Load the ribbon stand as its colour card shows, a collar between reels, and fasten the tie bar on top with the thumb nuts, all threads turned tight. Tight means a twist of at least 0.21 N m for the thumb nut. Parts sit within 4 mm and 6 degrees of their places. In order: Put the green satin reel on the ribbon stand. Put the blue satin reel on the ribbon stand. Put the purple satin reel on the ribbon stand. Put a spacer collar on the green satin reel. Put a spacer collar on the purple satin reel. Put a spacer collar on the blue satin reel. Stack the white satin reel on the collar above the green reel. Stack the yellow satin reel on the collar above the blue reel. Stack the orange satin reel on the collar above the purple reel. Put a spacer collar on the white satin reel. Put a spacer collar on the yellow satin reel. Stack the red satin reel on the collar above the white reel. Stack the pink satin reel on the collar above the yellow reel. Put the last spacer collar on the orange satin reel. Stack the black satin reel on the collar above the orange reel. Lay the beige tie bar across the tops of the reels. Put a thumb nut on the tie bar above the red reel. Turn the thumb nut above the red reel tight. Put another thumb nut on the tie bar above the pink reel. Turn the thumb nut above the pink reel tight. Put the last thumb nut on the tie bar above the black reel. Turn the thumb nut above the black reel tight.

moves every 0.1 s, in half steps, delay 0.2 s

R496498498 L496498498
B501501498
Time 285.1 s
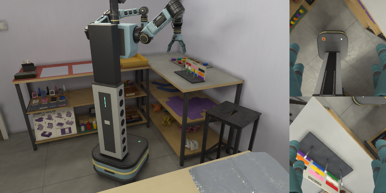C524 R562588671500600500409500542112t519434631i519566631m481566631r481434631e546508600 L499570723500600500591500458112t519566631i519434631m481434631r481566631e424526736

B502502493
B504504487
L497500501 B505506480
B507509473
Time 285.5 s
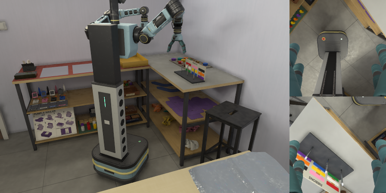C524 R562588669500600500410500544112t519434631i519566631m481566631r481434631e544508599 L500570723500600500590500456112t519566631i519434631m481434631r481566631e426526737

B510511466
B512512460
B513514454
B515515449
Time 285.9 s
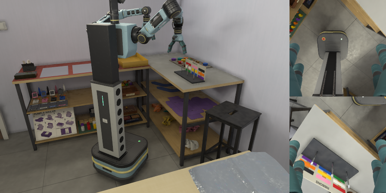C524 R562588661500600500416500554112t519434631i519566631m481566631r481434631e538508594 L507570723500600500584500446112t519566631i519434631m481434631r481566631e433526744

B517517444
B518518439
B519520434
B521521430
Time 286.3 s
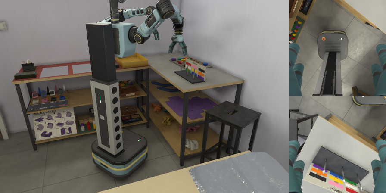C524 R561588650500600500427500568112t519434631i519566631m481566631r481434631e526508588 L518570719500600500573500432112t519566631i519434631m481434631r481566631e448526753

B522522426
B523523423
B523524420
B524524418
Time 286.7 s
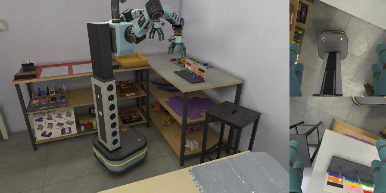C524 R557588637500600500441500581112t519434631i519566631m481566631r481434631e508508583 L528570714500600500559500419112t519566631i519434631m481434631r481566631e469526761

B525524417
B526525416
B526525415
B525525415
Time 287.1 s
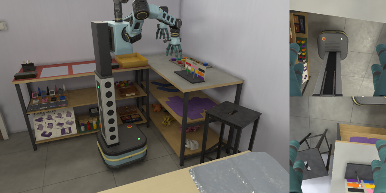C524 R549588623500600500463500593112t519434631i519566631m481566631r481434631e488508583 L540570704500600500537500407112t519566631i519434631m481434631r481566631e494526765

B525524416
B525524417
B524524419
B523524421
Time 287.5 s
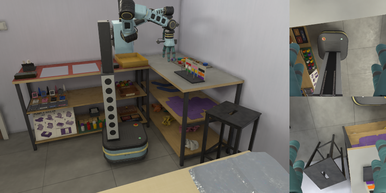C524 R535588609500600500491500600112t519434631i519566631m481566631r481434631e468508587 L550570690500600500509500400112t519566631i519434631m481434631r481566631e520526762

B523523424
B522521427
B520520431
B519519436
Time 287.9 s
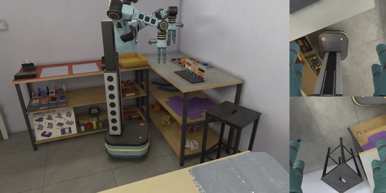C524 R522588602500600500514500599112t519434631i519566631m481566631r481434631e451508596 L554570678500600500486500401112t519566631i519434631m481434631r481566631e542526754

B518518440
B516517445
B514515450
B512513456
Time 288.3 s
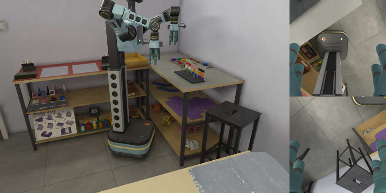C524 R511588598500600500531500595112t519434631i519566631m481566631r481434631e440508605 L556570667500600500469500405112t519566631i519434631m481434631r481566631e558526744

B511512462
B509510469
B507508475
B505506482
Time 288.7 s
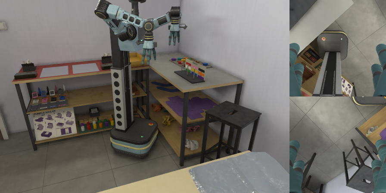C524 R504588597500600500541500591112t519434631i519566631m481566631r481434631e433508612 L556570661500600500460500409112t519566631i519434631m481434631r481566631e567526736

B503504488
hold
hold
hold
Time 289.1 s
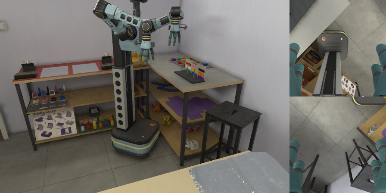C524 R502588597500600500544500590112t519434631i519566631m481566631r481434631e431508615 L556570659500600500456500410112t519566631i519434631m481434631r481566631e570526733

E505500
E522501
E549502
E581504
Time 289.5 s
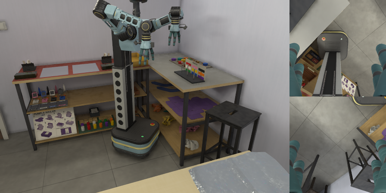C524 R502588597500600500544500590112t519434631i519566631m481566631r481434631e431508614 L556570659500600500456500410112t519566631i519434631m481434631r481566631e570526733

E610505
E634506
E651506
E659507
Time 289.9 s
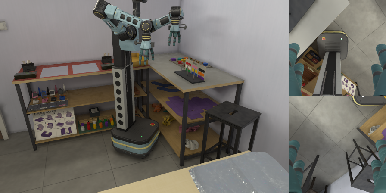C524 R502588597500600500544500590112t519434631i519566631m481566631r481434631e431508615 L556570659500600500456500410112t519566631i519434631m481434631r481566631e570526733

E658507
E648506
E629505
E603504
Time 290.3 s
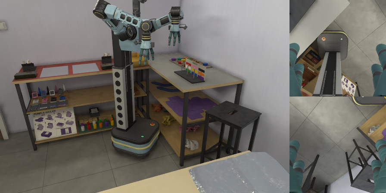C524 R502588597500600500544500590112t519434631i519566631m481566631r481434631e431508615 L556570659500600500456500410112t519566631i519434631m481434631r481566631e570526733

E571503
hold
hold
hold
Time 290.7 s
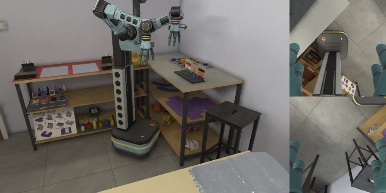C524 R502588597500600500544500590112t519434631i519566631m481566631r481434631e431508615 L556570659500600500456500410112t519566631i519434631m481434631r481566631e570526733

hold
hold
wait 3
L504496506497500501500
L515492511497498503500
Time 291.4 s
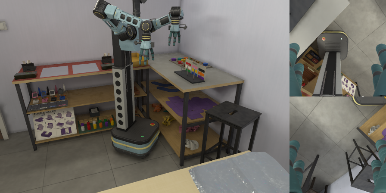C524 R502588597500600500544500590112t519434631i519566631m481566631r481434631e431508615 L556570659500600500456500410112t519566631i519434631m481434631r481566631e570526733

L531486520491496505500
L547480531488494508500e528514547
L566474544483492508500e536522563
L582468557481490509500e539528582
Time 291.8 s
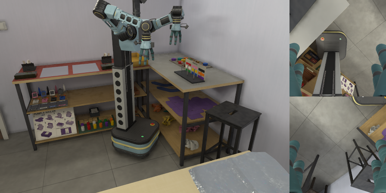C524 R501588596500600500544500590112t519434631i519566631m481566631r481434631e431508615 L560568661497600496458495409112t519566631i519434631m481434631r481566631e572527738

L597466573476488509500e538532599
L609466591473486508500e534536617
L617466612472482503500e526542631
L625470635471478501500e514544643
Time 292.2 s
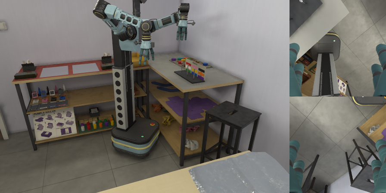C524 R502588597500600500544500590112t519434631i519566631m481566631r481434631e431508615 L575563671493598483464481409112t519566631i519434631m481434631r481566631e579532754

L626474657474472495500e497548658
L623478680474468491500e478550667
L613480702479466484500e455546670
L599484719485464480500e431540669
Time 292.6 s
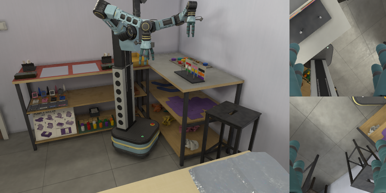C524 R502588597500600500544499590112t519434631i519566631m481566631r481434631e431508615 L597558695498594465478466409112t519566631i519434631m481434631r481566631e580540780

L578486732491460474500e411536660
L555486740499458471500e392528649
L530484742507458468500
L507480736516458468500
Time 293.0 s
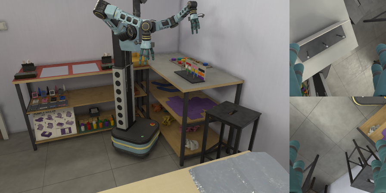C524 R502588597500600500544500590112t519434631i519566631m481566631r481434631e431508615 L613555733518589459493460409112t519566631i519434631m481434631r481566631e566547809

L484476724523458471500
L464470709530460471500e355486572
L449466687533462475500e354476556
L439462665536466476500e361470538
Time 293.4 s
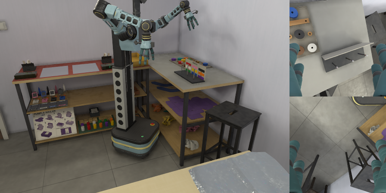C524 R502588597500600500544500590112t519434631i519566631m481566631r481434631e431508614 L613552772543587475509469405112t519566631i519434631m481434631r481566631e542547827

L435460640537470481500e378468521
L437460616537474485500e389468511
L441462592533478490500e408468501
L449468572527482492500e425472496
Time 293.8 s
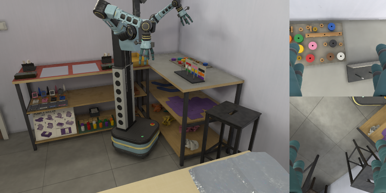C524 R502588597500600500544500590112t519434631i519566631m481566631r481434631e431508614 L602545800556582505525488404112t519566631i519434631m481434631r481566631e519542832

L460474552522486494500e443480495
L472482534515490496500e461484494
L484490517509494500500
L492496508
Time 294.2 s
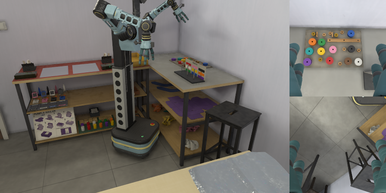C524 R501588597500600500544500590112t519434631i519566631m481566631r481434631e431508614 L596540809558579518532498405112t519566631i519434631m481434631r481566631e508538831

hold
hold
hold
L498500499
R498508499e500508500 L498508499e500510500
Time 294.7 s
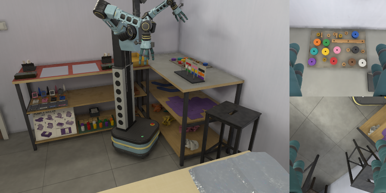C524 R502588597500600500544500590112t519434631i519566631m481566631r481434631e431508614 L595540810558579520533500406112t519566631i519434631m481434631r481566631e507537831

R498522499e500522500 L498522499e500524500
R500540500e500540500 L498540499e500540500
R500556500e501552498 L500554500e497554501
R499568502e502558496 L500568500e494560499
R497568501e502558496 L500566500e494560499
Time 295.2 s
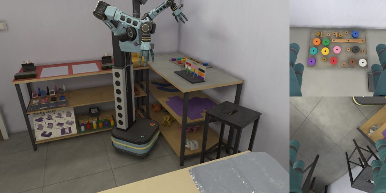C524 R502592597500600500544500590112t519434631i519566631m481566631r481434631e431514614 L595545810558579520533500406112t519566631i519434631m481434631r481566631e507543831

R497560501e501556498 L497560501e496558500
R498552499e500554500 L497552501e500554500
R500552500e500552500 L497552501e500554500
R500552500e500552500 L498552499e500552500
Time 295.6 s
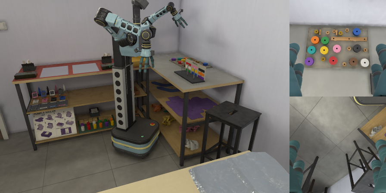C524 R501603597500600500544500590112t519434631i519566631m481566631r481434631e432523614 L595556810558579520533500406112t519566631i519434631m481434631r481566631e506553831

R500552500e500552500 L498552499e500552500
R500550500e499552502 L498550499e500552500
R498544499e497552503 L498542499e504552500
R497530501e496542505 L500530500e506542501
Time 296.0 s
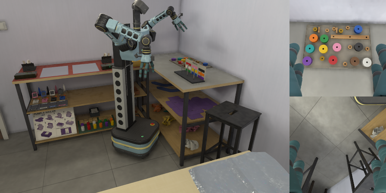C524 R502613597500600500544500590112t519434631i519566631m481566631r481434631e432532614 L595566810558579520533500406112t519566631i519434631m481434631r481566631e506561831

hold
hold
hold
hold
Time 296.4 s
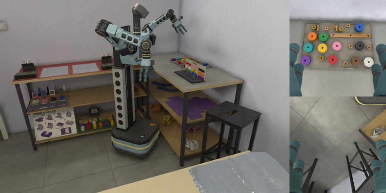C524 R502617597500600500544500590112t519434631i519566631m481566631r481434631e431537614 L595569810558579520533500406112t519566631i519434631m481434631r481566631e507566831

L504512506501496498500t500489500i500511500m500511500r500489500
L511528516501492498500t500488500i500512500m500512500r500488500
L525554528501484498500t500489500i500511500m500511500r500489500
R500500500 L536576542501476498500t500489499i500510499m500510499r500489499
L547598553503468499500t500489500i500511500m500511500r500489500
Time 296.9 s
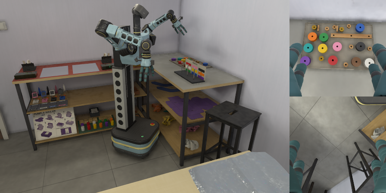C524 R501617597500600500544500590112t519434631i519566631m481566631r481434631e431537614 L597573812558579523537500407094t519555631i519444631m481444631r481556631e506567831

L554614561503464497500t500488500i500511500m500511500r500489500
L559624565503462497500t500495500i500511500m500511500r500490500e527498503
L560628567504460495500t500495500i500504500m500504500r500495500
L562630568504460495500i500504500m500504500r500496500
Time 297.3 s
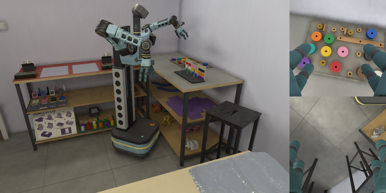C524 R502617597500600500544500590112t519434631i519566631m481566631r481434631e431537614 L604589820553578533552500415072t519543631i519455631m481455631r481545631e508566831

L561630570504460495500t500495500i500506500m500506500r500494500
L561630570504460495500t500499500i500502500m500502500r500498500
L560628567504460495500t500495500i500508500m500508500r500492500
L556618561503464497500t500501500i500499500m500499500r500501500
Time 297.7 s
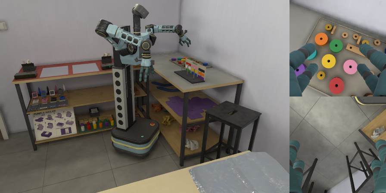C524 R502617597500600500544500590112t519434631i519566631m481566631r481434631e431537614 L616613834544576547572500431061t519539631i519461631m481461631r481539631e519567831

L549604554503468497500
L538580543503474497500
L526556531503482497500
L513532516
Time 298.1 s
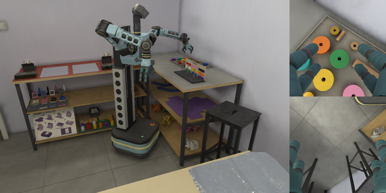C524 R502617597500600500544500590112t519434631i519566631m481566631r481434631e431537614 L625631844535575556585501447062t519539631i519461631m481461631r481539631e533572829

L503514508501496498500
hold
hold
hold
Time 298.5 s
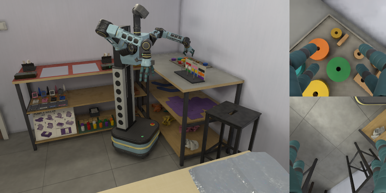C524 R502617597500600500544500590112t519434631i519566631m481566631r481434631e431537614 L627636846533574558587500450062t519539631i519461631m481461631r481539631e537574829

hold
hold
L498498499
L499496497
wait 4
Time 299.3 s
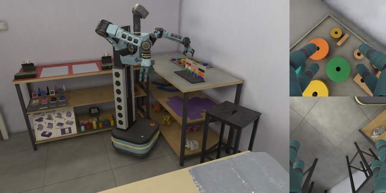C524 R502617597500600500544500590112t519434631i519566631m481566631r481434631e431537614 L627635846533574558587500450062t519539631i519461631m481461631r481539631e537574828

L498514499
L500532500
L500550500
L499556502
L498550499
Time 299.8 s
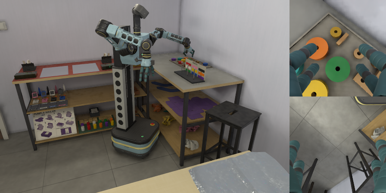C524 R502617597500600500544500590112t519434631i519566631m481566631r481434631e431537614 L627639846533574558587500450063t519540631i519461631m481461631r481539631e538575828

L496540498
L498522499
hold
hold
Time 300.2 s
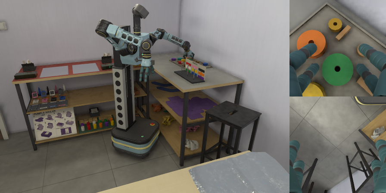C524 R502617597500600500544500590112t519434631i519566631m481566631r481434631e431537614 L627647846533574558587500450063t519540631i519461631m481461631r481539631e540576827

hold
Lt500495500i500505500m500505500r500495500
hold
Lt500495500
Lt500496500i500505500m500505500r500495500
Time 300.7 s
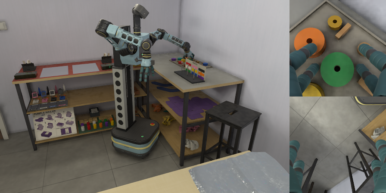C524 R502617597500600500544500590112t519434631i519566631m481566631r481434631e431537614 L628648846533574558587500450057t519536631i519463631m481463631r481537631e540576827

Lt500496499i500506499m500506499r500494499
Lt500498500i500503500m500503500r500497500
L497496501t500497499i500505499m500506499r500494499
L497482501t500500501i500499500m500501500r500499500
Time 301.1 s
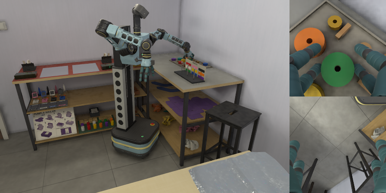C524 R502617597500600500544500590112t519434631i519566631m481566631r481434631e431537614 L628648846533574558587500450047t519532631i519469631m481467631r481533631e540576827

L497464497i500499500m500502500
L497440477500502500500r500499500e482496507
L497424451500506500500r500498500
L497426411500518500500m500503500
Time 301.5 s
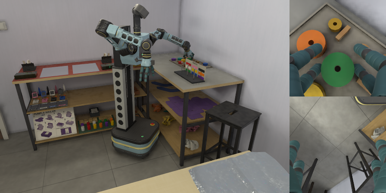C524 R502617597500600500544500590112t519434631i519566631m481566631r481434631e431537614 L628643845533574558587500450047t519532632i519469631m481467631r481533631e539575828

L496436378500528500500r500497500
L493446355500534500500
L491452346500536500500
L488454342500536500500m500503499
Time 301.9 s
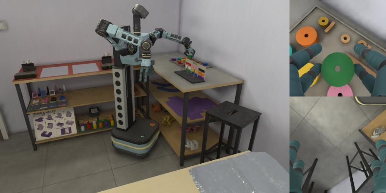C524 R502617597500600500544500590112t519434631i519566631m481566631r481434631e431537614 L627632827541574553579500439047t519532632i519468631m481467631r481533631e537574829

L481456342500536500500m500504499r500496499
L474456343500536500500
L469456345500536500500
L464456347500536500500
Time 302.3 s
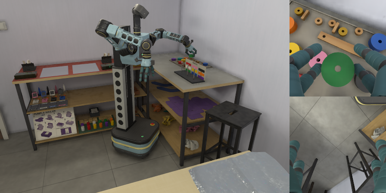C524 R502617597500600500544500590112t519434631i519566631m481566631r481434631e431537614 L624623797552574542563500422047t519532632i519468631m481467631r481533631e541576827

L459456347498538499500
L452458349498536499500
L445458350499536502500m500505499r500495499
L438462351499534502500
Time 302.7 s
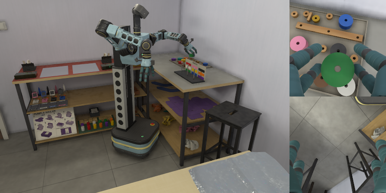C524 R502617597500600500544500590112t519434631i519566631m481566631r481434631e431537614 L619617774559574532547500412047t519532632i519468631m481467631r481533631e549579823

L430468354499534502500m500505500r500495500e582526431
L420472358500532500500
L412474362500530500500e586510407
L406476364498534499500e580490402
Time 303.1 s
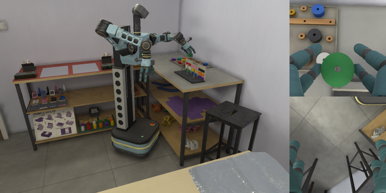C524 R502617597500600500544500590112t519434631i519566631m481566631r481434631e431537614 L606611746564574519528500404047t519532632i519468631m481467631r481533631e562584813

L404476369498538499500m500506499e572464398
L408478380500538500500r500494499e557444403
L417482394499534502500e543434405
L435486419499526502500e527438422
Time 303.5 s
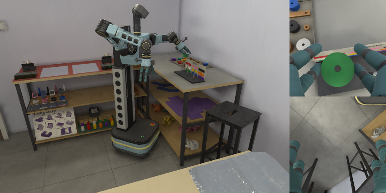C524 R502617597500600500544500590112t519434631i519566631m481566631r481434631e431537614 L591607724567574505507500400047t519532632i519468631m481468631r481533631e575581796

L453490443499518502500e516450444
L472494468m500506499e507466468
Le503484484
hold
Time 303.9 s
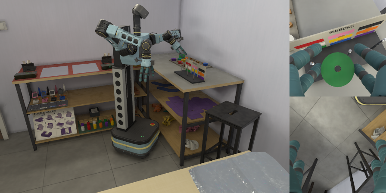C524 R502617597500600500544500590112t519434631i519566631m481566631r481434631e431537614 L584605715567574499498500400047t519532632i519468631m481468631r481532631e579572785

hold
Lm500507499
Lr500493499
hold
hold
L498500504
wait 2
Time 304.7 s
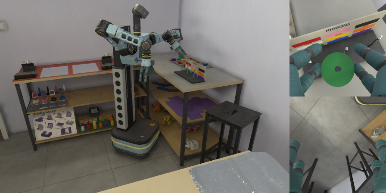C524 R502617597500600500544500590112t519434631i519566631m481566631r481434631e431537614 L584605715567574498497500400047t519532632i519468631m481468631r481532631e579571785

hold
L500502509500494500500
L502504516500486500500m500508499e498490499
L505508528500474500500e496478500
L507512540500462500500r500492499e493466501
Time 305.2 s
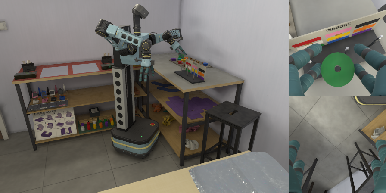C524 R502617597500600500544500590112t519434631i519566631m481566631r481434631e431537614 L584606715567574499499500400047t519532632i519468631m481468631r481532631e579571785

L511516550500450500500e491462500
L512518558500444500500e489460500
L514518558500440500500e490462502
L514520558500440500500e489464500
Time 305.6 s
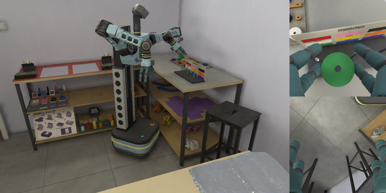C524 R502617597500600500544500590112t519434631i519566631m481566631r481434631e431537614 L585608722565574514521500402047t519532632i519468631m481468631r481532631e577565785

L513520551500442500500e490464493
L510522542500450500500m500508498e491466490
L506530531500466500500e492472492
L504536526e493482497
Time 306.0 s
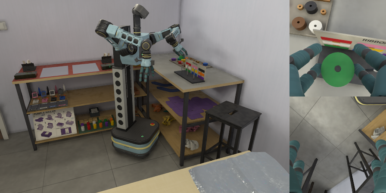C524 R502617597500600500544500590112t519434631i519566631m481566631r481434631e431537614 L588612732556574537556500417047t519532632i519468631m481468631r481532631e576559785

L502530516500494500500r500491498e496490500
Lm500508499
hold
hold
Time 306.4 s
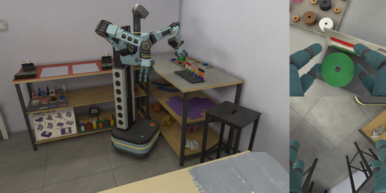C524 R502617597500600500544500590112t519434631i519566631m481566631r481434631e431537614 L589617736553574542562500422047t519532632i519468631m481468631r481532631e575557785

Lm500509499
Lr500492499
L499502502
L499510502e500496496
L499518502e500492491
L499524502m500510499e500490489
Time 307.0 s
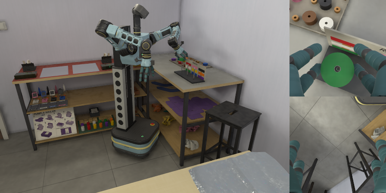C524 R502617597500600500544500590112t519434631i519566631m481566631r481434631e431537614 L589618736552574541562500422047t519532632i519468631m481468631r481532631e575557785

L499536502e504500486
L499554502e510512482
L499574502
L499588502r500491499
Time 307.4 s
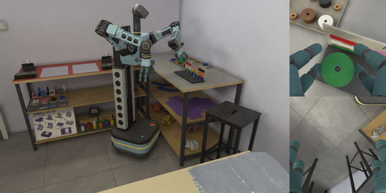C524 R502617597500600500544500590112t519434631i519566631m481566631r481434631e431537614 L589624736553574542562500422047t519532632i519468631m481468631r481532631e575556783

L499592502
L497586501e520550478
L497572503e515544480
L497552503
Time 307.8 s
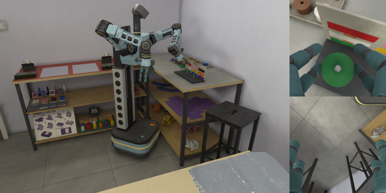C524 R502617597500600500544500590112t519434631i519566631m481566631r481434631e431537614 L589637736552574542562500422047t519532632i519468631m481468631r481532631e579563778

L499532502
hold
hold
hold
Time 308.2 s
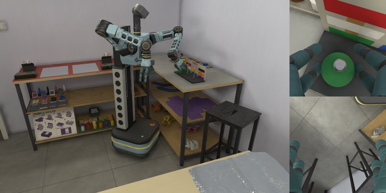C524 R502617597500600500544500590112t519434631i519566631m481566631r481434631e431537614 L589646736553574542562500422047t519532632i519468631m481468631r481532631e580567776

Lr500490498
hold
Lt500506499i500494500m500504499r500496499
Lt500508499i500492500m500500499r500499499
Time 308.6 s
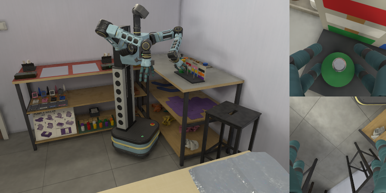C524 R502617597500600500544500590112t519434631i519566631m481566631r481434631e431537614 L589646736552574541562500422047t519532632i519468631m481468631r481532631e580567776

Lm500499499r500501500
Lt500503500m500498500r500501500
Lm500497500r500502500
Lm500497500r500503500
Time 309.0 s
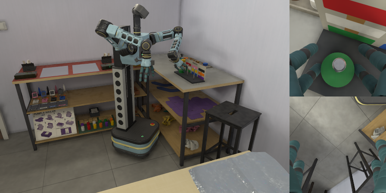C524 R502617597500600500544500590112t519434631i519566631m481566631r481434631e431537614 L589646736552574541562500422062t519539631i519461631m481466631r481534631e580567776

Lm500496500r500505500
Lm500496500
L499496502r500504500
L499482502
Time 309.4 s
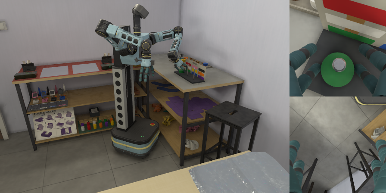C524 R502617597500600500544500590112t519434631i519566631m481566631r481434631e431537614 L589646736552574541562500422062t519539631i519461631m481463631r481537631e580567776

L497460501
L497426501
L499396502
L500366504
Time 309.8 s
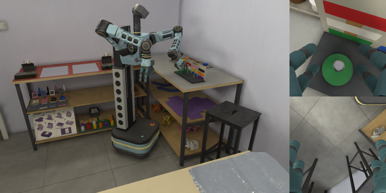C524 R502617597500600500544500590112t519434631i519566631m481566631r481434631e431537614 L589640735552575541562500422062t519539631i519461631m481461631r481539631e579565778

L509354510e460430548
L541376537502506501500e451446579
L579414569502514501500
L609456595500518500500
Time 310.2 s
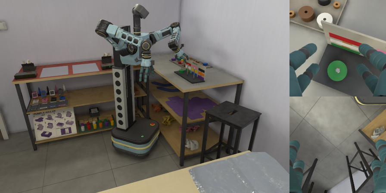C524 R501617597500600500544500590112t519434631i519566631m481566631r481434631e431537614 L593616738553575540560500420062t519539631i519461631m481461631r481539631e573555787

L623486608501520498500
L628508612501522498500e441590612
L628520612502522496500e442598593
L628528612502524496500e444592574
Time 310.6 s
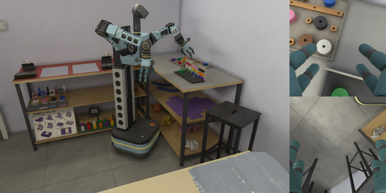C524 R502617597500600500544500590112t519434631i519566631m481566631r481434631e431537614 L611613753556576534552500415062t519539631i519461631m481461631r481539631e563563808

L627532614503524497500e449572557
L625536615503524497500
L625540613502524496500
L625542613502524496500
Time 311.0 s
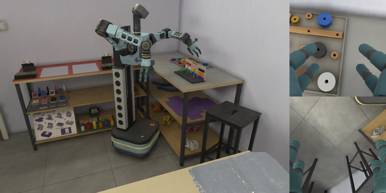C524 R502617597500600500544500590112t519434631i519566631m481566631r481434631e431537614 L632618771560576526540500408062t519539631i519461631m481461631r481539631e555576819

L623544610502524496500
L611548600502522496500
L597552588500520496500
L569552563
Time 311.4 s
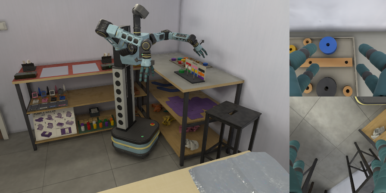C524 R502617597500600500544500590112t519434631i519566631m481566631r481434631e431537614 L655627790563575517526500403062t519539631i519461631m481461631r481539631e554579820

L542546540
L518532519
hold
hold
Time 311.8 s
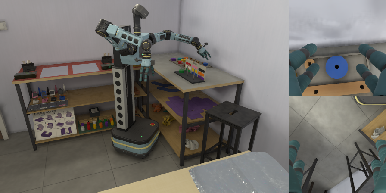C524 R502617597500600500544500590112t519434631i519566631m481566631r481434631e431537614 L663634797565575514522499402062t519539631i519461631m481461631r481539631e557578817

hold
hold
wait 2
L499498497
hold
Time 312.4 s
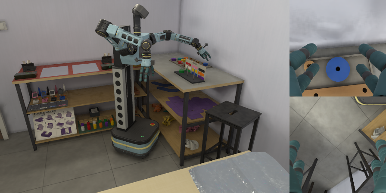C524 R502617597500600500544500590112t519434631i519566631m481566631r481434631e431537614 L663635797565574514522500402062t519539631i519461631m481461631r481539631e557578817

hold
hold
L498516499
L498534499
L497552501
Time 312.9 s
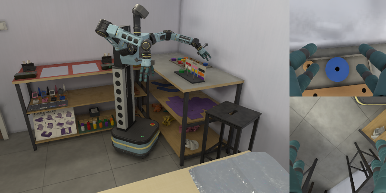C524 R502617597500600500544500590112t519434631i519566631m481566631r481434631e431537614 L663635797565574514522500402062t519539631i519461631m481461631r481539631e558578817

L498558499
L497554501
L497542501
L497524501
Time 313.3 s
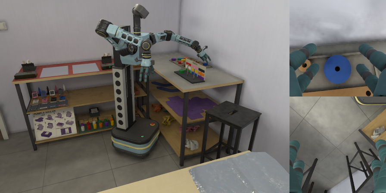C524 R502617597500600500544500590112t519434631i519566631m481566631r481434631e431537614 L663645797565574514522500402062t519539631i519461631m481461631r481539631e560579815

hold
hold
hold
hold
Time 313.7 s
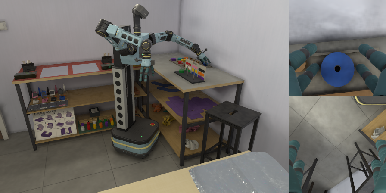C524 R502617597500600500544500590112t519434631i519566631m481566631r481434631e431537614 L663648797565574514522500402062t519539631i519461631m481461631r481539631e560580815

Lt500495500i500505500m500505500r500495500
hold
Lt500495500i500505500m500505500r500495500
Lt500496500i500505500m500505500r500495500
Lt500496500i500506500m500506500r500494500
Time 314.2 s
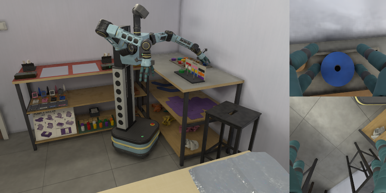C524 R502617597500600500544500590112t519434631i519566631m481566631r481434631e431537614 L663648797565574514522500402053t519534631i519465631m481465631r481535631e560580815

Lt500498500i500503500m500502500r500497500
Lt500497499i500505499m500506499r500494499
Lt500500501i500499500m500502500r500498500
L498488499t500501500i500499500
L498474499t500501500r500498500
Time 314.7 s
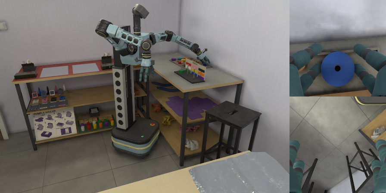C524 R502617597500600500544500590112t519434631i519566631m481566631r481434631e431537614 L663648797565574514522500402045t519531631i519470631m481467631r481534631e560580815

L493450491r500497500
L482428475500502500500m500503500
L467418446500504500500r500496500
L447424412500508500500m500504500
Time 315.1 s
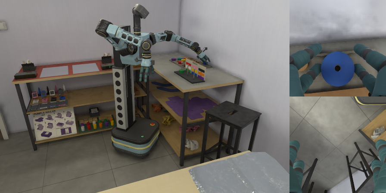C524 R502617597500600500544500590112t519434631i519566631m481566631r481434631e431537614 L662640794565574514521500402047t519532631i519468631m481467631r481533631e558579816

L432432386500510500500r500496500
L422440373500510500500r500496500
L417444370500510500500m500504500r500495500
L414446371500510500500m500505499
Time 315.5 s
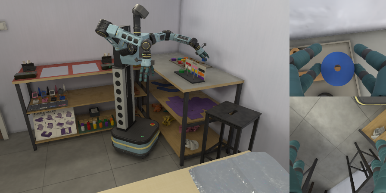C524 R502617597500600500544500590112t519434631i519566631m481566631r481434631e431537614 L651629776566574511516500401047t519532631i519468631m481467631r481533631e556579818

L412446370500510500500
L410446372500510500500r500495499
L407448373500510500500
L404452374499510502500m500505499e542458453
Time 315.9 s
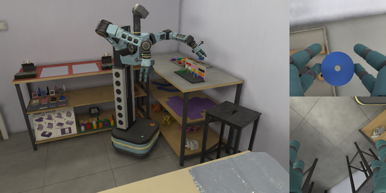C524 R502617597500600500544500590112t519434631i519566631m481566631r481434631e431537614 L638620757567574508511500401047t519532631i519468631m481467631r481533632e559577816

L400460374499510502500m500506500r500494499
L397470375499510502500
L393482375502512501500
L390492376500512500500
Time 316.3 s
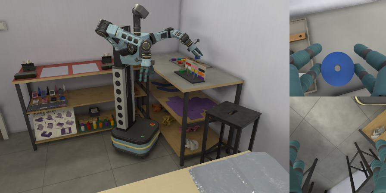C524 R502617597500600500544500590112t519434631i519566631m481566631r481434631e431537614 L622613736567574504506500400047t519532631i519468631m481467631r481533631e566570807

L394502382499512502500m500507499e549460397
L403512392499510502500r500493498e543466395
L421522416499508502500e533478408
L445532441
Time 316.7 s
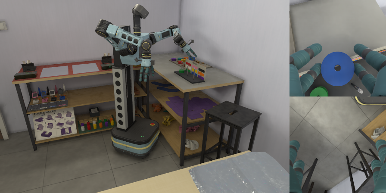C524 R502617597500600500544500590112t519434631i519566631m481566631r481434631e431537614 L605613715567574500500500400047t519532631i519468631m481467631r481533631e574563791

L468530469
Lr500493499
Lm500508498r500492499
hold
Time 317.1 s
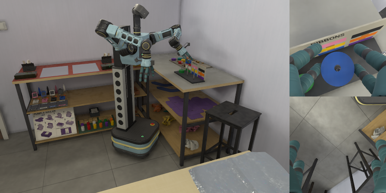C524 R502617597500600500544500590112t519434631i519566631m481566631r481434631e431537614 L598618708567574499498500400047t519532631i519468631m481467631r481533631e578562782

L497500501
hold
hold
L499506502m500508499r500491500
L499514502
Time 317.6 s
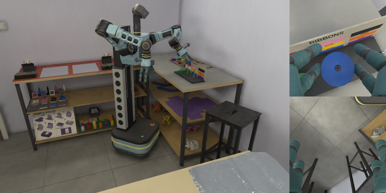C524 R502617597500600500544500590112t519434631i519566631m481566631r481434631e431537614 L598618707567574498497500400047t519532631i519468631m481468631r481533631e578563782

L499522502
L497530501
L497546501m500509499
L499564502
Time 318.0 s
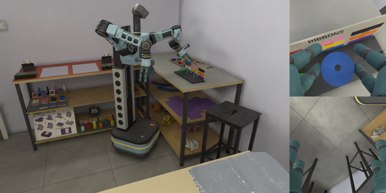C524 R502617597500600500544500590112t519434631i519566631m481566631r481434631e431537614 L598620707567574498497500400047t519532631i519468631m481468631r481533632e578564781

L499582502r500490498
L499592502
L497590501e510536476
L497580503
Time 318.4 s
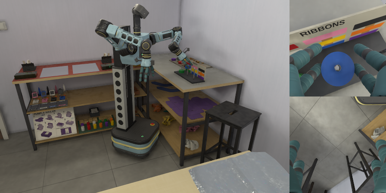C524 R502617597500600500544500590112t519434631i519566631m481566631r481434631e431537614 L598634707567574498498500400047t519532631i519468631m481467631r481532632e580570778

L497560503m500510499
L498540504
L499522502
Lr500490498
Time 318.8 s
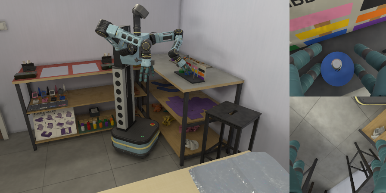C524 R502617597500600500544500590112t519434631i519566631m481566631r481434631e431537614 L598645707567574498497500400047t519532631i519468631m481467631r481532631e581574776

hold
Lm500511498
hold
Lr500490498
hold
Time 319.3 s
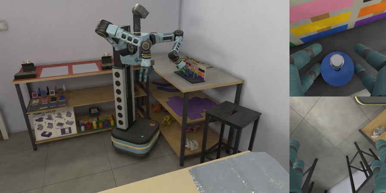C524 R502617597500600500544500590112t519434631i519566631m481566631r481434631e431537614 L598647707567574498497500400047t519532631i519468631m481468631r481532631e581575775

hold
L498500504m500511498
hold
hold
Lm500512498
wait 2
Lt500508501i500492501m500503500r500497499
Lt500508500i500492500m500502500r500499499
Lm500500499r500500499
Lm500499500r500500499
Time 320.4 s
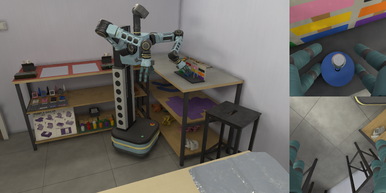C524 R502617597500600500544500590112t519434631i519566631m481566631r481434631e431537614 L598647708567574498497500400057t519537631i519464631m481467631r481534631e581575776

Lm500498500r500501500
Lm500497500r500502500
Lm500496500r500503500
Lm500495500r500504500
L499490502r500504501
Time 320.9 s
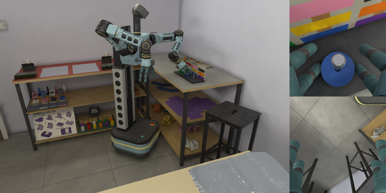C524 R502617597500600500544500590112t519434631i519566631m481566631r481434631e431537614 L598647708567574498497500400063t519540631i519460631m481464631r481536630e581575776

L499474502
L499446502
L499414502
L499382502
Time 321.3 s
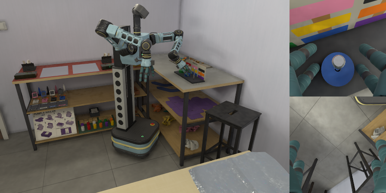C524 R502617597500600500544500590112t519434631i519566631m481566631r481434631e431537614 L598643708567574498497500400063t519540631i519460631m481461631r481539631e581573777

L499358502e481436529
L509362524500496500500
L529390565500486500500
L550428607500476500500
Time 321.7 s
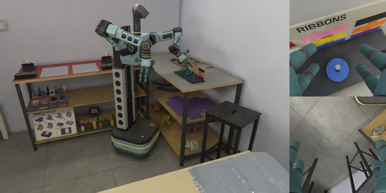C524 R502617597500600500544500590112t519434631i519566631m481566631r481434631e431537614 L598625708567574498497500400063t519540631i519460631m481461631r481540631e578564782

L564462634500468500500
L567486647500464500500
L566498650503462499500
L560504653503460499500e442540588
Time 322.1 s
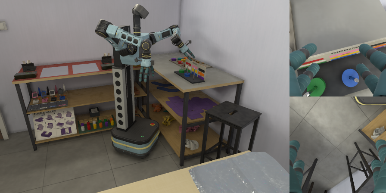C524 R502617597500600500544500590112t519434631i519566631m481566631r481434631e431537614 L608612728566575508513499401063t519540631i519460631m481461631r481540631e571566800

L554508656503460499500e436540581
L546512660501460498500
L534516663501460498500
L523520664503460499500
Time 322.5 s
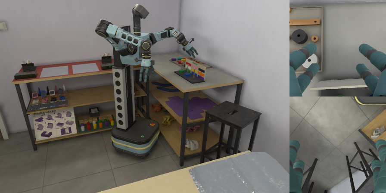C524 R502617597500600500544500590112t519434631i519566631m481566631r481434631e431537614 L617613754563575522534499406063t519540631i519460631m481461631r481540631e560573814

L509524665502460501500
L497526664502460501500
L484526663503458499500
L471524662503458499500e411550534
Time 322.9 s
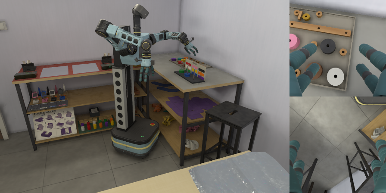C524 R502617597500600500544500590112t519434631i519566631m481566631r481434631e431538614 L620617781556575536554499416063t519540631i519460631m481461631r481540631e546583825

L459524659503458499500e407552527
L450524657502458501500
L440526655502458501500
L430524651502460501500e402536510
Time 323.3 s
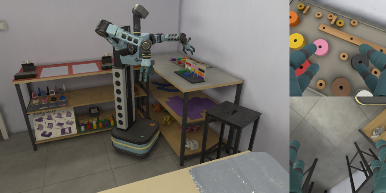C524 R502617597500600500544500590112t519434631i519566631m481566631r481434631e431537614 L616620805547575546570499429063t519540631i519460631m481461631r481540631e531591830

L421524647503462499500e401532503
L413522641503462499500e400514500
L407522639503462499500e401502496
L408526628502464501500e412478497
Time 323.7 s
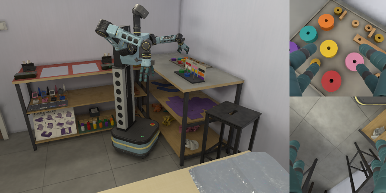C524 R502617597500600500544500590112t519434631i519566631m481566631r481434631e431537614 L604625830536575556584499446063t519540631i519460631m481461631r481540631e514597831

L415532616502466501500e424476495
L432538591502474501500e442466497
L454542561502484501500e466466498
L475536533e482468501
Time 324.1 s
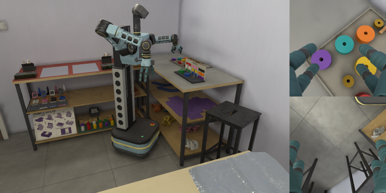C524 R502617597500600500544500590112t519434631i519566631m481566631r481434631e431537614 L589630851524575562594499465063t519540631i519460631m481461631r481540631e500593830

hold
hold
hold
hold
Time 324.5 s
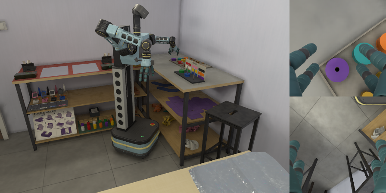C524 R502617597500600500544500590112t519434631i519566631m481566631r481434631e431537614 L585635857521575563595500469063t519540631i519460631m481461631r481540631e498589830

hold
hold
hold
L501498498
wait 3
L498516499
L499534497e501488503
L499552497e509482504
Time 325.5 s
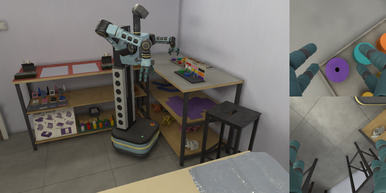C524 R502617597500600500544500590112t519434631i519566631m481566631r481434631e431537614 L585635857521575563595500469063t519540631i519460631m481461631r481540631e498589830

L496560498e514484504
L498556499
L498542499
L498524499
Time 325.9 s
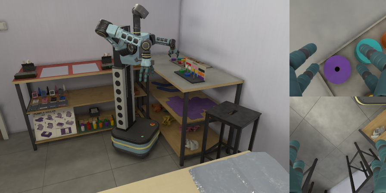C524 R502617597500600500544500590112t519434631i519566631m481566631r481434631e431537614 L585644857520574564595500469063t519540631i519460631m481461631r481540631e500587831

L498510499
hold
hold
hold
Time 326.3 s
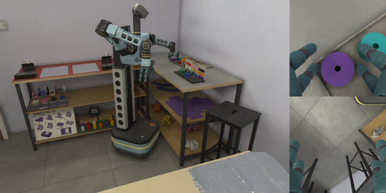C524 R502617597500600500544500590112t519434631i519566631m481566631r481434631e431537614 L585648857521575563595500469063t519540631i519460631m481461631r481540631e500587831

Lt500495500i500505500m500505500r500495500
hold
Lt500495500i500505500m500505500
Lt500495500i500505500m500505500r500495500
Li500505500m500505500r500495500
Li500503500m500503500r500497500
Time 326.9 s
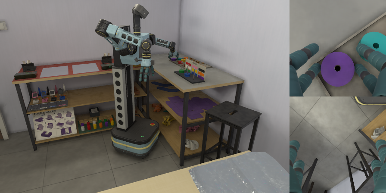C524 R502617597500600500544500590112t519434631i519566631m481566631r481434631e431537614 L585648857521575563595500469052t519534631i519465631m481466631r481535631e500587831

Lt500497500i500505499m500506499r500494499
Lt500500501i500501500m500502500r500498500
L498490499t500501500
L500474500t500501500i500498501r500498500
L505452489
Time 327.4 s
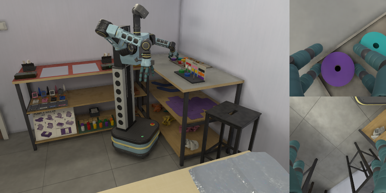C524 R502617597500600500544500590112t519434631i519566631m481566631r481434631e431537614 L585647857521575563595500469046t519532631i519469631m481467631r481534631e500587831

L515434470500502500500m500503500r500497499e506494502
L531430437500512500500r500496499e518498503
L550438404500524500500e534500506
L564450377501534498500m500504500e551500507
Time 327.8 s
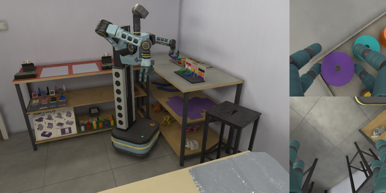C524 R502617597500600500544500590112t519434631i519566631m481566631r481434631e431537614 L587638852522575563594500467048t519532631i519468631m481467631r481533631e501586831

L571460365500538500500m500504499r500496500e571498507
L570466358500538500500m500505499e585494504
L569466356500538500500e593492501
L562468352500538500500e598494495
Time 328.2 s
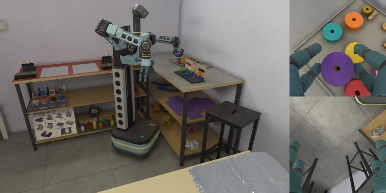C524 R502617597500600500544500590112t519434631i519566631m481566631r481434631e431537614 L599631831534574557586500449048t519532631i519468631m481467631r481533631e512585833

L558466351500538500500m500505499r500495499e603492488
L552466350500538500500e604490482
L546466348498538499500e606490472
L540466347498538499500r500494499
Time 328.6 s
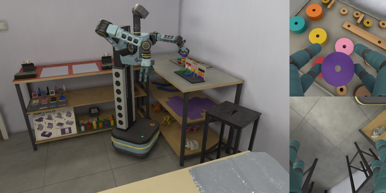C524 R502617597500600500544500590112t519434631i519566631m481566631r481434631e431537614 L610625805546574549573501431048t519532631i519468631m481467631r481533631e529584831

L534466345498540499500
L530464345498540499500m500506500
L526464344498540499500
L518466342498536499500
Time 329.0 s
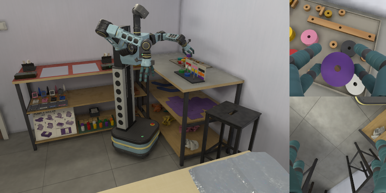C524 R502617597500600500544500590112t519434631i519566631m481566631r481434631e431537614 L617620779556574537555500417048t519532631i519468631m481467631r481533631e547581824

L508470340500536500500
L497474340500534500500m500507499r500494500
L489480340498536499500
L480486341498538499500r500493500e568474408
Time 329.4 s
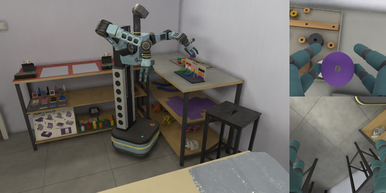C524 R502617597500600500544500590112t519434631i519566631m481566631r481434631e431537614 L619615752562574525537501407048t519532631i519468631m481467631r481533631e564577811

L473490340498540499500
L471494341498542499500r500493499
L468496342498540499500m500507499
L466500342497540501500
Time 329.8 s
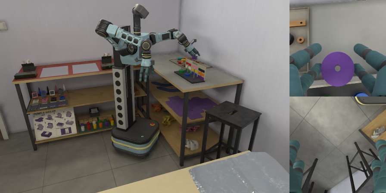C524 R502617597500600500544500590112t519434631i519566631m481566631r481434631e431537614 L615612721567574509513501401048t519532631i519468631m481467631r481533632e575573795

L466500342497540501500m500508498r500493499
L467504350498538499500
L469512365498536499500r500492498e514498402
L474520393498530499500e507500423
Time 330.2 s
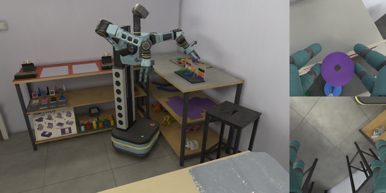C524 R502617597500600500544500590112t519434631i519566631m481566631r481434631e431537614 L610613694567574494490501400048t519532631i519468631m481468631r481533631e581572776

L483528427
L491528459m500508499
hold
Lm500509499r500492499
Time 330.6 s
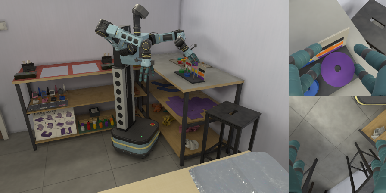C524 R502617597500600500544500590112t519434631i519566631m481566631r481434631e431537614 L607617681566574487480500402048t519532631i519468631m481467631r481532631e582572764

hold
hold
hold
Lr500491499
L498500504
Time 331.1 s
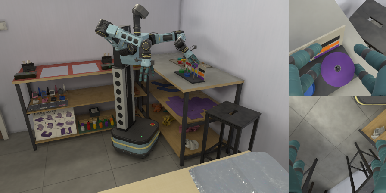C524 R502617597500600500544500590112t519434631i519566631m481566631r481434631e431537614 L607618681566574487480500402048t519532631i519468631m481468631r481532631e582573764

L498500506
Lm500510499
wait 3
L499504502r500490499
L497512501
L497522501
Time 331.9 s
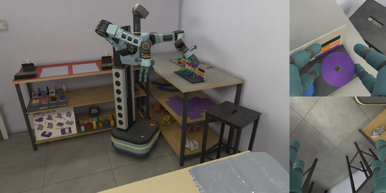C524 R502617597500600500544500590112t519434631i519566631m481566631r481434631e431537614 L607618681566574487480500402048t519532631i519468631m481468631r481533631e582573764

L497530501
L499548502
L499566502
L499584502m500510498
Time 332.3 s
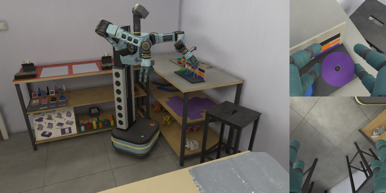C524 R502617597500600500544500590112t519434631i519566631m481566631r481434631e431537614 L606622681566574487480500402048t519532631i519468631m481468631r481532631e582575764

L499590502
L498588504r500489498
L498576504
L498558504m500511498
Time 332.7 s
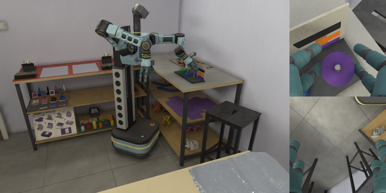C524 R502617597500600500544500590112t519434631i519566631m481566631r481434631e431537614 L607636681566574487480500402048t519532631i519468631m481468631r481532631e583582762

L497538503
L498520504
L499508502
hold
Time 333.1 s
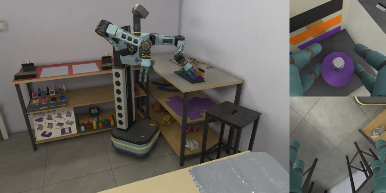C524 R502617597500600500544500590112t519434631i519566631m481566631r481434631e431537614 L607646681566574487480500402048t519532631i519468631m481468631r481532631e582586762

hold
hold
Lt500508500i500493500m500503499r500497499
Lm500501500r500499499
Lm500500499r500500499
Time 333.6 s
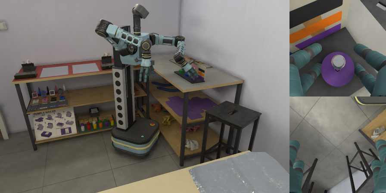C524 R502617597500600500544500590112t519434631i519566631m481566631r481434631e431537614 L607646681566574487480500402054t519535631i519465632m481467631r481533631e582586761

Lm500499500r500501500
Lm500498500r500502500
Lm500497500r500502500
Lm500496500r500504500
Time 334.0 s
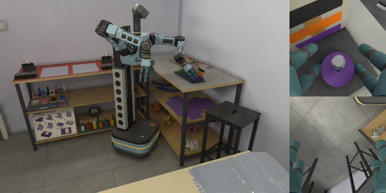C524 R502617597500600500544500590112t519434631i519566631m481566631r481434631e431537614 L607646681566574487480500402062t519539631i519461631m481466631r481534631e582586762

Lm500496500r500504500
L499490502m500496500r500504500
L499474502
L498444504
L498410504
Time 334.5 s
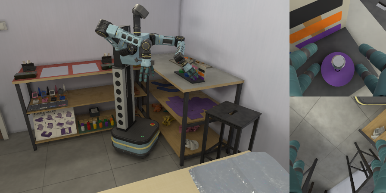C524 R502617597500600500544500590112t519434631i519566631m481566631r481434631e431537614 L607646681566574487480500402062t519539631i519461631m481462631r481538631e582585762

L498378504
L500354504
L508362532
L522394579501496498500e490450578
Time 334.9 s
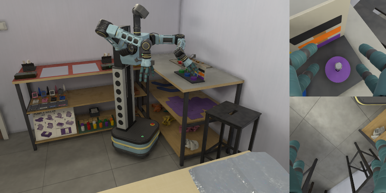C524 R502617597500600500544500590112t519434631i519566631m481566631r481434631e431537614 L607630681566574486480500402062t519539631i519461631m481461631r481539631e582578764

L534434624500494496500
L543468652500492496500
L545488663500492496500
L546498666500492496500
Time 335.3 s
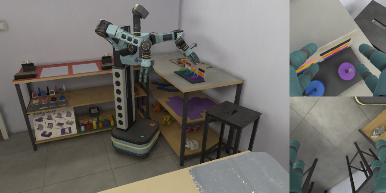C524 R502617597500600500544500590112t519434631i519566631m481566631r481434631e431537615 L611613698567573488482500402062t519540631i519461631m481461631r481539631e580572781

L544502665500492496500
L544506665501490494500
L543508667501490494500
L541510666
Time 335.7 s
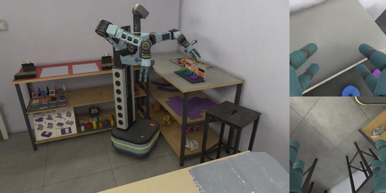C524 R502617597500600500544500590112t519434631i519566631m481566631r481434631e431537614 L618612722569571489485499401062t519540631i519461631m481461631r481539631e568576806

L540514665500494496500
L538520665500494496500
L536524664501492494500
L533526665502492494500e395520546
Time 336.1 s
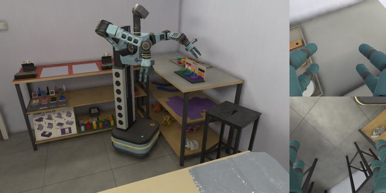C524 R502617597500600500544500590112t519434631i519566631m481566631r481434631e431537614 L627615753572569492490499401062t519540631i519461631m481460631r481539631e549581823

L531524664502492494500e404520535
L531524664501492494500e415518526
L530524663501492494500e427512518
L527526664501492494500e438510512
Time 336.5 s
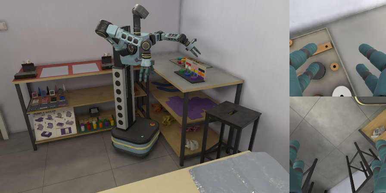C524 R502617597500600500544500590112t519434631i519566631m481566631r481434631e431537614 L632619777574567495493500400062t519540631i519461631m481460631r481539631e532584830

L526526666500490496500
L526526666500490496500
L524526665501492494500
L524526665501492494500e493500501
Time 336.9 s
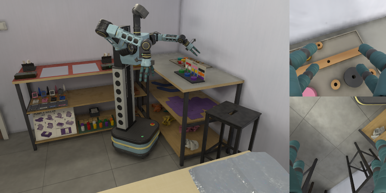C524 R502617597500600500544500590112t519434631i519566631m481566631r481434631e431537614 L637623805576565498498500400062t519540631i519461631m481460631r481539631e523585832

L521528657501492494500e507510499
L521534642501492494500
L517540612
L509544574
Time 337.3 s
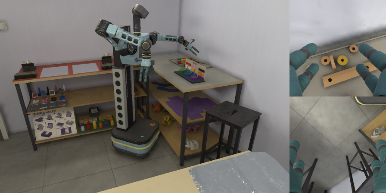C524 R502617597500600500544500590112t519434631i519566631m481566631r481434631e431537614 L642628833578563501502499400062t519540631i519461631m481460631r481539631e523585832

L505536539
L502520516503498499500
hold
hold
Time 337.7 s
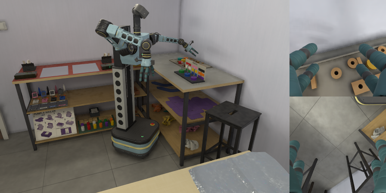C524 R502617597500600500544500590112t519434631i519566631m481566631r481434631e431537614 L644636846579561503504500400062t519540631i519461631m481460631r481539631e526586831

hold
hold
hold
L498498495
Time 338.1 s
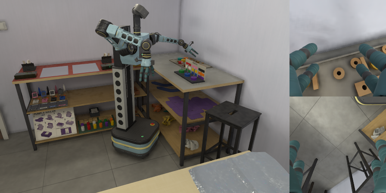C524 R502617597500600500544500590112t519434631i519566631m481566631r481434631e431537614 L644636846579561503504500400062t519540631i519461631m481460631r481539631e527586831

L499498493
hold
hold
hold
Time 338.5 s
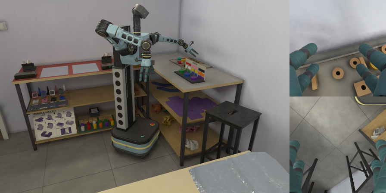C524 R502617597500600500544500590112t519434631i519566631m481566631r481434631e431537614 L644636845579561504504500400062t519540631i519461631m481460631r481539631e527586831

hold
L498502499t500492500i500508499m500509500r500491500
L498508499t500488500i500512499m500512500r500488500
L498512499t500488500i500512500m500512500r500488500
L498514499t500498500i500503500m500503500r500497500
L497514501t500494499i500509499m500509499r500491499
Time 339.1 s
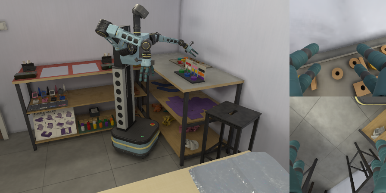C524 R502617597500600500544500590112t519434631i519566631m481566631r481434631e431537614 L644637845579561503504500400047t519531631i519468631m481468631r481532631e527586831

L497514501t500498500i500502500m500503500r500498500
L497514501t500493498i500509498m500509498r500492498
L498512499t500499500i500502500m500502500r500498500
L498512499i500499501m500499501r500501501
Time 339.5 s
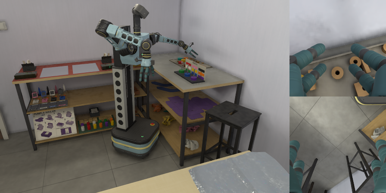C524 R502617597500600500544500590112t519434631i519566631m481566631r481434631e431537614 L644640845579561503504500400035t519526631i519475631m481475631r481525631e528586831

L498514499t500502501i500497501m500497501
L496524498
L498532499r500501500
L498536499
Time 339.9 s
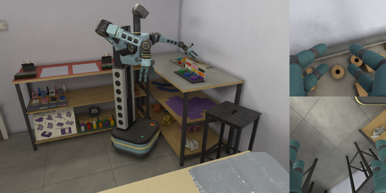C524 R502617597500600500544500590112t519434631i519566631m481566631r481434631e431537614 L644643845579561503504500400034t519525631i519475631m481475631r481525631e528586831

L497530501
L498520499
L498508499
hold
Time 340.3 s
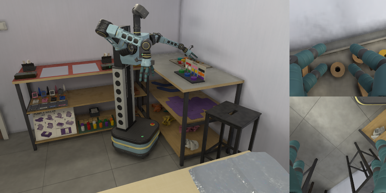C524 R502617597500600500544500590112t519434631i519566631m481566631r481434631e431537614 L644648845579561503504500400035t519526631i519475631m481475631r481526631e530586831

hold
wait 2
Lt500495500i500505500m500505500r500495500
hold
Li500505500m500505500
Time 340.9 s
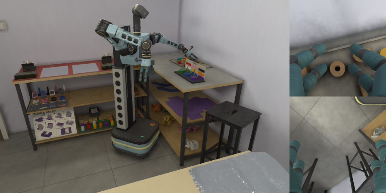C524 R502617597500600500544500590112t519434631i519566631m481566631r481434631e431537614 L644649845579561503504500400031t519524631i519476631m481476631r481525631e530586830

Lt500495500i500505500m500505500r500495500
Li500504500m500505500r500495500
Lr500495500
Lt500498499i500505498m500505498r500494498
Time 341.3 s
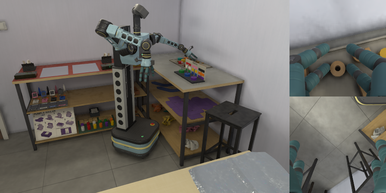C524 R502617597500600500544500590112t519434631i519566631m481566631r481434631e431537614 L644649845579561503504500400020t519518631i519482631m481481631r481522632e530586830

Lt500495498i500509497m500509497r500489496
L500490500m500509497
L498472499500500500500t500495499i500507498m500509497r500489497e492504503
L500450485e485498504
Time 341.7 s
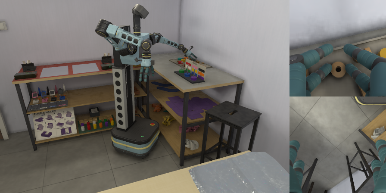C524 R502617597500600500544500590112t519434631i519566631m481566631r481434631e431537614 L644648845579562503504500400008t519513629i519489629m481483631r481519631e530586831

L500430459500498500500t500504502i500493503m500500501r500497501e478492506
L499426421500492500500e482488505
L501432383500484500500e490494502
L502442355500478500500r500496499e507498499
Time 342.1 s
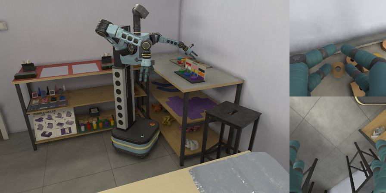C524 R502617597500600500544500590112t519434631i519566631m481566631r481434631e431537614 L644639839578562504505500400012t519515631i519487630m481481632r481520632e527585831

L499448341501476498500m500503499r500496499e527502494
L492452337501476498500r500495499e542504490
L481452337499476497500m500504499
L470454339499476497500r500495498
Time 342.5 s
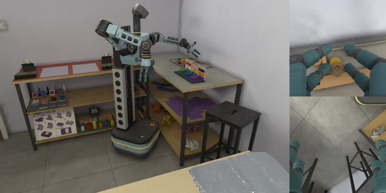C524 R502617597500600500544500590112t519434631i519566631m481566631r481434631e431537614 L644631814577563514518501402017t519517631i519483631m481481632r481519632e530585831

L455456341499476497500m500505499
L443456345500476500500
L430456350500476500500m500506498r500495498
L419458356499476502500
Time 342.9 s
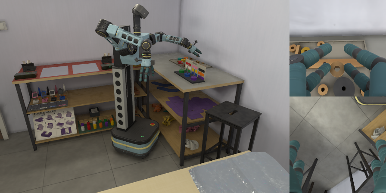C524 R502617597500600500544500590112t519434631i519566631m481566631r481434631e431537614 L636622784575561526533500406017t519517631i519483631m481481632r481518631e542583827

L407460362499476502500m500506498
L398464369499476502500m500506498r500494498e605466415
L389468374501476503500m500506498e605460397
L381476381501476503500r500493498e599444382
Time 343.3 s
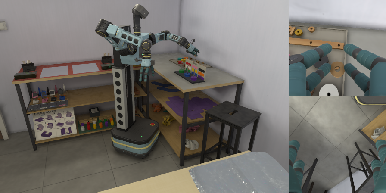C524 R502617597500600500544500590112t519434631i519566631m481566631r481434631e431537614 L621615761571561536546499411017t519517631i519483631m481482631r481519631e558579816

L378484390501478503500m500507498e582408366
L378494404501478503500e560382356
L382506421504478502500e540386347
L396520438503480503500r500492498e524414360
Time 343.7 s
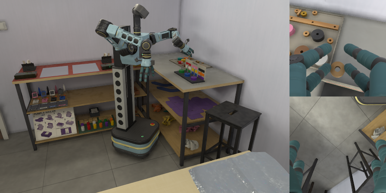C524 R502617597500600500544500590112t519434631i519566631m481566631r481434631e431537614 L601613742566561543556498417017t519517631i519483631m481482631r481519631e573566795

L427534457r500492497e510444391
L456536476500492504500m500508497e504468430
L480526491e501486463
Lr500491497e500494485
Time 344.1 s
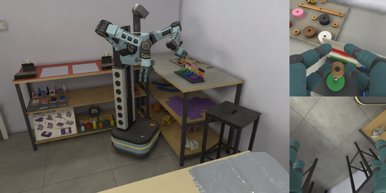C524 R502617597500600500544500590112t519434631i519566631m481566631r481434631e431537614 L589617735563561549562500421017t519517631i519483631m481482631r481518631e576554776

hold
L497502501m500508498
hold
Lm500509498r500490497
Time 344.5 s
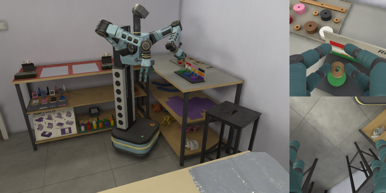C524 R502617597500600500544500590112t519434631i519566631m481566631r481434631e431537614 L588618734562561549562500422017t519517631i519483631m481482631r481518631e576553774

L498504504
L499508506m500509497e496494498
L499514506r500490497e496490494
L499518506e496488489
L498526504m500510497r500489497e502498486
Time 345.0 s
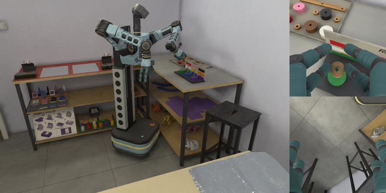C524 R502617597500600500544500590112t519434631i519566631m481566631r481434631e431537614 L588619735562562549562500422017t519517631i519483631m481482631r481518631e576553773

L498538504e507510483
L499556502e513524475
L499574502
L497582501r500488496
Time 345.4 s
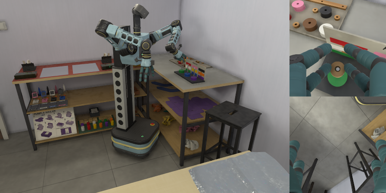C524 R502617597500600500544500590112t519434631i519566631m481566631r481434631e431537614 L588626735562561549562500422017t519517631i519483631m481482631r481518631e577554770

L497578501
L497562501
L497544501m500511496
L498524504
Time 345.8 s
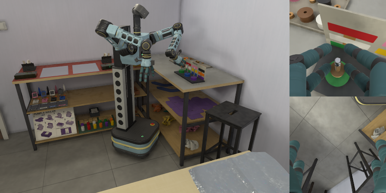C524 R502617597500600500544500590112t519434631i519566631m481566631r481434631e431537614 L588637735562561550562500422017t519517631i519483631m481482631r481518631e580561765

hold
hold
L499502502m500511496r500487496
Lr500487495
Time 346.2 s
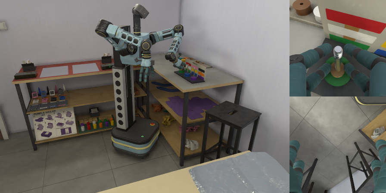C524 R502617597500600500544500590112t519434631i519566631m481566631r481434631e431537614 L588642735562561549562500422017t519517631i519483631m481482631r481518631e580562764

hold
Lt500509500i500491500m500503497r500496496
Lm500501497r500498497
Lm500500498r500499497
Lm500499499r500500499
Lm500498500r500501499
Lm500497500r500502500
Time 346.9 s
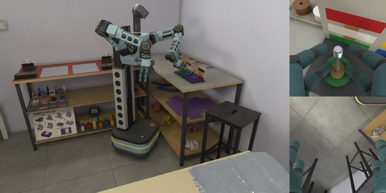C524 R502617597500600500544500590112t519434631i519566631m481566631r481434631e431537614 L588642735562562549562500422034t519525631i519475631m481481629r481519629e580562764

L499494502m500497501r500503501
L499478502m500496501r500504502
L499456502m500496501r500505502
L498426504m500497501
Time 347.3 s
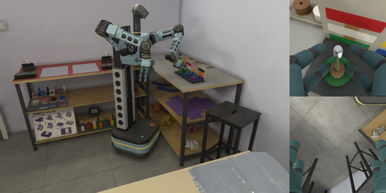C524 R502617597500600500544500590112t519434631i519566631m481566631r481434631e431537614 L588641735562562549562500422035t519526631i519474631m481478630r481521629e580562764

L501396503
L507372505e461420549
L525372513501508498500e451416564
L563400525501526498500e454452602
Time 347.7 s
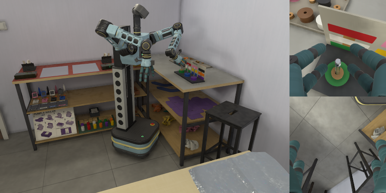C524 R502617597500600500544500590112t519434631i519566631m481566631r481434631e431537614 L588628735562562549562500422035t519526631i519474631m481475631r481525631e577553771

L602440542500544500500
L629474554500560500500e454560672
L641496563501568498500e443618687
L636512574500570496500e421664684
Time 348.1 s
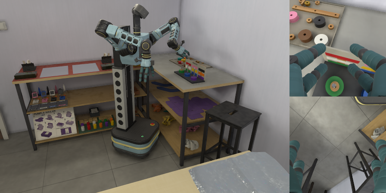C524 R501617597500600501544499590112t519434631i519566631m481566631r481434631e431537614 L600613739568563538549500413035t519526631i519474631m481475631r481525631e569550792

L622524590500570496500e391686666
L601538614500572496500e350682640
L576546636502574496500e325652607
L551548655502572494500
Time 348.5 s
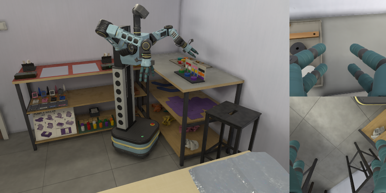C524 R502617597500600500544500590112t519434631i519566631m481566631r481434631e431537614 L625616752577564503505499400035t519526631i519474631m481475631r481525631e553578821

L528546667501570492500
L508542669499566493500e367544525
L495540661499560493500e404532511
L487542640499554493500e445532500
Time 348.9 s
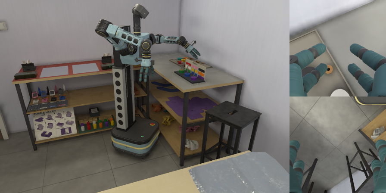C524 R502617597500600500544500590112t519434631i519566631m481566631r481434631e431537614 L631625777571564471464499407035t519526631i519474631m481475631r481525631e526593831

L486544607500544496500e471530496
L488546567500528496500
L492538534
L494524513
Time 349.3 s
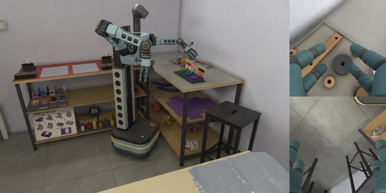C524 R502617597500600500544500590112t519434631i519566631m481566631r481434631e431537614 L629632796564562454442499419035t519526631i519474631m481475631r481525631e518598830

hold
hold
L498500499
hold
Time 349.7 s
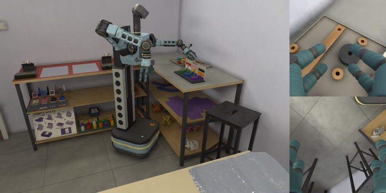C524 R502617597500600500544500590112t519434631i519566631m481566631r481434631e431537614 L629636799563561452439500421035t519526631i519474631m481475631r481525631e518599830

L498500499
L498512499
L498530499
L498548499
L498560499
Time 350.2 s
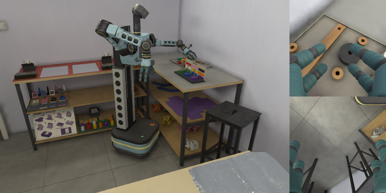C524 R502617597500600500544500590112t519434631i519566631m481566631r481434631e431537614 L629639798563562452439500421035t519526631i519474631m481475631r481525631e518599830

L497558501
L498546499e504514495
L497528501
hold
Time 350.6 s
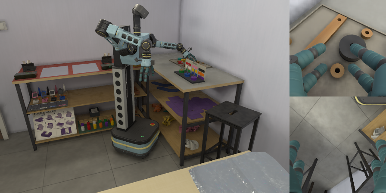C524 R502617597500600500544500590112t519434631i519566631m481566631r481434631e431537614 L629647798563561452439500421035t519526631i519474631m481475631r481525631e519601830

hold
hold
Lr500501500
hold
Lt500495500i500506500m500504500r500496500
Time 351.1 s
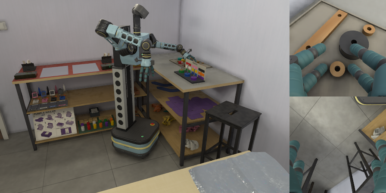C524 R502617597500600500544500590112t519434631i519566631m481566631r481434631e431537614 L629649798563561452439500421035t519526631i519474631m481475631r481525631e519602829

hold
Lt500495500m500504500
Lt500495500i500505500m500504500r500495500
L499502502t500496500m500504500r500495500
Lm500504500r500498500
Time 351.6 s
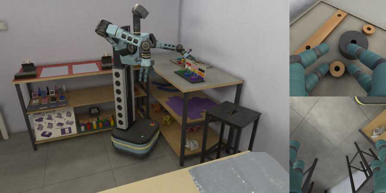C524 R502617597500600500544500590112t519434631i519566631m481566631r481434631e431537614 L629649798563561452439500421022t519519631i519481631m481479631r481524631e519602829

Lt500497499i500506498m500505499r500493498
Lt500494498i500511496m500509497r500487496
Lt500494498m500509497
Lr500488497
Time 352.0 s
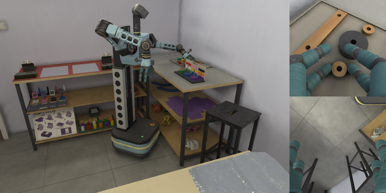C524 R502617597500600500544500590112t519434631i519566631m481566631r481434631e431537614 L629649798563561452439500421010t519514630i519488629m481483630r481522631e519602829

L499496502t500504501i500493502m500499501r500495500
L499480502t500505502i500491503
L502460494m500499501r500495500
L506434476r500495500
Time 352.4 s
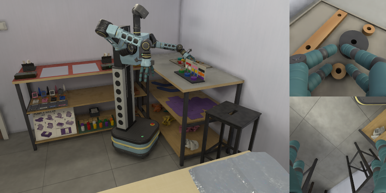C524 R502617597500600500544500590112t519434631i519566631m481566631r481434631e431537614 L629648799563562452439500421012t519515630i519487630m481482631r481520631e519601829

L514422447500494500500r500495500e515472506
L524426410500484500500e530460506
L529434377500476500500m500503500e549454504
L530442356500472500500m500504500r500496499e569456497
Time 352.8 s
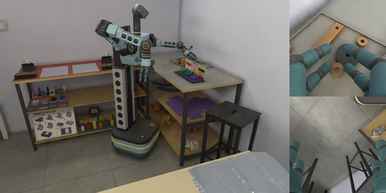C524 R502617597500600500544500590112t519434631i519566631m481566631r481434631e431537614 L632636789565562456444500417017t519517631i519483631m481480632r481518632e521597831

L523444346498472499500m500505499
L512444346499470497500r500496498
L498442349497468497500m500506498
L482440351497468497500
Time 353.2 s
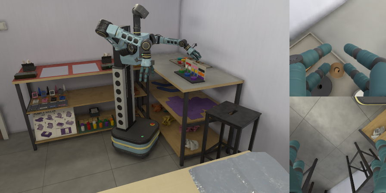C524 R502617597500600500544500590112t519434631i519566631m481566631r481434631e431537614 L636627764571563467458501409017t519517631i519483631m481481632r481518632e534589829

L468438353497466497500m500506498r500495498
L448440358499468497500m500506498
L430448365498468499500m500506498e611424411
L411460374498468499500m500507498e604420395
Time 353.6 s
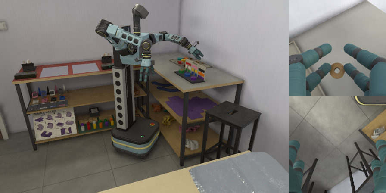C524 R502617597500600500544500590112t519434631i519566631m481566631r481434631e431537614 L630617739576562481475501403017t519517631i519483631m481481632r481518631e553579820

L395472385498468499500e596420374
L385484393500468500500r500494498
L382496401500470500500
L389512413500472500500m500507497
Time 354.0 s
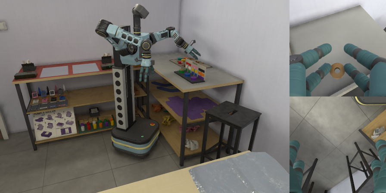C524 R502617597500600500544500590112t519434631i519566631m481566631r481434631e431537614 L613612720579561495494500400017t519517631i519483631m481482632r481518631e570566801

L407526429500478500500
L435534454499486502500m500508497r500493497
L463534475
L482524492
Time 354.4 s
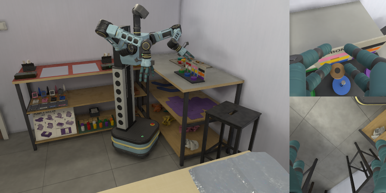C524 R502617597500600500544500590112t519434631i519566631m481566631r481434631e431537615 L599615709579561504505500400017t519517631i519483631m481482631r481518631e579562777

L494512499m500505499r500495499
Lm500497501r500502501
Lm500495502r500505502
Lm500495502
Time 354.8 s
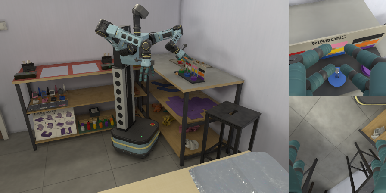C524 R502617597500600500544500590112t519434631i519566631m481566631r481434631e431537615 L597618707579561505506500400017t519517631i519483631m481488629r481512629e580563774

hold
hold
L498500504
L499500506
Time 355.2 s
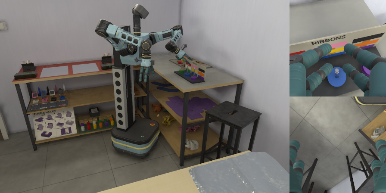C524 R502617597500600500544500590112t519434631i519566631m481566631r481434631e431537615 L597618707579562504506500400017t519517631i519483631m481484631r481517631e580563774

hold
hold
hold
hold
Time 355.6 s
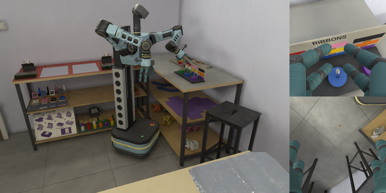C524 R502617597500600500544500590112t519434631i519566631m481566631r481434631e431537615 L597619708579562504506500400017t519517631i519483631m481484631r481517631e579563774

hold
hold
hold
hold
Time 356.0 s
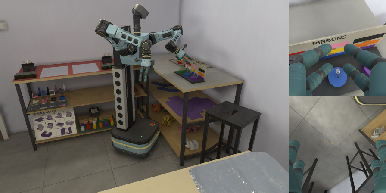C524 R502617597500600500544500590112t519434631i519566631m481566631r481434631e431537614 L597619708579562504506500400017t519517631i519483631m481484631r481517631e579563774

hold
hold
hold
hold
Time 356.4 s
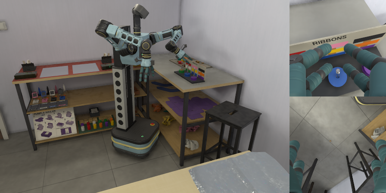C524 R502617597500600500544500590112t519434631i519566631m481566631r481434631e431537615 L597619708579562504506500400017t519517631i519483631m481484631r481517631e579563774

hold
hold
hold
hold
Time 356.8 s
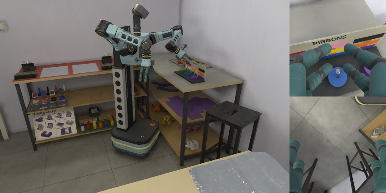C524 R502617597500600500544500590112t519434631i519566631m481566631r481434631e431537615 L597619708579562504506500400017t519517631i519483631m481484631r481517631e579563774

hold
hold
hold
L502484505t500507500i500493500m500492500r500507500
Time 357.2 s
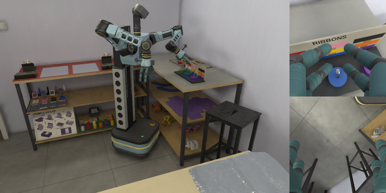C524 R502617597500600500544500590112t519434631i519566631m481566631r481434631e431537615 L597619708579562504506500400017t519517631i519483631m481484631r481517631e579563774

L512470507500502500500t500509500i500491500m500491500r500509500
L538464519500514500500
L567466531500530500500e470498605
L599478547500548500500
L623488564500560500500
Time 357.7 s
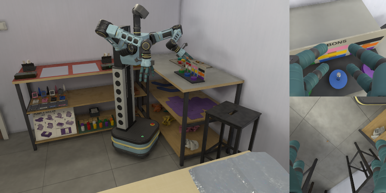C524 R502617597500600500544500590112t519434631i519566631m481566631r481434631e431537615 L601614709578562501502500400033t519525631i519475631m481476631r481525631e577562783

L631500581498568499500
L625510598499572497500
L605526615499574497500
L582538627499574497500
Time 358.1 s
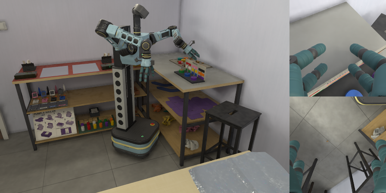C524 R502617597500600500544500590112t519434631i519566631m481566631r481434631e431537614 L621613719573563475468500405035t519526631i519474631m481475631r481526631e564571810

L559544637497572497500
L544544641495568496500
L526544646495564496500
L511544646497564497500
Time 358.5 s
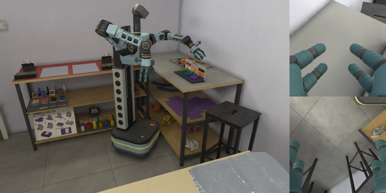C524 R502617597500600500544500590112t519434631i519566631m481566631r481434631e431537614 L634620739556564447432500427035t519526631i519474631m481475631r481526631e548582823

L497544634497560497500
L490546613495554496500
L490548578497538497500
L494544545499522497500
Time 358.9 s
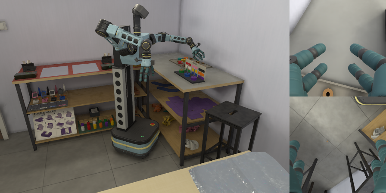C524 R502617597500600500544500590112t519434631i519566631m481566631r481434631e431537614 L636629763535563430411499455035t519526631i519474631m481475631r481526631e545584825

L496532520
hold
hold
hold
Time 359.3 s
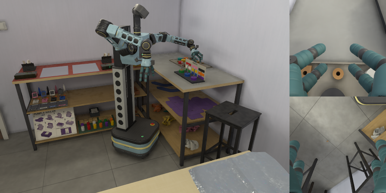C524 R502617597500600500544500590112t519434631i519566631m481566631r481434631e431537614 L635636771526561425406500467035t519526631i519474631m481475631r481526631e547584824

L496500498
hold
L496502498
L496512498
L496522498
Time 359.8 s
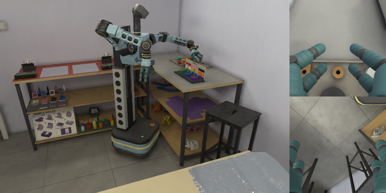C524 R502617597500600500544500590112t519434631i519566631m481566631r481434631e431537614 L635636771526562426406500467035t519526631i519474631m481475631r481526631e547584824

L496526498e507504494
L496522498e503504497
Le501504498
hold
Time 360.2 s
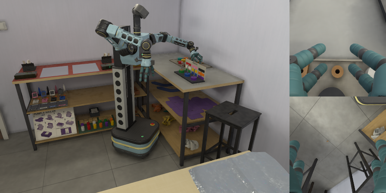C524 R502617597500600500544500590112t519434631i519566631m481566631r481434631e431538614 L634641771526562426406500467035t519526631i519474631m481475631r481526631e548584824

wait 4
L496498498
L497498497
hold
hold
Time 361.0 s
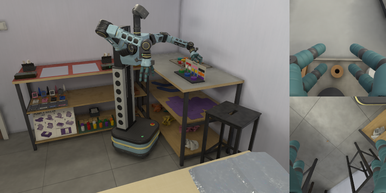C524 R502617597500600500544500590112t519434631i519566631m481566631r481434631e431538615 L634641771526562426406500467035t519526631i519474631m481475631r481526631e548584824

hold
L497500501500496500500
L497502501500490500500
L497506501500484500500
L499510502500478500500
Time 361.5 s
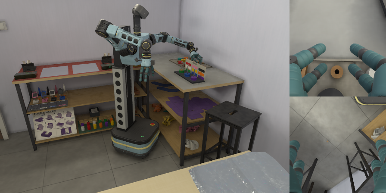C524 R502617597500600500544500590112t519434631i519566631m481566631r481434631e431538615 L634641771528562427407500464035t519526631i519474631m481475631r481526631e547585824

L499524502500482500500
L499534502
L499536502
L499530502
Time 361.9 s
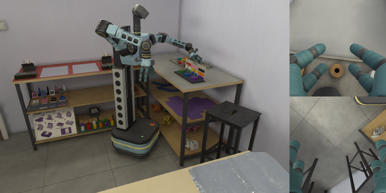C524 R502617597500600500544500590112t519434631i519566631m481566631r481434631e431538615 L635645771534562429410500456035t519526631i519474631m481475631r481526631e545586825

L499518502
L497508501
hold
hold
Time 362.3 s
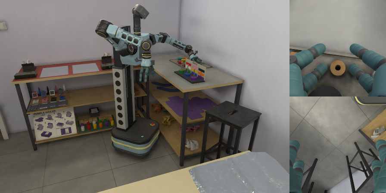C524 R502617597500600500544500590112t519434631i519566631m481566631r481434631e431538615 L635649771535562429410500456035t519526631i519474631m481475631r481526631e546585824

hold
Lt500495500i500505500m500505500r500496500
hold
Lt500495500m500505500r500496500
Lt500495500i500504500m500506500r500496500
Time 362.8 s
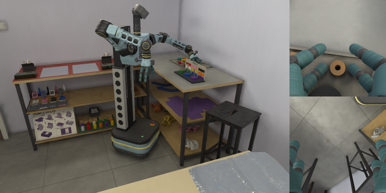C524 R502617597500600500544500590112t519434631i519566631m481566631r481434631e431538614 L635649771535562430410500456028t519522631i519478631m481475632r481523631e546585824

Lt500496500i500504500m500506499r500496500
Li500504500m500507499r500496500
Li500501500m500504499r500499500
Lt500496498i500506498m500510497r500494498
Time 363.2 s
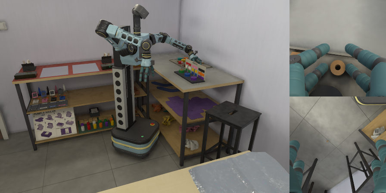C524 R502617597500600500544500590112t519434631i519566631m481566631r481434631e431538614 L635649771535562430410501455020t519518631i519481631m481476632r481519631e546585824

L496498498t500494498i500507498m500512497r500493498
L496490498i500507498r500493498
L496476498
L498466499t500505502i500496502m500503500r500500501
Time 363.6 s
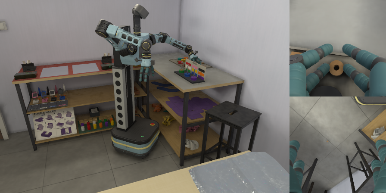C524 R502617597500600500544500590112t519434631i519566631m481566631r481434631e431538615 L635648771535562430410500456009t519513629i519487629m481481631r481517630e546585825

L498464499t500505502
L497474501m500503500
L498486499m500504500
hold
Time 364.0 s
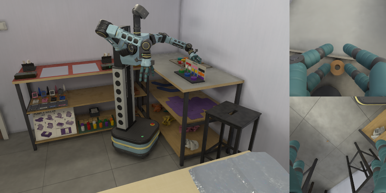C524 R502617597500600500544500590112t519434631i519566631m481566631r481434631e431538615 L635643771535562430410500456016t519516631i519484631m481481631r481519631e544586825

Lr500497500
Lm500504499
Lr500496499
Lm500504499r500495499
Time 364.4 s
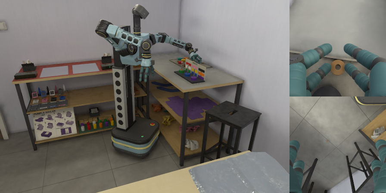C524 R502617597500600500544500590112t519434631i519566631m481566631r481434631e431538615 L635643771535562429410500456017t519517631i519484631m481482632r481519632e544586826

hold
L497506501
L497520501m500505498r500495498
L497530501r500494498
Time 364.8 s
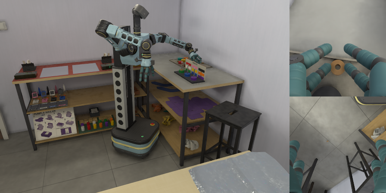C524 R502617597500600500544500590112t519434631i519566631m481566631r481434631e431538615 L635643771535562429410500456017t519517631i519484631m481482632r481519632e544586825

L500532500
L499524502r500494498
Lm500506498
Lr500494498
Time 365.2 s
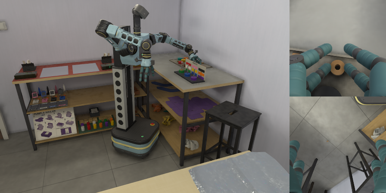C524 R502617597500600500544500590112t519434631i519566631m481566631r481434631e431538615 L635648771535562429410500456017t519517631i519484631m481482631r481518632e546585825

hold
Lm500507498r500494498
Lr500493498
Lt500506500i500494500m500501498r500499498
Lt500509500i500491500m500497498r500503498
Lm500496498r500505498
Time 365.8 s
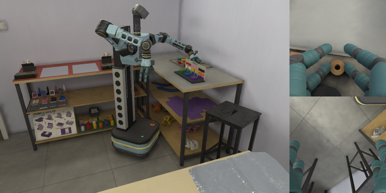C524 R502617597500600500544500590112t519434631i519566631m481566631r481434631e431538614 L635649771535562429410500456017t519517631i519483631m481482631r481518631e546585824

Lm500495499r500505499
Lm500495500r500506500
Lm500495501
Lm500495501r500505501
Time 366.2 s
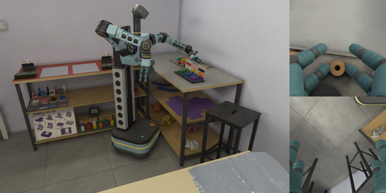C524 R502617597500600500544500590112t519434631i519566631m481566631r481434631e431538615 L635649771535562429410500456034t519525631i519475631m481478629r481522629e546585824

Lr500503501
Lm500496501r500501501
Lm500497501r500500501
Lm500497502r500500501
Lr500500501
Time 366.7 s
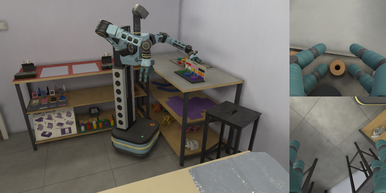C524 R502617597500600500544500590112t519434631i519566631m481566631r481434631e431538614 L635649771535562430410500456035t519526631i519475631m481474631r481526631e546585824

Lr500500501
L499500497t500495500i500505500m500504500r500496500
L500500496m500505500r500495500
Lt500495500i500505500r500495500
Lt500495500i500505500m500505500r500495500
Li500504500m500506500r500495500
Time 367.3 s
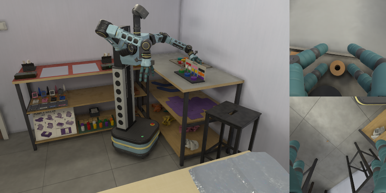C524 R502617597500600500544500590112t519434631i519566631m481566631r481434631e431538614 L635649771535562430410500456026t519521631i519479631m481476631r481523631e546585824

Lr500495500
L498494499t500498499i500503499m500504499r500496499
L498484499t500494498i500508497m500509497r500492497
L498472499t500499500i500501500m500504499r500499500
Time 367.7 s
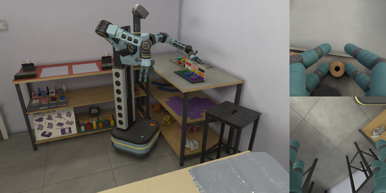C524 R502617597500600500544500590112t519434631i519566631m481566631r481434631e431538614 L635648771535562430410500456017t519517631i519483631m481480631r481518631e547585824

L498464499t500501501i500499501m500504500r500499500
L498470499m500504500
L497482501m500505500r500498500
L498490499
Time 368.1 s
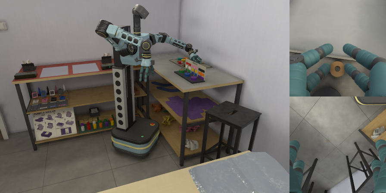C524 R502617597500600500544500590112t519434631i519566631m481566631r481434631e431538615 L635643771535562430410500456016t519516631i519484631m481481632r481519631e545585825

L498496499r500497500
Lm500504499r500496499
hold
L498496499m500504498r500495499
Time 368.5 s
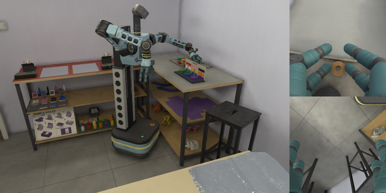C524 R502617597500600500544500590112t519434631i519566631m481566631r481434631e431538615 L635643771535562429410500456017t519517631i519484631m481482632r481519632e545585825

L497482501m500505498
L497464497r500494498
L495438482500498500500
L489420460500492500500m500505498
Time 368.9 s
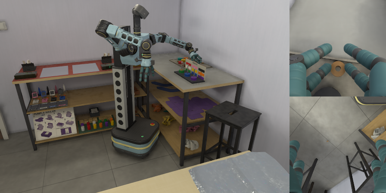C524 R502617597500600500544500590112t519434631i519566631m481566631r481434631e431538615 L635639770535562429410500456017t519517631i519484631m481482631r481519632e544585826

L481416424500480500500r500494498
L473422390500468500500r500494498
L468426366500460500500m500506498r500493498
L463428353499458497500
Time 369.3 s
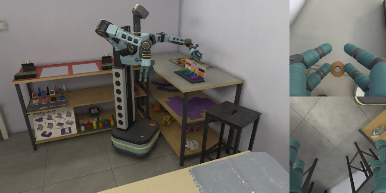C524 R502617597500600500544500590112t519434631i519566631m481566631r481434631e431538615 L632627757543563435417500445017t519517631i519483631m481482631r481518631e541585827

L460432350497458497500
L456438350496458498500m500507498
L452450349496456498500
L450462348496454498500r500493498e614456412
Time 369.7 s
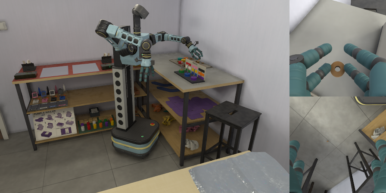C524 R502617597500600500544500590112t519434631i519566631m481566631r481434631e431538614 L627617735556563446430501429017t519517631i519483631m481482631r481518631e547582824

L446474348497452497500
L441484348497452497500r500492498
L437492349497454497500m500508497r500492497
L434498350496456498500e593460294
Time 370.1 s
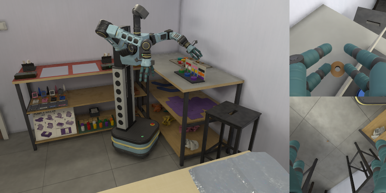C524 R502617597500600500544500590112t519434631i519566631m481566631r481434631e431538615 L617612707570562465454501411017t519517631i519483631m481482631r481518631e568574806

L436508366498458499500r500492497e564472292
L443516386498462499500e536486315
L455528422m500509498
L472534453498488499500
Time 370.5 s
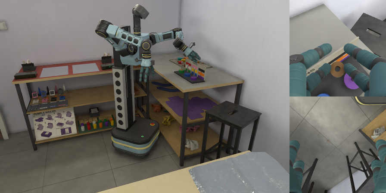C524 R502617597500600500544500590112t519434631i519566631m481566631r481434631e431538615 L608614685576562482477500403017t519517631i519483631m481482631r481518631e581569772

L486528481
Lm500509497r500491497
hold
Lm500510497
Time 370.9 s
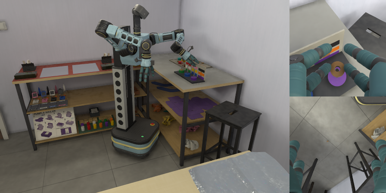C524 R502617597500600500544500590112t519434631i519566631m481566631r481434631e431538615 L606618681577562484480500402017t519517631i519483631m481482632r481518631e582571762

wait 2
Lm500510496
L500498504r500490497
L499498506
Lm500510496
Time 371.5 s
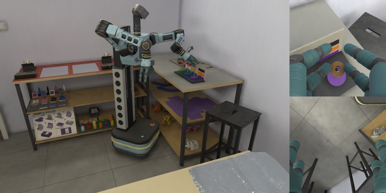C524 R502617597500600500544500590112t519434631i519566631m481566631r481434631e431538615 L606618681577562484480500402017t519517631i519483631m481482631r481518631e582571763

L500500504
Lm500511497
hold
hold
Lr500489497
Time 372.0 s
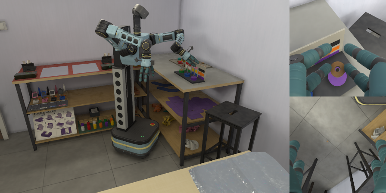C524 R502617597500600500544500590112t519434631i519566631m481566631r481434631e431538615 L606619681577562484480500402017t519517631i519483631m481482631r481518631e582571763

Lm500511496
L499506502
L499514502
L499524502
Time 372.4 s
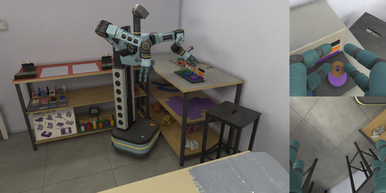C524 R502617597500600500544500590112t519434631i519566631m481566631r481434631e431538615 L606619681577562484480500402017t519517631i519483631m481482631r481518632e582571763

L499534502m500511496r500488496
L499556502
L499576502
L499586502m500512496
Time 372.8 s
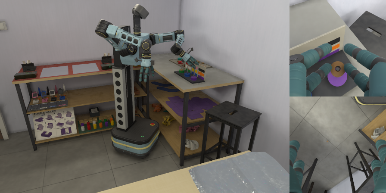C524 R502617597500600500544500590112t519434631i519566631m481566631r481434631e431538615 L606623681577562484480500402017t519517631i519483631m481482631r481518632e582573762

L498584504
L498566504
L498546504r500487495
L498526504
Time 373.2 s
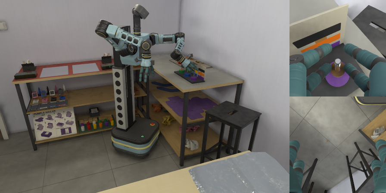C524 R502617597500600500544500590112t519434631i519566631m481566631r481434631e431538615 L606637681577562484480500402017t519517631i519483631m481483631r481518632e582580760

hold
hold
Lm500512495r500487495
hold
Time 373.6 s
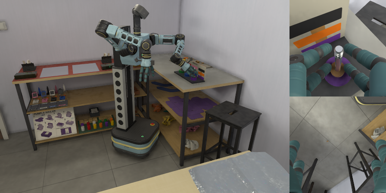C524 R502617597500600500544500590112t519434631i519566631m481566631r481434631e431538615 L606642681577561484480500402017t519517631i519483631m481482631r481518631e582582760

L499500502
Lt500509500i500491500m500504497r500496497
Lm500502497r500498497
Lm500501497r500499497
Lm500500498r500500498
Lm500499499r500501499
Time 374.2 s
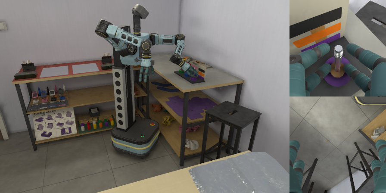C524 R502617597500600500544500590112t519434631i519566631m481566631r481434631e431538615 L606642681577562484480500402031t519524631i519477631m481481630r481518630e582582760

Lm500498500r500502500
L499488502m500497501r500503501
L499472502m500496502r500505502
L499444502m500495502r500505502
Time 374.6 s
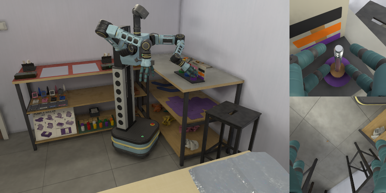C524 R502617597500600500544500590112t519434631i519566631m481566631r481434631e431538615 L606641681577562484480500402035t519526631i519475631m481479629r481520629e582582760

L499414502e499454513
L502384510
L508366521
L524378550
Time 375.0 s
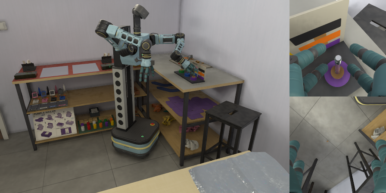C524 R502617597500600500544500590112t519434631i519566631m481566631r481434631e431538615 L606632681577562484480499402035t519526631i519475631m481475631r481524631e582575762

L545416592500498500500
L563456626
L572484647500496500500
L568494654e447518652
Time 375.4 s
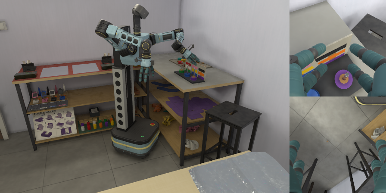C524 R501617597500600501544499590112t519434631i519566631m481566631r481434631e431538615 L611613691577562484480500402035t519526631i519475631m481475631r481525631e580569778

L558500658501496498500e432522647
L544504661
L530514663503496499500
L514524665502496501500
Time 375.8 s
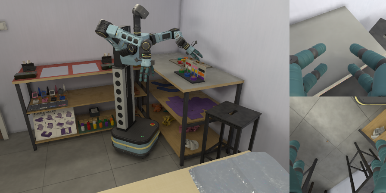C524 R502617597500600500544500590112t519434631i519566631m481566631r481434631e431538615 L622612716577561485481499402035t519526631i519474631m481475631r481525631e569573804

L497532664
L480536661500496500500
L468538660500496500500
L456536657e323552561
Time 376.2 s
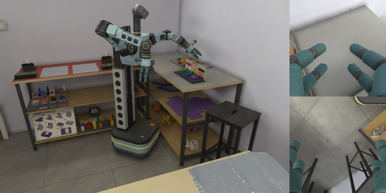C524 R502617597500600500544500590112t519434631i519566631m481566631r481434631e431538615 L625616744577562486482500402035t519526631i519474631m481475631r481525631e548582824

L446536655500496500500e312542541
L435536651500496500500e307530519
L426536647e307512497
L422538636502496501500e323496480
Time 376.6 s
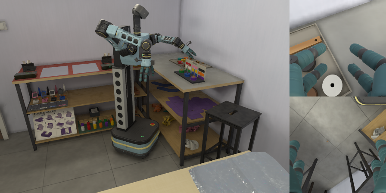C524 R502617597500600500544500590112t519434631i519566631m481566631r481434631e431538614 L617623770578561487484500401035t519526631i519474631m481475631r481525631e517590832

L425542622e351476471
L439546596500496500500e398456473
L461548564e444458484
L479540534e477474492
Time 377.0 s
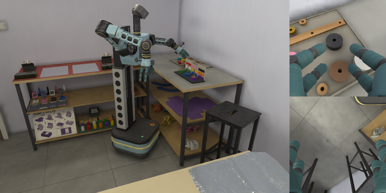C524 R501617597500600500544500590112t519434631i519566631m481566631r481434631e431538614 L604631794578561488485500401035t519526631i519474631m481475631r481525631e490587828

L491524516
hold
hold
hold
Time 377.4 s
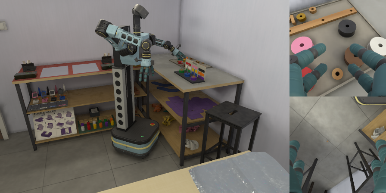C524 R502617597500600500544500590112t519434631i519566631m481566631r481434631e431537614 L601636799578561489486499401035t519526631i519474631m481475631r481525631e487583827

hold
hold
L501500498
L502500496
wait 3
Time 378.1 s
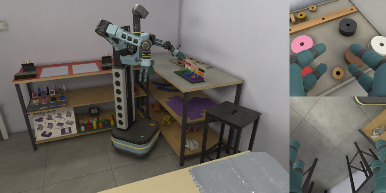C524 R502617597500600500544500590112t519434631i519566631m481566631r481434631e431537614 L601636799578562489486500401035t519526631i519474631m481475631r481525631e488584828

hold
L498516499
L498534499
L499552502
L499562502
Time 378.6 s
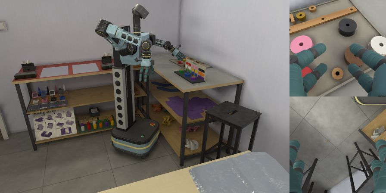C524 R502617597500600500544500590112t519434631i519566631m481566631r481434631e431537614 L601637798578562489486499401035t519526631i519474631m481475631r481525631e488585828

L500556500
L498544499
L498524499502500501500
hold
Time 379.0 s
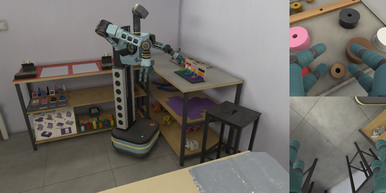C524 R502617597500600500544500590112t519434631i519566631m481566631r481434631e431537614 L601647798578561489486499401035t519526631i519474631m481475631r481525631e489591827

L498502499
Lr500501500
hold
hold
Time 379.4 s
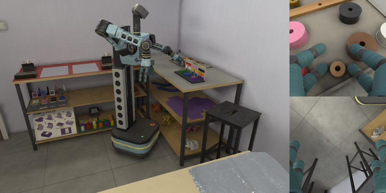C524 R501617597500600500544500590112t519434631i519566631m481566631r481434631e431537614 L601649798578561489486500401035t519526631i519474631m481474631r481525631e489592827

Lt500494500i500506500m500504501r500496501
hold
Lt500494500m500505500r500496500
Lt500495500i500505500m500506500r500494500
Lt500499499i500501499m500504499r500496499
Lt500496499i500506498m500507498r500492498
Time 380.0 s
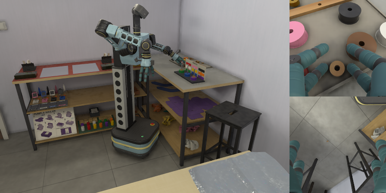C524 R501617597500600500544500590112t519434631i519566631m481566631r481434631e431537614 L601648798578561489486500401022t519519631i519480631m481477632r481523632e489592827

Lt500494498i500509497m500510497r500488497
Lr500488497
hold
Lt500504501i500495502m500500501r500497500
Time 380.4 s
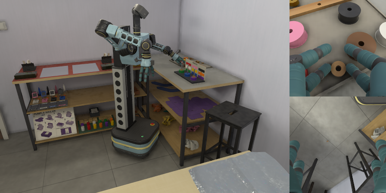C524 R501617597500600500544500590112t519434631i519566631m481566631r481434631e431537614 L601649798578562489486500401009t519513630i519488629m481483630r481520631e489592827

L501496503r500496500
L501484503m500500501
L501474503r500495500
L499466502r500495499
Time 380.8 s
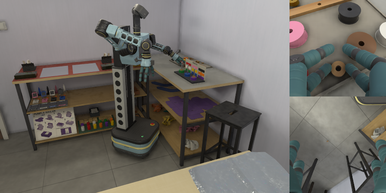C524 R501617597500600500544500590112t519434631i519566631m481566631r481434631e431537614 L601648798578562489486500401015t519516630i519485630m481482631r481520632e489591827

L498470499
Lm500503499
L500492500m500504499
hold
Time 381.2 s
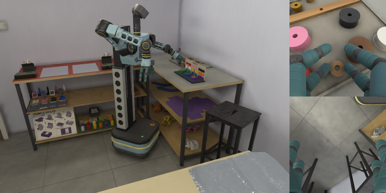C524 R502617597500600500544500590112t519434631i519566631m481566631r481434631e431537614 L601643798578562489486500401018t519517631i519483631m481481632r481518632e489588828

Lm500505498r500495498
hold
L498496499m500506498
L498482499
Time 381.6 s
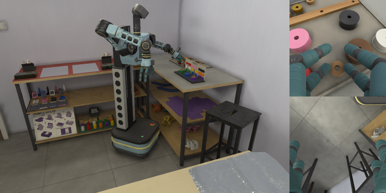C524 R502617597500600500544500590112t519434631i519566631m481566631r481434631e431537614 L601643798578562489486500401018t519517631i519483631m481481632r481518631e489588828

L502464496
L513440480
L530424456500498500500m500507498
L551426422500496500500
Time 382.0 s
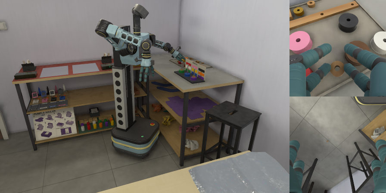C524 R501617597500600500544500590112t519434631i519566631m481566631r481434631e431537614 L602638798578562489486500401018t519517631i519483631m481481631r481518631e489585828

L568434392500492500500r500494498e632540527
L572442370501492498500m500507498
L566442358501490498500m500508498
L550442349499490497500
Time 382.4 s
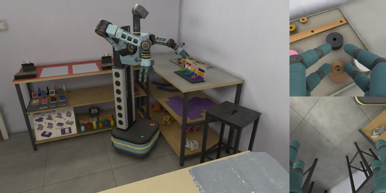C524 R501617597500600500544500590112t519434631i519566631m481566631r481434631e431538614 L612627782578562492489500401018t519517631i519483631m481482631r481518631e508589832

L533442344499490497500
L517444340499490497500r500493498
L503450338501490498500m500508498
L480464339500490500500
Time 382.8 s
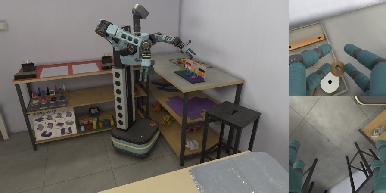C524 R502617597500600500544500590112t519434631i519566631m481566631r481434631e431538614 L619617756579562496496500400018t519517631i519483631m481482631r481518631e542584827

L455478341500492500500r500492498e645438360
L429490347500492500500
L411496359501492498500r500492497
L406506374500492500500m500508497r500491497
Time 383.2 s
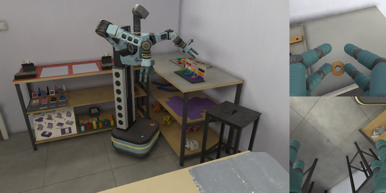C524 R502617597500600500544500590112t519434631i519566631m481566631r481434631e431538615 L614613729579562501502500400018t519517631i519483631m481482632r481518632e568574805

L413518393498494499500e554472349
L436530422m500509497e531478383
L461536455r500491497e516486424
L480528480
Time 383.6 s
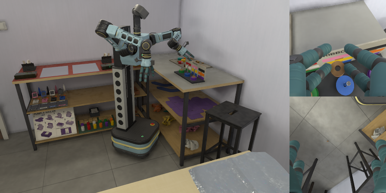C524 R502617597500600500544500590112t519434631i519566631m481566631r481434631e431538615 L599616709579561505506500400018t519517631i519483631m481482631r481518631e580568779

L492514494499500502500
Lr500490497
L499500502
hold
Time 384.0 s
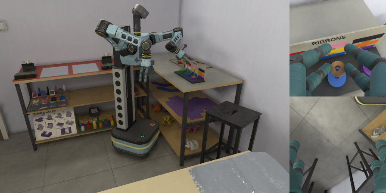C524 R502617597500600500544500590112t519434631i519566631m481566631r481434631e431537615 L597619707579562505506500400018t519517631i519483631m481482631r481518631e580568774

hold
Lm500510497
Lr500489496
L498500506
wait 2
Lm500510496
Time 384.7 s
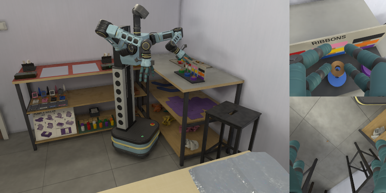C524 R502617597500600500544500590112t519434631i519566631m481566631r481434631e431538615 L597619708579562505506500400018t519517631i519483631m481482631r481518631e580568775

Lr500489496
L499498502m500511496
hold
L499502502r500488496
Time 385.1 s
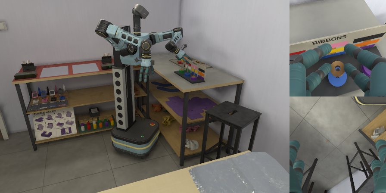C524 R502617597500600500544500590112t519434631i519566631m481566631r481434631e431538615 L597619708579562505506500400018t519517631i519483631m481482631r481518631e580568775

L499510502
L497520501
L497530501
L499546502
L499568502
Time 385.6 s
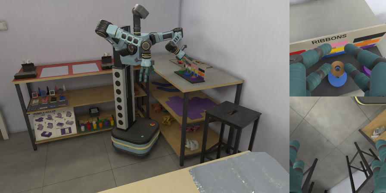C524 R502617597500600500544500590112t519434631i519566631m481566631r481434631e431538615 L597621708579562505506500400018t519517631i519483631m481482631r481518631e581569774

L499582502m500512496
L497586501
L497574503
L497554503r500487496
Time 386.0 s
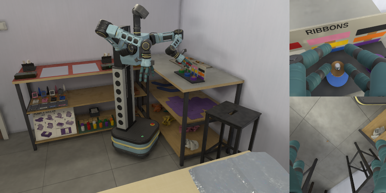C524 R502617597500600500544500590112t519434631i519566631m481566631r481434631e431538615 L597632708579562505506500400018t519517631i519483631m481482631r481518631e582575772

L498534504
hold
L499506502
Lm500513496
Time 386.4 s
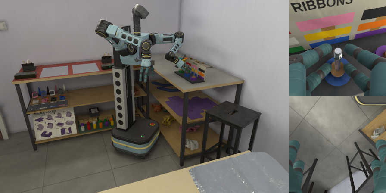C524 R502617597500600500544500590112t519434631i519566631m481566631r481434631e431537615 L597641708579562505506500400018t519517631i519483631m481482631r481518631e582579770

hold
hold
Lt500513500i500487500m500499497r500501497
Lt500522500i500478500m500486499r500514499
Lt500520500i500479500m500482499r500518499
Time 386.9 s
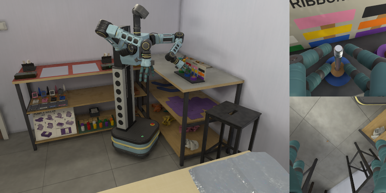C524 R502617597500600500544500590112t519434631i519566631m481566631r481434631e431538615 L597641708579562505506500400018t519517631i519483631m481482631r481517631e582579770

Lm500481500r500519500
Lm500487501
Lr500507501
hold
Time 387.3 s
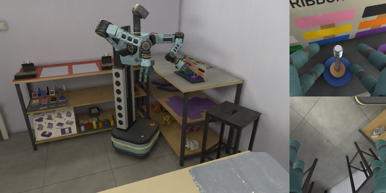C524 R502617597500600500544500590112t519434631i519566631m481566631r481434631e431538615 L597642708579562505506500400060t519539631i519462631m481465630r481534630e582579770

hold
L499490502r500501500
L499476502
L499450502
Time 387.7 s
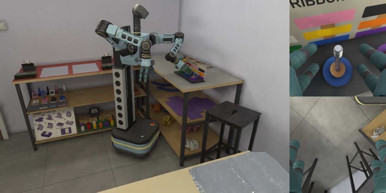C524 R502617597500600500544500590112t519434631i519566631m481566631r481434631e431538615 L597641708579562505506500400062t519539631i519461631m481460631r481539631e582579770

L499422502
L501394503
L504370506e486438527
L528378521502506501500
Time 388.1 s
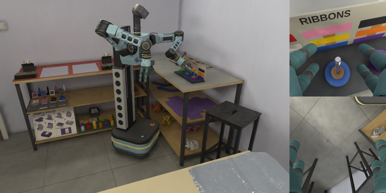C524 R502617597500600500544500590112t519434631i519566631m481566631r481434631e431538615 L597630708578562504506500400062t519539631i519461631m481460631r481540631e582574773

L565408546500516504500
L599448573499528506500
L615476596500534509500
L608496614500538509500
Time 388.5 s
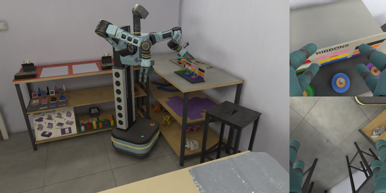C524 R501617596500600501544499590112t519434631i519566631m481566631r481434631e431538615 L606613713577564499498500400062t519539631i519461631m481460631r481540631e576567789

L589510628500542509500
L560526639500542509500
L529542643503542508500
L500554646503538508500
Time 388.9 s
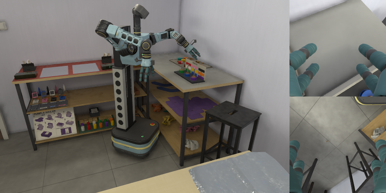C524 R502617597500600500544500590112t519434631i519566631m481566631r481434631e431538615 L623615736569569480472500404062t519539631i519460631m481460631r481540631e559576815

L475560644503536508500e346568573
L461562631504532506500
L455564609504528506500
L463562580505522504500
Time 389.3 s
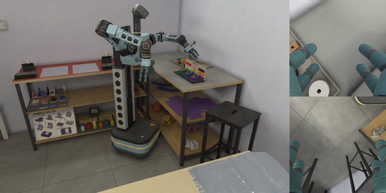C524 R502617597500600500544500590112t519434631i519566631m481566631r481434631e431538614 L620624756561572469455500411062t519539631i519460631m481460631r481540631e534588829

L476556551503512503500
L486542527
L493524510
hold
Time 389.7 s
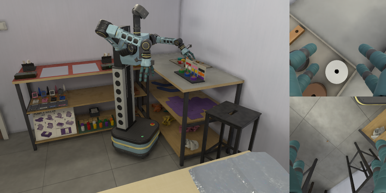C524 R502617597500600500544500590112t519434631i519566631m481566631r481434631e431538614 L615634767557574464447500416062t519539631i519460631m481460631r481540631e522590832

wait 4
L498498499
L499498497
hold
hold
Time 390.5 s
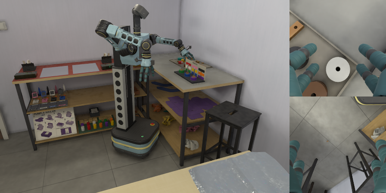C524 R502617597500600500544500590112t519434631i519566631m481566631r481434631e431538614 L615635767557574464447500415062t519539631i519460631m481460631r481540631e522590832

hold
L497516501
L497534501e500504500
L497552501e505504498
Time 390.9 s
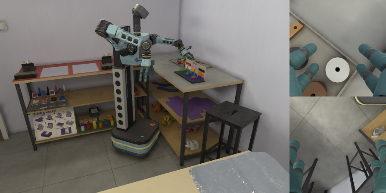C524 R502617597500600500544500590112t519434631i519566631m481566631r481434631e431538614 L615636767557574464447500415062t519539631i519460631m481460631r481540631e522590832

L497558501e508506497
L497554501
L497540501
L497524501
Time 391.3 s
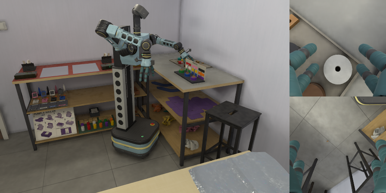C524 R502617597500600500544500590112t519434631i519566631m481566631r481434631e431538614 L615645767557574464447500415062t519539631i519460631m481460631r481540631e523591831

hold
hold
L498500499
hold
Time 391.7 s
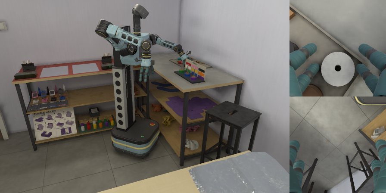C524 R502617597500600500544500590112t519434631i519566631m481566631r481434631e431538614 L615648767557574464447500415062t519539631i519460631m481460631r481540631e524591831

hold
Lt500495500i500505500m500505500r500495500
hold
Lt500495500i500505500r500495500
Lt500496500i500505500m500505500r500495500
Lt500497500i500505500m500505500r500495500
Li500503500m500503500r500497500
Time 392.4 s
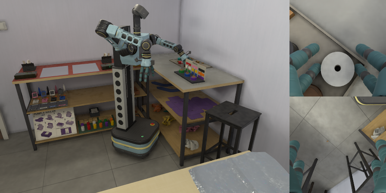C524 R502617597500600500544500590112t519434631i519566631m481566631r481434631e431538614 L615648767557574464447500415049t519532631i519468631m481467631r481533631e524591831

Lt500496500i500506499m500506499r500494499
Lt500499500i500501500m500502500r500498500
L497490501
L499472502i500498500
L501446494500498500500t500501500
L504418480500496500500i500499500m500503499
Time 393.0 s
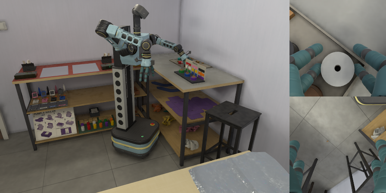C524 R502617597500600500544500590112t519434631i519566631m481566631r481434631e431538614 L615645767557574464447500415046t519531631i519469631m481467631r481533631e523591831

L509398460500484500500r500497500
L511390439500466500500
L514390421500452500500
L516394413501442498500m500503500
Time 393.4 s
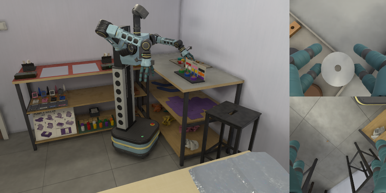C524 R502617597500600500544500590112t519434631i519566631m481566631r481434631e431538614 L617629760560575471457500410047t519531631i519468631m481467631r481532631e528589831

L509406408501440498500m500504500r500497500
L498426408499438497500
L482452416499438497500e627428407
L464474432499438497500r500496499e608436403
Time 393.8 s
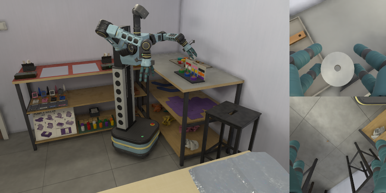C524 R502617597500600500544500590112t519434631i519566631m481566631r481434631e431538614 L618616747565575491486500401047t519531631i519468631m481467631r481533632e551580822

L448488449501438498500m500504499e588442403
L432494460501438498500
L419498471500438500500m500505499r500496499
L404500480500440500500m500505500e549458408
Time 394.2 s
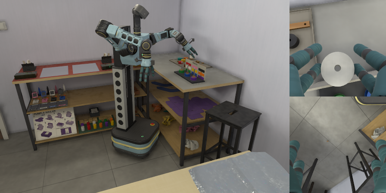C524 R502617597500600500544500590112t519434631i519566631m481566631r481434631e431538615 L611613738565574515522500402047t519532631i519468631m481467631r481533631e567570806

L402504490499442502500e534452417
L409510498500446500500m500505500r500495499e523452421
L428518501502458501500e515460439
L448532504501474503500e508470457
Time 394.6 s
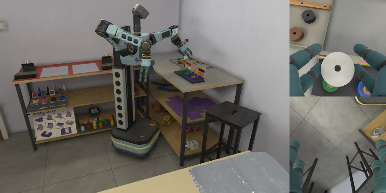C524 R502617597500600500544500590112t519434631i519566631m481566631r481434631e431538615 L596613735558574535553499415047t519532631i519468631m481467631r481533631e574562791

L468534504m500506499e502480475
L483524504
Lr500495500
hold
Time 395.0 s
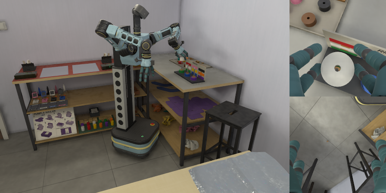C524 R502617597500600500544500590112t519434631i519566631m481566631r481434631e431538615 L589618735553574542562500421047t519532631i519468631m481468631r481533631e575558785

Lr500494500
hold
hold
Lm500506499
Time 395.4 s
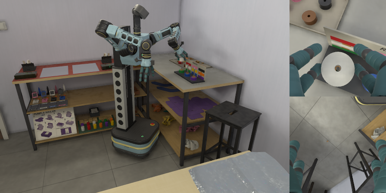C524 R502617597500600500544500590112t519434631i519566631m481566631r481434631e431538615 L589618736552574542562500421047t519532631i519468631m481468631r481533631e575558785

L498500504
Lr500493499
L498500504
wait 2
L499506502
L500514500e501494492
L498524499e501492487
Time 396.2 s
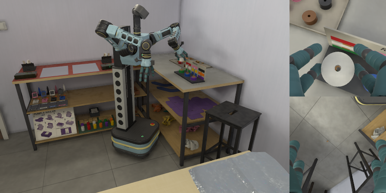C524 R502617597500600500544500590112t519434631i519566631m481566631r481434631e431538615 L589618736552574542562500421047t519532631i519468631m481468631r481533631e575559785

L498532499m500507499r500492498e502492486
L497550501e508506482
L499566502
L499574502
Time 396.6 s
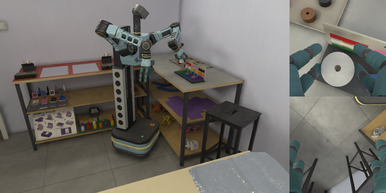C524 R502617597500600500544500590112t519434631i519566631m481566631r481434631e431538615 L589624735553574542562500422047t519532631i519468631m481468631r481532631e576558783

L499572502r500492499
L497556501
L497540503
hold
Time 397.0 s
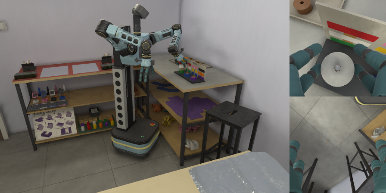C524 R502617597500600500544500590112t519434631i519566631m481566631r481434631e431538615 L589636735552574542562501422047t519532631i519468631m481468631r481532631e578563779

hold
L499502502
hold
Lm500508499
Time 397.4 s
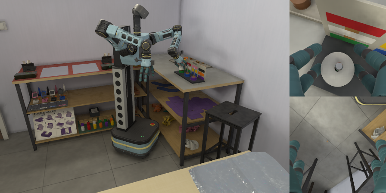C524 R502617597500600500544500590112t519434631i519566631m481566631r481434631e431538615 L589638736552574542562500422047t519532631i519468631m481468631r481532631e579564779

hold
Lt500508500i500492500m500499500r500501500
Lm500498500r500502501
Lm500497500r500503501
Lm500496500r500504501
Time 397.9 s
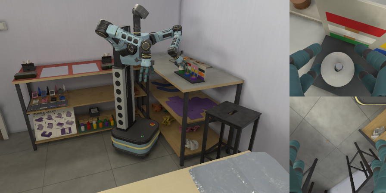C524 R502617597500600500544500590112t519434631i519566631m481566631r481434631e431538615 L589639736552574542562500421059t519538631i519463631m481466631r481534631e579564779

Lm500495500r500505500
hold
Lm500497500
hold
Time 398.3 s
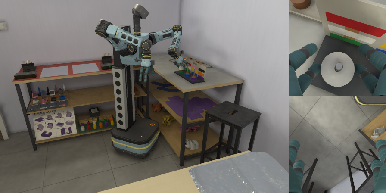C524 R502617597500600500544500590112t519434631i519566631m481566631r481434631e431538615 L589639736552574542562500421062t519539631i519461631m481462631r481538631e579564779

L499490502
L499474502
L499446502
L497414501
L506392511
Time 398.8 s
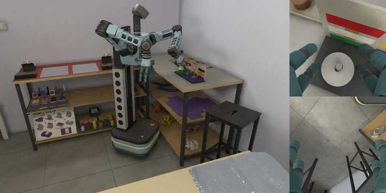C524 R502617597500600500544500590112t519434631i519566631m481566631r481434631e431538615 L589635736552574541562500421062t519539631i519461631m481461631r481539631e578562780

L521382531e462462567
L545400561500502500500e452482597
L571434594500504500500
L586468618501506498500
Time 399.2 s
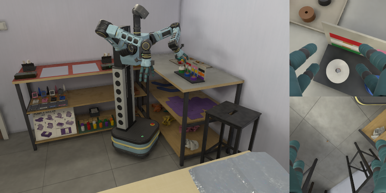C524 R502617597500600500544500590112t519434631i519566631m481566631r481434631e431538615 L591619738552575541562500421062t519539631i519461631m481461631r481539631e572557791

L593490632501508498500
L591504637501508498500
L582514642501508498500
L571522648503508497500
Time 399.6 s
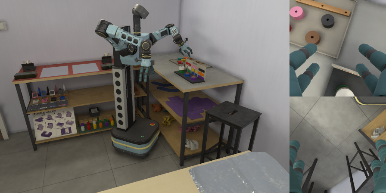C524 R502617597500600500544500590112t519434631i519566631m481566631r481434631e431538615 L607613760554575538558500419062t519539631i519461631m481461631r481539631e560568813

L554528656503508497500
L537532662503506497500e382600556
L521536664503506497500e375590542
L506536666503506497500e372576529
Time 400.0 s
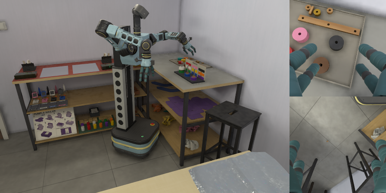C524 R502617597500600500544500590112t519434631i519566631m481566631r481434631e431538615 L618617784556575535554499416062t519539631i519461631m481461631r481539631e543587826

L495534668503508499500e375568516
L482534667503508499500e378562504
L471534664503506499500e384554496
L464538654503506499500e397542490
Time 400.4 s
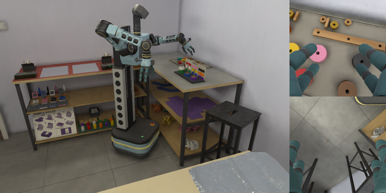C524 R502617597500600500544500590112t519434631i519566631m481566631r481434631e431538614 L619622808557575533551499414062t519539631i519461631m481461631r481539631e522599830

L462544638503506499500e414530487
L469548607e438520488
L479548569e458514491
L489538536
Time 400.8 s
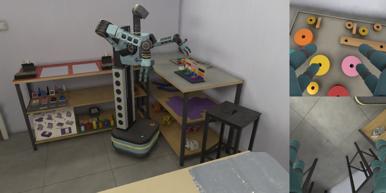C524 R502617597500600500544500590112t519434631i519566631m481566631r481434631e431538614 L613630835559575531547500412062t519539631i519461631m481461631r481539631e507605828

L494522515
hold
L497502501
hold
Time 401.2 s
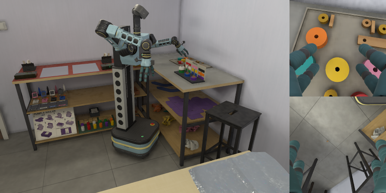C524 R502617597500600500544500590112t519434631i519566631m481566631r481434631e431538615 L612635840559574531547500412062t519539631i519461631m481461631r481539631e504606827

hold
hold
hold
L501498498
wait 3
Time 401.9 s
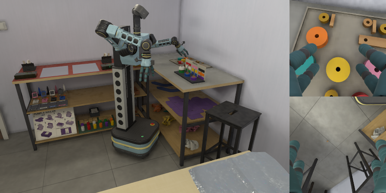C524 R502617597500600500544500590112t519434631i519566631m481566631r481434631e431538615 L612635840559574531547500412062t519539631i519461631m481461631r481539631e504606827

L499516497e497490503
L499534497e493480506
L499552497e494472508
L498558499e496472509
L498552499e499482506
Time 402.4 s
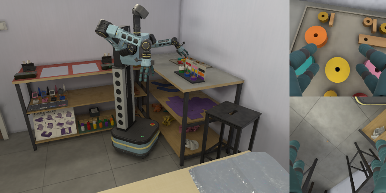C524 R502617597500600500544500590112t519434631i519566631m481566631r481434631e431538614 L612640839559574532547500412062t519539631i519461631m481461631r481539631e504604828

L498542499
L498524499
hold
hold
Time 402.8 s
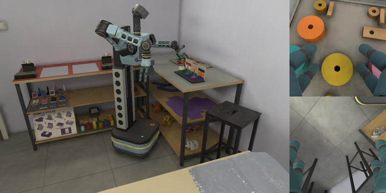C524 R502617597500600500544500590112t519434631i519566631m481566631r481434631e431538614 L612648839559574532547500412062t519539631i519461631m481461631r481539631e504602829

hold
Lt500495500i500505500m500505500r500495500
hold
Lt500495500i500505500m500505500
Lt500499500i500501500m500501500r500499500
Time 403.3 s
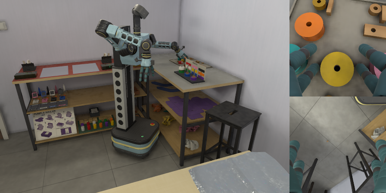C524 R502617597500600500544500590112t519434631i519566631m481566631r481434631e431538614 L612648839559574531547500412059t519537631i519462631m481462631r481537631e504602829

Lt500496500i500506500m500506499r500494499
Lt500497500i500503500m500503500r500497500
Lt500496500i500507499m500507499r500493499
Lt500493499i500511498m500512498r500488498
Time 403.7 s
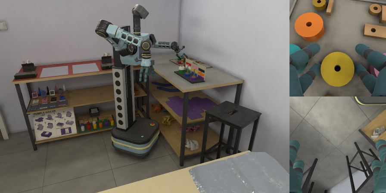C524 R502617597500600500544500590112t519434631i519566631m481566631r481434631e431538614 L612648839559574531547500412048t519532631i519468631m481467631r481533631e504602829

L500496500t500500501i500499500m500502500r500499500
L500482500t500502500i500497501r500499500
L502464496
L507442479500502500500
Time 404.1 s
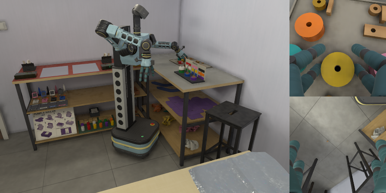C524 R502617597500600500544500590112t519434631i519566631m481566631r481434631e431538614 L612647839559574531547500412043t519530631i519471631m481467631r481533631e504601829

L515428454500504500500e522492505
L529430417500508500500m500503500r500497500
L543440386500512500500
L549452362500516500500e582480507
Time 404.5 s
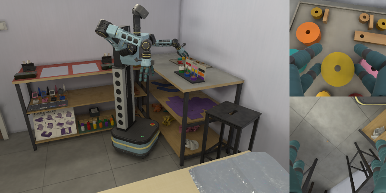C524 R502617597500600500544500590112t519434631i519566631m481566631r481434631e431538614 L616635830560574530544500410047t519532631i519469631m481467631r481533631e507600830

L549458351500518500500e592478503
L542460348500518500500m500504500r500496499
L534458347500518500500
L524458345498518499500
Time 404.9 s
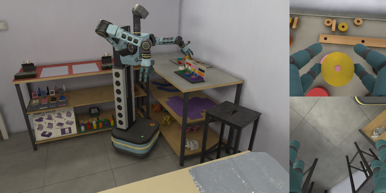C524 R502617597500600500544500590112t519434631i519566631m481566631r481434631e431538614 L624628805562574524535501406047t519532631i519469631m481467631r481533631e522596831

L514458342498518499500
L506458341498518499500m500505499
L497458342500518500500r500496500
L485458343500518500500
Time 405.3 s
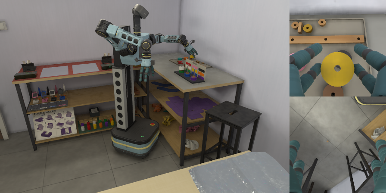C524 R502617597500600500544500590112t519434631i519566631m481566631r481434631e431538614 L627622782564574518527500404047t519532631i519469631m481467632r481533631e539587828

L474460345500518500500m500505499
L459464347498518499500r500495499e584440436
L447470351498518499500
L436478355498518499500m500505499r500494499
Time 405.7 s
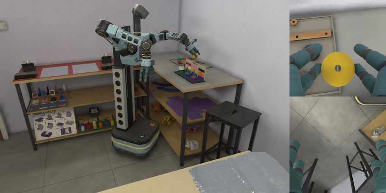C524 R502617597500600500544500590112t519434631i519566631m481566631r481434631e431538615 L623616755566574512517501401047t519532631i519469631m481468631r481533631e556577818

L427486357500518500500
L420492358499518502500e567442396
L416498361499518502500e561448389
L420506374497518501500r500494499e548454388
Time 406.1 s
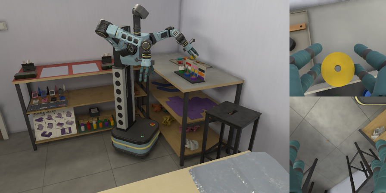C524 R502617597500600500544500590112t519434631i519566631m481566631r481434631e431538615 L612613730567574505507501400047t519532631i519469631m481468631r481533631e568567803

L428514388497516501500e539468395
L447522420497512501500m500506499r500493499e528488421
L466528448e520500443
L482522477
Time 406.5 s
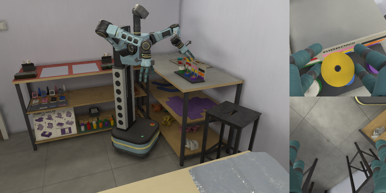C524 R502617597500600500544500590112t519434631i519566631m481566631r481434631e431538615 L599615709567574499498500400047t519532631i519469631m481468631r481532631e576561785

L492512492
hold
hold
Lr500493500
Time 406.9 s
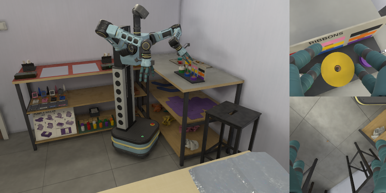C524 R502617597500600500544500590112t519434631i519566631m481566631r481434631e431538615 L598618707567574498497500400047t519532631i519469631m481468631r481532631e577561781

hold
Lm500507500
Lr500492499
L498500504
hold
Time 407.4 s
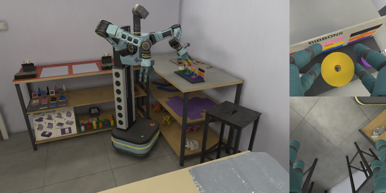C524 R502617597500600500544500590112t519434631i519566631m481566631r481434631e431538615 L598618707567574498497500400047t519532631i519469631m481467631r481532632e577561782

Lm500508499
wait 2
L499506502m500508498
L499514502
L498522504
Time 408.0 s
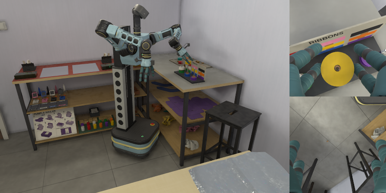C524 R502617597500600500544500590112t519434631i519566631m481566631r481434631e431538615 L598618707567574498497500400047t519532631i519469631m481467632r481532631e577561782

L498530504m500508498r500492498
L499548502
L497566501m500509498
L497576501
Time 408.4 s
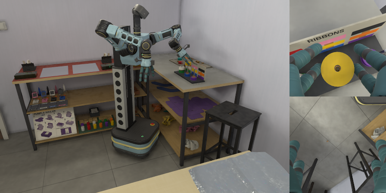C524 R502617597500600500544500590112t519434631i519566631m481566631r481434631e431538615 L598623708567574498497500400047t519532631i519469631m481468631r481532631e578564781

L499574502m500509499
L499560502500500500500
L498542504
L497522503
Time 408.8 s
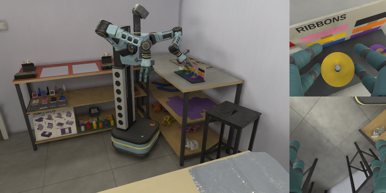C524 R502617597500600500544500590112t519434631i519566631m481566631r481434631e431538615 L598634707567574498497500400047t519532631i519469631m481468631r481532631e580569778

hold
hold
Lm500509499
Lr500491499
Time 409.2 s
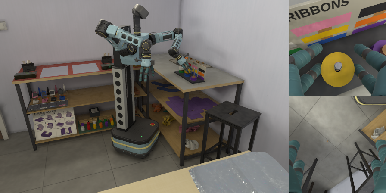C524 R502617597500600500544500590112t519434631i519566631m481566631r481434631e431538615 L598638708567574498497500400047t519532631i519469631m481468631r481532631e580571778

hold
Lt500508500i500492500m500501500r500500499
Lm500499500r500501500
Lm500498500r500503500
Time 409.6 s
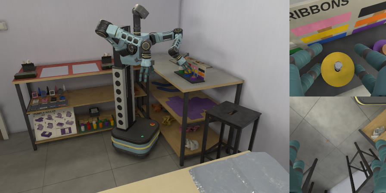C524 R502617597500600500544500590112t519434631i519566631m481566631r481434631e431538615 L598638708567574498497500400049t519533631i519468631m481468631r481532631e580571778

Lm500497500r500503500
Lm500496500r500503500
Lm500495500r500504500
L499490502r500504500
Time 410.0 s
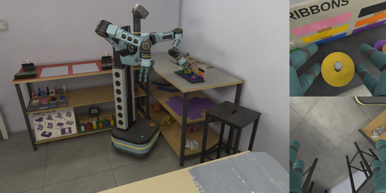C524 R502617597500600500544500590112t519434631i519566631m481566631r481434631e431538615 L598638708567574498497500400062t519540631i519461631m481465631r481536631e580571778

L499474502m500497500
L499444502e492470509
L499410502e487458516
L509388515500498500500e479450534
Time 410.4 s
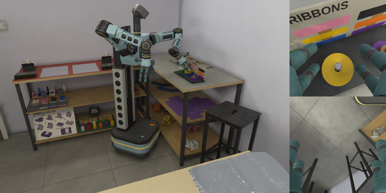C524 R502617597500600500544500590112t519434631i519566631m481566631r481434631e431538615 L598633708567574498497500400062t519540631i519461631m481461631r481539631e580569779

L523382538500496500500
L544404574500490500500
L567438607500484500500
L581472631500478500500
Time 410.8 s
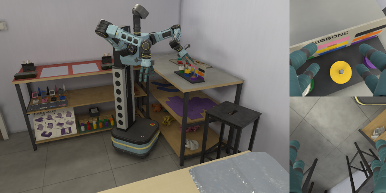C524 R502617597500600500544500590112t519434631i519566631m481566631r481434631e431538615 L601616713567574499499500400062t519540631i519461631m481461631r481539631e575562788

L585492641501476498500
L582502647501476498500
L576508651501476498500
L570512657501476498500
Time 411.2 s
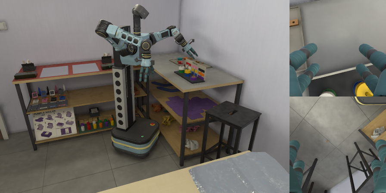C524 R502617597500600500544500590112t519434631i519566631m481566631r481434631e431538615 L617613738566575508513499401062t519540631i519461631m481461631r481539631e566569807

L562516660503476499500
L555520661503476499500
L547522662503476499500
L538524665503476499500
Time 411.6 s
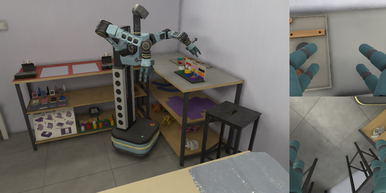C524 R502617597500600500544500590112t519434631i519566631m481566631r481434631e431538615 L628616765564575517526500403062t519540631i519461631m481461631r481539631e554578820

L530524668501476498500e428546536
L521524668501476498500e430548531
L512524669501474498500e432546525
L501524668503476499500e435542520
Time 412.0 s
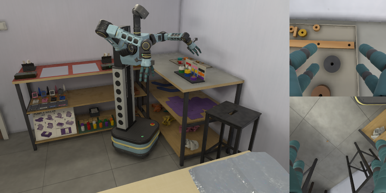C524 R502617597500600500544500590112t519434631i519566631m481566631r481434631e431538615 L633619793561575525539499408062t519540631i519461631m481461631r481539631e542586827

L494524670503476499500e439536515
L486522668503476499500e441532511
L477522669503476499500e444528508
L470522666502476501500e449522506
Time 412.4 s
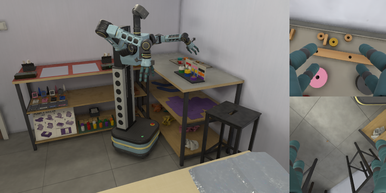C524 R502617597500600500544500590112t519434631i519566631m481566631r481434631e431538615 L632624821558575534551499414062t519540631i519461631m481461631r481539631e531593830

L463522667502476501500e453522504
L462524658503476499500e460518502
L464532644503478499500e471514501
L470538614503484499500e480510500
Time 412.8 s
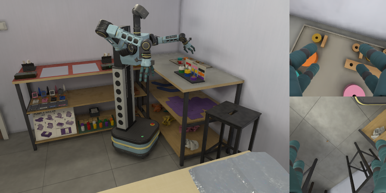C524 R502617597500600500544500590112t519434631i519566631m481566631r481434631e431538614 L627627846553575540561499421062t519540631i519461631m481461631r481539631e523597830

L478542576e489508500
L486536542
hold
L498508506502498501500
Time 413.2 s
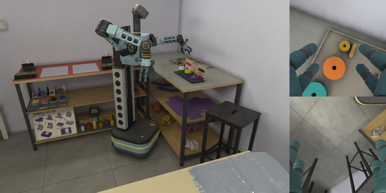C524 R502617597500600500544500590112t519434631i519566631m481566631r481434631e431538614 L623635862550575544566500425062t519540631i519461631m481461631r481539631e520598830

hold
hold
hold
L498498499
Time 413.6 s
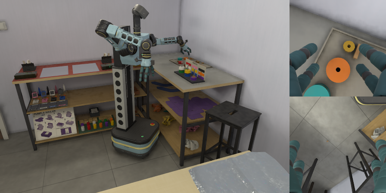C524 R502617597500600500544500590112t519434631i519566631m481566631r481434631e431538614 L623635862550574545567500425062t519540631i519461631m481461631r481539631e520598830

hold
L499498497
hold
L499498497
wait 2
L496514498
L497532497
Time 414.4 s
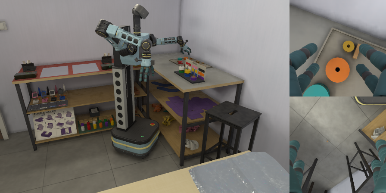C524 R502617597500600500544500590112t519434631i519566631m481566631r481434631e431538614 L623635862550574545567500425062t519540631i519461631m481461631r481539631e520598830

L497550497
L498560499e499510497
L498554499
L497540501
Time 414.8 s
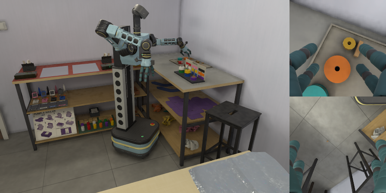C524 R502617597500600500544500590112t519434631i519566631m481566631r481434631e431538614 L623642861549574545567501425062t519540631i519461631m481461631r481539631e520598830

L498522499
hold
hold
hold
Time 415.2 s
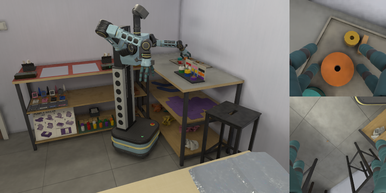C524 R502617597500600500544500590112t519434631i519566631m481566631r481434631e431538615 L623648861550574545567500425062t519540631i519461631m481461631r481539631e520599830

Lt500495500i500505500m500505500r500495500
hold
Lt500495500m500505500r500495500
Lt500499500i500501500m500501500r500499500
Lt500496500i500506499m500506499r500494500
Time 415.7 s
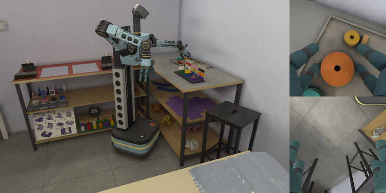C524 R502617597500600500544500590112t519434631i519566631m481566631r481434631e431538615 L623648861550574545567500425053t519535631i519465631m481465631r481535631e520599830

Lt500497500i500503500m500503500r500497500
Lt500496499i500506499m500506499r500494499
Lt500493499i500511498m500512498r500488498
L498496499t500492499i500513498m500515498r500485498
L498482499t500502501i500497501m500502501r500499501
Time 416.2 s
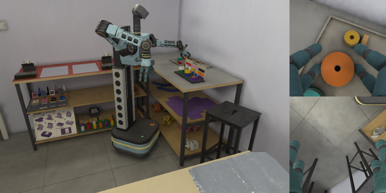C524 R502617597500600500544500590112t519434631i519566631m481566631r481434631e431538615 L623648861550574545567500425045t519531630i519470631m481467631r481533631e520599830

L498464495
L499442478500502500500r500498500
L500428450500504500500t500502500e493498501
L501430411500512500500i500498500m500503499e496500500
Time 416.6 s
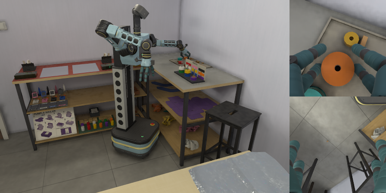C524 R502617597500600500544500590112t519434631i519566631m481566631r481434631e431538615 L623644861550574545567500425043t519531631i519471631m481467632r481534632e519598830

L503440377501520498500r500496500e498502499
L502452355500524500500r500496499e502496501
L502462344498524499500m500504499e511494500
L502466340498524499500e522490501
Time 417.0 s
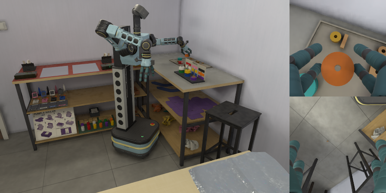C524 R502617597500600500544500590112t519434631i519566631m481566631r481434631e431538614 L624633846553574541561500421047t519532631i519468631m481467631r481534632e519598830

L500466339498524499500r500495499e533488499
L498466338499524502500e544482499
L496466339499524502500m500505499e556476496
L494466338499524502500e563470495
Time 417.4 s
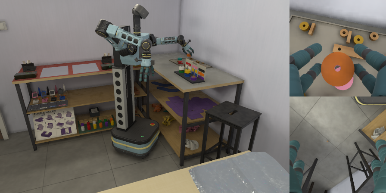C524 R502617597500600500544500590112t519434631i519566631m481566631r481434631e431538614 L624627819559574533549500413047t519532631i519468631m481467631r481533631e523596830

L491466339498526499500e571466487
L490466341498526499500r500494500
L489466340498528499500m500506500
L487466339499526502500
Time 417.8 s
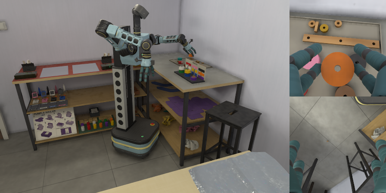C524 R502617597500600500544500590112t519434631i519566631m481566631r481434631e431538614 L624622792562574525537500407047t519532631i519468631m481467631r481533631e535591829

L485466339499524502500
L482468340499522502500r500493499
L480470339498524499500m500507499
L476478339498524499500e590428417
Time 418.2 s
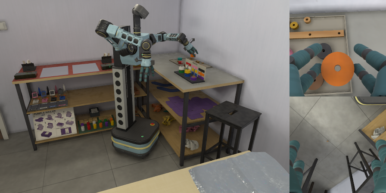C524 R502617597500600500544500590112t519434631i519566631m481566631r481434631e431538614 L622615762565574515522501402047t519532631i519468631m481467631r481533631e552579821

L474484338497526501500e583426403
L471492339499524502500
L470496339499524502500r500492499
L465500339498524499500m500507499
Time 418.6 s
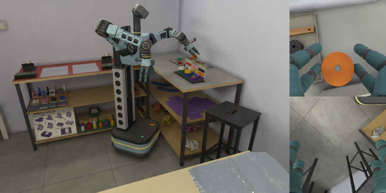C524 R502617597500600500544500590112t519434631i519566631m481566631r481434631e431538615 L618613734567574506508501400047t519532631i519468631m481467631r481533631e566567806

L463500338498526499500m500508499r500492498
L463500340498528499500e540470371
L462500342497528501500e530476371
L465506354497526501500e519484380
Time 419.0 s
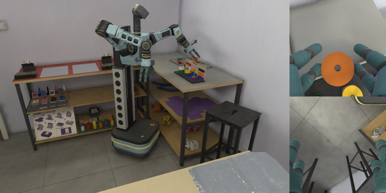C524 R502617597500600500544500590112t519434631i519566631m481566631r481434631e431538615 L613613707567574497494501400047t519532631i519468631m481467631r481533631e576561785

L468514373497522501500r500491499
L475524406498516499500m500509499
L484528441
L491522470
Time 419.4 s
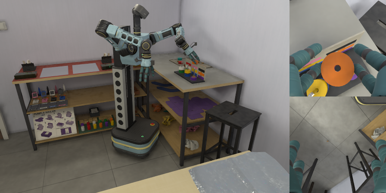C524 R502617597500600500544500590112t519434631i519566631m481566631r481434631e431537615 L607615685566575489482501402047t519532631i519468631m481467631r481533631e579559766

hold
Lm500509498
Lr500490499
hold
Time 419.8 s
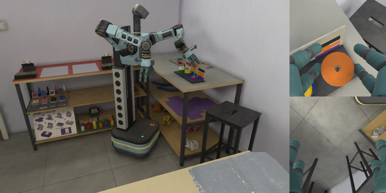C524 R502617597500600500544500590112t519434631i519566631m481566631r481434631e431538615 L607617681566574487480501402047t519532631i519468631m481467631r481533631e579560762

Lm500509498
hold
Lm500510499
L498500504r500489498
L498500506
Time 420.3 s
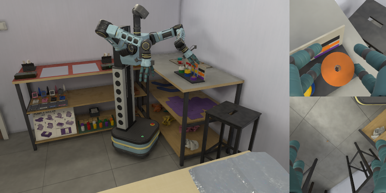C524 R502617597500600500544500590112t519434631i519566631m481566631r481434631e431538615 L606618681566574487480500402047t519532631i519468631m481468631r481533631e579560762

hold
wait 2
L501506503r500489498
L502514501m500511498
L502522501
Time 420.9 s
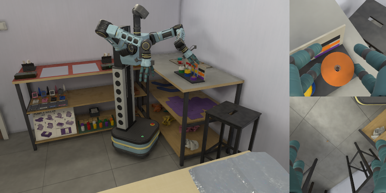C524 R502617597500600500544500590112t519434631i519566631m481566631r481434631e431538615 L606618681566574487480500402047t519532631i519468631m481467631r481532631e579560762

L499530502
L498548504
L498566504r500488498
L498576504
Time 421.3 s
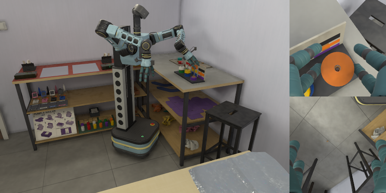C524 R502617597500600500544500590112t519434631i519566631m481566631r481434631e431538615 L607623681566574487480500402047t519532631i519468631m481467631r481532631e580562762

L499574502m500512498
L499558502
L499540502
L498522504
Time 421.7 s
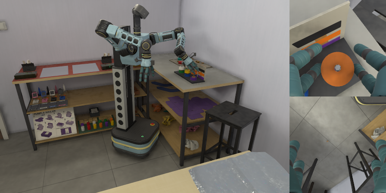C524 R502617597500600500544500590112t519434631i519566631m481566631r481434631e431538615 L607635681566574487480501402047t519532631i519468631m481468631r481532631e581568759

hold
hold
hold
hold
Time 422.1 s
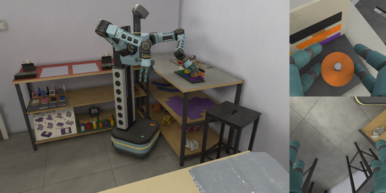C524 R502617597500600500544500590112t519434631i519566631m481566631r481434631e431538615 L607638681566574487480500402047t519532631i519468631m481468631r481532631e581570759

Lt500506500i500494500m500506499r500494499
Lm500505499r500496499
Lm500504499r500497499
Lm500503499r500497499
Lm500502499r500498499
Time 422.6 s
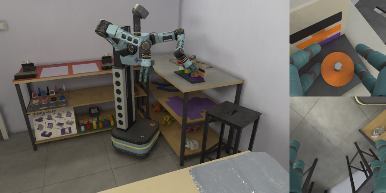C524 R502617597500600500544500590112t519434631i519566631m481566631r481434631e431538615 L607638681566574487480500402057t519537631i519464631m481467631r481533631e581570759

Lm500501500
Lm500499500r500499500
Lr500499500
L499490502m500499500r500501500
L499474502m500498500r500502500
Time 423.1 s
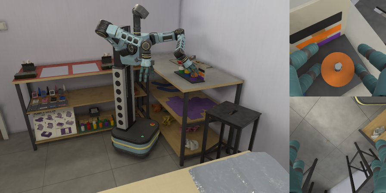C524 R502617597500600500544500590112t519434631i519566631m481566631r481434631e431538615 L607638681566574487480500402059t519538631i519463631m481466631r481534631e581570759

L499446502e494470508
L499416502m500497500r500503500
L504392515
L513382536500498500500
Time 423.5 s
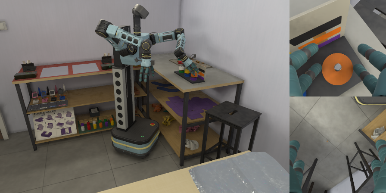C524 R502617597500600500544500590112t519434631i519566631m481566631r481434631e431538615 L607631681566574487480500402059t519538631i519463631m481464631r481535631e581566760

L528400571499492497500r500502500
L543434608500482496500
L555468635500476496500e483498606
L562490649500474496500e477510614
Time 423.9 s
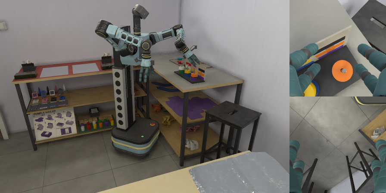C524 R502617597500600500544500590112t519434631i519566631m481566631r481434631e431538615 L611614690567573489484500401059t519538631i519463631m481463631r481537630e579560772

L563500651501476494500
L562508653501476494500
L562512653501476494500
L562516653501474494500
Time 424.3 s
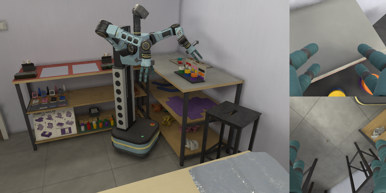C524 R502617597500600500544500590112t519434631i519566631m481566631r481434631e431538615 L620612712570572497496500400059t519538631i519463631m481463631r481538630e574563792

L562518653502474494500
L561522651502474494500e449538578
L561524651503474493500
L561526651503474493500
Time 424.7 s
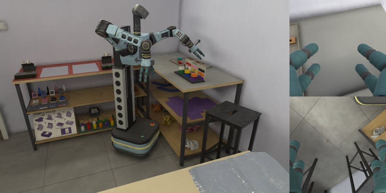C524 R502617597500600500544500590112t519434631i519566631m481566631r481434631e431538615 L632615741572569508511500401059t519538631i519463631m481463631r481538630e566570808

L561528651503476493500
L560530653503476493500
L561530651503476493500
L561530651502476494500
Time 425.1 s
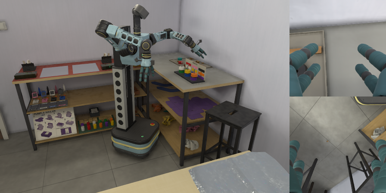C524 R502617597500600500544500590112t519434631i519566631m481566631r481434631e431538615 L642619763572567517523500403059t519538631i519463631m481463631r481538630e558577817

L561530651502476494500
L561530651503474493500
L556536642503476493500
L551540629505478493500
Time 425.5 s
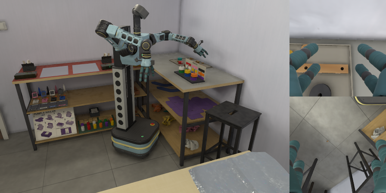C524 R502617597500600500544500590112t519434631i519566631m481566631r481434631e431538615 L654625791571564529538500408059t519538631i519463631m481463631r481538630e553581820

L540544600504482495500
L526544566
L513538536
hold
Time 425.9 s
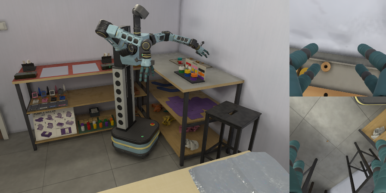C524 R502617597500600500544500590112t519434631i519566631m481566631r481434631e431538615 L661632810569562538548500412059t519538631i519463631m481463631r481538630e555581819

L499508506
hold
hold
hold
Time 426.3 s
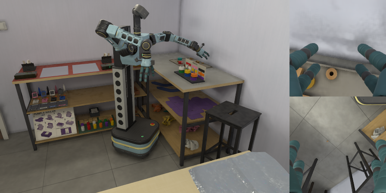C524 R502617597500600500544500590112t519434631i519566631m481566631r481434631e431538615 L662635812569562539549500413059t519538631i519463631m481463631r481538630e556581819

hold
hold
L499498497
L497498497
L497498497
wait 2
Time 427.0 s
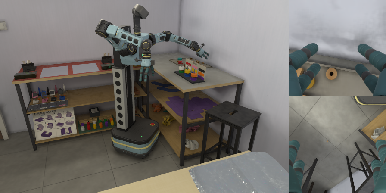C524 R502617597500600500544500590112t519434631i519566631m481566631r481434631e431538615 L662635811569562539549500413059t519538631i519463631m481463631r481538630e556581819

L498502499494500498500t500494500i500506499m500506500r500494500
L499506497492500494500t500498500i500502499m500502500r500498500
L499512497488500493500t500495500i500508499m500508500r500492500
L500514496488500493500t500495500i500505500m500505500r500495500
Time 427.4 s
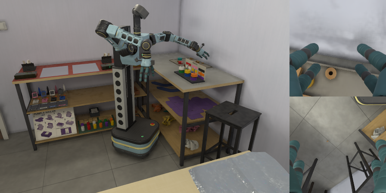C524 R502617597500600500544500590112t519434631i519566631m481566631r481434631e431538615 L662636811570562537549497413053t519534631i519466631m481465631r481535631e555581819

L502514496486500492500
L501514498486500492500t500495500i500504500m500505500r500495500
L499514497486500492500t500495500i500504500m500505500
L499516497486500492500i500504500r500496500
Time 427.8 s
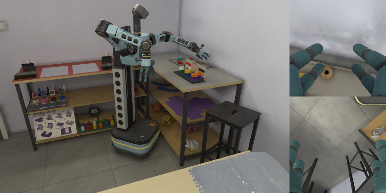C524 R502617597500600500544500590112t519434631i519566631m481566631r481434631e431538615 L663639810572561532548488413042t519529631i519471631m481471631r481530631e555582819

L499524497489500495500i500504500m500504500r500496500
L499532497493500497500t500493499i500511498m500510498r500489498
L498532499t500498500i500502500m500503500r500498500
L498526499t500501500i500499500m500499500
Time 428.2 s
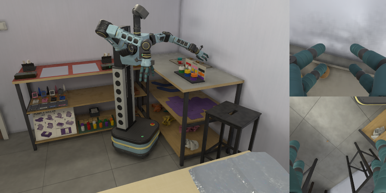C524 R502617597500600500544500590112t519434631i519566631m481566631r481434631e431538615 L663643810574561529548481414029t519523631i519478630m481478630r481523630e555583819

L498516499i500496501r500504501
Li500497501
Lm500496501
hold
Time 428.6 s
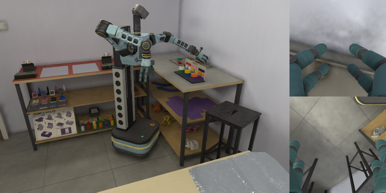C524 R502617597500600500544500590112t519434631i519566631m481566631r481434631e431538615 L663646810574561528548481414034t519526631i519475631m481476630r481525631e556583819

L497500501
Lm500497501
L498500499
L497500492
L496500485m500497501
L494500478m500497501
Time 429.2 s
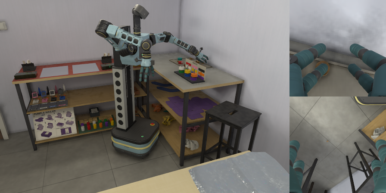C524 R502617597500600500544500590112t519434631i519566631m481566631r481434631e431538615 L663646809574561528548481414035t519526631i519475631m481475631r481525631e556583819

L494500478
hold
L497494492
L498484499
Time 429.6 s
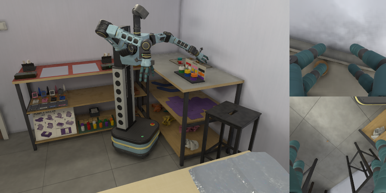C524 R502617597500600500544500590112t519434631i519566631m481566631r481434631e431538615 L662646806574560528548481414035t519526631i519475631m481473632r481525631e556583818

L498470506502502501500m500499500
L493460510509502504500m500501499
L490458518517502507500
L487464520521502511500m500502499
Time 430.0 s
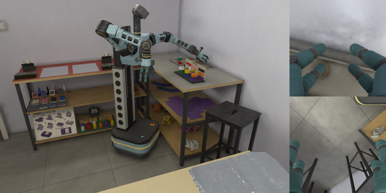C524 R502617597500600500544500590112t519434631i519566631m481566631r481434631e431538615 L662642806574561529548483414035t519526631i519475631m481473632r481525631e555583819

L487474520521502511500m500501500
L488480517519502511500
L491488511
hold
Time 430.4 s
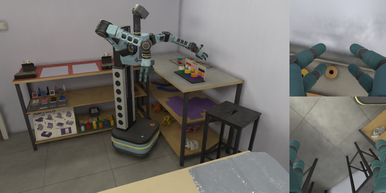C524 R502617597500600500544500590112t519434631i519566631m481566631r481434631e431538615 L660637810570562536547498412035t519526631i519475631m481474631r481525631e554582820

L497496503504500502500
hold
hold
hold
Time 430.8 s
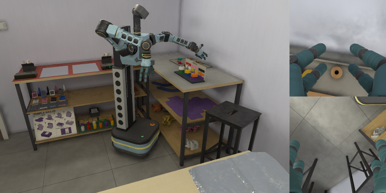C524 R502617597500600500544500590112t519434631i519566631m481566631r481434631e431538615 L659637811570562537547500412035t519526631i519475631m481474631r481525631e553582820

L497514501
L499530502
L498550504
L498558504
L497552501
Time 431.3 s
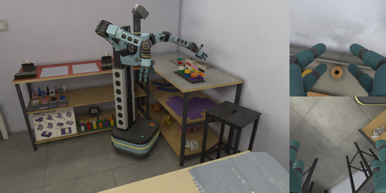C524 R502617597500600500544500590112t519434631i519566631m481566631r481434631e431538615 L660640811570562537547500412035t519526631i519475631m481474631r481525631e555583819

L497538501
L497520501
hold
L498502499
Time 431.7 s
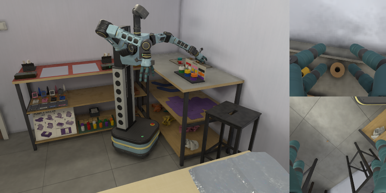C524 R502617597500600500544500590112t519434631i519566631m481566631r481434631e431538615 L660648811570562537547500412035t519526631i519475631m481474631r481525631e557583818

hold
hold
L498500499t500496500i500505500m500505500r500496500
hold
Lt500496500i500505500r500496500
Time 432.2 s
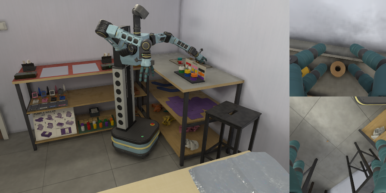C524 R502617597500600500544500590112t519434631i519566631m481566631r481434631e431538615 L659649811570561537547500412032t519524631i519476631m481474631r481525631e557583818

L498500499t500496500i500505500m500506500r500495500
Lt500496500i500504500r500495500
Lt500496500m500506499r500495500
L498490499t500499500i500501500m500505499r500499500
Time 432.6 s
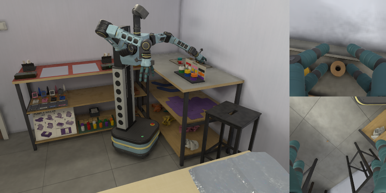C524 R502617597500600500544500590112t519434631i519566631m481566631r481434631e431538615 L659649811570561537547501412022t519520631i519481631m481476632r481521631e557583818

L498478499t500497499i500506498m500509497r500495498
L498466499t500495498i500509497m500511497r500492497
L497464501
L497474501r500492498
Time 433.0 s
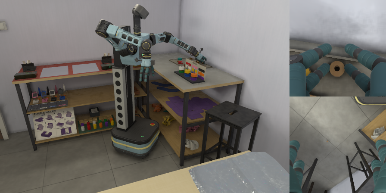C524 R502617597500600500544500590112t519434631i519566631m481566631r481434631e431538615 L659646811569562537547500412014t519516630i519486630m481480631r481518631e556583818

Lt500499500
Li500501500
hold
Lt500504502i500492503m500502501r500499501
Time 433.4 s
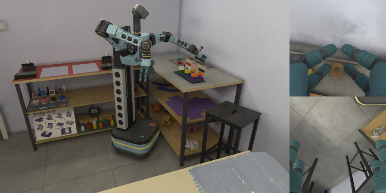C524 R502617597500600500544500590112t519434631i519566631m481566631r481434631e431538615 L659643811570562537547500412006t519513629i519491628m481481631r481518631e555583819

hold
L498506499
L498520499r500497500
L498530499m500503499r500497499
L497530501m500504499r500496499
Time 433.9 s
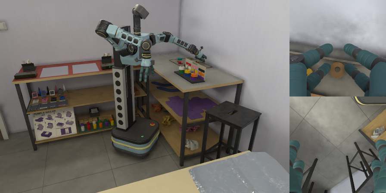C524 R502617597500600500544500590112t519434631i519566631m481566631r481434631e431538615 L659644811570562537547500412017t519517631i519484631m481481632r481519632e555583819

L497522501
Lm500504498r500496498
L498504499r500495498
Lm500505498
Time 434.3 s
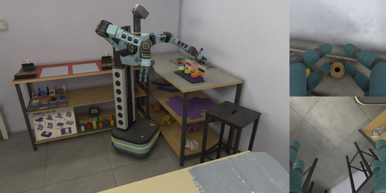C524 R502617597500600500544500590112t519434631i519566631m481566631r481434631e431538615 L659648811570562537547500412017t519517631i519483631m481481632r481519632e556583818

hold
Lr500495498
Lt500506500i500494500m500499499r500501499
Lt500509500i500491500m500496499r500505499
Lm500494499r500506499
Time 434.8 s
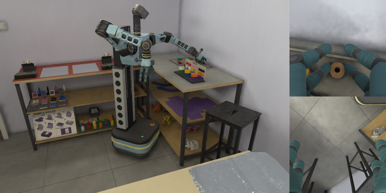C524 R502617597500600500544500590112t519434631i519566631m481566631r481434631e431538615 L659649811570561537547500412019t519518631i519482631m481481631r481519631e557584818

Lt500504500m500494499r500507499
Lm500494500r500507500
Lm500495500
Lm500495501r500505501
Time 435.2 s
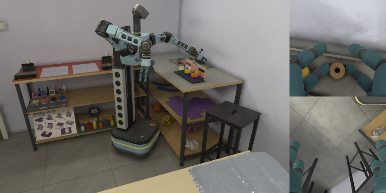C524 R502617597500600500544500590112t519434631i519566631m481566631r481434631e431538615 L659649811570562537547500412034t519525631i519475631m481477630r481523630e557584818

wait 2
L496498498r500503501
L494498498m500498501
Lr500502501
L496500498r500501501
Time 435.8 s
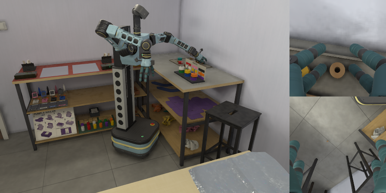C524 R502617597500600500544500590112t519434631i519566631m481566631r481434631e431538615 L659649811570562537547500412035t519525631i519474631m481473631r481527630e556584818

Lm500500501r500500501
Lm500501501
Lr500499501
Lm500502500
L497502501
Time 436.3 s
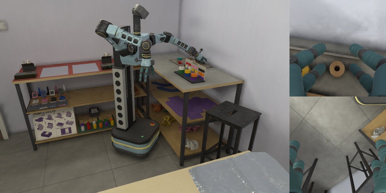C524 R502617597500600500544500590112t519434631i519566631m481566631r481434631e431538615 L659648811570561537547500412035t519525631i519474631m481473632r481527632e556584818

Lm500503499r500498500
Lt500495500i500505500m500507499r500493499
hold
Lt500495500i500505500m500506500r500493499
Lt500495500i500505500m500505500r500493499
Li500504500m500505500r500493499
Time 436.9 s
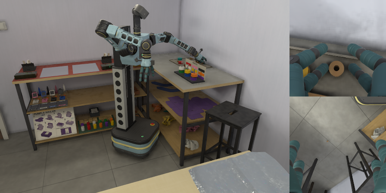C524 R502617597500600500544500590112t519434631i519566631m481566631r481434631e431538615 L659649810570561537547500412025t519520631i519479631m481479631r481526632e556584818

Lr500493499
Li500502500r500493499
Lt500497499i500505498m500505498r500494498
L499494502t500499500i500501500m500502500r500495500
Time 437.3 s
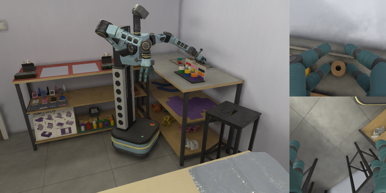C524 R502617597500600500544500590112t519434631i519566631m481566631r481434631e431538615 L659649811570561537547500412018t519517631i519482631m481481631r481521631e556584818

L499484502t500501500r500495500
L499472502t500501501r500495500
L497464501t500501500
L497468501m500503499r500496499
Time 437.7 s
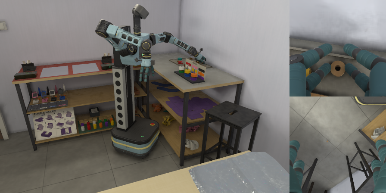C524 R502617597500600500544500590112t519434631i519566631m481566631r481434631e431538615 L659647811569562537547500412017t519517631i519484631m481481632r481519632e555583819

L498480499m500504499r500496499
hold
Lm500505498r500495498
L498498499
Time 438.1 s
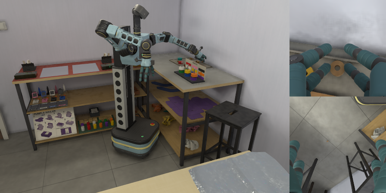C524 R502617597500600500544500590112t519434631i519566631m481566631r481434631e431538615 L659643811570562537547500412018t519517631i519483631m481481632r481518632e554583819

hold
L498494499m500505498r500495498
L497480501m500506498
L494462498r500494498
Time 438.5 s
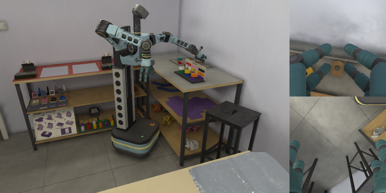C524 R502617597500600500544500590112t519434631i519566631m481566631r481434631e431538615 L659643811570562537547500412018t519517631i519483631m481481631r481518631e554583819

L483438479
L466420457500498500500m500506499
L442422423500496500500m500507499
L421432396500492500500r500493498
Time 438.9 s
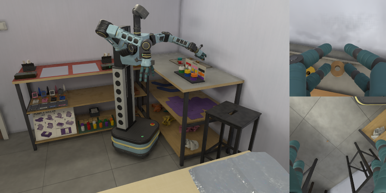C524 R502617597500600500544500590112t519434631i519566631m481566631r481434631e431538615 L657634808569562537547500412018t519517631i519483631m481482631r481518631e552583821

L406444379500492500500m500507498
L400448374500490500500
L396450372500490500500m500507498e530482476
Re500496500 L391452374500490500500r500492498e545472467
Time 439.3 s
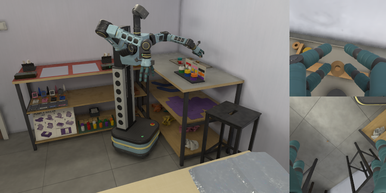C524 R502617597500600500544500590112t519434631i519566631m481566631r481434631e431538615 L642624789568562540550500414018t519517631i519483631m481482632r481518631e551582822

L388452375500490500500m500508498
L387454379502490501500m500508497
L381462381501492503500
L379472382501492503500e575450408
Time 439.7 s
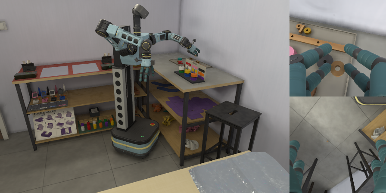C524 R502617597500600500544500590112t519434631i519566631m481566631r481434631e431537615 L624616768566561543555499416018t519517631i519483631m481482632r481518631e559577815

L375484381499492502500r500491497e573422388
L375494387500490500500m500508497e563394359
L381504398502488501500e549396347
L392516412502488501500e534414351
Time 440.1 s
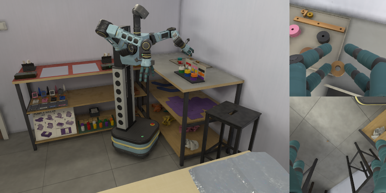C524 R502617597500600500544500590112t519434631i519566631m481566631r481434631e431537615 L604613748564562545558499419018t519517631i519483631m481482631r481518632e571566798

L420528437r500490496e516440376
L449534461m500509497e506462411
L475528483e501478452
Lr500490497
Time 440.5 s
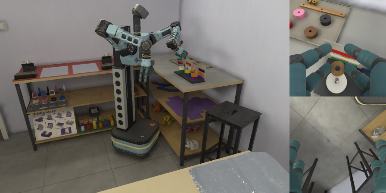C524 R502617597500600500544500590112t519434631i519566631m481566631r481434631e431537615 L589617735562561549562500421018t519517631i519483631m481482631r481518631e576554776

hold
hold
hold
Lm500510497
Lr500489497
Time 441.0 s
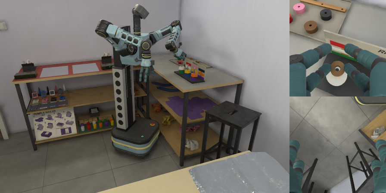C524 R502617597500600500544500590112t519434631i519566631m481566631r481434631e431538615 L588618734562562549562500422018t519517631i519483631m481482631r481518631e576553774

L498500504
hold
Lm500511497r500489496
L498500504
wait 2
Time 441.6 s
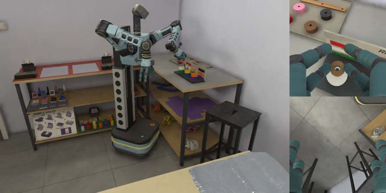C524 R502617597500600500544500590112t519434631i519566631m481566631r481434631e431538615 L588618735562562549562500422018t519517631i519483631m481482631r481518631e576553774

Lr500489496
L499504502
L499512502m500512496e500496491
L499522502e499492482
L499530502e499492478
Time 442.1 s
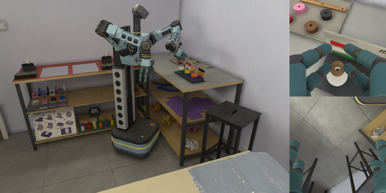C524 R502617597500600500544500590112t519434631i519566631m481566631r481434631e431538615 L588619735562562549562500422018t519517631i519483631m481482631r481517631e576553774

L497544501m500513496e505504474
L497560501
L499564502
L499554502r500488495
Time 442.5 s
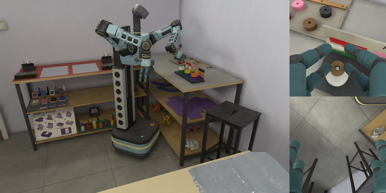C524 R502617597500600500544500590112t519434631i519566631m481566631r481434631e431537615 L588625735562561549562500422018t519517631i519483631m481482631r481518631e576553769

L499536502
hold
hold
Lm500513495
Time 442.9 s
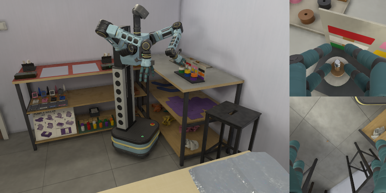C524 R502617597500600500544500590112t519434631i519566631m481566631r481434631e431537615 L588633735562561549562500422018t519517631i519483631m481482631r481518631e578557766

hold
Lr500487496
Lt500506500i500493500m500507496r500493496
Lt500508500i500491500m500503497r500497497
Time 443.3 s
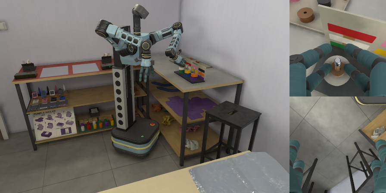C524 R502617597500600500544500590112t519434631i519566631m481566631r481434631e431537615 L588634735562562549562500422018t519517631i519483631m481483631r481518631e578557766

Lm500501497r500498497
Lt500504500m500500498r500499498
Lm500499499r500500499
Lm500499500r500502500
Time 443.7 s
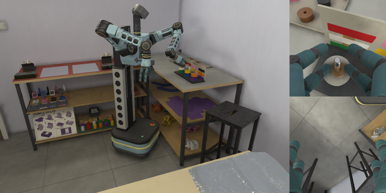C524 R502617597500600500544500590112t519434631i519566631m481566631r481434631e431537615 L588634735562562549562500422033t519525631i519475631m481481629r481519629e578557766

L497496501m500498500r500503500
L499482502m500497501r500504501
L499462502m500495502r500505502
L499430502
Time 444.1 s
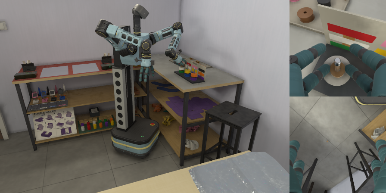C524 R502617597500600500544500590112t519434631i519566631m481566631r481434631e431537615 L588633735562562549562500422035t519525631i519474631m481479629r481521629e578556767

L503404508e467442540
L533400530500504500500e456436572
L568414555500510500500m500499500e452462610
L598446580500516500500m500499500e457506640
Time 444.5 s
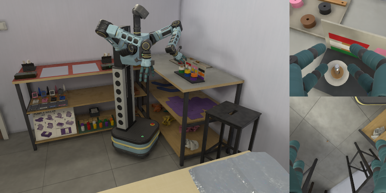C524 R502617597500600500544500590112t519434631i519566631m481566631r481434631e431538615 L590619736562562548562500421035t519525631i519474631m481475631r481525631e573548774

L616474594501520498500e462556653
L623496603501522498500e460604657
L622508610501522498500e450636651
L616518620501522498500e433650634
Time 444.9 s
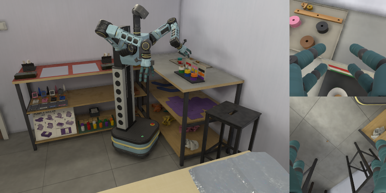C524 R502617597500600500544500590112t519434631i519566631m481566631r481434631e431538615 L608612749566563541553500415035t519525631i519474631m481475631r481525631e566554799

L608524627502520496500e421640612
L599530639502520494500e406620590
L590530644504520495500e405596572
L582532649503522497500e403576558
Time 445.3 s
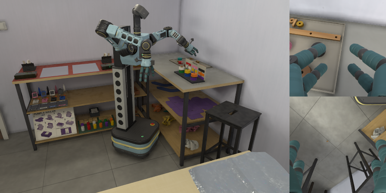C524 R502617597500600500544500590112t519434631i519566631m481566631r481434631e431538615 L625615766570563533544499410035t519525631i519474631m481475631r481525631e554577819

L574532652503522497500e409562544
L565532657502522496500e416550533
L555532659502522496500e429538524
L545532663502520496500e441530516
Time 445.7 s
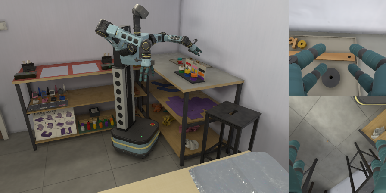C524 R502617597500600500544500590112t519434631i519566631m481566631r481434631e431538615 L640621790574563525532500405035t519525631i519474631m481475631r481525631e540589827

L539532663502520496500e457524510
L531538651501518498500
L522544630501516498500
L514546593501512498500
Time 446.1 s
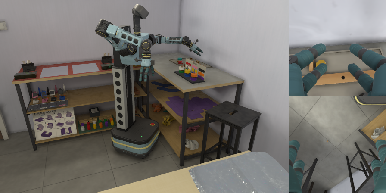C524 R502617597500600500544500590112t519434631i519566631m481566631r481434631e431537615 L648626816577562515520500402035t519525631i519474631m481475631r481525631e532593829

L508542558
L503530529
hold
hold
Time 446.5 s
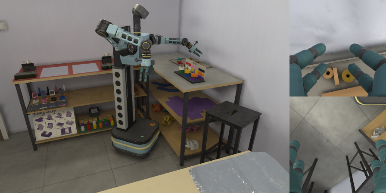C524 R502617597500600500544500590112t519434631i519566631m481566631r481434631e431537615 L651635831578562510513499401035t519525631i519474631m481475631r481525631e532592829

hold
hold
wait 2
L497498497
hold
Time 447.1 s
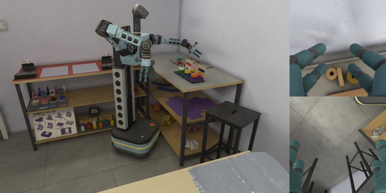C524 R502617597500600500544500590112t519434631i519566631m481566631r481434631e431537615 L651635832578562510513500401035t519525631i519474631m481475631r481525631e532592829

hold
hold
L499504497494500498500
L498510495488500497500
L499520493477500497500
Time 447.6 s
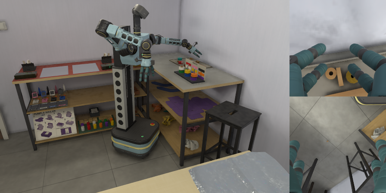C524 R502617597500600500544500590112t519434631i519566631m481566631r481434631e431537615 L651635831578562510513500401035t519525631i519474631m481475631r481525631e532592829

L499528493471500496500e501510498
L498536495473500497500
L499540497482498497500
L498538499e509488500
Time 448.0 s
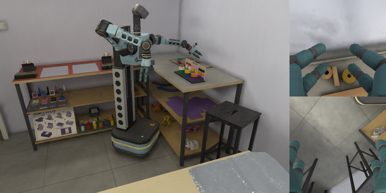C524 R502617597500600500544500590112t519434631i519566631m481566631r481434631e431537615 L651640830579561501513485402035t519525631i519474631m481475631r481525631e532593829

L498530499
L496518498
hold
hold
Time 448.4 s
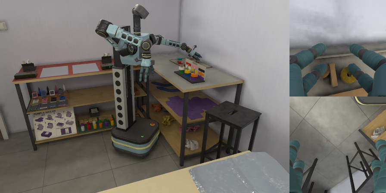C524 R502617597500600500544500590112t519434631i519566631m481566631r481434631e431538615 L651645830580560500514481403035t519525631i519474631m481475631r481525631e534591829

hold
L498500504
L496500509
L491500520e497488503
L486500531m500498501e492492503
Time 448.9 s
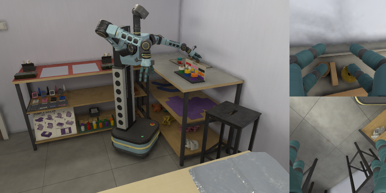C524 R502617597500600500544500590112t519434631i519566631m481566631r481434631e431538615 L651646830580560500514481403035t519525631i519474631m481476631r481525631e533591829

L486500533m500497501
L486498531
L490500522m500496501
L495498511m500496501
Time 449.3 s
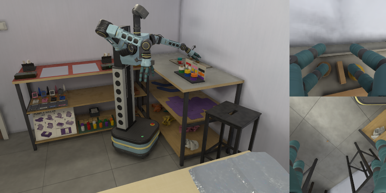C524 R502617597500600500544500590112t519434631i519566631m481566631r481434631e431537615 L649646834580560500514481403035t519525631i519474631m481476631r481525631e532591830

L498486504
L499472502500502500500m500496500
L498462506506506501500m500499500
L496458509514512502500m500501499
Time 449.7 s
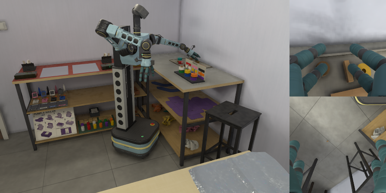C524 R502617597500600500544500590112t519434631i519566631m481566631r481434631e431537615 L649645837580560500514481403035t519525631i519474631m481473632r481525631e531591830

L495464517523516501500
L495472522526518500500
L495480522523514501500m500501500
L497486516517512501500
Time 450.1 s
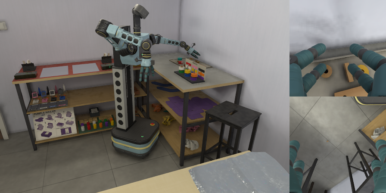C524 R502617597500600500544500590112t519434631i519566631m481566631r481434631e431537615 L648639839579561499507490401035t519525631i519474631m481474631r481525631e530590830

L498492510511506500500
L498494504
hold
hold
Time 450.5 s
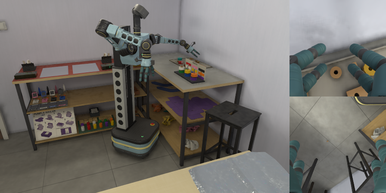C524 R502617597500600500544500590112t519434631i519566631m481566631r481434631e431537615 L648637841579562500501500400035t519525631i519474631m481474631r481525631e530590830

hold
L497514501
L499532502
L499550502
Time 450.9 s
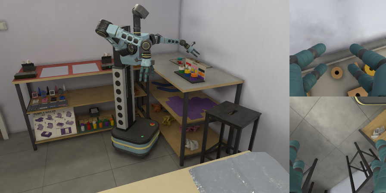C524 R502617597500600500544500590112t519434631i519566631m481566631r481434631e431537615 L648637841579561501501500400035t519525631i519474631m481474631r481525631e530590830

L499558502e513510495
L497550501e511510496
L497536501
L497520501
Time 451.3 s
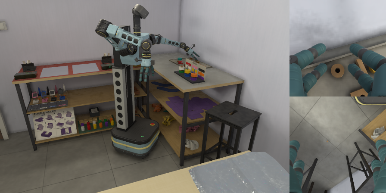C524 R502617597500600500544500590112t519434631i519566631m481566631r481434631e431537615 L648647842579561501501500400035t519525631i519474631m481474631r481525631e532591830

hold
L498502499
Lr500501500
hold
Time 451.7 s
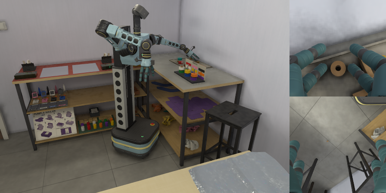C524 R502617597500600500544500590112t519434631i519566631m481566631r481434631e431538615 L648649842579561501501500400035t519525631i519474631m481474631r481525631e533591829

hold
Lt500495500i500505500m500505500r500495500
hold
Li500505500
Lt500495500i500505500m500505500r500495500
Li500504500m500506500r500495500
Lr500495500
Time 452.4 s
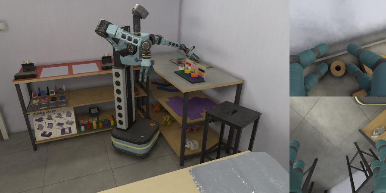C524 R502617597500600500544500590112t519434631i519566631m481566631r481434631e431538615 L648649842579561501501500400025t519521631i519479631m481476631r481522631e533591829

Lt500499500m500503499r500498499
Lt500496499i500507498m500509497r500493498
L499496497t500494498i500510497m500512496r500490497
L499484497t500494498m500513496r500491497
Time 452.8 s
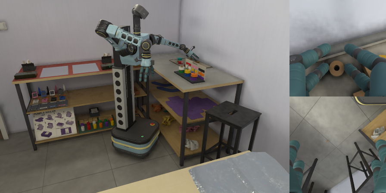C524 R502617597500600500544500590112t519434631i519566631m481566631r481434631e431538615 L648649842579561501501500400017t519517631i519483631m481478631r481518631e533591829

L499472497t500503501i500496501m500504500r500501501
L498464499
L496468498m500504501
Li500497501m500504500
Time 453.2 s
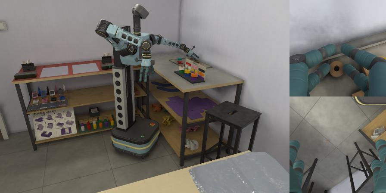C524 R502617597500600500544500590112t519434631i519566631m481566631r481434631e431538615 L648646842579562501501500400010t519514630i519488629m481481631r481518631e532591830

L498490499m500504500
Lm500504499
Lm500504499r500497499
Lm500504499
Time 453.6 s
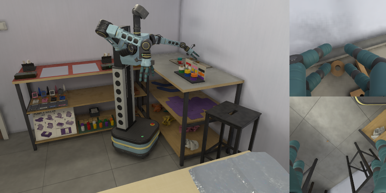C524 R502617597500600500544500590112t519434631i519566631m481566631r481434631e431538615 L648643842579562501501500400018t519517631i519483631m481482632r481519632e531591830

L498494499r500496499
L498480499m500505498
L498462495r500495498
L499440471
L502428440
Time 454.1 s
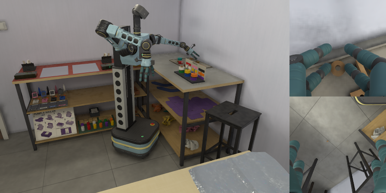C524 R502617597500600500544500590112t519434631i519566631m481566631r481434631e431538615 L648641842579562501501500400018t519517631i519483631m481482632r481519632e531590830

L506434396r500494498e495492502
L508446362m500505498e507494499
L508458340500498500500e522496494
L503466331r500494498e534492491
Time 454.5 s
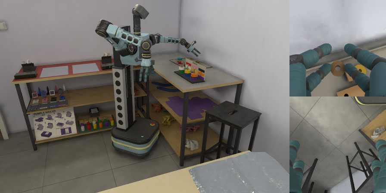C524 R502617597500600500544500590112t519434631i519566631m481566631r481434631e431538615 L649630827579562501501500400018t519517631i519483631m481482631r481519631e530589830

L495470330m500506498r500493498e542490488
L486470331498498499500
L477468331
L468468332r500493498
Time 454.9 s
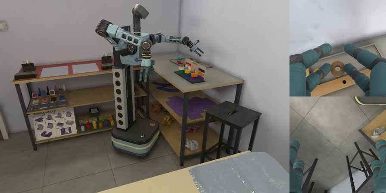C524 R502617597500600500544500590112t519434631i519566631m481566631r481434631e431537615 L650626802578562502502501400018t519517631i519483631m481482631r481518631e536587829

L458468336500498500500r500492498
L447470340
L437470344m500507498
L427470346
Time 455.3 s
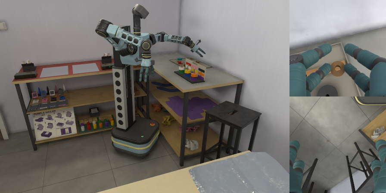C524 R502617597500600500544500590112t519434631i519566631m481566631r481434631e431537615 L643620771579562503504501400018t519517631i519483631m481482631r481518631e547583824

L419472349498498499500r500492498
L410472354e582456427
L402476359m500508498e583450409
L396480363e580446395
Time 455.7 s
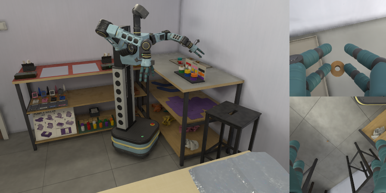C524 R502617597500600500544500590112t519434631i519566631m481566631r481434631e431537615 L630615745579561504505500400018t519517631i519483631m481482631r481518631e560577814

L389488369r500491498e576450380
L384494376501498503500
L386506390m500509497
L396518403r500491497
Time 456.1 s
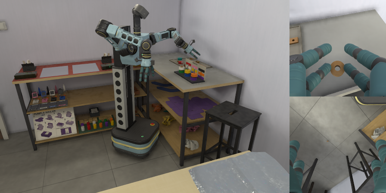C524 R502617597500600500544500590112t519434631i519566631m481566631r481434631e431537615 L612612722579561504505500400018t519517631i519483631m481482632r481518632e574568796

L424530430
L451536457
L476528481m500510497
L489516495
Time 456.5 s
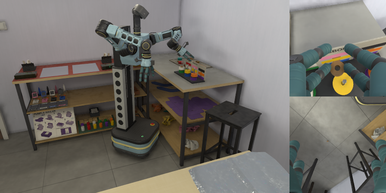C524 R502617597500600500544500590112t519434631i519566631m481566631r481434631e431537615 L598616708579561505506500400018t519517631i519483631m481482631r481517632e580567776

Lr500491496
hold
Lm500511496
hold
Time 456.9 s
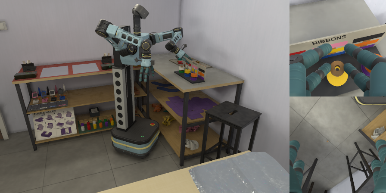C524 R502617597500600500544500590112t519434631i519566631m481566631r481434631e431537615 L597618708579562505506500400018t519517631i519483631m481482631r481517631e580568775

hold
hold
L500500504
Lr500490496
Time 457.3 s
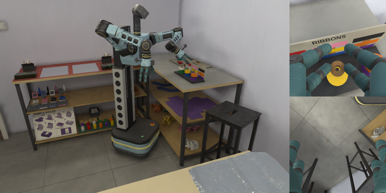C524 R502617597500600500544500590112t519434631i519566631m481566631r481434631e431537615 L597618707578562505506500400018t519517631i519483631m481482631r481518631e580568775

hold
Lm500511496
hold
Lr500489497
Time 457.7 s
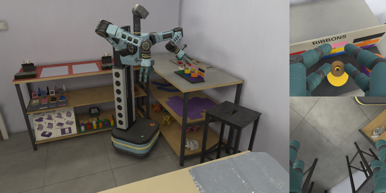C524 R502617597500600500544500590112t519434631i519566631m481566631r481434631e431537615 L597618708578562505506500400018t519517631i519483631m481482631r481518631e580568775

hold
L498502504
L499510502
L499522502
L499532502r500488496
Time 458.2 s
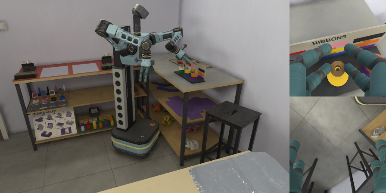C524 R502617597500600500544500590112t519434631i519566631m481566631r481434631e431537615 L597619708578562505506500400018t519517631i519483631m481483631r481518631e580568775

L499546502m500512496
L499560502m500512497
L499562502e506522487
L498552504r500487496
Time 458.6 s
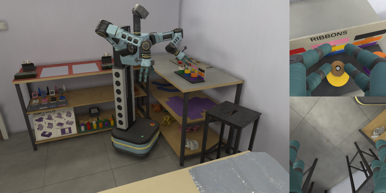C524 R502617597500600500544500590112t519434631i519566631m481566631r481434631e431537615 L597626708579562505506500400018t519517631i519483631m481483631r481518631e581571774

L497534503m500512496
L497518501
hold
hold
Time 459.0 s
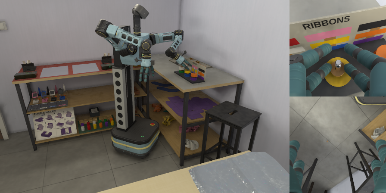C524 R502617597500600500544500590112t519434631i519566631m481566631r481434631e431537615 L597633708579562505506500400018t519517631i519483631m481483632r481518631e582574772

Lr500487496
Lm500512495
Lt500506500i500494500m500506496r500493496
Lt500518500i500482500m500492497r500507498
Lt500521500i500478500m500484498r500515499
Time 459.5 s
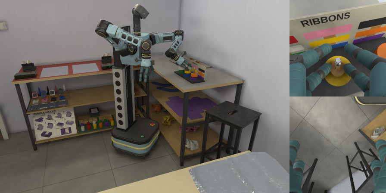C524 R502617597500600500544500590112t519434631i519566631m481566631r481434631e431537615 L597633708578562505506500400020t519518631i519482631m481482631r481518631e582574772

Lm500481499r500519499
Lm500484501r500517501
Lm500490501
Lm500495501
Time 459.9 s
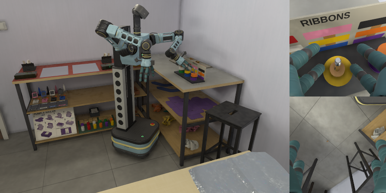C524 R502617597500600500544500590112t519434631i519566631m481566631r481434631e431537615 L597634708578562505506500400061t519539631i519462631m481464630r481536630e582574772

hold
L499496502
L499482502
L499462502
L498430504
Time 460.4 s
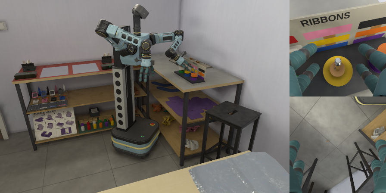C524 R502617597500600500544500590112t519434631i519566631m481566631r481434631e431537615 L597633708578562505506500400062t519539631i519461631m481461631r481539631e582574772

L502404510498498499500
L519400541500492500500
L541414577499484502500
L558444612500478504500
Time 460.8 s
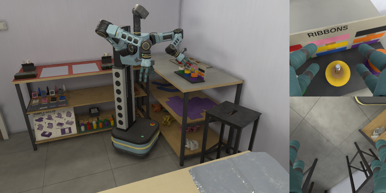C524 R502617597500600500544500590112t519434631i519566631m481566631r481434631e431537615 L598619709578562505507500400062t519539631i519461631m481461631r481539631e580568777

L568472634499472506500
L569490648499470506500
L562498653499468506500
L550504657498470506500
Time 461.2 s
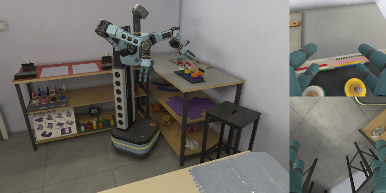C524 R502617597500600500544500590112t519434631i519566631m481566631r481434631e431538615 L607612727575564514519500402062t519539631i519461631m481461631r481539631e573569797

L533510660498470504500
L517518662498468504500
L504526663499466506500
L493534663499464506500
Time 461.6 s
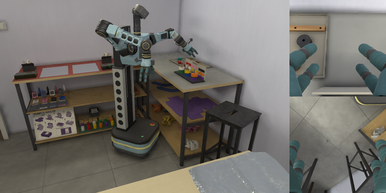C524 R502617597500600500544500590112t519434631i519566631m481566631r481434631e431538615 L616614757569568527537499407062t519539631i519461631m481461631r481539631e559577816

L483538660497464507500e391552560
L472540660498466506500e385558550
L465540657498468506500
L453540654498468506500
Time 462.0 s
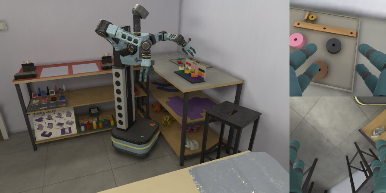C524 R502617597500600500544500590112t519434631i519566631m481566631r481434631e431538615 L614619784559571538555499416062t519539631i519461631m481461631r481539631e540585827

L445540648498470506500
L441544636498472506500e382530510
L445550616498474504500e402526501
L461550581
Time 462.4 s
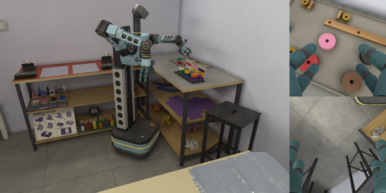C524 R502617597500600500544500590112t519434631i519566631m481566631r481434631e431538615 L607626806551573545567499426062t519539631i519461631m481461631r481539631e519593832

L475546548
L488532523
hold
hold
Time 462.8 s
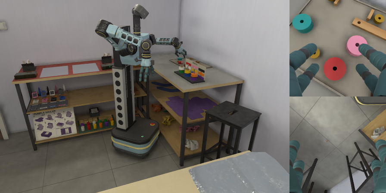C524 R502617597500600500544500590112t519434631i519566631m481566631r481434631e431538615 L601634820546574549573500432062t519539631i519461631m481461631r481539631e509595831

hold
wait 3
L499500497
hold
hold
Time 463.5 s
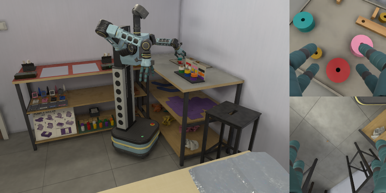C524 R502617597500600500544500590112t519434631i519566631m481566631r481434631e431537615 L600635820545574549574500432062t519539631i519461631m481461631r481539631e509595831

hold
L500514500
L501532498
L499552497e507502499
L498560499
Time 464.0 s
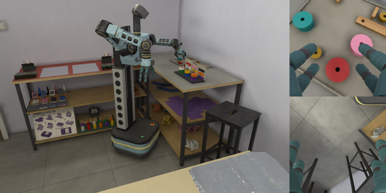C524 R502617597500600500544500590112t519434631i519566631m481566631r481434631e431537615 L600637820545574549574500432062t519539631i519461631m481461631r481539631e510594831

L498554499
L498540499
L498524499e508490501
hold
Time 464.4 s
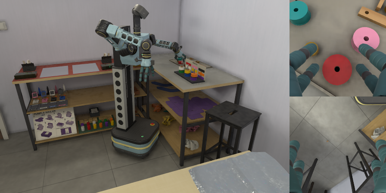C524 R502617597500600500544500590112t519434631i519566631m481566631r481434631e431538615 L601646820545574549574500432062t519539631i519461631m481461631r481539631e511594831

hold
hold
hold
Lt500495500i500505500m500505500r500495500
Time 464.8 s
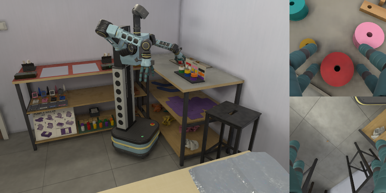C524 R502617597500600500544500590112t519434631i519566631m481566631r481434631e431537615 L600648820545574549574500432062t519539631i519461631m481461631r481539631e511593832

hold
Lt500495500i500505500m500505500r500495500
Lt500499500i500501500m500501500r500499500
Lt500496500i500506500m500506500r500494500
Lt500498500i500503500m500503500r500497500
Lt500495499i500507499m500507499r500493499
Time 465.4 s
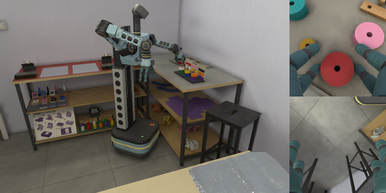C524 R502617597500600500544500590112t519434631i519566631m481566631r481434631e431537615 L600648820545574549574500432053t519534631i519465631m481465631r481535631e511593832

Lt500493498i500511498m500512498r500488498
L500490500t500501500i500499500m500502500r500499500
L500476500t500502501i500497501r500499500
L501454492t500504501
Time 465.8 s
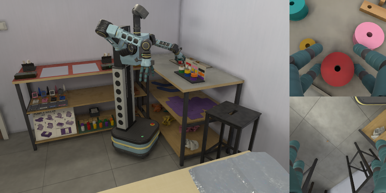C524 R502617597500600500544500590112t519434631i519566631m481566631r481434631e431537615 L600648820545574549574500432038t519528630i519473630m481468631r481532631e511593832

L505430478r500498500
L517416451m500503500e543500501
L529416417500504500500r500497500
L538420388500506500500
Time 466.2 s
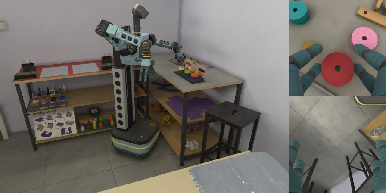C524 R502617597500600500544500590112t519434631i519566631m481566631r481434631e431537615 L601640818546574549574500432046t519532631i519469631m481467631r481533631e513593832

L536426372500508500500m500503500
L528426364500508500500m500504500r500496500
L517426361500508500500
L505430358500508500500
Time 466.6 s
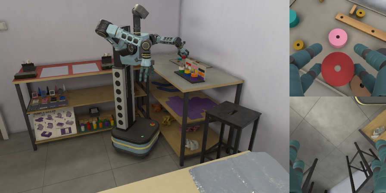C524 R502617597500600500544500590112t519434631i519566631m481566631r481434631e431537615 L607626799547574547571500430047t519532631i519469631m481467631r481533631e533588830

L493440355500508500500m500504500
L478454353500508500500r500495499
L462472351500508500500e609432405
L445488354499508502500m500505500e597432392
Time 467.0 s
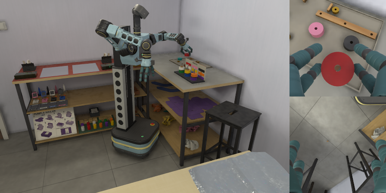C524 R502617597500600500544500590112t519434631i519566631m481566631r481434631e431537615 L608614772550574545568500426047t519532631i519469631m481467631r481533632e555578819

L430496359499508502500r500495499e582416381
L423502371497508501500e562412381
L422510388497506501500m500506499e542406379
L436520416497504501500e522418394
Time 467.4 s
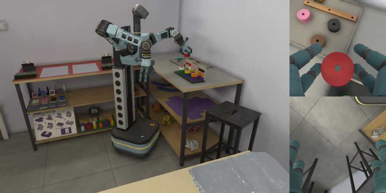C524 R502617597500600500544500590112t519434631i519566631m481566631r481434631e431537615 L599613750551574543564500423047t519532631i519469631m481467632r481533631e570565800

L456530446499502502500e511438420
L475530472r500494499e503464447
Lm500506498e501482477
hold
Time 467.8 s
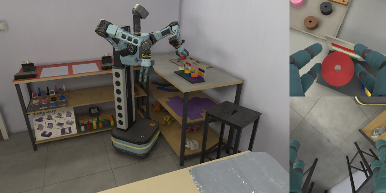C524 R502617597500600500544500590112t519434631i519566631m481566631r481434631e431537615 L590616736553574542562500422047t519532631i519469631m481468632r481533631e573553784

hold
Lr500493499
hold
hold
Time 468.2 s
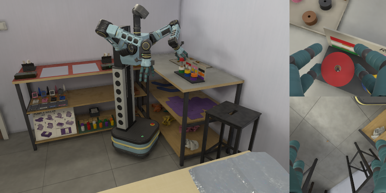C524 R502617597500600500544500590112t519434631i519566631m481566631r481434631e431537615 L589618735552574542562500422047t519532631i519469631m481468631r481533631e573552784

hold
L499500502
Lm500507500r500492499
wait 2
L497508503
L497516503
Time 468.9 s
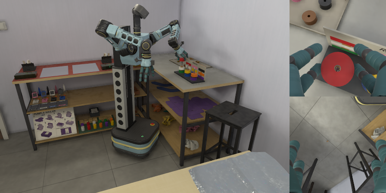C524 R502617597500600500544500590112t519434631i519566631m481566631r481434631e431537615 L589618735552574542562500422047t519532631i519469631m481467631r481532631e573552784

L497524503
L499530502m500508499r500492499
L499542502
L499552502
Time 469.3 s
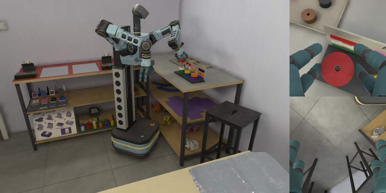C524 R502617597500600500544500590112t519434631i519566631m481566631r481434631e431537615 L589621735552574542562500422047t519532631i519469631m481467631r481532631e574554783

L499548502
L499536502m500508498
L497520501r500491499
hold
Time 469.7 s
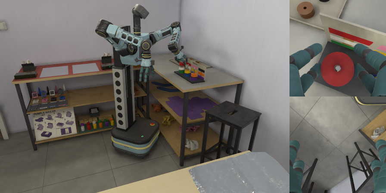C524 R502617597500600500544500590112t519434631i519566631m481566631r481434631e431537615 L589629735552574542562500422047t519532631i519469631m481468631r481532631e576557780

hold
L499500502m500508499
Lm500509499
hold
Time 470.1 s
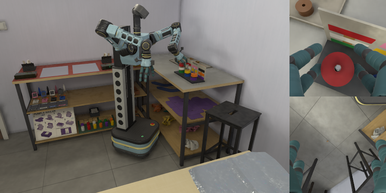C524 R502617597500600500544500590112t519434631i519566631m481566631r481434631e431537615 L589630735552574542562500422047t519532631i519469631m481468631r481532631e577558780

Lt500508500i500492500m500500499r500500499
Lm500499500r500501499
Lm500498500r500502499
Lt500502500m500497500r500503500
Lm500496500r500503500
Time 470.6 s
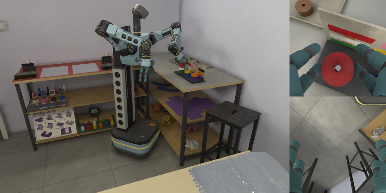C524 R502617597500600500544500590112t519434631i519566631m481566631r481434631e431537615 L589630735552574542562500422060t519539631i519462631m481466631r481534630e576558780

Lm500495500r500505501
L499490502i500499500
L499474502
L500446504
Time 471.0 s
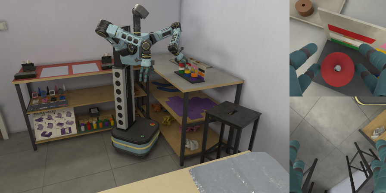C524 R502617597500600500544500590112t519434631i519566631m481566631r481434631e431537615 L589630735552574542562500422062t519539631i519461631m481461631r481538631e576558780

L501414507
L520408528500502500500
L553424564500504500500e455498598
L582452599501508498500e444532628
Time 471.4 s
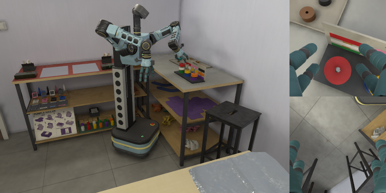C524 R502617597500600500544500590112t519434631i519566631m481566631r481434631e431537615 L590619737552575541562500421062t519539631i519461631m481461631r481539631e573554786

L597478623501508498500e435562640
L594496635501510498500e429598635
L587506642501510498500e418622624
L574518647501510498500
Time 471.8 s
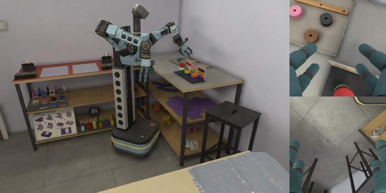C524 R502617597500600500544500590112t519434631i519566631m481566631r481434631e431538615 L605613754554575538558500419062t519539631i519461631m481461631r481539631e563563808

Re503500499 L562528653503510499500e394628589
L549538659503510497500e383616569
L542544664503508497500e379596552
L531546666503508497500e377584538
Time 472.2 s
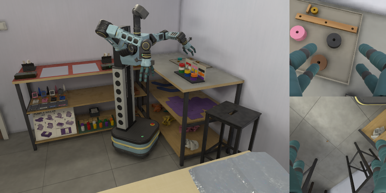C524 R502617597500600500544500590112t519434631i519566631m481566631r481434631e431538615 L617617779556576534553499415062t519539631i519461631m481461631r481539631e546584825

L521548664503508497500e386572522
L511552655503508497500e398562510
L505556639503508497500
L501556609
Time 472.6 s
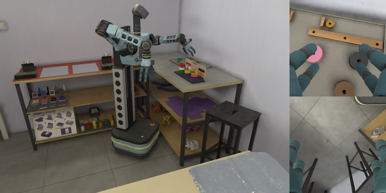C524 R502617597500600500544500590112t519434631i519566631m481566631r481434631e431538615 L621625805558575532549499413062t519539631i519461631m481461631r481539631e527597830

L499554572
L499542539
L497526516
hold
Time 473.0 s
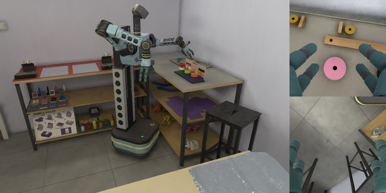C524 R502617597500600500544500590112t519434631i519566631m481566631r481434631e431538615 L622634820559575531546500411062t519539631i519461631m481461631r481539631e518601830

hold
hold
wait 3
L499498497
hold
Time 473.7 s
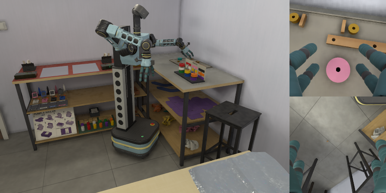C524 R502617597500600500544500590112t519434631i519566631m481566631r481434631e431537615 L622635821559574531547500411062t519539631i519461631m481461631r481539631e518601830

hold
hold
L498516499e499508497
L498534499e499508497
L498552499
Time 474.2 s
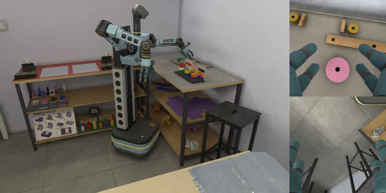C524 R502617597500600500544500590112t519434631i519566631m481566631r481434631e431537615 L622636820559574531547500411062t519539631i519461631m481461631r481539631e518601830

L498558499
L498552499e503486503
L498540499e505484504
L498524499e503488503
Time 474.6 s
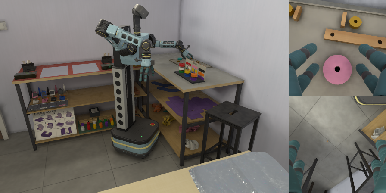C524 R502617597500600500544500590112t519434631i519566631m481566631r481434631e431537615 L622645820559574531547500412062t519539631i519461631m481461631r481539631e518601830

Le501492503
hold
hold
hold
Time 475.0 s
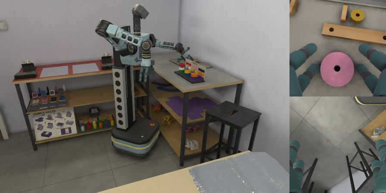C524 R502617597500600500544500590112t519434631i519566631m481566631r481434631e431538615 L622648820559574531547500411062t519539631i519461631m481461631r481539631e518599830

Lt500495500i500505500m500505500r500495500
hold
Lt500495500m500505500
Lt500496500i500505500m500505500r500495500
Lt500496500i500506499m500506500r500495499
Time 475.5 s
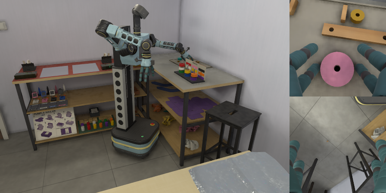C524 R502617597500600500544500590112t519434631i519566631m481566631r481434631e431537615 L622648820559574531547500411055t519535631i519464631m481464631r481536631e518599830

Lt500498500i500503500m500503500r500497500
L498496499t500497499i500505499m500506499r500494499
L498480499t500500499i500499500m500501500r500498500
L500462496t500501500i500499500m500502500
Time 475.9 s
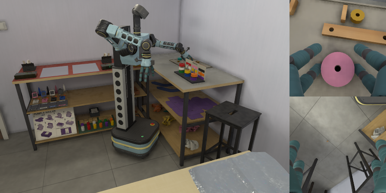C524 R502617597500600500544500590112t519434631i519566631m481566631r481434631e431537615 L622648820559574531547500411047t519532631i519469631m481467631r481533631e518599830

L504436476500502500500t500501501e511496500
L508422447500506500500e527494499
L515420404500512500500m500503500e551482498
L519430371500516500500r500497499e571470496
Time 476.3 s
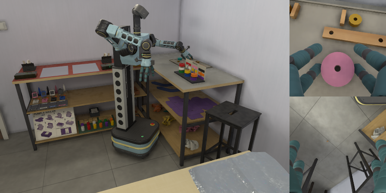C524 R502617597500600500544500590112t519434631i519566631m481566631r481434631e431537615 L623639817560574530545500411047t519532631i519468631m481467631r481533631e520598830

L518440349500520500500e590462489
L513446340500520500500m500503500
L505448339500522500500m500504500r500497500
L496448337500522500500r500496500
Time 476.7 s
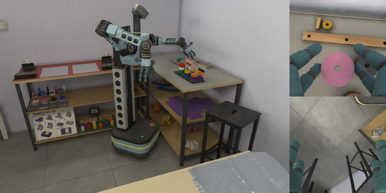C524 R502617597500600500544500590112t519434631i519566631m481566631r481434631e431537615 L626629797562574525538500407047t519532631i519468631m481467631r481533631e533592829

L487446338498522499500
L479448338497522501500m500504500
L467450340497520501500
L455454341500520500500m500505499e587420424
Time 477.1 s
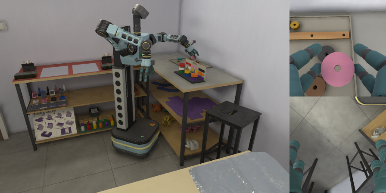C524 R502617597500600500544500590112t519434631i519566631m481566631r481434631e431538615 L625620766565574517525500403047t519532631i519468631m481467631r481533631e550581822

L441466344500520500500e580422417
L426476348500522500500r500495500e570424408
L417488351497522501500m500505499e563434399
L413494353497524501500e557440388
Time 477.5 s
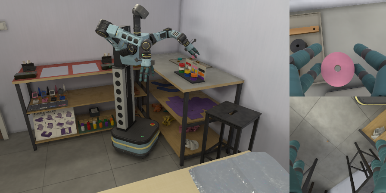C524 R502617597500600500544500590112t519434631i519566631m481566631r481434631e431537615 L618614742566574511515501401047t519532631i519468631m481468631r481533631e565568808

L417506364497522501500r500494499e550452384
L426514379499520502500
L443526410499514502500m500505499
L462530442m500506499
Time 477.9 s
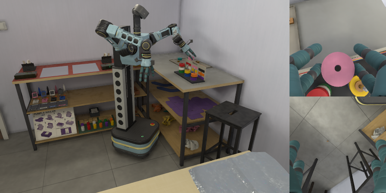C524 R502617597500600500544500590112t519434631i519566631m481566631r481434631e431537615 L604613718567574502502501400047t519532631i519468631m481468631r481533631e574559789

L480524472497504501500r500494499
hold
hold
hold
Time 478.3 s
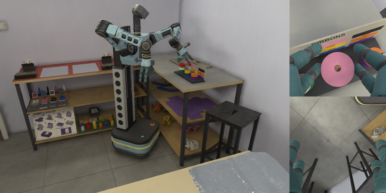C524 R502617597500600500544500590112t519434631i519566631m481566631r481434631e431538615 L598617708567574499498501400047t519532631i519468631m481467631r481532631e576558781

L499500502m500507499
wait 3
L498500504r500493498
hold
Lm500508499
Lr500493499
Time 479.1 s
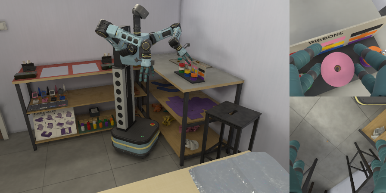C524 R502617597500600500544500590112t519434631i519566631m481566631r481434631e431538615 L598618708567574498497500400047t519532631i519468631m481467631r481532631e576559781

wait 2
L499506502
L501514503
L501522503m500508499
L499530502
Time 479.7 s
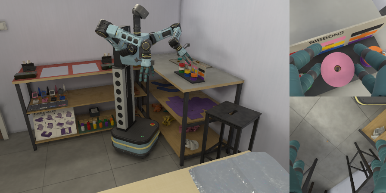C524 R502617597500600500544500590112t519434631i519566631m481566631r481434631e431538615 L598619708567574498498500400047t519532631i519468631m481468631r481532631e577559781

L497542501r500492500
L497550501m500509499
L499548502
L499536502
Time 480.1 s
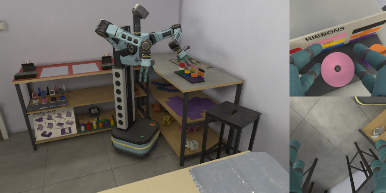C524 R502617597500600500544500590112t519434631i519566631m481566631r481434631e431538615 L598625708567574498498500400047t519532631i519468631m481468631r481532631e578562780

L499520502
hold
hold
hold
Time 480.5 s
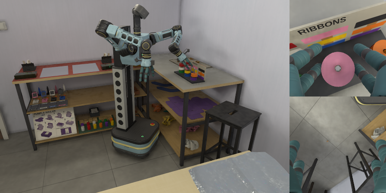C524 R502617597500600500544500590112t519434631i519566631m481566631r481434631e431538615 L598630708567574498497500400047t519532631i519468631m481468631r481533632e579564778

L498500504t500506500i500494500m500502500r500497499
Lt500508500i500492500m500499500r500500499
Lm500498500r500502499
Lm500497500r500502500
Lm500496500r500503500
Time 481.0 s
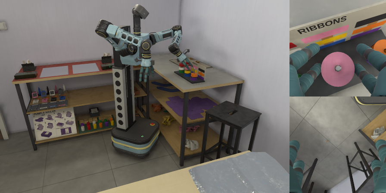C524 R502617597500600500544500590112t519434631i519566631m481566631r481434631e431538615 L598630708567574498497500400061t519539631i519462631m481466631r481534631e579564779

Lm500495500r500504500
L499496502r500504500
L499484502m500497500
L499468502r500502500e493482506
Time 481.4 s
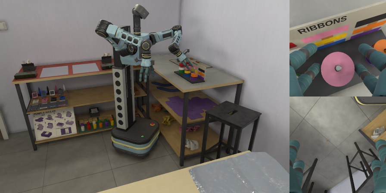C524 R502617597500600500544500590112t519434631i519566631m481566631r481434631e431538615 L598630708567574498497500400062t519539631i519461631m481462631r481537631e579564779

L500442504e488472512
L503422512499500502500r500501500e482468527
L514420534498494510500
L526430561498486521500
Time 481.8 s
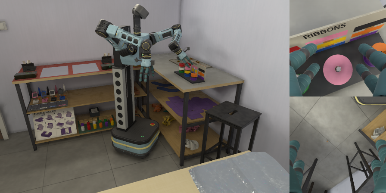C524 R502617597500600500544500590112t519434631i519566631m481566631r481434631e431537615 L599620709566575498498500400062t519539631i519461631m481461631r481539631e577560781

L539444587495478531500
L547456603495472537500
L552462612495470541500
L551464614495470541500
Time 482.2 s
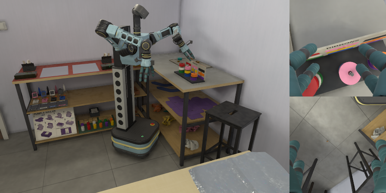C524 R502617597500600500544500590112t519434631i519566631m481566631r481434631e431537615 L605611723552585504510498401062t519539631i519461631m481461631r481539631e571561795

L547468608494472539500
L541472596495476533500
L531480574498480525500
L523484553499486517500
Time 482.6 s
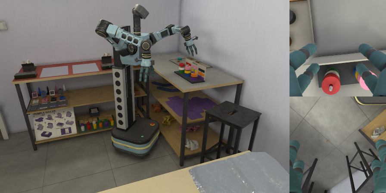C524 R502617597500600500544500590112t519434631i519566631m481566631r481434631e431537615 L612607739533594506525498403062t519539631i519461631m481461631r481539631e566565806

L511490529500492509500
L505494513500496504500
L500498504e499492497
hold
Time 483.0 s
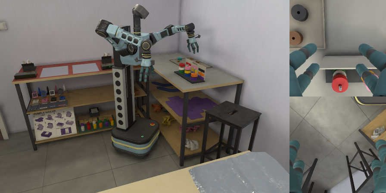C524 R502617597500600500544500590112t519434631i519566631m481566631r481434631e431537615 L615605746524597507531500405062t519539631i519461631m481461631r481539631e565566807

hold
hold
hold
B501499499
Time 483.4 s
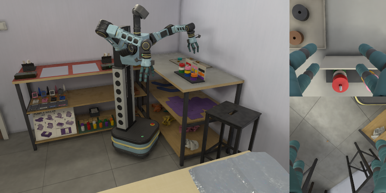C524 R502617597500600500544500590112t519434631i519566631m481566631r481434631e431538615 L615605746524597508531500405062t519539631i519461631m481461631r481539631e565565807

B503494496
B506487493
B508480489
B511474486
B514468482
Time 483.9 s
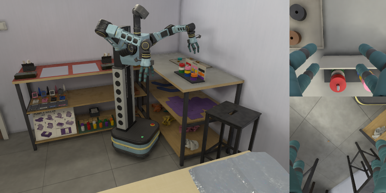C524 R499617592500600500546500589112t519434631i519566631m481566631r481434631e429538610 L615605738524597507529500404062t519539631i519461631m481461631r481539631e566565800

B516462479
B518457476
B520452474
B522447471
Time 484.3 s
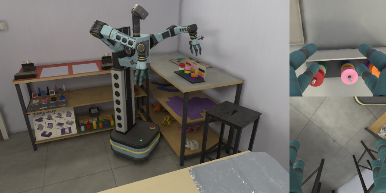C524 R490617573500600500551500586112t519434631i519566631m481566631r481434631e421538596 L615605712525597506523500403062t519539631i519461631m481461631r481539631e570565777

B524443469
B525439467
B525437466
B526435464
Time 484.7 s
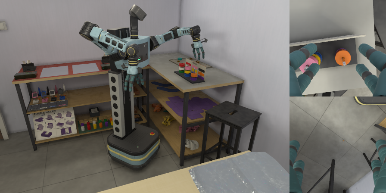C524 R477617549500600500558500582112t519434631i519566631m481566631r481434631e408538575 L612605677525597504515500401062t519539631i519461631m481461631r481539631e573565741

B527434464
B527433463
B527433464
B527433464
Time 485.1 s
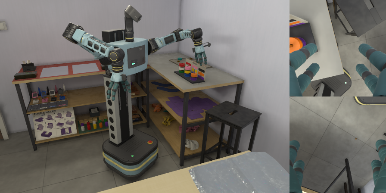C524 R452617515500600500567500574112t519434631i519566631m481566631r481434631e390538552 L603605626526597501503500400062t519539631i519461631m481461631r481539631e572565699

B527435465
B525438466
B524441467
B523444469
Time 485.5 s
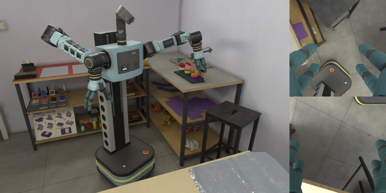C524 R431617491500600500574500567112t519434631i519566631m481566631r481434631e369538531 L591605587526597498494500400062t519539631i519461631m481461631r481539631e566565658

B522448471
B520452474
B518457477
B515463480
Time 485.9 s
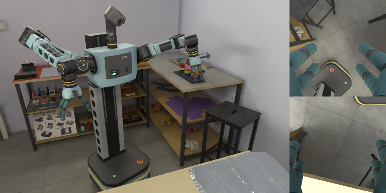C524 R406617468500600500580500559112t519434631i519566631m481566631r481434631e351538516 L574605547525597496484500401062t519539631i519461631m481461631r481539631e559565625

B513469483
B511476486
B508482490
B505488494
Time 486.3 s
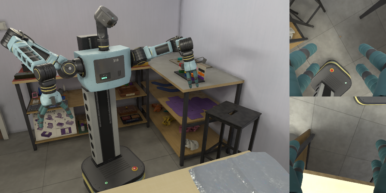C524 R391617456500600500583499555112t519434631i519566631m481566631r481434631e340538508 L564605527525597495478500402062t519539631i519461631m481461631r481539631e553565606

hold
hold
hold
hold
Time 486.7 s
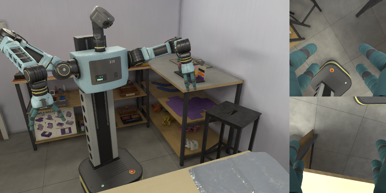C524 R388617454500600500584499554112t519434631i519566631m481566631r481434631e337538506 L562605523525597494477500403062t519539631i519461631m481461631r481539631e551565602

hold
hold
hold
hold
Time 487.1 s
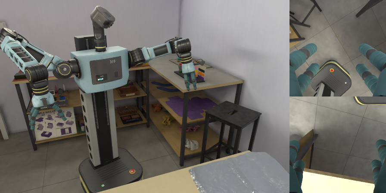C524 R388617454500600500584500554112t519434631i519566631m481566631r481434631e337538506 L562605523525597494477500403062t519539631i519461631m481461631r481539631e551565602

hold
hold
R498504502 L498504502
R498512502e500512498 L498512502e500512498
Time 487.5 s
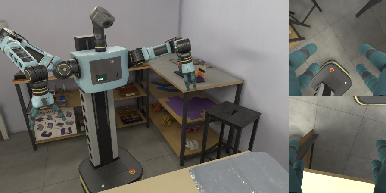C524 R388617454500600500584500554112t519434631i519566631m481566631r481434631e337538506 L562605523525597494477500403062t519539631i519461631m481461631r481539631e551565602

R498520502e500522498 L498520502e500522498
R500528502e500534500 L500528500e500532498
R500536500e502540500 L500536500e500538498
R500544500e502546500 L500544502e500544498
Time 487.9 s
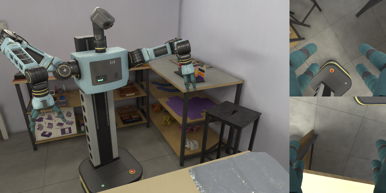C524 R388620454500600500584500554112t519434631i519566631m481566631r481434631e337541506 L562608523525597494477500403062t519539631i519461631m481461631r481539631e551568602

R498552500e500552498 L498550502e500552500
R498558502e499554496 L498558502e500556500
R498566502e501554494 L498564502e502558500
R498560502e501554496 L498560502e500554500
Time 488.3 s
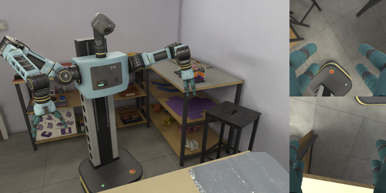C524 R388629454500600500584500554112t519434631i519566631m481566631r481434631e337549506 L562617523525597494477500403062t519539631i519461631m481461631r481539631e551576602

R498558502e502554498 L498558502e500554500
R500552502e500554500 L498552502e500554498
R500554502e500556498 L500554500e500556498
R500554502e500556498 L500554500e500556498
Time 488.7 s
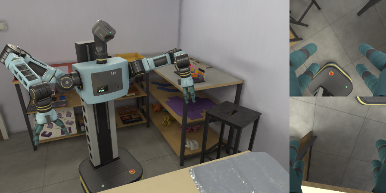C524 R388640454500600500584500554112t519434631i519566631m481566631r481434631e337558505 L562628523525597494477500403062t519539631i519461631m481461631r481539631e551586602

R498556500e500556498 L500556500e500554498
R498552500e500554500 L498552502e500554500
R498552502e500554500 L498552502e500554500
R498550502e500554500 L498550502e500554500
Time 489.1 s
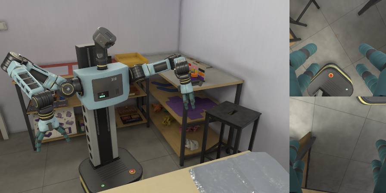C524 R388649454500600500584500554112t519434631i519566631m481566631r481434631e337567505 L562637523525597494477500403062t519539631i519461631m481461631r481539631e551595602

R498554502e500554498 L500554502e500554498
R500552500e500554498 L500552502e500552498
R500552502e502554498 L500552502e500552498
R500554502e502554498 L498552502e500554498
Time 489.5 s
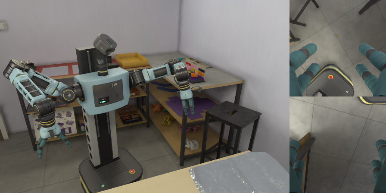C524 R388658454500600500584500554112t519434631i519566631m481566631r481434631e337576505 L562647523525597494477500403062t519539631i519461631m481461631r481539631e551604602

R498554502e500554500 L498552500e500554498
R498552500e500554500 L498552500e500554498
R498554500e500554498 L498554500e500554498
R500552500e500554498 L498554502e500554500
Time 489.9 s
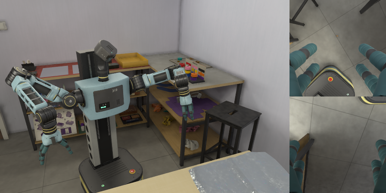C524 R388667454500600500584500554112t519434631i519566631m481566631r481434631e337586505 L562654523525597494477500403062t519539631i519461631m481461631r481539631e551613602

R500552502e500554498 L500552502e500554500
R500550502e500552500 L500550502e500552500
R498550502e500552500 L500548502e500552498
R498552502e500552500 L498552502e500552498
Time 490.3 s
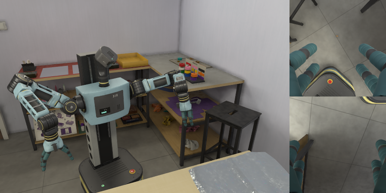C524 R389677454500600500584500554112t519434631i519566631m481566631r481434631e337595505 L562665523525597494477500403062t519539631i519461631m481461631r481539631e551622602

R498552502e500552500 L498552502e500552498
R500552500e502552498 L498554500e500552500
R500550500e500552500 L500550500e500552498
R500550500e500554500 L500550500e500552498
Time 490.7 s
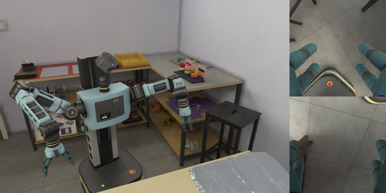C524 R388684454500600500584500554112t519434631i519566631m481566631r481434631e337603505 L562672523525597494477500403062t519539631i519461631m481461631r481539631e551631602

R498554502e500556500 L500554502e500554500
R498554502e500556500 L498554502e500556500
R498556502e500556498 L498554502e500556500
R500554500e500554498 L498554502e500554498
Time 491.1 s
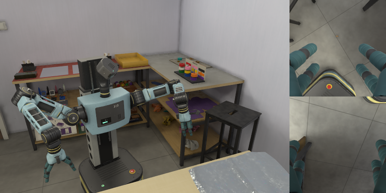C524 R388693454500600500584500554112t519434631i519566631m481566631r481434631e337613505 L562682523525597494477500403062t519539631i519461631m481461631r481539631e551640602

R500554500e500554498 L500552500e500554498
R500554500e500554498 L500552500e500554498
R498552502e500554500 L500552500e500554498
R498552502e500554500 L498552502e500554500
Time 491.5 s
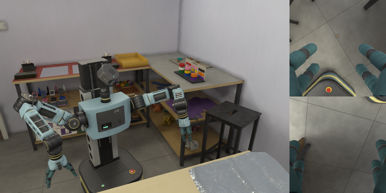C524 R388703454500600500584500554112t519434631i519566631m481566631r481434631e337622505 L562691523525597494477500403062t519539631i519461631m481461631r481539631e551649602

R498550502e500552500 L498552502e500552500
R500548500e500550500 L498548502e500550500
R500542500e500550502 L500542500e500548498
R500534500e501546504 L500534500e500542498
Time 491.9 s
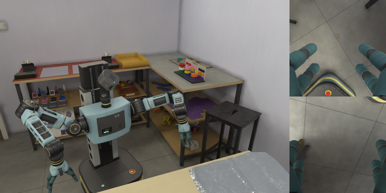C524 R388712454500600500584500554112t519434631i519566631m481566631r481434631e337631505 L562701523525597494477500403062t519539631i519461631m481461631r481539631e551658602

R498524502e500534502 L500524500e500532498
R498516502e500522500 L498516502e500520498
hold
hold
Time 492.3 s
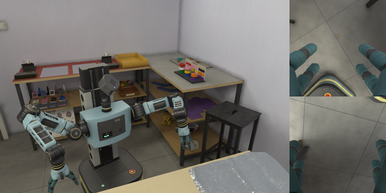C524 R388716454500600500584500554112t519434631i519566631m481566631r481434631e337637506 L562705523525597494477500403062t519539631i519461631m481461631r481539631e551664602

R500502500
hold
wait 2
R500504502 L500504500
R500512502e500512500 L500512500e500512498
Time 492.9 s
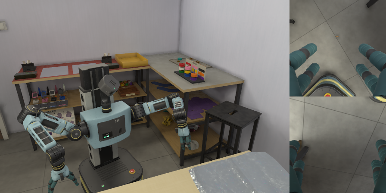C524 R388717454500600500584500554112t519434631i519566631m481566631r481434631e337638506 L562705523525597494477500403062t519539631i519461631m481461631r481539631e551665602

R498524502e500524500 L500524500e500524498
R498538500e500538500 L500538502e500540500
R498550500e502546498 L500550502e500548500
R500560500e501552496 L500560502e500554500
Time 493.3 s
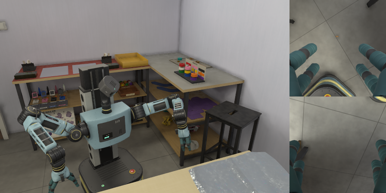C524 R388720454500600500584500554112t519434631i519566631m481566631r481434631e337641506 L562708523525597494477500403062t519539631i519461631m481461631r481539631e551668602

R500562502e501556496 L498560500e500556500
R500560502e499556496 L498560500e500558500
R500554502e500554498 L498554500e500554500
R500552500e500552500 L500552502e500552500
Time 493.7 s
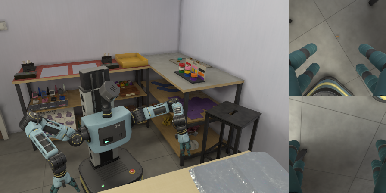C524 R388732454500600500584500554112t519434631i519566631m481566631r481434631e337650505 L562720523525597494477500403062t519539631i519461631m481461631r481539631e551677602

R498552500e500554500 L500552502e500552500
R498552500e500554500 L500552500e500554498
R498552500e500554500 L500552500e500554498
R500552500e500554500 L500552500e500554498
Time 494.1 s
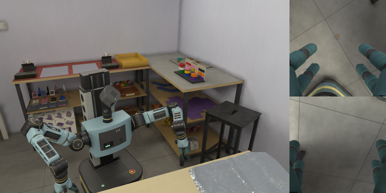C524 R388740454500600500584500554112t519434631i519566631m481566631r481434631e337659505 L562728523525597494477500403062t519539631i519461631m481461631r481539631e551686602

R500554502e500554498 L500554502e500556500
R500552502e500552498 L498552502e500554500
R500550502e500550500 L498548502e500550500
R500548500e500552500 L498548500e500550498
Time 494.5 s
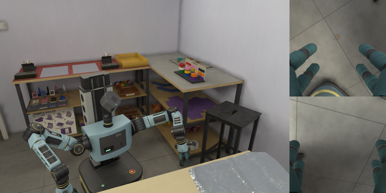C524 R388749454500600500584500554112t519434631i519566631m481566631r481434631e337668505 L562737523525597494477500403062t519539631i519461631m481461631r481539631e551696602

R500550500e500554500 L500550500e500552498
R498548500e500554502 L500548500e500552498
R498540500e501550504 L500540500e500548498
R498526500e501536504 L500526500e500534498
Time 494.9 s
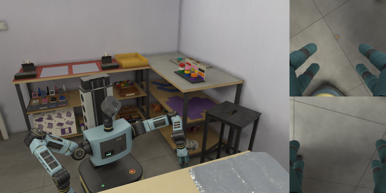C524 R388757454500600500584500554112t519434631i519566631m481566631r481434631e337677505 L562746523525597494477500403062t519539631i519461631m481461631r481539631e551704602

hold
hold
R500500502 L498500502
hold
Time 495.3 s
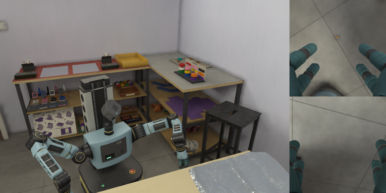C524 R388761454500600500584500554112t519434631i519566631m481566631r481434631e337681506 L562749523525597494477500403062t519539631i519461631m481461631r481539631e551709602

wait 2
L502518500500500502500t500496500i500505500m500505500r500495500
L504540499t500498500i500502500m500501500r500498500
L508576499501502506500t500496500i500507500m500507500r500493500
L512608500503502508500t500496500i500504500m500504500r500496500
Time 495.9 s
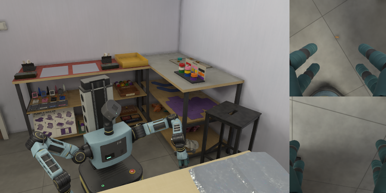C524 R388761454500600500584500554112t519434631i519566631m481566631r481434631e337681506 L562753523524597494477500403058t519537631i519463631m481463631r481537631e551709602

R500500500 L516638500504504512500t500495500i500505500m500505500r500495500
L518656500504504512500t500495500i500505500m500505500r500495500
L518666500502504514500t500495500i500505500m500505500r500495500e508534481
L518670500502502514500t500497499m500504499e507530475
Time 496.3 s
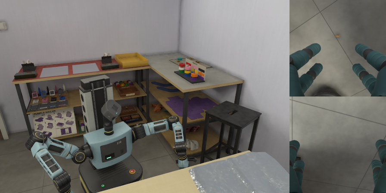C524 R388761454500600500584500554112t519434631i519566631m481566631r481434631e337681506 L565776523518598497475501403047t519532631i519469631m481468631r481531631e552715601

L518670500502502514500t500493498i500511498m500511498r500489498
L518670500502504512500t500497499i500504499m500504499r500496499
L518670498502504512500t500494499i500509498m500509498r500491498
L518670500502504512500t500502501i500496501m500496501r500504501
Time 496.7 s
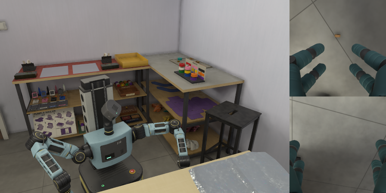C524 R388761454500600500584500554112t519434631i519566631m481566631r481434631e337681506 L568805522509600499474501404034t519526630i519476630m481476630r481524630e554721595

L518660498502502512500m500496501
L516644498501502510500
L514612498499502508500
L510580499499502504500
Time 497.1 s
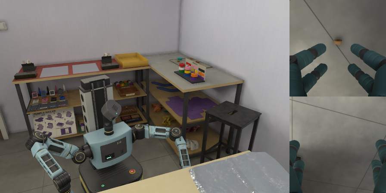C524 R388761454500600500584500554112t519434631i519566631m481566631r481434631e337681506 L570829522502600501473501404039t519528631i519473631m481473631r481527631e553731584

L506546499
hold
hold
hold
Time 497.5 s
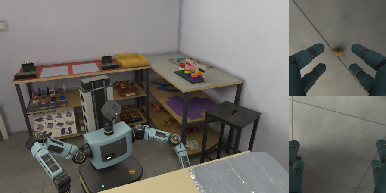C524 R388761454500600500584500554112t519434631i519566631m481566631r481434631e337681506 L572839522500600500472500404040t519528631i519472631m481472631r481528631e552737579

hold
L500516498e496506486
L500536498e491516479
L500556498
L500566500
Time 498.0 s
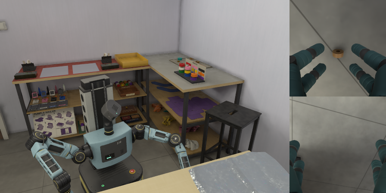C524 R388761454500600500584500554112t519434631i519566631m481566631r481434631e337681506 L572842522500600500472500404040t519528631i519472631m481472631r481528631e551738578

L500560500
L498546500
L500524500
L500510500
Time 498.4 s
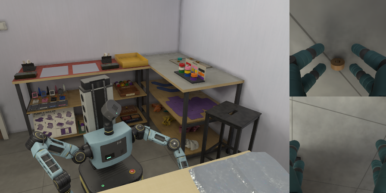C524 R388761454500600500584500554112t519434631i519566631m481566631r481434631e337681506 L571852522500600500472500404040t519528631i519472631m481472631r481528631e548745573

L500502500
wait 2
Lt500494500i500506500m500506500r500494500
Lt500498500i500502500m500502500r500498500
Lt500495499i500507498m500507498r500492498
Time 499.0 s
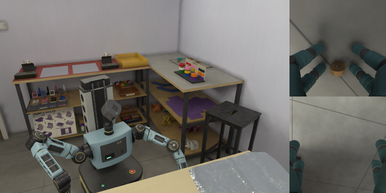C524 R388761454500600500584500554112t519434631i519566631m481566631r481434631e337681506 L571853522500600500472500404040t519528631i519472631m481472631r481528631e548746573

Lt500495500i500505500m500505500r500495500
hold
Lt500496501i500503501m500503501r500497501
Lt500496500i500504500m500504500r500496500
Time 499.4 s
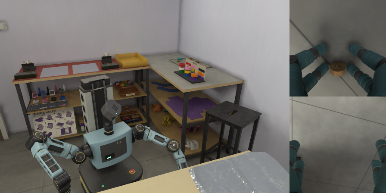C524 R388761454500600500584500554112t519434631i519566631m481566631r481434631e337681506 L571853522500600500472500404026t519521631i519479631m481479631r481521631e548746573

Li500504499m500504499r500496499
Lt500494498i500509497m500509497r500491497
Lt500495498i500509497m500510497r500490497
L500496500t500495498i500508498m500510497r500489497
L500484500m500510497r500490497
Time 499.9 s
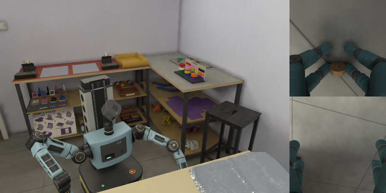C524 R388761454500600500584500554112t519434631i519566631m481566631r481434631e337681506 L571853522500600500472500404012t519514630i519487629m481482631r481518631e548746573

L500468500
L500452500t500505502i500493503m500501500r500499500
L502440500m500501501
L504432499500500498500
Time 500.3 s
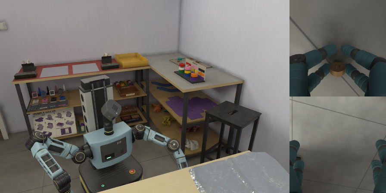C524 R388761454500600500584500554112t519434631i519566631m481566631r481434631e337681506 L571849522500600500472500404006t519513629i519490629m481482631r481518631e549743575

L504426497497500492500m500503500r500498500
L508408497496500484500
L510388497493500479500m500504499r500497500
L511368494493500475500
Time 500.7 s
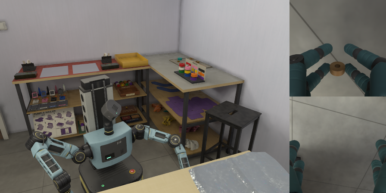C524 R388761454500600500584500554112t519434631i519566631m481566631r481434631e337681506 L572839522503600499472500404017t519517631i519484631m481481632r481519631e552735580

L511356494492498471500m500504499r500496499
L513350494492498469500r500496499
L515348494492498469500m500505499
L515348494492498469500r500495499
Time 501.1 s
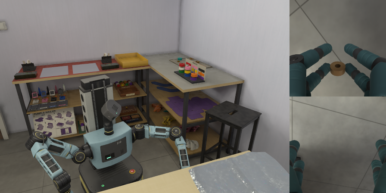C524 R388761454500600500584500554112t519434631i519566631m481566631r481434631e337681506 L575814520521598494472500404017t519517631i519484631m481481632r481519632e554725591

L515348494492498469500m500505498
L515348494494498469500
L517348494494498469500m500505498r500494498
L515348494494498471500
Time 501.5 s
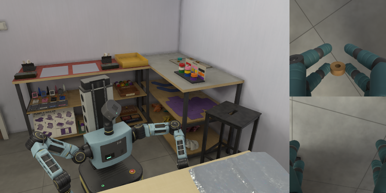C524 R388761454500600500584500554112t519434631i519566631m481566631r481434631e337681506 L578788519538592489473500404017t519517631i519484631m481482632r481519632e553719600

L516350496492498471500m500505498
L516358496492498471500m500506498r500494498
L514372496492498473500e494470503
L510398497495498478500r500494498
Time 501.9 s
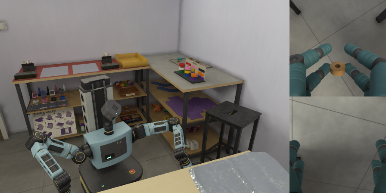C524 R388761454500600500584500554112t519434631i519566631m481566631r481434631e337681506 L581763518553583485474500404017t519517631i519484631m481482631r481518632e552716603

L508426497498500484500
L504458497m500507498r500493497
L502480498499500496500
L500492500
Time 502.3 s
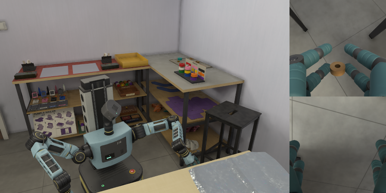C524 R388761454500600500584500554112t519434631i519566631m481566631r481434631e337681506 L582749518561577484474500403017t519517631i519484631m481482631r481518632e552712603

hold
Lm500508498r500493498
hold
hold
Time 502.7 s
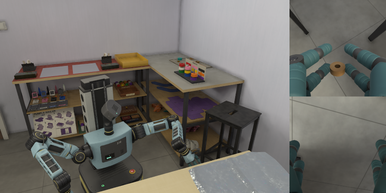C524 R388761454500600500584500554112t519434631i519566631m481566631r481434631e337681506 L582748517562577483474500403017t519517631i519484631m481482631r481518631e552712603

R500494500e500494498 L500494500r500492498e500494500
R500486500e500486498 L500486500m500508497e500488500
R500478500e500478498 L500476500m500509497e500478500
R498470502e500470498 L498470502e500470500
R498462502e500462500 L498462502e500462500
R498454502e500454500 L498454502r500491497e500454500
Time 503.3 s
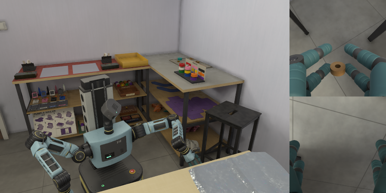C524 R388758454500600500584500554112t519434631i519566631m481566631r481434631e337678506 L582744517562577483474500403017t519517631i519484631m481482631r481518631e552709602

R500446500e500448500 L500446500e500448500
R500438500e500446500 L500438500e500444498
R500434500e500444502 L500434500m500509497r500490497e500444498
R500438500e500444502 L500436500e500444498
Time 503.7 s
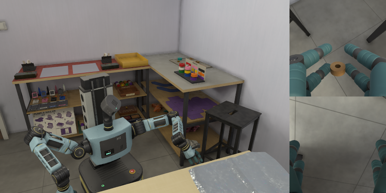C524 R388749454500600500584500554112t519434631i519566631m481566631r481434631e337670506 L582736517562577484474500403017t519517631i519484631m481482631r481518631e552700602

R500440500e500446500 L500440500e500444500
R498446500e500446500 L500444500e500446500
R498446502e500446500 L498446502m500510497r500490497e500446500
R498446502e500446500 L498446502e500446500
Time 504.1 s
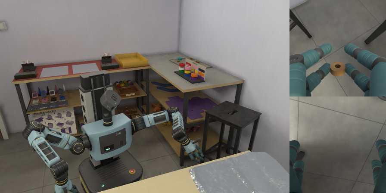C524 R388737454500600500584500554112t519434631i519566631m481566631r481434631e337661507 L582724517562577483474500403017t519517631i519484631m481482631r481518631e552691602

R500444502e500446498 L500444502r500489497e500446500
R500444500e500446498 L500444500e500444498
R500446500e502446498 L500446500e500446498
R500450500e502448498 L498448500e500448500
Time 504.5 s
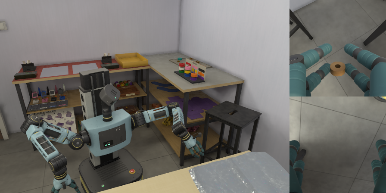C524 R388728454500600500584500554112t519434631i519566631m481566631r481434631e337652507 L583715517562577484474500403017t519517631i519484631m481482631r481518631e552682602

R498450500e500448498 L498448502e500450500
R498446502e500446498 L500446502m500511496r500489496e500448500
R498442502e500444500 L500442502e500444500
R500444502e502444500 L500442500e500444498
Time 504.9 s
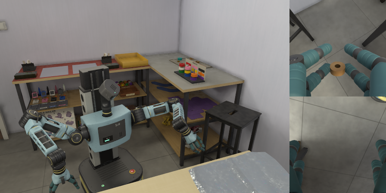C524 R388721454500600500584500554112t519434631i519566631m481566631r481434631e337643507 L582708517562577484474500403017t519517631i519484631m481482631r481518632e552673602

R500446500e502446498 L498444500e500446498
R500448500e500448498 L498448500e500446498
R500444500e500448500 L498444500e500446500
R498448502e500450498 L500448502m500512496e500448500
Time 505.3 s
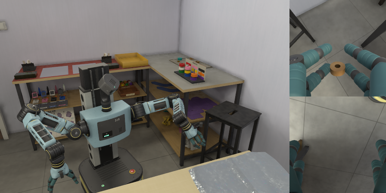C524 R388710454500600500584500554112t519434631i519566631m481566631r481434631e337633507 L582697517562577484474500403017t519517631i519484631m481482631r481518631e552664602

R498446502e500448500 L500446502e500448500
R498448502e500448498 L500448502r500488495e500448500
R500448500e502446498 L498448500e500446498
R500446500e502446498 L498446500e500446498
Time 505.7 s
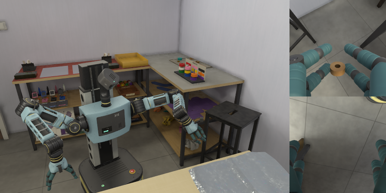C524 R388702454500600500584500554112t519434631i519566631m481566631r481434631e337625507 L583689517562577483474500403017t519517631i519484631m481482631r481518631e552655602

R500446500e502446498 L500446500e500446498
R498446502e500446500 L500444502e500446500
R498446502e500446500 L500444502e500446500
R498444502e500446500 L498444502m500513495e500446500
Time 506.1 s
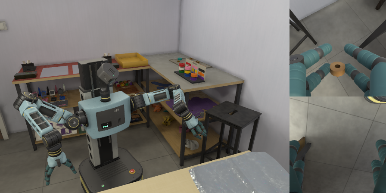C524 R388692454500600500584500554112t519434631i519566631m481566631r481434631e337615507 L583679517562577483474500403017t519517631i519484631m481482631r481517631e552646602

R500444500e500446498 L498444502e500446500
R500446500e500446498 L498446500e500446498
R500446500e500446498 L500446500e500446498
R498446502e500446498 L500444500r500487496e500446498
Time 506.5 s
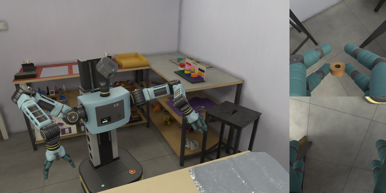C524 R388683454500600500584500554112t519434631i519566631m481566631r481434631e337606507 L582670517562577483474500403017t519517631i519484631m481483631r481518631e552636603

R498446502e500446498 L500444502e500446500
R498446502e500446498 L498444502e500446500
R500444500e502446498 L498444502e500444500
R500444500e502446500 L498444500e500446498
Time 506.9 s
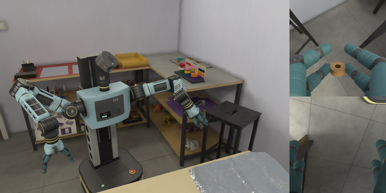C524 R388674454500600500584500554112t519434631i519566631m481566631r481434631e337597507 L583661517562577484474500403017t519517631i519484631m481483631r481518631e552627602

R500448500e502448498 L498448500m500513495e500448498
R498452502e500450498 L500452502e500450500
R498458502e499450496 L500458502r500486495e500450500
R498464502e499456494 L500464502e500456500
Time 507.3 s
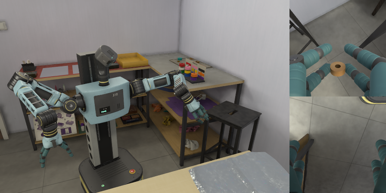C524 R388666454500600500584500554112t519434631i519566631m481566631r481434631e337588506 L582653517562577483474500403017t519517631i519484631m481483631r481518631e552618602

R500472502e501466496 L498472502e500468500
R500482502e502478498 L498482502e500480500
hold
R498494500
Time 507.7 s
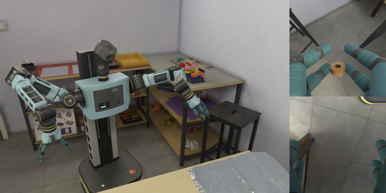C524 R389661454500600500584500554112t519434631i519566631m481566631r481434631e337582506 L582648517562577483474500403017t519517631i519484631m481483631r481518631e552612603

Lm500514496r500485495
hold
hold
Lm500514495
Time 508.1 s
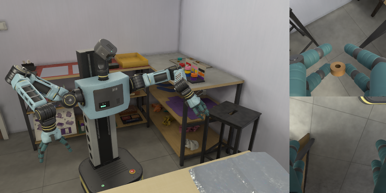C524 R388661454500600500584500554112t519434631i519566631m481566631r481434631e337581506 L582648517562577483474500403017t519517631i519484631m481482631r481517631e552612603

L498496500
R500492502e500494498 L498490500e500492498
R500482502e500482498 L500480500e500482498
R498466502e500468498 L500466502r500485494e500468500
R498454502e500454500 L500454502m500515494e500454500
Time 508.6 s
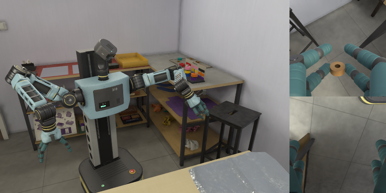C524 R388660454500600500584500554112t519434631i519566631m481566631r481434631e337580506 L582647517562577484474500403017t519517631i519484631m481482632r481517631e552611603

R498440502e500448502 L498440502e500446498
R500436502e500446502 L498436502e500444498
R500436500e500446502 L498436502e500444498
R498444500e500448500 L498444500e500448498
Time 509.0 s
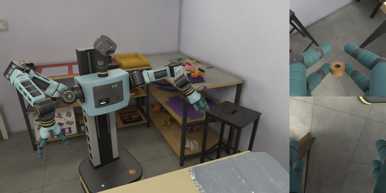C524 R388652454500600500584500554112t519434631i519566631m481566631r481434631e337572506 L583639517562577483474500403017t519517631i519484631m481482632r481517631e552603603

R498446500e500448498 L500446500m500515494e500448498
R498446502e500448498 L500446500e500448498
R498444502e500446498 L500444502e500446500
R498444502e502444498 L498444502m500515493e500444500
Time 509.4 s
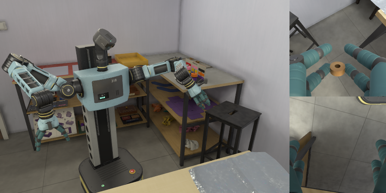C524 R388642454500600500584500554112t519434631i519566631m481566631r481434631e337563507 L583630517562577484474500403017t519517631i519484631m481482631r481517631e552594602

R498446502e502444498 L498444502e500444500
R500444502e502444498 L498442502e500444498
R500446502e502446498 L498444502m500516494e500446498
R498446500e500448498 L498444502e500446498
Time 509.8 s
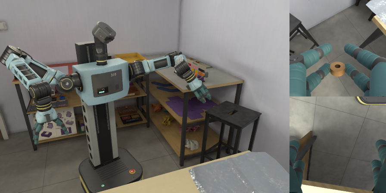C524 R388633454500600500584500554112t519434631i519566631m481566631r481434631e337554507 L583620517562577483474500403017t519517631i519484631m481482631r481517631e552584602

R498446500e500448498 L498446502e500446498
R498446502e500448498 L498446500e500446498
R498448502e502446498 L500448500e500446498
R498456502e501448496 L500456502e500450500
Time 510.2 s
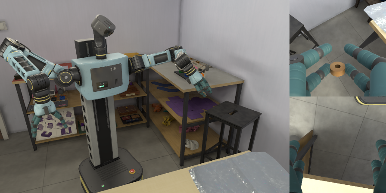C524 R388623454500600500584500554112t519434631i519566631m481566631r481434631e337545507 L582610517562577484474500403017t519517631i519484631m481482631r481517631e552575603

R498468502e501458494 L500468502e500460500
hold
Lr500484494
hold
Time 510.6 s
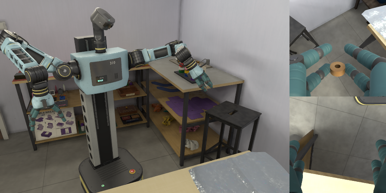C524 R388617454500600500584500554112t519434631i519566631m481566631r481434631e337538506 L583604517562577483474500403017t519517631i519484631m481482631r481517631e552568603

Lm500517495
hold
hold
Lm500517494
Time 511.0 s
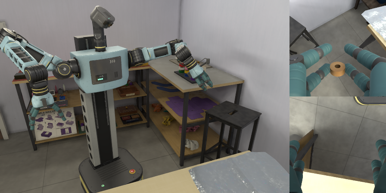C524 R388617454500600500584500554112t519434631i519566631m481566631r481434631e337538506 L583604517562577483474500403017t519517631i519484631m481482631r481517631e552568603

hold
hold
Lm500517493 B498504502
B495510506
Lr500484493 B492517510
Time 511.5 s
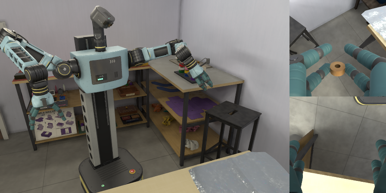C524 R388617454500600500584500554112t519434631i519566631m481566631r481434631e338538506 L583604517562577484474500403017t519517631i519484631m481482632r481517631e552568603

B490523513
B487530516
Lm500517493 B483535520
B480540523
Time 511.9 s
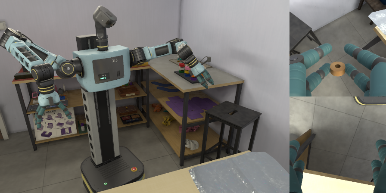C524 R397617461500600500582500557112t519434631i519566631m481566631r481434631e346537512 L589604530563577486477500403017t519517631i519484631m481483631r481517631e556568617

R500498504 B478545526
B476550529
Lm500517492 B474554532
B473558533
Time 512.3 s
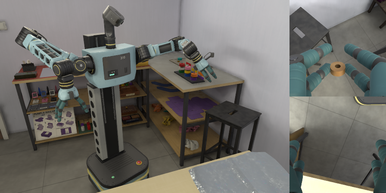C524 R418617479500600500577500564112t519434631i519566631m481566631r481434631e362538524 L604604564564577491486500401017t519517631i519484631m481483631r481518631e563568645

B471560534
Lr500483493 B469562536
B468564537
Lm500517493r500482493 B469565538
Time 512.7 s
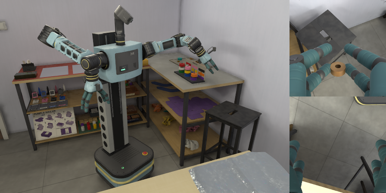C524 R440617500500600500571500570112t519434631i519566631m481566631r481434631e382538543 L617604601564577497494500400017t519517631i519484631m481483631r481518631e570568684

B469565538
B468564537
B469563536
Lm500517494 B470561536
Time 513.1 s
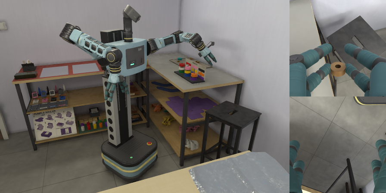C524 R464617529500600500563500578112t519434631i519566631m481566631r481434631e401538565 L628604651564577504506500400017t519517631i519484631m481483631r481518631e572568727

B471559534
Lr500481493 B473556532
B475552530
B477548528
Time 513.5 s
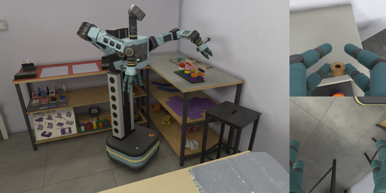C524 R485617563500600500553500585112t519434631i519566631m481566631r481434631e417538587 L634604702563577511518500402017t519517631i519484631m481483631r481518631e569568766

B479544525
B482538522
B485532519
B487527516
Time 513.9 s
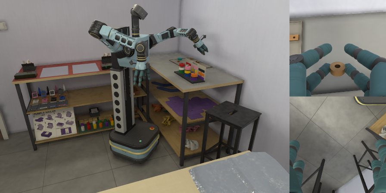C524 R497617586500600500546500589112t519434631i519566631m481566631r481434631e426538605 L634604737562577516525500403017t519517631i519484631m481482631r481517631e565568795

B490521512
B494514508
Lm500518493 B497507504
hold
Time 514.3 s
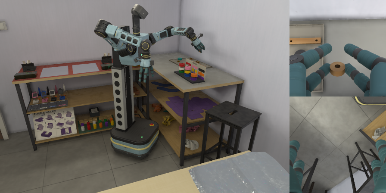C524 R502617597500600500543500590112t519434631i519566631m481566631r481434631e431538614 L633604753561577518529500404017t519517631i519484631m481482631r481517631e562568809

hold
hold
hold
hold
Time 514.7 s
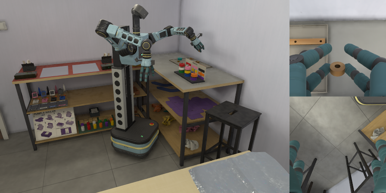C524 R502617597500600500543500590112t519434631i519566631m481566631r481434631e431538614 L633604753561577519529500404017t519517631i519484631m481482631r481517631e562568810

hold
hold
hold
L491500487500502496500
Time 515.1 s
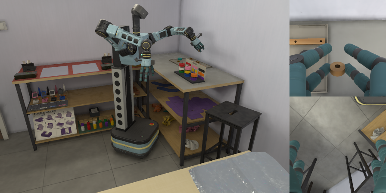C524 R502617598500600500543500590112t519434631i519566631m481566631r481434631e431538614 L633604754561577519529500404017t519517631i519484631m481482631r481517631e562568810

L483500470500504489500m500519492
L473500444503506479500
L462502419504510471500
L454504398505512465500
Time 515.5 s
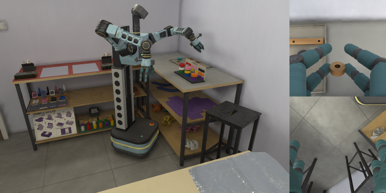C524 R502617598500600500543500590112t519434631i519566631m481566631r481434631e431538614 L631604749566573518527499404017t519517631i519484631m481483631r481517631e563568808

L450504387504514462500
L447504384505514460500e544474417
L445504383505516460500
L446504381505516460500r500481493
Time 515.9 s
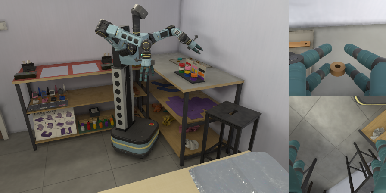C524 R502617597500600500543500590112t519434631i519566631m481566631r481434631e431538614 L623604729583554514519497402017t519517631i519484631m481483631r481517631e569565798

L446506381505516460500e539484375
L446506381505516460500e525470356
L445506383505516460500e507456343
L448512387505516460500e488450332
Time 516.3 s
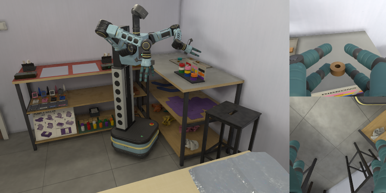C524 R502617597500600500543500590112t519434631i519566631m481566631r481434631e431537614 L615605711593536509511497401017t519517631i519484631m481483631r481517631e576561777

L451520395505514460500e471460327
L456534403505514465500e459480332
L460544414503512469500m500519492e457506351
L467544432502510477500e461520382
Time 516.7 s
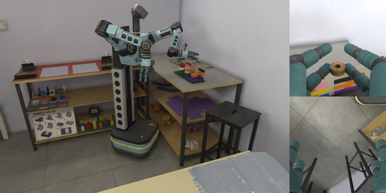C524 R502617597500600500543500590112t519434631i519566631m481566631r481434631e431537614 L607608692599514502502499400017t519517631i519484631m481483631r481517631e573554749

L476536452500508485500e466518415
L486522474501504492500e476508450
hold
hold
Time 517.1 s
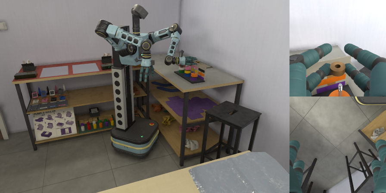C524 R502617597500600500543500590112t519434631i519566631m481566631r481434631e431537614 L603614682600502498498500400017t519517631i519484631m481483631r481517631e567557732

hold
hold
L499512502r500480492
L498524504
L498532504
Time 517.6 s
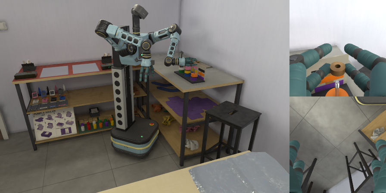C524 R502617597500600500543500590112t519434631i519566631m481566631r481434631e431538614 L603615681600502497497500400017t519517631i519484631m481483631r481517631e566557731

L500530504m500520492
L498526504
L498518504
L498514504
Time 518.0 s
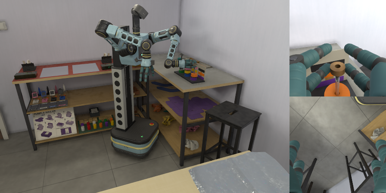C524 R502617597500600500543500590112t519434631i519566631m481566631r481434631e431538614 L603620681600502498498500400017t519517631i519484631m481483631r481517631e566561729

L499512502
hold
L499504502
hold
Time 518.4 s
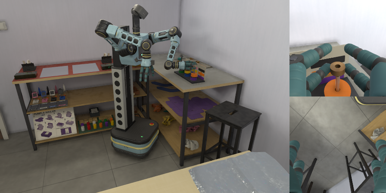C524 R502617597500600500543500590112t519434631i519566631m481566631r481434631e431538614 L603622681600502498498500400017t519517631i519484631m481483631r481517631e567563728

hold
Lr500480491
hold
L498508504
L498522504
L499538502
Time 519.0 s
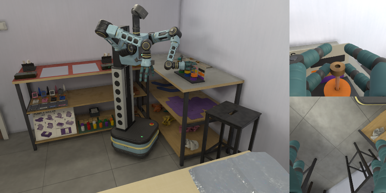C524 R502617597500600500543500590112t519434631i519566631m481566631r481434631e431538614 L603623681600502498498500400017t519517631i519484631m481483631r481517631e567563728

L499548502
L499548502
L499540502
L498528504m500520491
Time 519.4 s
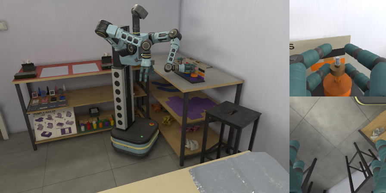C524 R502617597500600500543500590112t519434631i519566631m481566631r481434631e431538614 L603631681600502498498500400017t519517631i519484631m481483631r481517631e567569726

hold
hold
hold
Lm500521491
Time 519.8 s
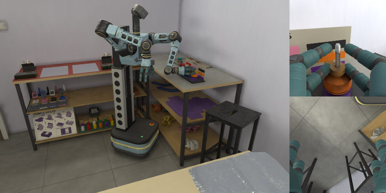C524 R502617597500600500543500590112t519434631i519566631m481566631r481434631e431538614 L603634682600502498497500400017t519517631i519484631m481483631r481517631e567571725

hold
Lt500506500i500493500m500514493r500486493
Lt500518500i500481500m500501496r500500496
Lt500521500i500478500m500493497r500508497
Lm500489499r500511498
Lt500508500m500486500r500514500
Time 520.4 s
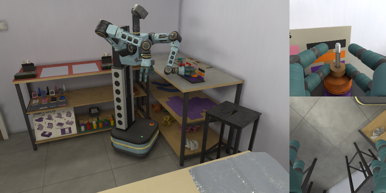C524 R502617597500600500543500590112t519434631i519566631m481566631r481434631e431538614 L603634682600502498498500400045t519531631i519470631m481481629r481520629e567571725

Lm500485502r500515502
Lm500487502r500512502
Lr500508502
Lm500495501
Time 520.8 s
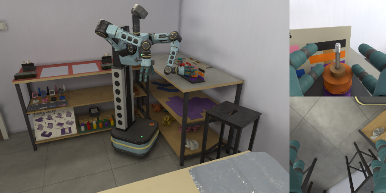C524 R502617597500600500543500590112t519434631i519566631m481566631r481434631e431538614 L603634682600502497497500400062t519539631i519461631m481466630r481535630e567571725

hold
L499496502r500501500
L499480502
L501458503
L501422503
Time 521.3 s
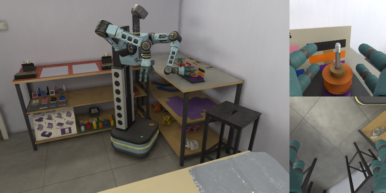C524 R502617597500600500543500590112t519434631i519566631m481566631r481434631e431538614 L603633681600502497497500400062t519539631i519461631m481461631r481539631e567571725

L504396511499500502500
L522394545498498510500
L544414588500494520500
L564444625500492529500
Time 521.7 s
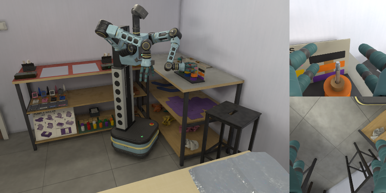C524 R502617597500600500543500590112t519434631i519566631m481566631r481434631e431538614 L603621682600503497497500400062t519539631i519461631m481461631r481539631e567559732

L575472646500490533500
L574488656500490535500
L569496658497490536500e502498705
L559504660497490536500e494546728
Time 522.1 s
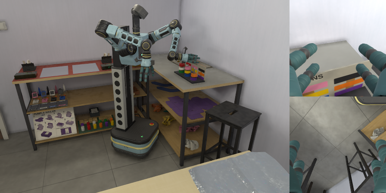C524 R502617597500600500543500590112t519434631i519566631m481566631r481434631e431538614 L616612706598522502502501400062t519539631i519461631m481461631r481539631e570546759

L553514664497490536500e476592735
L548526666497490536500e450624723
L544534667495488535500e426640693
L539540667495488535500e409642659
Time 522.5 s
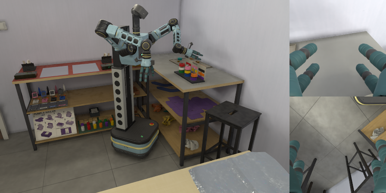C524 R502617597500600501543499590112t519434631i519566631m481566631r481434631e431538614 L625613729591540506506500400062t519539631i519461631m481461631r481539631e567557797

L534542669497488536500e399622623
L529542673498490534500
L524544671496490533500
L517548657495490531500
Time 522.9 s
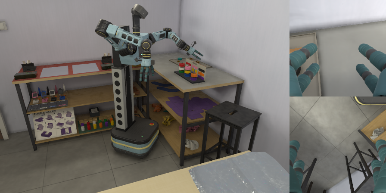C524 R502617598500600500543500590112t519434631i519566631m481566631r481434631e431538614 L631621757580559510512500401062t519539631i519461631m481461631r481539631e551579821

L512554635496492529500
L506554595498494519500
L503548556
L499532526
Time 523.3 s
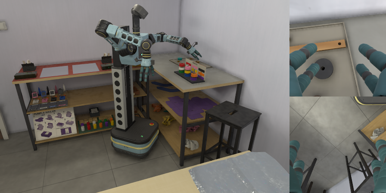C524 R502617598500600500543500590112t519434631i519566631m481566631r481434631e431538614 L634631784567574512518500402062t519539631i519461631m481461631r481539631e540586827

hold
hold
hold
hold
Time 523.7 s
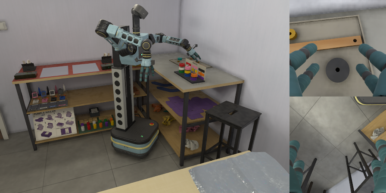C524 R502617598500600500543500590112t519434631i519566631m481566631r481434631e431538614 L634635787566574512518500402062t519539631i519461631m481461631r481539631e538587828

hold
hold
L496498498
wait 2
L498498499
hold
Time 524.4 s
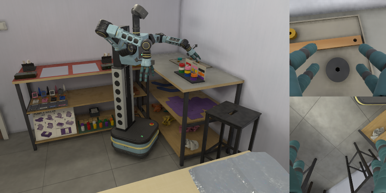C524 R502617598500600500543500590112t519434631i519566631m481566631r481434631e431538614 L634635787566574512518500402062t519539631i519461631m481461631r481539631e538587828

hold
L500516500
L500534500
L499552502
L497560501
L497554501e515490496
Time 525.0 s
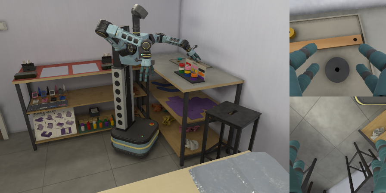C524 R502617598500600500543500590112t519434631i519566631m481566631r481434631e431538614 L635638787566574512518500402062t519539631i519461631m481461631r481539631e539587827

L497540501e515488496
L497524501
hold
hold
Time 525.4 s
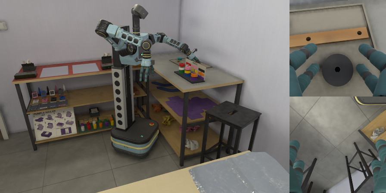C524 R502617598500600500543500590112t519434631i519566631m481566631r481434631e431538614 L635648787566574512518500402062t519539631i519461631m481461631r481539631e541585827

hold
L498498499
hold
Lt500495500i500505500m500505500r500495500
hold
Lt500495500i500505500m500505500r500495500
Lt500499500i500501500m500501500r500499500
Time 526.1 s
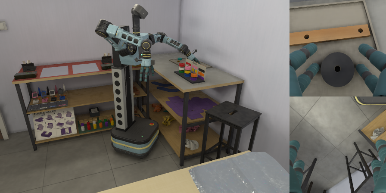C524 R502617598500600500543500590112t519434631i519566631m481566631r481434631e431538614 L634648787566574512518500402056t519536631i519464631m481464631r481537631e541585827

Lt500496499i500506499m500506499r500494499
Lt500497500i500503500m500503500r500497500
Lt500496499i500507499m500507499r500493499
Lt500493499i500511498m500512498r500488498
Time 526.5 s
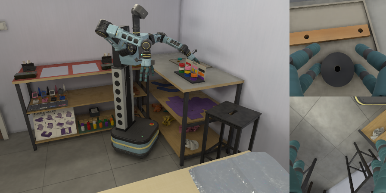C524 R502617598500600500543500590112t519434631i519566631m481566631r481434631e431538614 L634648787566574512518500402047t519532631i519468631m481467631r481533631e541585827

L497490501t500501500i500499500m500502500r500498500
L498474499t500502501
L496450489i500494501r500499501
L493426473
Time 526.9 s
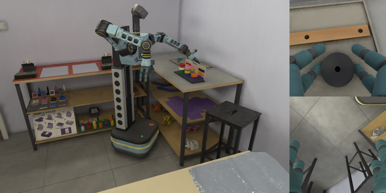C524 R502617598500600500543500590112t519434631i519566631m481566631r481434631e431538614 L635646787566574512518500402045t519531631i519470631m481467631r481533631e541585827

L484412442500504500500
L473412409500508500500m500503500r500497500
L466416381500512500500
L462422365500512500500
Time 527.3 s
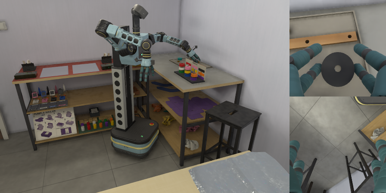C524 R502617598500600500543500590112t519434631i519566631m481566631r481434631e431538614 L632632777566574510516500401047t519532631i519468631m481467631r481533632e542584826

L461428357500512500500m500503500r500496499
L460436355500512500500e581456438
L459444352500512500500m500504500e583448428
L458452350500512500500e583440412
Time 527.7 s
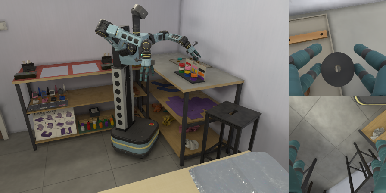C524 R502617598500600500543500590112t519434631i519566631m481566631r481434631e431537614 L626620753567574506509500400047t519532631i519468631m481467631r481533631e553579819

L458460350500512500500r500496500
L457468347500514500500m500505499
L457478347499514502500
L456486344497514501500
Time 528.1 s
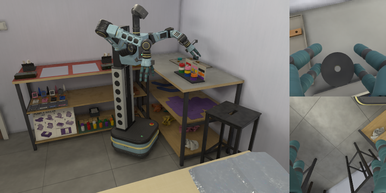C524 R502617597500600500543500590112t519434631i519566631m481566631r481434631e431537614 L619614727567574502502501400047t519532631i519468631m481467631r481533631e567569803

L456494344497514501500m500505499r500495499
L454498343498514499500e536476361
L457504351498514499500e524482364
L460510364498514499500
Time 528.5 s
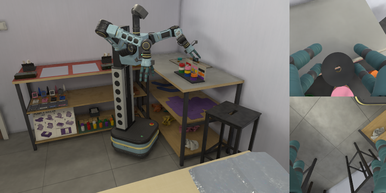C524 R502617597500600500543500590112t519434631i519566631m481566631r481434631e431537614 L612613700567574497494501400047t519532631i519468631m481468631r481533631e576564781

L470520392498512499500r500494499
L480528427
L489528462
L496518485m500506499
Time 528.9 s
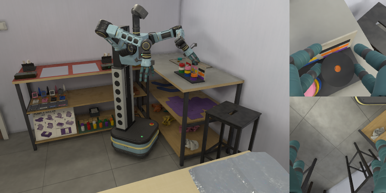C524 R502617597500600500543500590112t519434631i519566631m481566631r481434631e431537614 L607615683567574493489501401047t519532631i519468631m481467631r481533631e578563762

Lr500494499
hold
hold
hold
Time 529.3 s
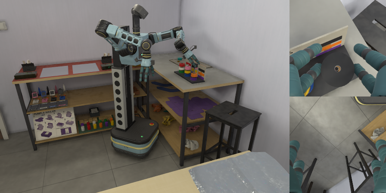C524 R502617597500600500543500590112t519434631i519566631m481566631r481434631e431537614 L607618681567574492488500401047t519532631i519468631m481467631r481532631e578564760

Lm500507499
L499500506r500493499
hold
L499500506
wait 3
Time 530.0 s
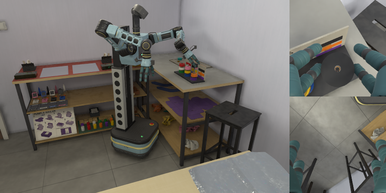C524 R502617597500600500543500590112t519434631i519566631m481566631r481434631e431537614 L607618681567574492488500401047t519532631i519468631m481467631r481532631e578565761

L499506502
L499514502m500508499
L499522502
L498530504
L498542504r500492499
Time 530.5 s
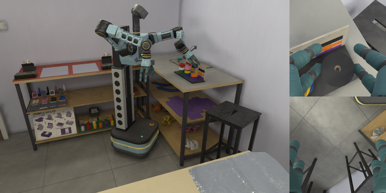C524 R502617597500600500543500590112t519434631i519566631m481566631r481434631e431537614 L607619681567574492488500401047t519532631i519468631m481468631r481532631e578565760

L498550504
L498548504m500508499
L499536502
L499522502
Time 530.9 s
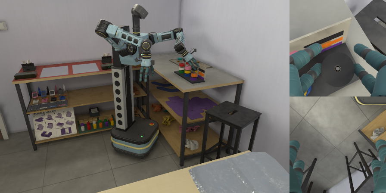C524 R502617597500600500543500590112t519434631i519566631m481566631r481434631e431537614 L607628681567574492488500401047t519532631i519468631m481468631r481532631e579569760

hold
Lm500509499
hold
hold
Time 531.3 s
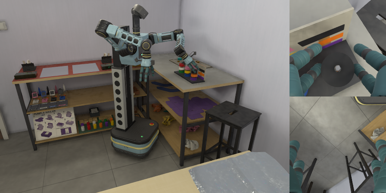C524 R502617597500600500543500590112t519434631i519566631m481566631r481434631e431537614 L607630681567574492488500401047t519532631i519468631m481468631r481532631e579570759

Lt500512500i500488500m500496500r500505500
Lm500493500r500507500
Lm500491500r500509500
Lm500491500r500508500
Lr500506500
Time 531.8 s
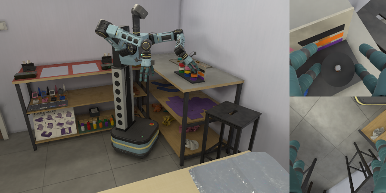C524 R502617597500600500543500590112t519434631i519566631m481566631r481434631e431537614 L607631681567574492488500401068t519543631i519459631m481463631r481538631e579570759

hold
L499490502
L499474502
L498448504m500499500
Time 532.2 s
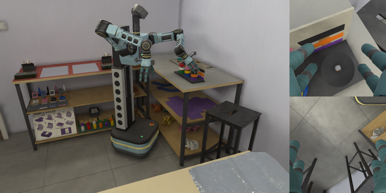C524 R502617597500600500543500590112t519434631i519566631m481566631r481434631e431537614 L607630681567574492488500401070t519544631i519457631m481457631r481543631e579570759

L499418506
L508410532
L523422576
L534448610e488480611
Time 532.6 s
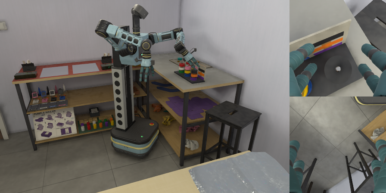C524 R502617597500600500543500590112t519434631i519566631m481566631r481434631e431537614 L607619682567574492488500401071t519544631i519457631m481457631r481543631e578566762

L539472623
L534488610
L525496586
L515500555
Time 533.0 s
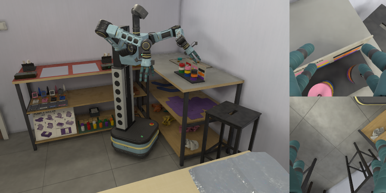C524 R502617598500600500543500590112t519434631i519566631m481566631r481434631e431538614 L614613703567574492488500401071t519544631i519457631m481457631r481543631e576564781

hold
L501500512
hold
hold
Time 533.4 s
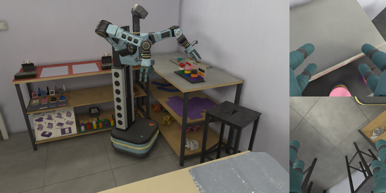C524 R502617597500600500543500590112t519434631i519566631m481566631r481434631e431538614 L615613708567574492488500401071t519544631i519457631m481456631r481543631e574565788

hold
Lt500501500i500498500m500499500r500502500
Lt500507501i500493501m500493501r500507501
Lt500515501i500485501m500485501r500515501
Lt500518500i500481500m500480500r500519500
Lt500514499i500483499m500483499r500517499
Lt500509499
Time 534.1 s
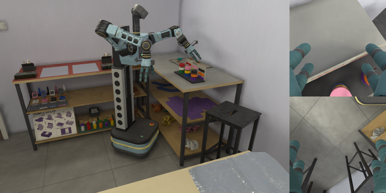C524 R502617597500600500543500590112t519434631i519566631m481566631r481434631e431537614 L615613708567574492488500401096t519557632i519445632m481444632r481556632e574565788

hold
hold
hold
L503502517499490506500t500488500i500513500m500512500r500488500
L509508535498480514500
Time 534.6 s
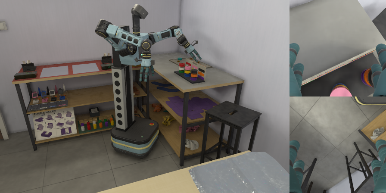C524 R502617597500600500543500590112t519434631i519566631m481566631r481434631e431537614 L615613708567574492488500401112t519566631i519434631m481434631r481566631e574565788

L516516562496462524500t500489500i500512500m500511500r500488500
L523522585493446534500t500490499i500511499m500510499r500489499
L530526604494430543500t500489499i500512497m500511500r500489500
L534530614491422549500t500489495i500512492m500511496r500489495
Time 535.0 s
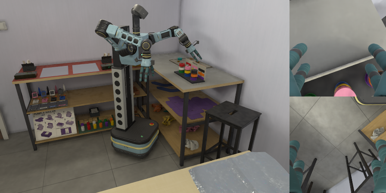C524 R502617597500600500543500590112t519434631i519566631m481566631r481434631e431537614 L618616718555583504512497401084t519550631i519450631m481448631r481551631e573566791

L537534628488424545500t500487487i500516486m500512490r500488489e487516534
L540538641486428535500t500484483i500516484m500515485r500483483e477518551
L542542650482424531500t500487485i500513486m500515484r500485484
L544544656479418528500t500491490i500509490m500512487r500489488
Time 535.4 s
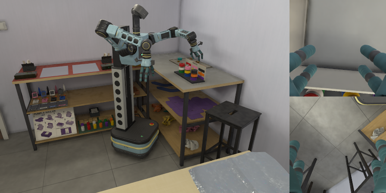C524 R502617597500600500543500590112t519434631i519566631m481566631r481434631e431538614 L623621737530594516549499413053t519535620i519466620m481462624r481538623e571569797

L544544656477412522500t500497496i500503496m500508491r500496495
L546544657477410518500t500498498i500502498m500503496r500498497
L546544657477408512500t500500499m500499500r500501500
L546544657481406509500t500498499i500504499m500502500r500497499
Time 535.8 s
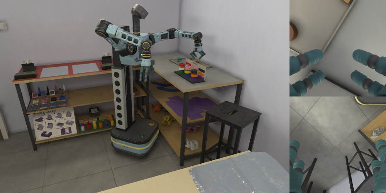C524 R502617597500600500543500590112t519434631i519566631m481566631r481434631e431538614 L632630766506599510588499453036t519526611i519474611m481474611r481527612e567574805

L546544657485406504500t500499499i500501499m500501499r500499498
L546544652489408500500t500498499i500503499m500504498r500496499
L540546634493418497500t500501500i500499500m500500499r500500499
L534550610496430498500t500501500
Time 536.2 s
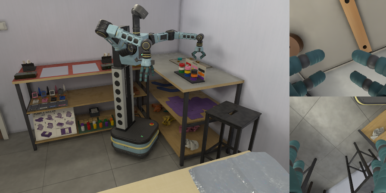C524 R502617598500600500543500590112t519434631i519566631m481566631r481434631e431538614 L639638792499600501600501506033t519525610i519476610m481475610r481525610e565578808

L524550574499454497500
L513546543501476498500
L504532520
hold
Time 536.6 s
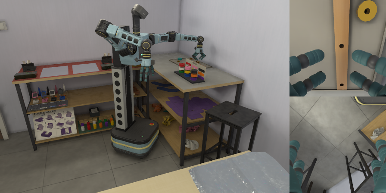C524 R502617598500600500543500590112t519434631i519566631m481566631r481434631e431538614 L643646805499600499595501532034t519526610i519475610m481475610r481526610e567581805

hold
hold
hold
hold
hold
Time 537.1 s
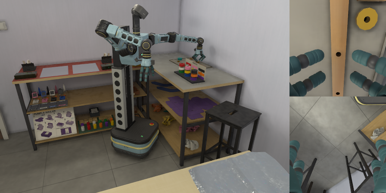C524 R502617598500600500543500590112t519434631i519566631m481566631r481434631e431538614 L644648805500600500595500532034t519526610i519475610m481475610r481526610e568582804

L497496497
hold
L497498497
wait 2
L501512498
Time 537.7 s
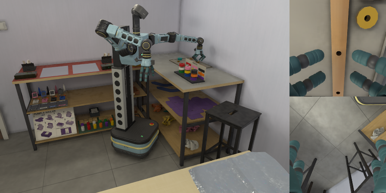C524 R502617598500600500543500590112t519434631i519566631m481566631r481434631e431538614 L644647805500600500595500532034t519526610i519475610m481475610r481526610e568582804

L503526499
L503542499
L500548500
L500542500
L497532501
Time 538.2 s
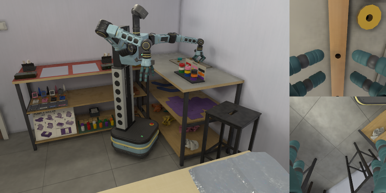C524 R502617598500600500543500590112t519434631i519566631m481566631r481434631e431538614 L644652805500600500595500532034t519526610i519475610m481475610r481526610e569585802

L498518499
hold
hold
Li500499500
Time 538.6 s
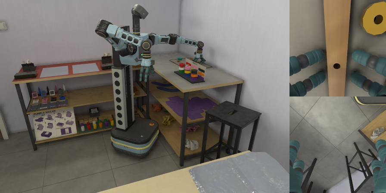C524 R502617598500600500543500590112t519434631i519566631m481566631r481434631e431538614 L644657805500600500595500532034t519525610i519475610m481475610r481526610e570586801

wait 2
Lt500496499i500504499m500504499r500496499
hold
Lt500495500i500505500
Lt500495500i500505500m500505500r500495500
Lt500495500i500505500m500505500r500495500
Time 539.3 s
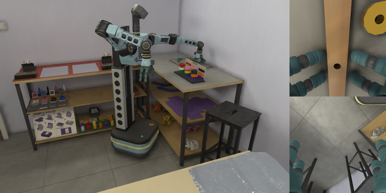C524 R502617597500600500543500590112t519434631i519566631m481566631r481434631e431538614 L644657805500600500595500532029t519522609i519477609m481477609r481523609e570586801

Lt500495500i500505500r500495500
Lt500501500i500499500m500499500r500495500
Lt500499499i500502499m500502499r500498499
Lt500498499i500504498m500504498r500497498
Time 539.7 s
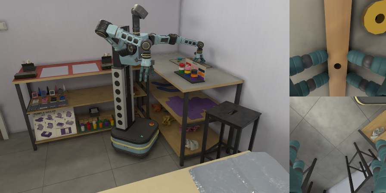C524 R502617597500600500543500590112t519434631i519566631m481566631r481434631e431538614 L644657804500600500595500532022t519519609i519480609m481480609r481519609e570586801

Lt500497499r500498498
L497498501
L497492501t500498499
L498484499
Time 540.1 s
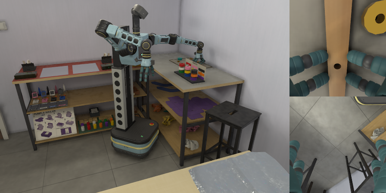C524 R502617597500600500543500590112t519434631i519566631m481566631r481434631e431538614 L644657804500600500595500532022t519519609i519481609m481481609r481519609e570586801

L498474495e501484503
L500472480500498500500
L505476459500492500500
L511486432500488500500
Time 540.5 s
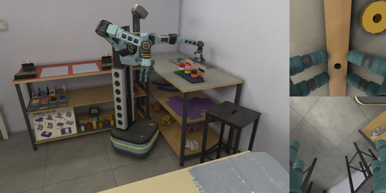C524 R502617598500600500543500590112t519434631i519566631m481566631r481434631e431538614 L644655804500600500595500532022t519519609i519481609m481481609r481519609e569584802

L518494407500484500500
L519498399500482500500
L518498401500482500500
L512506420498484499500
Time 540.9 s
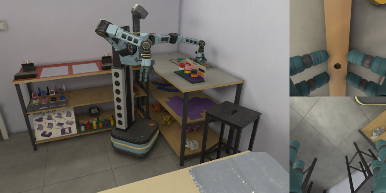C524 R502617598500600500543500590112t519434631i519566631m481566631r481434631e431538614 L647653790500600500592500540022t519519609i519481609m481481609r481519609e572584797

L507516446
L502522470
L501522487
L499518497
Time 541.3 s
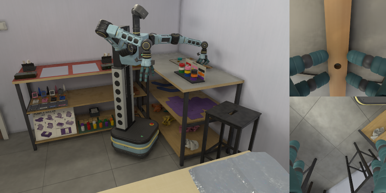C524 R502617597500600500543500590112t519434631i519566631m481566631r481434631e431538614 L649655780500600500589500546022t519519609i519481609m481481609r481519609e575585791

L498516499
L497514501
hold
hold
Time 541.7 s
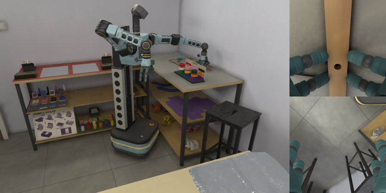C524 R502617597500600500543500590112t519434631i519566631m481566631r481434631e431538614 L649657779500600499589500546022t519519608i519481608m481481608r481519608e575586789

hold
L497490501t500497499i500504498r500496498
L498470499m500504498
L492432494500502500500
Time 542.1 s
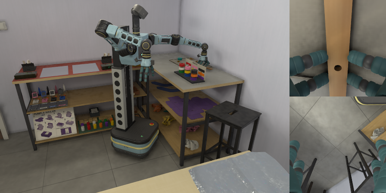C524 R502617597500600500543500590112t519434631i519566631m481566631r481434631e431538614 L649657779500600500589500546022t519519608i519481608m481481608r481519608e575586789

L482398486500510500500
L466372469500540500500
L450364451500574500500
L436372434500598500500e476452539
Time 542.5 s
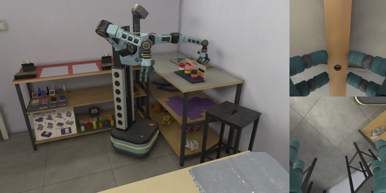C524 R502617598500600500543500590112t519434631i519566631m481566631r481434631e431538614 L647643776500600500592500540022t519519608i519481608m481481608r481519608e573580795

L424390424500610500500e479458532
L419420417502618501500
L415448416502626501500
L416472414501632503500
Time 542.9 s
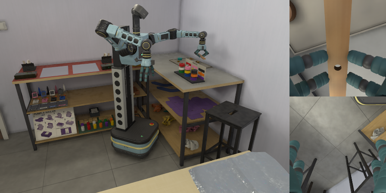C524 R502617598500600500543500590112t519434631i519566631m481566631r481434631e431537614 L636624764501600500598499481022t519519608i519481608m481481608r481519608e569573802

L414488413499634502500
L413496410499636502500
L409498409499636502500e502494495
L408498406500634500500
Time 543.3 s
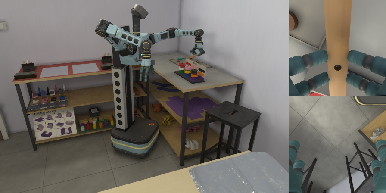C524 R502617597500600500543500590112t519434631i519566631m481566631r481434631e431537614 L622621750501600500558500418022t519519608i519481608m481481608r481519608e568572803

L408500406500634500500
L410500407499634502500
L410500407499636502500
L413500406499636502500e522488455
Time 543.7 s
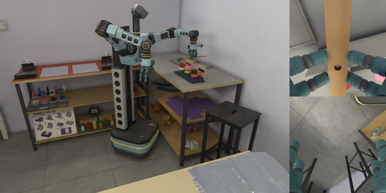C524 R502617597500600500543500590112t519434631i519566631m481566631r481434631e431537614 L608621734502600500484501401022t519519608i519481608m481481608r481519608e569571801

L416502409497634501500
L426506421497622501500
L438512437497606501500
L456524456497572501500
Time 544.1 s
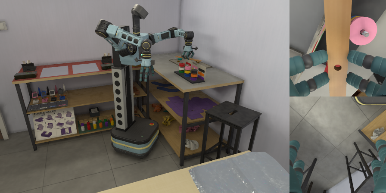C524 R502617597500600500543500590112t519434631i519566631m481566631r481434631e431538614 L593621717501600499415501447022t519519608i519481608m481481608r481519608e573569793

L471532472
L483526484
hold
L496504498500500500500
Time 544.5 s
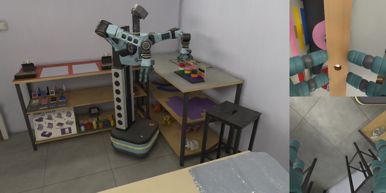C524 R502617597500600500543500590112t519434631i519566631m481566631r481434631e431538614 L588626712500600498405500468022t519519608i519481608m481481608r481519608e575571789

hold
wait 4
L498500504
hold
hold
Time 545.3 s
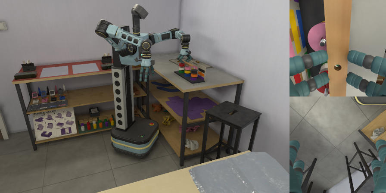C524 R502617597500600500543500590112t519434631i519566631m481566631r481434631e431538614 L588626712500600498405500468022t519519608i519481608m481481608r481519608e575571789

hold
L513500495
L526502486498502499500
L538506480
L538508478
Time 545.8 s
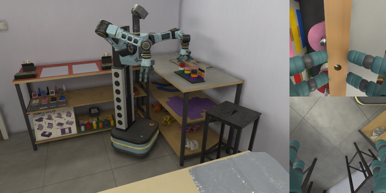C524 R502617597500600500543500590112t519434631i519566631m481566631r481434631e431538614 L589627712500600498405500468022t519519608i519481608m481481608r481519608e575571788

L529508484
L515508491
L503510497
L499512502
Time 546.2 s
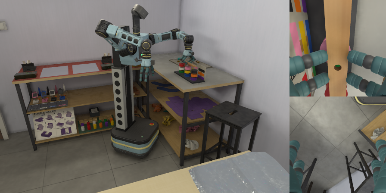C524 R502617597500600500543500590112t519434631i519566631m481566631r481434631e431538614 L595628708500600498405500469022t519519608i519481608m481481608r481519608e577572784

L499516502
L499520502
L499524502e501502498
L497526501
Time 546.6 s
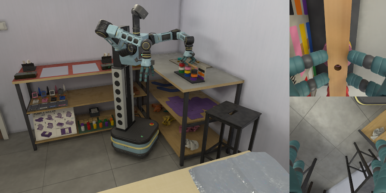C524 R502617597500600500543500590112t519434631i519566631m481566631r481434631e431538614 L595630708501600498405500469022t519519608i519481608m481481608r481519608e577573784

L497518501
hold
hold
hold
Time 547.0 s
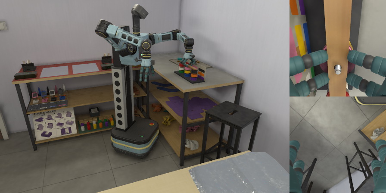C524 R502617597500600500543500590112t519434631i519566631m481566631r481434631e431538614 L595634708501600498405500469022t519519608i519481608m481481608r481519608e577573784

hold
L499500502t500498499i500502499m500502499r500498499
Lt500499500i500499500m500500501r500500501
Lt500502500i500498500m500498500r500502500
Lt500505500i500496500m500496500r500504500
Lt500509503i500493503m500492503r500508503
Lt500509504i500492504m500490505r500510505
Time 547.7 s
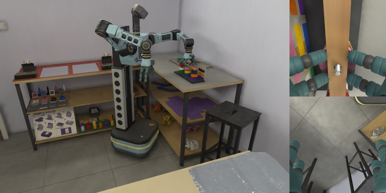C524 R502617597500600500543500590112t519434631i519566631m481566631r481434631e431538614 L595634708501600498405500469026t519521609i519479609m481480608r481521608e577573784

Li500494504m500489505r500510506
Lt500503502i500495503m500490505r500505503
Lt500501501i500496503m500496502r500501501
Li500495503m500499500r500499499
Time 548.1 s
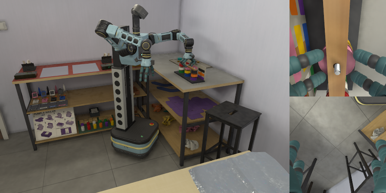C524 R502617597500600500543500590112t519434631i519566631m481566631r481434631e431538614 L595634708501600498405500469038t519528612i519474611m481472612r481529613e577573784

L499492502i500498501m500501499
L499474502m500501499
L498446504i500501499
L498416504
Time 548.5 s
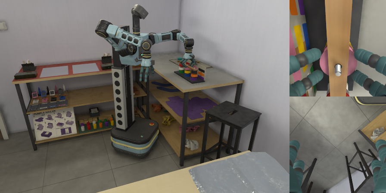C524 R502617597500600500543500590112t519434631i519566631m481566631r481434631e431538614 L595634708501600498405500469042t519529613i519471614m481471613r481529613e577573784

L498406530
L499416574
L497442613
L498468631
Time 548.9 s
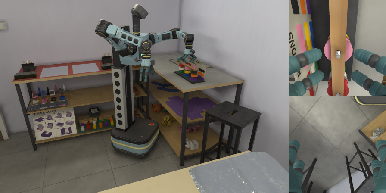C524 R502617597500600500543500590112t519434631i519566631m481566631r481434631e431538614 L595621710501600497405500469041t519529613i519471613m481471613r481528613e575569788

L499486620
L498496593
L498500558
L499500530
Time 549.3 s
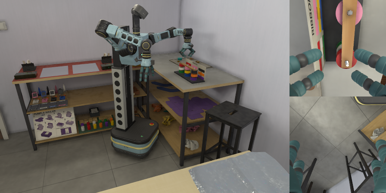C524 R502617598500600500543500590112t519434631i519566631m481566631r481434631e431538614 L595615732501600496405500469041t519529613i519472613m481471613r481528613e567571804

L499500513
hold
hold
hold
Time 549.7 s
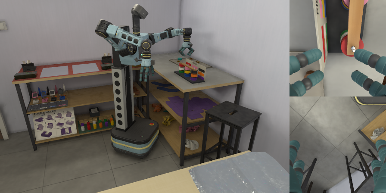C524 R502617597500600500543500590112t519434631i519566631m481566631r481434631e431538614 L595615736501600497405500469041t519529613i519472613m481471613r481528613e565572807

hold
Lt500504506i500495506m500495506r500505506
Lt500516515i500483515m500484515r500517515
Lt500529517i500471518m500471518r500530518
Lt500529512i500471513m500471513r500529513
Lt500522504i500481506m500481506r500519506
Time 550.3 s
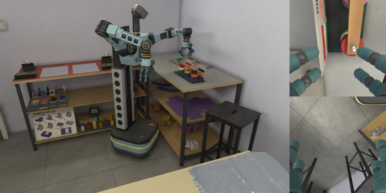C524 R502617597500600500543500590112t519434631i519566631m481566631r481434631e431538614 L595615736501600497405500469070t519544627i519458625m481458626r481542625e565572807

Li500487501m500487501r500513501
hold
hold
L498500514500488500500t500494500i500507500m500506500r500493500
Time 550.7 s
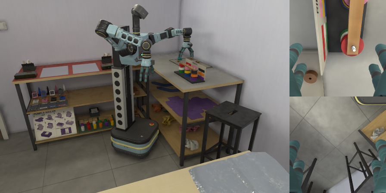C524 R502617597500600500543500590112t519434631i519566631m481566631r481434631e431538614 L595615736501600497405500469112t519566631i519436631m481436631r481565631e565572807

L499500532500470500500t500488500i500512500m500512500r500488500
L498500558500442500500t500488500i500512500r500488500
L499500581500418500500t500488500i500511500m500510500r500489500
L499500596502396501500t500488500i500511500m500510500r500489500
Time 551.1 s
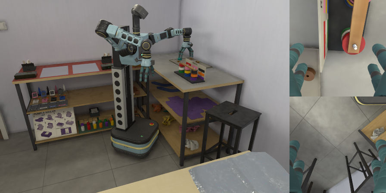C524 R502617597500600500543500590112t519434631i519566631m481566631r481434631e431538614 L595615742501600498413500450092t519554631i519446631m481445632r481555631e563573810

L499502605502382501500t500488500i500511500m500511500r500489500
L498504611501378503500t500488500i500511500m500510500r500489500
L497506619501382503500t500488500i500511500m500510500r500489500
L497514633501384503500t500488500i500511500m500510500r500489500
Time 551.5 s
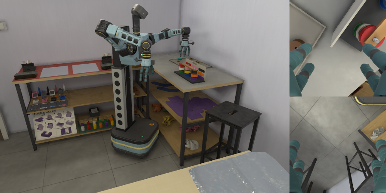C524 R502617597500600500543500590112t519434631i519566631m481566631r481434631e431538614 L595616759502600498464499407066t519540631i519458631m481456632r481543631e553577820

Re500498500 L498522646504384502500t500488500i500511500m500511500r500489500e413536547
L497530648504380502500t500493500i500512500m500511500r500488500e414538540
L496536645501374503500t500495500i500510500m500512500r500490500e418536531
L498540642501370503500t500496500i500506500m500506500r500494500e426532524
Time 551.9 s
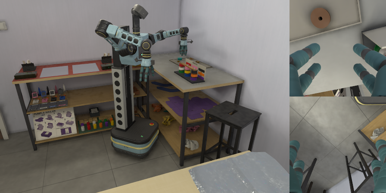C524 R502617598500600500543500590112t519434631i519566631m481566631r481434631e431538614 L595619780501600500523499403043t519528631i519468632m481466632r481532631e538583828

L499540640502368501500t500497500i500504500m500506500r500496500e433524518
L499540640502368501500t500495499i500506498m500506498r500494498e441518513
L497538639502368501500t500499500i500501500m500503500r500498500e448518509
L498540637502368501500m500501500e455514506
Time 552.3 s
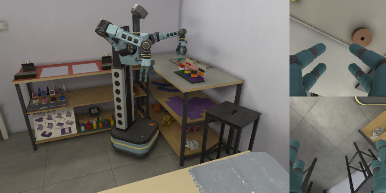C524 R502617598500600500543500590112t519434631i519566631m481566631r481434631e431538614 L595626804500600499584500445033t519524631i519475631m481474632r481525631e526588832

L497540633502370501500t500502500e472512503
L498544616502382501500t500501500i500499500r500501500e479508502
L499546594503402499500e488504501
L499548565503436499500e491506500
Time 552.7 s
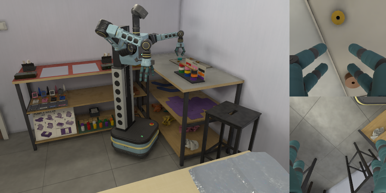C524 R502617598500600500543500590112t519434631i519566631m481566631r481434631e431537614 L595634828499600499597501525033t519524631i519475631m481476631r481524631e520590832

L497544540
L498532519
hold
hold
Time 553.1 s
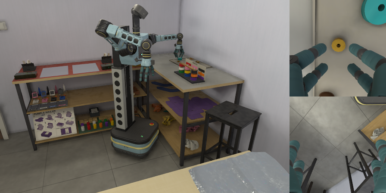C524 R502617598500600500543500590112t519434631i519566631m481566631r481434631e431537614 L595641835500600499590500544033t519524631i519475631m481476631r481525631e519591832

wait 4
L499498497
hold
hold
L498498499
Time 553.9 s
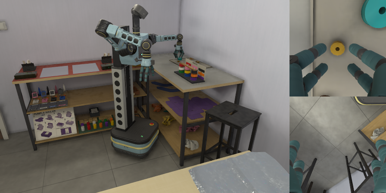C524 R502617598500600500543500590112t519434631i519566631m481566631r481434631e431537614 L595641835500600500590500544033t519524631i519475631m481476631r481525631e519591832

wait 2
L498506499t500495500i500505500m500506500r500495500
L498514499
L497520501t500495500i500505500r500495500
L497524501t500498499i500504499m500505498r500496499
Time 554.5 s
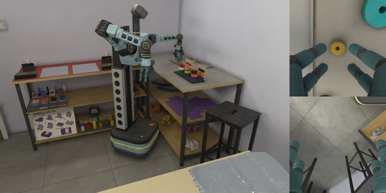C524 R502617598500600500543500590112t519434631i519566631m481566631r481434631e431537614 L595642834500600500590500544029t519522631i519477631m481478632r481523631e519591832

L497532501t500494498i500509497m500509497r500491497
L498538499t500499500i500501500m500500499r500499500
L498536499m500498501
L498530499
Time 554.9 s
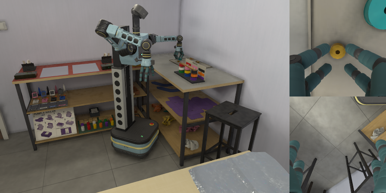C524 R502617598500600500543500590112t519434631i519566631m481566631r481434631e431537614 L595647835500600500590500544016t519516630i519484630m481486630r481515630e519591832

hold
L500508500
hold
hold
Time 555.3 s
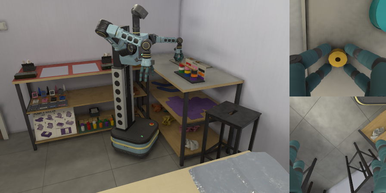C524 R502617598500600500543500590112t519434631i519566631m481566631r481434631e431537614 L595651835500600500590500544020t519518631i519482631m481482631r481518631e519591832

hold
Lt500496500i500505500m500505500r500495500
hold
Lt500496500m500505500
Lt500496500i500505500m500505500r500495500
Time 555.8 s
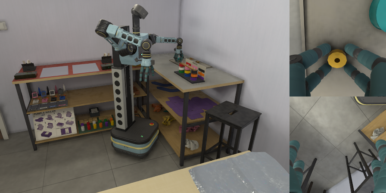C524 R502617598500600500543500590112t519434631i519566631m481566631r481434631e431537614 L595651835500600500590500544017t519516631i519483631m481483631r481517631e519591832

Lt500496500i500505500m500505500r500495500
Lt500496500i500505500m500505500
Lt500496500i500505500m500505500r500495500
Lt500499500i500503499m500503499r500497499
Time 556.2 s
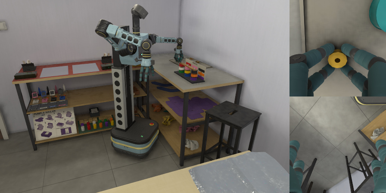C524 R502617598500600500543500590112t519434631i519566631m481566631r481434631e431537614 L595651835500600500590500544006t519511631i519489631m481489631r481511631e519591832

Lt500495498i500508496m500509496r500491496
Lt500492496i500514493m500514493r500486493
L497496501t500490495i500516492m500516492r500484492
L498480499m500514493
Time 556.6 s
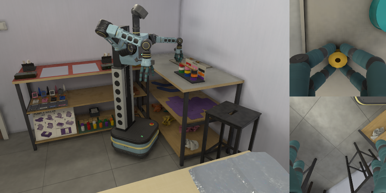C524 R502617598500600500543500590112t519434631i519566631m481566631r481434631e431537614 L595651835500600500590500544003t519510631i519491631m481492631r481509631e519591832

L498460495t499492497e498504499
L498436475500496500500i500511495e500502500
L497422448500490500500t499493497e500500500
L497420409502476501500e509496500
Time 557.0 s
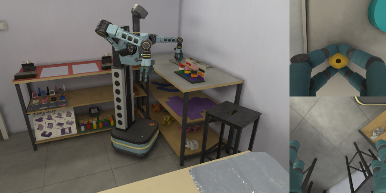C524 R502617598500600500543500590112t519434631i519566631m481566631r481434631e431537614 L595646834500600500590500544000t519507630i519494629m481494630r481507630e519591832

L497426376500464500500e523494497
L497434352499456502500i500513494m500513494r500487494e535494496
L497440341499454502500
L497444336499454502500
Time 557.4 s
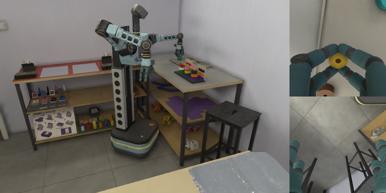C524 R502617598500600500543500590112t519434631i519566631m481566631r481434631e431537614 L595635819501600500582499557000t519507629i519494630m481494630r481507630e521590832

L495446335497454501500
L494448333497452501500
L494450333497450501500
L495456331497452501500
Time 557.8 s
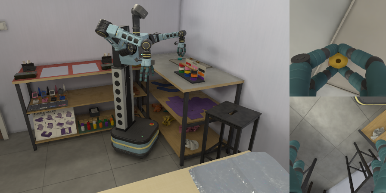C524 R502617598500600500543500590112t519434631i519566631m481566631r481434631e431537614 L595624788500600501562499579000t519507630i519494630m481495630r481507630e533585830

L495462331497454501500
L494472328497456501500
L493482330497456501500e605446413
L494494344497456501500
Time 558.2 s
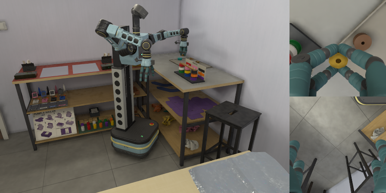C524 R502617598500600500543500590112t519434631i519566631m481566631r481434631e431537614 L595618764500600501541499591000t519507630i519494630m481495630r481507630e551577821

L495506366498458499500
L494518401498470499500
L495524432
L497520463
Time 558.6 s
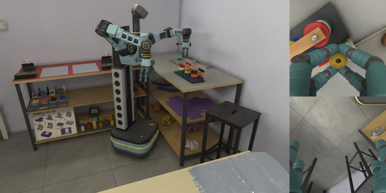C524 R502617597500600500543500590112t519434631i519566631m481566631r481434631e431537614 L594618737500600502516499599000t519507630i519494630m481495630r481507630e565571806

hold
hold
L498500499
L498500499498500499500
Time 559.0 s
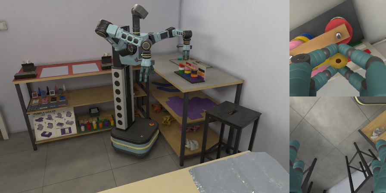C524 R502617597500600500543500590112t519434631i519566631m481566631r481434631e431537614 L594621732500600501513499599000t519507630i519494630m481495630r481507630e567570803

hold
hold
L485500504
L473502507
L461504509
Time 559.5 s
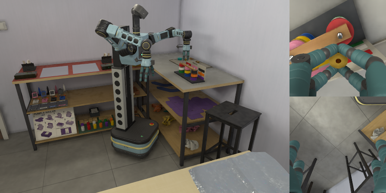C524 R502617597500600500543500590112t519434631i519566631m481566631r481434631e431537614 L594621732500600500513500599000t519507630i519494630m481495630r481507630e567571804

L460506511
L468508508
L482510505
L493512501
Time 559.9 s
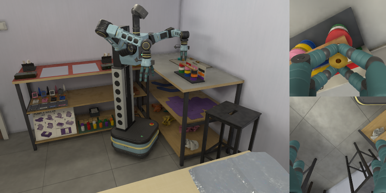C524 R502617597500600500543500590112t519434631i519566631m481566631r481434631e431537614 L587622733500600500513500599000t519507630i519494630m481495630r481507630e565572806

L497514501
L497516501
L497518501
L499516502
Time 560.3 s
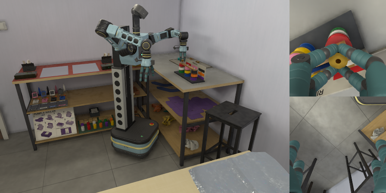C524 R502617597500600500543500590112t519434631i519566631m481566631r481434631e431537614 L587624733500600500513500599000t519507629i519494630m481495630r481507630e565572807

hold
hold
hold
L500502500500546500500
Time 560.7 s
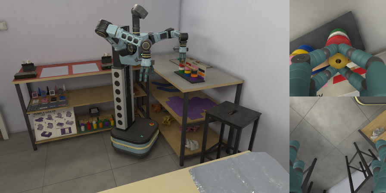C524 R502617597500600500543500590112t519434631i519566631m481566631r481434631e431537614 L587626733500600500513500599000t519507629i519494630m481495630r481507630e565573807

L500502500500592500500e502498496
L500502500500626500500
L500502500500638500500
L500500500500640500500
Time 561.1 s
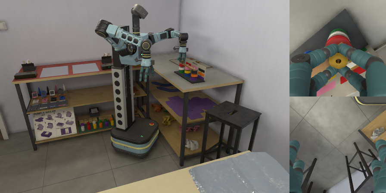C524 R502617597500600500543500590112t519434631i519566631m481566631r481434631e431537614 L587626733500600500559500581000t519507629i519494630m481495630r481507630e565573807

L502500501500642500500e501498498
L502500501500642500500
L502500501500644500500
L502500501498642499500
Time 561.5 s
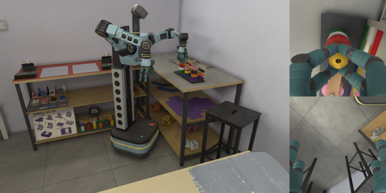C524 R502617597500600500543500590112t519434631i519566631m481566631r481434631e431537614 L587626734499600500599501512000t519507629i519494630m481495630r481507630e565573807

L502500501498642499500
L500500500498642499500e499502502
L500500500501644498500
L501498498501644498500
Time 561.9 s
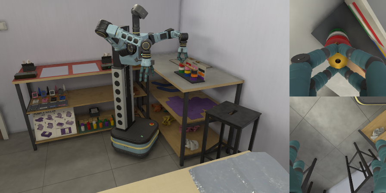C524 R502617598500600500543500590112t519434631i519566631m481566631r481434631e431537614 L587626734499600500576500435000t519506629i519494630m481495630r481507630e565574807

L501498498500644500500
L501498498498642499500e499500502
L500498500498642499500
L500498500498642499500
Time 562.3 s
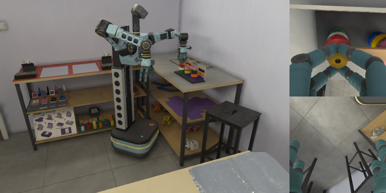C524 R502617598500600500543500590112t519434631i519566631m481566631r481434631e431537614 L587626734500600500504500400000t519506629i519494630m481495630r481507630e566574807

L501498498500642500500
L501498498500642500500e501496498
L501498498500644500500
L498496499498644499500
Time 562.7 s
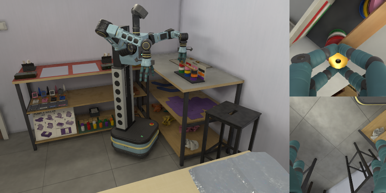C524 R502617598500600500543500590112t519434631i519566631m481566631r481434631e431537614 L587626734500600500430500429000t519506629i519494630m481495630r481507630e565574807

L498496499498644499500
L498496499500642500500
L498496499500642500500
L498496499500642500500e502496496
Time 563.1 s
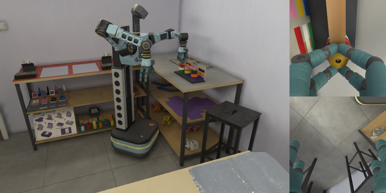C524 R502617597500600500543500590112t519434631i519566631m481566631r481434631e431537614 L587626734500600500400500504000t519507629i519494630m481495630r481507630e565575807

L498496499500642500500
L498496499500642500500
L497496501500634500500
L497496501500596500500
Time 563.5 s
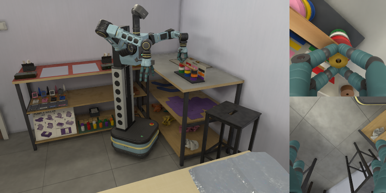C524 R502617597500600500543500590112t519434631i519566631m481566631r481434631e431538614 L587626734500600500435500576000t519507629i519494630m481496629r481506630e565575807

hold
L499496502500518500500
hold
hold
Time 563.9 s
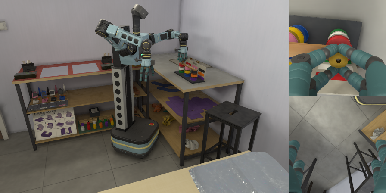C524 R502617597500600500543500590112t519434631i519566631m481566631r481434631e431537614 L587626733500600500462500593000t519507629i519494630m481496629r481505629e565575807

hold
L499494502500496500500i500511495m500509495r500490495
L499494502500490500500t499500499i500503498m500500498r500498498
L499494502500470500500t499507501i500493501m500491501r500508501
L499494502500446500500t499510502i500490502m500488502r500511502
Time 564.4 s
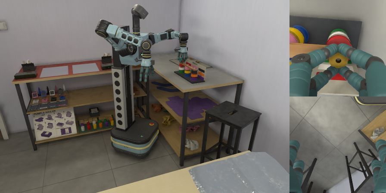C524 R502617597500600500543500590112t519434631i519566631m481566631r481434631e431537614 L587626733500600500461500592000t519507629i519494630m481496629r481506629e566575807

L499494502500414500500t499510502i500489501m500487502r500512502
L497496501500388500500t500507501i500490501m500491501r500510501e499494502
L497498501500372500500t500502500i500495500m500497500r500505500
L497498501500364500500t500499500i500499500r500501500
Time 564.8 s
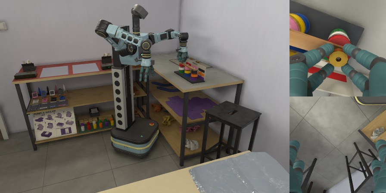C524 R502617597500600500543500590112t519434631i519566631m481566631r481434631e431537614 L587625734500600500420500560019t518518631i519482631m481483631r481518631e566575807

L497500501500362500500r500498500
L499500502500362500500i500502500e498492499
L499500502501362498500
L499498502501362498500
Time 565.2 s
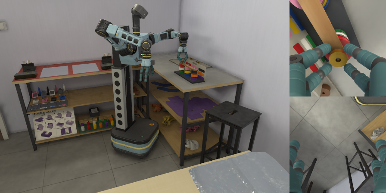C524 R502617597500600500543500590112t519434631i519566631m481566631r481434631e431537614 L587625734499600500400499494018t518517631i519482631m481483631r481517631e565574807

L497498501500362500500
L497498501500362500500
L497500501500362500500
L499500502500362500500
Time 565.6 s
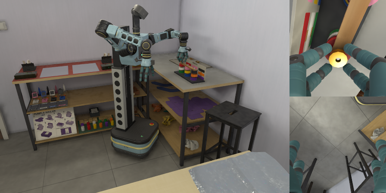C524 R502617597500600500543500590112t519434631i519566631m481566631r481434631e431538614 L587625734500600500443500418017t518517631i519483631m481483631r481517631e565574807

L499500502500362500500e499496502
L499498502500362500500
L497498501500362500500
L498498499501362498500
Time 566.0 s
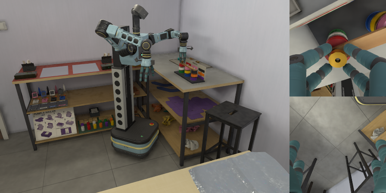C524 R502617597500600500543500590112t519434631i519566631m481566631r481434631e431537614 L587625734500600500520500402017t518517631i519483631m481483631r481517631e565574807

L498500499500362500500e500496500
L497500501500362500500
L497500501500362500500
L499500502502362501500
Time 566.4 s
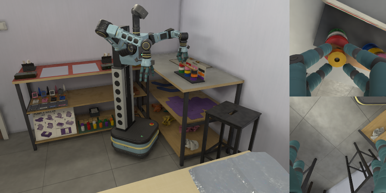C524 R502617597500600500543500590112t519434631i519566631m481566631r481434631e431537614 L587625734500600500585500447017t518517631i519483631m481483631r481517631e565573807

L499500502500362500500e500496500
L499498502500362500500
L497498501500362500500
L497498501500362500500
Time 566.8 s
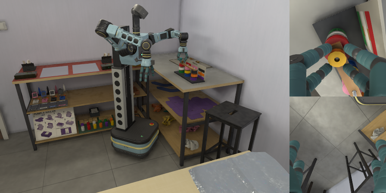C524 R502617597500600500543500590112t519434631i519566631m481566631r481434631e431537614 L587625734500600500599500514017t518517631i519483631m481483631r481517631e565573807

L497500501500362500500e500496500
L499502502500362500500
L500502500500362500500
L500502500500370500500
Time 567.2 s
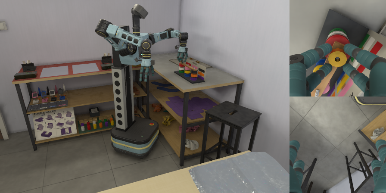C524 R502617597500600500543500590112t519434631i519566631m481566631r481434631e431537614 L587625734500600500550500587017t518517631i519483631m481483631r481517631e565573807

L497502501500406500500
L497500501
hold
hold
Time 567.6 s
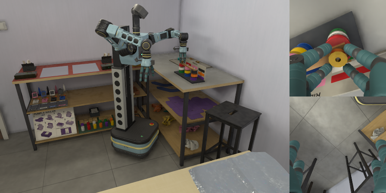C524 R502617597500600500543500590112t519434631i519566631m481566631r481434631e431537614 L587625734500600500503500600017t518517631i519483631m481483631r481517631e565573807

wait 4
L498500504
hold
hold
hold
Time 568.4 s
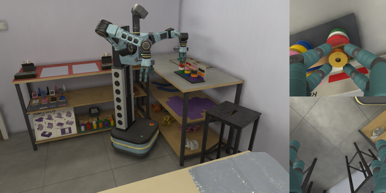C524 R502617597500600500543500590112t519434631i519566631m481566631r481434631e431537614 L587626734500600500501500600017t518517631i519483631m481483631r481517631e565573807

hold
L497500501500510500500t500495500i500505500m500505500r500495500e499490497
L497500501500528500500e499492497
L498498499500566500500t500494500i500505500r500495500
L500498500500602500500t500494500i500505500m500505500r500495500
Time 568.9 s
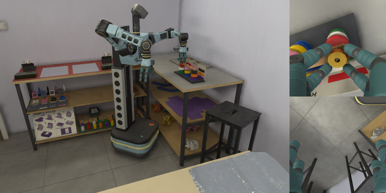C524 R502617597500600500543500590112t519434631i519566631m481566631r481434631e431538614 L587626734500600500507500600011t518513631i519486631m481486631r481514631e565572807

L499498502500626500500t500494500i500501500m500505500r500495500
L499500502500636500500t500494500r500495500
L499500502500640500500m500505500r500495500
L499500502500642500500m500505500r500500499e500498500
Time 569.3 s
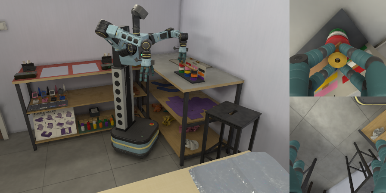C524 R502617597500600500543500590112t519434631i519566631m481566631r481434631e431538614 L587626734500600500566500575002t519507632i519488632m481490631r481509631e565573807

L497500501500642500500t500497499i500504499m500503499r500496499
L497500501500642500500t499494497i500510496m500509496r500491496
L497500501500642500500t499490495i500516493m500514492r500484493
L499500502500642500500t499489494i500517492m500516491r500483491
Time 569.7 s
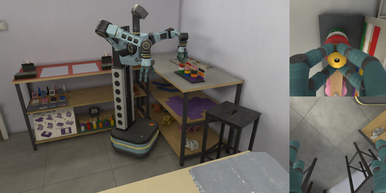C524 R502617597500600500543500590112t519434631i519566631m481566631r481434631e431538614 L587625734500600500599500513000t519505632i519489631m481492632r481509631e565573807

L499500502500642500500e501498498
L498498504500642500500i500515493m500514493
L498498504500642500500r500485492
L498498504500642500500
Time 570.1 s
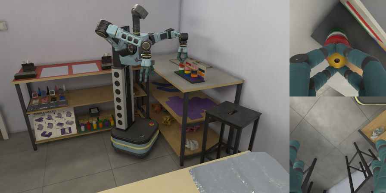C524 R502617597500600500543500590112t519434631i519566631m481566631r481434631e431538614 L587626733500600500570500428000t519503630i519491631m481494630r481506631e565573807

L498498504498642499500
L498498504498642499500
L499498502500642500500e501496498
L499498502500642500500
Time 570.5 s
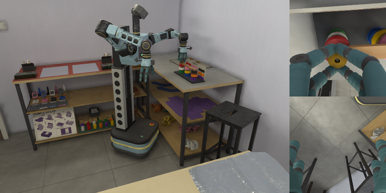C524 R502617597500600500543500590112t519434631i519566631m481566631r481434631e431538614 L587626734500600500505500400000t519502629i519493630m481494630r481506631e565574807

L499498502500640500500
L499498502500640500500
L499498502500642500500
L499498502500642500500
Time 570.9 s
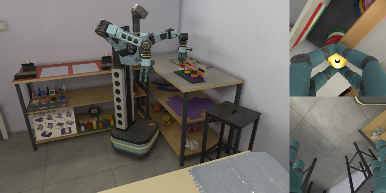C524 R502617597500600500543500590112t519434631i519566631m481566631r481434631e431538614 L587626734500600500423500436000t520501629i519493630m481494630r481506631e565574807

L499498502498642499500e498500504
L499498502498642499500
L499498502500642500500
L499498502500642500500
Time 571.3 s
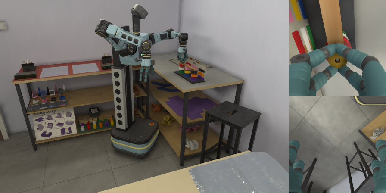C524 R502617597500600500543500590112t519434631i519566631m481566631r481434631e431537614 L587626734500600500401500514000t520501629i519493630m481494630r481506631e565575807

L499498502500642500500
L499498502500634500500e499500502
L499498502500596500500
hold
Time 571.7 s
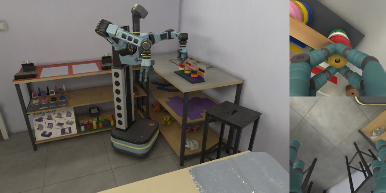C524 R502617597500600500543500590112t519434631i519566631m481566631r481434631e431537614 L587626734500600500435500576000t520501629i519493630m481494630r481506631e565575807

hold
hold
hold
hold
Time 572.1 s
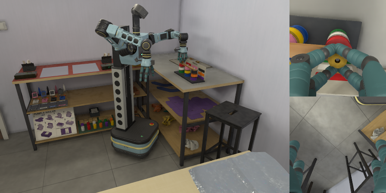C524 R502617597500600500543500590112t519434631i519566631m481566631r481434631e431537614 L587626734500600500462500592000t520501629i519493630m481494630r481506631e565575807

L499496502500496500500t499495497i500511494m500511494r500487493
L499496502500490500500t499503500i500503498m500503498r500496497
L499496502500470500500t499512501i500494500m500493500r500506499
L499496502500448500500t499514502i500491501m500490501r500510501
L499494502500416500500t499514502i500490501m500489501r500511501
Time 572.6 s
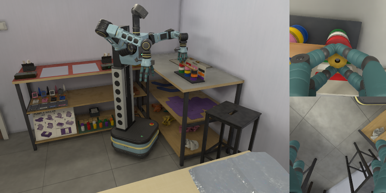C524 R502617597500600500543500590112t519434631i519566631m481566631r481434631e431537614 L587626734500600500456500590000t519505630i519492630m481492630r481508630e565575807

L499496502500388500500t499510501i500491501r500509501
L499498502500372500500t500503500i500496500m500497500r500503500e499496502
L497500501500364500500t500499500i500499500
L497500501500364500500i500502500m500501500
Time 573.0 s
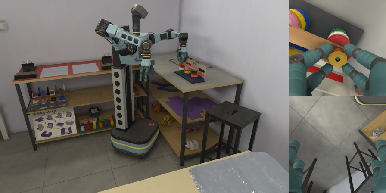C524 R502617597500600500543500590112t519434631i519566631m481566631r481434631e431537614 L587625734500600500420500560020t518519631i519482631m481483631r481518631e565575807

L497498501500362500500r500499500e498492499
L497498501500362500500
L497498501500362500500
L499498502500362500500
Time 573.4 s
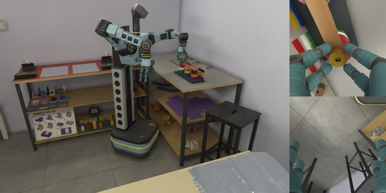C524 R502617597500600500543500590112t519434631i519566631m481566631r481434631e431538614 L587625734500600500401500484017t519517631i519483631m481483631r481517631e565574807

L499500502500362500500
L499500502501362498500
L498500499501362498500e502492496
L498498499501362498500
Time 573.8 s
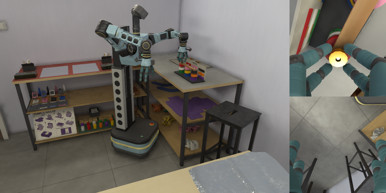C524 R502617597500600500543500590112t519434631i519566631m481566631r481434631e431538615 L587625734499600500452500412017t519517631i519484631m481483631r481517631e565574807

L498498499500362500500
L497500501500362500500
L499500502500362500500
L499500502500362500500
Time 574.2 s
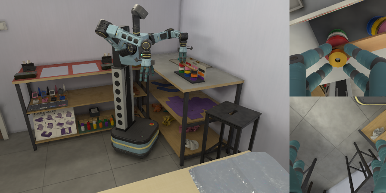C524 R502617597500600500543500590112t519434631i519566631m481566631r481434631e431538614 L587625734500600500530500405017t519517631i519484631m481483631r481517631e565573807

L499500502500362500500e499496502
L497498501500362500500
L497498501500362500500
L497498501500362500500
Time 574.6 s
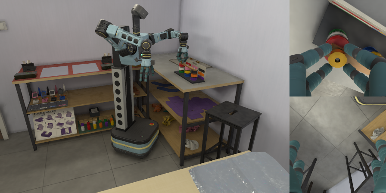C524 R502617597500600500543500590112t519434631i519566631m481566631r481434631e431537614 L587625734500600500590500455017t519517631i519484631m481483631r481517631e565573807

L499500502500362500500e499492497
L499500502500362500500
L499500502500362500500
L497500501500362500500
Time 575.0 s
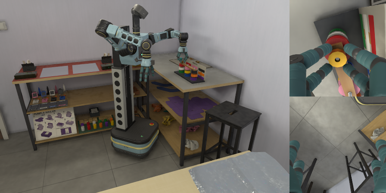C524 R502617597500600500543500590112t519434631i519566631m481566631r481434631e431538614 L587625734500600500594500534017t519517631i519484631m481483631r481517631e565572807

L497500501500362500500
L498502499500364500500
L498502499500370500500
L499502502500408500500
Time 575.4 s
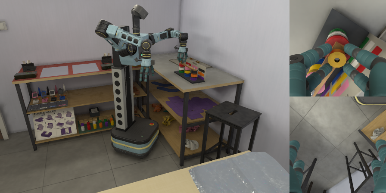C524 R502617597500600500543500590112t519434631i519566631m481566631r481434631e431538614 L587626734500600500541500591017t519517631i519484631m481483631r481517631e565573807

L499500502500450500500
hold
hold
hold
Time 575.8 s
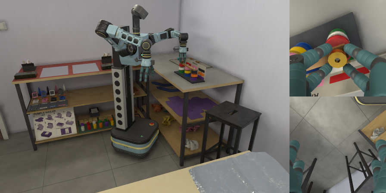C524 R502617597500600500543500590112t519434631i519566631m481566631r481434631e431538614 L587626734500600500502500600017t519517631i519484631m481483631r481517631e565573807

hold
L497498501500512500500t500494500i500505500m500505500r500495500e500492500
L497498501500528500500
L497498501500566500500t500494500m500505500
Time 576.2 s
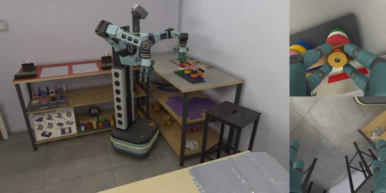C524 R502617597500600500543500590112t519434631i519566631m481566631r481434631e431538614 L587626734500600500505500600012t519514631i519485631m481485631r481515631e565573807

L499500502500602500500t500494500i500505500m500505500r500495500
L499500502500628500500t500494500i500505500m500505500r500495500
L499500502500636500500t500494500i500505500m500505500
L499500502500640500500i500500499m500505500r500495500e500500500
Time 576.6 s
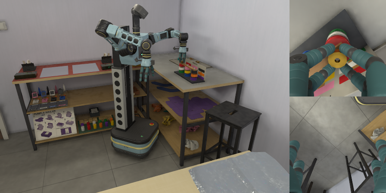C524 R502617597500600500543500590112t519434631i519566631m481566631r481434631e431537614 L587626734500600500550500587002t519508632i519489631m481490631r481510631e565573807

L499500502500642500500t500498499i500502499r500499499
L497500501500642500500t500495497i500508497m500507497r500494497
L497500501500642500500t499491495i500515494m500513493r500488494
L499500502500642500500t499488494i500518492m500516491r500484492
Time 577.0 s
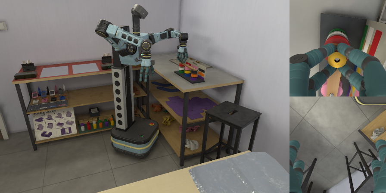C524 R502617597500600500543500590112t519434631i519566631m481566631r481434631e431537614 L587626734500600500597500522000t519506631i519490631m481491632r481509631e565573807

L499500502500642500500t499490495e500498500
L499498502500642500500
L499498502500640500500
L499498502500640500500
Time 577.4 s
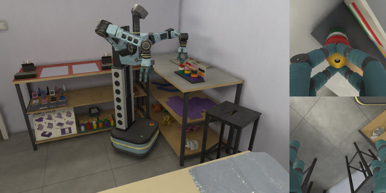C524 R502617597500600500543500590112t519434631i519566631m481566631r481434631e431537614 L587626734500600500576500435000t519504630i519492631m481494630r481507630e565573807

L499498502498642499500
L499498502498642499500e498502504
L499498502500642500500
L499498502500642500500
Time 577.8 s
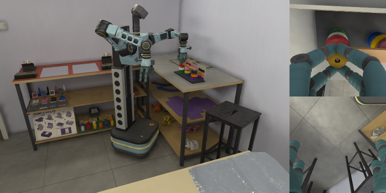C524 R502617597500600500543500590112t519434631i519566631m481566631r481434631e431537614 L587626734500600500504500400000t519504630i519492631m481494630r481507630e565574807

L499498502500642500500
L499498502500642500500e498500504
L499498502500642500500
L499498502500642500500
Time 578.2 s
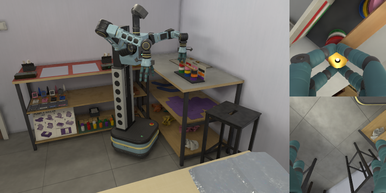C524 R502617597500600500543500590112t519434631i519566631m481566631r481434631e431537614 L587626734500600500429500429000t519502630i519494630m481494630r481507630e565575807

L499498502500642500500
L499498502500640500500e499500502
L499498502500640500500
L499498502500642500500
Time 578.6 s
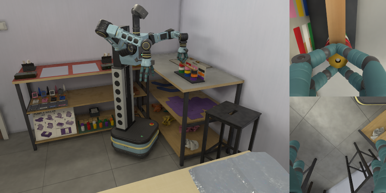C524 R502617597500600500543500590112t519434631i519566631m481566631r481434631e431537614 L587626734500600500400500504000t519502629i519494630m481494630r481507630e565575807

L499498502500642500500
L499498502500642500500e500498500
L499498502500634500500
L499498502500596500500
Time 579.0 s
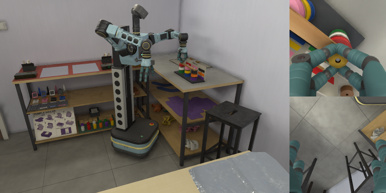C524 R502617597500600500543500590112t519434631i519566631m481566631r481434631e431537614 L587626734500600500428500569000t520502629i519494630m481494630r481507630e565575807

hold
hold
hold
L499498502500502500500
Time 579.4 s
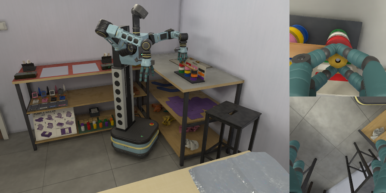C524 R502617597500600500543500590112t519434631i519566631m481566631r481434631e431537614 L587626734500600500462500592000t520502629i519494630m481494630r481507630e565575807

hold
hold
hold
L499496502500496500500t499495497i500512494m500511494r500488494
L499496502500488500500t499503500i500503498m500503498r500496498
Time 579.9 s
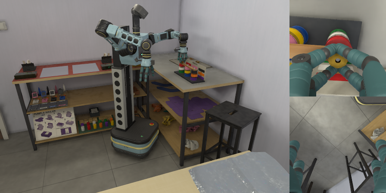C524 R502617597500600500543500590112t519434631i519566631m481566631r481434631e431537614 L587626734500600500463500593000t520502629i519494630m481494630r481507630e565575807

L499496502500470500500t499511501i500493500m500493500r500506500
L499496502500446500500t499514502i500490501m500490501r500509501
L499496502500414500500t499513501i500489501m500489501r500511501
L499496502500388500500t499510501i500491501r500509501
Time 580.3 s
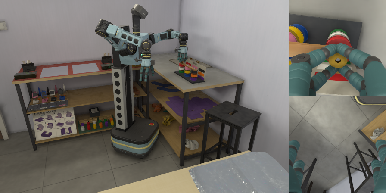C524 R502617597500600500543500590112t519434631i519566631m481566631r481434631e431537614 L587626734500600500453500588000t519508630i519491630m481491630r481509630e565575807

L499498502500372500500t500503500i500496500m500497500r500503500e499496502
L497498501500366500500t500499500i500499500
L497498501500364500500i500501500m500501500
L497500501500362500500r500499500
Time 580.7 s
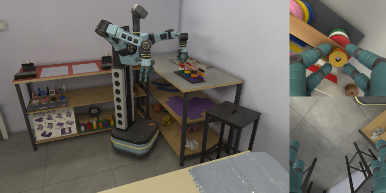C524 R502617597500600500543500590112t519434631i519566631m481566631r481434631e431537614 L587626734500600500410500543021t518519631i519482631m481483631r481518631e565575807

L497500501500362500500i500501500e498492499
L499500502500362500500i500501500
L497498501500362500500
L499498502501362498500
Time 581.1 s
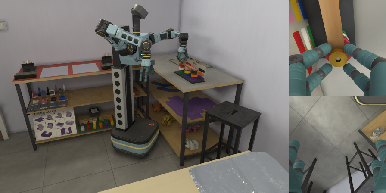C524 R502617597500600500543500590112t519434631i519566631m481566631r481434631e431538614 L587626734500600500406500465018t518517631i519483631m481483631r481517631e565574807

L497498501501362498500
L499500502500362500500
L497500501500362500500e500494500
L499500502500362500500
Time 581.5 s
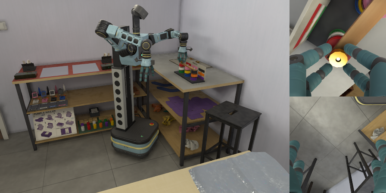C524 R502617597500600500543500590112t519434631i519566631m481566631r481434631e431538615 L587625734500600500460500408017t518517631i519483631m481483631r481517631e565574807

L497498501500362500500
L497498501500362500500
L497498501500362500500
L499500502500362500500
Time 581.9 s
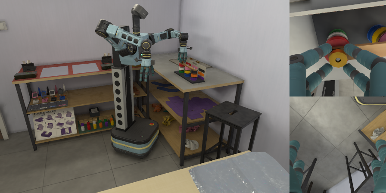C524 R502617597500600500543500590112t519434631i519566631m481566631r481434631e431537614 L587625734500600500539500408017t518517631i519483631m481483631r481517631e565573807

L499500502500362500500e501496498
L500500500500362500500
L498498499500362500500
L497500501500362500500
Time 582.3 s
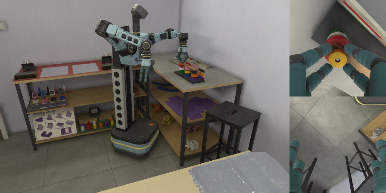C524 R502617597500600500543500590112t519434631i519566631m481566631r481434631e431537614 L587625734500600500593500464017t518517631i519483631m481483631r481517631e565573807

L497498501500362500500e499490497
L499500502500362500500
L499500502500362500500
L499500502500362500500
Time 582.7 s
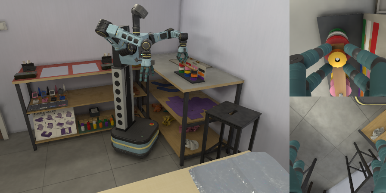C524 R502617597500600500543500590112t519434631i519566631m481566631r481434631e431537614 L587626734500600500586500552017t518517631i519483631m481483631r481517631e565572807

L497502501500362500500
L498502499500368500500
L498500499500406500500
L499500502
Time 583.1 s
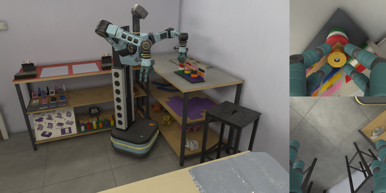C524 R502617597500600500543500590112t519434631i519566631m481566631r481434631e431538614 L587626734500600500532500595017t518517631i519483631m481483631r481517631e565572807

L499500502499482502500
hold
hold
hold
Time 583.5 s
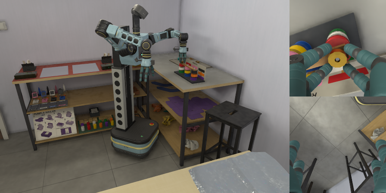C524 R502617597500600500543500590112t519434631i519566631m481566631r481434631e431538614 L587626734500600500501500600017t518517631i519483631m481483631r481517631e565573807

L497498501500512500500t500495500i500505500m500505500r500495500
L497498501501530498500
L497498501500566500500t500495500i500505500r500495500e500494500
L499500502498602499500t500495500i500505500m500505500r500495500
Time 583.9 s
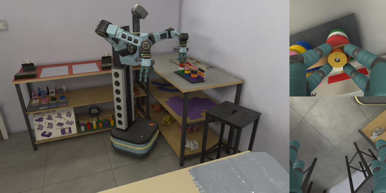C524 R502617597500600500543500590112t519434631i519566631m481566631r481434631e431538614 L587626734499600500504500600013t518515631i519485631m481485631r481515631e565573807

L499500502498626499500t500495500i500500499m500505500r500495500
L499500502500638500500t500495500i500499500r500495500
L499500502500640500500t500495500m500505500r500495500
L497500501500642500500m500506500r500500499e501500498
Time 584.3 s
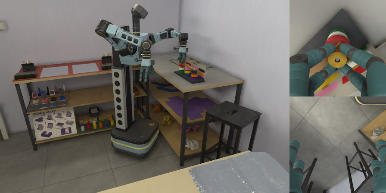C524 R502617597500600500543500590112t519434631i519566631m481566631r481434631e431537614 L587626734500600500558500582004t519509631i519488631m481490631r481510631e565573807

L497500501500642500500t500497499i500505499m500505498r500495498
L497500501501642498500t499494497i500511496m500511495r500490495
L497500501500642500500t499490494i500516492m500515491r500483492
L498500504500642500500i500515493m500515492
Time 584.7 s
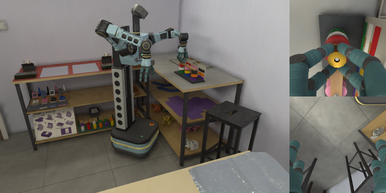C524 R502617597500600500543500590112t519434631i519566631m481566631r481434631e431538614 L587626734500600500600500503001t519506631i519489631m481492631r481508631e565573807

L499498502500642500500e501496498
L499498502498642499500
L498498504498642499500
L498498504498640499500
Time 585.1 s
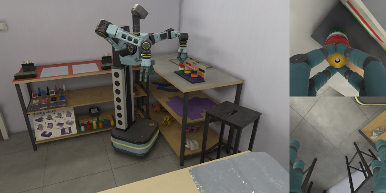C524 R502617597500600500543500590112t519434631i519566631m481566631r481434631e431537614 L587626734499600500577501436000t519504630i519491630m481494630r481507630e565573807

L499498502500640500500
L499498502500642500500
L499498502500642500500e501496498
L499498502498642499500
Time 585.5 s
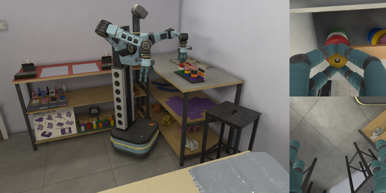C524 R502617597500600500543500590112t519434631i519566631m481566631r481434631e431537614 L587626734499600500505500400000t519504630i519492630m481494630r481506630e565574807

L501498503498642499500
L501498503498642499500
L501498503500642500500
L499498502500642500500
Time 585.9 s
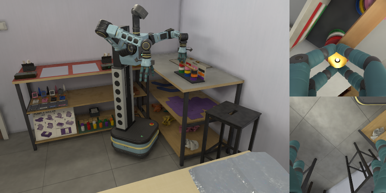C524 R502617597500600500543500590112t519434631i519566631m481566631r481434631e431538614 L587626734500600500430500429000t519504630i519492630m481494630r481507630e565574807

L499498502500642500500e501496498
L499498502498642499500
L499496502498642499500
L499496502500642500500
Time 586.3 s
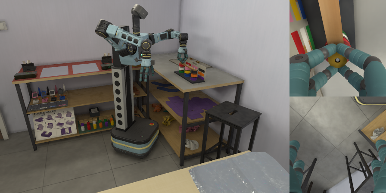C524 R502617597500600500543500590112t519434631i519566631m481566631r481434631e431537614 L587626734500600500401500514000t519504630i519492630m481494630r481506630e565574807

L499498502500642500500
L500498500500634500500
L499498502500596500500
hold
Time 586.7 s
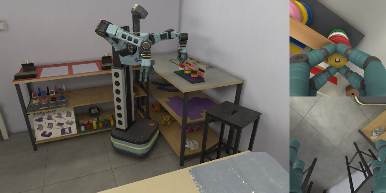C524 R502617597500600500543500590112t519434631i519566631m481566631r481434631e431537614 L587626734500600500443500582000t519504630i519492630m481494630r481506630e565575807

hold
Lt499494497i500510495m500511494r500488494
Lt499496498i500508496m500509495r500490495
hold
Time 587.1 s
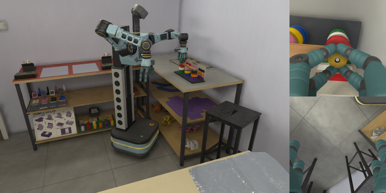C524 R502617597500600500543500590112t519434631i519566631m481566631r481434631e431537614 L587626734500600500462500593000t519504630i519491630m481494630r481506630e565576807

L500496500500498500500t499497498i500507497m500507496r500492496
L500496500498494499500t499503500i500501499m500500499r500499499
L499494502498480499500t499510501i500495501m500493501r500507500e498490499
L499494502500460500500t499511501i500492501m500490501r500510500
L499494502500432500500t499511501i500491501m500490501r500510500
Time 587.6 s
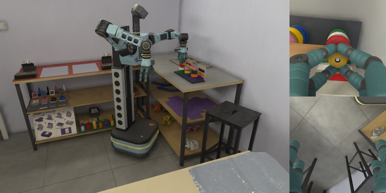C524 R502617597500600500543500590112t519434631i519566631m481566631r481434631e431537614 L587626734500600500456500590004t519510630i519489630m481491630r481509630e565575807

L499498502500402500500t500508501i500493501m500493501r500507501
L497498501500378500500t500502500i500497500m500497500r500502500
L497500501500368500500t500499500i500500501
L497498501500364500500i500501500
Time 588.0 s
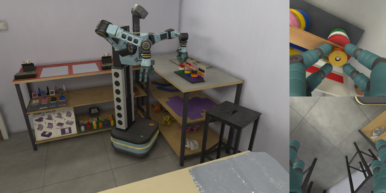C524 R502617597500600500543500590112t519434631i519566631m481566631r481434631e431537614 L587626734500600500420500560020t518519631i519482631m481483631r481517631e565575807

L497500501500362500500m500501500e499496502
L497500501500362500500
L497500501500362500500
L499498502500362500500
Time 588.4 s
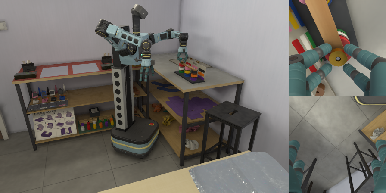C524 R502617597500600500543500590112t519434631i519566631m481566631r481434631e431537614 L587626734500600500403500474017t518517631i519483631m481483631r481517631e565574807

L499498502501362498500e499496502
L499498502501362498500
L498500499501362498500
L498500499500362500500
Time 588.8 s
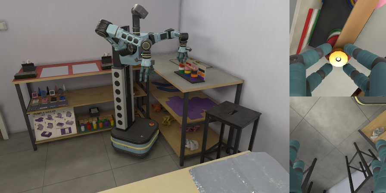C524 R502617597500600500543500590112t519434631i519566631m481566631r481434631e431537614 L587626734500600500443500418017t518517631i519483631m481484631r481517631e565574807

L497500501500362500500e498492499
L499498502500362500500
L499498502500362500500
L499498502500362500500
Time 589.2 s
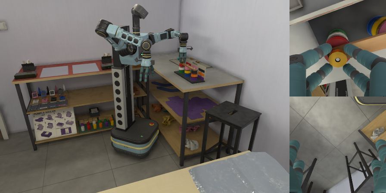C524 R502617597500600500543500590112t519434631i519566631m481566631r481434631e431538614 L587626734500600500530500405017t518517631i519483631m481484631r481517631e565573807

L497500501500362500500
L497500501500362500500
L497500501500362500500e501496498
L499498502500362500500
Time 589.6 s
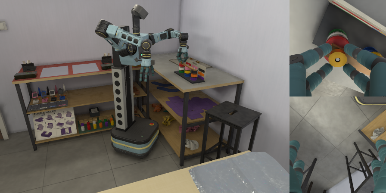C524 R502617597500600500543500590112t519434631i519566631m481566631r481434631e431538614 L587626734500600500585500447017t518517631i519483631m481484631r481517631e565573807

L499498502500362500500
L499500502500362500500
L498500499500362500500e502494496
L498500499500362500500
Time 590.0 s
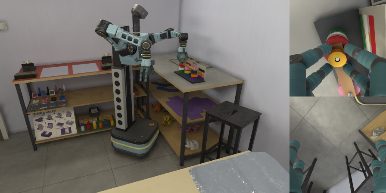C524 R502617597500600500543500590112t519434631i519566631m481566631r481434631e431537614 L587626734500600500594500534017t518517631i519483631m481484631r481517631e565573807

L498500499500362500500
L497502501500362500500
L499502502500362500500
L499502502500386500500e499496502
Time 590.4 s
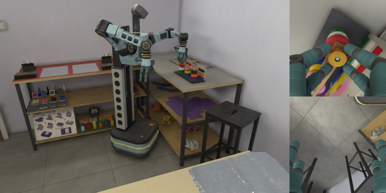C524 R502617597500600500543500590112t519434631i519566631m481566631r481434631e431537614 L587626734500600500541500591017t518517631i519483631m481484631r481517631e565573807

L499500502500428500500
hold
hold
hold
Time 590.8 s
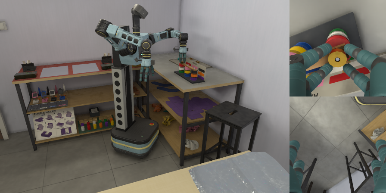C524 R502617597500600500543500590112t519434631i519566631m481566631r481434631e431537614 L587626734500600500501500600017t518517631i519483631m481484631r481517631e565572807

hold
L497498501500512500500t500496500i500505500m500505500r500496500
L497498501500530500500
L497500501500566500500t500496500i500505500m500505500
L499500502500600500500t500496500i500505500m500505500r500496500
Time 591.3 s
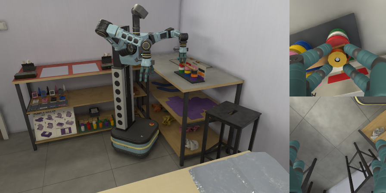C524 R502617597500600500543500590112t519434631i519566631m481566631r481434631e431537614 L587626734500600500507500600012t518514631i519486631m481487631r481514631e565572807

L499500502500622500500t500496500i500505500m500505500r500496500
L499500502500632500500t500496500i500505500m500505500e499500502
L497500501500636500500t500501500i500500499m500505500r500496501
L497500501500638500500m500505500r500496501
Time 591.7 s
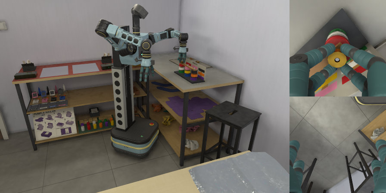C524 R502617597500600500543500590112t519434631i519566631m481566631r481434631e431537614 L587626734500600500564500577005t519510631i519489632m481491631r481510631e565573807

L499500502500638500500i500500499r500498500
L499500502500638500500t500491497i500513495m500510495r500491495
L498500504500636500500t500484493i500523489m500519489r500481489e499500502
L498500504500636500500t500480490i500531483m500526483r500474484
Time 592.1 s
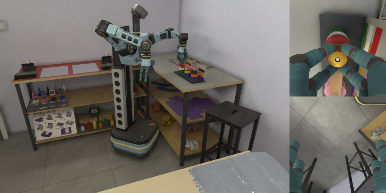C524 R502617597500600500543500590112t519434631i519566631m481566631r481434631e431537614 L587626733500600500599500517008t519512631i519488631m481494632r481509632e565573807

L498498504500636500500m500526483
L501498503500638500500m500525483r500476485
L502498501498638499500t499489494i500525485e499500502
L502496501498638499500
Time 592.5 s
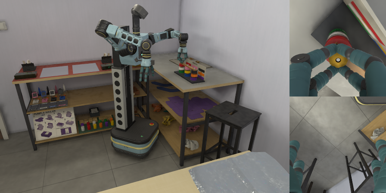C524 R502617597500600500543500590112t519434631i519566631m481566631r481434631e431537614 L586626734499600500581501441000t520501627i519495630m481496630r481507630e565574807

L502496501498636499500
L500496500499636497500
L500496500499638497500
L500496500501638498500e501496498
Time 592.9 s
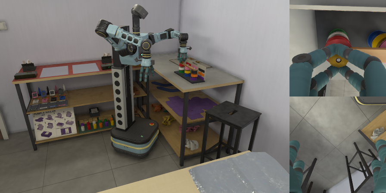C524 R502617598500600500543500590112t519434631i519566631m481566631r481434631e431537614 L587626734499600500514500401000t520501627i519495630m481496630r481507630e565574807

L500496500500638500500
L498496499500636500500
L498496499498636499500
L498496499498638499500
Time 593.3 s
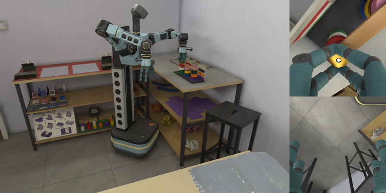C524 R502617598500600500543500590112t519434631i519566631m481566631r481434631e431538614 L587626734500600500439500421000t520501627i519495630m481497630r481507630e565574807

L498496499500638500500t499493497i500521487m500521487r500478487e501496498
L497496501500634500500t499496498i500517490m500516490r500482490
L496496500500618500500
L496496500500600500500t498495498i500519489m500517490r500480490
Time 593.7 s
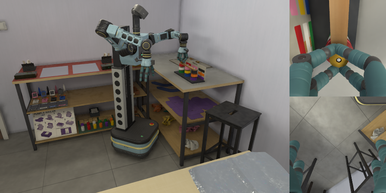C524 R502617598500600500543500590112t519434631i519566631m481566631r481434631e431538614 L587626734500600500400500498000t520501627i519494631m481497630r481508630e565574807

L496496500500588500500t498494497i500522487m500520488r500478488
L495496502500582500500t498492495i500525484m500522485r500475485
L497496503500580500500i500527483m500523484r500474484
L497496503500578500500t499491495i500528483m500523484r500473484
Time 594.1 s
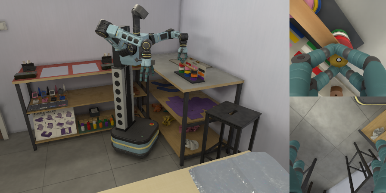C524 R502617597500600500543500590112t519434631i519566631m481566631r481434631e431538615 L587626734500600500414500551000t520500627i519492631m481498630r481509631e565575807

L497496503500578500500
L497498503500574500500i500529482
L494498504500554500500
Lm500522485e499496502
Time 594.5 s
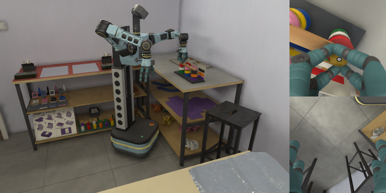C524 R502617597500600500543500590112t519434631i519566631m481566631r481434631e431538615 L587626733500600500440500580000t520498626i519491632m481498629r481508630e565575807

hold
Li500531481m500520487r500474484
Lr500473483
hold
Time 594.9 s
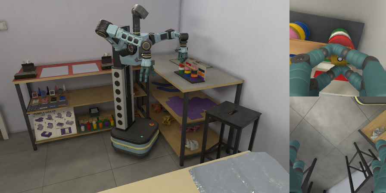C524 R502617597500600500543500590112t519434631i519566631m481566631r481434631e431537614 L587626733500600499455501590000t520498625i519490632m481502627r481508631e565575807

Lt499496497i500528483m500517489r500476485
Lt499505502i500515492m500503497r500488493
Lt499515505i500499498m500488503r500503499
Lt499518505i500493499m500482503r500509500
Lt499522507m500480504r500511501
L498504505t499523507m500482503r500510501
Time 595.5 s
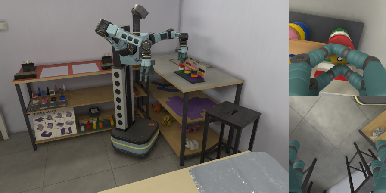C524 R502617597500600500543500590112t519434631i519566631m481566631r481434631e431537614 L587625733500600499456501590000t520501626i519488631m481495629r481510630e565575807

Lt499508502m500487502r500504501
Lt499499500m500496500r500501500
L500500500500498500500m500503500r500498500
L497498501500494500500t500496499
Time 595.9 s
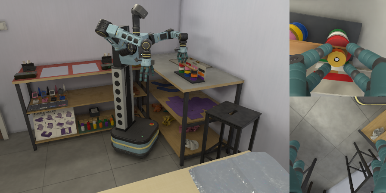C524 R502617598500600500543500590112t519434631i519566631m481566631r481434631e431537614 L587626734500600500456500590021t519520632i519484631m481478632r481518631e565575807

L497496501500480500500
L499496502500460500500m500502500
L499498502500430500500
L499498502500400500500
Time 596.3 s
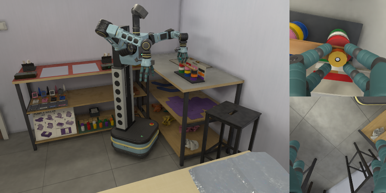C524 R502617597500600500543500590112t519434631i519566631m481566631r481434631e431537614 L587626734500600500450500586017t519517631i519484631m481482631r481517631e565575807

L497498501500378500500e499496502
L497498501500368500500
L497498501500364500500
L497500501500364500500
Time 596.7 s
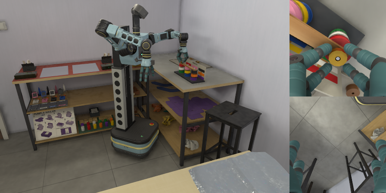C524 R502617597500600500543500590112t519434631i519566631m481566631r481434631e431537614 L587626734500600500407500536017t519517631i519483631m481483631r481516631e565575807

L499500502500362500500e498492499
L499500502500362500500
L500498500500362500500
L497498501500362500500
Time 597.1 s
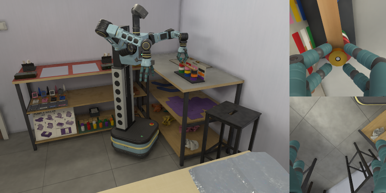C524 R502617597500600500543500590112t519434631i519566631m481566631r481434631e431538614 L587626734500600500409500458017t519517631i519483631m481483631r481516631e565574807

L497498501500362500500
L497500501500362500500
L499502502500362500500
L499502502500362500500e500496500
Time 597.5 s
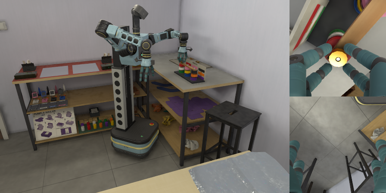C524 R502617597500600500543500590112t519434631i519566631m481566631r481434631e431538615 L587626734500600500458500409017t519517631i519483631m481483631r481516631e565574807

L499502502501386498500
L497500501501430498500
hold
L498500499500490500500
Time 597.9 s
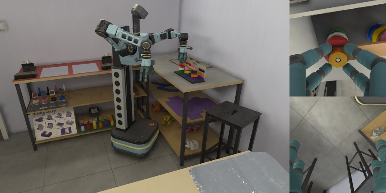C524 R502617597500600500543500590112t519434631i519566631m481566631r481434631e431537614 L587626734500600500534500406017t519517631i519483631m481483631r481516631e565574807

hold
hold
hold
L497498501500512500500t500495500i500505500m500506500r500495500
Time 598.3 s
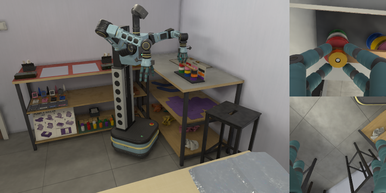C524 R502617597500600500543500590112t519434631i519566631m481566631r481434631e431537614 L587626734500600500538500407017t519517631i519483631m481483631r481516631e565574807

L497498501500530500500
L497498501500562500500m500506500r500495500
L499500502500592500500t500495500i500505500m500506500r500495500
L499500502500612500500t500495500i500505500m500501500r500495500
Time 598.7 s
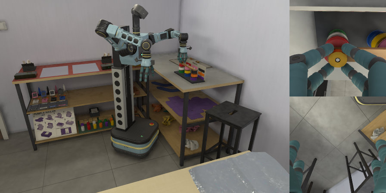C524 R502617597500600500543500590112t519434631i519566631m481566631r481434631e431537614 L587626734500600500523500403008t519512631i519488631m481488632r481512631e565574807

L499500502500620500500i500502500r500499500e500498500
L499500502500610500500t500499500m500502499r500498499
L499498502500596500500t500494497i500511495m500514494r500487494
L499498502500584500500t499487493i500521489m500524488r500477488
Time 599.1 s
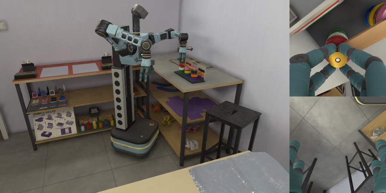C524 R502617597500600500543500590112t519434631i519566631m481566631r481434631e431537614 L587626734500600500453500412001t519507631i519490631m481490631r481511632e565574807

L499498502500578500500t499483490i500528483m500528483r500471482
L498498499500578500500t499486492
L496496498500578500500m500524485r500474484
L496496498498578499500m500521486r500477486
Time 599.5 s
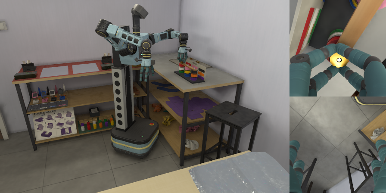C524 R502617598500600500543500590112t519434631i519566631m481566631r481434631e431537614 L587626734500600501422500438000t520502628i519492630m481498629r481504629e565574807

L496496498500574500500e500496500
L496496498500554500500r500475484
hold
Lt498493496i500523486m500516489r500475485
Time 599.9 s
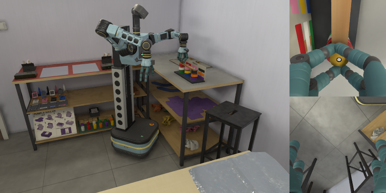C524 R502617598500600500543500590112t519434631i519566631m481566631r481434631e431537614 L587626734500600500403500475000t521499627i519493630m481501627r481507631e565574807

Lt498492496i500526484m500518488r500472483
hold
hold
L496498500500522500500m500518488
L496498500500544500500
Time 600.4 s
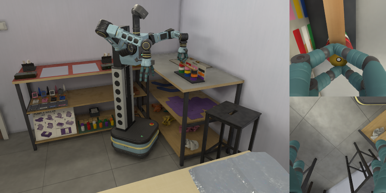C524 R502617598500600500543500590112t519434631i519566631m481566631r481434631e431537614 L587626734500600500402500480000t521499626i519493631m481502627r481509632e565574807

L496498500500562500500t498493496i500524485m500516490r500473484
L496498500500568500500t498492496i500528483m500518489r500470482
L496500500500570500500m500517489r500469481
L497500501500566500500
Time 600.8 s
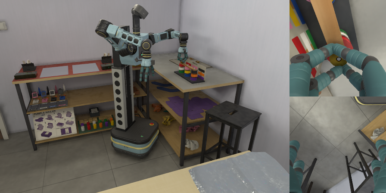C524 R502617597500600500543500590112t519434631i519566631m481566631r481434631e431537614 L587626734500600500400500508000t520497626i519490632m481503626r481510633e565575807

L497502501500548500500i500531481m500517489r500468480
Lt498493496
hold
hold
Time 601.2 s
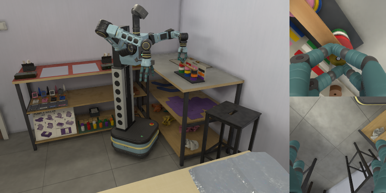C524 R502617597500600500543500590112t519434631i519566631m481566631r481434631e431537614 L587626734500600500407500536000t520496626i519489632m481504626r481511633e565575807

hold
Lt499494496i500531481m500515490
Lt499502500i500521488m500505496r500478487
Lt499518505i500500497m500485504r500499496
Lt499525506i500485499m500471506r500514499
Lt498526506i500484499m500470506r500515499
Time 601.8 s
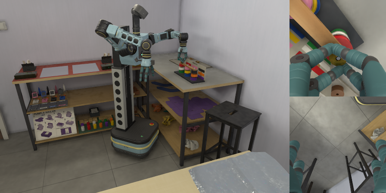C524 R502617597500600500543500590112t519434631i519566631m481566631r481434631e431537614 L587626734500600500407500538000t520499625i519488631m481502625r481513632e565575807

Lt499530506i500486500m500470506r500513500
Lt499516501m500485501
Lt499506500m500495500
L497496501t500499500
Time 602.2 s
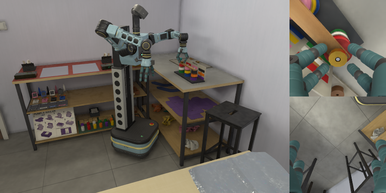C524 R502617597500600500543500590112t519434631i519566631m481566631r481434631e431538614 L587626734500600500407500538039t519529631i519474631m481473631r481526631e565575807

L497480501
L501462503500498500500t500498500
L515448520497486501500
L534444542497468501500
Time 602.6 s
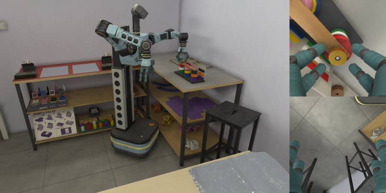C524 R502617597500600500543500590112t519434631i519566631m481566631r481434631e431537614 L587624734500600500407500538038t519527631i519473631m481472631r481527631e565574807

L555454568494434499500e469498534
L571472587493400497500e461502542
L581486602491378496500
L587496609490368498500
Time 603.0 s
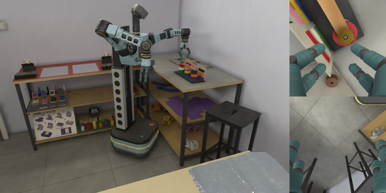C524 R502617597500600500543500590112t519434631i519566631m481566631r481434631e431537614 L597615745501600497400501497038t519527631i519473631m481473631r481527631e561574812

L588500612491368496500
L587506614492372494500
L587514623490374489500
L589520630490376482500
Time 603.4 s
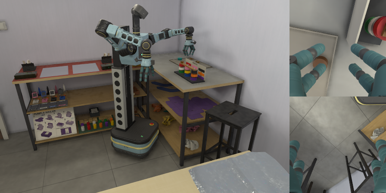C524 R502617598500600500543500590112t519434631i519566631m481566631r481434631e431537614 L610615761506600493423500436038t519527631i519473631m481473631r481527631e554577818

L583524632494376475500
L576528628499374469500
L571528624505372465500
L569528623507370464500
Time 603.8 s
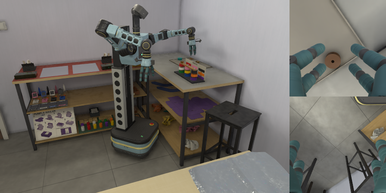C524 R502617598500600500543500590112t519434631i519566631m481566631r481434631e431537614 L626620785523597500495501400038t519527631i519473631m481473631r481527631e549579822

L568528621515370463500
L567530618524370462500
Re500500500 L566530611533372465500e566490451
L563532603541376468500
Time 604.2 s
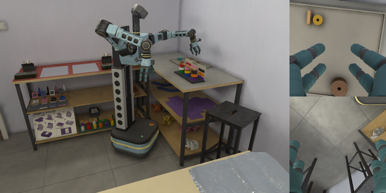C524 R502617598500600500543500590112t519434631i519566631m481566631r481434631e431537614 L638625807530591530566503425038t519527631i519473631m481473631r481527631e550580821

L555530588541386472500
L545534571538404478500
L531538549527438484500
L517540530515468491500
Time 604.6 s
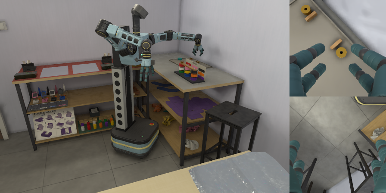C524 R502617598500600500543500590112t519434631i519566631m481566631r481434631e431537614 L647631822511578562598502479038t519527631i519473631m481473631r481527631e565579808

L506530516
L501516507
hold
hold
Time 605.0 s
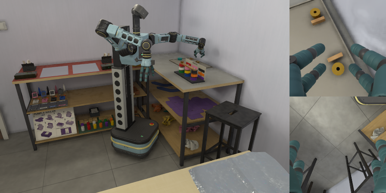C524 R502617598500600500543500590112t519434631i519566631m481566631r481434631e431537614 L649635825508575566599500488038t519527631i519473631m481473631r481527631e570581801

hold
hold
hold
L498498499
hold
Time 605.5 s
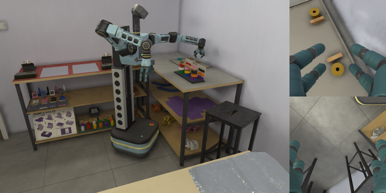C524 R502617598500600500543500590112t519434631i519566631m481566631r481434631e431537614 L649636825508575566599500488038t519527631i519473631m481473631r481527631e570582801

hold
L498514499
L498532499
L498552499
L498560499
L498554499
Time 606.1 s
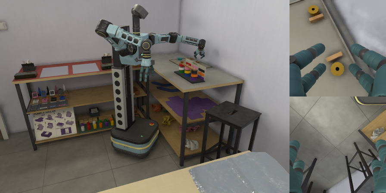C524 R502617598500600500543500590112t519434631i519566631m481566631r481434631e431537614 L649642825508575566599501488038t519527631i519473631m481473631r481527631e570583800

L496540498
L496522500
hold
L498502499
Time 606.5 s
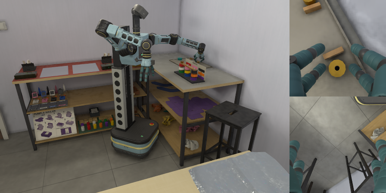C524 R502617598500600500543500590112t519434631i519566631m481566631r481434631e431537614 L649648825508574566599501488038t519527631i519473631m481473631r481527631e571586798

hold
hold
hold
L497498501
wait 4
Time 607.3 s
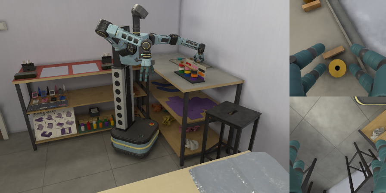C524 R502617598500600500543500590112t519434631i519566631m481566631r481434631e431537614 L649649825508575566599500488038t519527631i519473631m481473631r481527631e571587798

Lt500495500i500505500m500505500r500495500
hold
Lt500495500i500505500r500495500
Lt500495500i500505500m500505500r500495500
Lt500498500i500502500m500502500r500497500
Lt500495499i500508498m500508498r500492498
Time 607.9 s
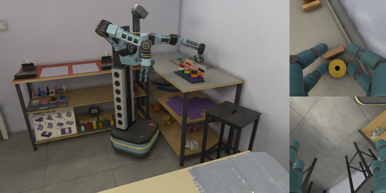C524 R502617598500600500543500590112t519434631i519566631m481566631r481434631e431537614 L649649825508575566599500488025t519521631i519479631m481478631r481521631e571587798

Lt500499499i500502499m500502499r500497499
Lt500496499i500506498m500507498r500492498
L497488501t500494498i500509497m500511496r500488496
L497472501i500508498m500511497
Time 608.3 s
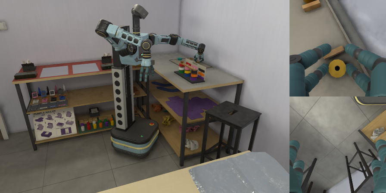C524 R502617598500600500543500590112t519434631i519566631m481566631r481434631e431537614 L649649825508575566599500488017t519517630i519484630m481479631r481519631e571587798

L494448489501502498500t500503501i500496502m500502500r500501500
L485428469501506498500m500502501r500501500
L471422439500518500500
L454428407500534500500t500502501m500503500r500499500
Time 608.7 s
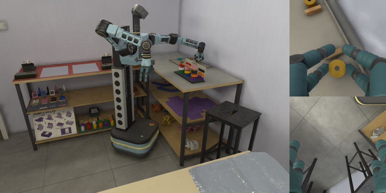C524 R502617598500600500543500590112t519434631i519566631m481566631r481434631e431537614 L648642823509574566599500486016t519517630i519485630m481479631r481520631e570584801

L442436380500548500500m500503500r500498500
L434442363500554500500m500504499
L431446355500554500500r500497499
L429448352499554502500r500496499e482484516
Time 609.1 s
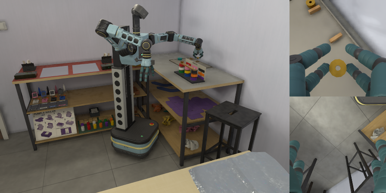C524 R502617598500600500543500590112t519434631i519566631m481566631r481434631e431537614 L639630802528574561591499460021t519519631i519482631m481480632r481521632e562580811

L429448350501554503500
L429450350501556503500r500495499
L429452350499556502500m500504499
L429456350499558502500r500495499
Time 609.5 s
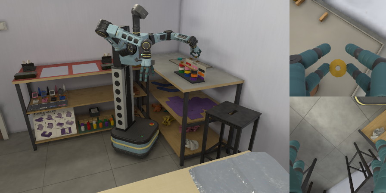C524 R502617598500600500543500590112t519434631i519566631m481566631r481434631e431537614 L630622780543574552577500436021t519519631i519481631m481480632r481521631e560578813

L428460349499558502500r500495499
L428466347499556502500e536476455
L428474347499556502500r500494499e541474444
L427480345499554502500m500505498e545470430
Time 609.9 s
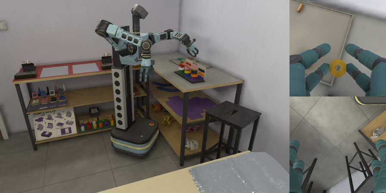C524 R502617597500600500543500590112t519434631i519566631m481566631r481434631e431537614 L617614751559574532548500412021t519519631i519481631m481480632r481521632e564575808

L427488345499556502500r500494498
L427496346499556502500r500494498
L432504358499556502500
L441514377499550502500m500506498r500494498
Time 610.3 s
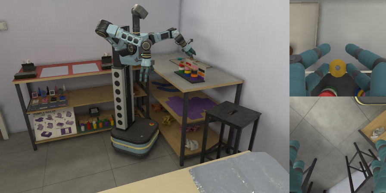C524 R502617597500600500543500590112t519434631i519566631m481566631r481434631e431537614 L605613724566574513518501402021t519519631i519481631m481480631r481520631e572570796

L454522407497538501500
L467532437497524501500r500493498
L481532463
Lm500507498
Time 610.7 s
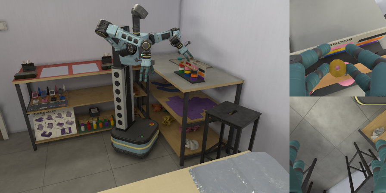C524 R502617597500600500543500590112t519434631i519566631m481566631r481434631e431537614 L598616709567574499498500400021t519519631i519481631m481480631r481520631e576570785

hold
hold
L497500501
hold
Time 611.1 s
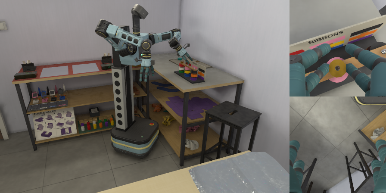C524 R502617597500600500543500590112t519434631i519566631m481566631r481434631e431537614 L598618707567574498497500400021t519519631i519481631m481480631r481520631e577571783

Lm500508498r500492497
L499506502
L498514504
L498522504e501502498
L498524504
Lm500509498
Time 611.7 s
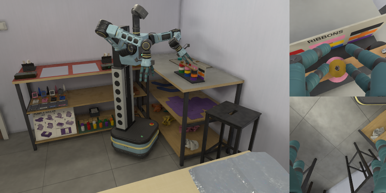C524 R502617597500600500543500590112t519434631i519566631m481566631r481434631e431537614 L598620707567574498497500400021t519519631i519481631m481480631r481519631e577572783

hold
Lr500492498
Lm500509498
L499502502
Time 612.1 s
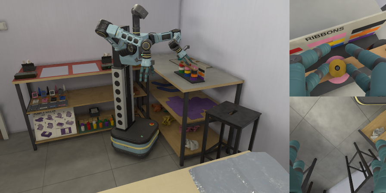C524 R502617597500600500543500590112t519434631i519566631m481566631r481434631e431537614 L598622707567574498497500400021t519519631i519481631m481480631r481520631e577572783

Lm500510497
Lt500507500i500493500m500502498r500499498
Lm500501498r500500498
Lm500500498r500501498
L497500501t500502500m500500499r500501499
Lm500499499r500502500
Lm500498500r500503501
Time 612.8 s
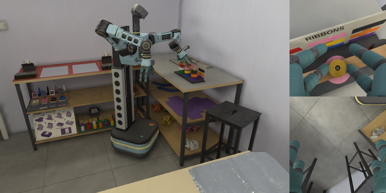C524 R502617597500600500543500590112t519434631i519566631m481566631r481434631e431537614 L598623707567575498497500400034t519526631i519475631m481479630r481521630e577572783

L499488502m500498500r500503501
L499472502m500497501r500503501
L499460502498486504500r500502501
L498460504496464514500
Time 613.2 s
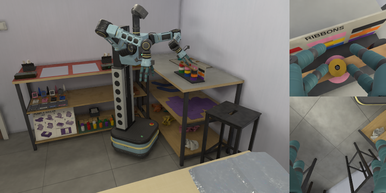C524 R502617597500600500543500590112t519434631i519566631m481566631r481434631e431537614 L598622707567574498497500400035t519526631i519475631m481477630r481524630e577572783

L500468504490436526500e506478452
L500478504488414536500e502456442
L500484504484398541500e496442446
L498486504480390539500e495452454
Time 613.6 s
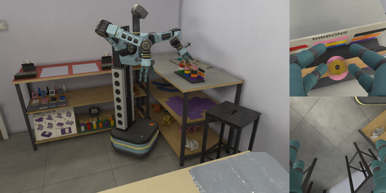C524 R502617597500600500543500590112t519434631i519566631m481566631r481434631e431537614 L598616708555582513527497404035t519526631i519475631m481475631r481525631e578568777

L496492505474388534500e493464471
L493498506471386526500e497484488
L493504506469384519500e498496504
L494506504469384515500
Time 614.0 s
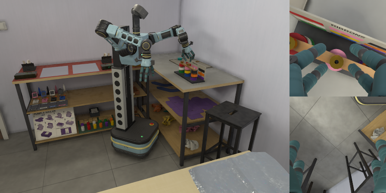C524 R502617597500600500543500590112t519434631i519566631m481566631r481434631e431537614 L597615709526593526575498434035t519526631i519475631m481475631r481525631e577561771

L494508504469384510500
L495508502472382503500
L496508500475380497500
L495506498478380495500
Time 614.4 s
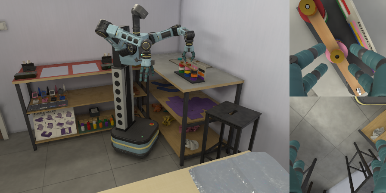C524 R502617597500600500543500590112t519434631i519566631m481566631r481434631e431537614 L595616709502598518600499496035t519526631i519475631m481475631r481525631e577562775

L495506498481380494500
L497506497486380492500
L501504498493384492500e494492513
L501504498496392494500
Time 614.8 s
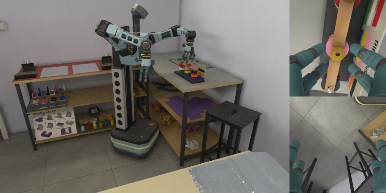C524 R502617597500600500543500590112t519434631i519566631m481566631r481434631e431537614 L595618708497600505578499562035t519526631i519475631m481475631r481525631e576564780

L501502498495408496500
L501502498497430497500
L500502500498454499500
hold
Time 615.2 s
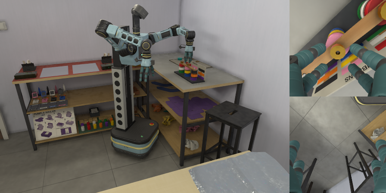C524 R502617597500600500543500590112t519434631i519566631m481566631r481434631e431538614 L595618707499600501529500596035t519526631i519475631m481475631r481525631e575562781

hold
hold
hold
hold
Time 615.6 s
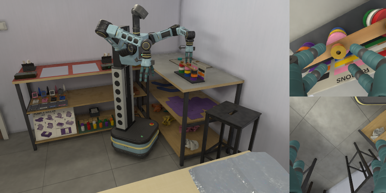C524 R502617597500600500543500590112t519434631i519566631m481566631r481434631e431538614 L595619707499600500515500599035t519526631i519475631m481475631r481525631e575562781

hold
hold
L500500504
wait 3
L499506502t500495500i500505500m500504500r500495500
L499514502
L498522504t500495500i500505500r500495500
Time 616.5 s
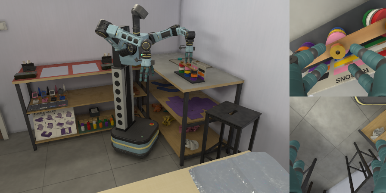C524 R502617597500600500543500590112t519434631i519566631m481566631r481434631e431538614 L595619708499600500515500599035t519526631i519475631m481475631r481525631e575562781

L498524504t500496500i500504500m500504500r500496500
L498526504t500496499i500505499m500504499r500495499
L499522502t500498500i500502500m500502500r500498500
L499516502t500497499i500505499m500504499r500495499
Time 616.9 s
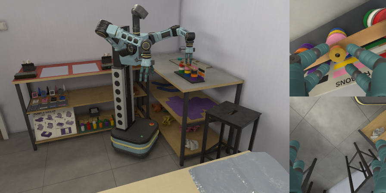C524 R502617597500600500543500590112t519434631i519566631m481566631r481434631e431538614 L595622708499600500515500599023t519519631i519480631m481480631r481520631e576564782

Lt500501501i500499501m500500501r500501501
Lt500501500i500499500
hold
Li500499500r500501500
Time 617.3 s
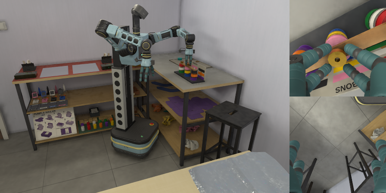C524 R502617597500600500543500590112t519434631i519566631m481566631r481434631e431538614 L595625708499600500515500599019t519518631i519482631m481482631r481518631e576565782

hold
L497498501499506497500t500496500i500504500m500505500r500494500
L497498501499516497500
L499498502500544500500t500496500i500505500m500505500
L499500502500584500500t500496500i500504500m500505500r500494500
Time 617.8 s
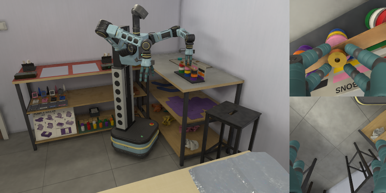C524 R502617597500600500543500590112t519434631i519566631m481566631r481434631e431538614 L595625708500600500520500598015t519515631i519484631m481485631r481514631e576565782

L499500502500614500500t500496500i500504500m500505500r500494500e502506501
L499500502500630500500t500496500i500504500m500505500r500494500
L497500501500636500500t500496500i500504500m500505500r500494500
L497500503500638500500t500501500i500499500m500505500r500499499
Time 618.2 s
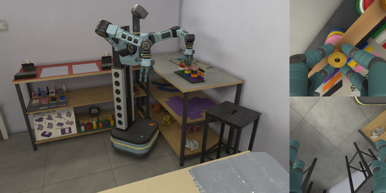C524 R502617597500600500543500590112t519434631i519566631m481566631r481434631e431537614 L596625708500600500568500574007t519512631i519488631m481489631r481509632e576566782

L497500503500640500500i500499500m500506500e501508503
L498500504500640500500t500496498i500506497m500506497r500492496
L498500504500640500500t500491496i500513494m500510494r500485493
L500500504500638500500t500488495i500518492m500513492r500481491
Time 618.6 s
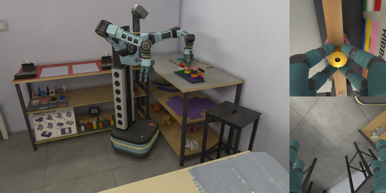C524 R502617597500600500543500590112t519434631i519566631m481566631r481434631e431537614 L595625707500600500600500502008t519512631i519488631m481493632r481509631e577567782

L500498504498638499500t500490496m500514492e501502498
L500498504498638499500
L500498504498640499500
L500498504501640498500
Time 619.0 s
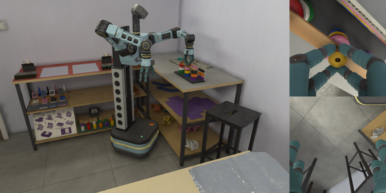C524 R502617597500600500543500590112t519434631i519566631m481566631r481434631e431537614 L595625707499600500563500422002t519508630i519490630m481494630r481505630e577568782

L501498503501638498500
L499498502501638498500i500511495
L499498502500638500500
L501498503500640500500e501502498
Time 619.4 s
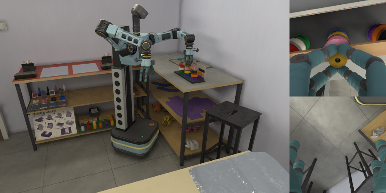C524 R502617597500600500543500590112t519434631i519566631m481566631r481434631e431537614 L595625708500600501497501400000t519507629i519493629m481494630r481505630e577570782

L501498503500640500500
L499498502498640499500
L499498502498638499500
L499498502500638500500
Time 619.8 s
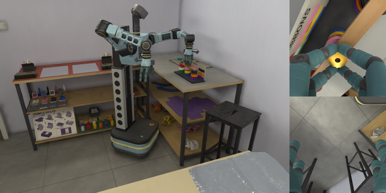C524 R502617597500600500543500590112t519434631i519566631m481566631r481434631e431537614 L595625708500600501425500434000t519507629i519493630m481494630r481505630e577571782

L499498502500638500500
L499498502500640500500e500500500
L499498502499640502500
L499498502500638500500
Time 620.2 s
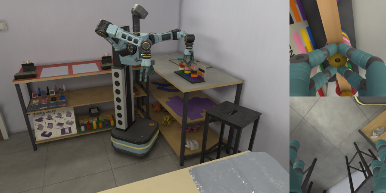C524 R502617597500600500543500590112t519434631i519566631m481566631r481434631e431537614 L595625708500600500400500508000t519507629i519493630m481494630r481505630e577572782

L499498502500638500500i500513494
L499498502500638500500
L499498502500616500500
L499498502500572500500
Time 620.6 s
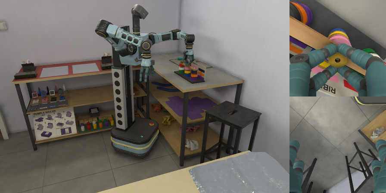C524 R502617597500600500543500590112t519434631i519566631m481566631r481434631e431537614 L595625708500600500445500583000t519507629i519493630m481494630r481505630e577573782

hold
Lt499495498i500510495m500511494r500487494
Lt499497499i500508497m500509496r500489496
hold
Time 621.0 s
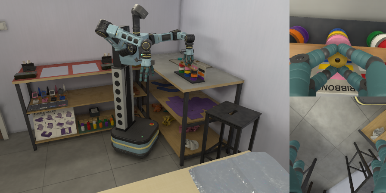C524 R502617597500600500543500590112t519434631i519566631m481566631r481434631e431537614 L595625708500600500464500593000t519507629i519493630m481494630r481505630e578574782

Li500506498m500507497r500492497
L499498502500496500500t500499500i500502499m500503499r500497499
L499496502500490500500t500501500i500499500m500499500r500501500
L499496502500470500500t500503500i500497500m500497500r500503500
L499496502500448500500t500505499i500495499m500495499r500505499e499494502
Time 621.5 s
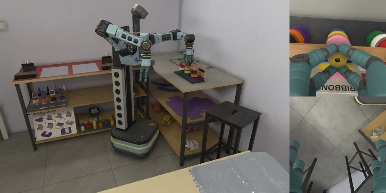C524 R502617597500600500543500590112t519434631i519566631m481566631r481434631e431537614 L595625708500600500461500592000t519508630i519492630m481492631r481506631e578574782

L499496502500416500500t500508500i500492500m500492499r500511499
L499498502500388500500t499509501i500491500m500491500r500512499
L498498504498372499500t499505502i500492501m500494501r500511500e498490499
L497500503498366499500t499501501i500497501m500498501r500504501
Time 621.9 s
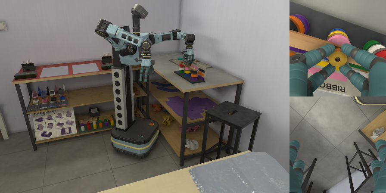C524 R502617597500600500543500590112t519434631i519566631m481566631r481434631e431537614 L596625708500600501421500562017t519517630i519484630m481484630r481516630e578573782

L497498503500364500500i500501501r500499501
L497498501500362500500t500499500
L499500502500362500500
L499500502500362500500
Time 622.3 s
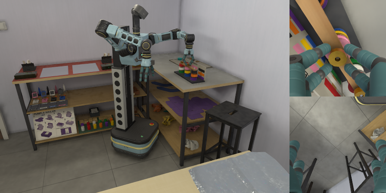C524 R502617597500600500543500590112t519434631i519566631m481566631r481434631e431538615 L595625708500600500400500497018t518517631i519483631m481483631r481518631e577572782

L499500502498362499500e499492502
L499498502500362500500
L499498502500362500500
L499498502500364500500
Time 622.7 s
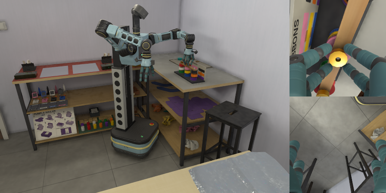C524 R502617597500600500543500590112t519434631i519566631m481566631r481434631e431537614 L595625708500600500441500420017t518517631i519483631m481484631r481517631e577571782

L497500501500364500500e498490499
L497500501500364500500
L497498501500362500500
L499498502500362500500
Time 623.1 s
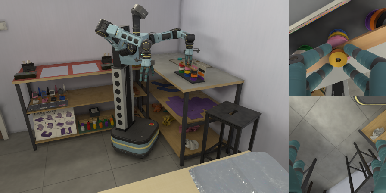C524 R502617597500600500543500590112t519434631i519566631m481566631r481434631e431537614 L595625708500600500516500401017t518517631i519483631m481484631r481517631e577570782

L499498502500362500500
L499500502500362500500e499490497
L499500502500362500500
L497500501500364500500
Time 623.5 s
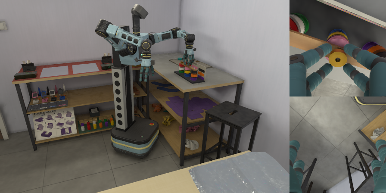C524 R502617597500600500543500590112t519434631i519566631m481566631r481434631e431537614 L595625708500600500576500435017t518517631i519483631m481484631r481517631e577569782

L497498501500364500500
L497498501500364500500
L499498502500362500500e498488495
L499500502500362500500
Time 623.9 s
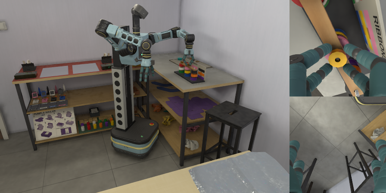C524 R502617597500600500543500590112t519434631i519566631m481566631r481434631e431537614 L595625708500600500600500509017t518517631i519483631m481484631r481517631e577567782

L499500502500362500500
L499500502500362500500
L499502502499362502500
L499502502499370502500e498490499
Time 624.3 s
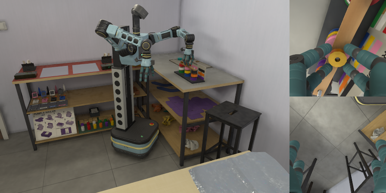C524 R502617597500600500543500590112t519434631i519566631m481566631r481434631e431538614 L595625708500600500562500578017t518517631i519483631m481484631r481517631e576566782

L499500502500408500500
L499500502500450500500
hold
hold
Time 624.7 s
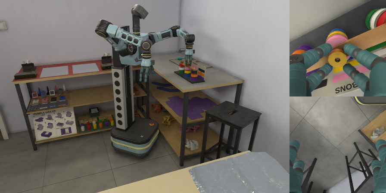C524 R502617597500600500543500590112t519434631i519566631m481566631r481434631e431537614 L595625708500600500507500600017t518517631i519483631m481484631r481517631e576564781

hold
hold
L498498504500512500500t500495500i500506500m500505500r500495500
L497498503500530500500
L497500501500566500500t500495500m500505500r500495500
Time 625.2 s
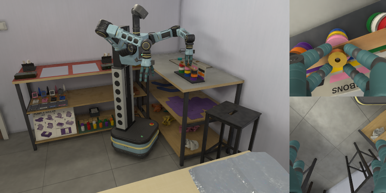C524 R502617597500600500543500590112t519434631i519566631m481566631r481434631e431537614 L596625708500600500506500600017t518516631i519484631m481484631r481517631e576564782

L499500502500602500500t500495500i500501500m500505500r500495500
L499500502500626500500t500495500m500505500r500495500
L499500502500636500500t500495500m500505500r500495500e502508501
L499500502500640500500t500495500m500505500r500494500
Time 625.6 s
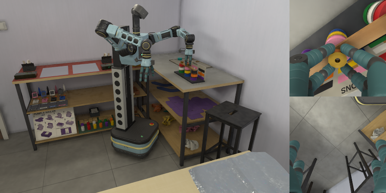C524 R502617597500600500543500590112t519434631i519566631m481566631r481434631e431537614 L595625708500600500545500589005t518510631i519488631m481490631r481511631e576566782

L497500501500642500500t500498499i500504499m500504499r500497499
L497500501500642500500t500495497i500511496m500509496r500491496
L497500503500642500500t499491495i500516493m500515492r500486492e501508503
L498500504500642500500t499490495i500516492m500516491r500484491
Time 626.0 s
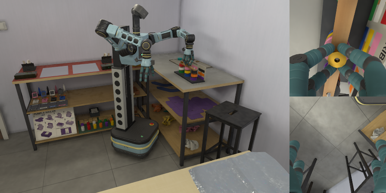C524 R502617597500600500543500590112t519434631i519566631m481566631r481434631e431537614 L596625708500600500598500518001t519507631i519490631m481492632r481508632e577567782

L498498504498640499500
L498498504498640499500
L498498504500640500500e501502498
L498498504500642500500m500513493
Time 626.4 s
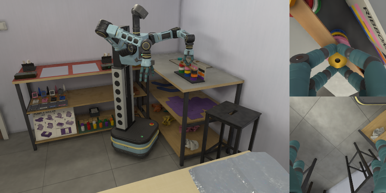C524 R502617597500600500543500590112t519434631i519566631m481566631r481434631e431537614 L595626708500600500586500449000t519505630i519492630m481494630r481507631e577569782

L499498502500642500500
L499498502500642500500
L499498502498642499500
L498498504498642499500
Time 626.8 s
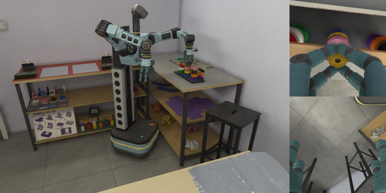C524 R502617597500600500543500590112t519434631i519566631m481566631r481434631e431537614 L595626708500600500511500401000t519505630i519492630m481494630r481507630e577570782

L498498504500640500500e500502500
L499498502500640500500
L499498502500640500500
L499498502500642500500
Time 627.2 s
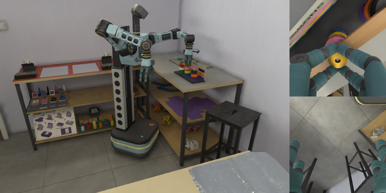C524 R502617597500600500543500590112t519434631i519566631m481566631r481434631e431537614 L595626708500600500442500418000t519505630i519492630m481494630r481507630e577571782

L499498502500642500500
L499498502500642500500e501502498
L499498502500642500500
L499498502500642500500
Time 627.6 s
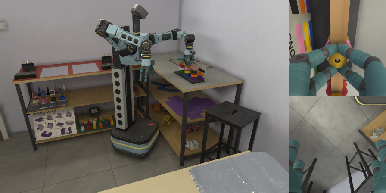C524 R502617597500600500543500590112t519434631i519566631m481566631r481434631e431537614 L595626708500600500401500487000t519505630i519492630m481494630r481507630e577572782

L499498502500640500500
L499498502500640500500
L499498502500634500500
L499498502500596500500
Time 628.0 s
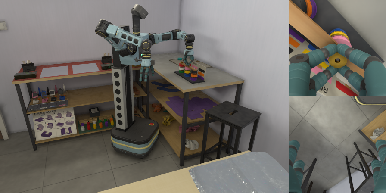C524 R502617597500600500543500590112t519434631i519566631m481566631r481434631e431537614 L595626708500600500423500564000t519505630i519492630m481494630r481507630e577573782

L499498502500552500500
hold
Lt499496498i500508496m500508496r500490495
hold
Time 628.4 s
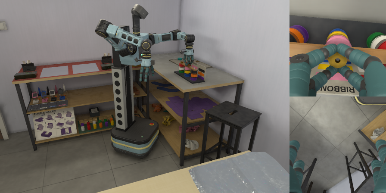C524 R502617597500600500543500590112t519434631i519566631m481566631r481434631e431537614 L595626708500600500465500594000t519505630i519492630m481494630r481507630e578574782

hold
L499496502500496500500t499497498i500507497m500507496r500492496
L499496502500488500500t499503500i500501499m500500499r500499498e499488497
L499494502500470500500t499509501i500494501m500492501r500507500
L499494502500448500500t500510501i500492501m500490501r500509501
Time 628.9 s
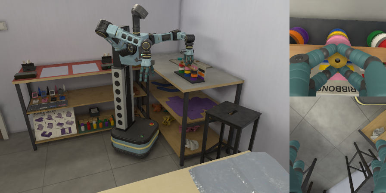C524 R502617597500600500543500590112t519434631i519566631m481566631r481434631e431537614 L595626708500600500464500593000t519506630i519492630m481494630r481507630e578574782

L498496504500416500500t500510501i500491501m500490501r500510501
L498498504500388500500t500507501i500493501
L499498502500372500500t500502500i500497500m500497500r500503500
L497498501500366500500m500499500
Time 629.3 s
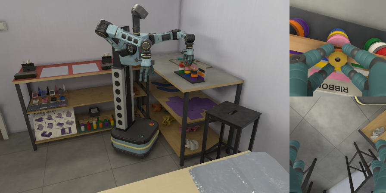C524 R502617597500600500543500590112t519434631i519566631m481566631r481434631e431538615 L595625708500600500435500576016t519516631i519484631m481484631r481516631e577573782

L497498501500364500500i500501500m500501500r500499500
L497498501500362500500t500499500e499494502
L499500502500362500500
L499500502501362498500
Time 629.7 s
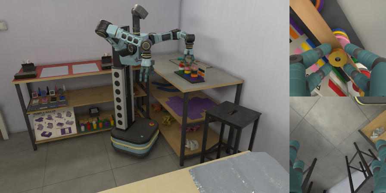C524 R502617597500600500543500590112t519434631i519566631m481566631r481434631e431538614 L595625708500600500400500508018t519517631i519483631m481483631r481517631e577572782

L499500502501362498500e499490497
L499500502500362500500
L499498502498362499500
L499498502500362500500
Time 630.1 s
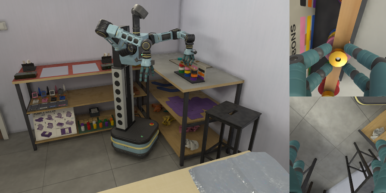C524 R502617597500600500543500590112t519434631i519566631m481566631r481434631e431537614 L595625708500600500432500426017t519517631i519483631m481484631r481517631e577571782

L497498503500362500500
L497500501500362500500e499490497
L497500501500362500500
L499498502500362500500
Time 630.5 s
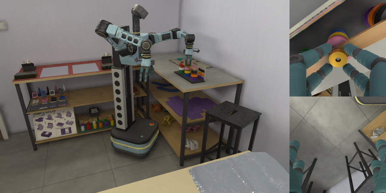C524 R502617597500600500543500590112t519434631i519566631m481566631r481434631e431537614 L595625708500600500496500400017t519517631i519483631m481484631r481517631e577570782

L499498502500362500500
L499498502500362500500
L499500502500364500500e499490497
L499500502500364500500
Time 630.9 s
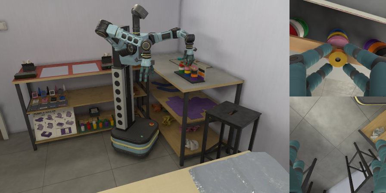C524 R502617597500600500543500590112t519434631i519566631m481566631r481434631e431537614 L595625708500600500569500428017t519517631i519483631m481484631r481517631e577569782

L497500501500362500500
L497498501500362500500
L497498501500362500500e498486495
L499500502500362500500
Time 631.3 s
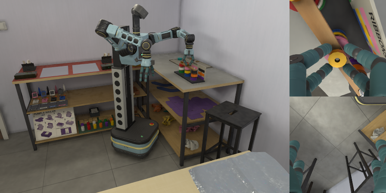C524 R502617597500600500543500590112t519434631i519566631m481566631r481434631e431537614 L595625708500600500600500500017t519517631i519483631m481484631r481517631e577567782

L499500502500362500500
L499500502499362502500
L499502502499362502500
L499502502500370500500
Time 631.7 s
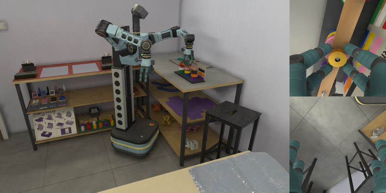C524 R502617597500600500543500590112t519434631i519566631m481566631r481434631e431537614 L595625708500600500569500572017t519517631i519483631m481484631r481517631e576565782

L499500502500408500500
L498500504500450500500
hold
hold
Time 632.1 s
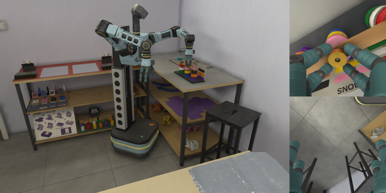C524 R502617597500600500543500590112t519434631i519566631m481566631r481434631e431537614 L595626708500600500507500600017t519517631i519483631m481484631r481517631e576565782

hold
hold
L499498502500512500500t500495500i500505500m500505500r500495500
L499498502500530500500e499494497
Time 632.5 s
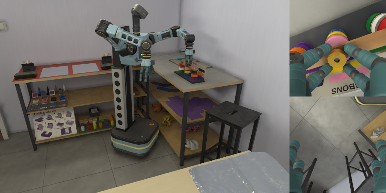C524 R502617597500600500543500590112t519434631i519566631m481566631r481434631e431537614 L595626708500600500505500600017t519517631i519483631m481484631r481517631e576565782

L499498502500566500500i500505500m500505500r500495500
L497500501500602500500t500495500i500501500m500505500r500495500
L497500501500626500500t500495500m500505500r500495500
L499500502500636500500i500499500m500505500r500495500
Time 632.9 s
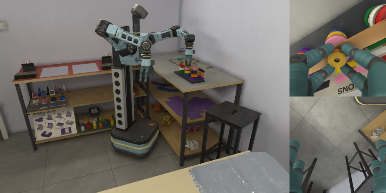C524 R502617597500600500543500590112t519434631i519566631m481566631r481434631e431537614 L595626708500600500536500593007t519511631i519488631m481489631r481511631e576565782

L497500501500640500500t500495500m500505500r500495500
L497500501498642499500t500498499i500504499m500503499r500497499e502508501
L497500503500642500500t499495497i500510496m500509496r500491496
L497500503500642500500t499491495i500516493m500514492r500486492
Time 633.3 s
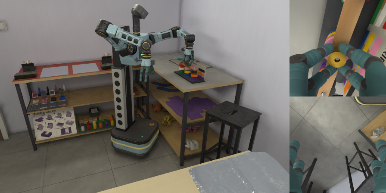C524 R502617597500600500543500590112t519434631i519566631m481566631r481434631e431537614 L596626708500600500592500538004t519508632i519487631m481492632r481508632e576567782

L497500503500642500500t499490495i500516493m500515492r500484492
L498498504500642500500i500513494r500485492
L498498504498642499500e501502498
L498498504498640499500
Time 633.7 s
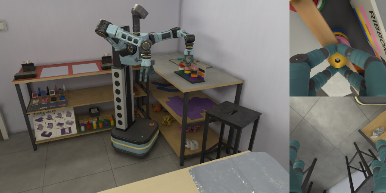C524 R502617597500600500543500590112t519434631i519566631m481566631r481434631e431537614 L595626708500600500591500458000t519505629i519492630m481494630r481507631e577568782

L498498504500640500500
L499498502500642500500
L499498502500642500500
L499498502498642499500
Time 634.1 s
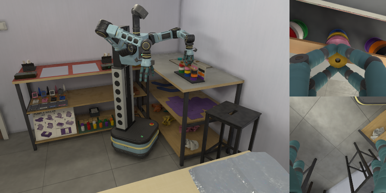C524 R502617597500600500543500590112t519434631i519566631m481566631r481434631e431537614 L595626708500600500521500402000t519505629i519492630m481494630r481507631e577569782

L498498504498642499500
L499498502498642499500e500502500
L499498502500642500500
L499498502500640500500
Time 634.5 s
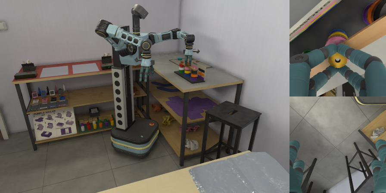C524 R502617597500600500543500590112t519434631i519566631m481566631r481434631e431537614 L595626708500600500451500413000t519505629i519492630m481494630r481507631e577571782

L499498502500640500500
L499498502500640500500
L499498502500642500500
L499498502500642500500e501502498
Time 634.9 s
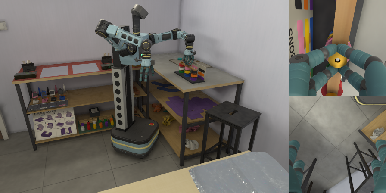C524 R502617597500600500543500590112t519434631i519566631m481566631r481434631e431538614 L595626708500600500401500486000t519505629i519492630m481494630r481507631e577572782

L499498502500642500500
L499498502500642500500
L499498502500642500500
L499498502500634500500
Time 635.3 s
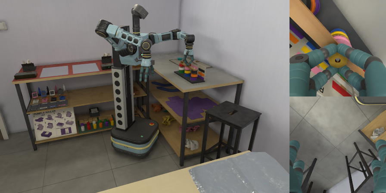C524 R502617597500600500543500590112t519434631i519566631m481566631r481434631e431537614 L595626708500600500423500564000t519505629i519492630m481494630r481507631e577573782

L499498502500596500500
hold
hold
Lt499496499i500507497m500508496r500491496
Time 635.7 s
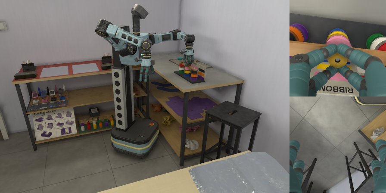C524 R502617597500600500543500590112t519434631i519566631m481566631r481434631e431537614 L595626708500600500464500593000t519505629i519492630m481494630r481507630e578574782

hold
hold
L498498504500496500500t499497498i500506497m500507496r500492496
L498496504500490500500t499503500i500501499m500500499r500499498
L499496502500470500500t499509501i500494501m500492501r500507500e499494502
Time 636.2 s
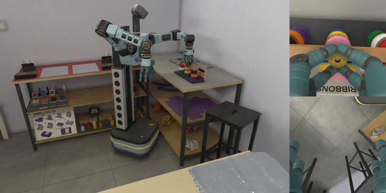C524 R502617597500600500543500590112t519434631i519566631m481566631r481434631e431537614 L595626708500600500464500593000t519506630i519492630m481494630r481507631e578574782

L499496502500448500500t500511501i500492501m500490501r500510501
L499496502500416500500t500510501i500491501m500490501r500510501
L499496502500388500500t500507501
L499498502498372499500t500502500i500498500m500498500r500502500e498488499
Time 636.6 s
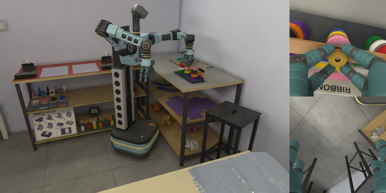C524 R502617597500600500543500590112t519434631i519566631m481566631r481434631e431537614 L595625708500600500435500576016t519517631i519484631m481484631r481516631e578573782

L499498502498366499500t500499500
L497500503500364500500
L497498503500362500500
L499500502500362500500
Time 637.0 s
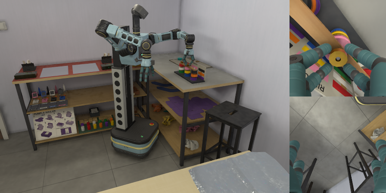C524 R502617597500600500543500590112t519434631i519566631m481566631r481434631e431537614 L595625708500600500402500518018t519517631i519483631m481483631r481517631e577572782

L499500502500362500500
L499500502500362500500
L497498501500362500500e499488497
L497498501500362500500
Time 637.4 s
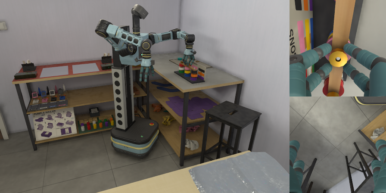C524 R502617597500600500543500590112t519434631i519566631m481566631r481434631e431537614 L595625708500600500425500434017t519516631i519483631m481483631r481517631e577572782

L499498502501362498500
L499500502500362500500
L499498502500362500500
L497498501500362500500
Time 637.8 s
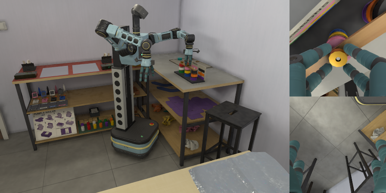C524 R502617597500600500543500590112t519434631i519566631m481566631r481434631e431537614 L595625708500600500486500401017t519516631i519483631m481483631r481517631e577570782

L497498501500364500500e498490499
L497500501500364500500
L499500502500362500500
L499500502500362500500
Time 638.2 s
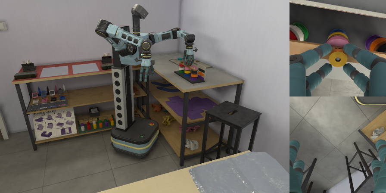C524 R502617597500600500543500590112t519434631i519566631m481566631r481434631e431537614 L595625708500600500569500427017t519516631i519483631m481483631r481517631e577569782

L499498502500362500500e498490499
L499498502500362500500
L499498502500362500500
L497500501502362501500
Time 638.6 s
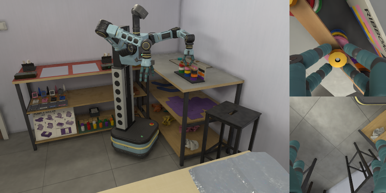C524 R502617597500600500543500590112t519434631i519566631m481566631r481434631e431537614 L595625708500600500599500490017t519516631i519483631m481483631r481517631e576567782

L499500502502364501500e499486493
L499500502500364500500
L499500502500362500500
L497502501500362500500
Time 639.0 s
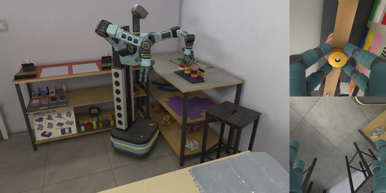C524 R502617597500600500543500590112t519434631i519566631m481566631r481434631e431537614 L596625708500600500577500564017t519516631i519483631m481483631r481517631e576565782

L499502502500370500500
L499500502500408500500
L499500502498450499500
hold
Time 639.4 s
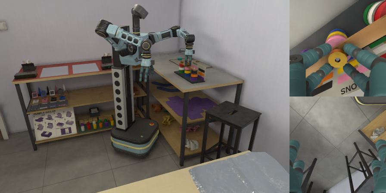C524 R502617597500600500543500590112t519434631i519566631m481566631r481434631e431537614 L595626708500600500510500599017t519516631i519483631m481483631r481517631e576565781

hold
hold
L499498502500500500500
L499498502500506500500t500495500i500504500m500505500r500495500
L499498502500518500500
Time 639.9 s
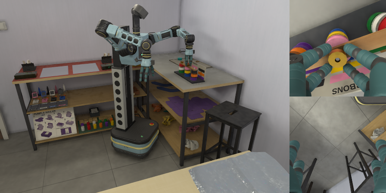C524 R502617597500600500543500590112t519434631i519566631m481566631r481434631e431537614 L595626708500600500506500600017t519516631i519483631m481483631r481517631e576565782

L497500503500546500500t500495500i500504500m500505500r500495500
L498500504500584500500t500495500i500504500m500505500r500495500
L498500504500616500500t500495500i500505500m500505500r500495500e501502498
L499500502500632500500t500495500m500505500r500495500
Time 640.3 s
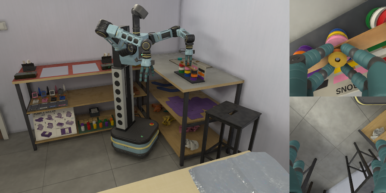C524 R502617597500600500543500590112t519434631i519566631m481566631r481434631e431537614 L595626708500600500529500596007t519511631i519487631m481488631r481512631e576565782

L497498501500638500500t500495500i500505500m500505500r500495500
L497500501500640500500t500499499i500502499m500502499r500498499
L497500501500642500500t499496497i500507496m500508496r500493496
L498500504500642500500t499492496i500513494m500513493r500487493
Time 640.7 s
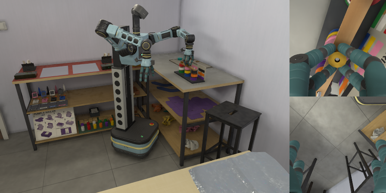C524 R502617597500600500543500590112t519434631i519566631m481566631r481434631e431537614 L595626708500600500588500548001t519507632i519490632m481491632r481509632e576566782

L498498504500642500500t499490495i500515493m500516492r500484492
L498498504500642500500e501502498
L499498502498642499500
L498498504498640499500
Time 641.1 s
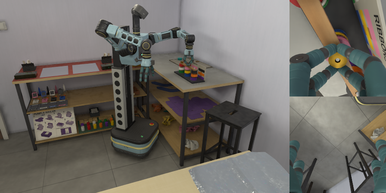C524 R502617597500600500543500590112t519434631i519566631m481566631r481434631e431537614 L595626708499600500591501458000t519505630i519492630m481494630r481507630e577568782

L498498504498640499500
L499498502498640499500
L499498502500642500500
L499496502500642500500e502504496
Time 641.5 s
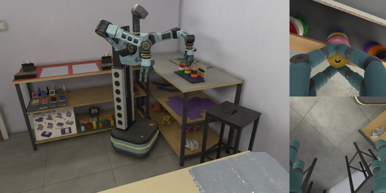C524 R502617597500600500543500590112t519434631i519566631m481566631r481434631e431537614 L595626708500600500531500405000t519505630i519492630m481494630r481507630e577570782

L498498504500642500500
L498498504498642499500
L498498504498642499500
L499496502498640499500e500502500
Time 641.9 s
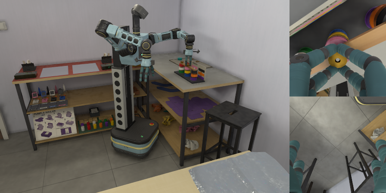C524 R502617597500600500543500590112t519434631i519566631m481566631r481434631e431537614 L595626708500600500451500413000t519505630i519492630m481494630r481507630e577571782

L499496502500640500500
L499496502500640500500
L499496502500642500500
L499498502500642500500
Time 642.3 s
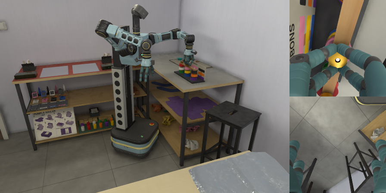C524 R502617597500600500543500590112t519434631i519566631m481566631r481434631e431538615 L595626708500600500406500466000t519505630i519492630m481494630r481507630e577572782

L499498502500642500500e501502498
L499496502500642500500
L499496502500642500500
L498496504500640500500
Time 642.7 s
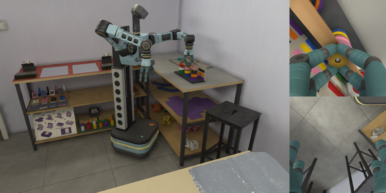C524 R502617597500600500543500590112t519434631i519566631m481566631r481434631e431537614 L595626708500600500417500556000t519505630i519492630m481494630r481507630e577572782

L498496504500616500500
L499496502500572500500
hold
L499496502500510500500t499494497i500511495m500511495r500488494
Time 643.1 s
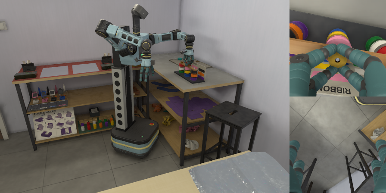C524 R502617597500600500543500590112t519434631i519566631m481566631r481434631e431537614 L595626708500600500463500593000t519505630i519492630m481494630r481507630e578574782

Lt499496498i500508496m500508496r500490495
hold
Lr500490496
L499496502500496500500t500499499i500505497m500504497r500495497
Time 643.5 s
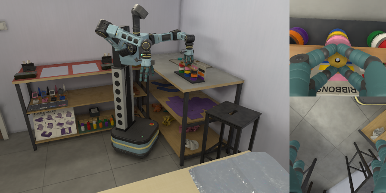C524 R502617597500600500543500590112t519434631i519566631m481566631r481434631e431537614 L595626708500600500465500594000t519505630i519492630m481494630r481507630e578574782

L499494502500490500500t500506501i500497500m500496500r500503500
L499494502500470500500t499510501i500492501m500490501r500509500
L498494504500446500500t499511501i500491501m500490501r500509500
L498496504500414500500t499509501i500492501m500490501r500509501e498492504
L499498502500390500500t500504500i500496500m500495500r500504500
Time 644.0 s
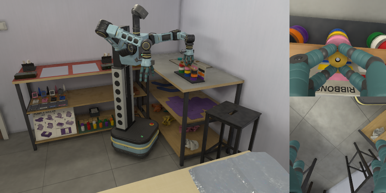C524 R502617597500600500543500590112t519434631i519566631m481566631r481434631e431537614 L595625708500600500452500588011t519514631i519486631m481487631r481513631e578574782

L499500502500372500500t500501500i500499500m500499500
L497500501500366500500t500499500
L497500501500364500500r500499500e498490499
L497498501498362499500
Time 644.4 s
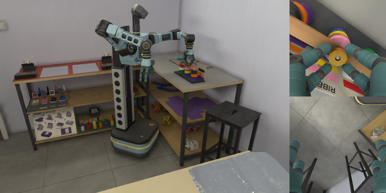C524 R502617597500600500543500590112t519434631i519566631m481566631r481434631e431537614 L596625708500600500407500537019t518518631i519483631m481483631r481517631e577573782

L499498502498362499500
L499498502500362500500
L499500502500362500500
L499500502500362500500
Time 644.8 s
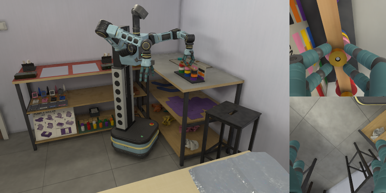C524 R502617597500600500543500590112t519434631i519566631m481566631r481434631e431538615 L595625708500600500409500459018t518517631i519483631m481483631r481516631e577571782

L497500501500362500500e499488497
L497498503500364500500
L497498503500364500500
L499498502500362500500
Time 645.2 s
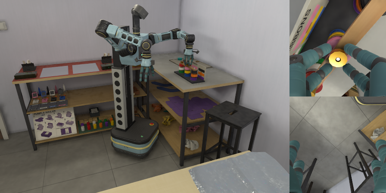C524 R502617597500600500543500590112t519434631i519566631m481566631r481434631e431538614 L596626708500600500457500410018t518517631i519483631m481483631r481516631e577570782

L499500502500362500500
L499500502500362500500
L499500502500362500500
L499498502500362500500e499490497
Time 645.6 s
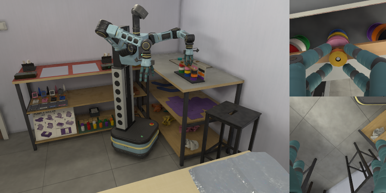C524 R502617597500600500543500590112t519434631i519566631m481566631r481434631e431538614 L595626708500600500544500410018t518517631i519483631m481483631r481516631e577569782

L499498502502362501500
L497498501502364501500
L497500501500364500500
L497500501500362500500e498490499
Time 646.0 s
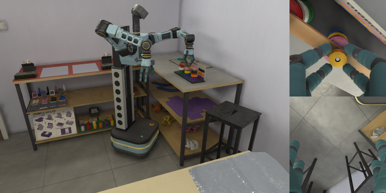C524 R502617597500600500543500590112t519434631i519566631m481566631r481434631e431537614 L595625708500600500592500461018t518517631i519483631m481483631r481516631e577568782

L499500502500362500500
L499498502500362500500
L499498502500362500500
L499500502500362500500e497486497
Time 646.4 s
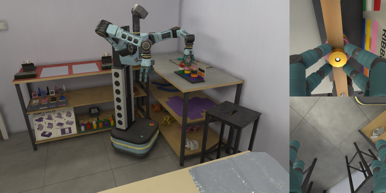C524 R502617597500600500543500590112t519434631i519566631m481566631r481434631e431537614 L595626708500600500592500539018t518517631i519483631m481483631r481516631e576566782

L499502502500362500500
L499502502500370500500
L499500502500408500500
L499500502500450500500
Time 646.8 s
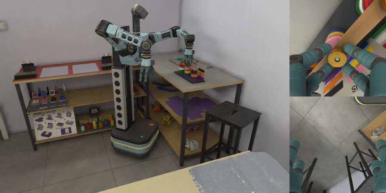C524 R502617597500600500543500590112t519434631i519566631m481566631r481434631e431537614 L595626708500600500536500593018t518517631i519483631m481483631r481516631e576564781

hold
hold
hold
hold
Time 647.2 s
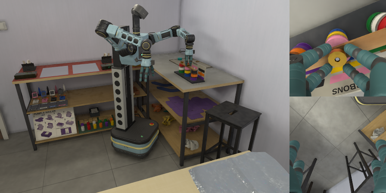C524 R502617597500600500543500590112t519434631i519566631m481566631r481434631e431537614 L595626708500600500506500600018t518517631i519483631m481483631r481516631e576564781

L497500501498512499500t500495500i500504500m500505500r500496500
L499500502498528499500
L499498502500566500500t500495500i500504500r500496500
L499498502500600500500t500495500i500504500m500505500r500496500
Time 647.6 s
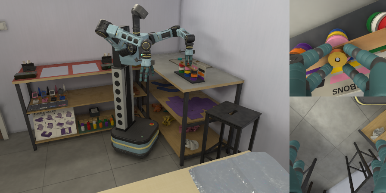C524 R502617597500600500543500590112t519434631i519566631m481566631r481434631e431537614 L595626708500600500515500599011t518513631i519486631m481487631r481513631e576564782

L497498501500624500500t500495500i500504500m500505500r500496500
L498500504500634500500t500495500i500504500r500496500e502508501
L499500502500638500500t500495500i500504500m500505500r500496500
L499500502500640500500i500500501m500506500r500496500
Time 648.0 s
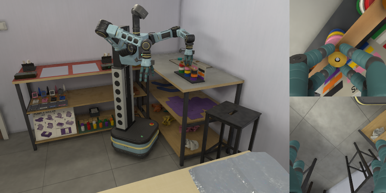C524 R502617597500600500543500590112t519434631i519566631m481566631r481434631e431537614 L595626708500600500569500573004t519509632i519489631m481490631r481510631e576566782

L497500501500640500500t500495498i500506498m500507497r500494498
L498500504500638500500t499489494i500517492m500517491r500484492e501508503
L498500504500638500500t499483489i500526484m500526483r500475484
L498500504500638500500t499483490i500526484m500526483r500475484
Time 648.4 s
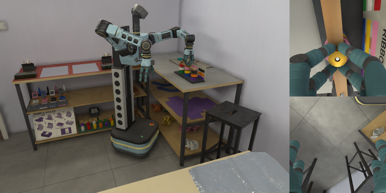C524 R502617597500600500543500590112t519434631i519566631m481566631r481434631e431537614 L595626708500600500600500500000t519505631i519491631m481493631r481508631e577568782

L498498504498640499500t499485491
L499496502498640499500t499490494i500522486m500523485e501502498
L499496502498638499500
L499496502501638498500
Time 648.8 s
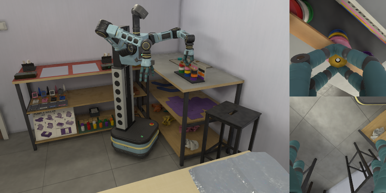C524 R502617597500600500543500590112t519434631i519566631m481566631r481434631e431537614 L595626708499600500569500428000t520500627i519494629m481495630r481506630e577569782

L499496502501638498500
L499496502500640500500
L499496502500640500500
L499496502498638499500e501502498
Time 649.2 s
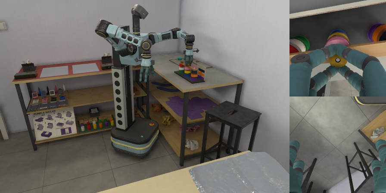C524 R502617597500600500543500590112t519434631i519566631m481566631r481434631e431537614 L595626708500600501485500401000t520500627i519494629m481495630r481506630e577570782

L499496502498638499500
L499496502498638499500
L499496502500640500500
L499496502500640500500
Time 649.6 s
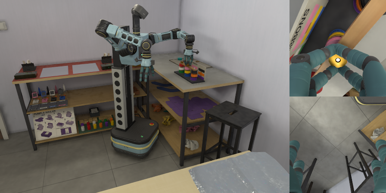C524 R502617597500600500543500590112t519434631i519566631m481566631r481434631e431537614 L595626708500600500425500434000t520500627i519494629m481495630r481506630e577571782

L498496504500638500500e501502498
L498496504500634500500
L498496504500618500500
L498496504500600500500
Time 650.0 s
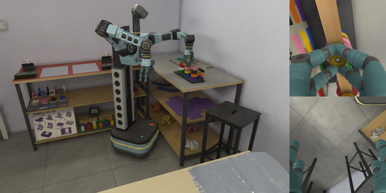C524 R502617597500600500543500590112t519434631i519566631m481566631r481434631e431537614 L595626708500600500400500509000t520500627i519494629m481495629r481506630e577572782

L498496504500586500500
L498496504500580500500
L498496504500578500500
L498496504499578502500
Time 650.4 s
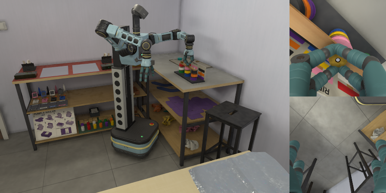C524 R502617597500600500543500590112t519434631i519566631m481566631r481434631e431537614 L595626708500600501423500564000t520500627i519494630m481495629r481506630e577573782

L498496504499578502500e500500500
L499496502500574500500
L499496502498554499500
hold
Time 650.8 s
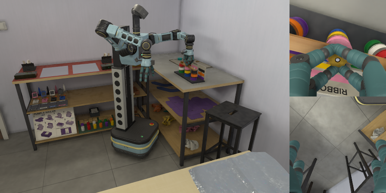C524 R502617597500600500543500590112t519434631i519566631m481566631r481434631e431537614 L595626708500600500454500589000t520499627i519492630m481496629r481507630e578573782

hold
hold
hold
hold
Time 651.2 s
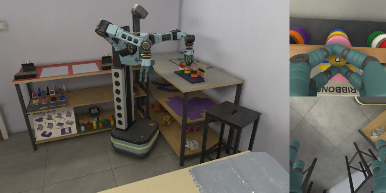C524 R502617597500600500543500590112t519434631i519566631m481566631r481434631e431537614 L595626708500600500465500594000t520498626i519492631m481497629r481507630e577574782

hold
hold
L499494502
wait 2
Lt499494497i500523487m500519488r500478487
Lt499504501i500511493m500507495r500490494
Lt499515504i500497499m500492501r500504499
Lt499518505i500492500m500486502r500509501
Lt499520505i500490501m500484503r500507501
L498500504t499515503i500491501m500485503
Lt499508502i500497501m500490502
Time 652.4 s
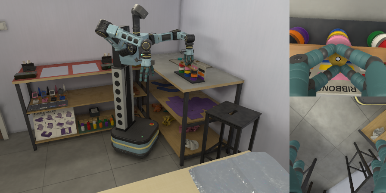C524 R502617597500600500543500590112t519434631i519566631m481566631r481434631e431537614 L595625708500600500465500594011t519514630i519486630m481489630r481514631e577573782

Lt500499500m500498501
L497498501500498500500m500501500
L497498501500494500500t500496499i500501500m500503500
L497498501500480500500
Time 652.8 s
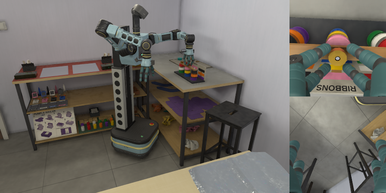C524 R502617597500600500543500590112t519434631i519566631m481566631r481434631e431537614 L596626708500600500465500594021t519520632i519482631m481481631r481516631e577573782

L499498502500460500500t500499500
L499498502500434500500
L499496502500408500500
L499496502500388500500e500490496
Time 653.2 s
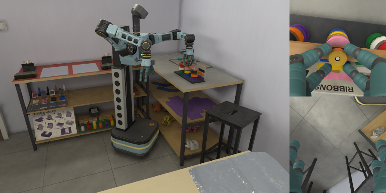C524 R502617597500600500543500590112t519434631i519566631m481566631r481434631e431537614 L595625708500600500447500585018t519517631i519483631m481483631r481516631e577573782

L499498502500380500500
L497500503500376500500
L497500501500376500500
L499498502500374500500
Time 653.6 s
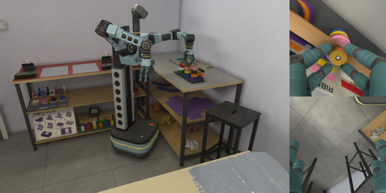C524 R502617597500600500543500590112t519434631i519566631m481566631r481434631e431537614 L596625708500600500409500542018t519517631i519483631m481483631r481516631e577572782

L499498502500374500500e499490497
L499498502500376500500
L497500501500376500500
L497498501500376500500
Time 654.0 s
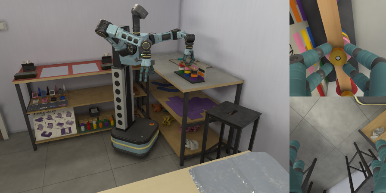C524 R502617597500600500543500590112t519434631i519566631m481566631r481434631e431537614 L595625708500600500408500462018t519517631i519483631m481483631r481516631e577571782

L499500502500374500500
L499500502500374500500
L498502504500374500500e498488499
L498502504500376500500
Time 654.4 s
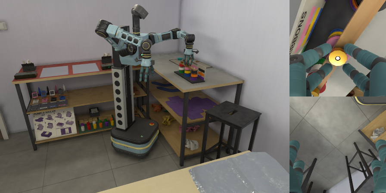C524 R502617597500600500543500590112t519434631i519566631m481566631r481434631e431538614 L596625708500600500457500410018t519517631i519483631m481483631r481516631e577571782

L497500501500376500500
L499500502501398498500
L499500502501436498500
L499500502
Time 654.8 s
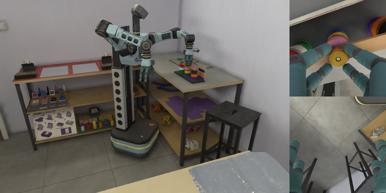C524 R502617597500600500543500590112t519434631i519566631m481566631r481434631e431537614 L595625708500600500525500403018t519517631i519483631m481483631r481516631e577569782

hold
L497500501500498500500
hold
hold
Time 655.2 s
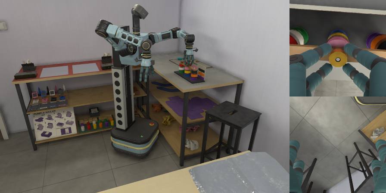C524 R502617597500600500543500590112t519434631i519566631m481566631r481434631e431537614 L595626708500600500537500407018t519517631i519483631m481483631r481516631e577569782

L499498502500512500500t500495500i500505500m500505500r500495500
L499498502500528500500
L499498502500562500500t500495500i500505500m500505500r500495500
L499500502500592500500t500495500i500505500m500506500r500495500
L499500502500614500500t500495500i500505500m500505500r500497500
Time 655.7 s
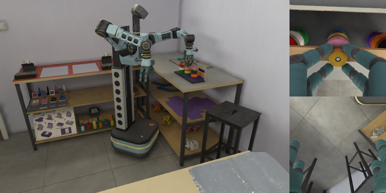C524 R502617597500600500543500590112t519434631i519566631m481566631r481434631e431537614 L595626708500600500528500404010t519513631i519487631m481487631r481513631e577569782

L499500502500618500500t500495500i500503500m500505500r500499500
L499498502500608500500t500495500i500499500m500499500e501502498
L499498502500594500500t500494497i500511495m500510495r500488495
L499498502500584500500t499489494i500522489m500518490r500477489
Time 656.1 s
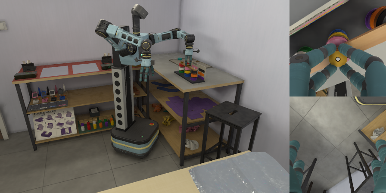C524 R502617597500600500543500590112t519434631i519566631m481566631r481434631e431537614 L595626708500600500459500409000t519506631i519490632m481494631r481511632e577571782

L499498502499580502500t499485490i500530482m500525484r500470482
L499498502499580502500t498487492m500523485r500472483
L497498501500580500500r500472483
L496498498500578500500m500521486
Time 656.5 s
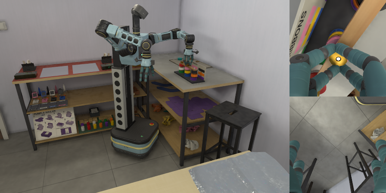C524 R502617598500600500543500590112t519434631i519566631m481566631r481434631e431537614 L596626708500600500422500438000t520500628i519491631m481499628r481508631e577571782

L495498498500574500500m500519488r500475484
L494500499500554500500m500517489r500473483e500498500
hold
Lt499493497i500524487m500514492r500475485
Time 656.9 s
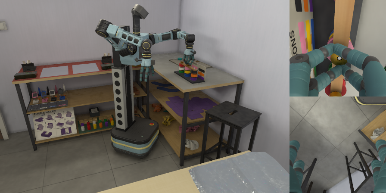C524 R502617597500600500543500590112t519434631i519566631m481566631r481434631e431537614 L596625708500600500403500475000t519499626i519493630m481502626r481508631e577572782

Lt499492496i500526484m500515490r500473483
Li500528483m500516490r500472482
Lm500516489
L499504502500508500500
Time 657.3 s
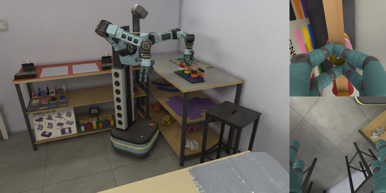C524 R502617597500600500543500590112t519434631i519566631m481566631r481434631e431537614 L595625708500600500402500480000t519498626i519492631m481503626r481508631e577571782

L499504502500526500500
L499504502500542500500
L497502501500552500500m500516490
L497502503502554501500
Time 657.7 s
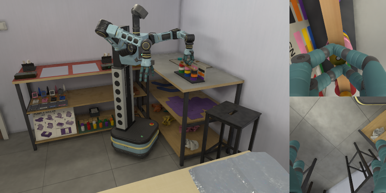C524 R502617597500600500543500590112t519434631i519566631m481566631r481434631e431537614 L596625708500600500400500496000t519498626i519492631m481503626r481510632e577571782

L497502503502556501500r500469481
L497502503500546500500
L498502504500530500500i500530481
hold
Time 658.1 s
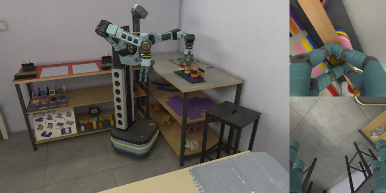C524 R502617597500600500543500590112t519434631i519566631m481566631r481434631e431537614 L595625708500600500403500522000t519497626i519490632m481504625r481511632e577572782

hold
hold
hold
Lt499496498i500526484m500511493r500472484
Lt499509503i500510493m500495501r500489493
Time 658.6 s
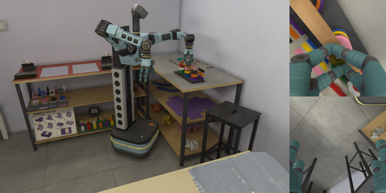C524 R502617597500600500543500590112t519434631i519566631m481566631r481434631e431537614 L595625708500600500404500528000t519498625i519490632m481504625r481512632e577572782

Lt499520505i500490498m500476505r500508498
Lt499525506i500483499m500469506r500515499
Lt499528507m500466507
Lt499523503m500465507
L504506502t500510500m500467506r500505500
Lt500503500m500492501
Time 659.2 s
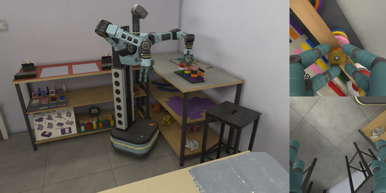C524 R501617597500600500543500590112t519434631i519566631m481566631r481434631e431537614 L595625708500600500404500528034t518525631i519474631m481478630r481525631e577572782

Lt500499500m500503500
Lm500508500
L497488501t500499500
L499474502
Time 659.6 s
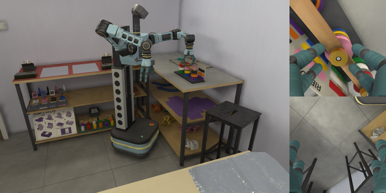C524 R502617597500600500543500590112t519434631i519566631m481566631r481434631e431537614 L596626708500600500404500528039t518528631i519473631m481469631r481527631e577572782

L502458514500494500500
L511446538498486499500
L523448572496466500500
L534462605494438499500e466494586
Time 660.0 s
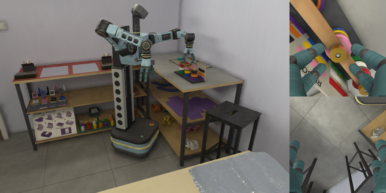C524 R502617597500600500543500590112t519434631i519566631m481566631r481434631e431537614 L596620710500600500403500525038t518527631i519473631m481473631r481527631e577571784

L541480633494416499500
L547492648495404498500
L548496656495400498500
L550498656495398498500
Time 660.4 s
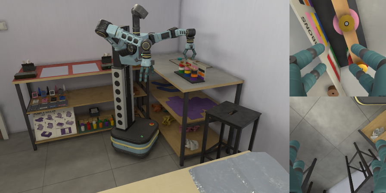C524 R502617597500600500543500590112t519434631i519566631m481566631r481434631e431537614 L603615729502600496401501484038t518527631i519473631m481473631r481527631e570571800

L548500656493400497500
L546504650493404497500
L544508651494410495500
L545512654495414491500
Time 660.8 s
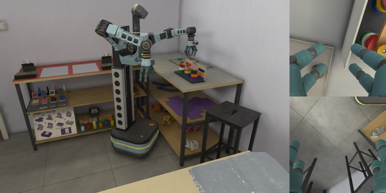C524 R502617597500600500543500590112t519434631i519566631m481566631r481434631e431537614 L611615752505600494422500437038t518527631i519473631m481473631r481527631e558575815

L541516657497418488500
L538518660496420485500
L536520659499416482500
L534520658502408477500e445520530
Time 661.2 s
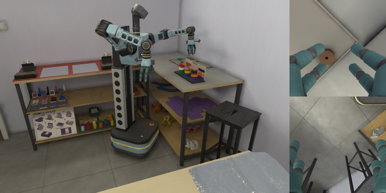C524 R502617598500600500543500590112t519434631i519566631m481566631r481434631e431537614 L618617778513599494462500408038t518527631i519473631m481473631r481527631e547579823

Re500504500 L532522657505404474500e453522523
L530520658508404473500
L530520658510404472500
L530522658512404473500
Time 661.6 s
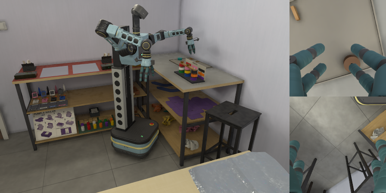C524 R502617598500600500543500590112t519434631i519566631m481566631r481434631e431538614 L625621808527596507520501402038t518527631i519473631m481473631r481527631e539583828

L532522659519404473500
L532522659527404475500
L531522654534402478500
L529524649538400478500
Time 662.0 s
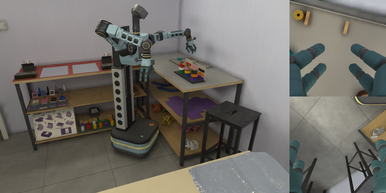C524 R502617598500600500543500590112t519434631i519566631m481566631r481434631e431538614 L630624832531591527564501424038t518527631i519473631m481473631r481527631e539583828

L528528633538408480500
L524532612532422482500e588496441
L518534583524444487500e578500443
L510536555e554506458
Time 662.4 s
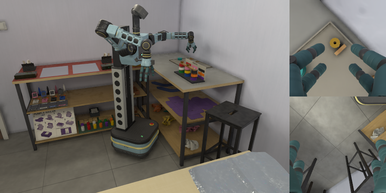C524 R502617598500600500543500590112t519434631i519566631m481566631r481434631e431538614 L635630859513579560597502475038t518527631i519473631m481473631r481527631e552581821

L504530530509488495500e531508475
hold
L500506504
hold
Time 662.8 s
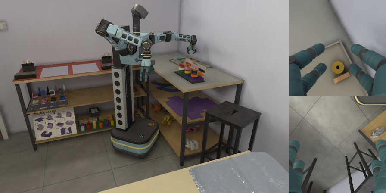C524 R502617598500600500543500590112t519434631i519566631m481566631r481434631e431537614 L637635867507575566599500489038t518527631i519473631m481473631r481527631e558582815

hold
hold
hold
hold
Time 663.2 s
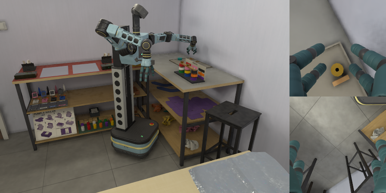C524 R502617598500600500543500590112t519434631i519566631m481566631r481434631e431537614 L637635867508574566599500488038t518527631i519473631m481473631r481527631e558582815

L496498498
L495500496
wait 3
L497514501
L499532502
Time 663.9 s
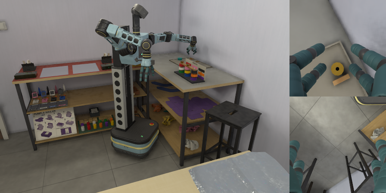C524 R502617598500600500543500590112t519434631i519566631m481566631r481434631e431537614 L637636867508574566599500488038t518527631i519473631m481473631r481527631e558582815

L499550502
L500558500500500500500
L498552499
L496540498
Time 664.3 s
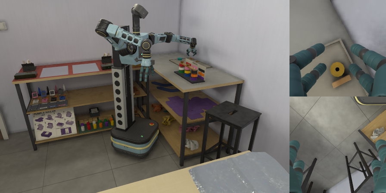C524 R502617598500600500543500590112t519434631i519566631m481566631r481434631e431537614 L637644867508574567599500489038t518527631i519473631m481473631r481527631e560584813

L496522498
hold
hold
hold
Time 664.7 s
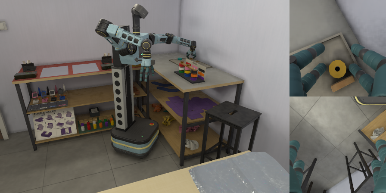C524 R502617598500600500543500590112t519434631i519566631m481566631r481434631e431537614 L637648867508574567599500489038t518527631i519473631m481473631r481527631e561586812

Lt500495500i500505500m500506500r500495500
hold
Lt500495500i500505500r500495500
Lt500495500i500505500m500504500r500495500
Lt500498499i500503499m500504499r500497499
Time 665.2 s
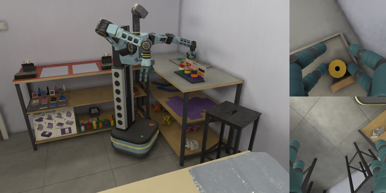C524 R502617598500600500543500590112t519434631i519566631m481566631r481434631e431537614 L637648867508574566599500489029t518522631i519477631m481478631r481522631e561586812

Lt500494499i500508498m500509498r500492498
L498496499t500493497i500512496m500514495r500487495
L498480499t500493498r500487496
L497462497t500502501i500497502m500501500r500499500
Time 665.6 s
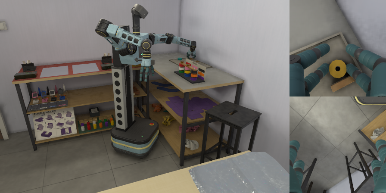C524 R502617598500600500543500590112t519434631i519566631m481566631r481434631e431537614 L637648867508574566599500489013t518515629i519486629m481481631r481520631e561586812

L494438475500504500500i500493503m500500501
L488426449500508500500r500498500
L481430406500520500500m500501500r500497500
L474440372500532500500m500502499
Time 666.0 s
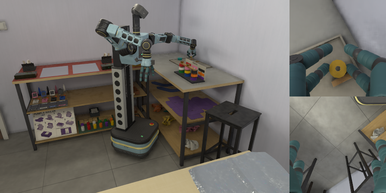C524 R502617598500600500543500590112t519434631i519566631m481566631r481434631e431537614 L636640863509575566599500487019t518518631i519482631m481479632r481521631e557583816

L471450349500540500500r500497500
L468456341500542500500m500503499r500496500
L470462337500540500500e469504519
L468464337500540500500m500504499r500496499e485504509
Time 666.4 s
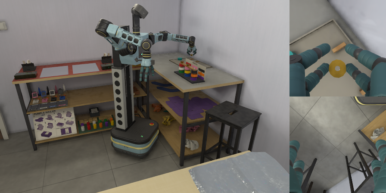C524 R502617598500600500543500590112t519434631i519566631m481566631r481434631e431537614 L632631837525574563593500464021t518519631i519481631m481479632r481520632e547581824

L468464337499540502500e500502500
L468464337499540502500
L470466337499540502500m500505498
L471466336499540502500r500496498
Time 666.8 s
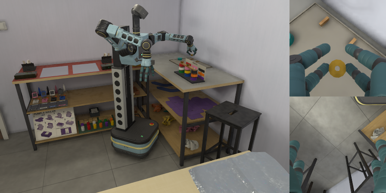C524 R502617598500600500543500590112t519434631i519566631m481566631r481434631e431537614 L628625813537574557584500446021t518519631i519481631m481479632r481520632e545582825

L471466336499540502500
Re500500500 L471466336499540502500m500505498r500495498e554482463
L471468336499540502500
L470468337499540502500m500506499
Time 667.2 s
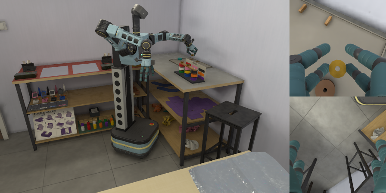C524 R502617598500600500543500590112t519434631i519566631m481566631r481434631e431537614 L623619782550574545567500426021t518519631i519481631m481480631r481520631e551580821

L468472337499540502500
L469476335497540501500r500494498
L469482335497542501500
L469486335497542501500e563474410
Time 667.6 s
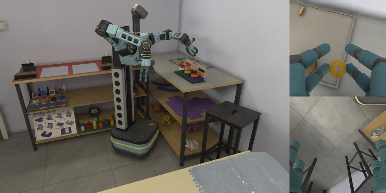C524 R502617597500600500543500590112t519434631i519566631m481566631r481434631e431537614 L619614754559574533548500412021t518519631i519481631m481480631r481520631e562576811

L467488334500542500500m500507498e559470397
L468492332500542500500
L468496332499542502500r500494498
L468498332497542501500
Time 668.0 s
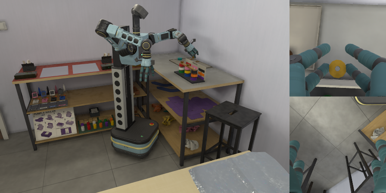C524 R502617597500600500543500590112t519434631i519566631m481566631r481434631e431537614 L615612729564574520529501404021t518519631i519481631m481480631r481520631e573572794

L467500334497542501500r500493498
L468502337497542501500m500508498
L469510350497542501500
L474518368497538501500
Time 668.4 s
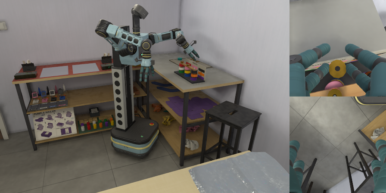C524 R502617597500600500543500590112t519434631i519566631m481566631r481434631e431537614 L610612701567574505506501400021t518519631i519481631m481480631r481520631e579570775

L480528403498526499500
L486534439498514499500
L492526470
Lm500508497r500492498
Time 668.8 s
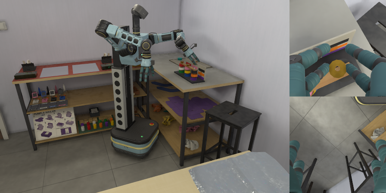C524 R502617597500600500543500590112t519434631i519566631m481566631r481434631e431537614 L607616683567574494490501401021t518519631i519481631m481480631r481520631e579572762

L498504499m500509497
hold
L499500502
Lr500491498
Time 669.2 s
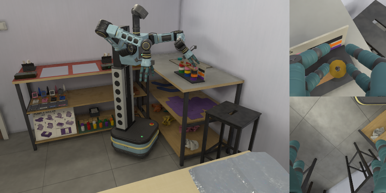C524 R502617597500600500543500590112t519434631i519566631m481566631r481434631e431537614 L606618681567574493489500401021t518519631i519481631m481481631r481520631e580573761

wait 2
L500500504
hold
Lr500490497
hold
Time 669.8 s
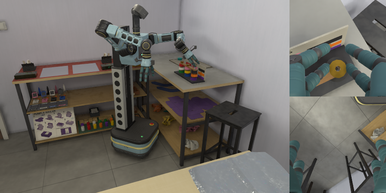C524 R502617597500600500543500590112t519434631i519566631m481566631r481434631e431537614 L607618681567574493489500401021t518519631i519481631m481481631r481520632e580573761

L498498504
Lm500509497
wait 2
L500506504r500489497
L500514504
L500522504m500510497
L498524504
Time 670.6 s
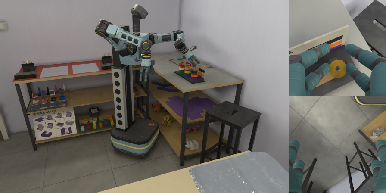C524 R502617597500600500543500590112t519434631i519566631m481566631r481434631e431537614 L607619681567574493489500401021t518519631i519481631m481480631r481520631e580573761

hold
Lr500489496
L498502504
hold
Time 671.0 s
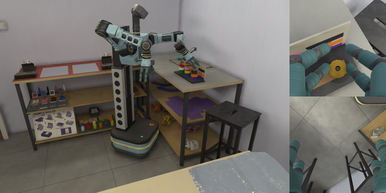C524 R502617597500600500543500590112t519434631i519566631m481566631r481434631e431537614 L607622681567574492489500401021t518519631i519481631m481481631r481520631e580574761

hold
Lt500507500i500493500m500503498r500496497
Lm500502498r500497497
Lm500501498r500498497
Lm500500499r500498498
Li500499500m500499500r500499499
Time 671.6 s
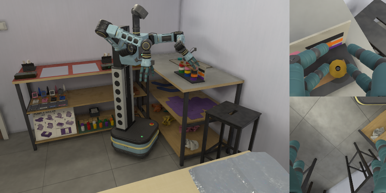C524 R502617597500600500543500590112t519434631i519566631m481566631r481434631e431537614 L607623681567574493489500401033t518525631i519475631m481480630r481521630e580575761

Lm500498500
L499488502m500497500r500499500
L499474502m500496501r500500501
L499462502498490504500r500501501
L498460504496470514500m500497501r500502501
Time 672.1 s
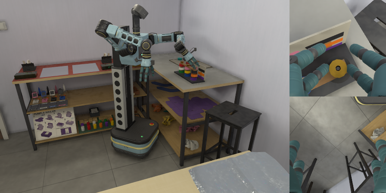C524 R502617597500600500543500590112t519434631i519566631m481566631r481434631e431537614 L607621681567574493489500401035t518526631i519474631m481477630r481522630e580574761

L498466505494442524500r500503501
L498476504490418533500r500503501e489488432
L499486506489402539500e483474426
L499490506488396541500e476458428
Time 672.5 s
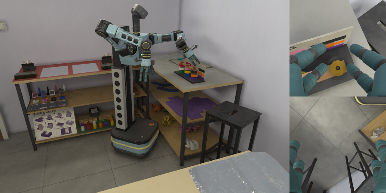C524 R502617597500600500543500590112t519434631i519566631m481566631r481434631e431537614 L607616682560580504510497401035t518526631i519474631m481475631r481524631e579572755

L497492507484392536500e476462441
L496494505477390527500e483482455
L496500505471388520500
L493506506471388516500
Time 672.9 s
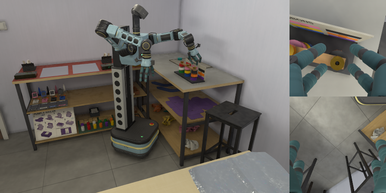C524 R502617597500600500543500590112t519434631i519566631m481566631r481434631e431537614 L606615683527593526572499430035t518526631i519474631m481475631r481525631e575566744

L493508506471388511500
L494506504473388507500
L495506502475386502500
L496506500477386498500
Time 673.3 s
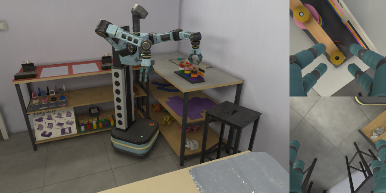C524 R502617597500600500543500590112t519434631i519566631m481566631r481434631e431537614 L604616683504598520599498489035t518526631i519474631m481475631r481525631e576569745

L496506500480386495500
L496506498483384494500
L498504499485384493500
L498504499490384493500
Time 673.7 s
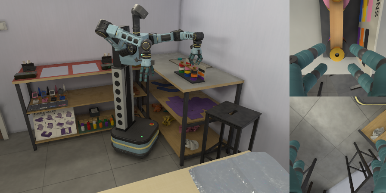C524 R502617597500600500543500590112t519434631i519566631m481566631r481434631e431537614 L604617682497600507584499554035t518526631i519474631m481475631r481525631e578571750

L500504500494388493500
L501504498496396494500
L502502501497414497500
L502502501497434497500
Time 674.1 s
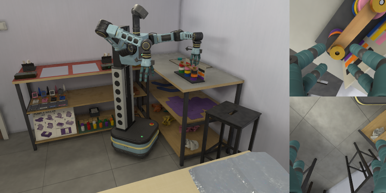C524 R502617597500600500543500590112t519434631i519566631m481566631r481434631e431537614 L604618682498600502541499591035t518526631i519474631m481475631r481525631e578571753

L499500502498458499500
L499500502
L499500502500492500500
hold
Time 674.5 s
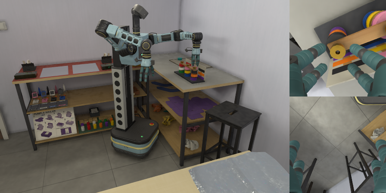C524 R502617597500600500543500590112t519434631i519566631m481566631r481434631e431537614 L604619681500600500505500600035t518526631i519474631m481475631r481525631e578571753

hold
hold
L498506504t500495500i500505500m500505500r500495500
L498514504
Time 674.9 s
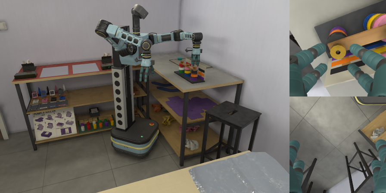C524 R502617597500600500543500590112t519434631i519566631m481566631r481434631e431537614 L604619681500600500503500600035t518526631i519474631m481475631r481525631e578571753

L498522504t500495500i500505500r500495500
L498524504t500499500i500501500m500501500r500499500
L498524504t500496499i500506498m500506498r500494498
L498522504t500498500i500502500m500502500r500498500
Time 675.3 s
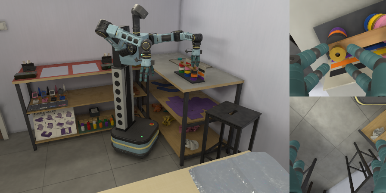C524 R502617597500600500543500590112t519434631i519566631m481566631r481434631e431537614 L604622682500600500503500600025t518521631i519479631m481479631r481520631e579572754

L498516504t500497499i500505499m500504499r500495499
Lt500495499i500508498m500508498r500492498
Lt500499500i500501500m500501500r500498500
Lt500501501i500498501m500498501r500503501
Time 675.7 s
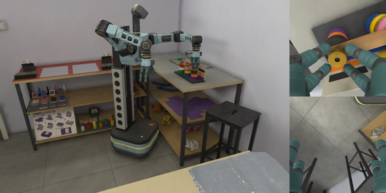C524 R502617597500600500543500590112t519434631i519566631m481566631r481434631e431537614 L604625682500600500503500600014t518516630i519485630m481485629r481514630e579574754

hold
Li500497501
L499498502500506500500t500496500i500504500m500503500r500496500
L499498502500518500500t500495500m500504500
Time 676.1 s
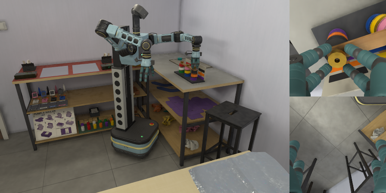C524 R502617597500600500543500590112t519434631i519566631m481566631r481434631e431537614 L604625682500600500504500600019t518518631i519482631m481482631r481518631e579574754

L499498502500546500500t500495500r500495500
L499500502500584500500t500495500i500504500m500504500r500496500
L499500502500614500500t500495500i500504500m500504500r500496500
L498500504498632499500t500495500r500496500
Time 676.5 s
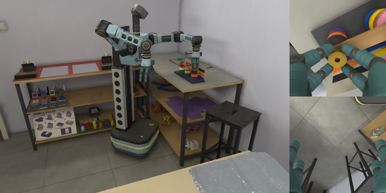C524 R502617597500600500543500590112t519434631i519566631m481566631r481434631e431537614 L604625682500600500526500596009t518512631i519487631m481486631r481513631e579574754

L498500504498638499500t500495500i500504500m500504500r500495500
L498500504500640500500t500495500i500504500m500504500r500498500
L499500502500640500500i500504500r500501500
L499500502500640500500i500499500m500505500
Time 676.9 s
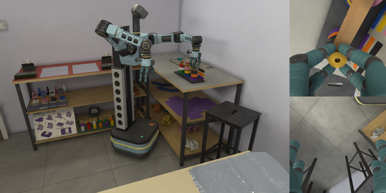C524 R502617597500600500543500590112t519434631i519566631m481566631r481434631e431537614 L604625682500600500591500541000t519507632i519490631m481489631r481510631e579575754

L498500504500640500500m500505500
L498500504500640500500m500505500
L498500504500640500500t500496498i500505498m500504498r500495498
L500500504500640500500t499492497i500512496m500510495r500489496
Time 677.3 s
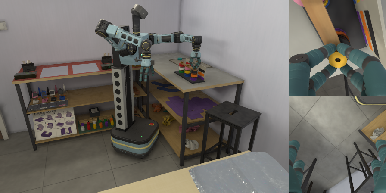C524 R502617597500600500543500590112t519434631i519566631m481566631r481434631e431537614 L604625682500600500592501461000t519506632i519489631m481492632r481512631e579575754

L501500503498640499500t499489494i500517492m500515491r500483492
L501500503498640499500t499489494i500517492r500484492
L498500504498640499500m500514493
L498498504498638499500
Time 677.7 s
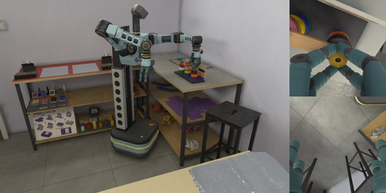C524 R502617597500600500543500590112t519434631i519566631m481566631r481434631e431537614 L604625682500600500535500406000t519504630i519492631m481495630r481508630e579576754

L498498504500638500500e499492497
L498498504500640500500
L499498502500640500500
L499498502500640500500
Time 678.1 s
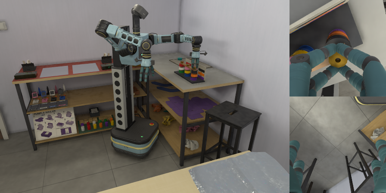C524 R502617597500600500543500590112t519434631i519566631m481566631r481434631e431538615 L604625682500600500456500410000t519504630i519492630m481495630r481508630e579576754

L498498504498640499500
L498498504498640499500
L498498504500640500500
L498498504500640500500
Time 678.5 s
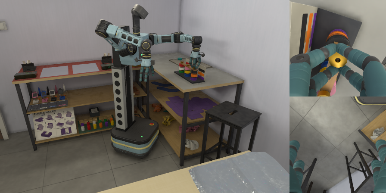C524 R502617597500600500543500590112t519434631i519566631m481566631r481434631e431538615 L604625682500600500408500461000t519504630i519492630m481495630r481508630e579576754

L498498504500640500500
L498498504500640500500
L498498504500640500500
L498498504500640500500
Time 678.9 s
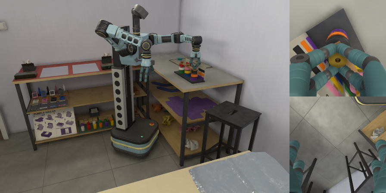C524 R502617597500600500543500590112t519434631i519566631m481566631r481434631e431538615 L604625682500600500408500540000t519504630i519492630m481495630r481508630e579577754

L498498504500616500500
L498498504500572500500
hold
hold
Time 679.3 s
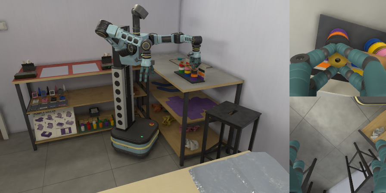C524 R502617597500600500543500590112t519434631i519566631m481566631r481434631e431538615 L604625682500600500454500589000t519504630i519492630m481495630r481507630e579577754

hold
hold
L498498504500498500500i500515493m500512494r500487494
L498496504500490500500t499496497i500510495m500507496r500492496
L498496504500470500500t499505500i500499499m500496500r500501500
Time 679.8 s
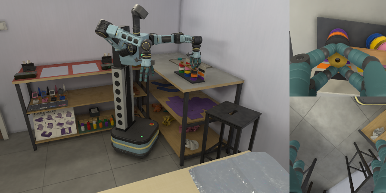C524 R502617597500600500543500590112t519434631i519566631m481566631r481434631e431538615 L604625682500600500458500591000t519504630i519492630m481495630r481507630e579577754

L498496504500446500500t499512501i500492500m500489501r500508501
L498496504500414500500t499512501i500491501m500489501r500510501
L498496504500388500500t499511501i500490501m500489501r500510501
L499498502500372500500t500505500i500493501m500494501r500505501
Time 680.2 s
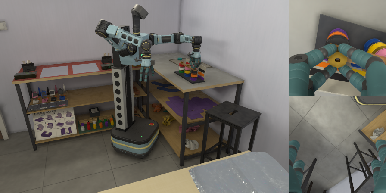C524 R502617597500600500543500590112t519434631i519566631m481566631r481434631e431538615 L604625682500600500435500576010t519513631i519487630m481487630r481513631e579577754

L499498502500366500500t500501500i500497500m500499500r500501500
L499500502500364500500t500499500i500501500m500501500
L498500504500362500500
L498500504500362500500t500499500
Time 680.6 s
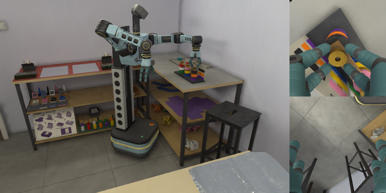C524 R502617597500600500543500590112t519434631i519566631m481566631r481434631e431538615 L604625682500600500401500510020t518518631i519482631m481482631r481517631e579577754

L498498504500362500500e499494502
L499498502500362500500
L499498502500362500500
L499500502500362500500
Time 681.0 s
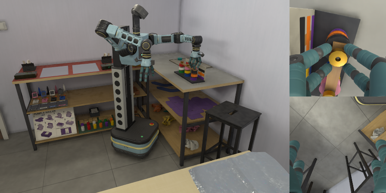C524 R502617597500600500543500590112t519434631i519566631m481566631r481434631e431537614 L604625682500600500431500428017t518517631i519483631m481483631r481517631e579576754

L499500502501362498500
L499498502501362498500
L499498502500362500500
L498498504500362500500
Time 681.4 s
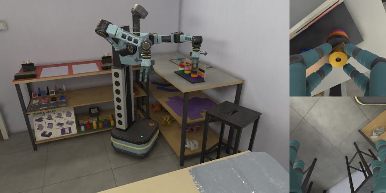C524 R502617597500600500543500590112t519434631i519566631m481566631r481434631e431537614 L604625682500600500504500400017t518517631i519483631m481483631r481517631e579576754

L498500504500362500500
L498500504500362500500
L499498502500362500500e499494497
L499498502500362500500
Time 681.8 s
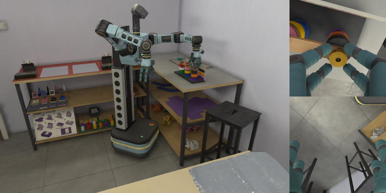C524 R502617597500600500543500590112t519434631i519566631m481566631r481434631e431537614 L604625682500600500575500434017t518517631i519483631m481483631r481517631e579576754

L499498502500362500500
L499498502500362500500
L498500504500362500500
L498500504500362500500
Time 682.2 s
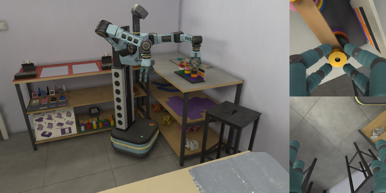C524 R502617597500600500543500590112t519434631i519566631m481566631r481434631e431537614 L604625682500600500600500498017t518517631i519483631m481483631r481517631e579575754

L498500504500362500500
L499500502500362500500
L499500502500362500500
L499502502500362500500
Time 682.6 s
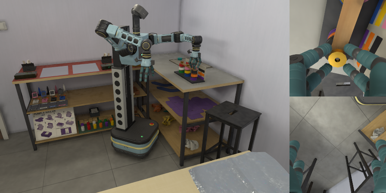C524 R502617597500600500543500590112t519434631i519566631m481566631r481434631e431537614 L604625682500600500563500578017t518517631i519483631m481483631r481517631e579574754

L498502504500370500500e499490497
L498500504500406500500
hold
hold
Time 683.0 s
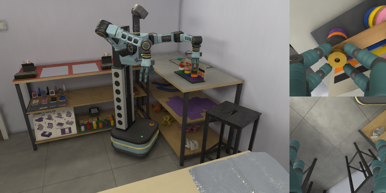C524 R502617597500600500543500590112t519434631i519566631m481566631r481434631e431537614 L604625682500600500504500600017t518517631i519483631m481483631r481517631e579573754

hold
L499500502
hold
L499500502500506500500t500495500i500505500m500505500r500495500
L499498502500518500500
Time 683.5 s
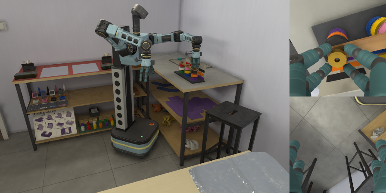C524 R502617597500600500543500590112t519434631i519566631m481566631r481434631e431537614 L604625682500600500497500600017t518517631i519483631m481483631r481517631e579573754

L498498504500546500500t500495500i500505500
L498498504500584500500t500495500i500505500m500505500r500495500
L498500504500616500500t500495500i500505500m500505500r500495500
L499500502500634500500t500495500i500505500m500505500
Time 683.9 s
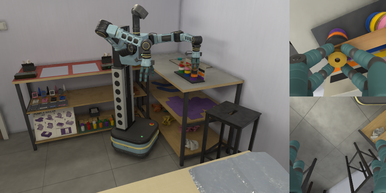C524 R502617597500600500543500590112t519434631i519566631m481566631r481434631e431537614 L604625682500600501520499598007t518511631i519488631m481488631r481512631e579573754

L499500502500640500500t500495500i500500499m500505500r500495500
L499500502500640500500m500506500r500500499
L498500504499640502500t500496498i500506498m500505498r500496498
L498500504500642500500t500493496i500513495m500510495r500490495
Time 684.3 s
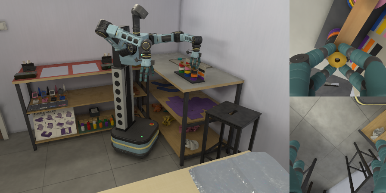C524 R502617597500600500543500590112t519434631i519566631m481566631r481434631e431537614 L604625682500600500589500546002t519507632i519489631m481492632r481509631e579574754

L498500504500642500500t499490494i500518492m500515491r500484492
L498500504500642500500i500517492m500515491r500484492
L498498504500642500500m500514493r500485493
L498498504500642500500
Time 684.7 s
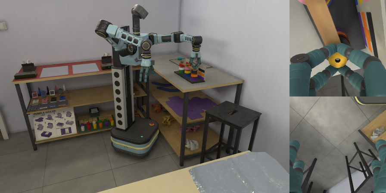C524 R502617597500600500543500590112t519434631i519566631m481566631r481434631e431537614 L604626681500600500597500476000t519505630i519492630m481494630r481507630e579575754

L498498504498642499500
L498498504498642499500
L498498504498642499500
L498498504500642500500
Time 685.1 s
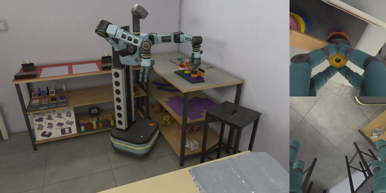C524 R502617597500600500543500590112t519434631i519566631m481566631r481434631e431537615 L604626682500600500548500412000t519505630i519493630m481494630r481507630e579576754

L498498504500642500500
L498498504500640500500
L498498504500640500500
L498498504500642500500
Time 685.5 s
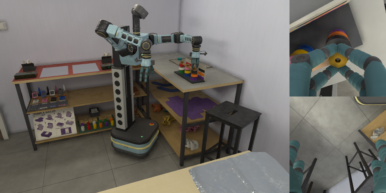C524 R502617597500600500543500590112t519434631i519566631m481566631r481434631e431537615 L604626682500600500459500409000t519505630i519493630m481495630r481507630e579576754

L498498504500642500500
L498498504500642500500
L498498504500642500500
L498498504499642502500
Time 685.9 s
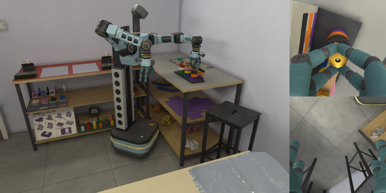C524 R502617597500600500543500590112t519434631i519566631m481566631r481434631e431537615 L604626682500600500409500459000t519505630i519493630m481495630r481507630e579577754

L498498504499642502500
L498498504500642500500
L498498504500642500500
L498498504500642500500
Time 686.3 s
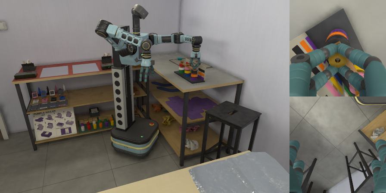C524 R502617597500600500543500590112t519434631i519566631m481566631r481434631e431537615 L604626682500600500408500540000t519505630i519493630m481494630r481507630e579577754

L498498504500616500500
L498498504500572500500
hold
L498498504500510500500
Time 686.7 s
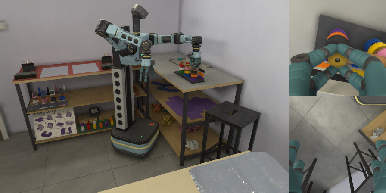C524 R502617597500600500543500590112t519434631i519566631m481566631r481434631e431537615 L604626682500600500454500589000t519505630i519493630m481494630r481507630e579578754

hold
hold
L498496504500496500500i500515493r500486493
L498496504500490500500t499496498i500509496m500507496r500492496
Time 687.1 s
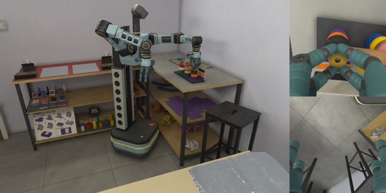C524 R502617597500600500543500590112t519434631i519566631m481566631r481434631e431537615 L604626682500600500458500591000t519505630i519493630m481494630r481507630e579578754

L498496504500470500500t499505500i500499499m500497499r500502499
L498496504500446500500t499511501i500492501m500490501r500509501
L498496504498414499500t500511501i500490501m500490501r500511501e501494498
L498496504498388499500t500510501i500489501m500490501r500511501
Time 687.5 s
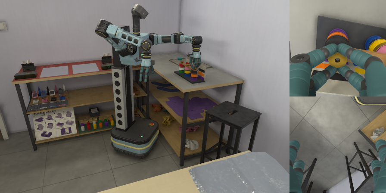C524 R502617597500600500543500590112t519434631i519566631m481566631r481434631e431537615 L604625682500600500441499580006t518512630i519490630m481489630r481510630e579577754

L501498503500372500500t500504500i500492500m500495500
L501498503500366500500t500501500i500497500m500499500r500501500
L499498502500364500500t500499500i500501500
L497498501500362500500
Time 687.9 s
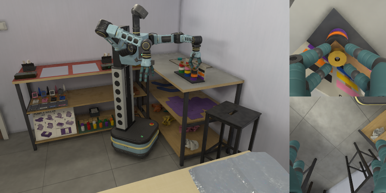C524 R502617597500600500543500590112t519434631i519566631m481566631r481434631e431537614 L604625682500600500405500530021t519518631i519481631m481482631r481518631e579577754

L497498503500362500500t500499500
L498498504500362500500
L498500504500362500500
L499500502500362500500e499492497
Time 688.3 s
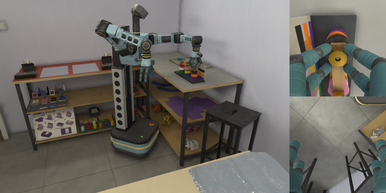C524 R502617597500600500543500590112t519434631i519566631m481566631r481434631e431537614 L604625682500600500418500443018t519517631i519483631m481483631r481517631e579577754

L499500502500362500500
L499498502501362498500
L499498502501362498500
L499498502500362500500
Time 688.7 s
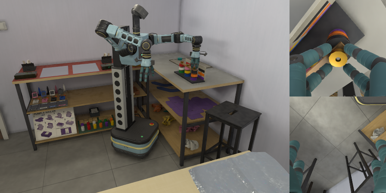C524 R502617597500600500543500590112t519434631i519566631m481566631r481434631e431538615 L604625682500600500484500401017t519517631i519483631m481483631r481517631e579575754

L498498504500362500500
L498500504500362500500
L498500504500362500500
L499500502500362500500
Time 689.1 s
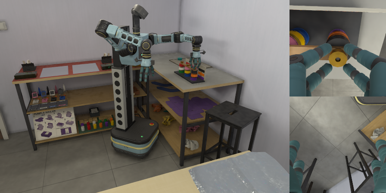C524 R502617597500600500543500590112t519434631i519566631m481566631r481434631e431538615 L604625682500600500560500420017t519517631i519483631m481483631r481517631e579575754

L499498502500362500500
L499498502500362500500
L498498504500362500500
L498500504500362500500
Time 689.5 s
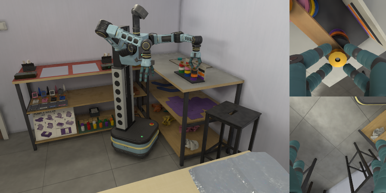C524 R502617597500600500543500590112t519434631i519566631m481566631r481434631e431538615 L604625682500600500599500488017t519517631i519483631m481483631r481517631e579575754

L498500504500362500500
L499500502500362500500
L499500502500362500500
L499500502500362500500
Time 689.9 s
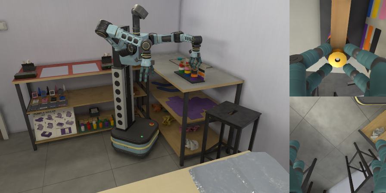C524 R502617597500600500543500590112t519434631i519566631m481566631r481434631e431538615 L604625682500600500577500563017t519517631i519483631m481483631r481517631e579574754

L499500502500362500500
L499500502500368500500
L499500502500406500500
hold
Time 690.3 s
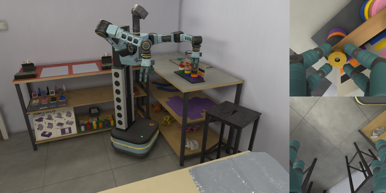C524 R502617597500600500543500590112t519434631i519566631m481566631r481434631e431538615 L604625682500600500518500598017t519517631i519483631m481483631r481517631e579574754

L498500504500482500500
hold
hold
hold
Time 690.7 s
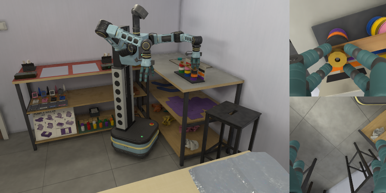C524 R502617597500600500543500590112t519434631i519566631m481566631r481434631e431538615 L604626682500600501496499600017t519517631i519483631m481483631r481517631e579574754

L499498502498512499500t500495500i500505500m500505500r500496500
L499498502498530499500
L499498502500566500500t500495500i500505500m500505500r500496500e499496497
L498500504500602500500t500495500i500505500m500505500r500496500
L498500504500626500500t500495500i500505500m500505500r500496500
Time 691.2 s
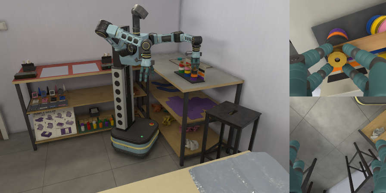C524 R502617597500600500543500590112t519434631i519566631m481566631r481434631e431538615 L604625682500600500512500599009t519512631i519487631m481487631r481514631e579574754

L498500504500638500500t500495500i500505500m500505500r500496500
L499500502500640500500t500495500i500501500m500505500r500496500
L498500504500642500500m500506500r500496501
L498500504500642500500t500498499i500504498m500504498r500498499
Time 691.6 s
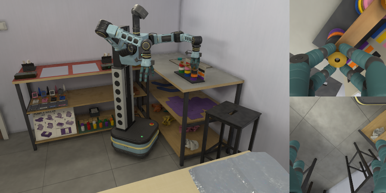C524 R502617597500600500543500590112t519434631i519566631m481566631r481434631e431537614 L604625682500600500570500571002t519508631i519490632m481491632r481510631e579574754

L498500504500642500500t499494496i500511495m500509495r500492496
L498500504500642500500t499491495i500517493m500514492r500486493
L498500504500642500500t499489494i500518491m500516491r500485492
L498498504500642500500t499491496i500516492
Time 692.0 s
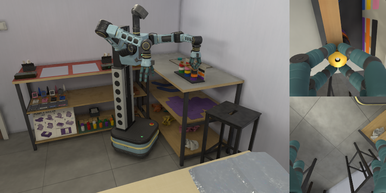C524 R502617597500600500543500590112t519434631i519566631m481566631r481434631e431538615 L604626681500600500599500486000t519506630i519492631m481493631r481508631e579575754

L500498504500642500500m500514493
L500498504498642499500
L498498504498642499500
L498498504498642499500
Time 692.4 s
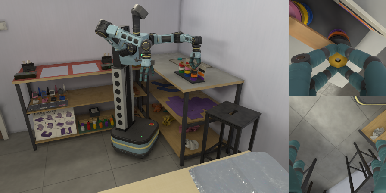C524 R502617597500600500543500590112t519434631i519566631m481566631r481434631e431537615 L604626682500600500565501424000t519505630i519493631m481495630r481507630e579576754

L499498502500640500500
L499498502500640500500
L499498502500642500500
L498498504498642499500
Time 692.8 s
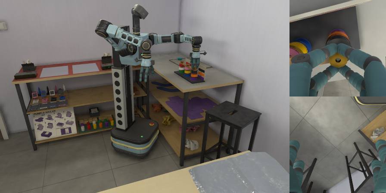C524 R502617597500600500543500590112t519434631i519566631m481566631r481434631e431537615 L604626682500600500478500402000t519505630i519493631m481495630r481508630e579576754

L498498504500642500500
L498498504500642500500
L498498504500642500500
L498498504500642500500
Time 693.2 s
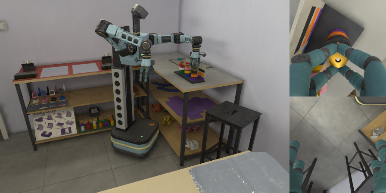C524 R502617597500600500543500590112t519434631i519566631m481566631r481434631e431537615 L604626682500600500419500441000t519505630i519493631m481495630r481507630e579577754

L498498504500642500500
L498498504500642500500
L498498504500642500500
L498498504500642500500
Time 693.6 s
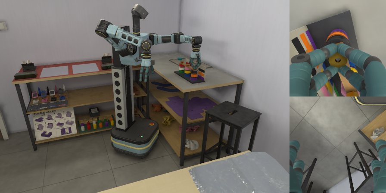C524 R502617597500600500543500590112t519434631i519566631m481566631r481434631e431537615 L604626682500600500402500520000t519505630i519493631m481495630r481507630e579577754

L498498504500634500500e500492496
L498498504500596500500
hold
hold
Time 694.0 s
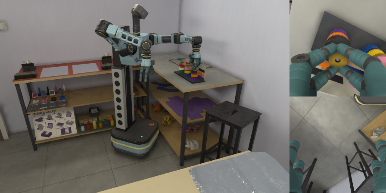C524 R502617597500600500543500590112t519434631i519566631m481566631r481434631e431538615 L604626681500600500446500584000t519505630i519493631m481495630r481507630e579577754

Lt500495498i500511495m500509496r500491496
hold
Lt499493497i500513494m500511495r500489495
Lt499495497i500511494m500509495r500491495
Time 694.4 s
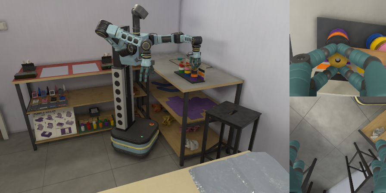C524 R502617597500600500543500590112t519434631i519566631m481566631r481434631e431538615 L604626681500600500458500591000t519505630i519493631m481495630r481507630e579576754

L498496504500496500500t499501499i500503497m500501498r500498498
L498496504500480500500t499509501i500494500m500492501r500506501
L498496504500460500500t499511501i500491501m500489501r500509501
L498494504500430500500t499511501i500490501m500489501r500510501
L498496504500400500500t500508501i500492501m500491501r500507501
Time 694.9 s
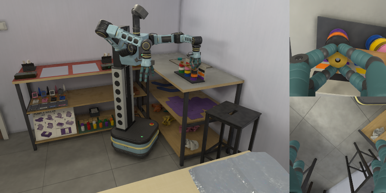C524 R502617597500600500543500590112t519434631i519566631m481566631r481434631e431538615 L604626682500600500449500586007t519512631i519489630m481490630r481511630e579576754

L499498502500378500500t500502500i500497500m500496500r500502500
L499500502500368500500m500499500
L499500502500364500500i500501500m500501500
L499498502500364500500t500499500i500501500
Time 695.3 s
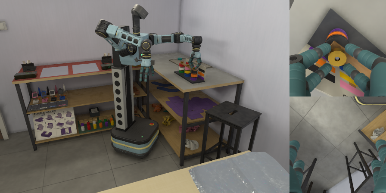C524 R502617597500600500543500590112t519434631i519566631m481566631r481434631e431538615 L604625682500600500408500539019t518518631i519482631m481482631r481517631e579576754

L499498502500362500500
L498498504498362499500m500501500
L498500504498362499500
L498498504500362500500
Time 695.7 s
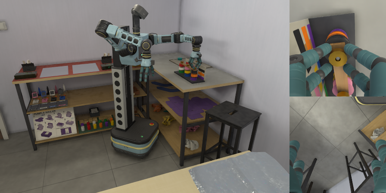C524 R502617597500600500543500590112t519434631i519566631m481566631r481434631e431538615 L604625682500600500408500461018t518517631i519483631m481483631r481517631e579576754

L499498502500362500500
L499498502500362500500
L499500502500362500500
L498500504500362500500
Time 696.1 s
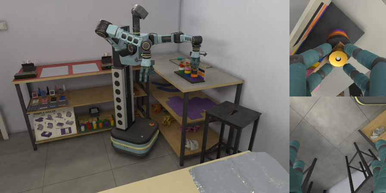C524 R502617597500600500543500590112t519434631i519566631m481566631r481434631e431538615 L604625682500600500465500406018t518517631i519483631m481483631r481517631e579576754

L498500504500362500500
L498498504500362500500
L499498502500362500500
L499498502500362500500
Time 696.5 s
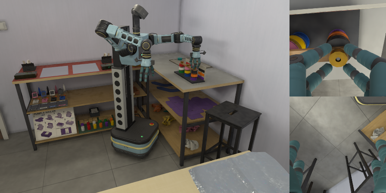C524 R502617597500600500543500590112t519434631i519566631m481566631r481434631e431538615 L604625682500600500552500414018t518517631i519483631m481483631r481517631e579576754

L499498502500362500500
L499498502500362500500e499492497
L499498502500362500500
L498500504500362500500
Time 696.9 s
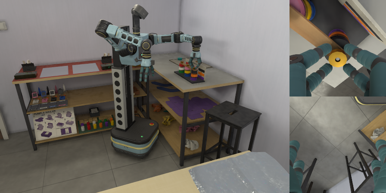C524 R502617597500600500543500590112t519434631i519566631m481566631r481434631e431538615 L604625682500600500595500469017t518517631i519483631m481483631r481517631e579575754

L498500504500362500500
L498500504500362500500
L499500502499362502500
L499500502499362502500
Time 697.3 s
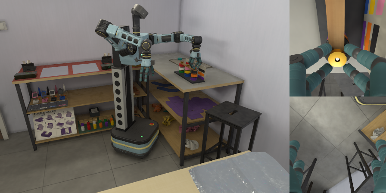C524 R502617597500600500543500590112t519434631i519566631m481566631r481434631e431537614 L604625682500600500583500555017t518517631i519483631m481483631r481517631e579574754

L499502502500362500500
L499502502500362500500
L499500502500386500500
L498500504500430500500
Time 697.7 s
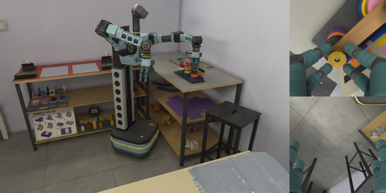C524 R502617597500600500543500590112t519434631i519566631m481566631r481434631e431537614 L604626682500600500527500596017t518517631i519483631m481483631r481517631e579574754

L498500504500468500500
hold
hold
hold
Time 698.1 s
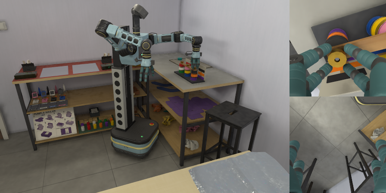C524 R502617597500600500543500590112t519434631i519566631m481566631r481434631e431537614 L604626682500600500496500600017t518517631i519483631m481483631r481517631e579574754

L499498502498512499500t500495500i500505500m500505500r500495500
L499498502498530499500
L499498502500566500500t500495500i500505500m500505500
L498500504500602500500t500495500i500505500m500505500r500495500
L498500504500628500500t500495500i500505500m500505500r500495500
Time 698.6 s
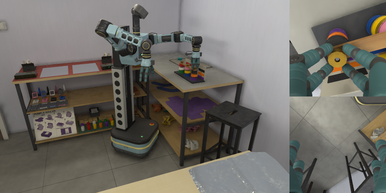C524 R502617597500600500543500590112t519434631i519566631m481566631r481434631e431537614 L604626682500600500506500600010t518513631i519486631m481487631r481513631e579574754

L498500504500638500500t500495500i500505500m500505500
L499498502500640500500t500495500i500501500m500505500r500495500
L499500502500642500500t500499499i500503499m500502499r500498499
L498500504500642500500t500495497i500509496m500508496r500493496
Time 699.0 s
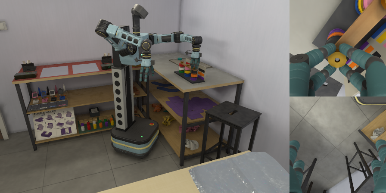C524 R502617597500600500543500590112t519434631i519566631m481566631r481434631e431537614 L604626682500600500577500563002t519508632i519490632m481491632r481509631e579575754

L498500504500642500500t500492495i500515493m500514493r500487493
L498500504500642500500t500489495i500517491m500517491r500484492
L498498504498642499500t499491496m500515492
L498498504498642499500r500486493
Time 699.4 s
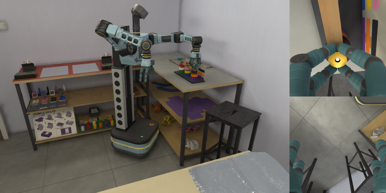C524 R502617597500600500543500590112t519434631i519566631m481566631r481434631e431537614 L604626681500600500600500496000t519506630i519492631m481493630r481507630e579576754

L498496504498640499500m500513493
L498496504500640500500e498492499
L498496504500642500500
L498496504500642500500
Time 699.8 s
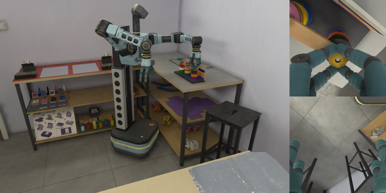C524 R502617597500600500543500590112t519434631i519566631m481566631r481434631e431537614 L604626682500600500557500418000t519504629i519494630m481494630r481507630e579576754

L498496504498642499500
L498496504498642499500
L498496504498642499500
L498496504500642500500
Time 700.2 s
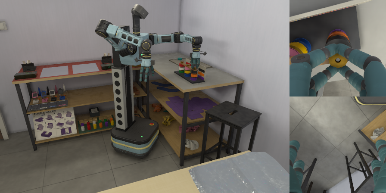C524 R502617597500600500543500590112t519434631i519566631m481566631r481434631e431537615 L604626682500600500488500401000t519504629i519494630m481494630r481507630e579576754

L498496504500642500500
L498496504500642500500
L498496504498642499500
L498496504498642499500
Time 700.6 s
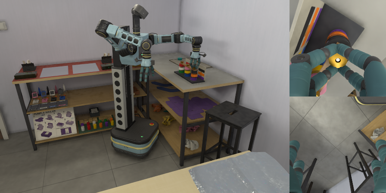C524 R502617597500600500543500590112t519434631i519566631m481566631r481434631e431537615 L604626682500600500413500450000t519504629i519494630m481494630r481507630e579576754

L498496504498642499500
L498496504500642500500
L498496504500640500500
L498496504500640500500
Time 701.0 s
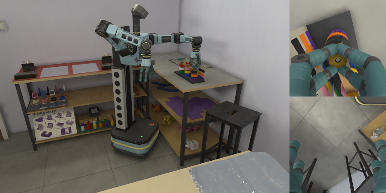C524 R502617597500600500543500590112t519434631i519566631m481566631r481434631e431537615 L604626681500600500405500530000t519504629i519494630m481494630r481507630e579577754

L498496504500634500500
L498496504500596500500
L498496504500552500500
hold
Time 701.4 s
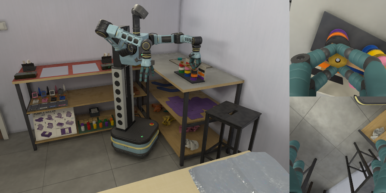C524 R502617597500600500543500590112t519434631i519566631m481566631r481434631e431537615 L604626681500600500446500584000t519503629i519494630m481494630r481507630e579577754

Lt499497499i500509496m500508496r500491496
Li500510496m500509496r500490496
Lt499496498i500511495m500511495r500488495
Lt499497498i500510495m500509495r500490495
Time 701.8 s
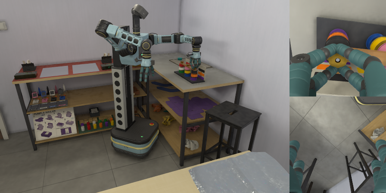C524 R502617597500600500543500590112t519434631i519566631m481566631r481434631e431537615 L604626681500600500458500591000t519504629i519493630m481494630r481507630e579577754

L498494504500494500500t499503500i500502498m500502498r500498498
L498494504500480500500t499510501i500493500m500493500r500507500
L498494504500460500500t499512502i500490501m500490501r500509501
L498494504498432499500t500512502i500490501m500490501r500510501
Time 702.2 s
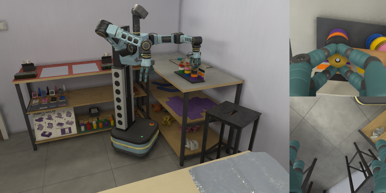C524 R502617597500600500543500590112t519434631i519566631m481566631r481434631e431537615 L604626681500600500455500589000t519507629i519492630m481492630r481508630e579577754

L498496504500402500500t500508501i500492501m500491501r500507501
L499498502500378500500t500502500i500497500m500497500r500503500
L499500502500366500500t500499500
L499500502500364500500i500501500m500501500r500499500
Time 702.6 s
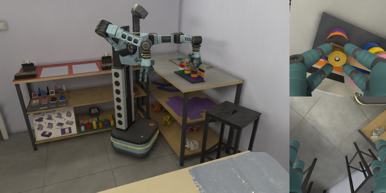C524 R502617597500600500543500590112t519434631i519566631m481566631r481434631e431537614 L604625682500600500418500557020t519519631i519482631m481482631r481517631e579577754

L498500504498362499500m500501500
L498498504498362499500i500501500e501490498
L498498504500362500500
L499498502500362500500
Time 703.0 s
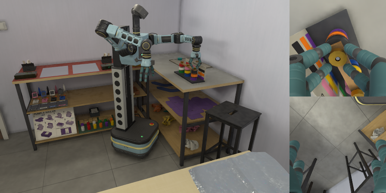C524 R502617597500600500543500590112t519434631i519566631m481566631r481434631e431537614 L604625682500600500400500490018t519517631i519483631m481483631r481517631e579577754

L499500502500362500500
L499498502500362500500
L498498504500362500500
L498498504500362500500
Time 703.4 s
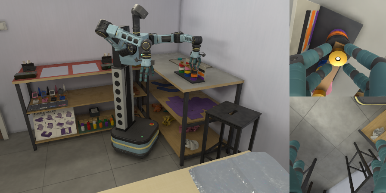C524 R502617597500600500543500590112t519434631i519566631m481566631r481434631e431537614 L604625682500600500438500421017t519517631i519483631m481483631r481516631e579576754

L498500504500362500500
L499500502500362500500
L499498502500362500500
L499498502500362500500
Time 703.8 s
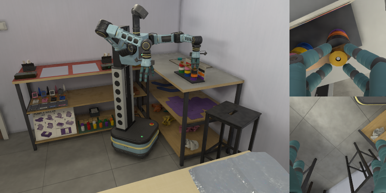C524 R502617597500600500543500590112t519434631i519566631m481566631r481434631e431537614 L604625682500600500524500403017t519517631i519483631m481483631r481516631e579575754

L499498502500362500500
L498500504500362500500
L498500504500362500500
L498498504500362500500
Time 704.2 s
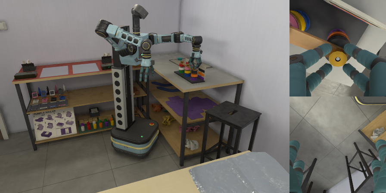C524 R502617597500600500543500590112t519434631i519566631m481566631r481434631e431537614 L604625682500600500581500442017t519517631i519483631m481483631r481516631e579575754

L499498502500362500500
L499498502500362500500
L499500502500362500500
L499500502500362500500e498494499
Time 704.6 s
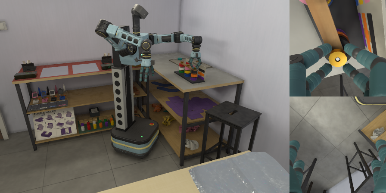C524 R502617597500600500543500590112t519434631i519566631m481566631r481434631e431537614 L604625682500600500596500528017t519517631i519483631m481483631r481516631e579575754

L498502504500362500500
L498502504500362500500
L499502502499362502500
L499500502499386502500
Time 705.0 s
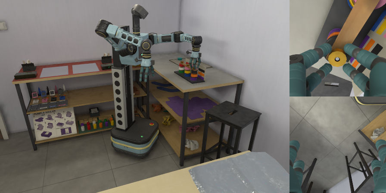C524 R502617597500600500543500590112t519434631i519566631m481566631r481434631e431537614 L604626682500600500555500584017t519517631i519483631m481483631r481516631e579574754

L499500502500428500500
hold
hold
hold
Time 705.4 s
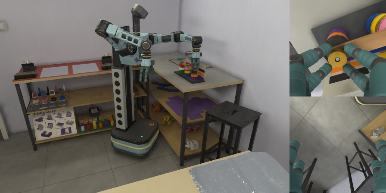C524 R502617597500600500543500590112t519434631i519566631m481566631r481434631e431537614 L604626682500600500498500600017t519517631i519483631m481483631r481516631e579574754

hold
L498498504500512500500t500495500i500505500m500504500r500495500
L498498504500530500500
L498498504500566500500t500495500i500505500m500504500r500495500
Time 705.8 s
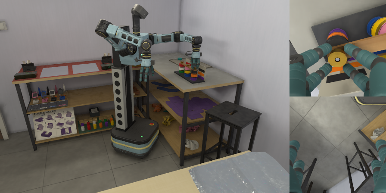C524 R502617597500600500543500590112t519434631i519566631m481566631r481434631e431537614 L604626682500600501500499600014t519515631i519485631m481484631r481515631e579574754

L499500502500600500500t500494500i500505500m500504500r500495500
L499500502500626500500t500495500i500505500m500504500r500495500
L499500502499636502500t500494500i500505500m500504500r500495500
L499498502499638502500t500495500i500500499m500504500r500495500
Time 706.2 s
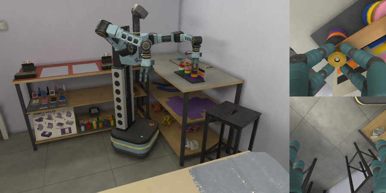C524 R502617597500600500543500590112t519434631i519566631m481566631r481434631e431537614 L604626682500600501545499589004t519509631i519489631m481489631r481510631e579574754

L499500502500638500500i500500499m500505500r500500499
L498500504498640499500m500505500r500501499
L497500503498640499500m500506500
L498500504500640500500t499491496i500511496m500510495r500488495
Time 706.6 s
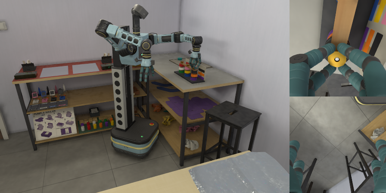C524 R502617597500600500543500590112t519434631i519566631m481566631r481434631e431537614 L604626681500600500598500519001t519506632i519489631m481491632r481510631e579575754

L498500504500640500500t499485492i500521490m500520489r500477489
L498500504500640500500t499480488i500528484m500527482r500470483
L498498504500640500500
L498496504498638499500m500524484
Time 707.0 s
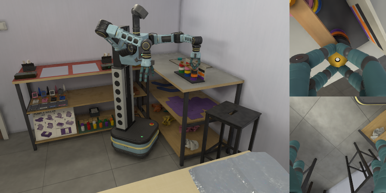C524 R502617597500600500543500590112t519434631i519566631m481566631r481434631e431537614 L604626681499600500587501450000t520500629i519493630m481495630r481506630e579576754

L498496504498638499500i500524485
L498496504498640499500
L498496504500640500500t498488493
L498496504501640498500e499494497
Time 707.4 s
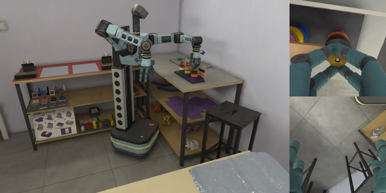C524 R502617597500600500543500590112t519434631i519566631m481566631r481434631e431537615 L604626681500600500523500403000t520499628i519493630m481495630r481506630e579576754

L498496504500640500500
L500496504498640499500
L500496504498638499500
L500496504498638499500
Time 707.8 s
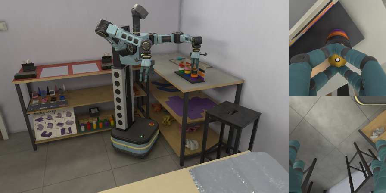C524 R502617597500600500543500590112t519434631i519566631m481566631r481434631e431537614 L604626681500600500437500422000t520499628i519493630m481495630r481506630e579576754

L498496504500640500500
L498496504500640500500
L498496504500636500500
L498496504500620500500
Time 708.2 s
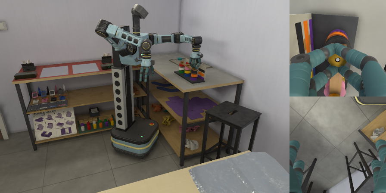C524 R502617597500600500543500590112t519434631i519566631m481566631r481434631e431537614 L604626682500600500400500492000t520498628i519493630m481495630r481506630e579577754

L498496504500600500500t498490494i500521487m500520487r500477486
L499496502500586500500i500523486m500521487r500476486
L499496502500580500500t498489493i500526484m500523485r500473483
L499496502500578500500
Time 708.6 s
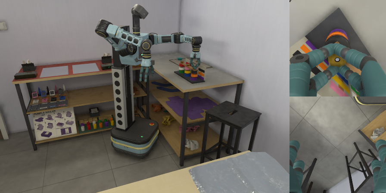C524 R502617597500600500543500590112t519434631i519566631m481566631r481434631e431537614 L604626682500600500413500549000t520497627i519490631m481496629r481506630e579577754

L497496503500578500500
L497498503500580500500
L496498505500574500500m500521486r500476485
L496498505500554500500r500475484
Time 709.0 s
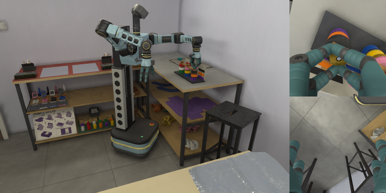C524 R502617597500600500543500590112t519434631i519566631m481566631r481434631e431537614 L605626681500600500439500579000t520495626i519488632m481498628r481505630e579577754

Li500530482
Lm500519488
Lm500518488
hold
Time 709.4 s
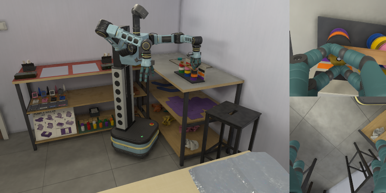C524 R502617597500600500543500590112t519434631i519566631m481566631r481434631e431537615 L605626681500600500458500591000t520495626i519487632m481499627r481507631e579577754

Lr500472482
Lt499496497i500527485m500513491r500476485
Lt499511503i500510494m500497500r500494495
Lt499529505i500490498m500477504r500515499
Lt499534505i500482499m500469505r500523500
Lt499533505m500466504r500526500
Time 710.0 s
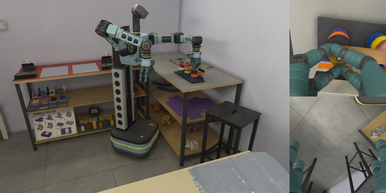C524 R502617597500600500543500590112t519434631i519566631m481566631r481434631e431537615 L604626681500600500459500591000t520497625i519487631m481500626r481507631e579577754

Lt499517501r500516500
Lt499506500m500492500r500506500
Lt499501500m500501500
L497490503t500499500m500503500
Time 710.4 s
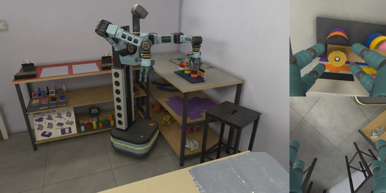C524 R502617597500600500543500590112t519434631i519566631m481566631r481434631e431537614 L604626682500600500459500591045t519532631i519471631m481466631r481531631e579577754

L498474504
L491450500
L479424497
L451410487
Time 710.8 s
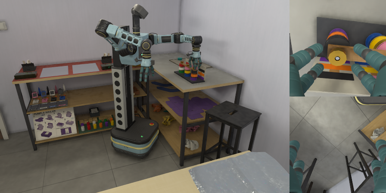C524 R502617597500600500543500590112t519434631i519566631m481566631r481434631e431537614 L604624682500600500459500591045t519531631i519470631m481469631r481531631e579576754

L417406476
L394416468
L390426466
L403440472
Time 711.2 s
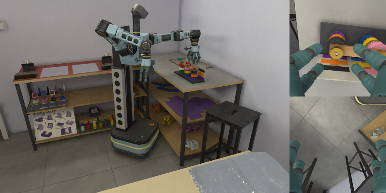C524 R502617597500600500543500590112t519434631i519566631m481566631r481434631e431537614 L593607678501600500459500591045t519531631i519470631m481469631r481531631e578569751

L426454480
L453472488
L476486496
hold
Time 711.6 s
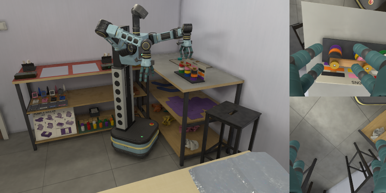C524 R502617597500600500543500590112t519434631i519566631m481566631r481434631e431537614 L580599674501600500459500591045t519531631i519470631m481469631r481531631e576565747

L497498503
hold
hold
hold
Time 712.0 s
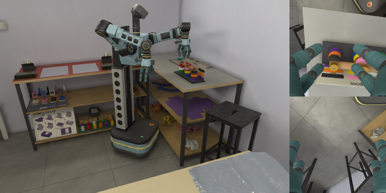C524 R502617597500600500543500590112t519434631i519566631m481566631r481434631e431537614 L578598673500600500459500591045t519531631i519470631m481469631r481531631e576564747

hold
hold
hold
hold
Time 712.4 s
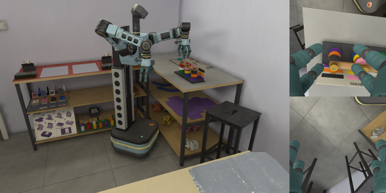C524 R502617597500600500543500590112t519434631i519566631m481566631r481434631e431537614 L578598673500600500459500591045t519531631i519470631m481469631r481531631e576564747

hold
hold
hold
hold
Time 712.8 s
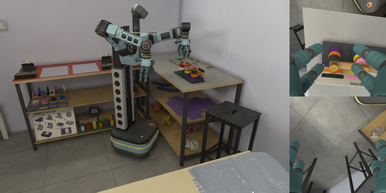C524 R502617597500600500543500590112t519434631i519566631m481566631r481434631e431537614 L578598673500600500459500591045t519531631i519470631m481469631r481531631e576564747

done
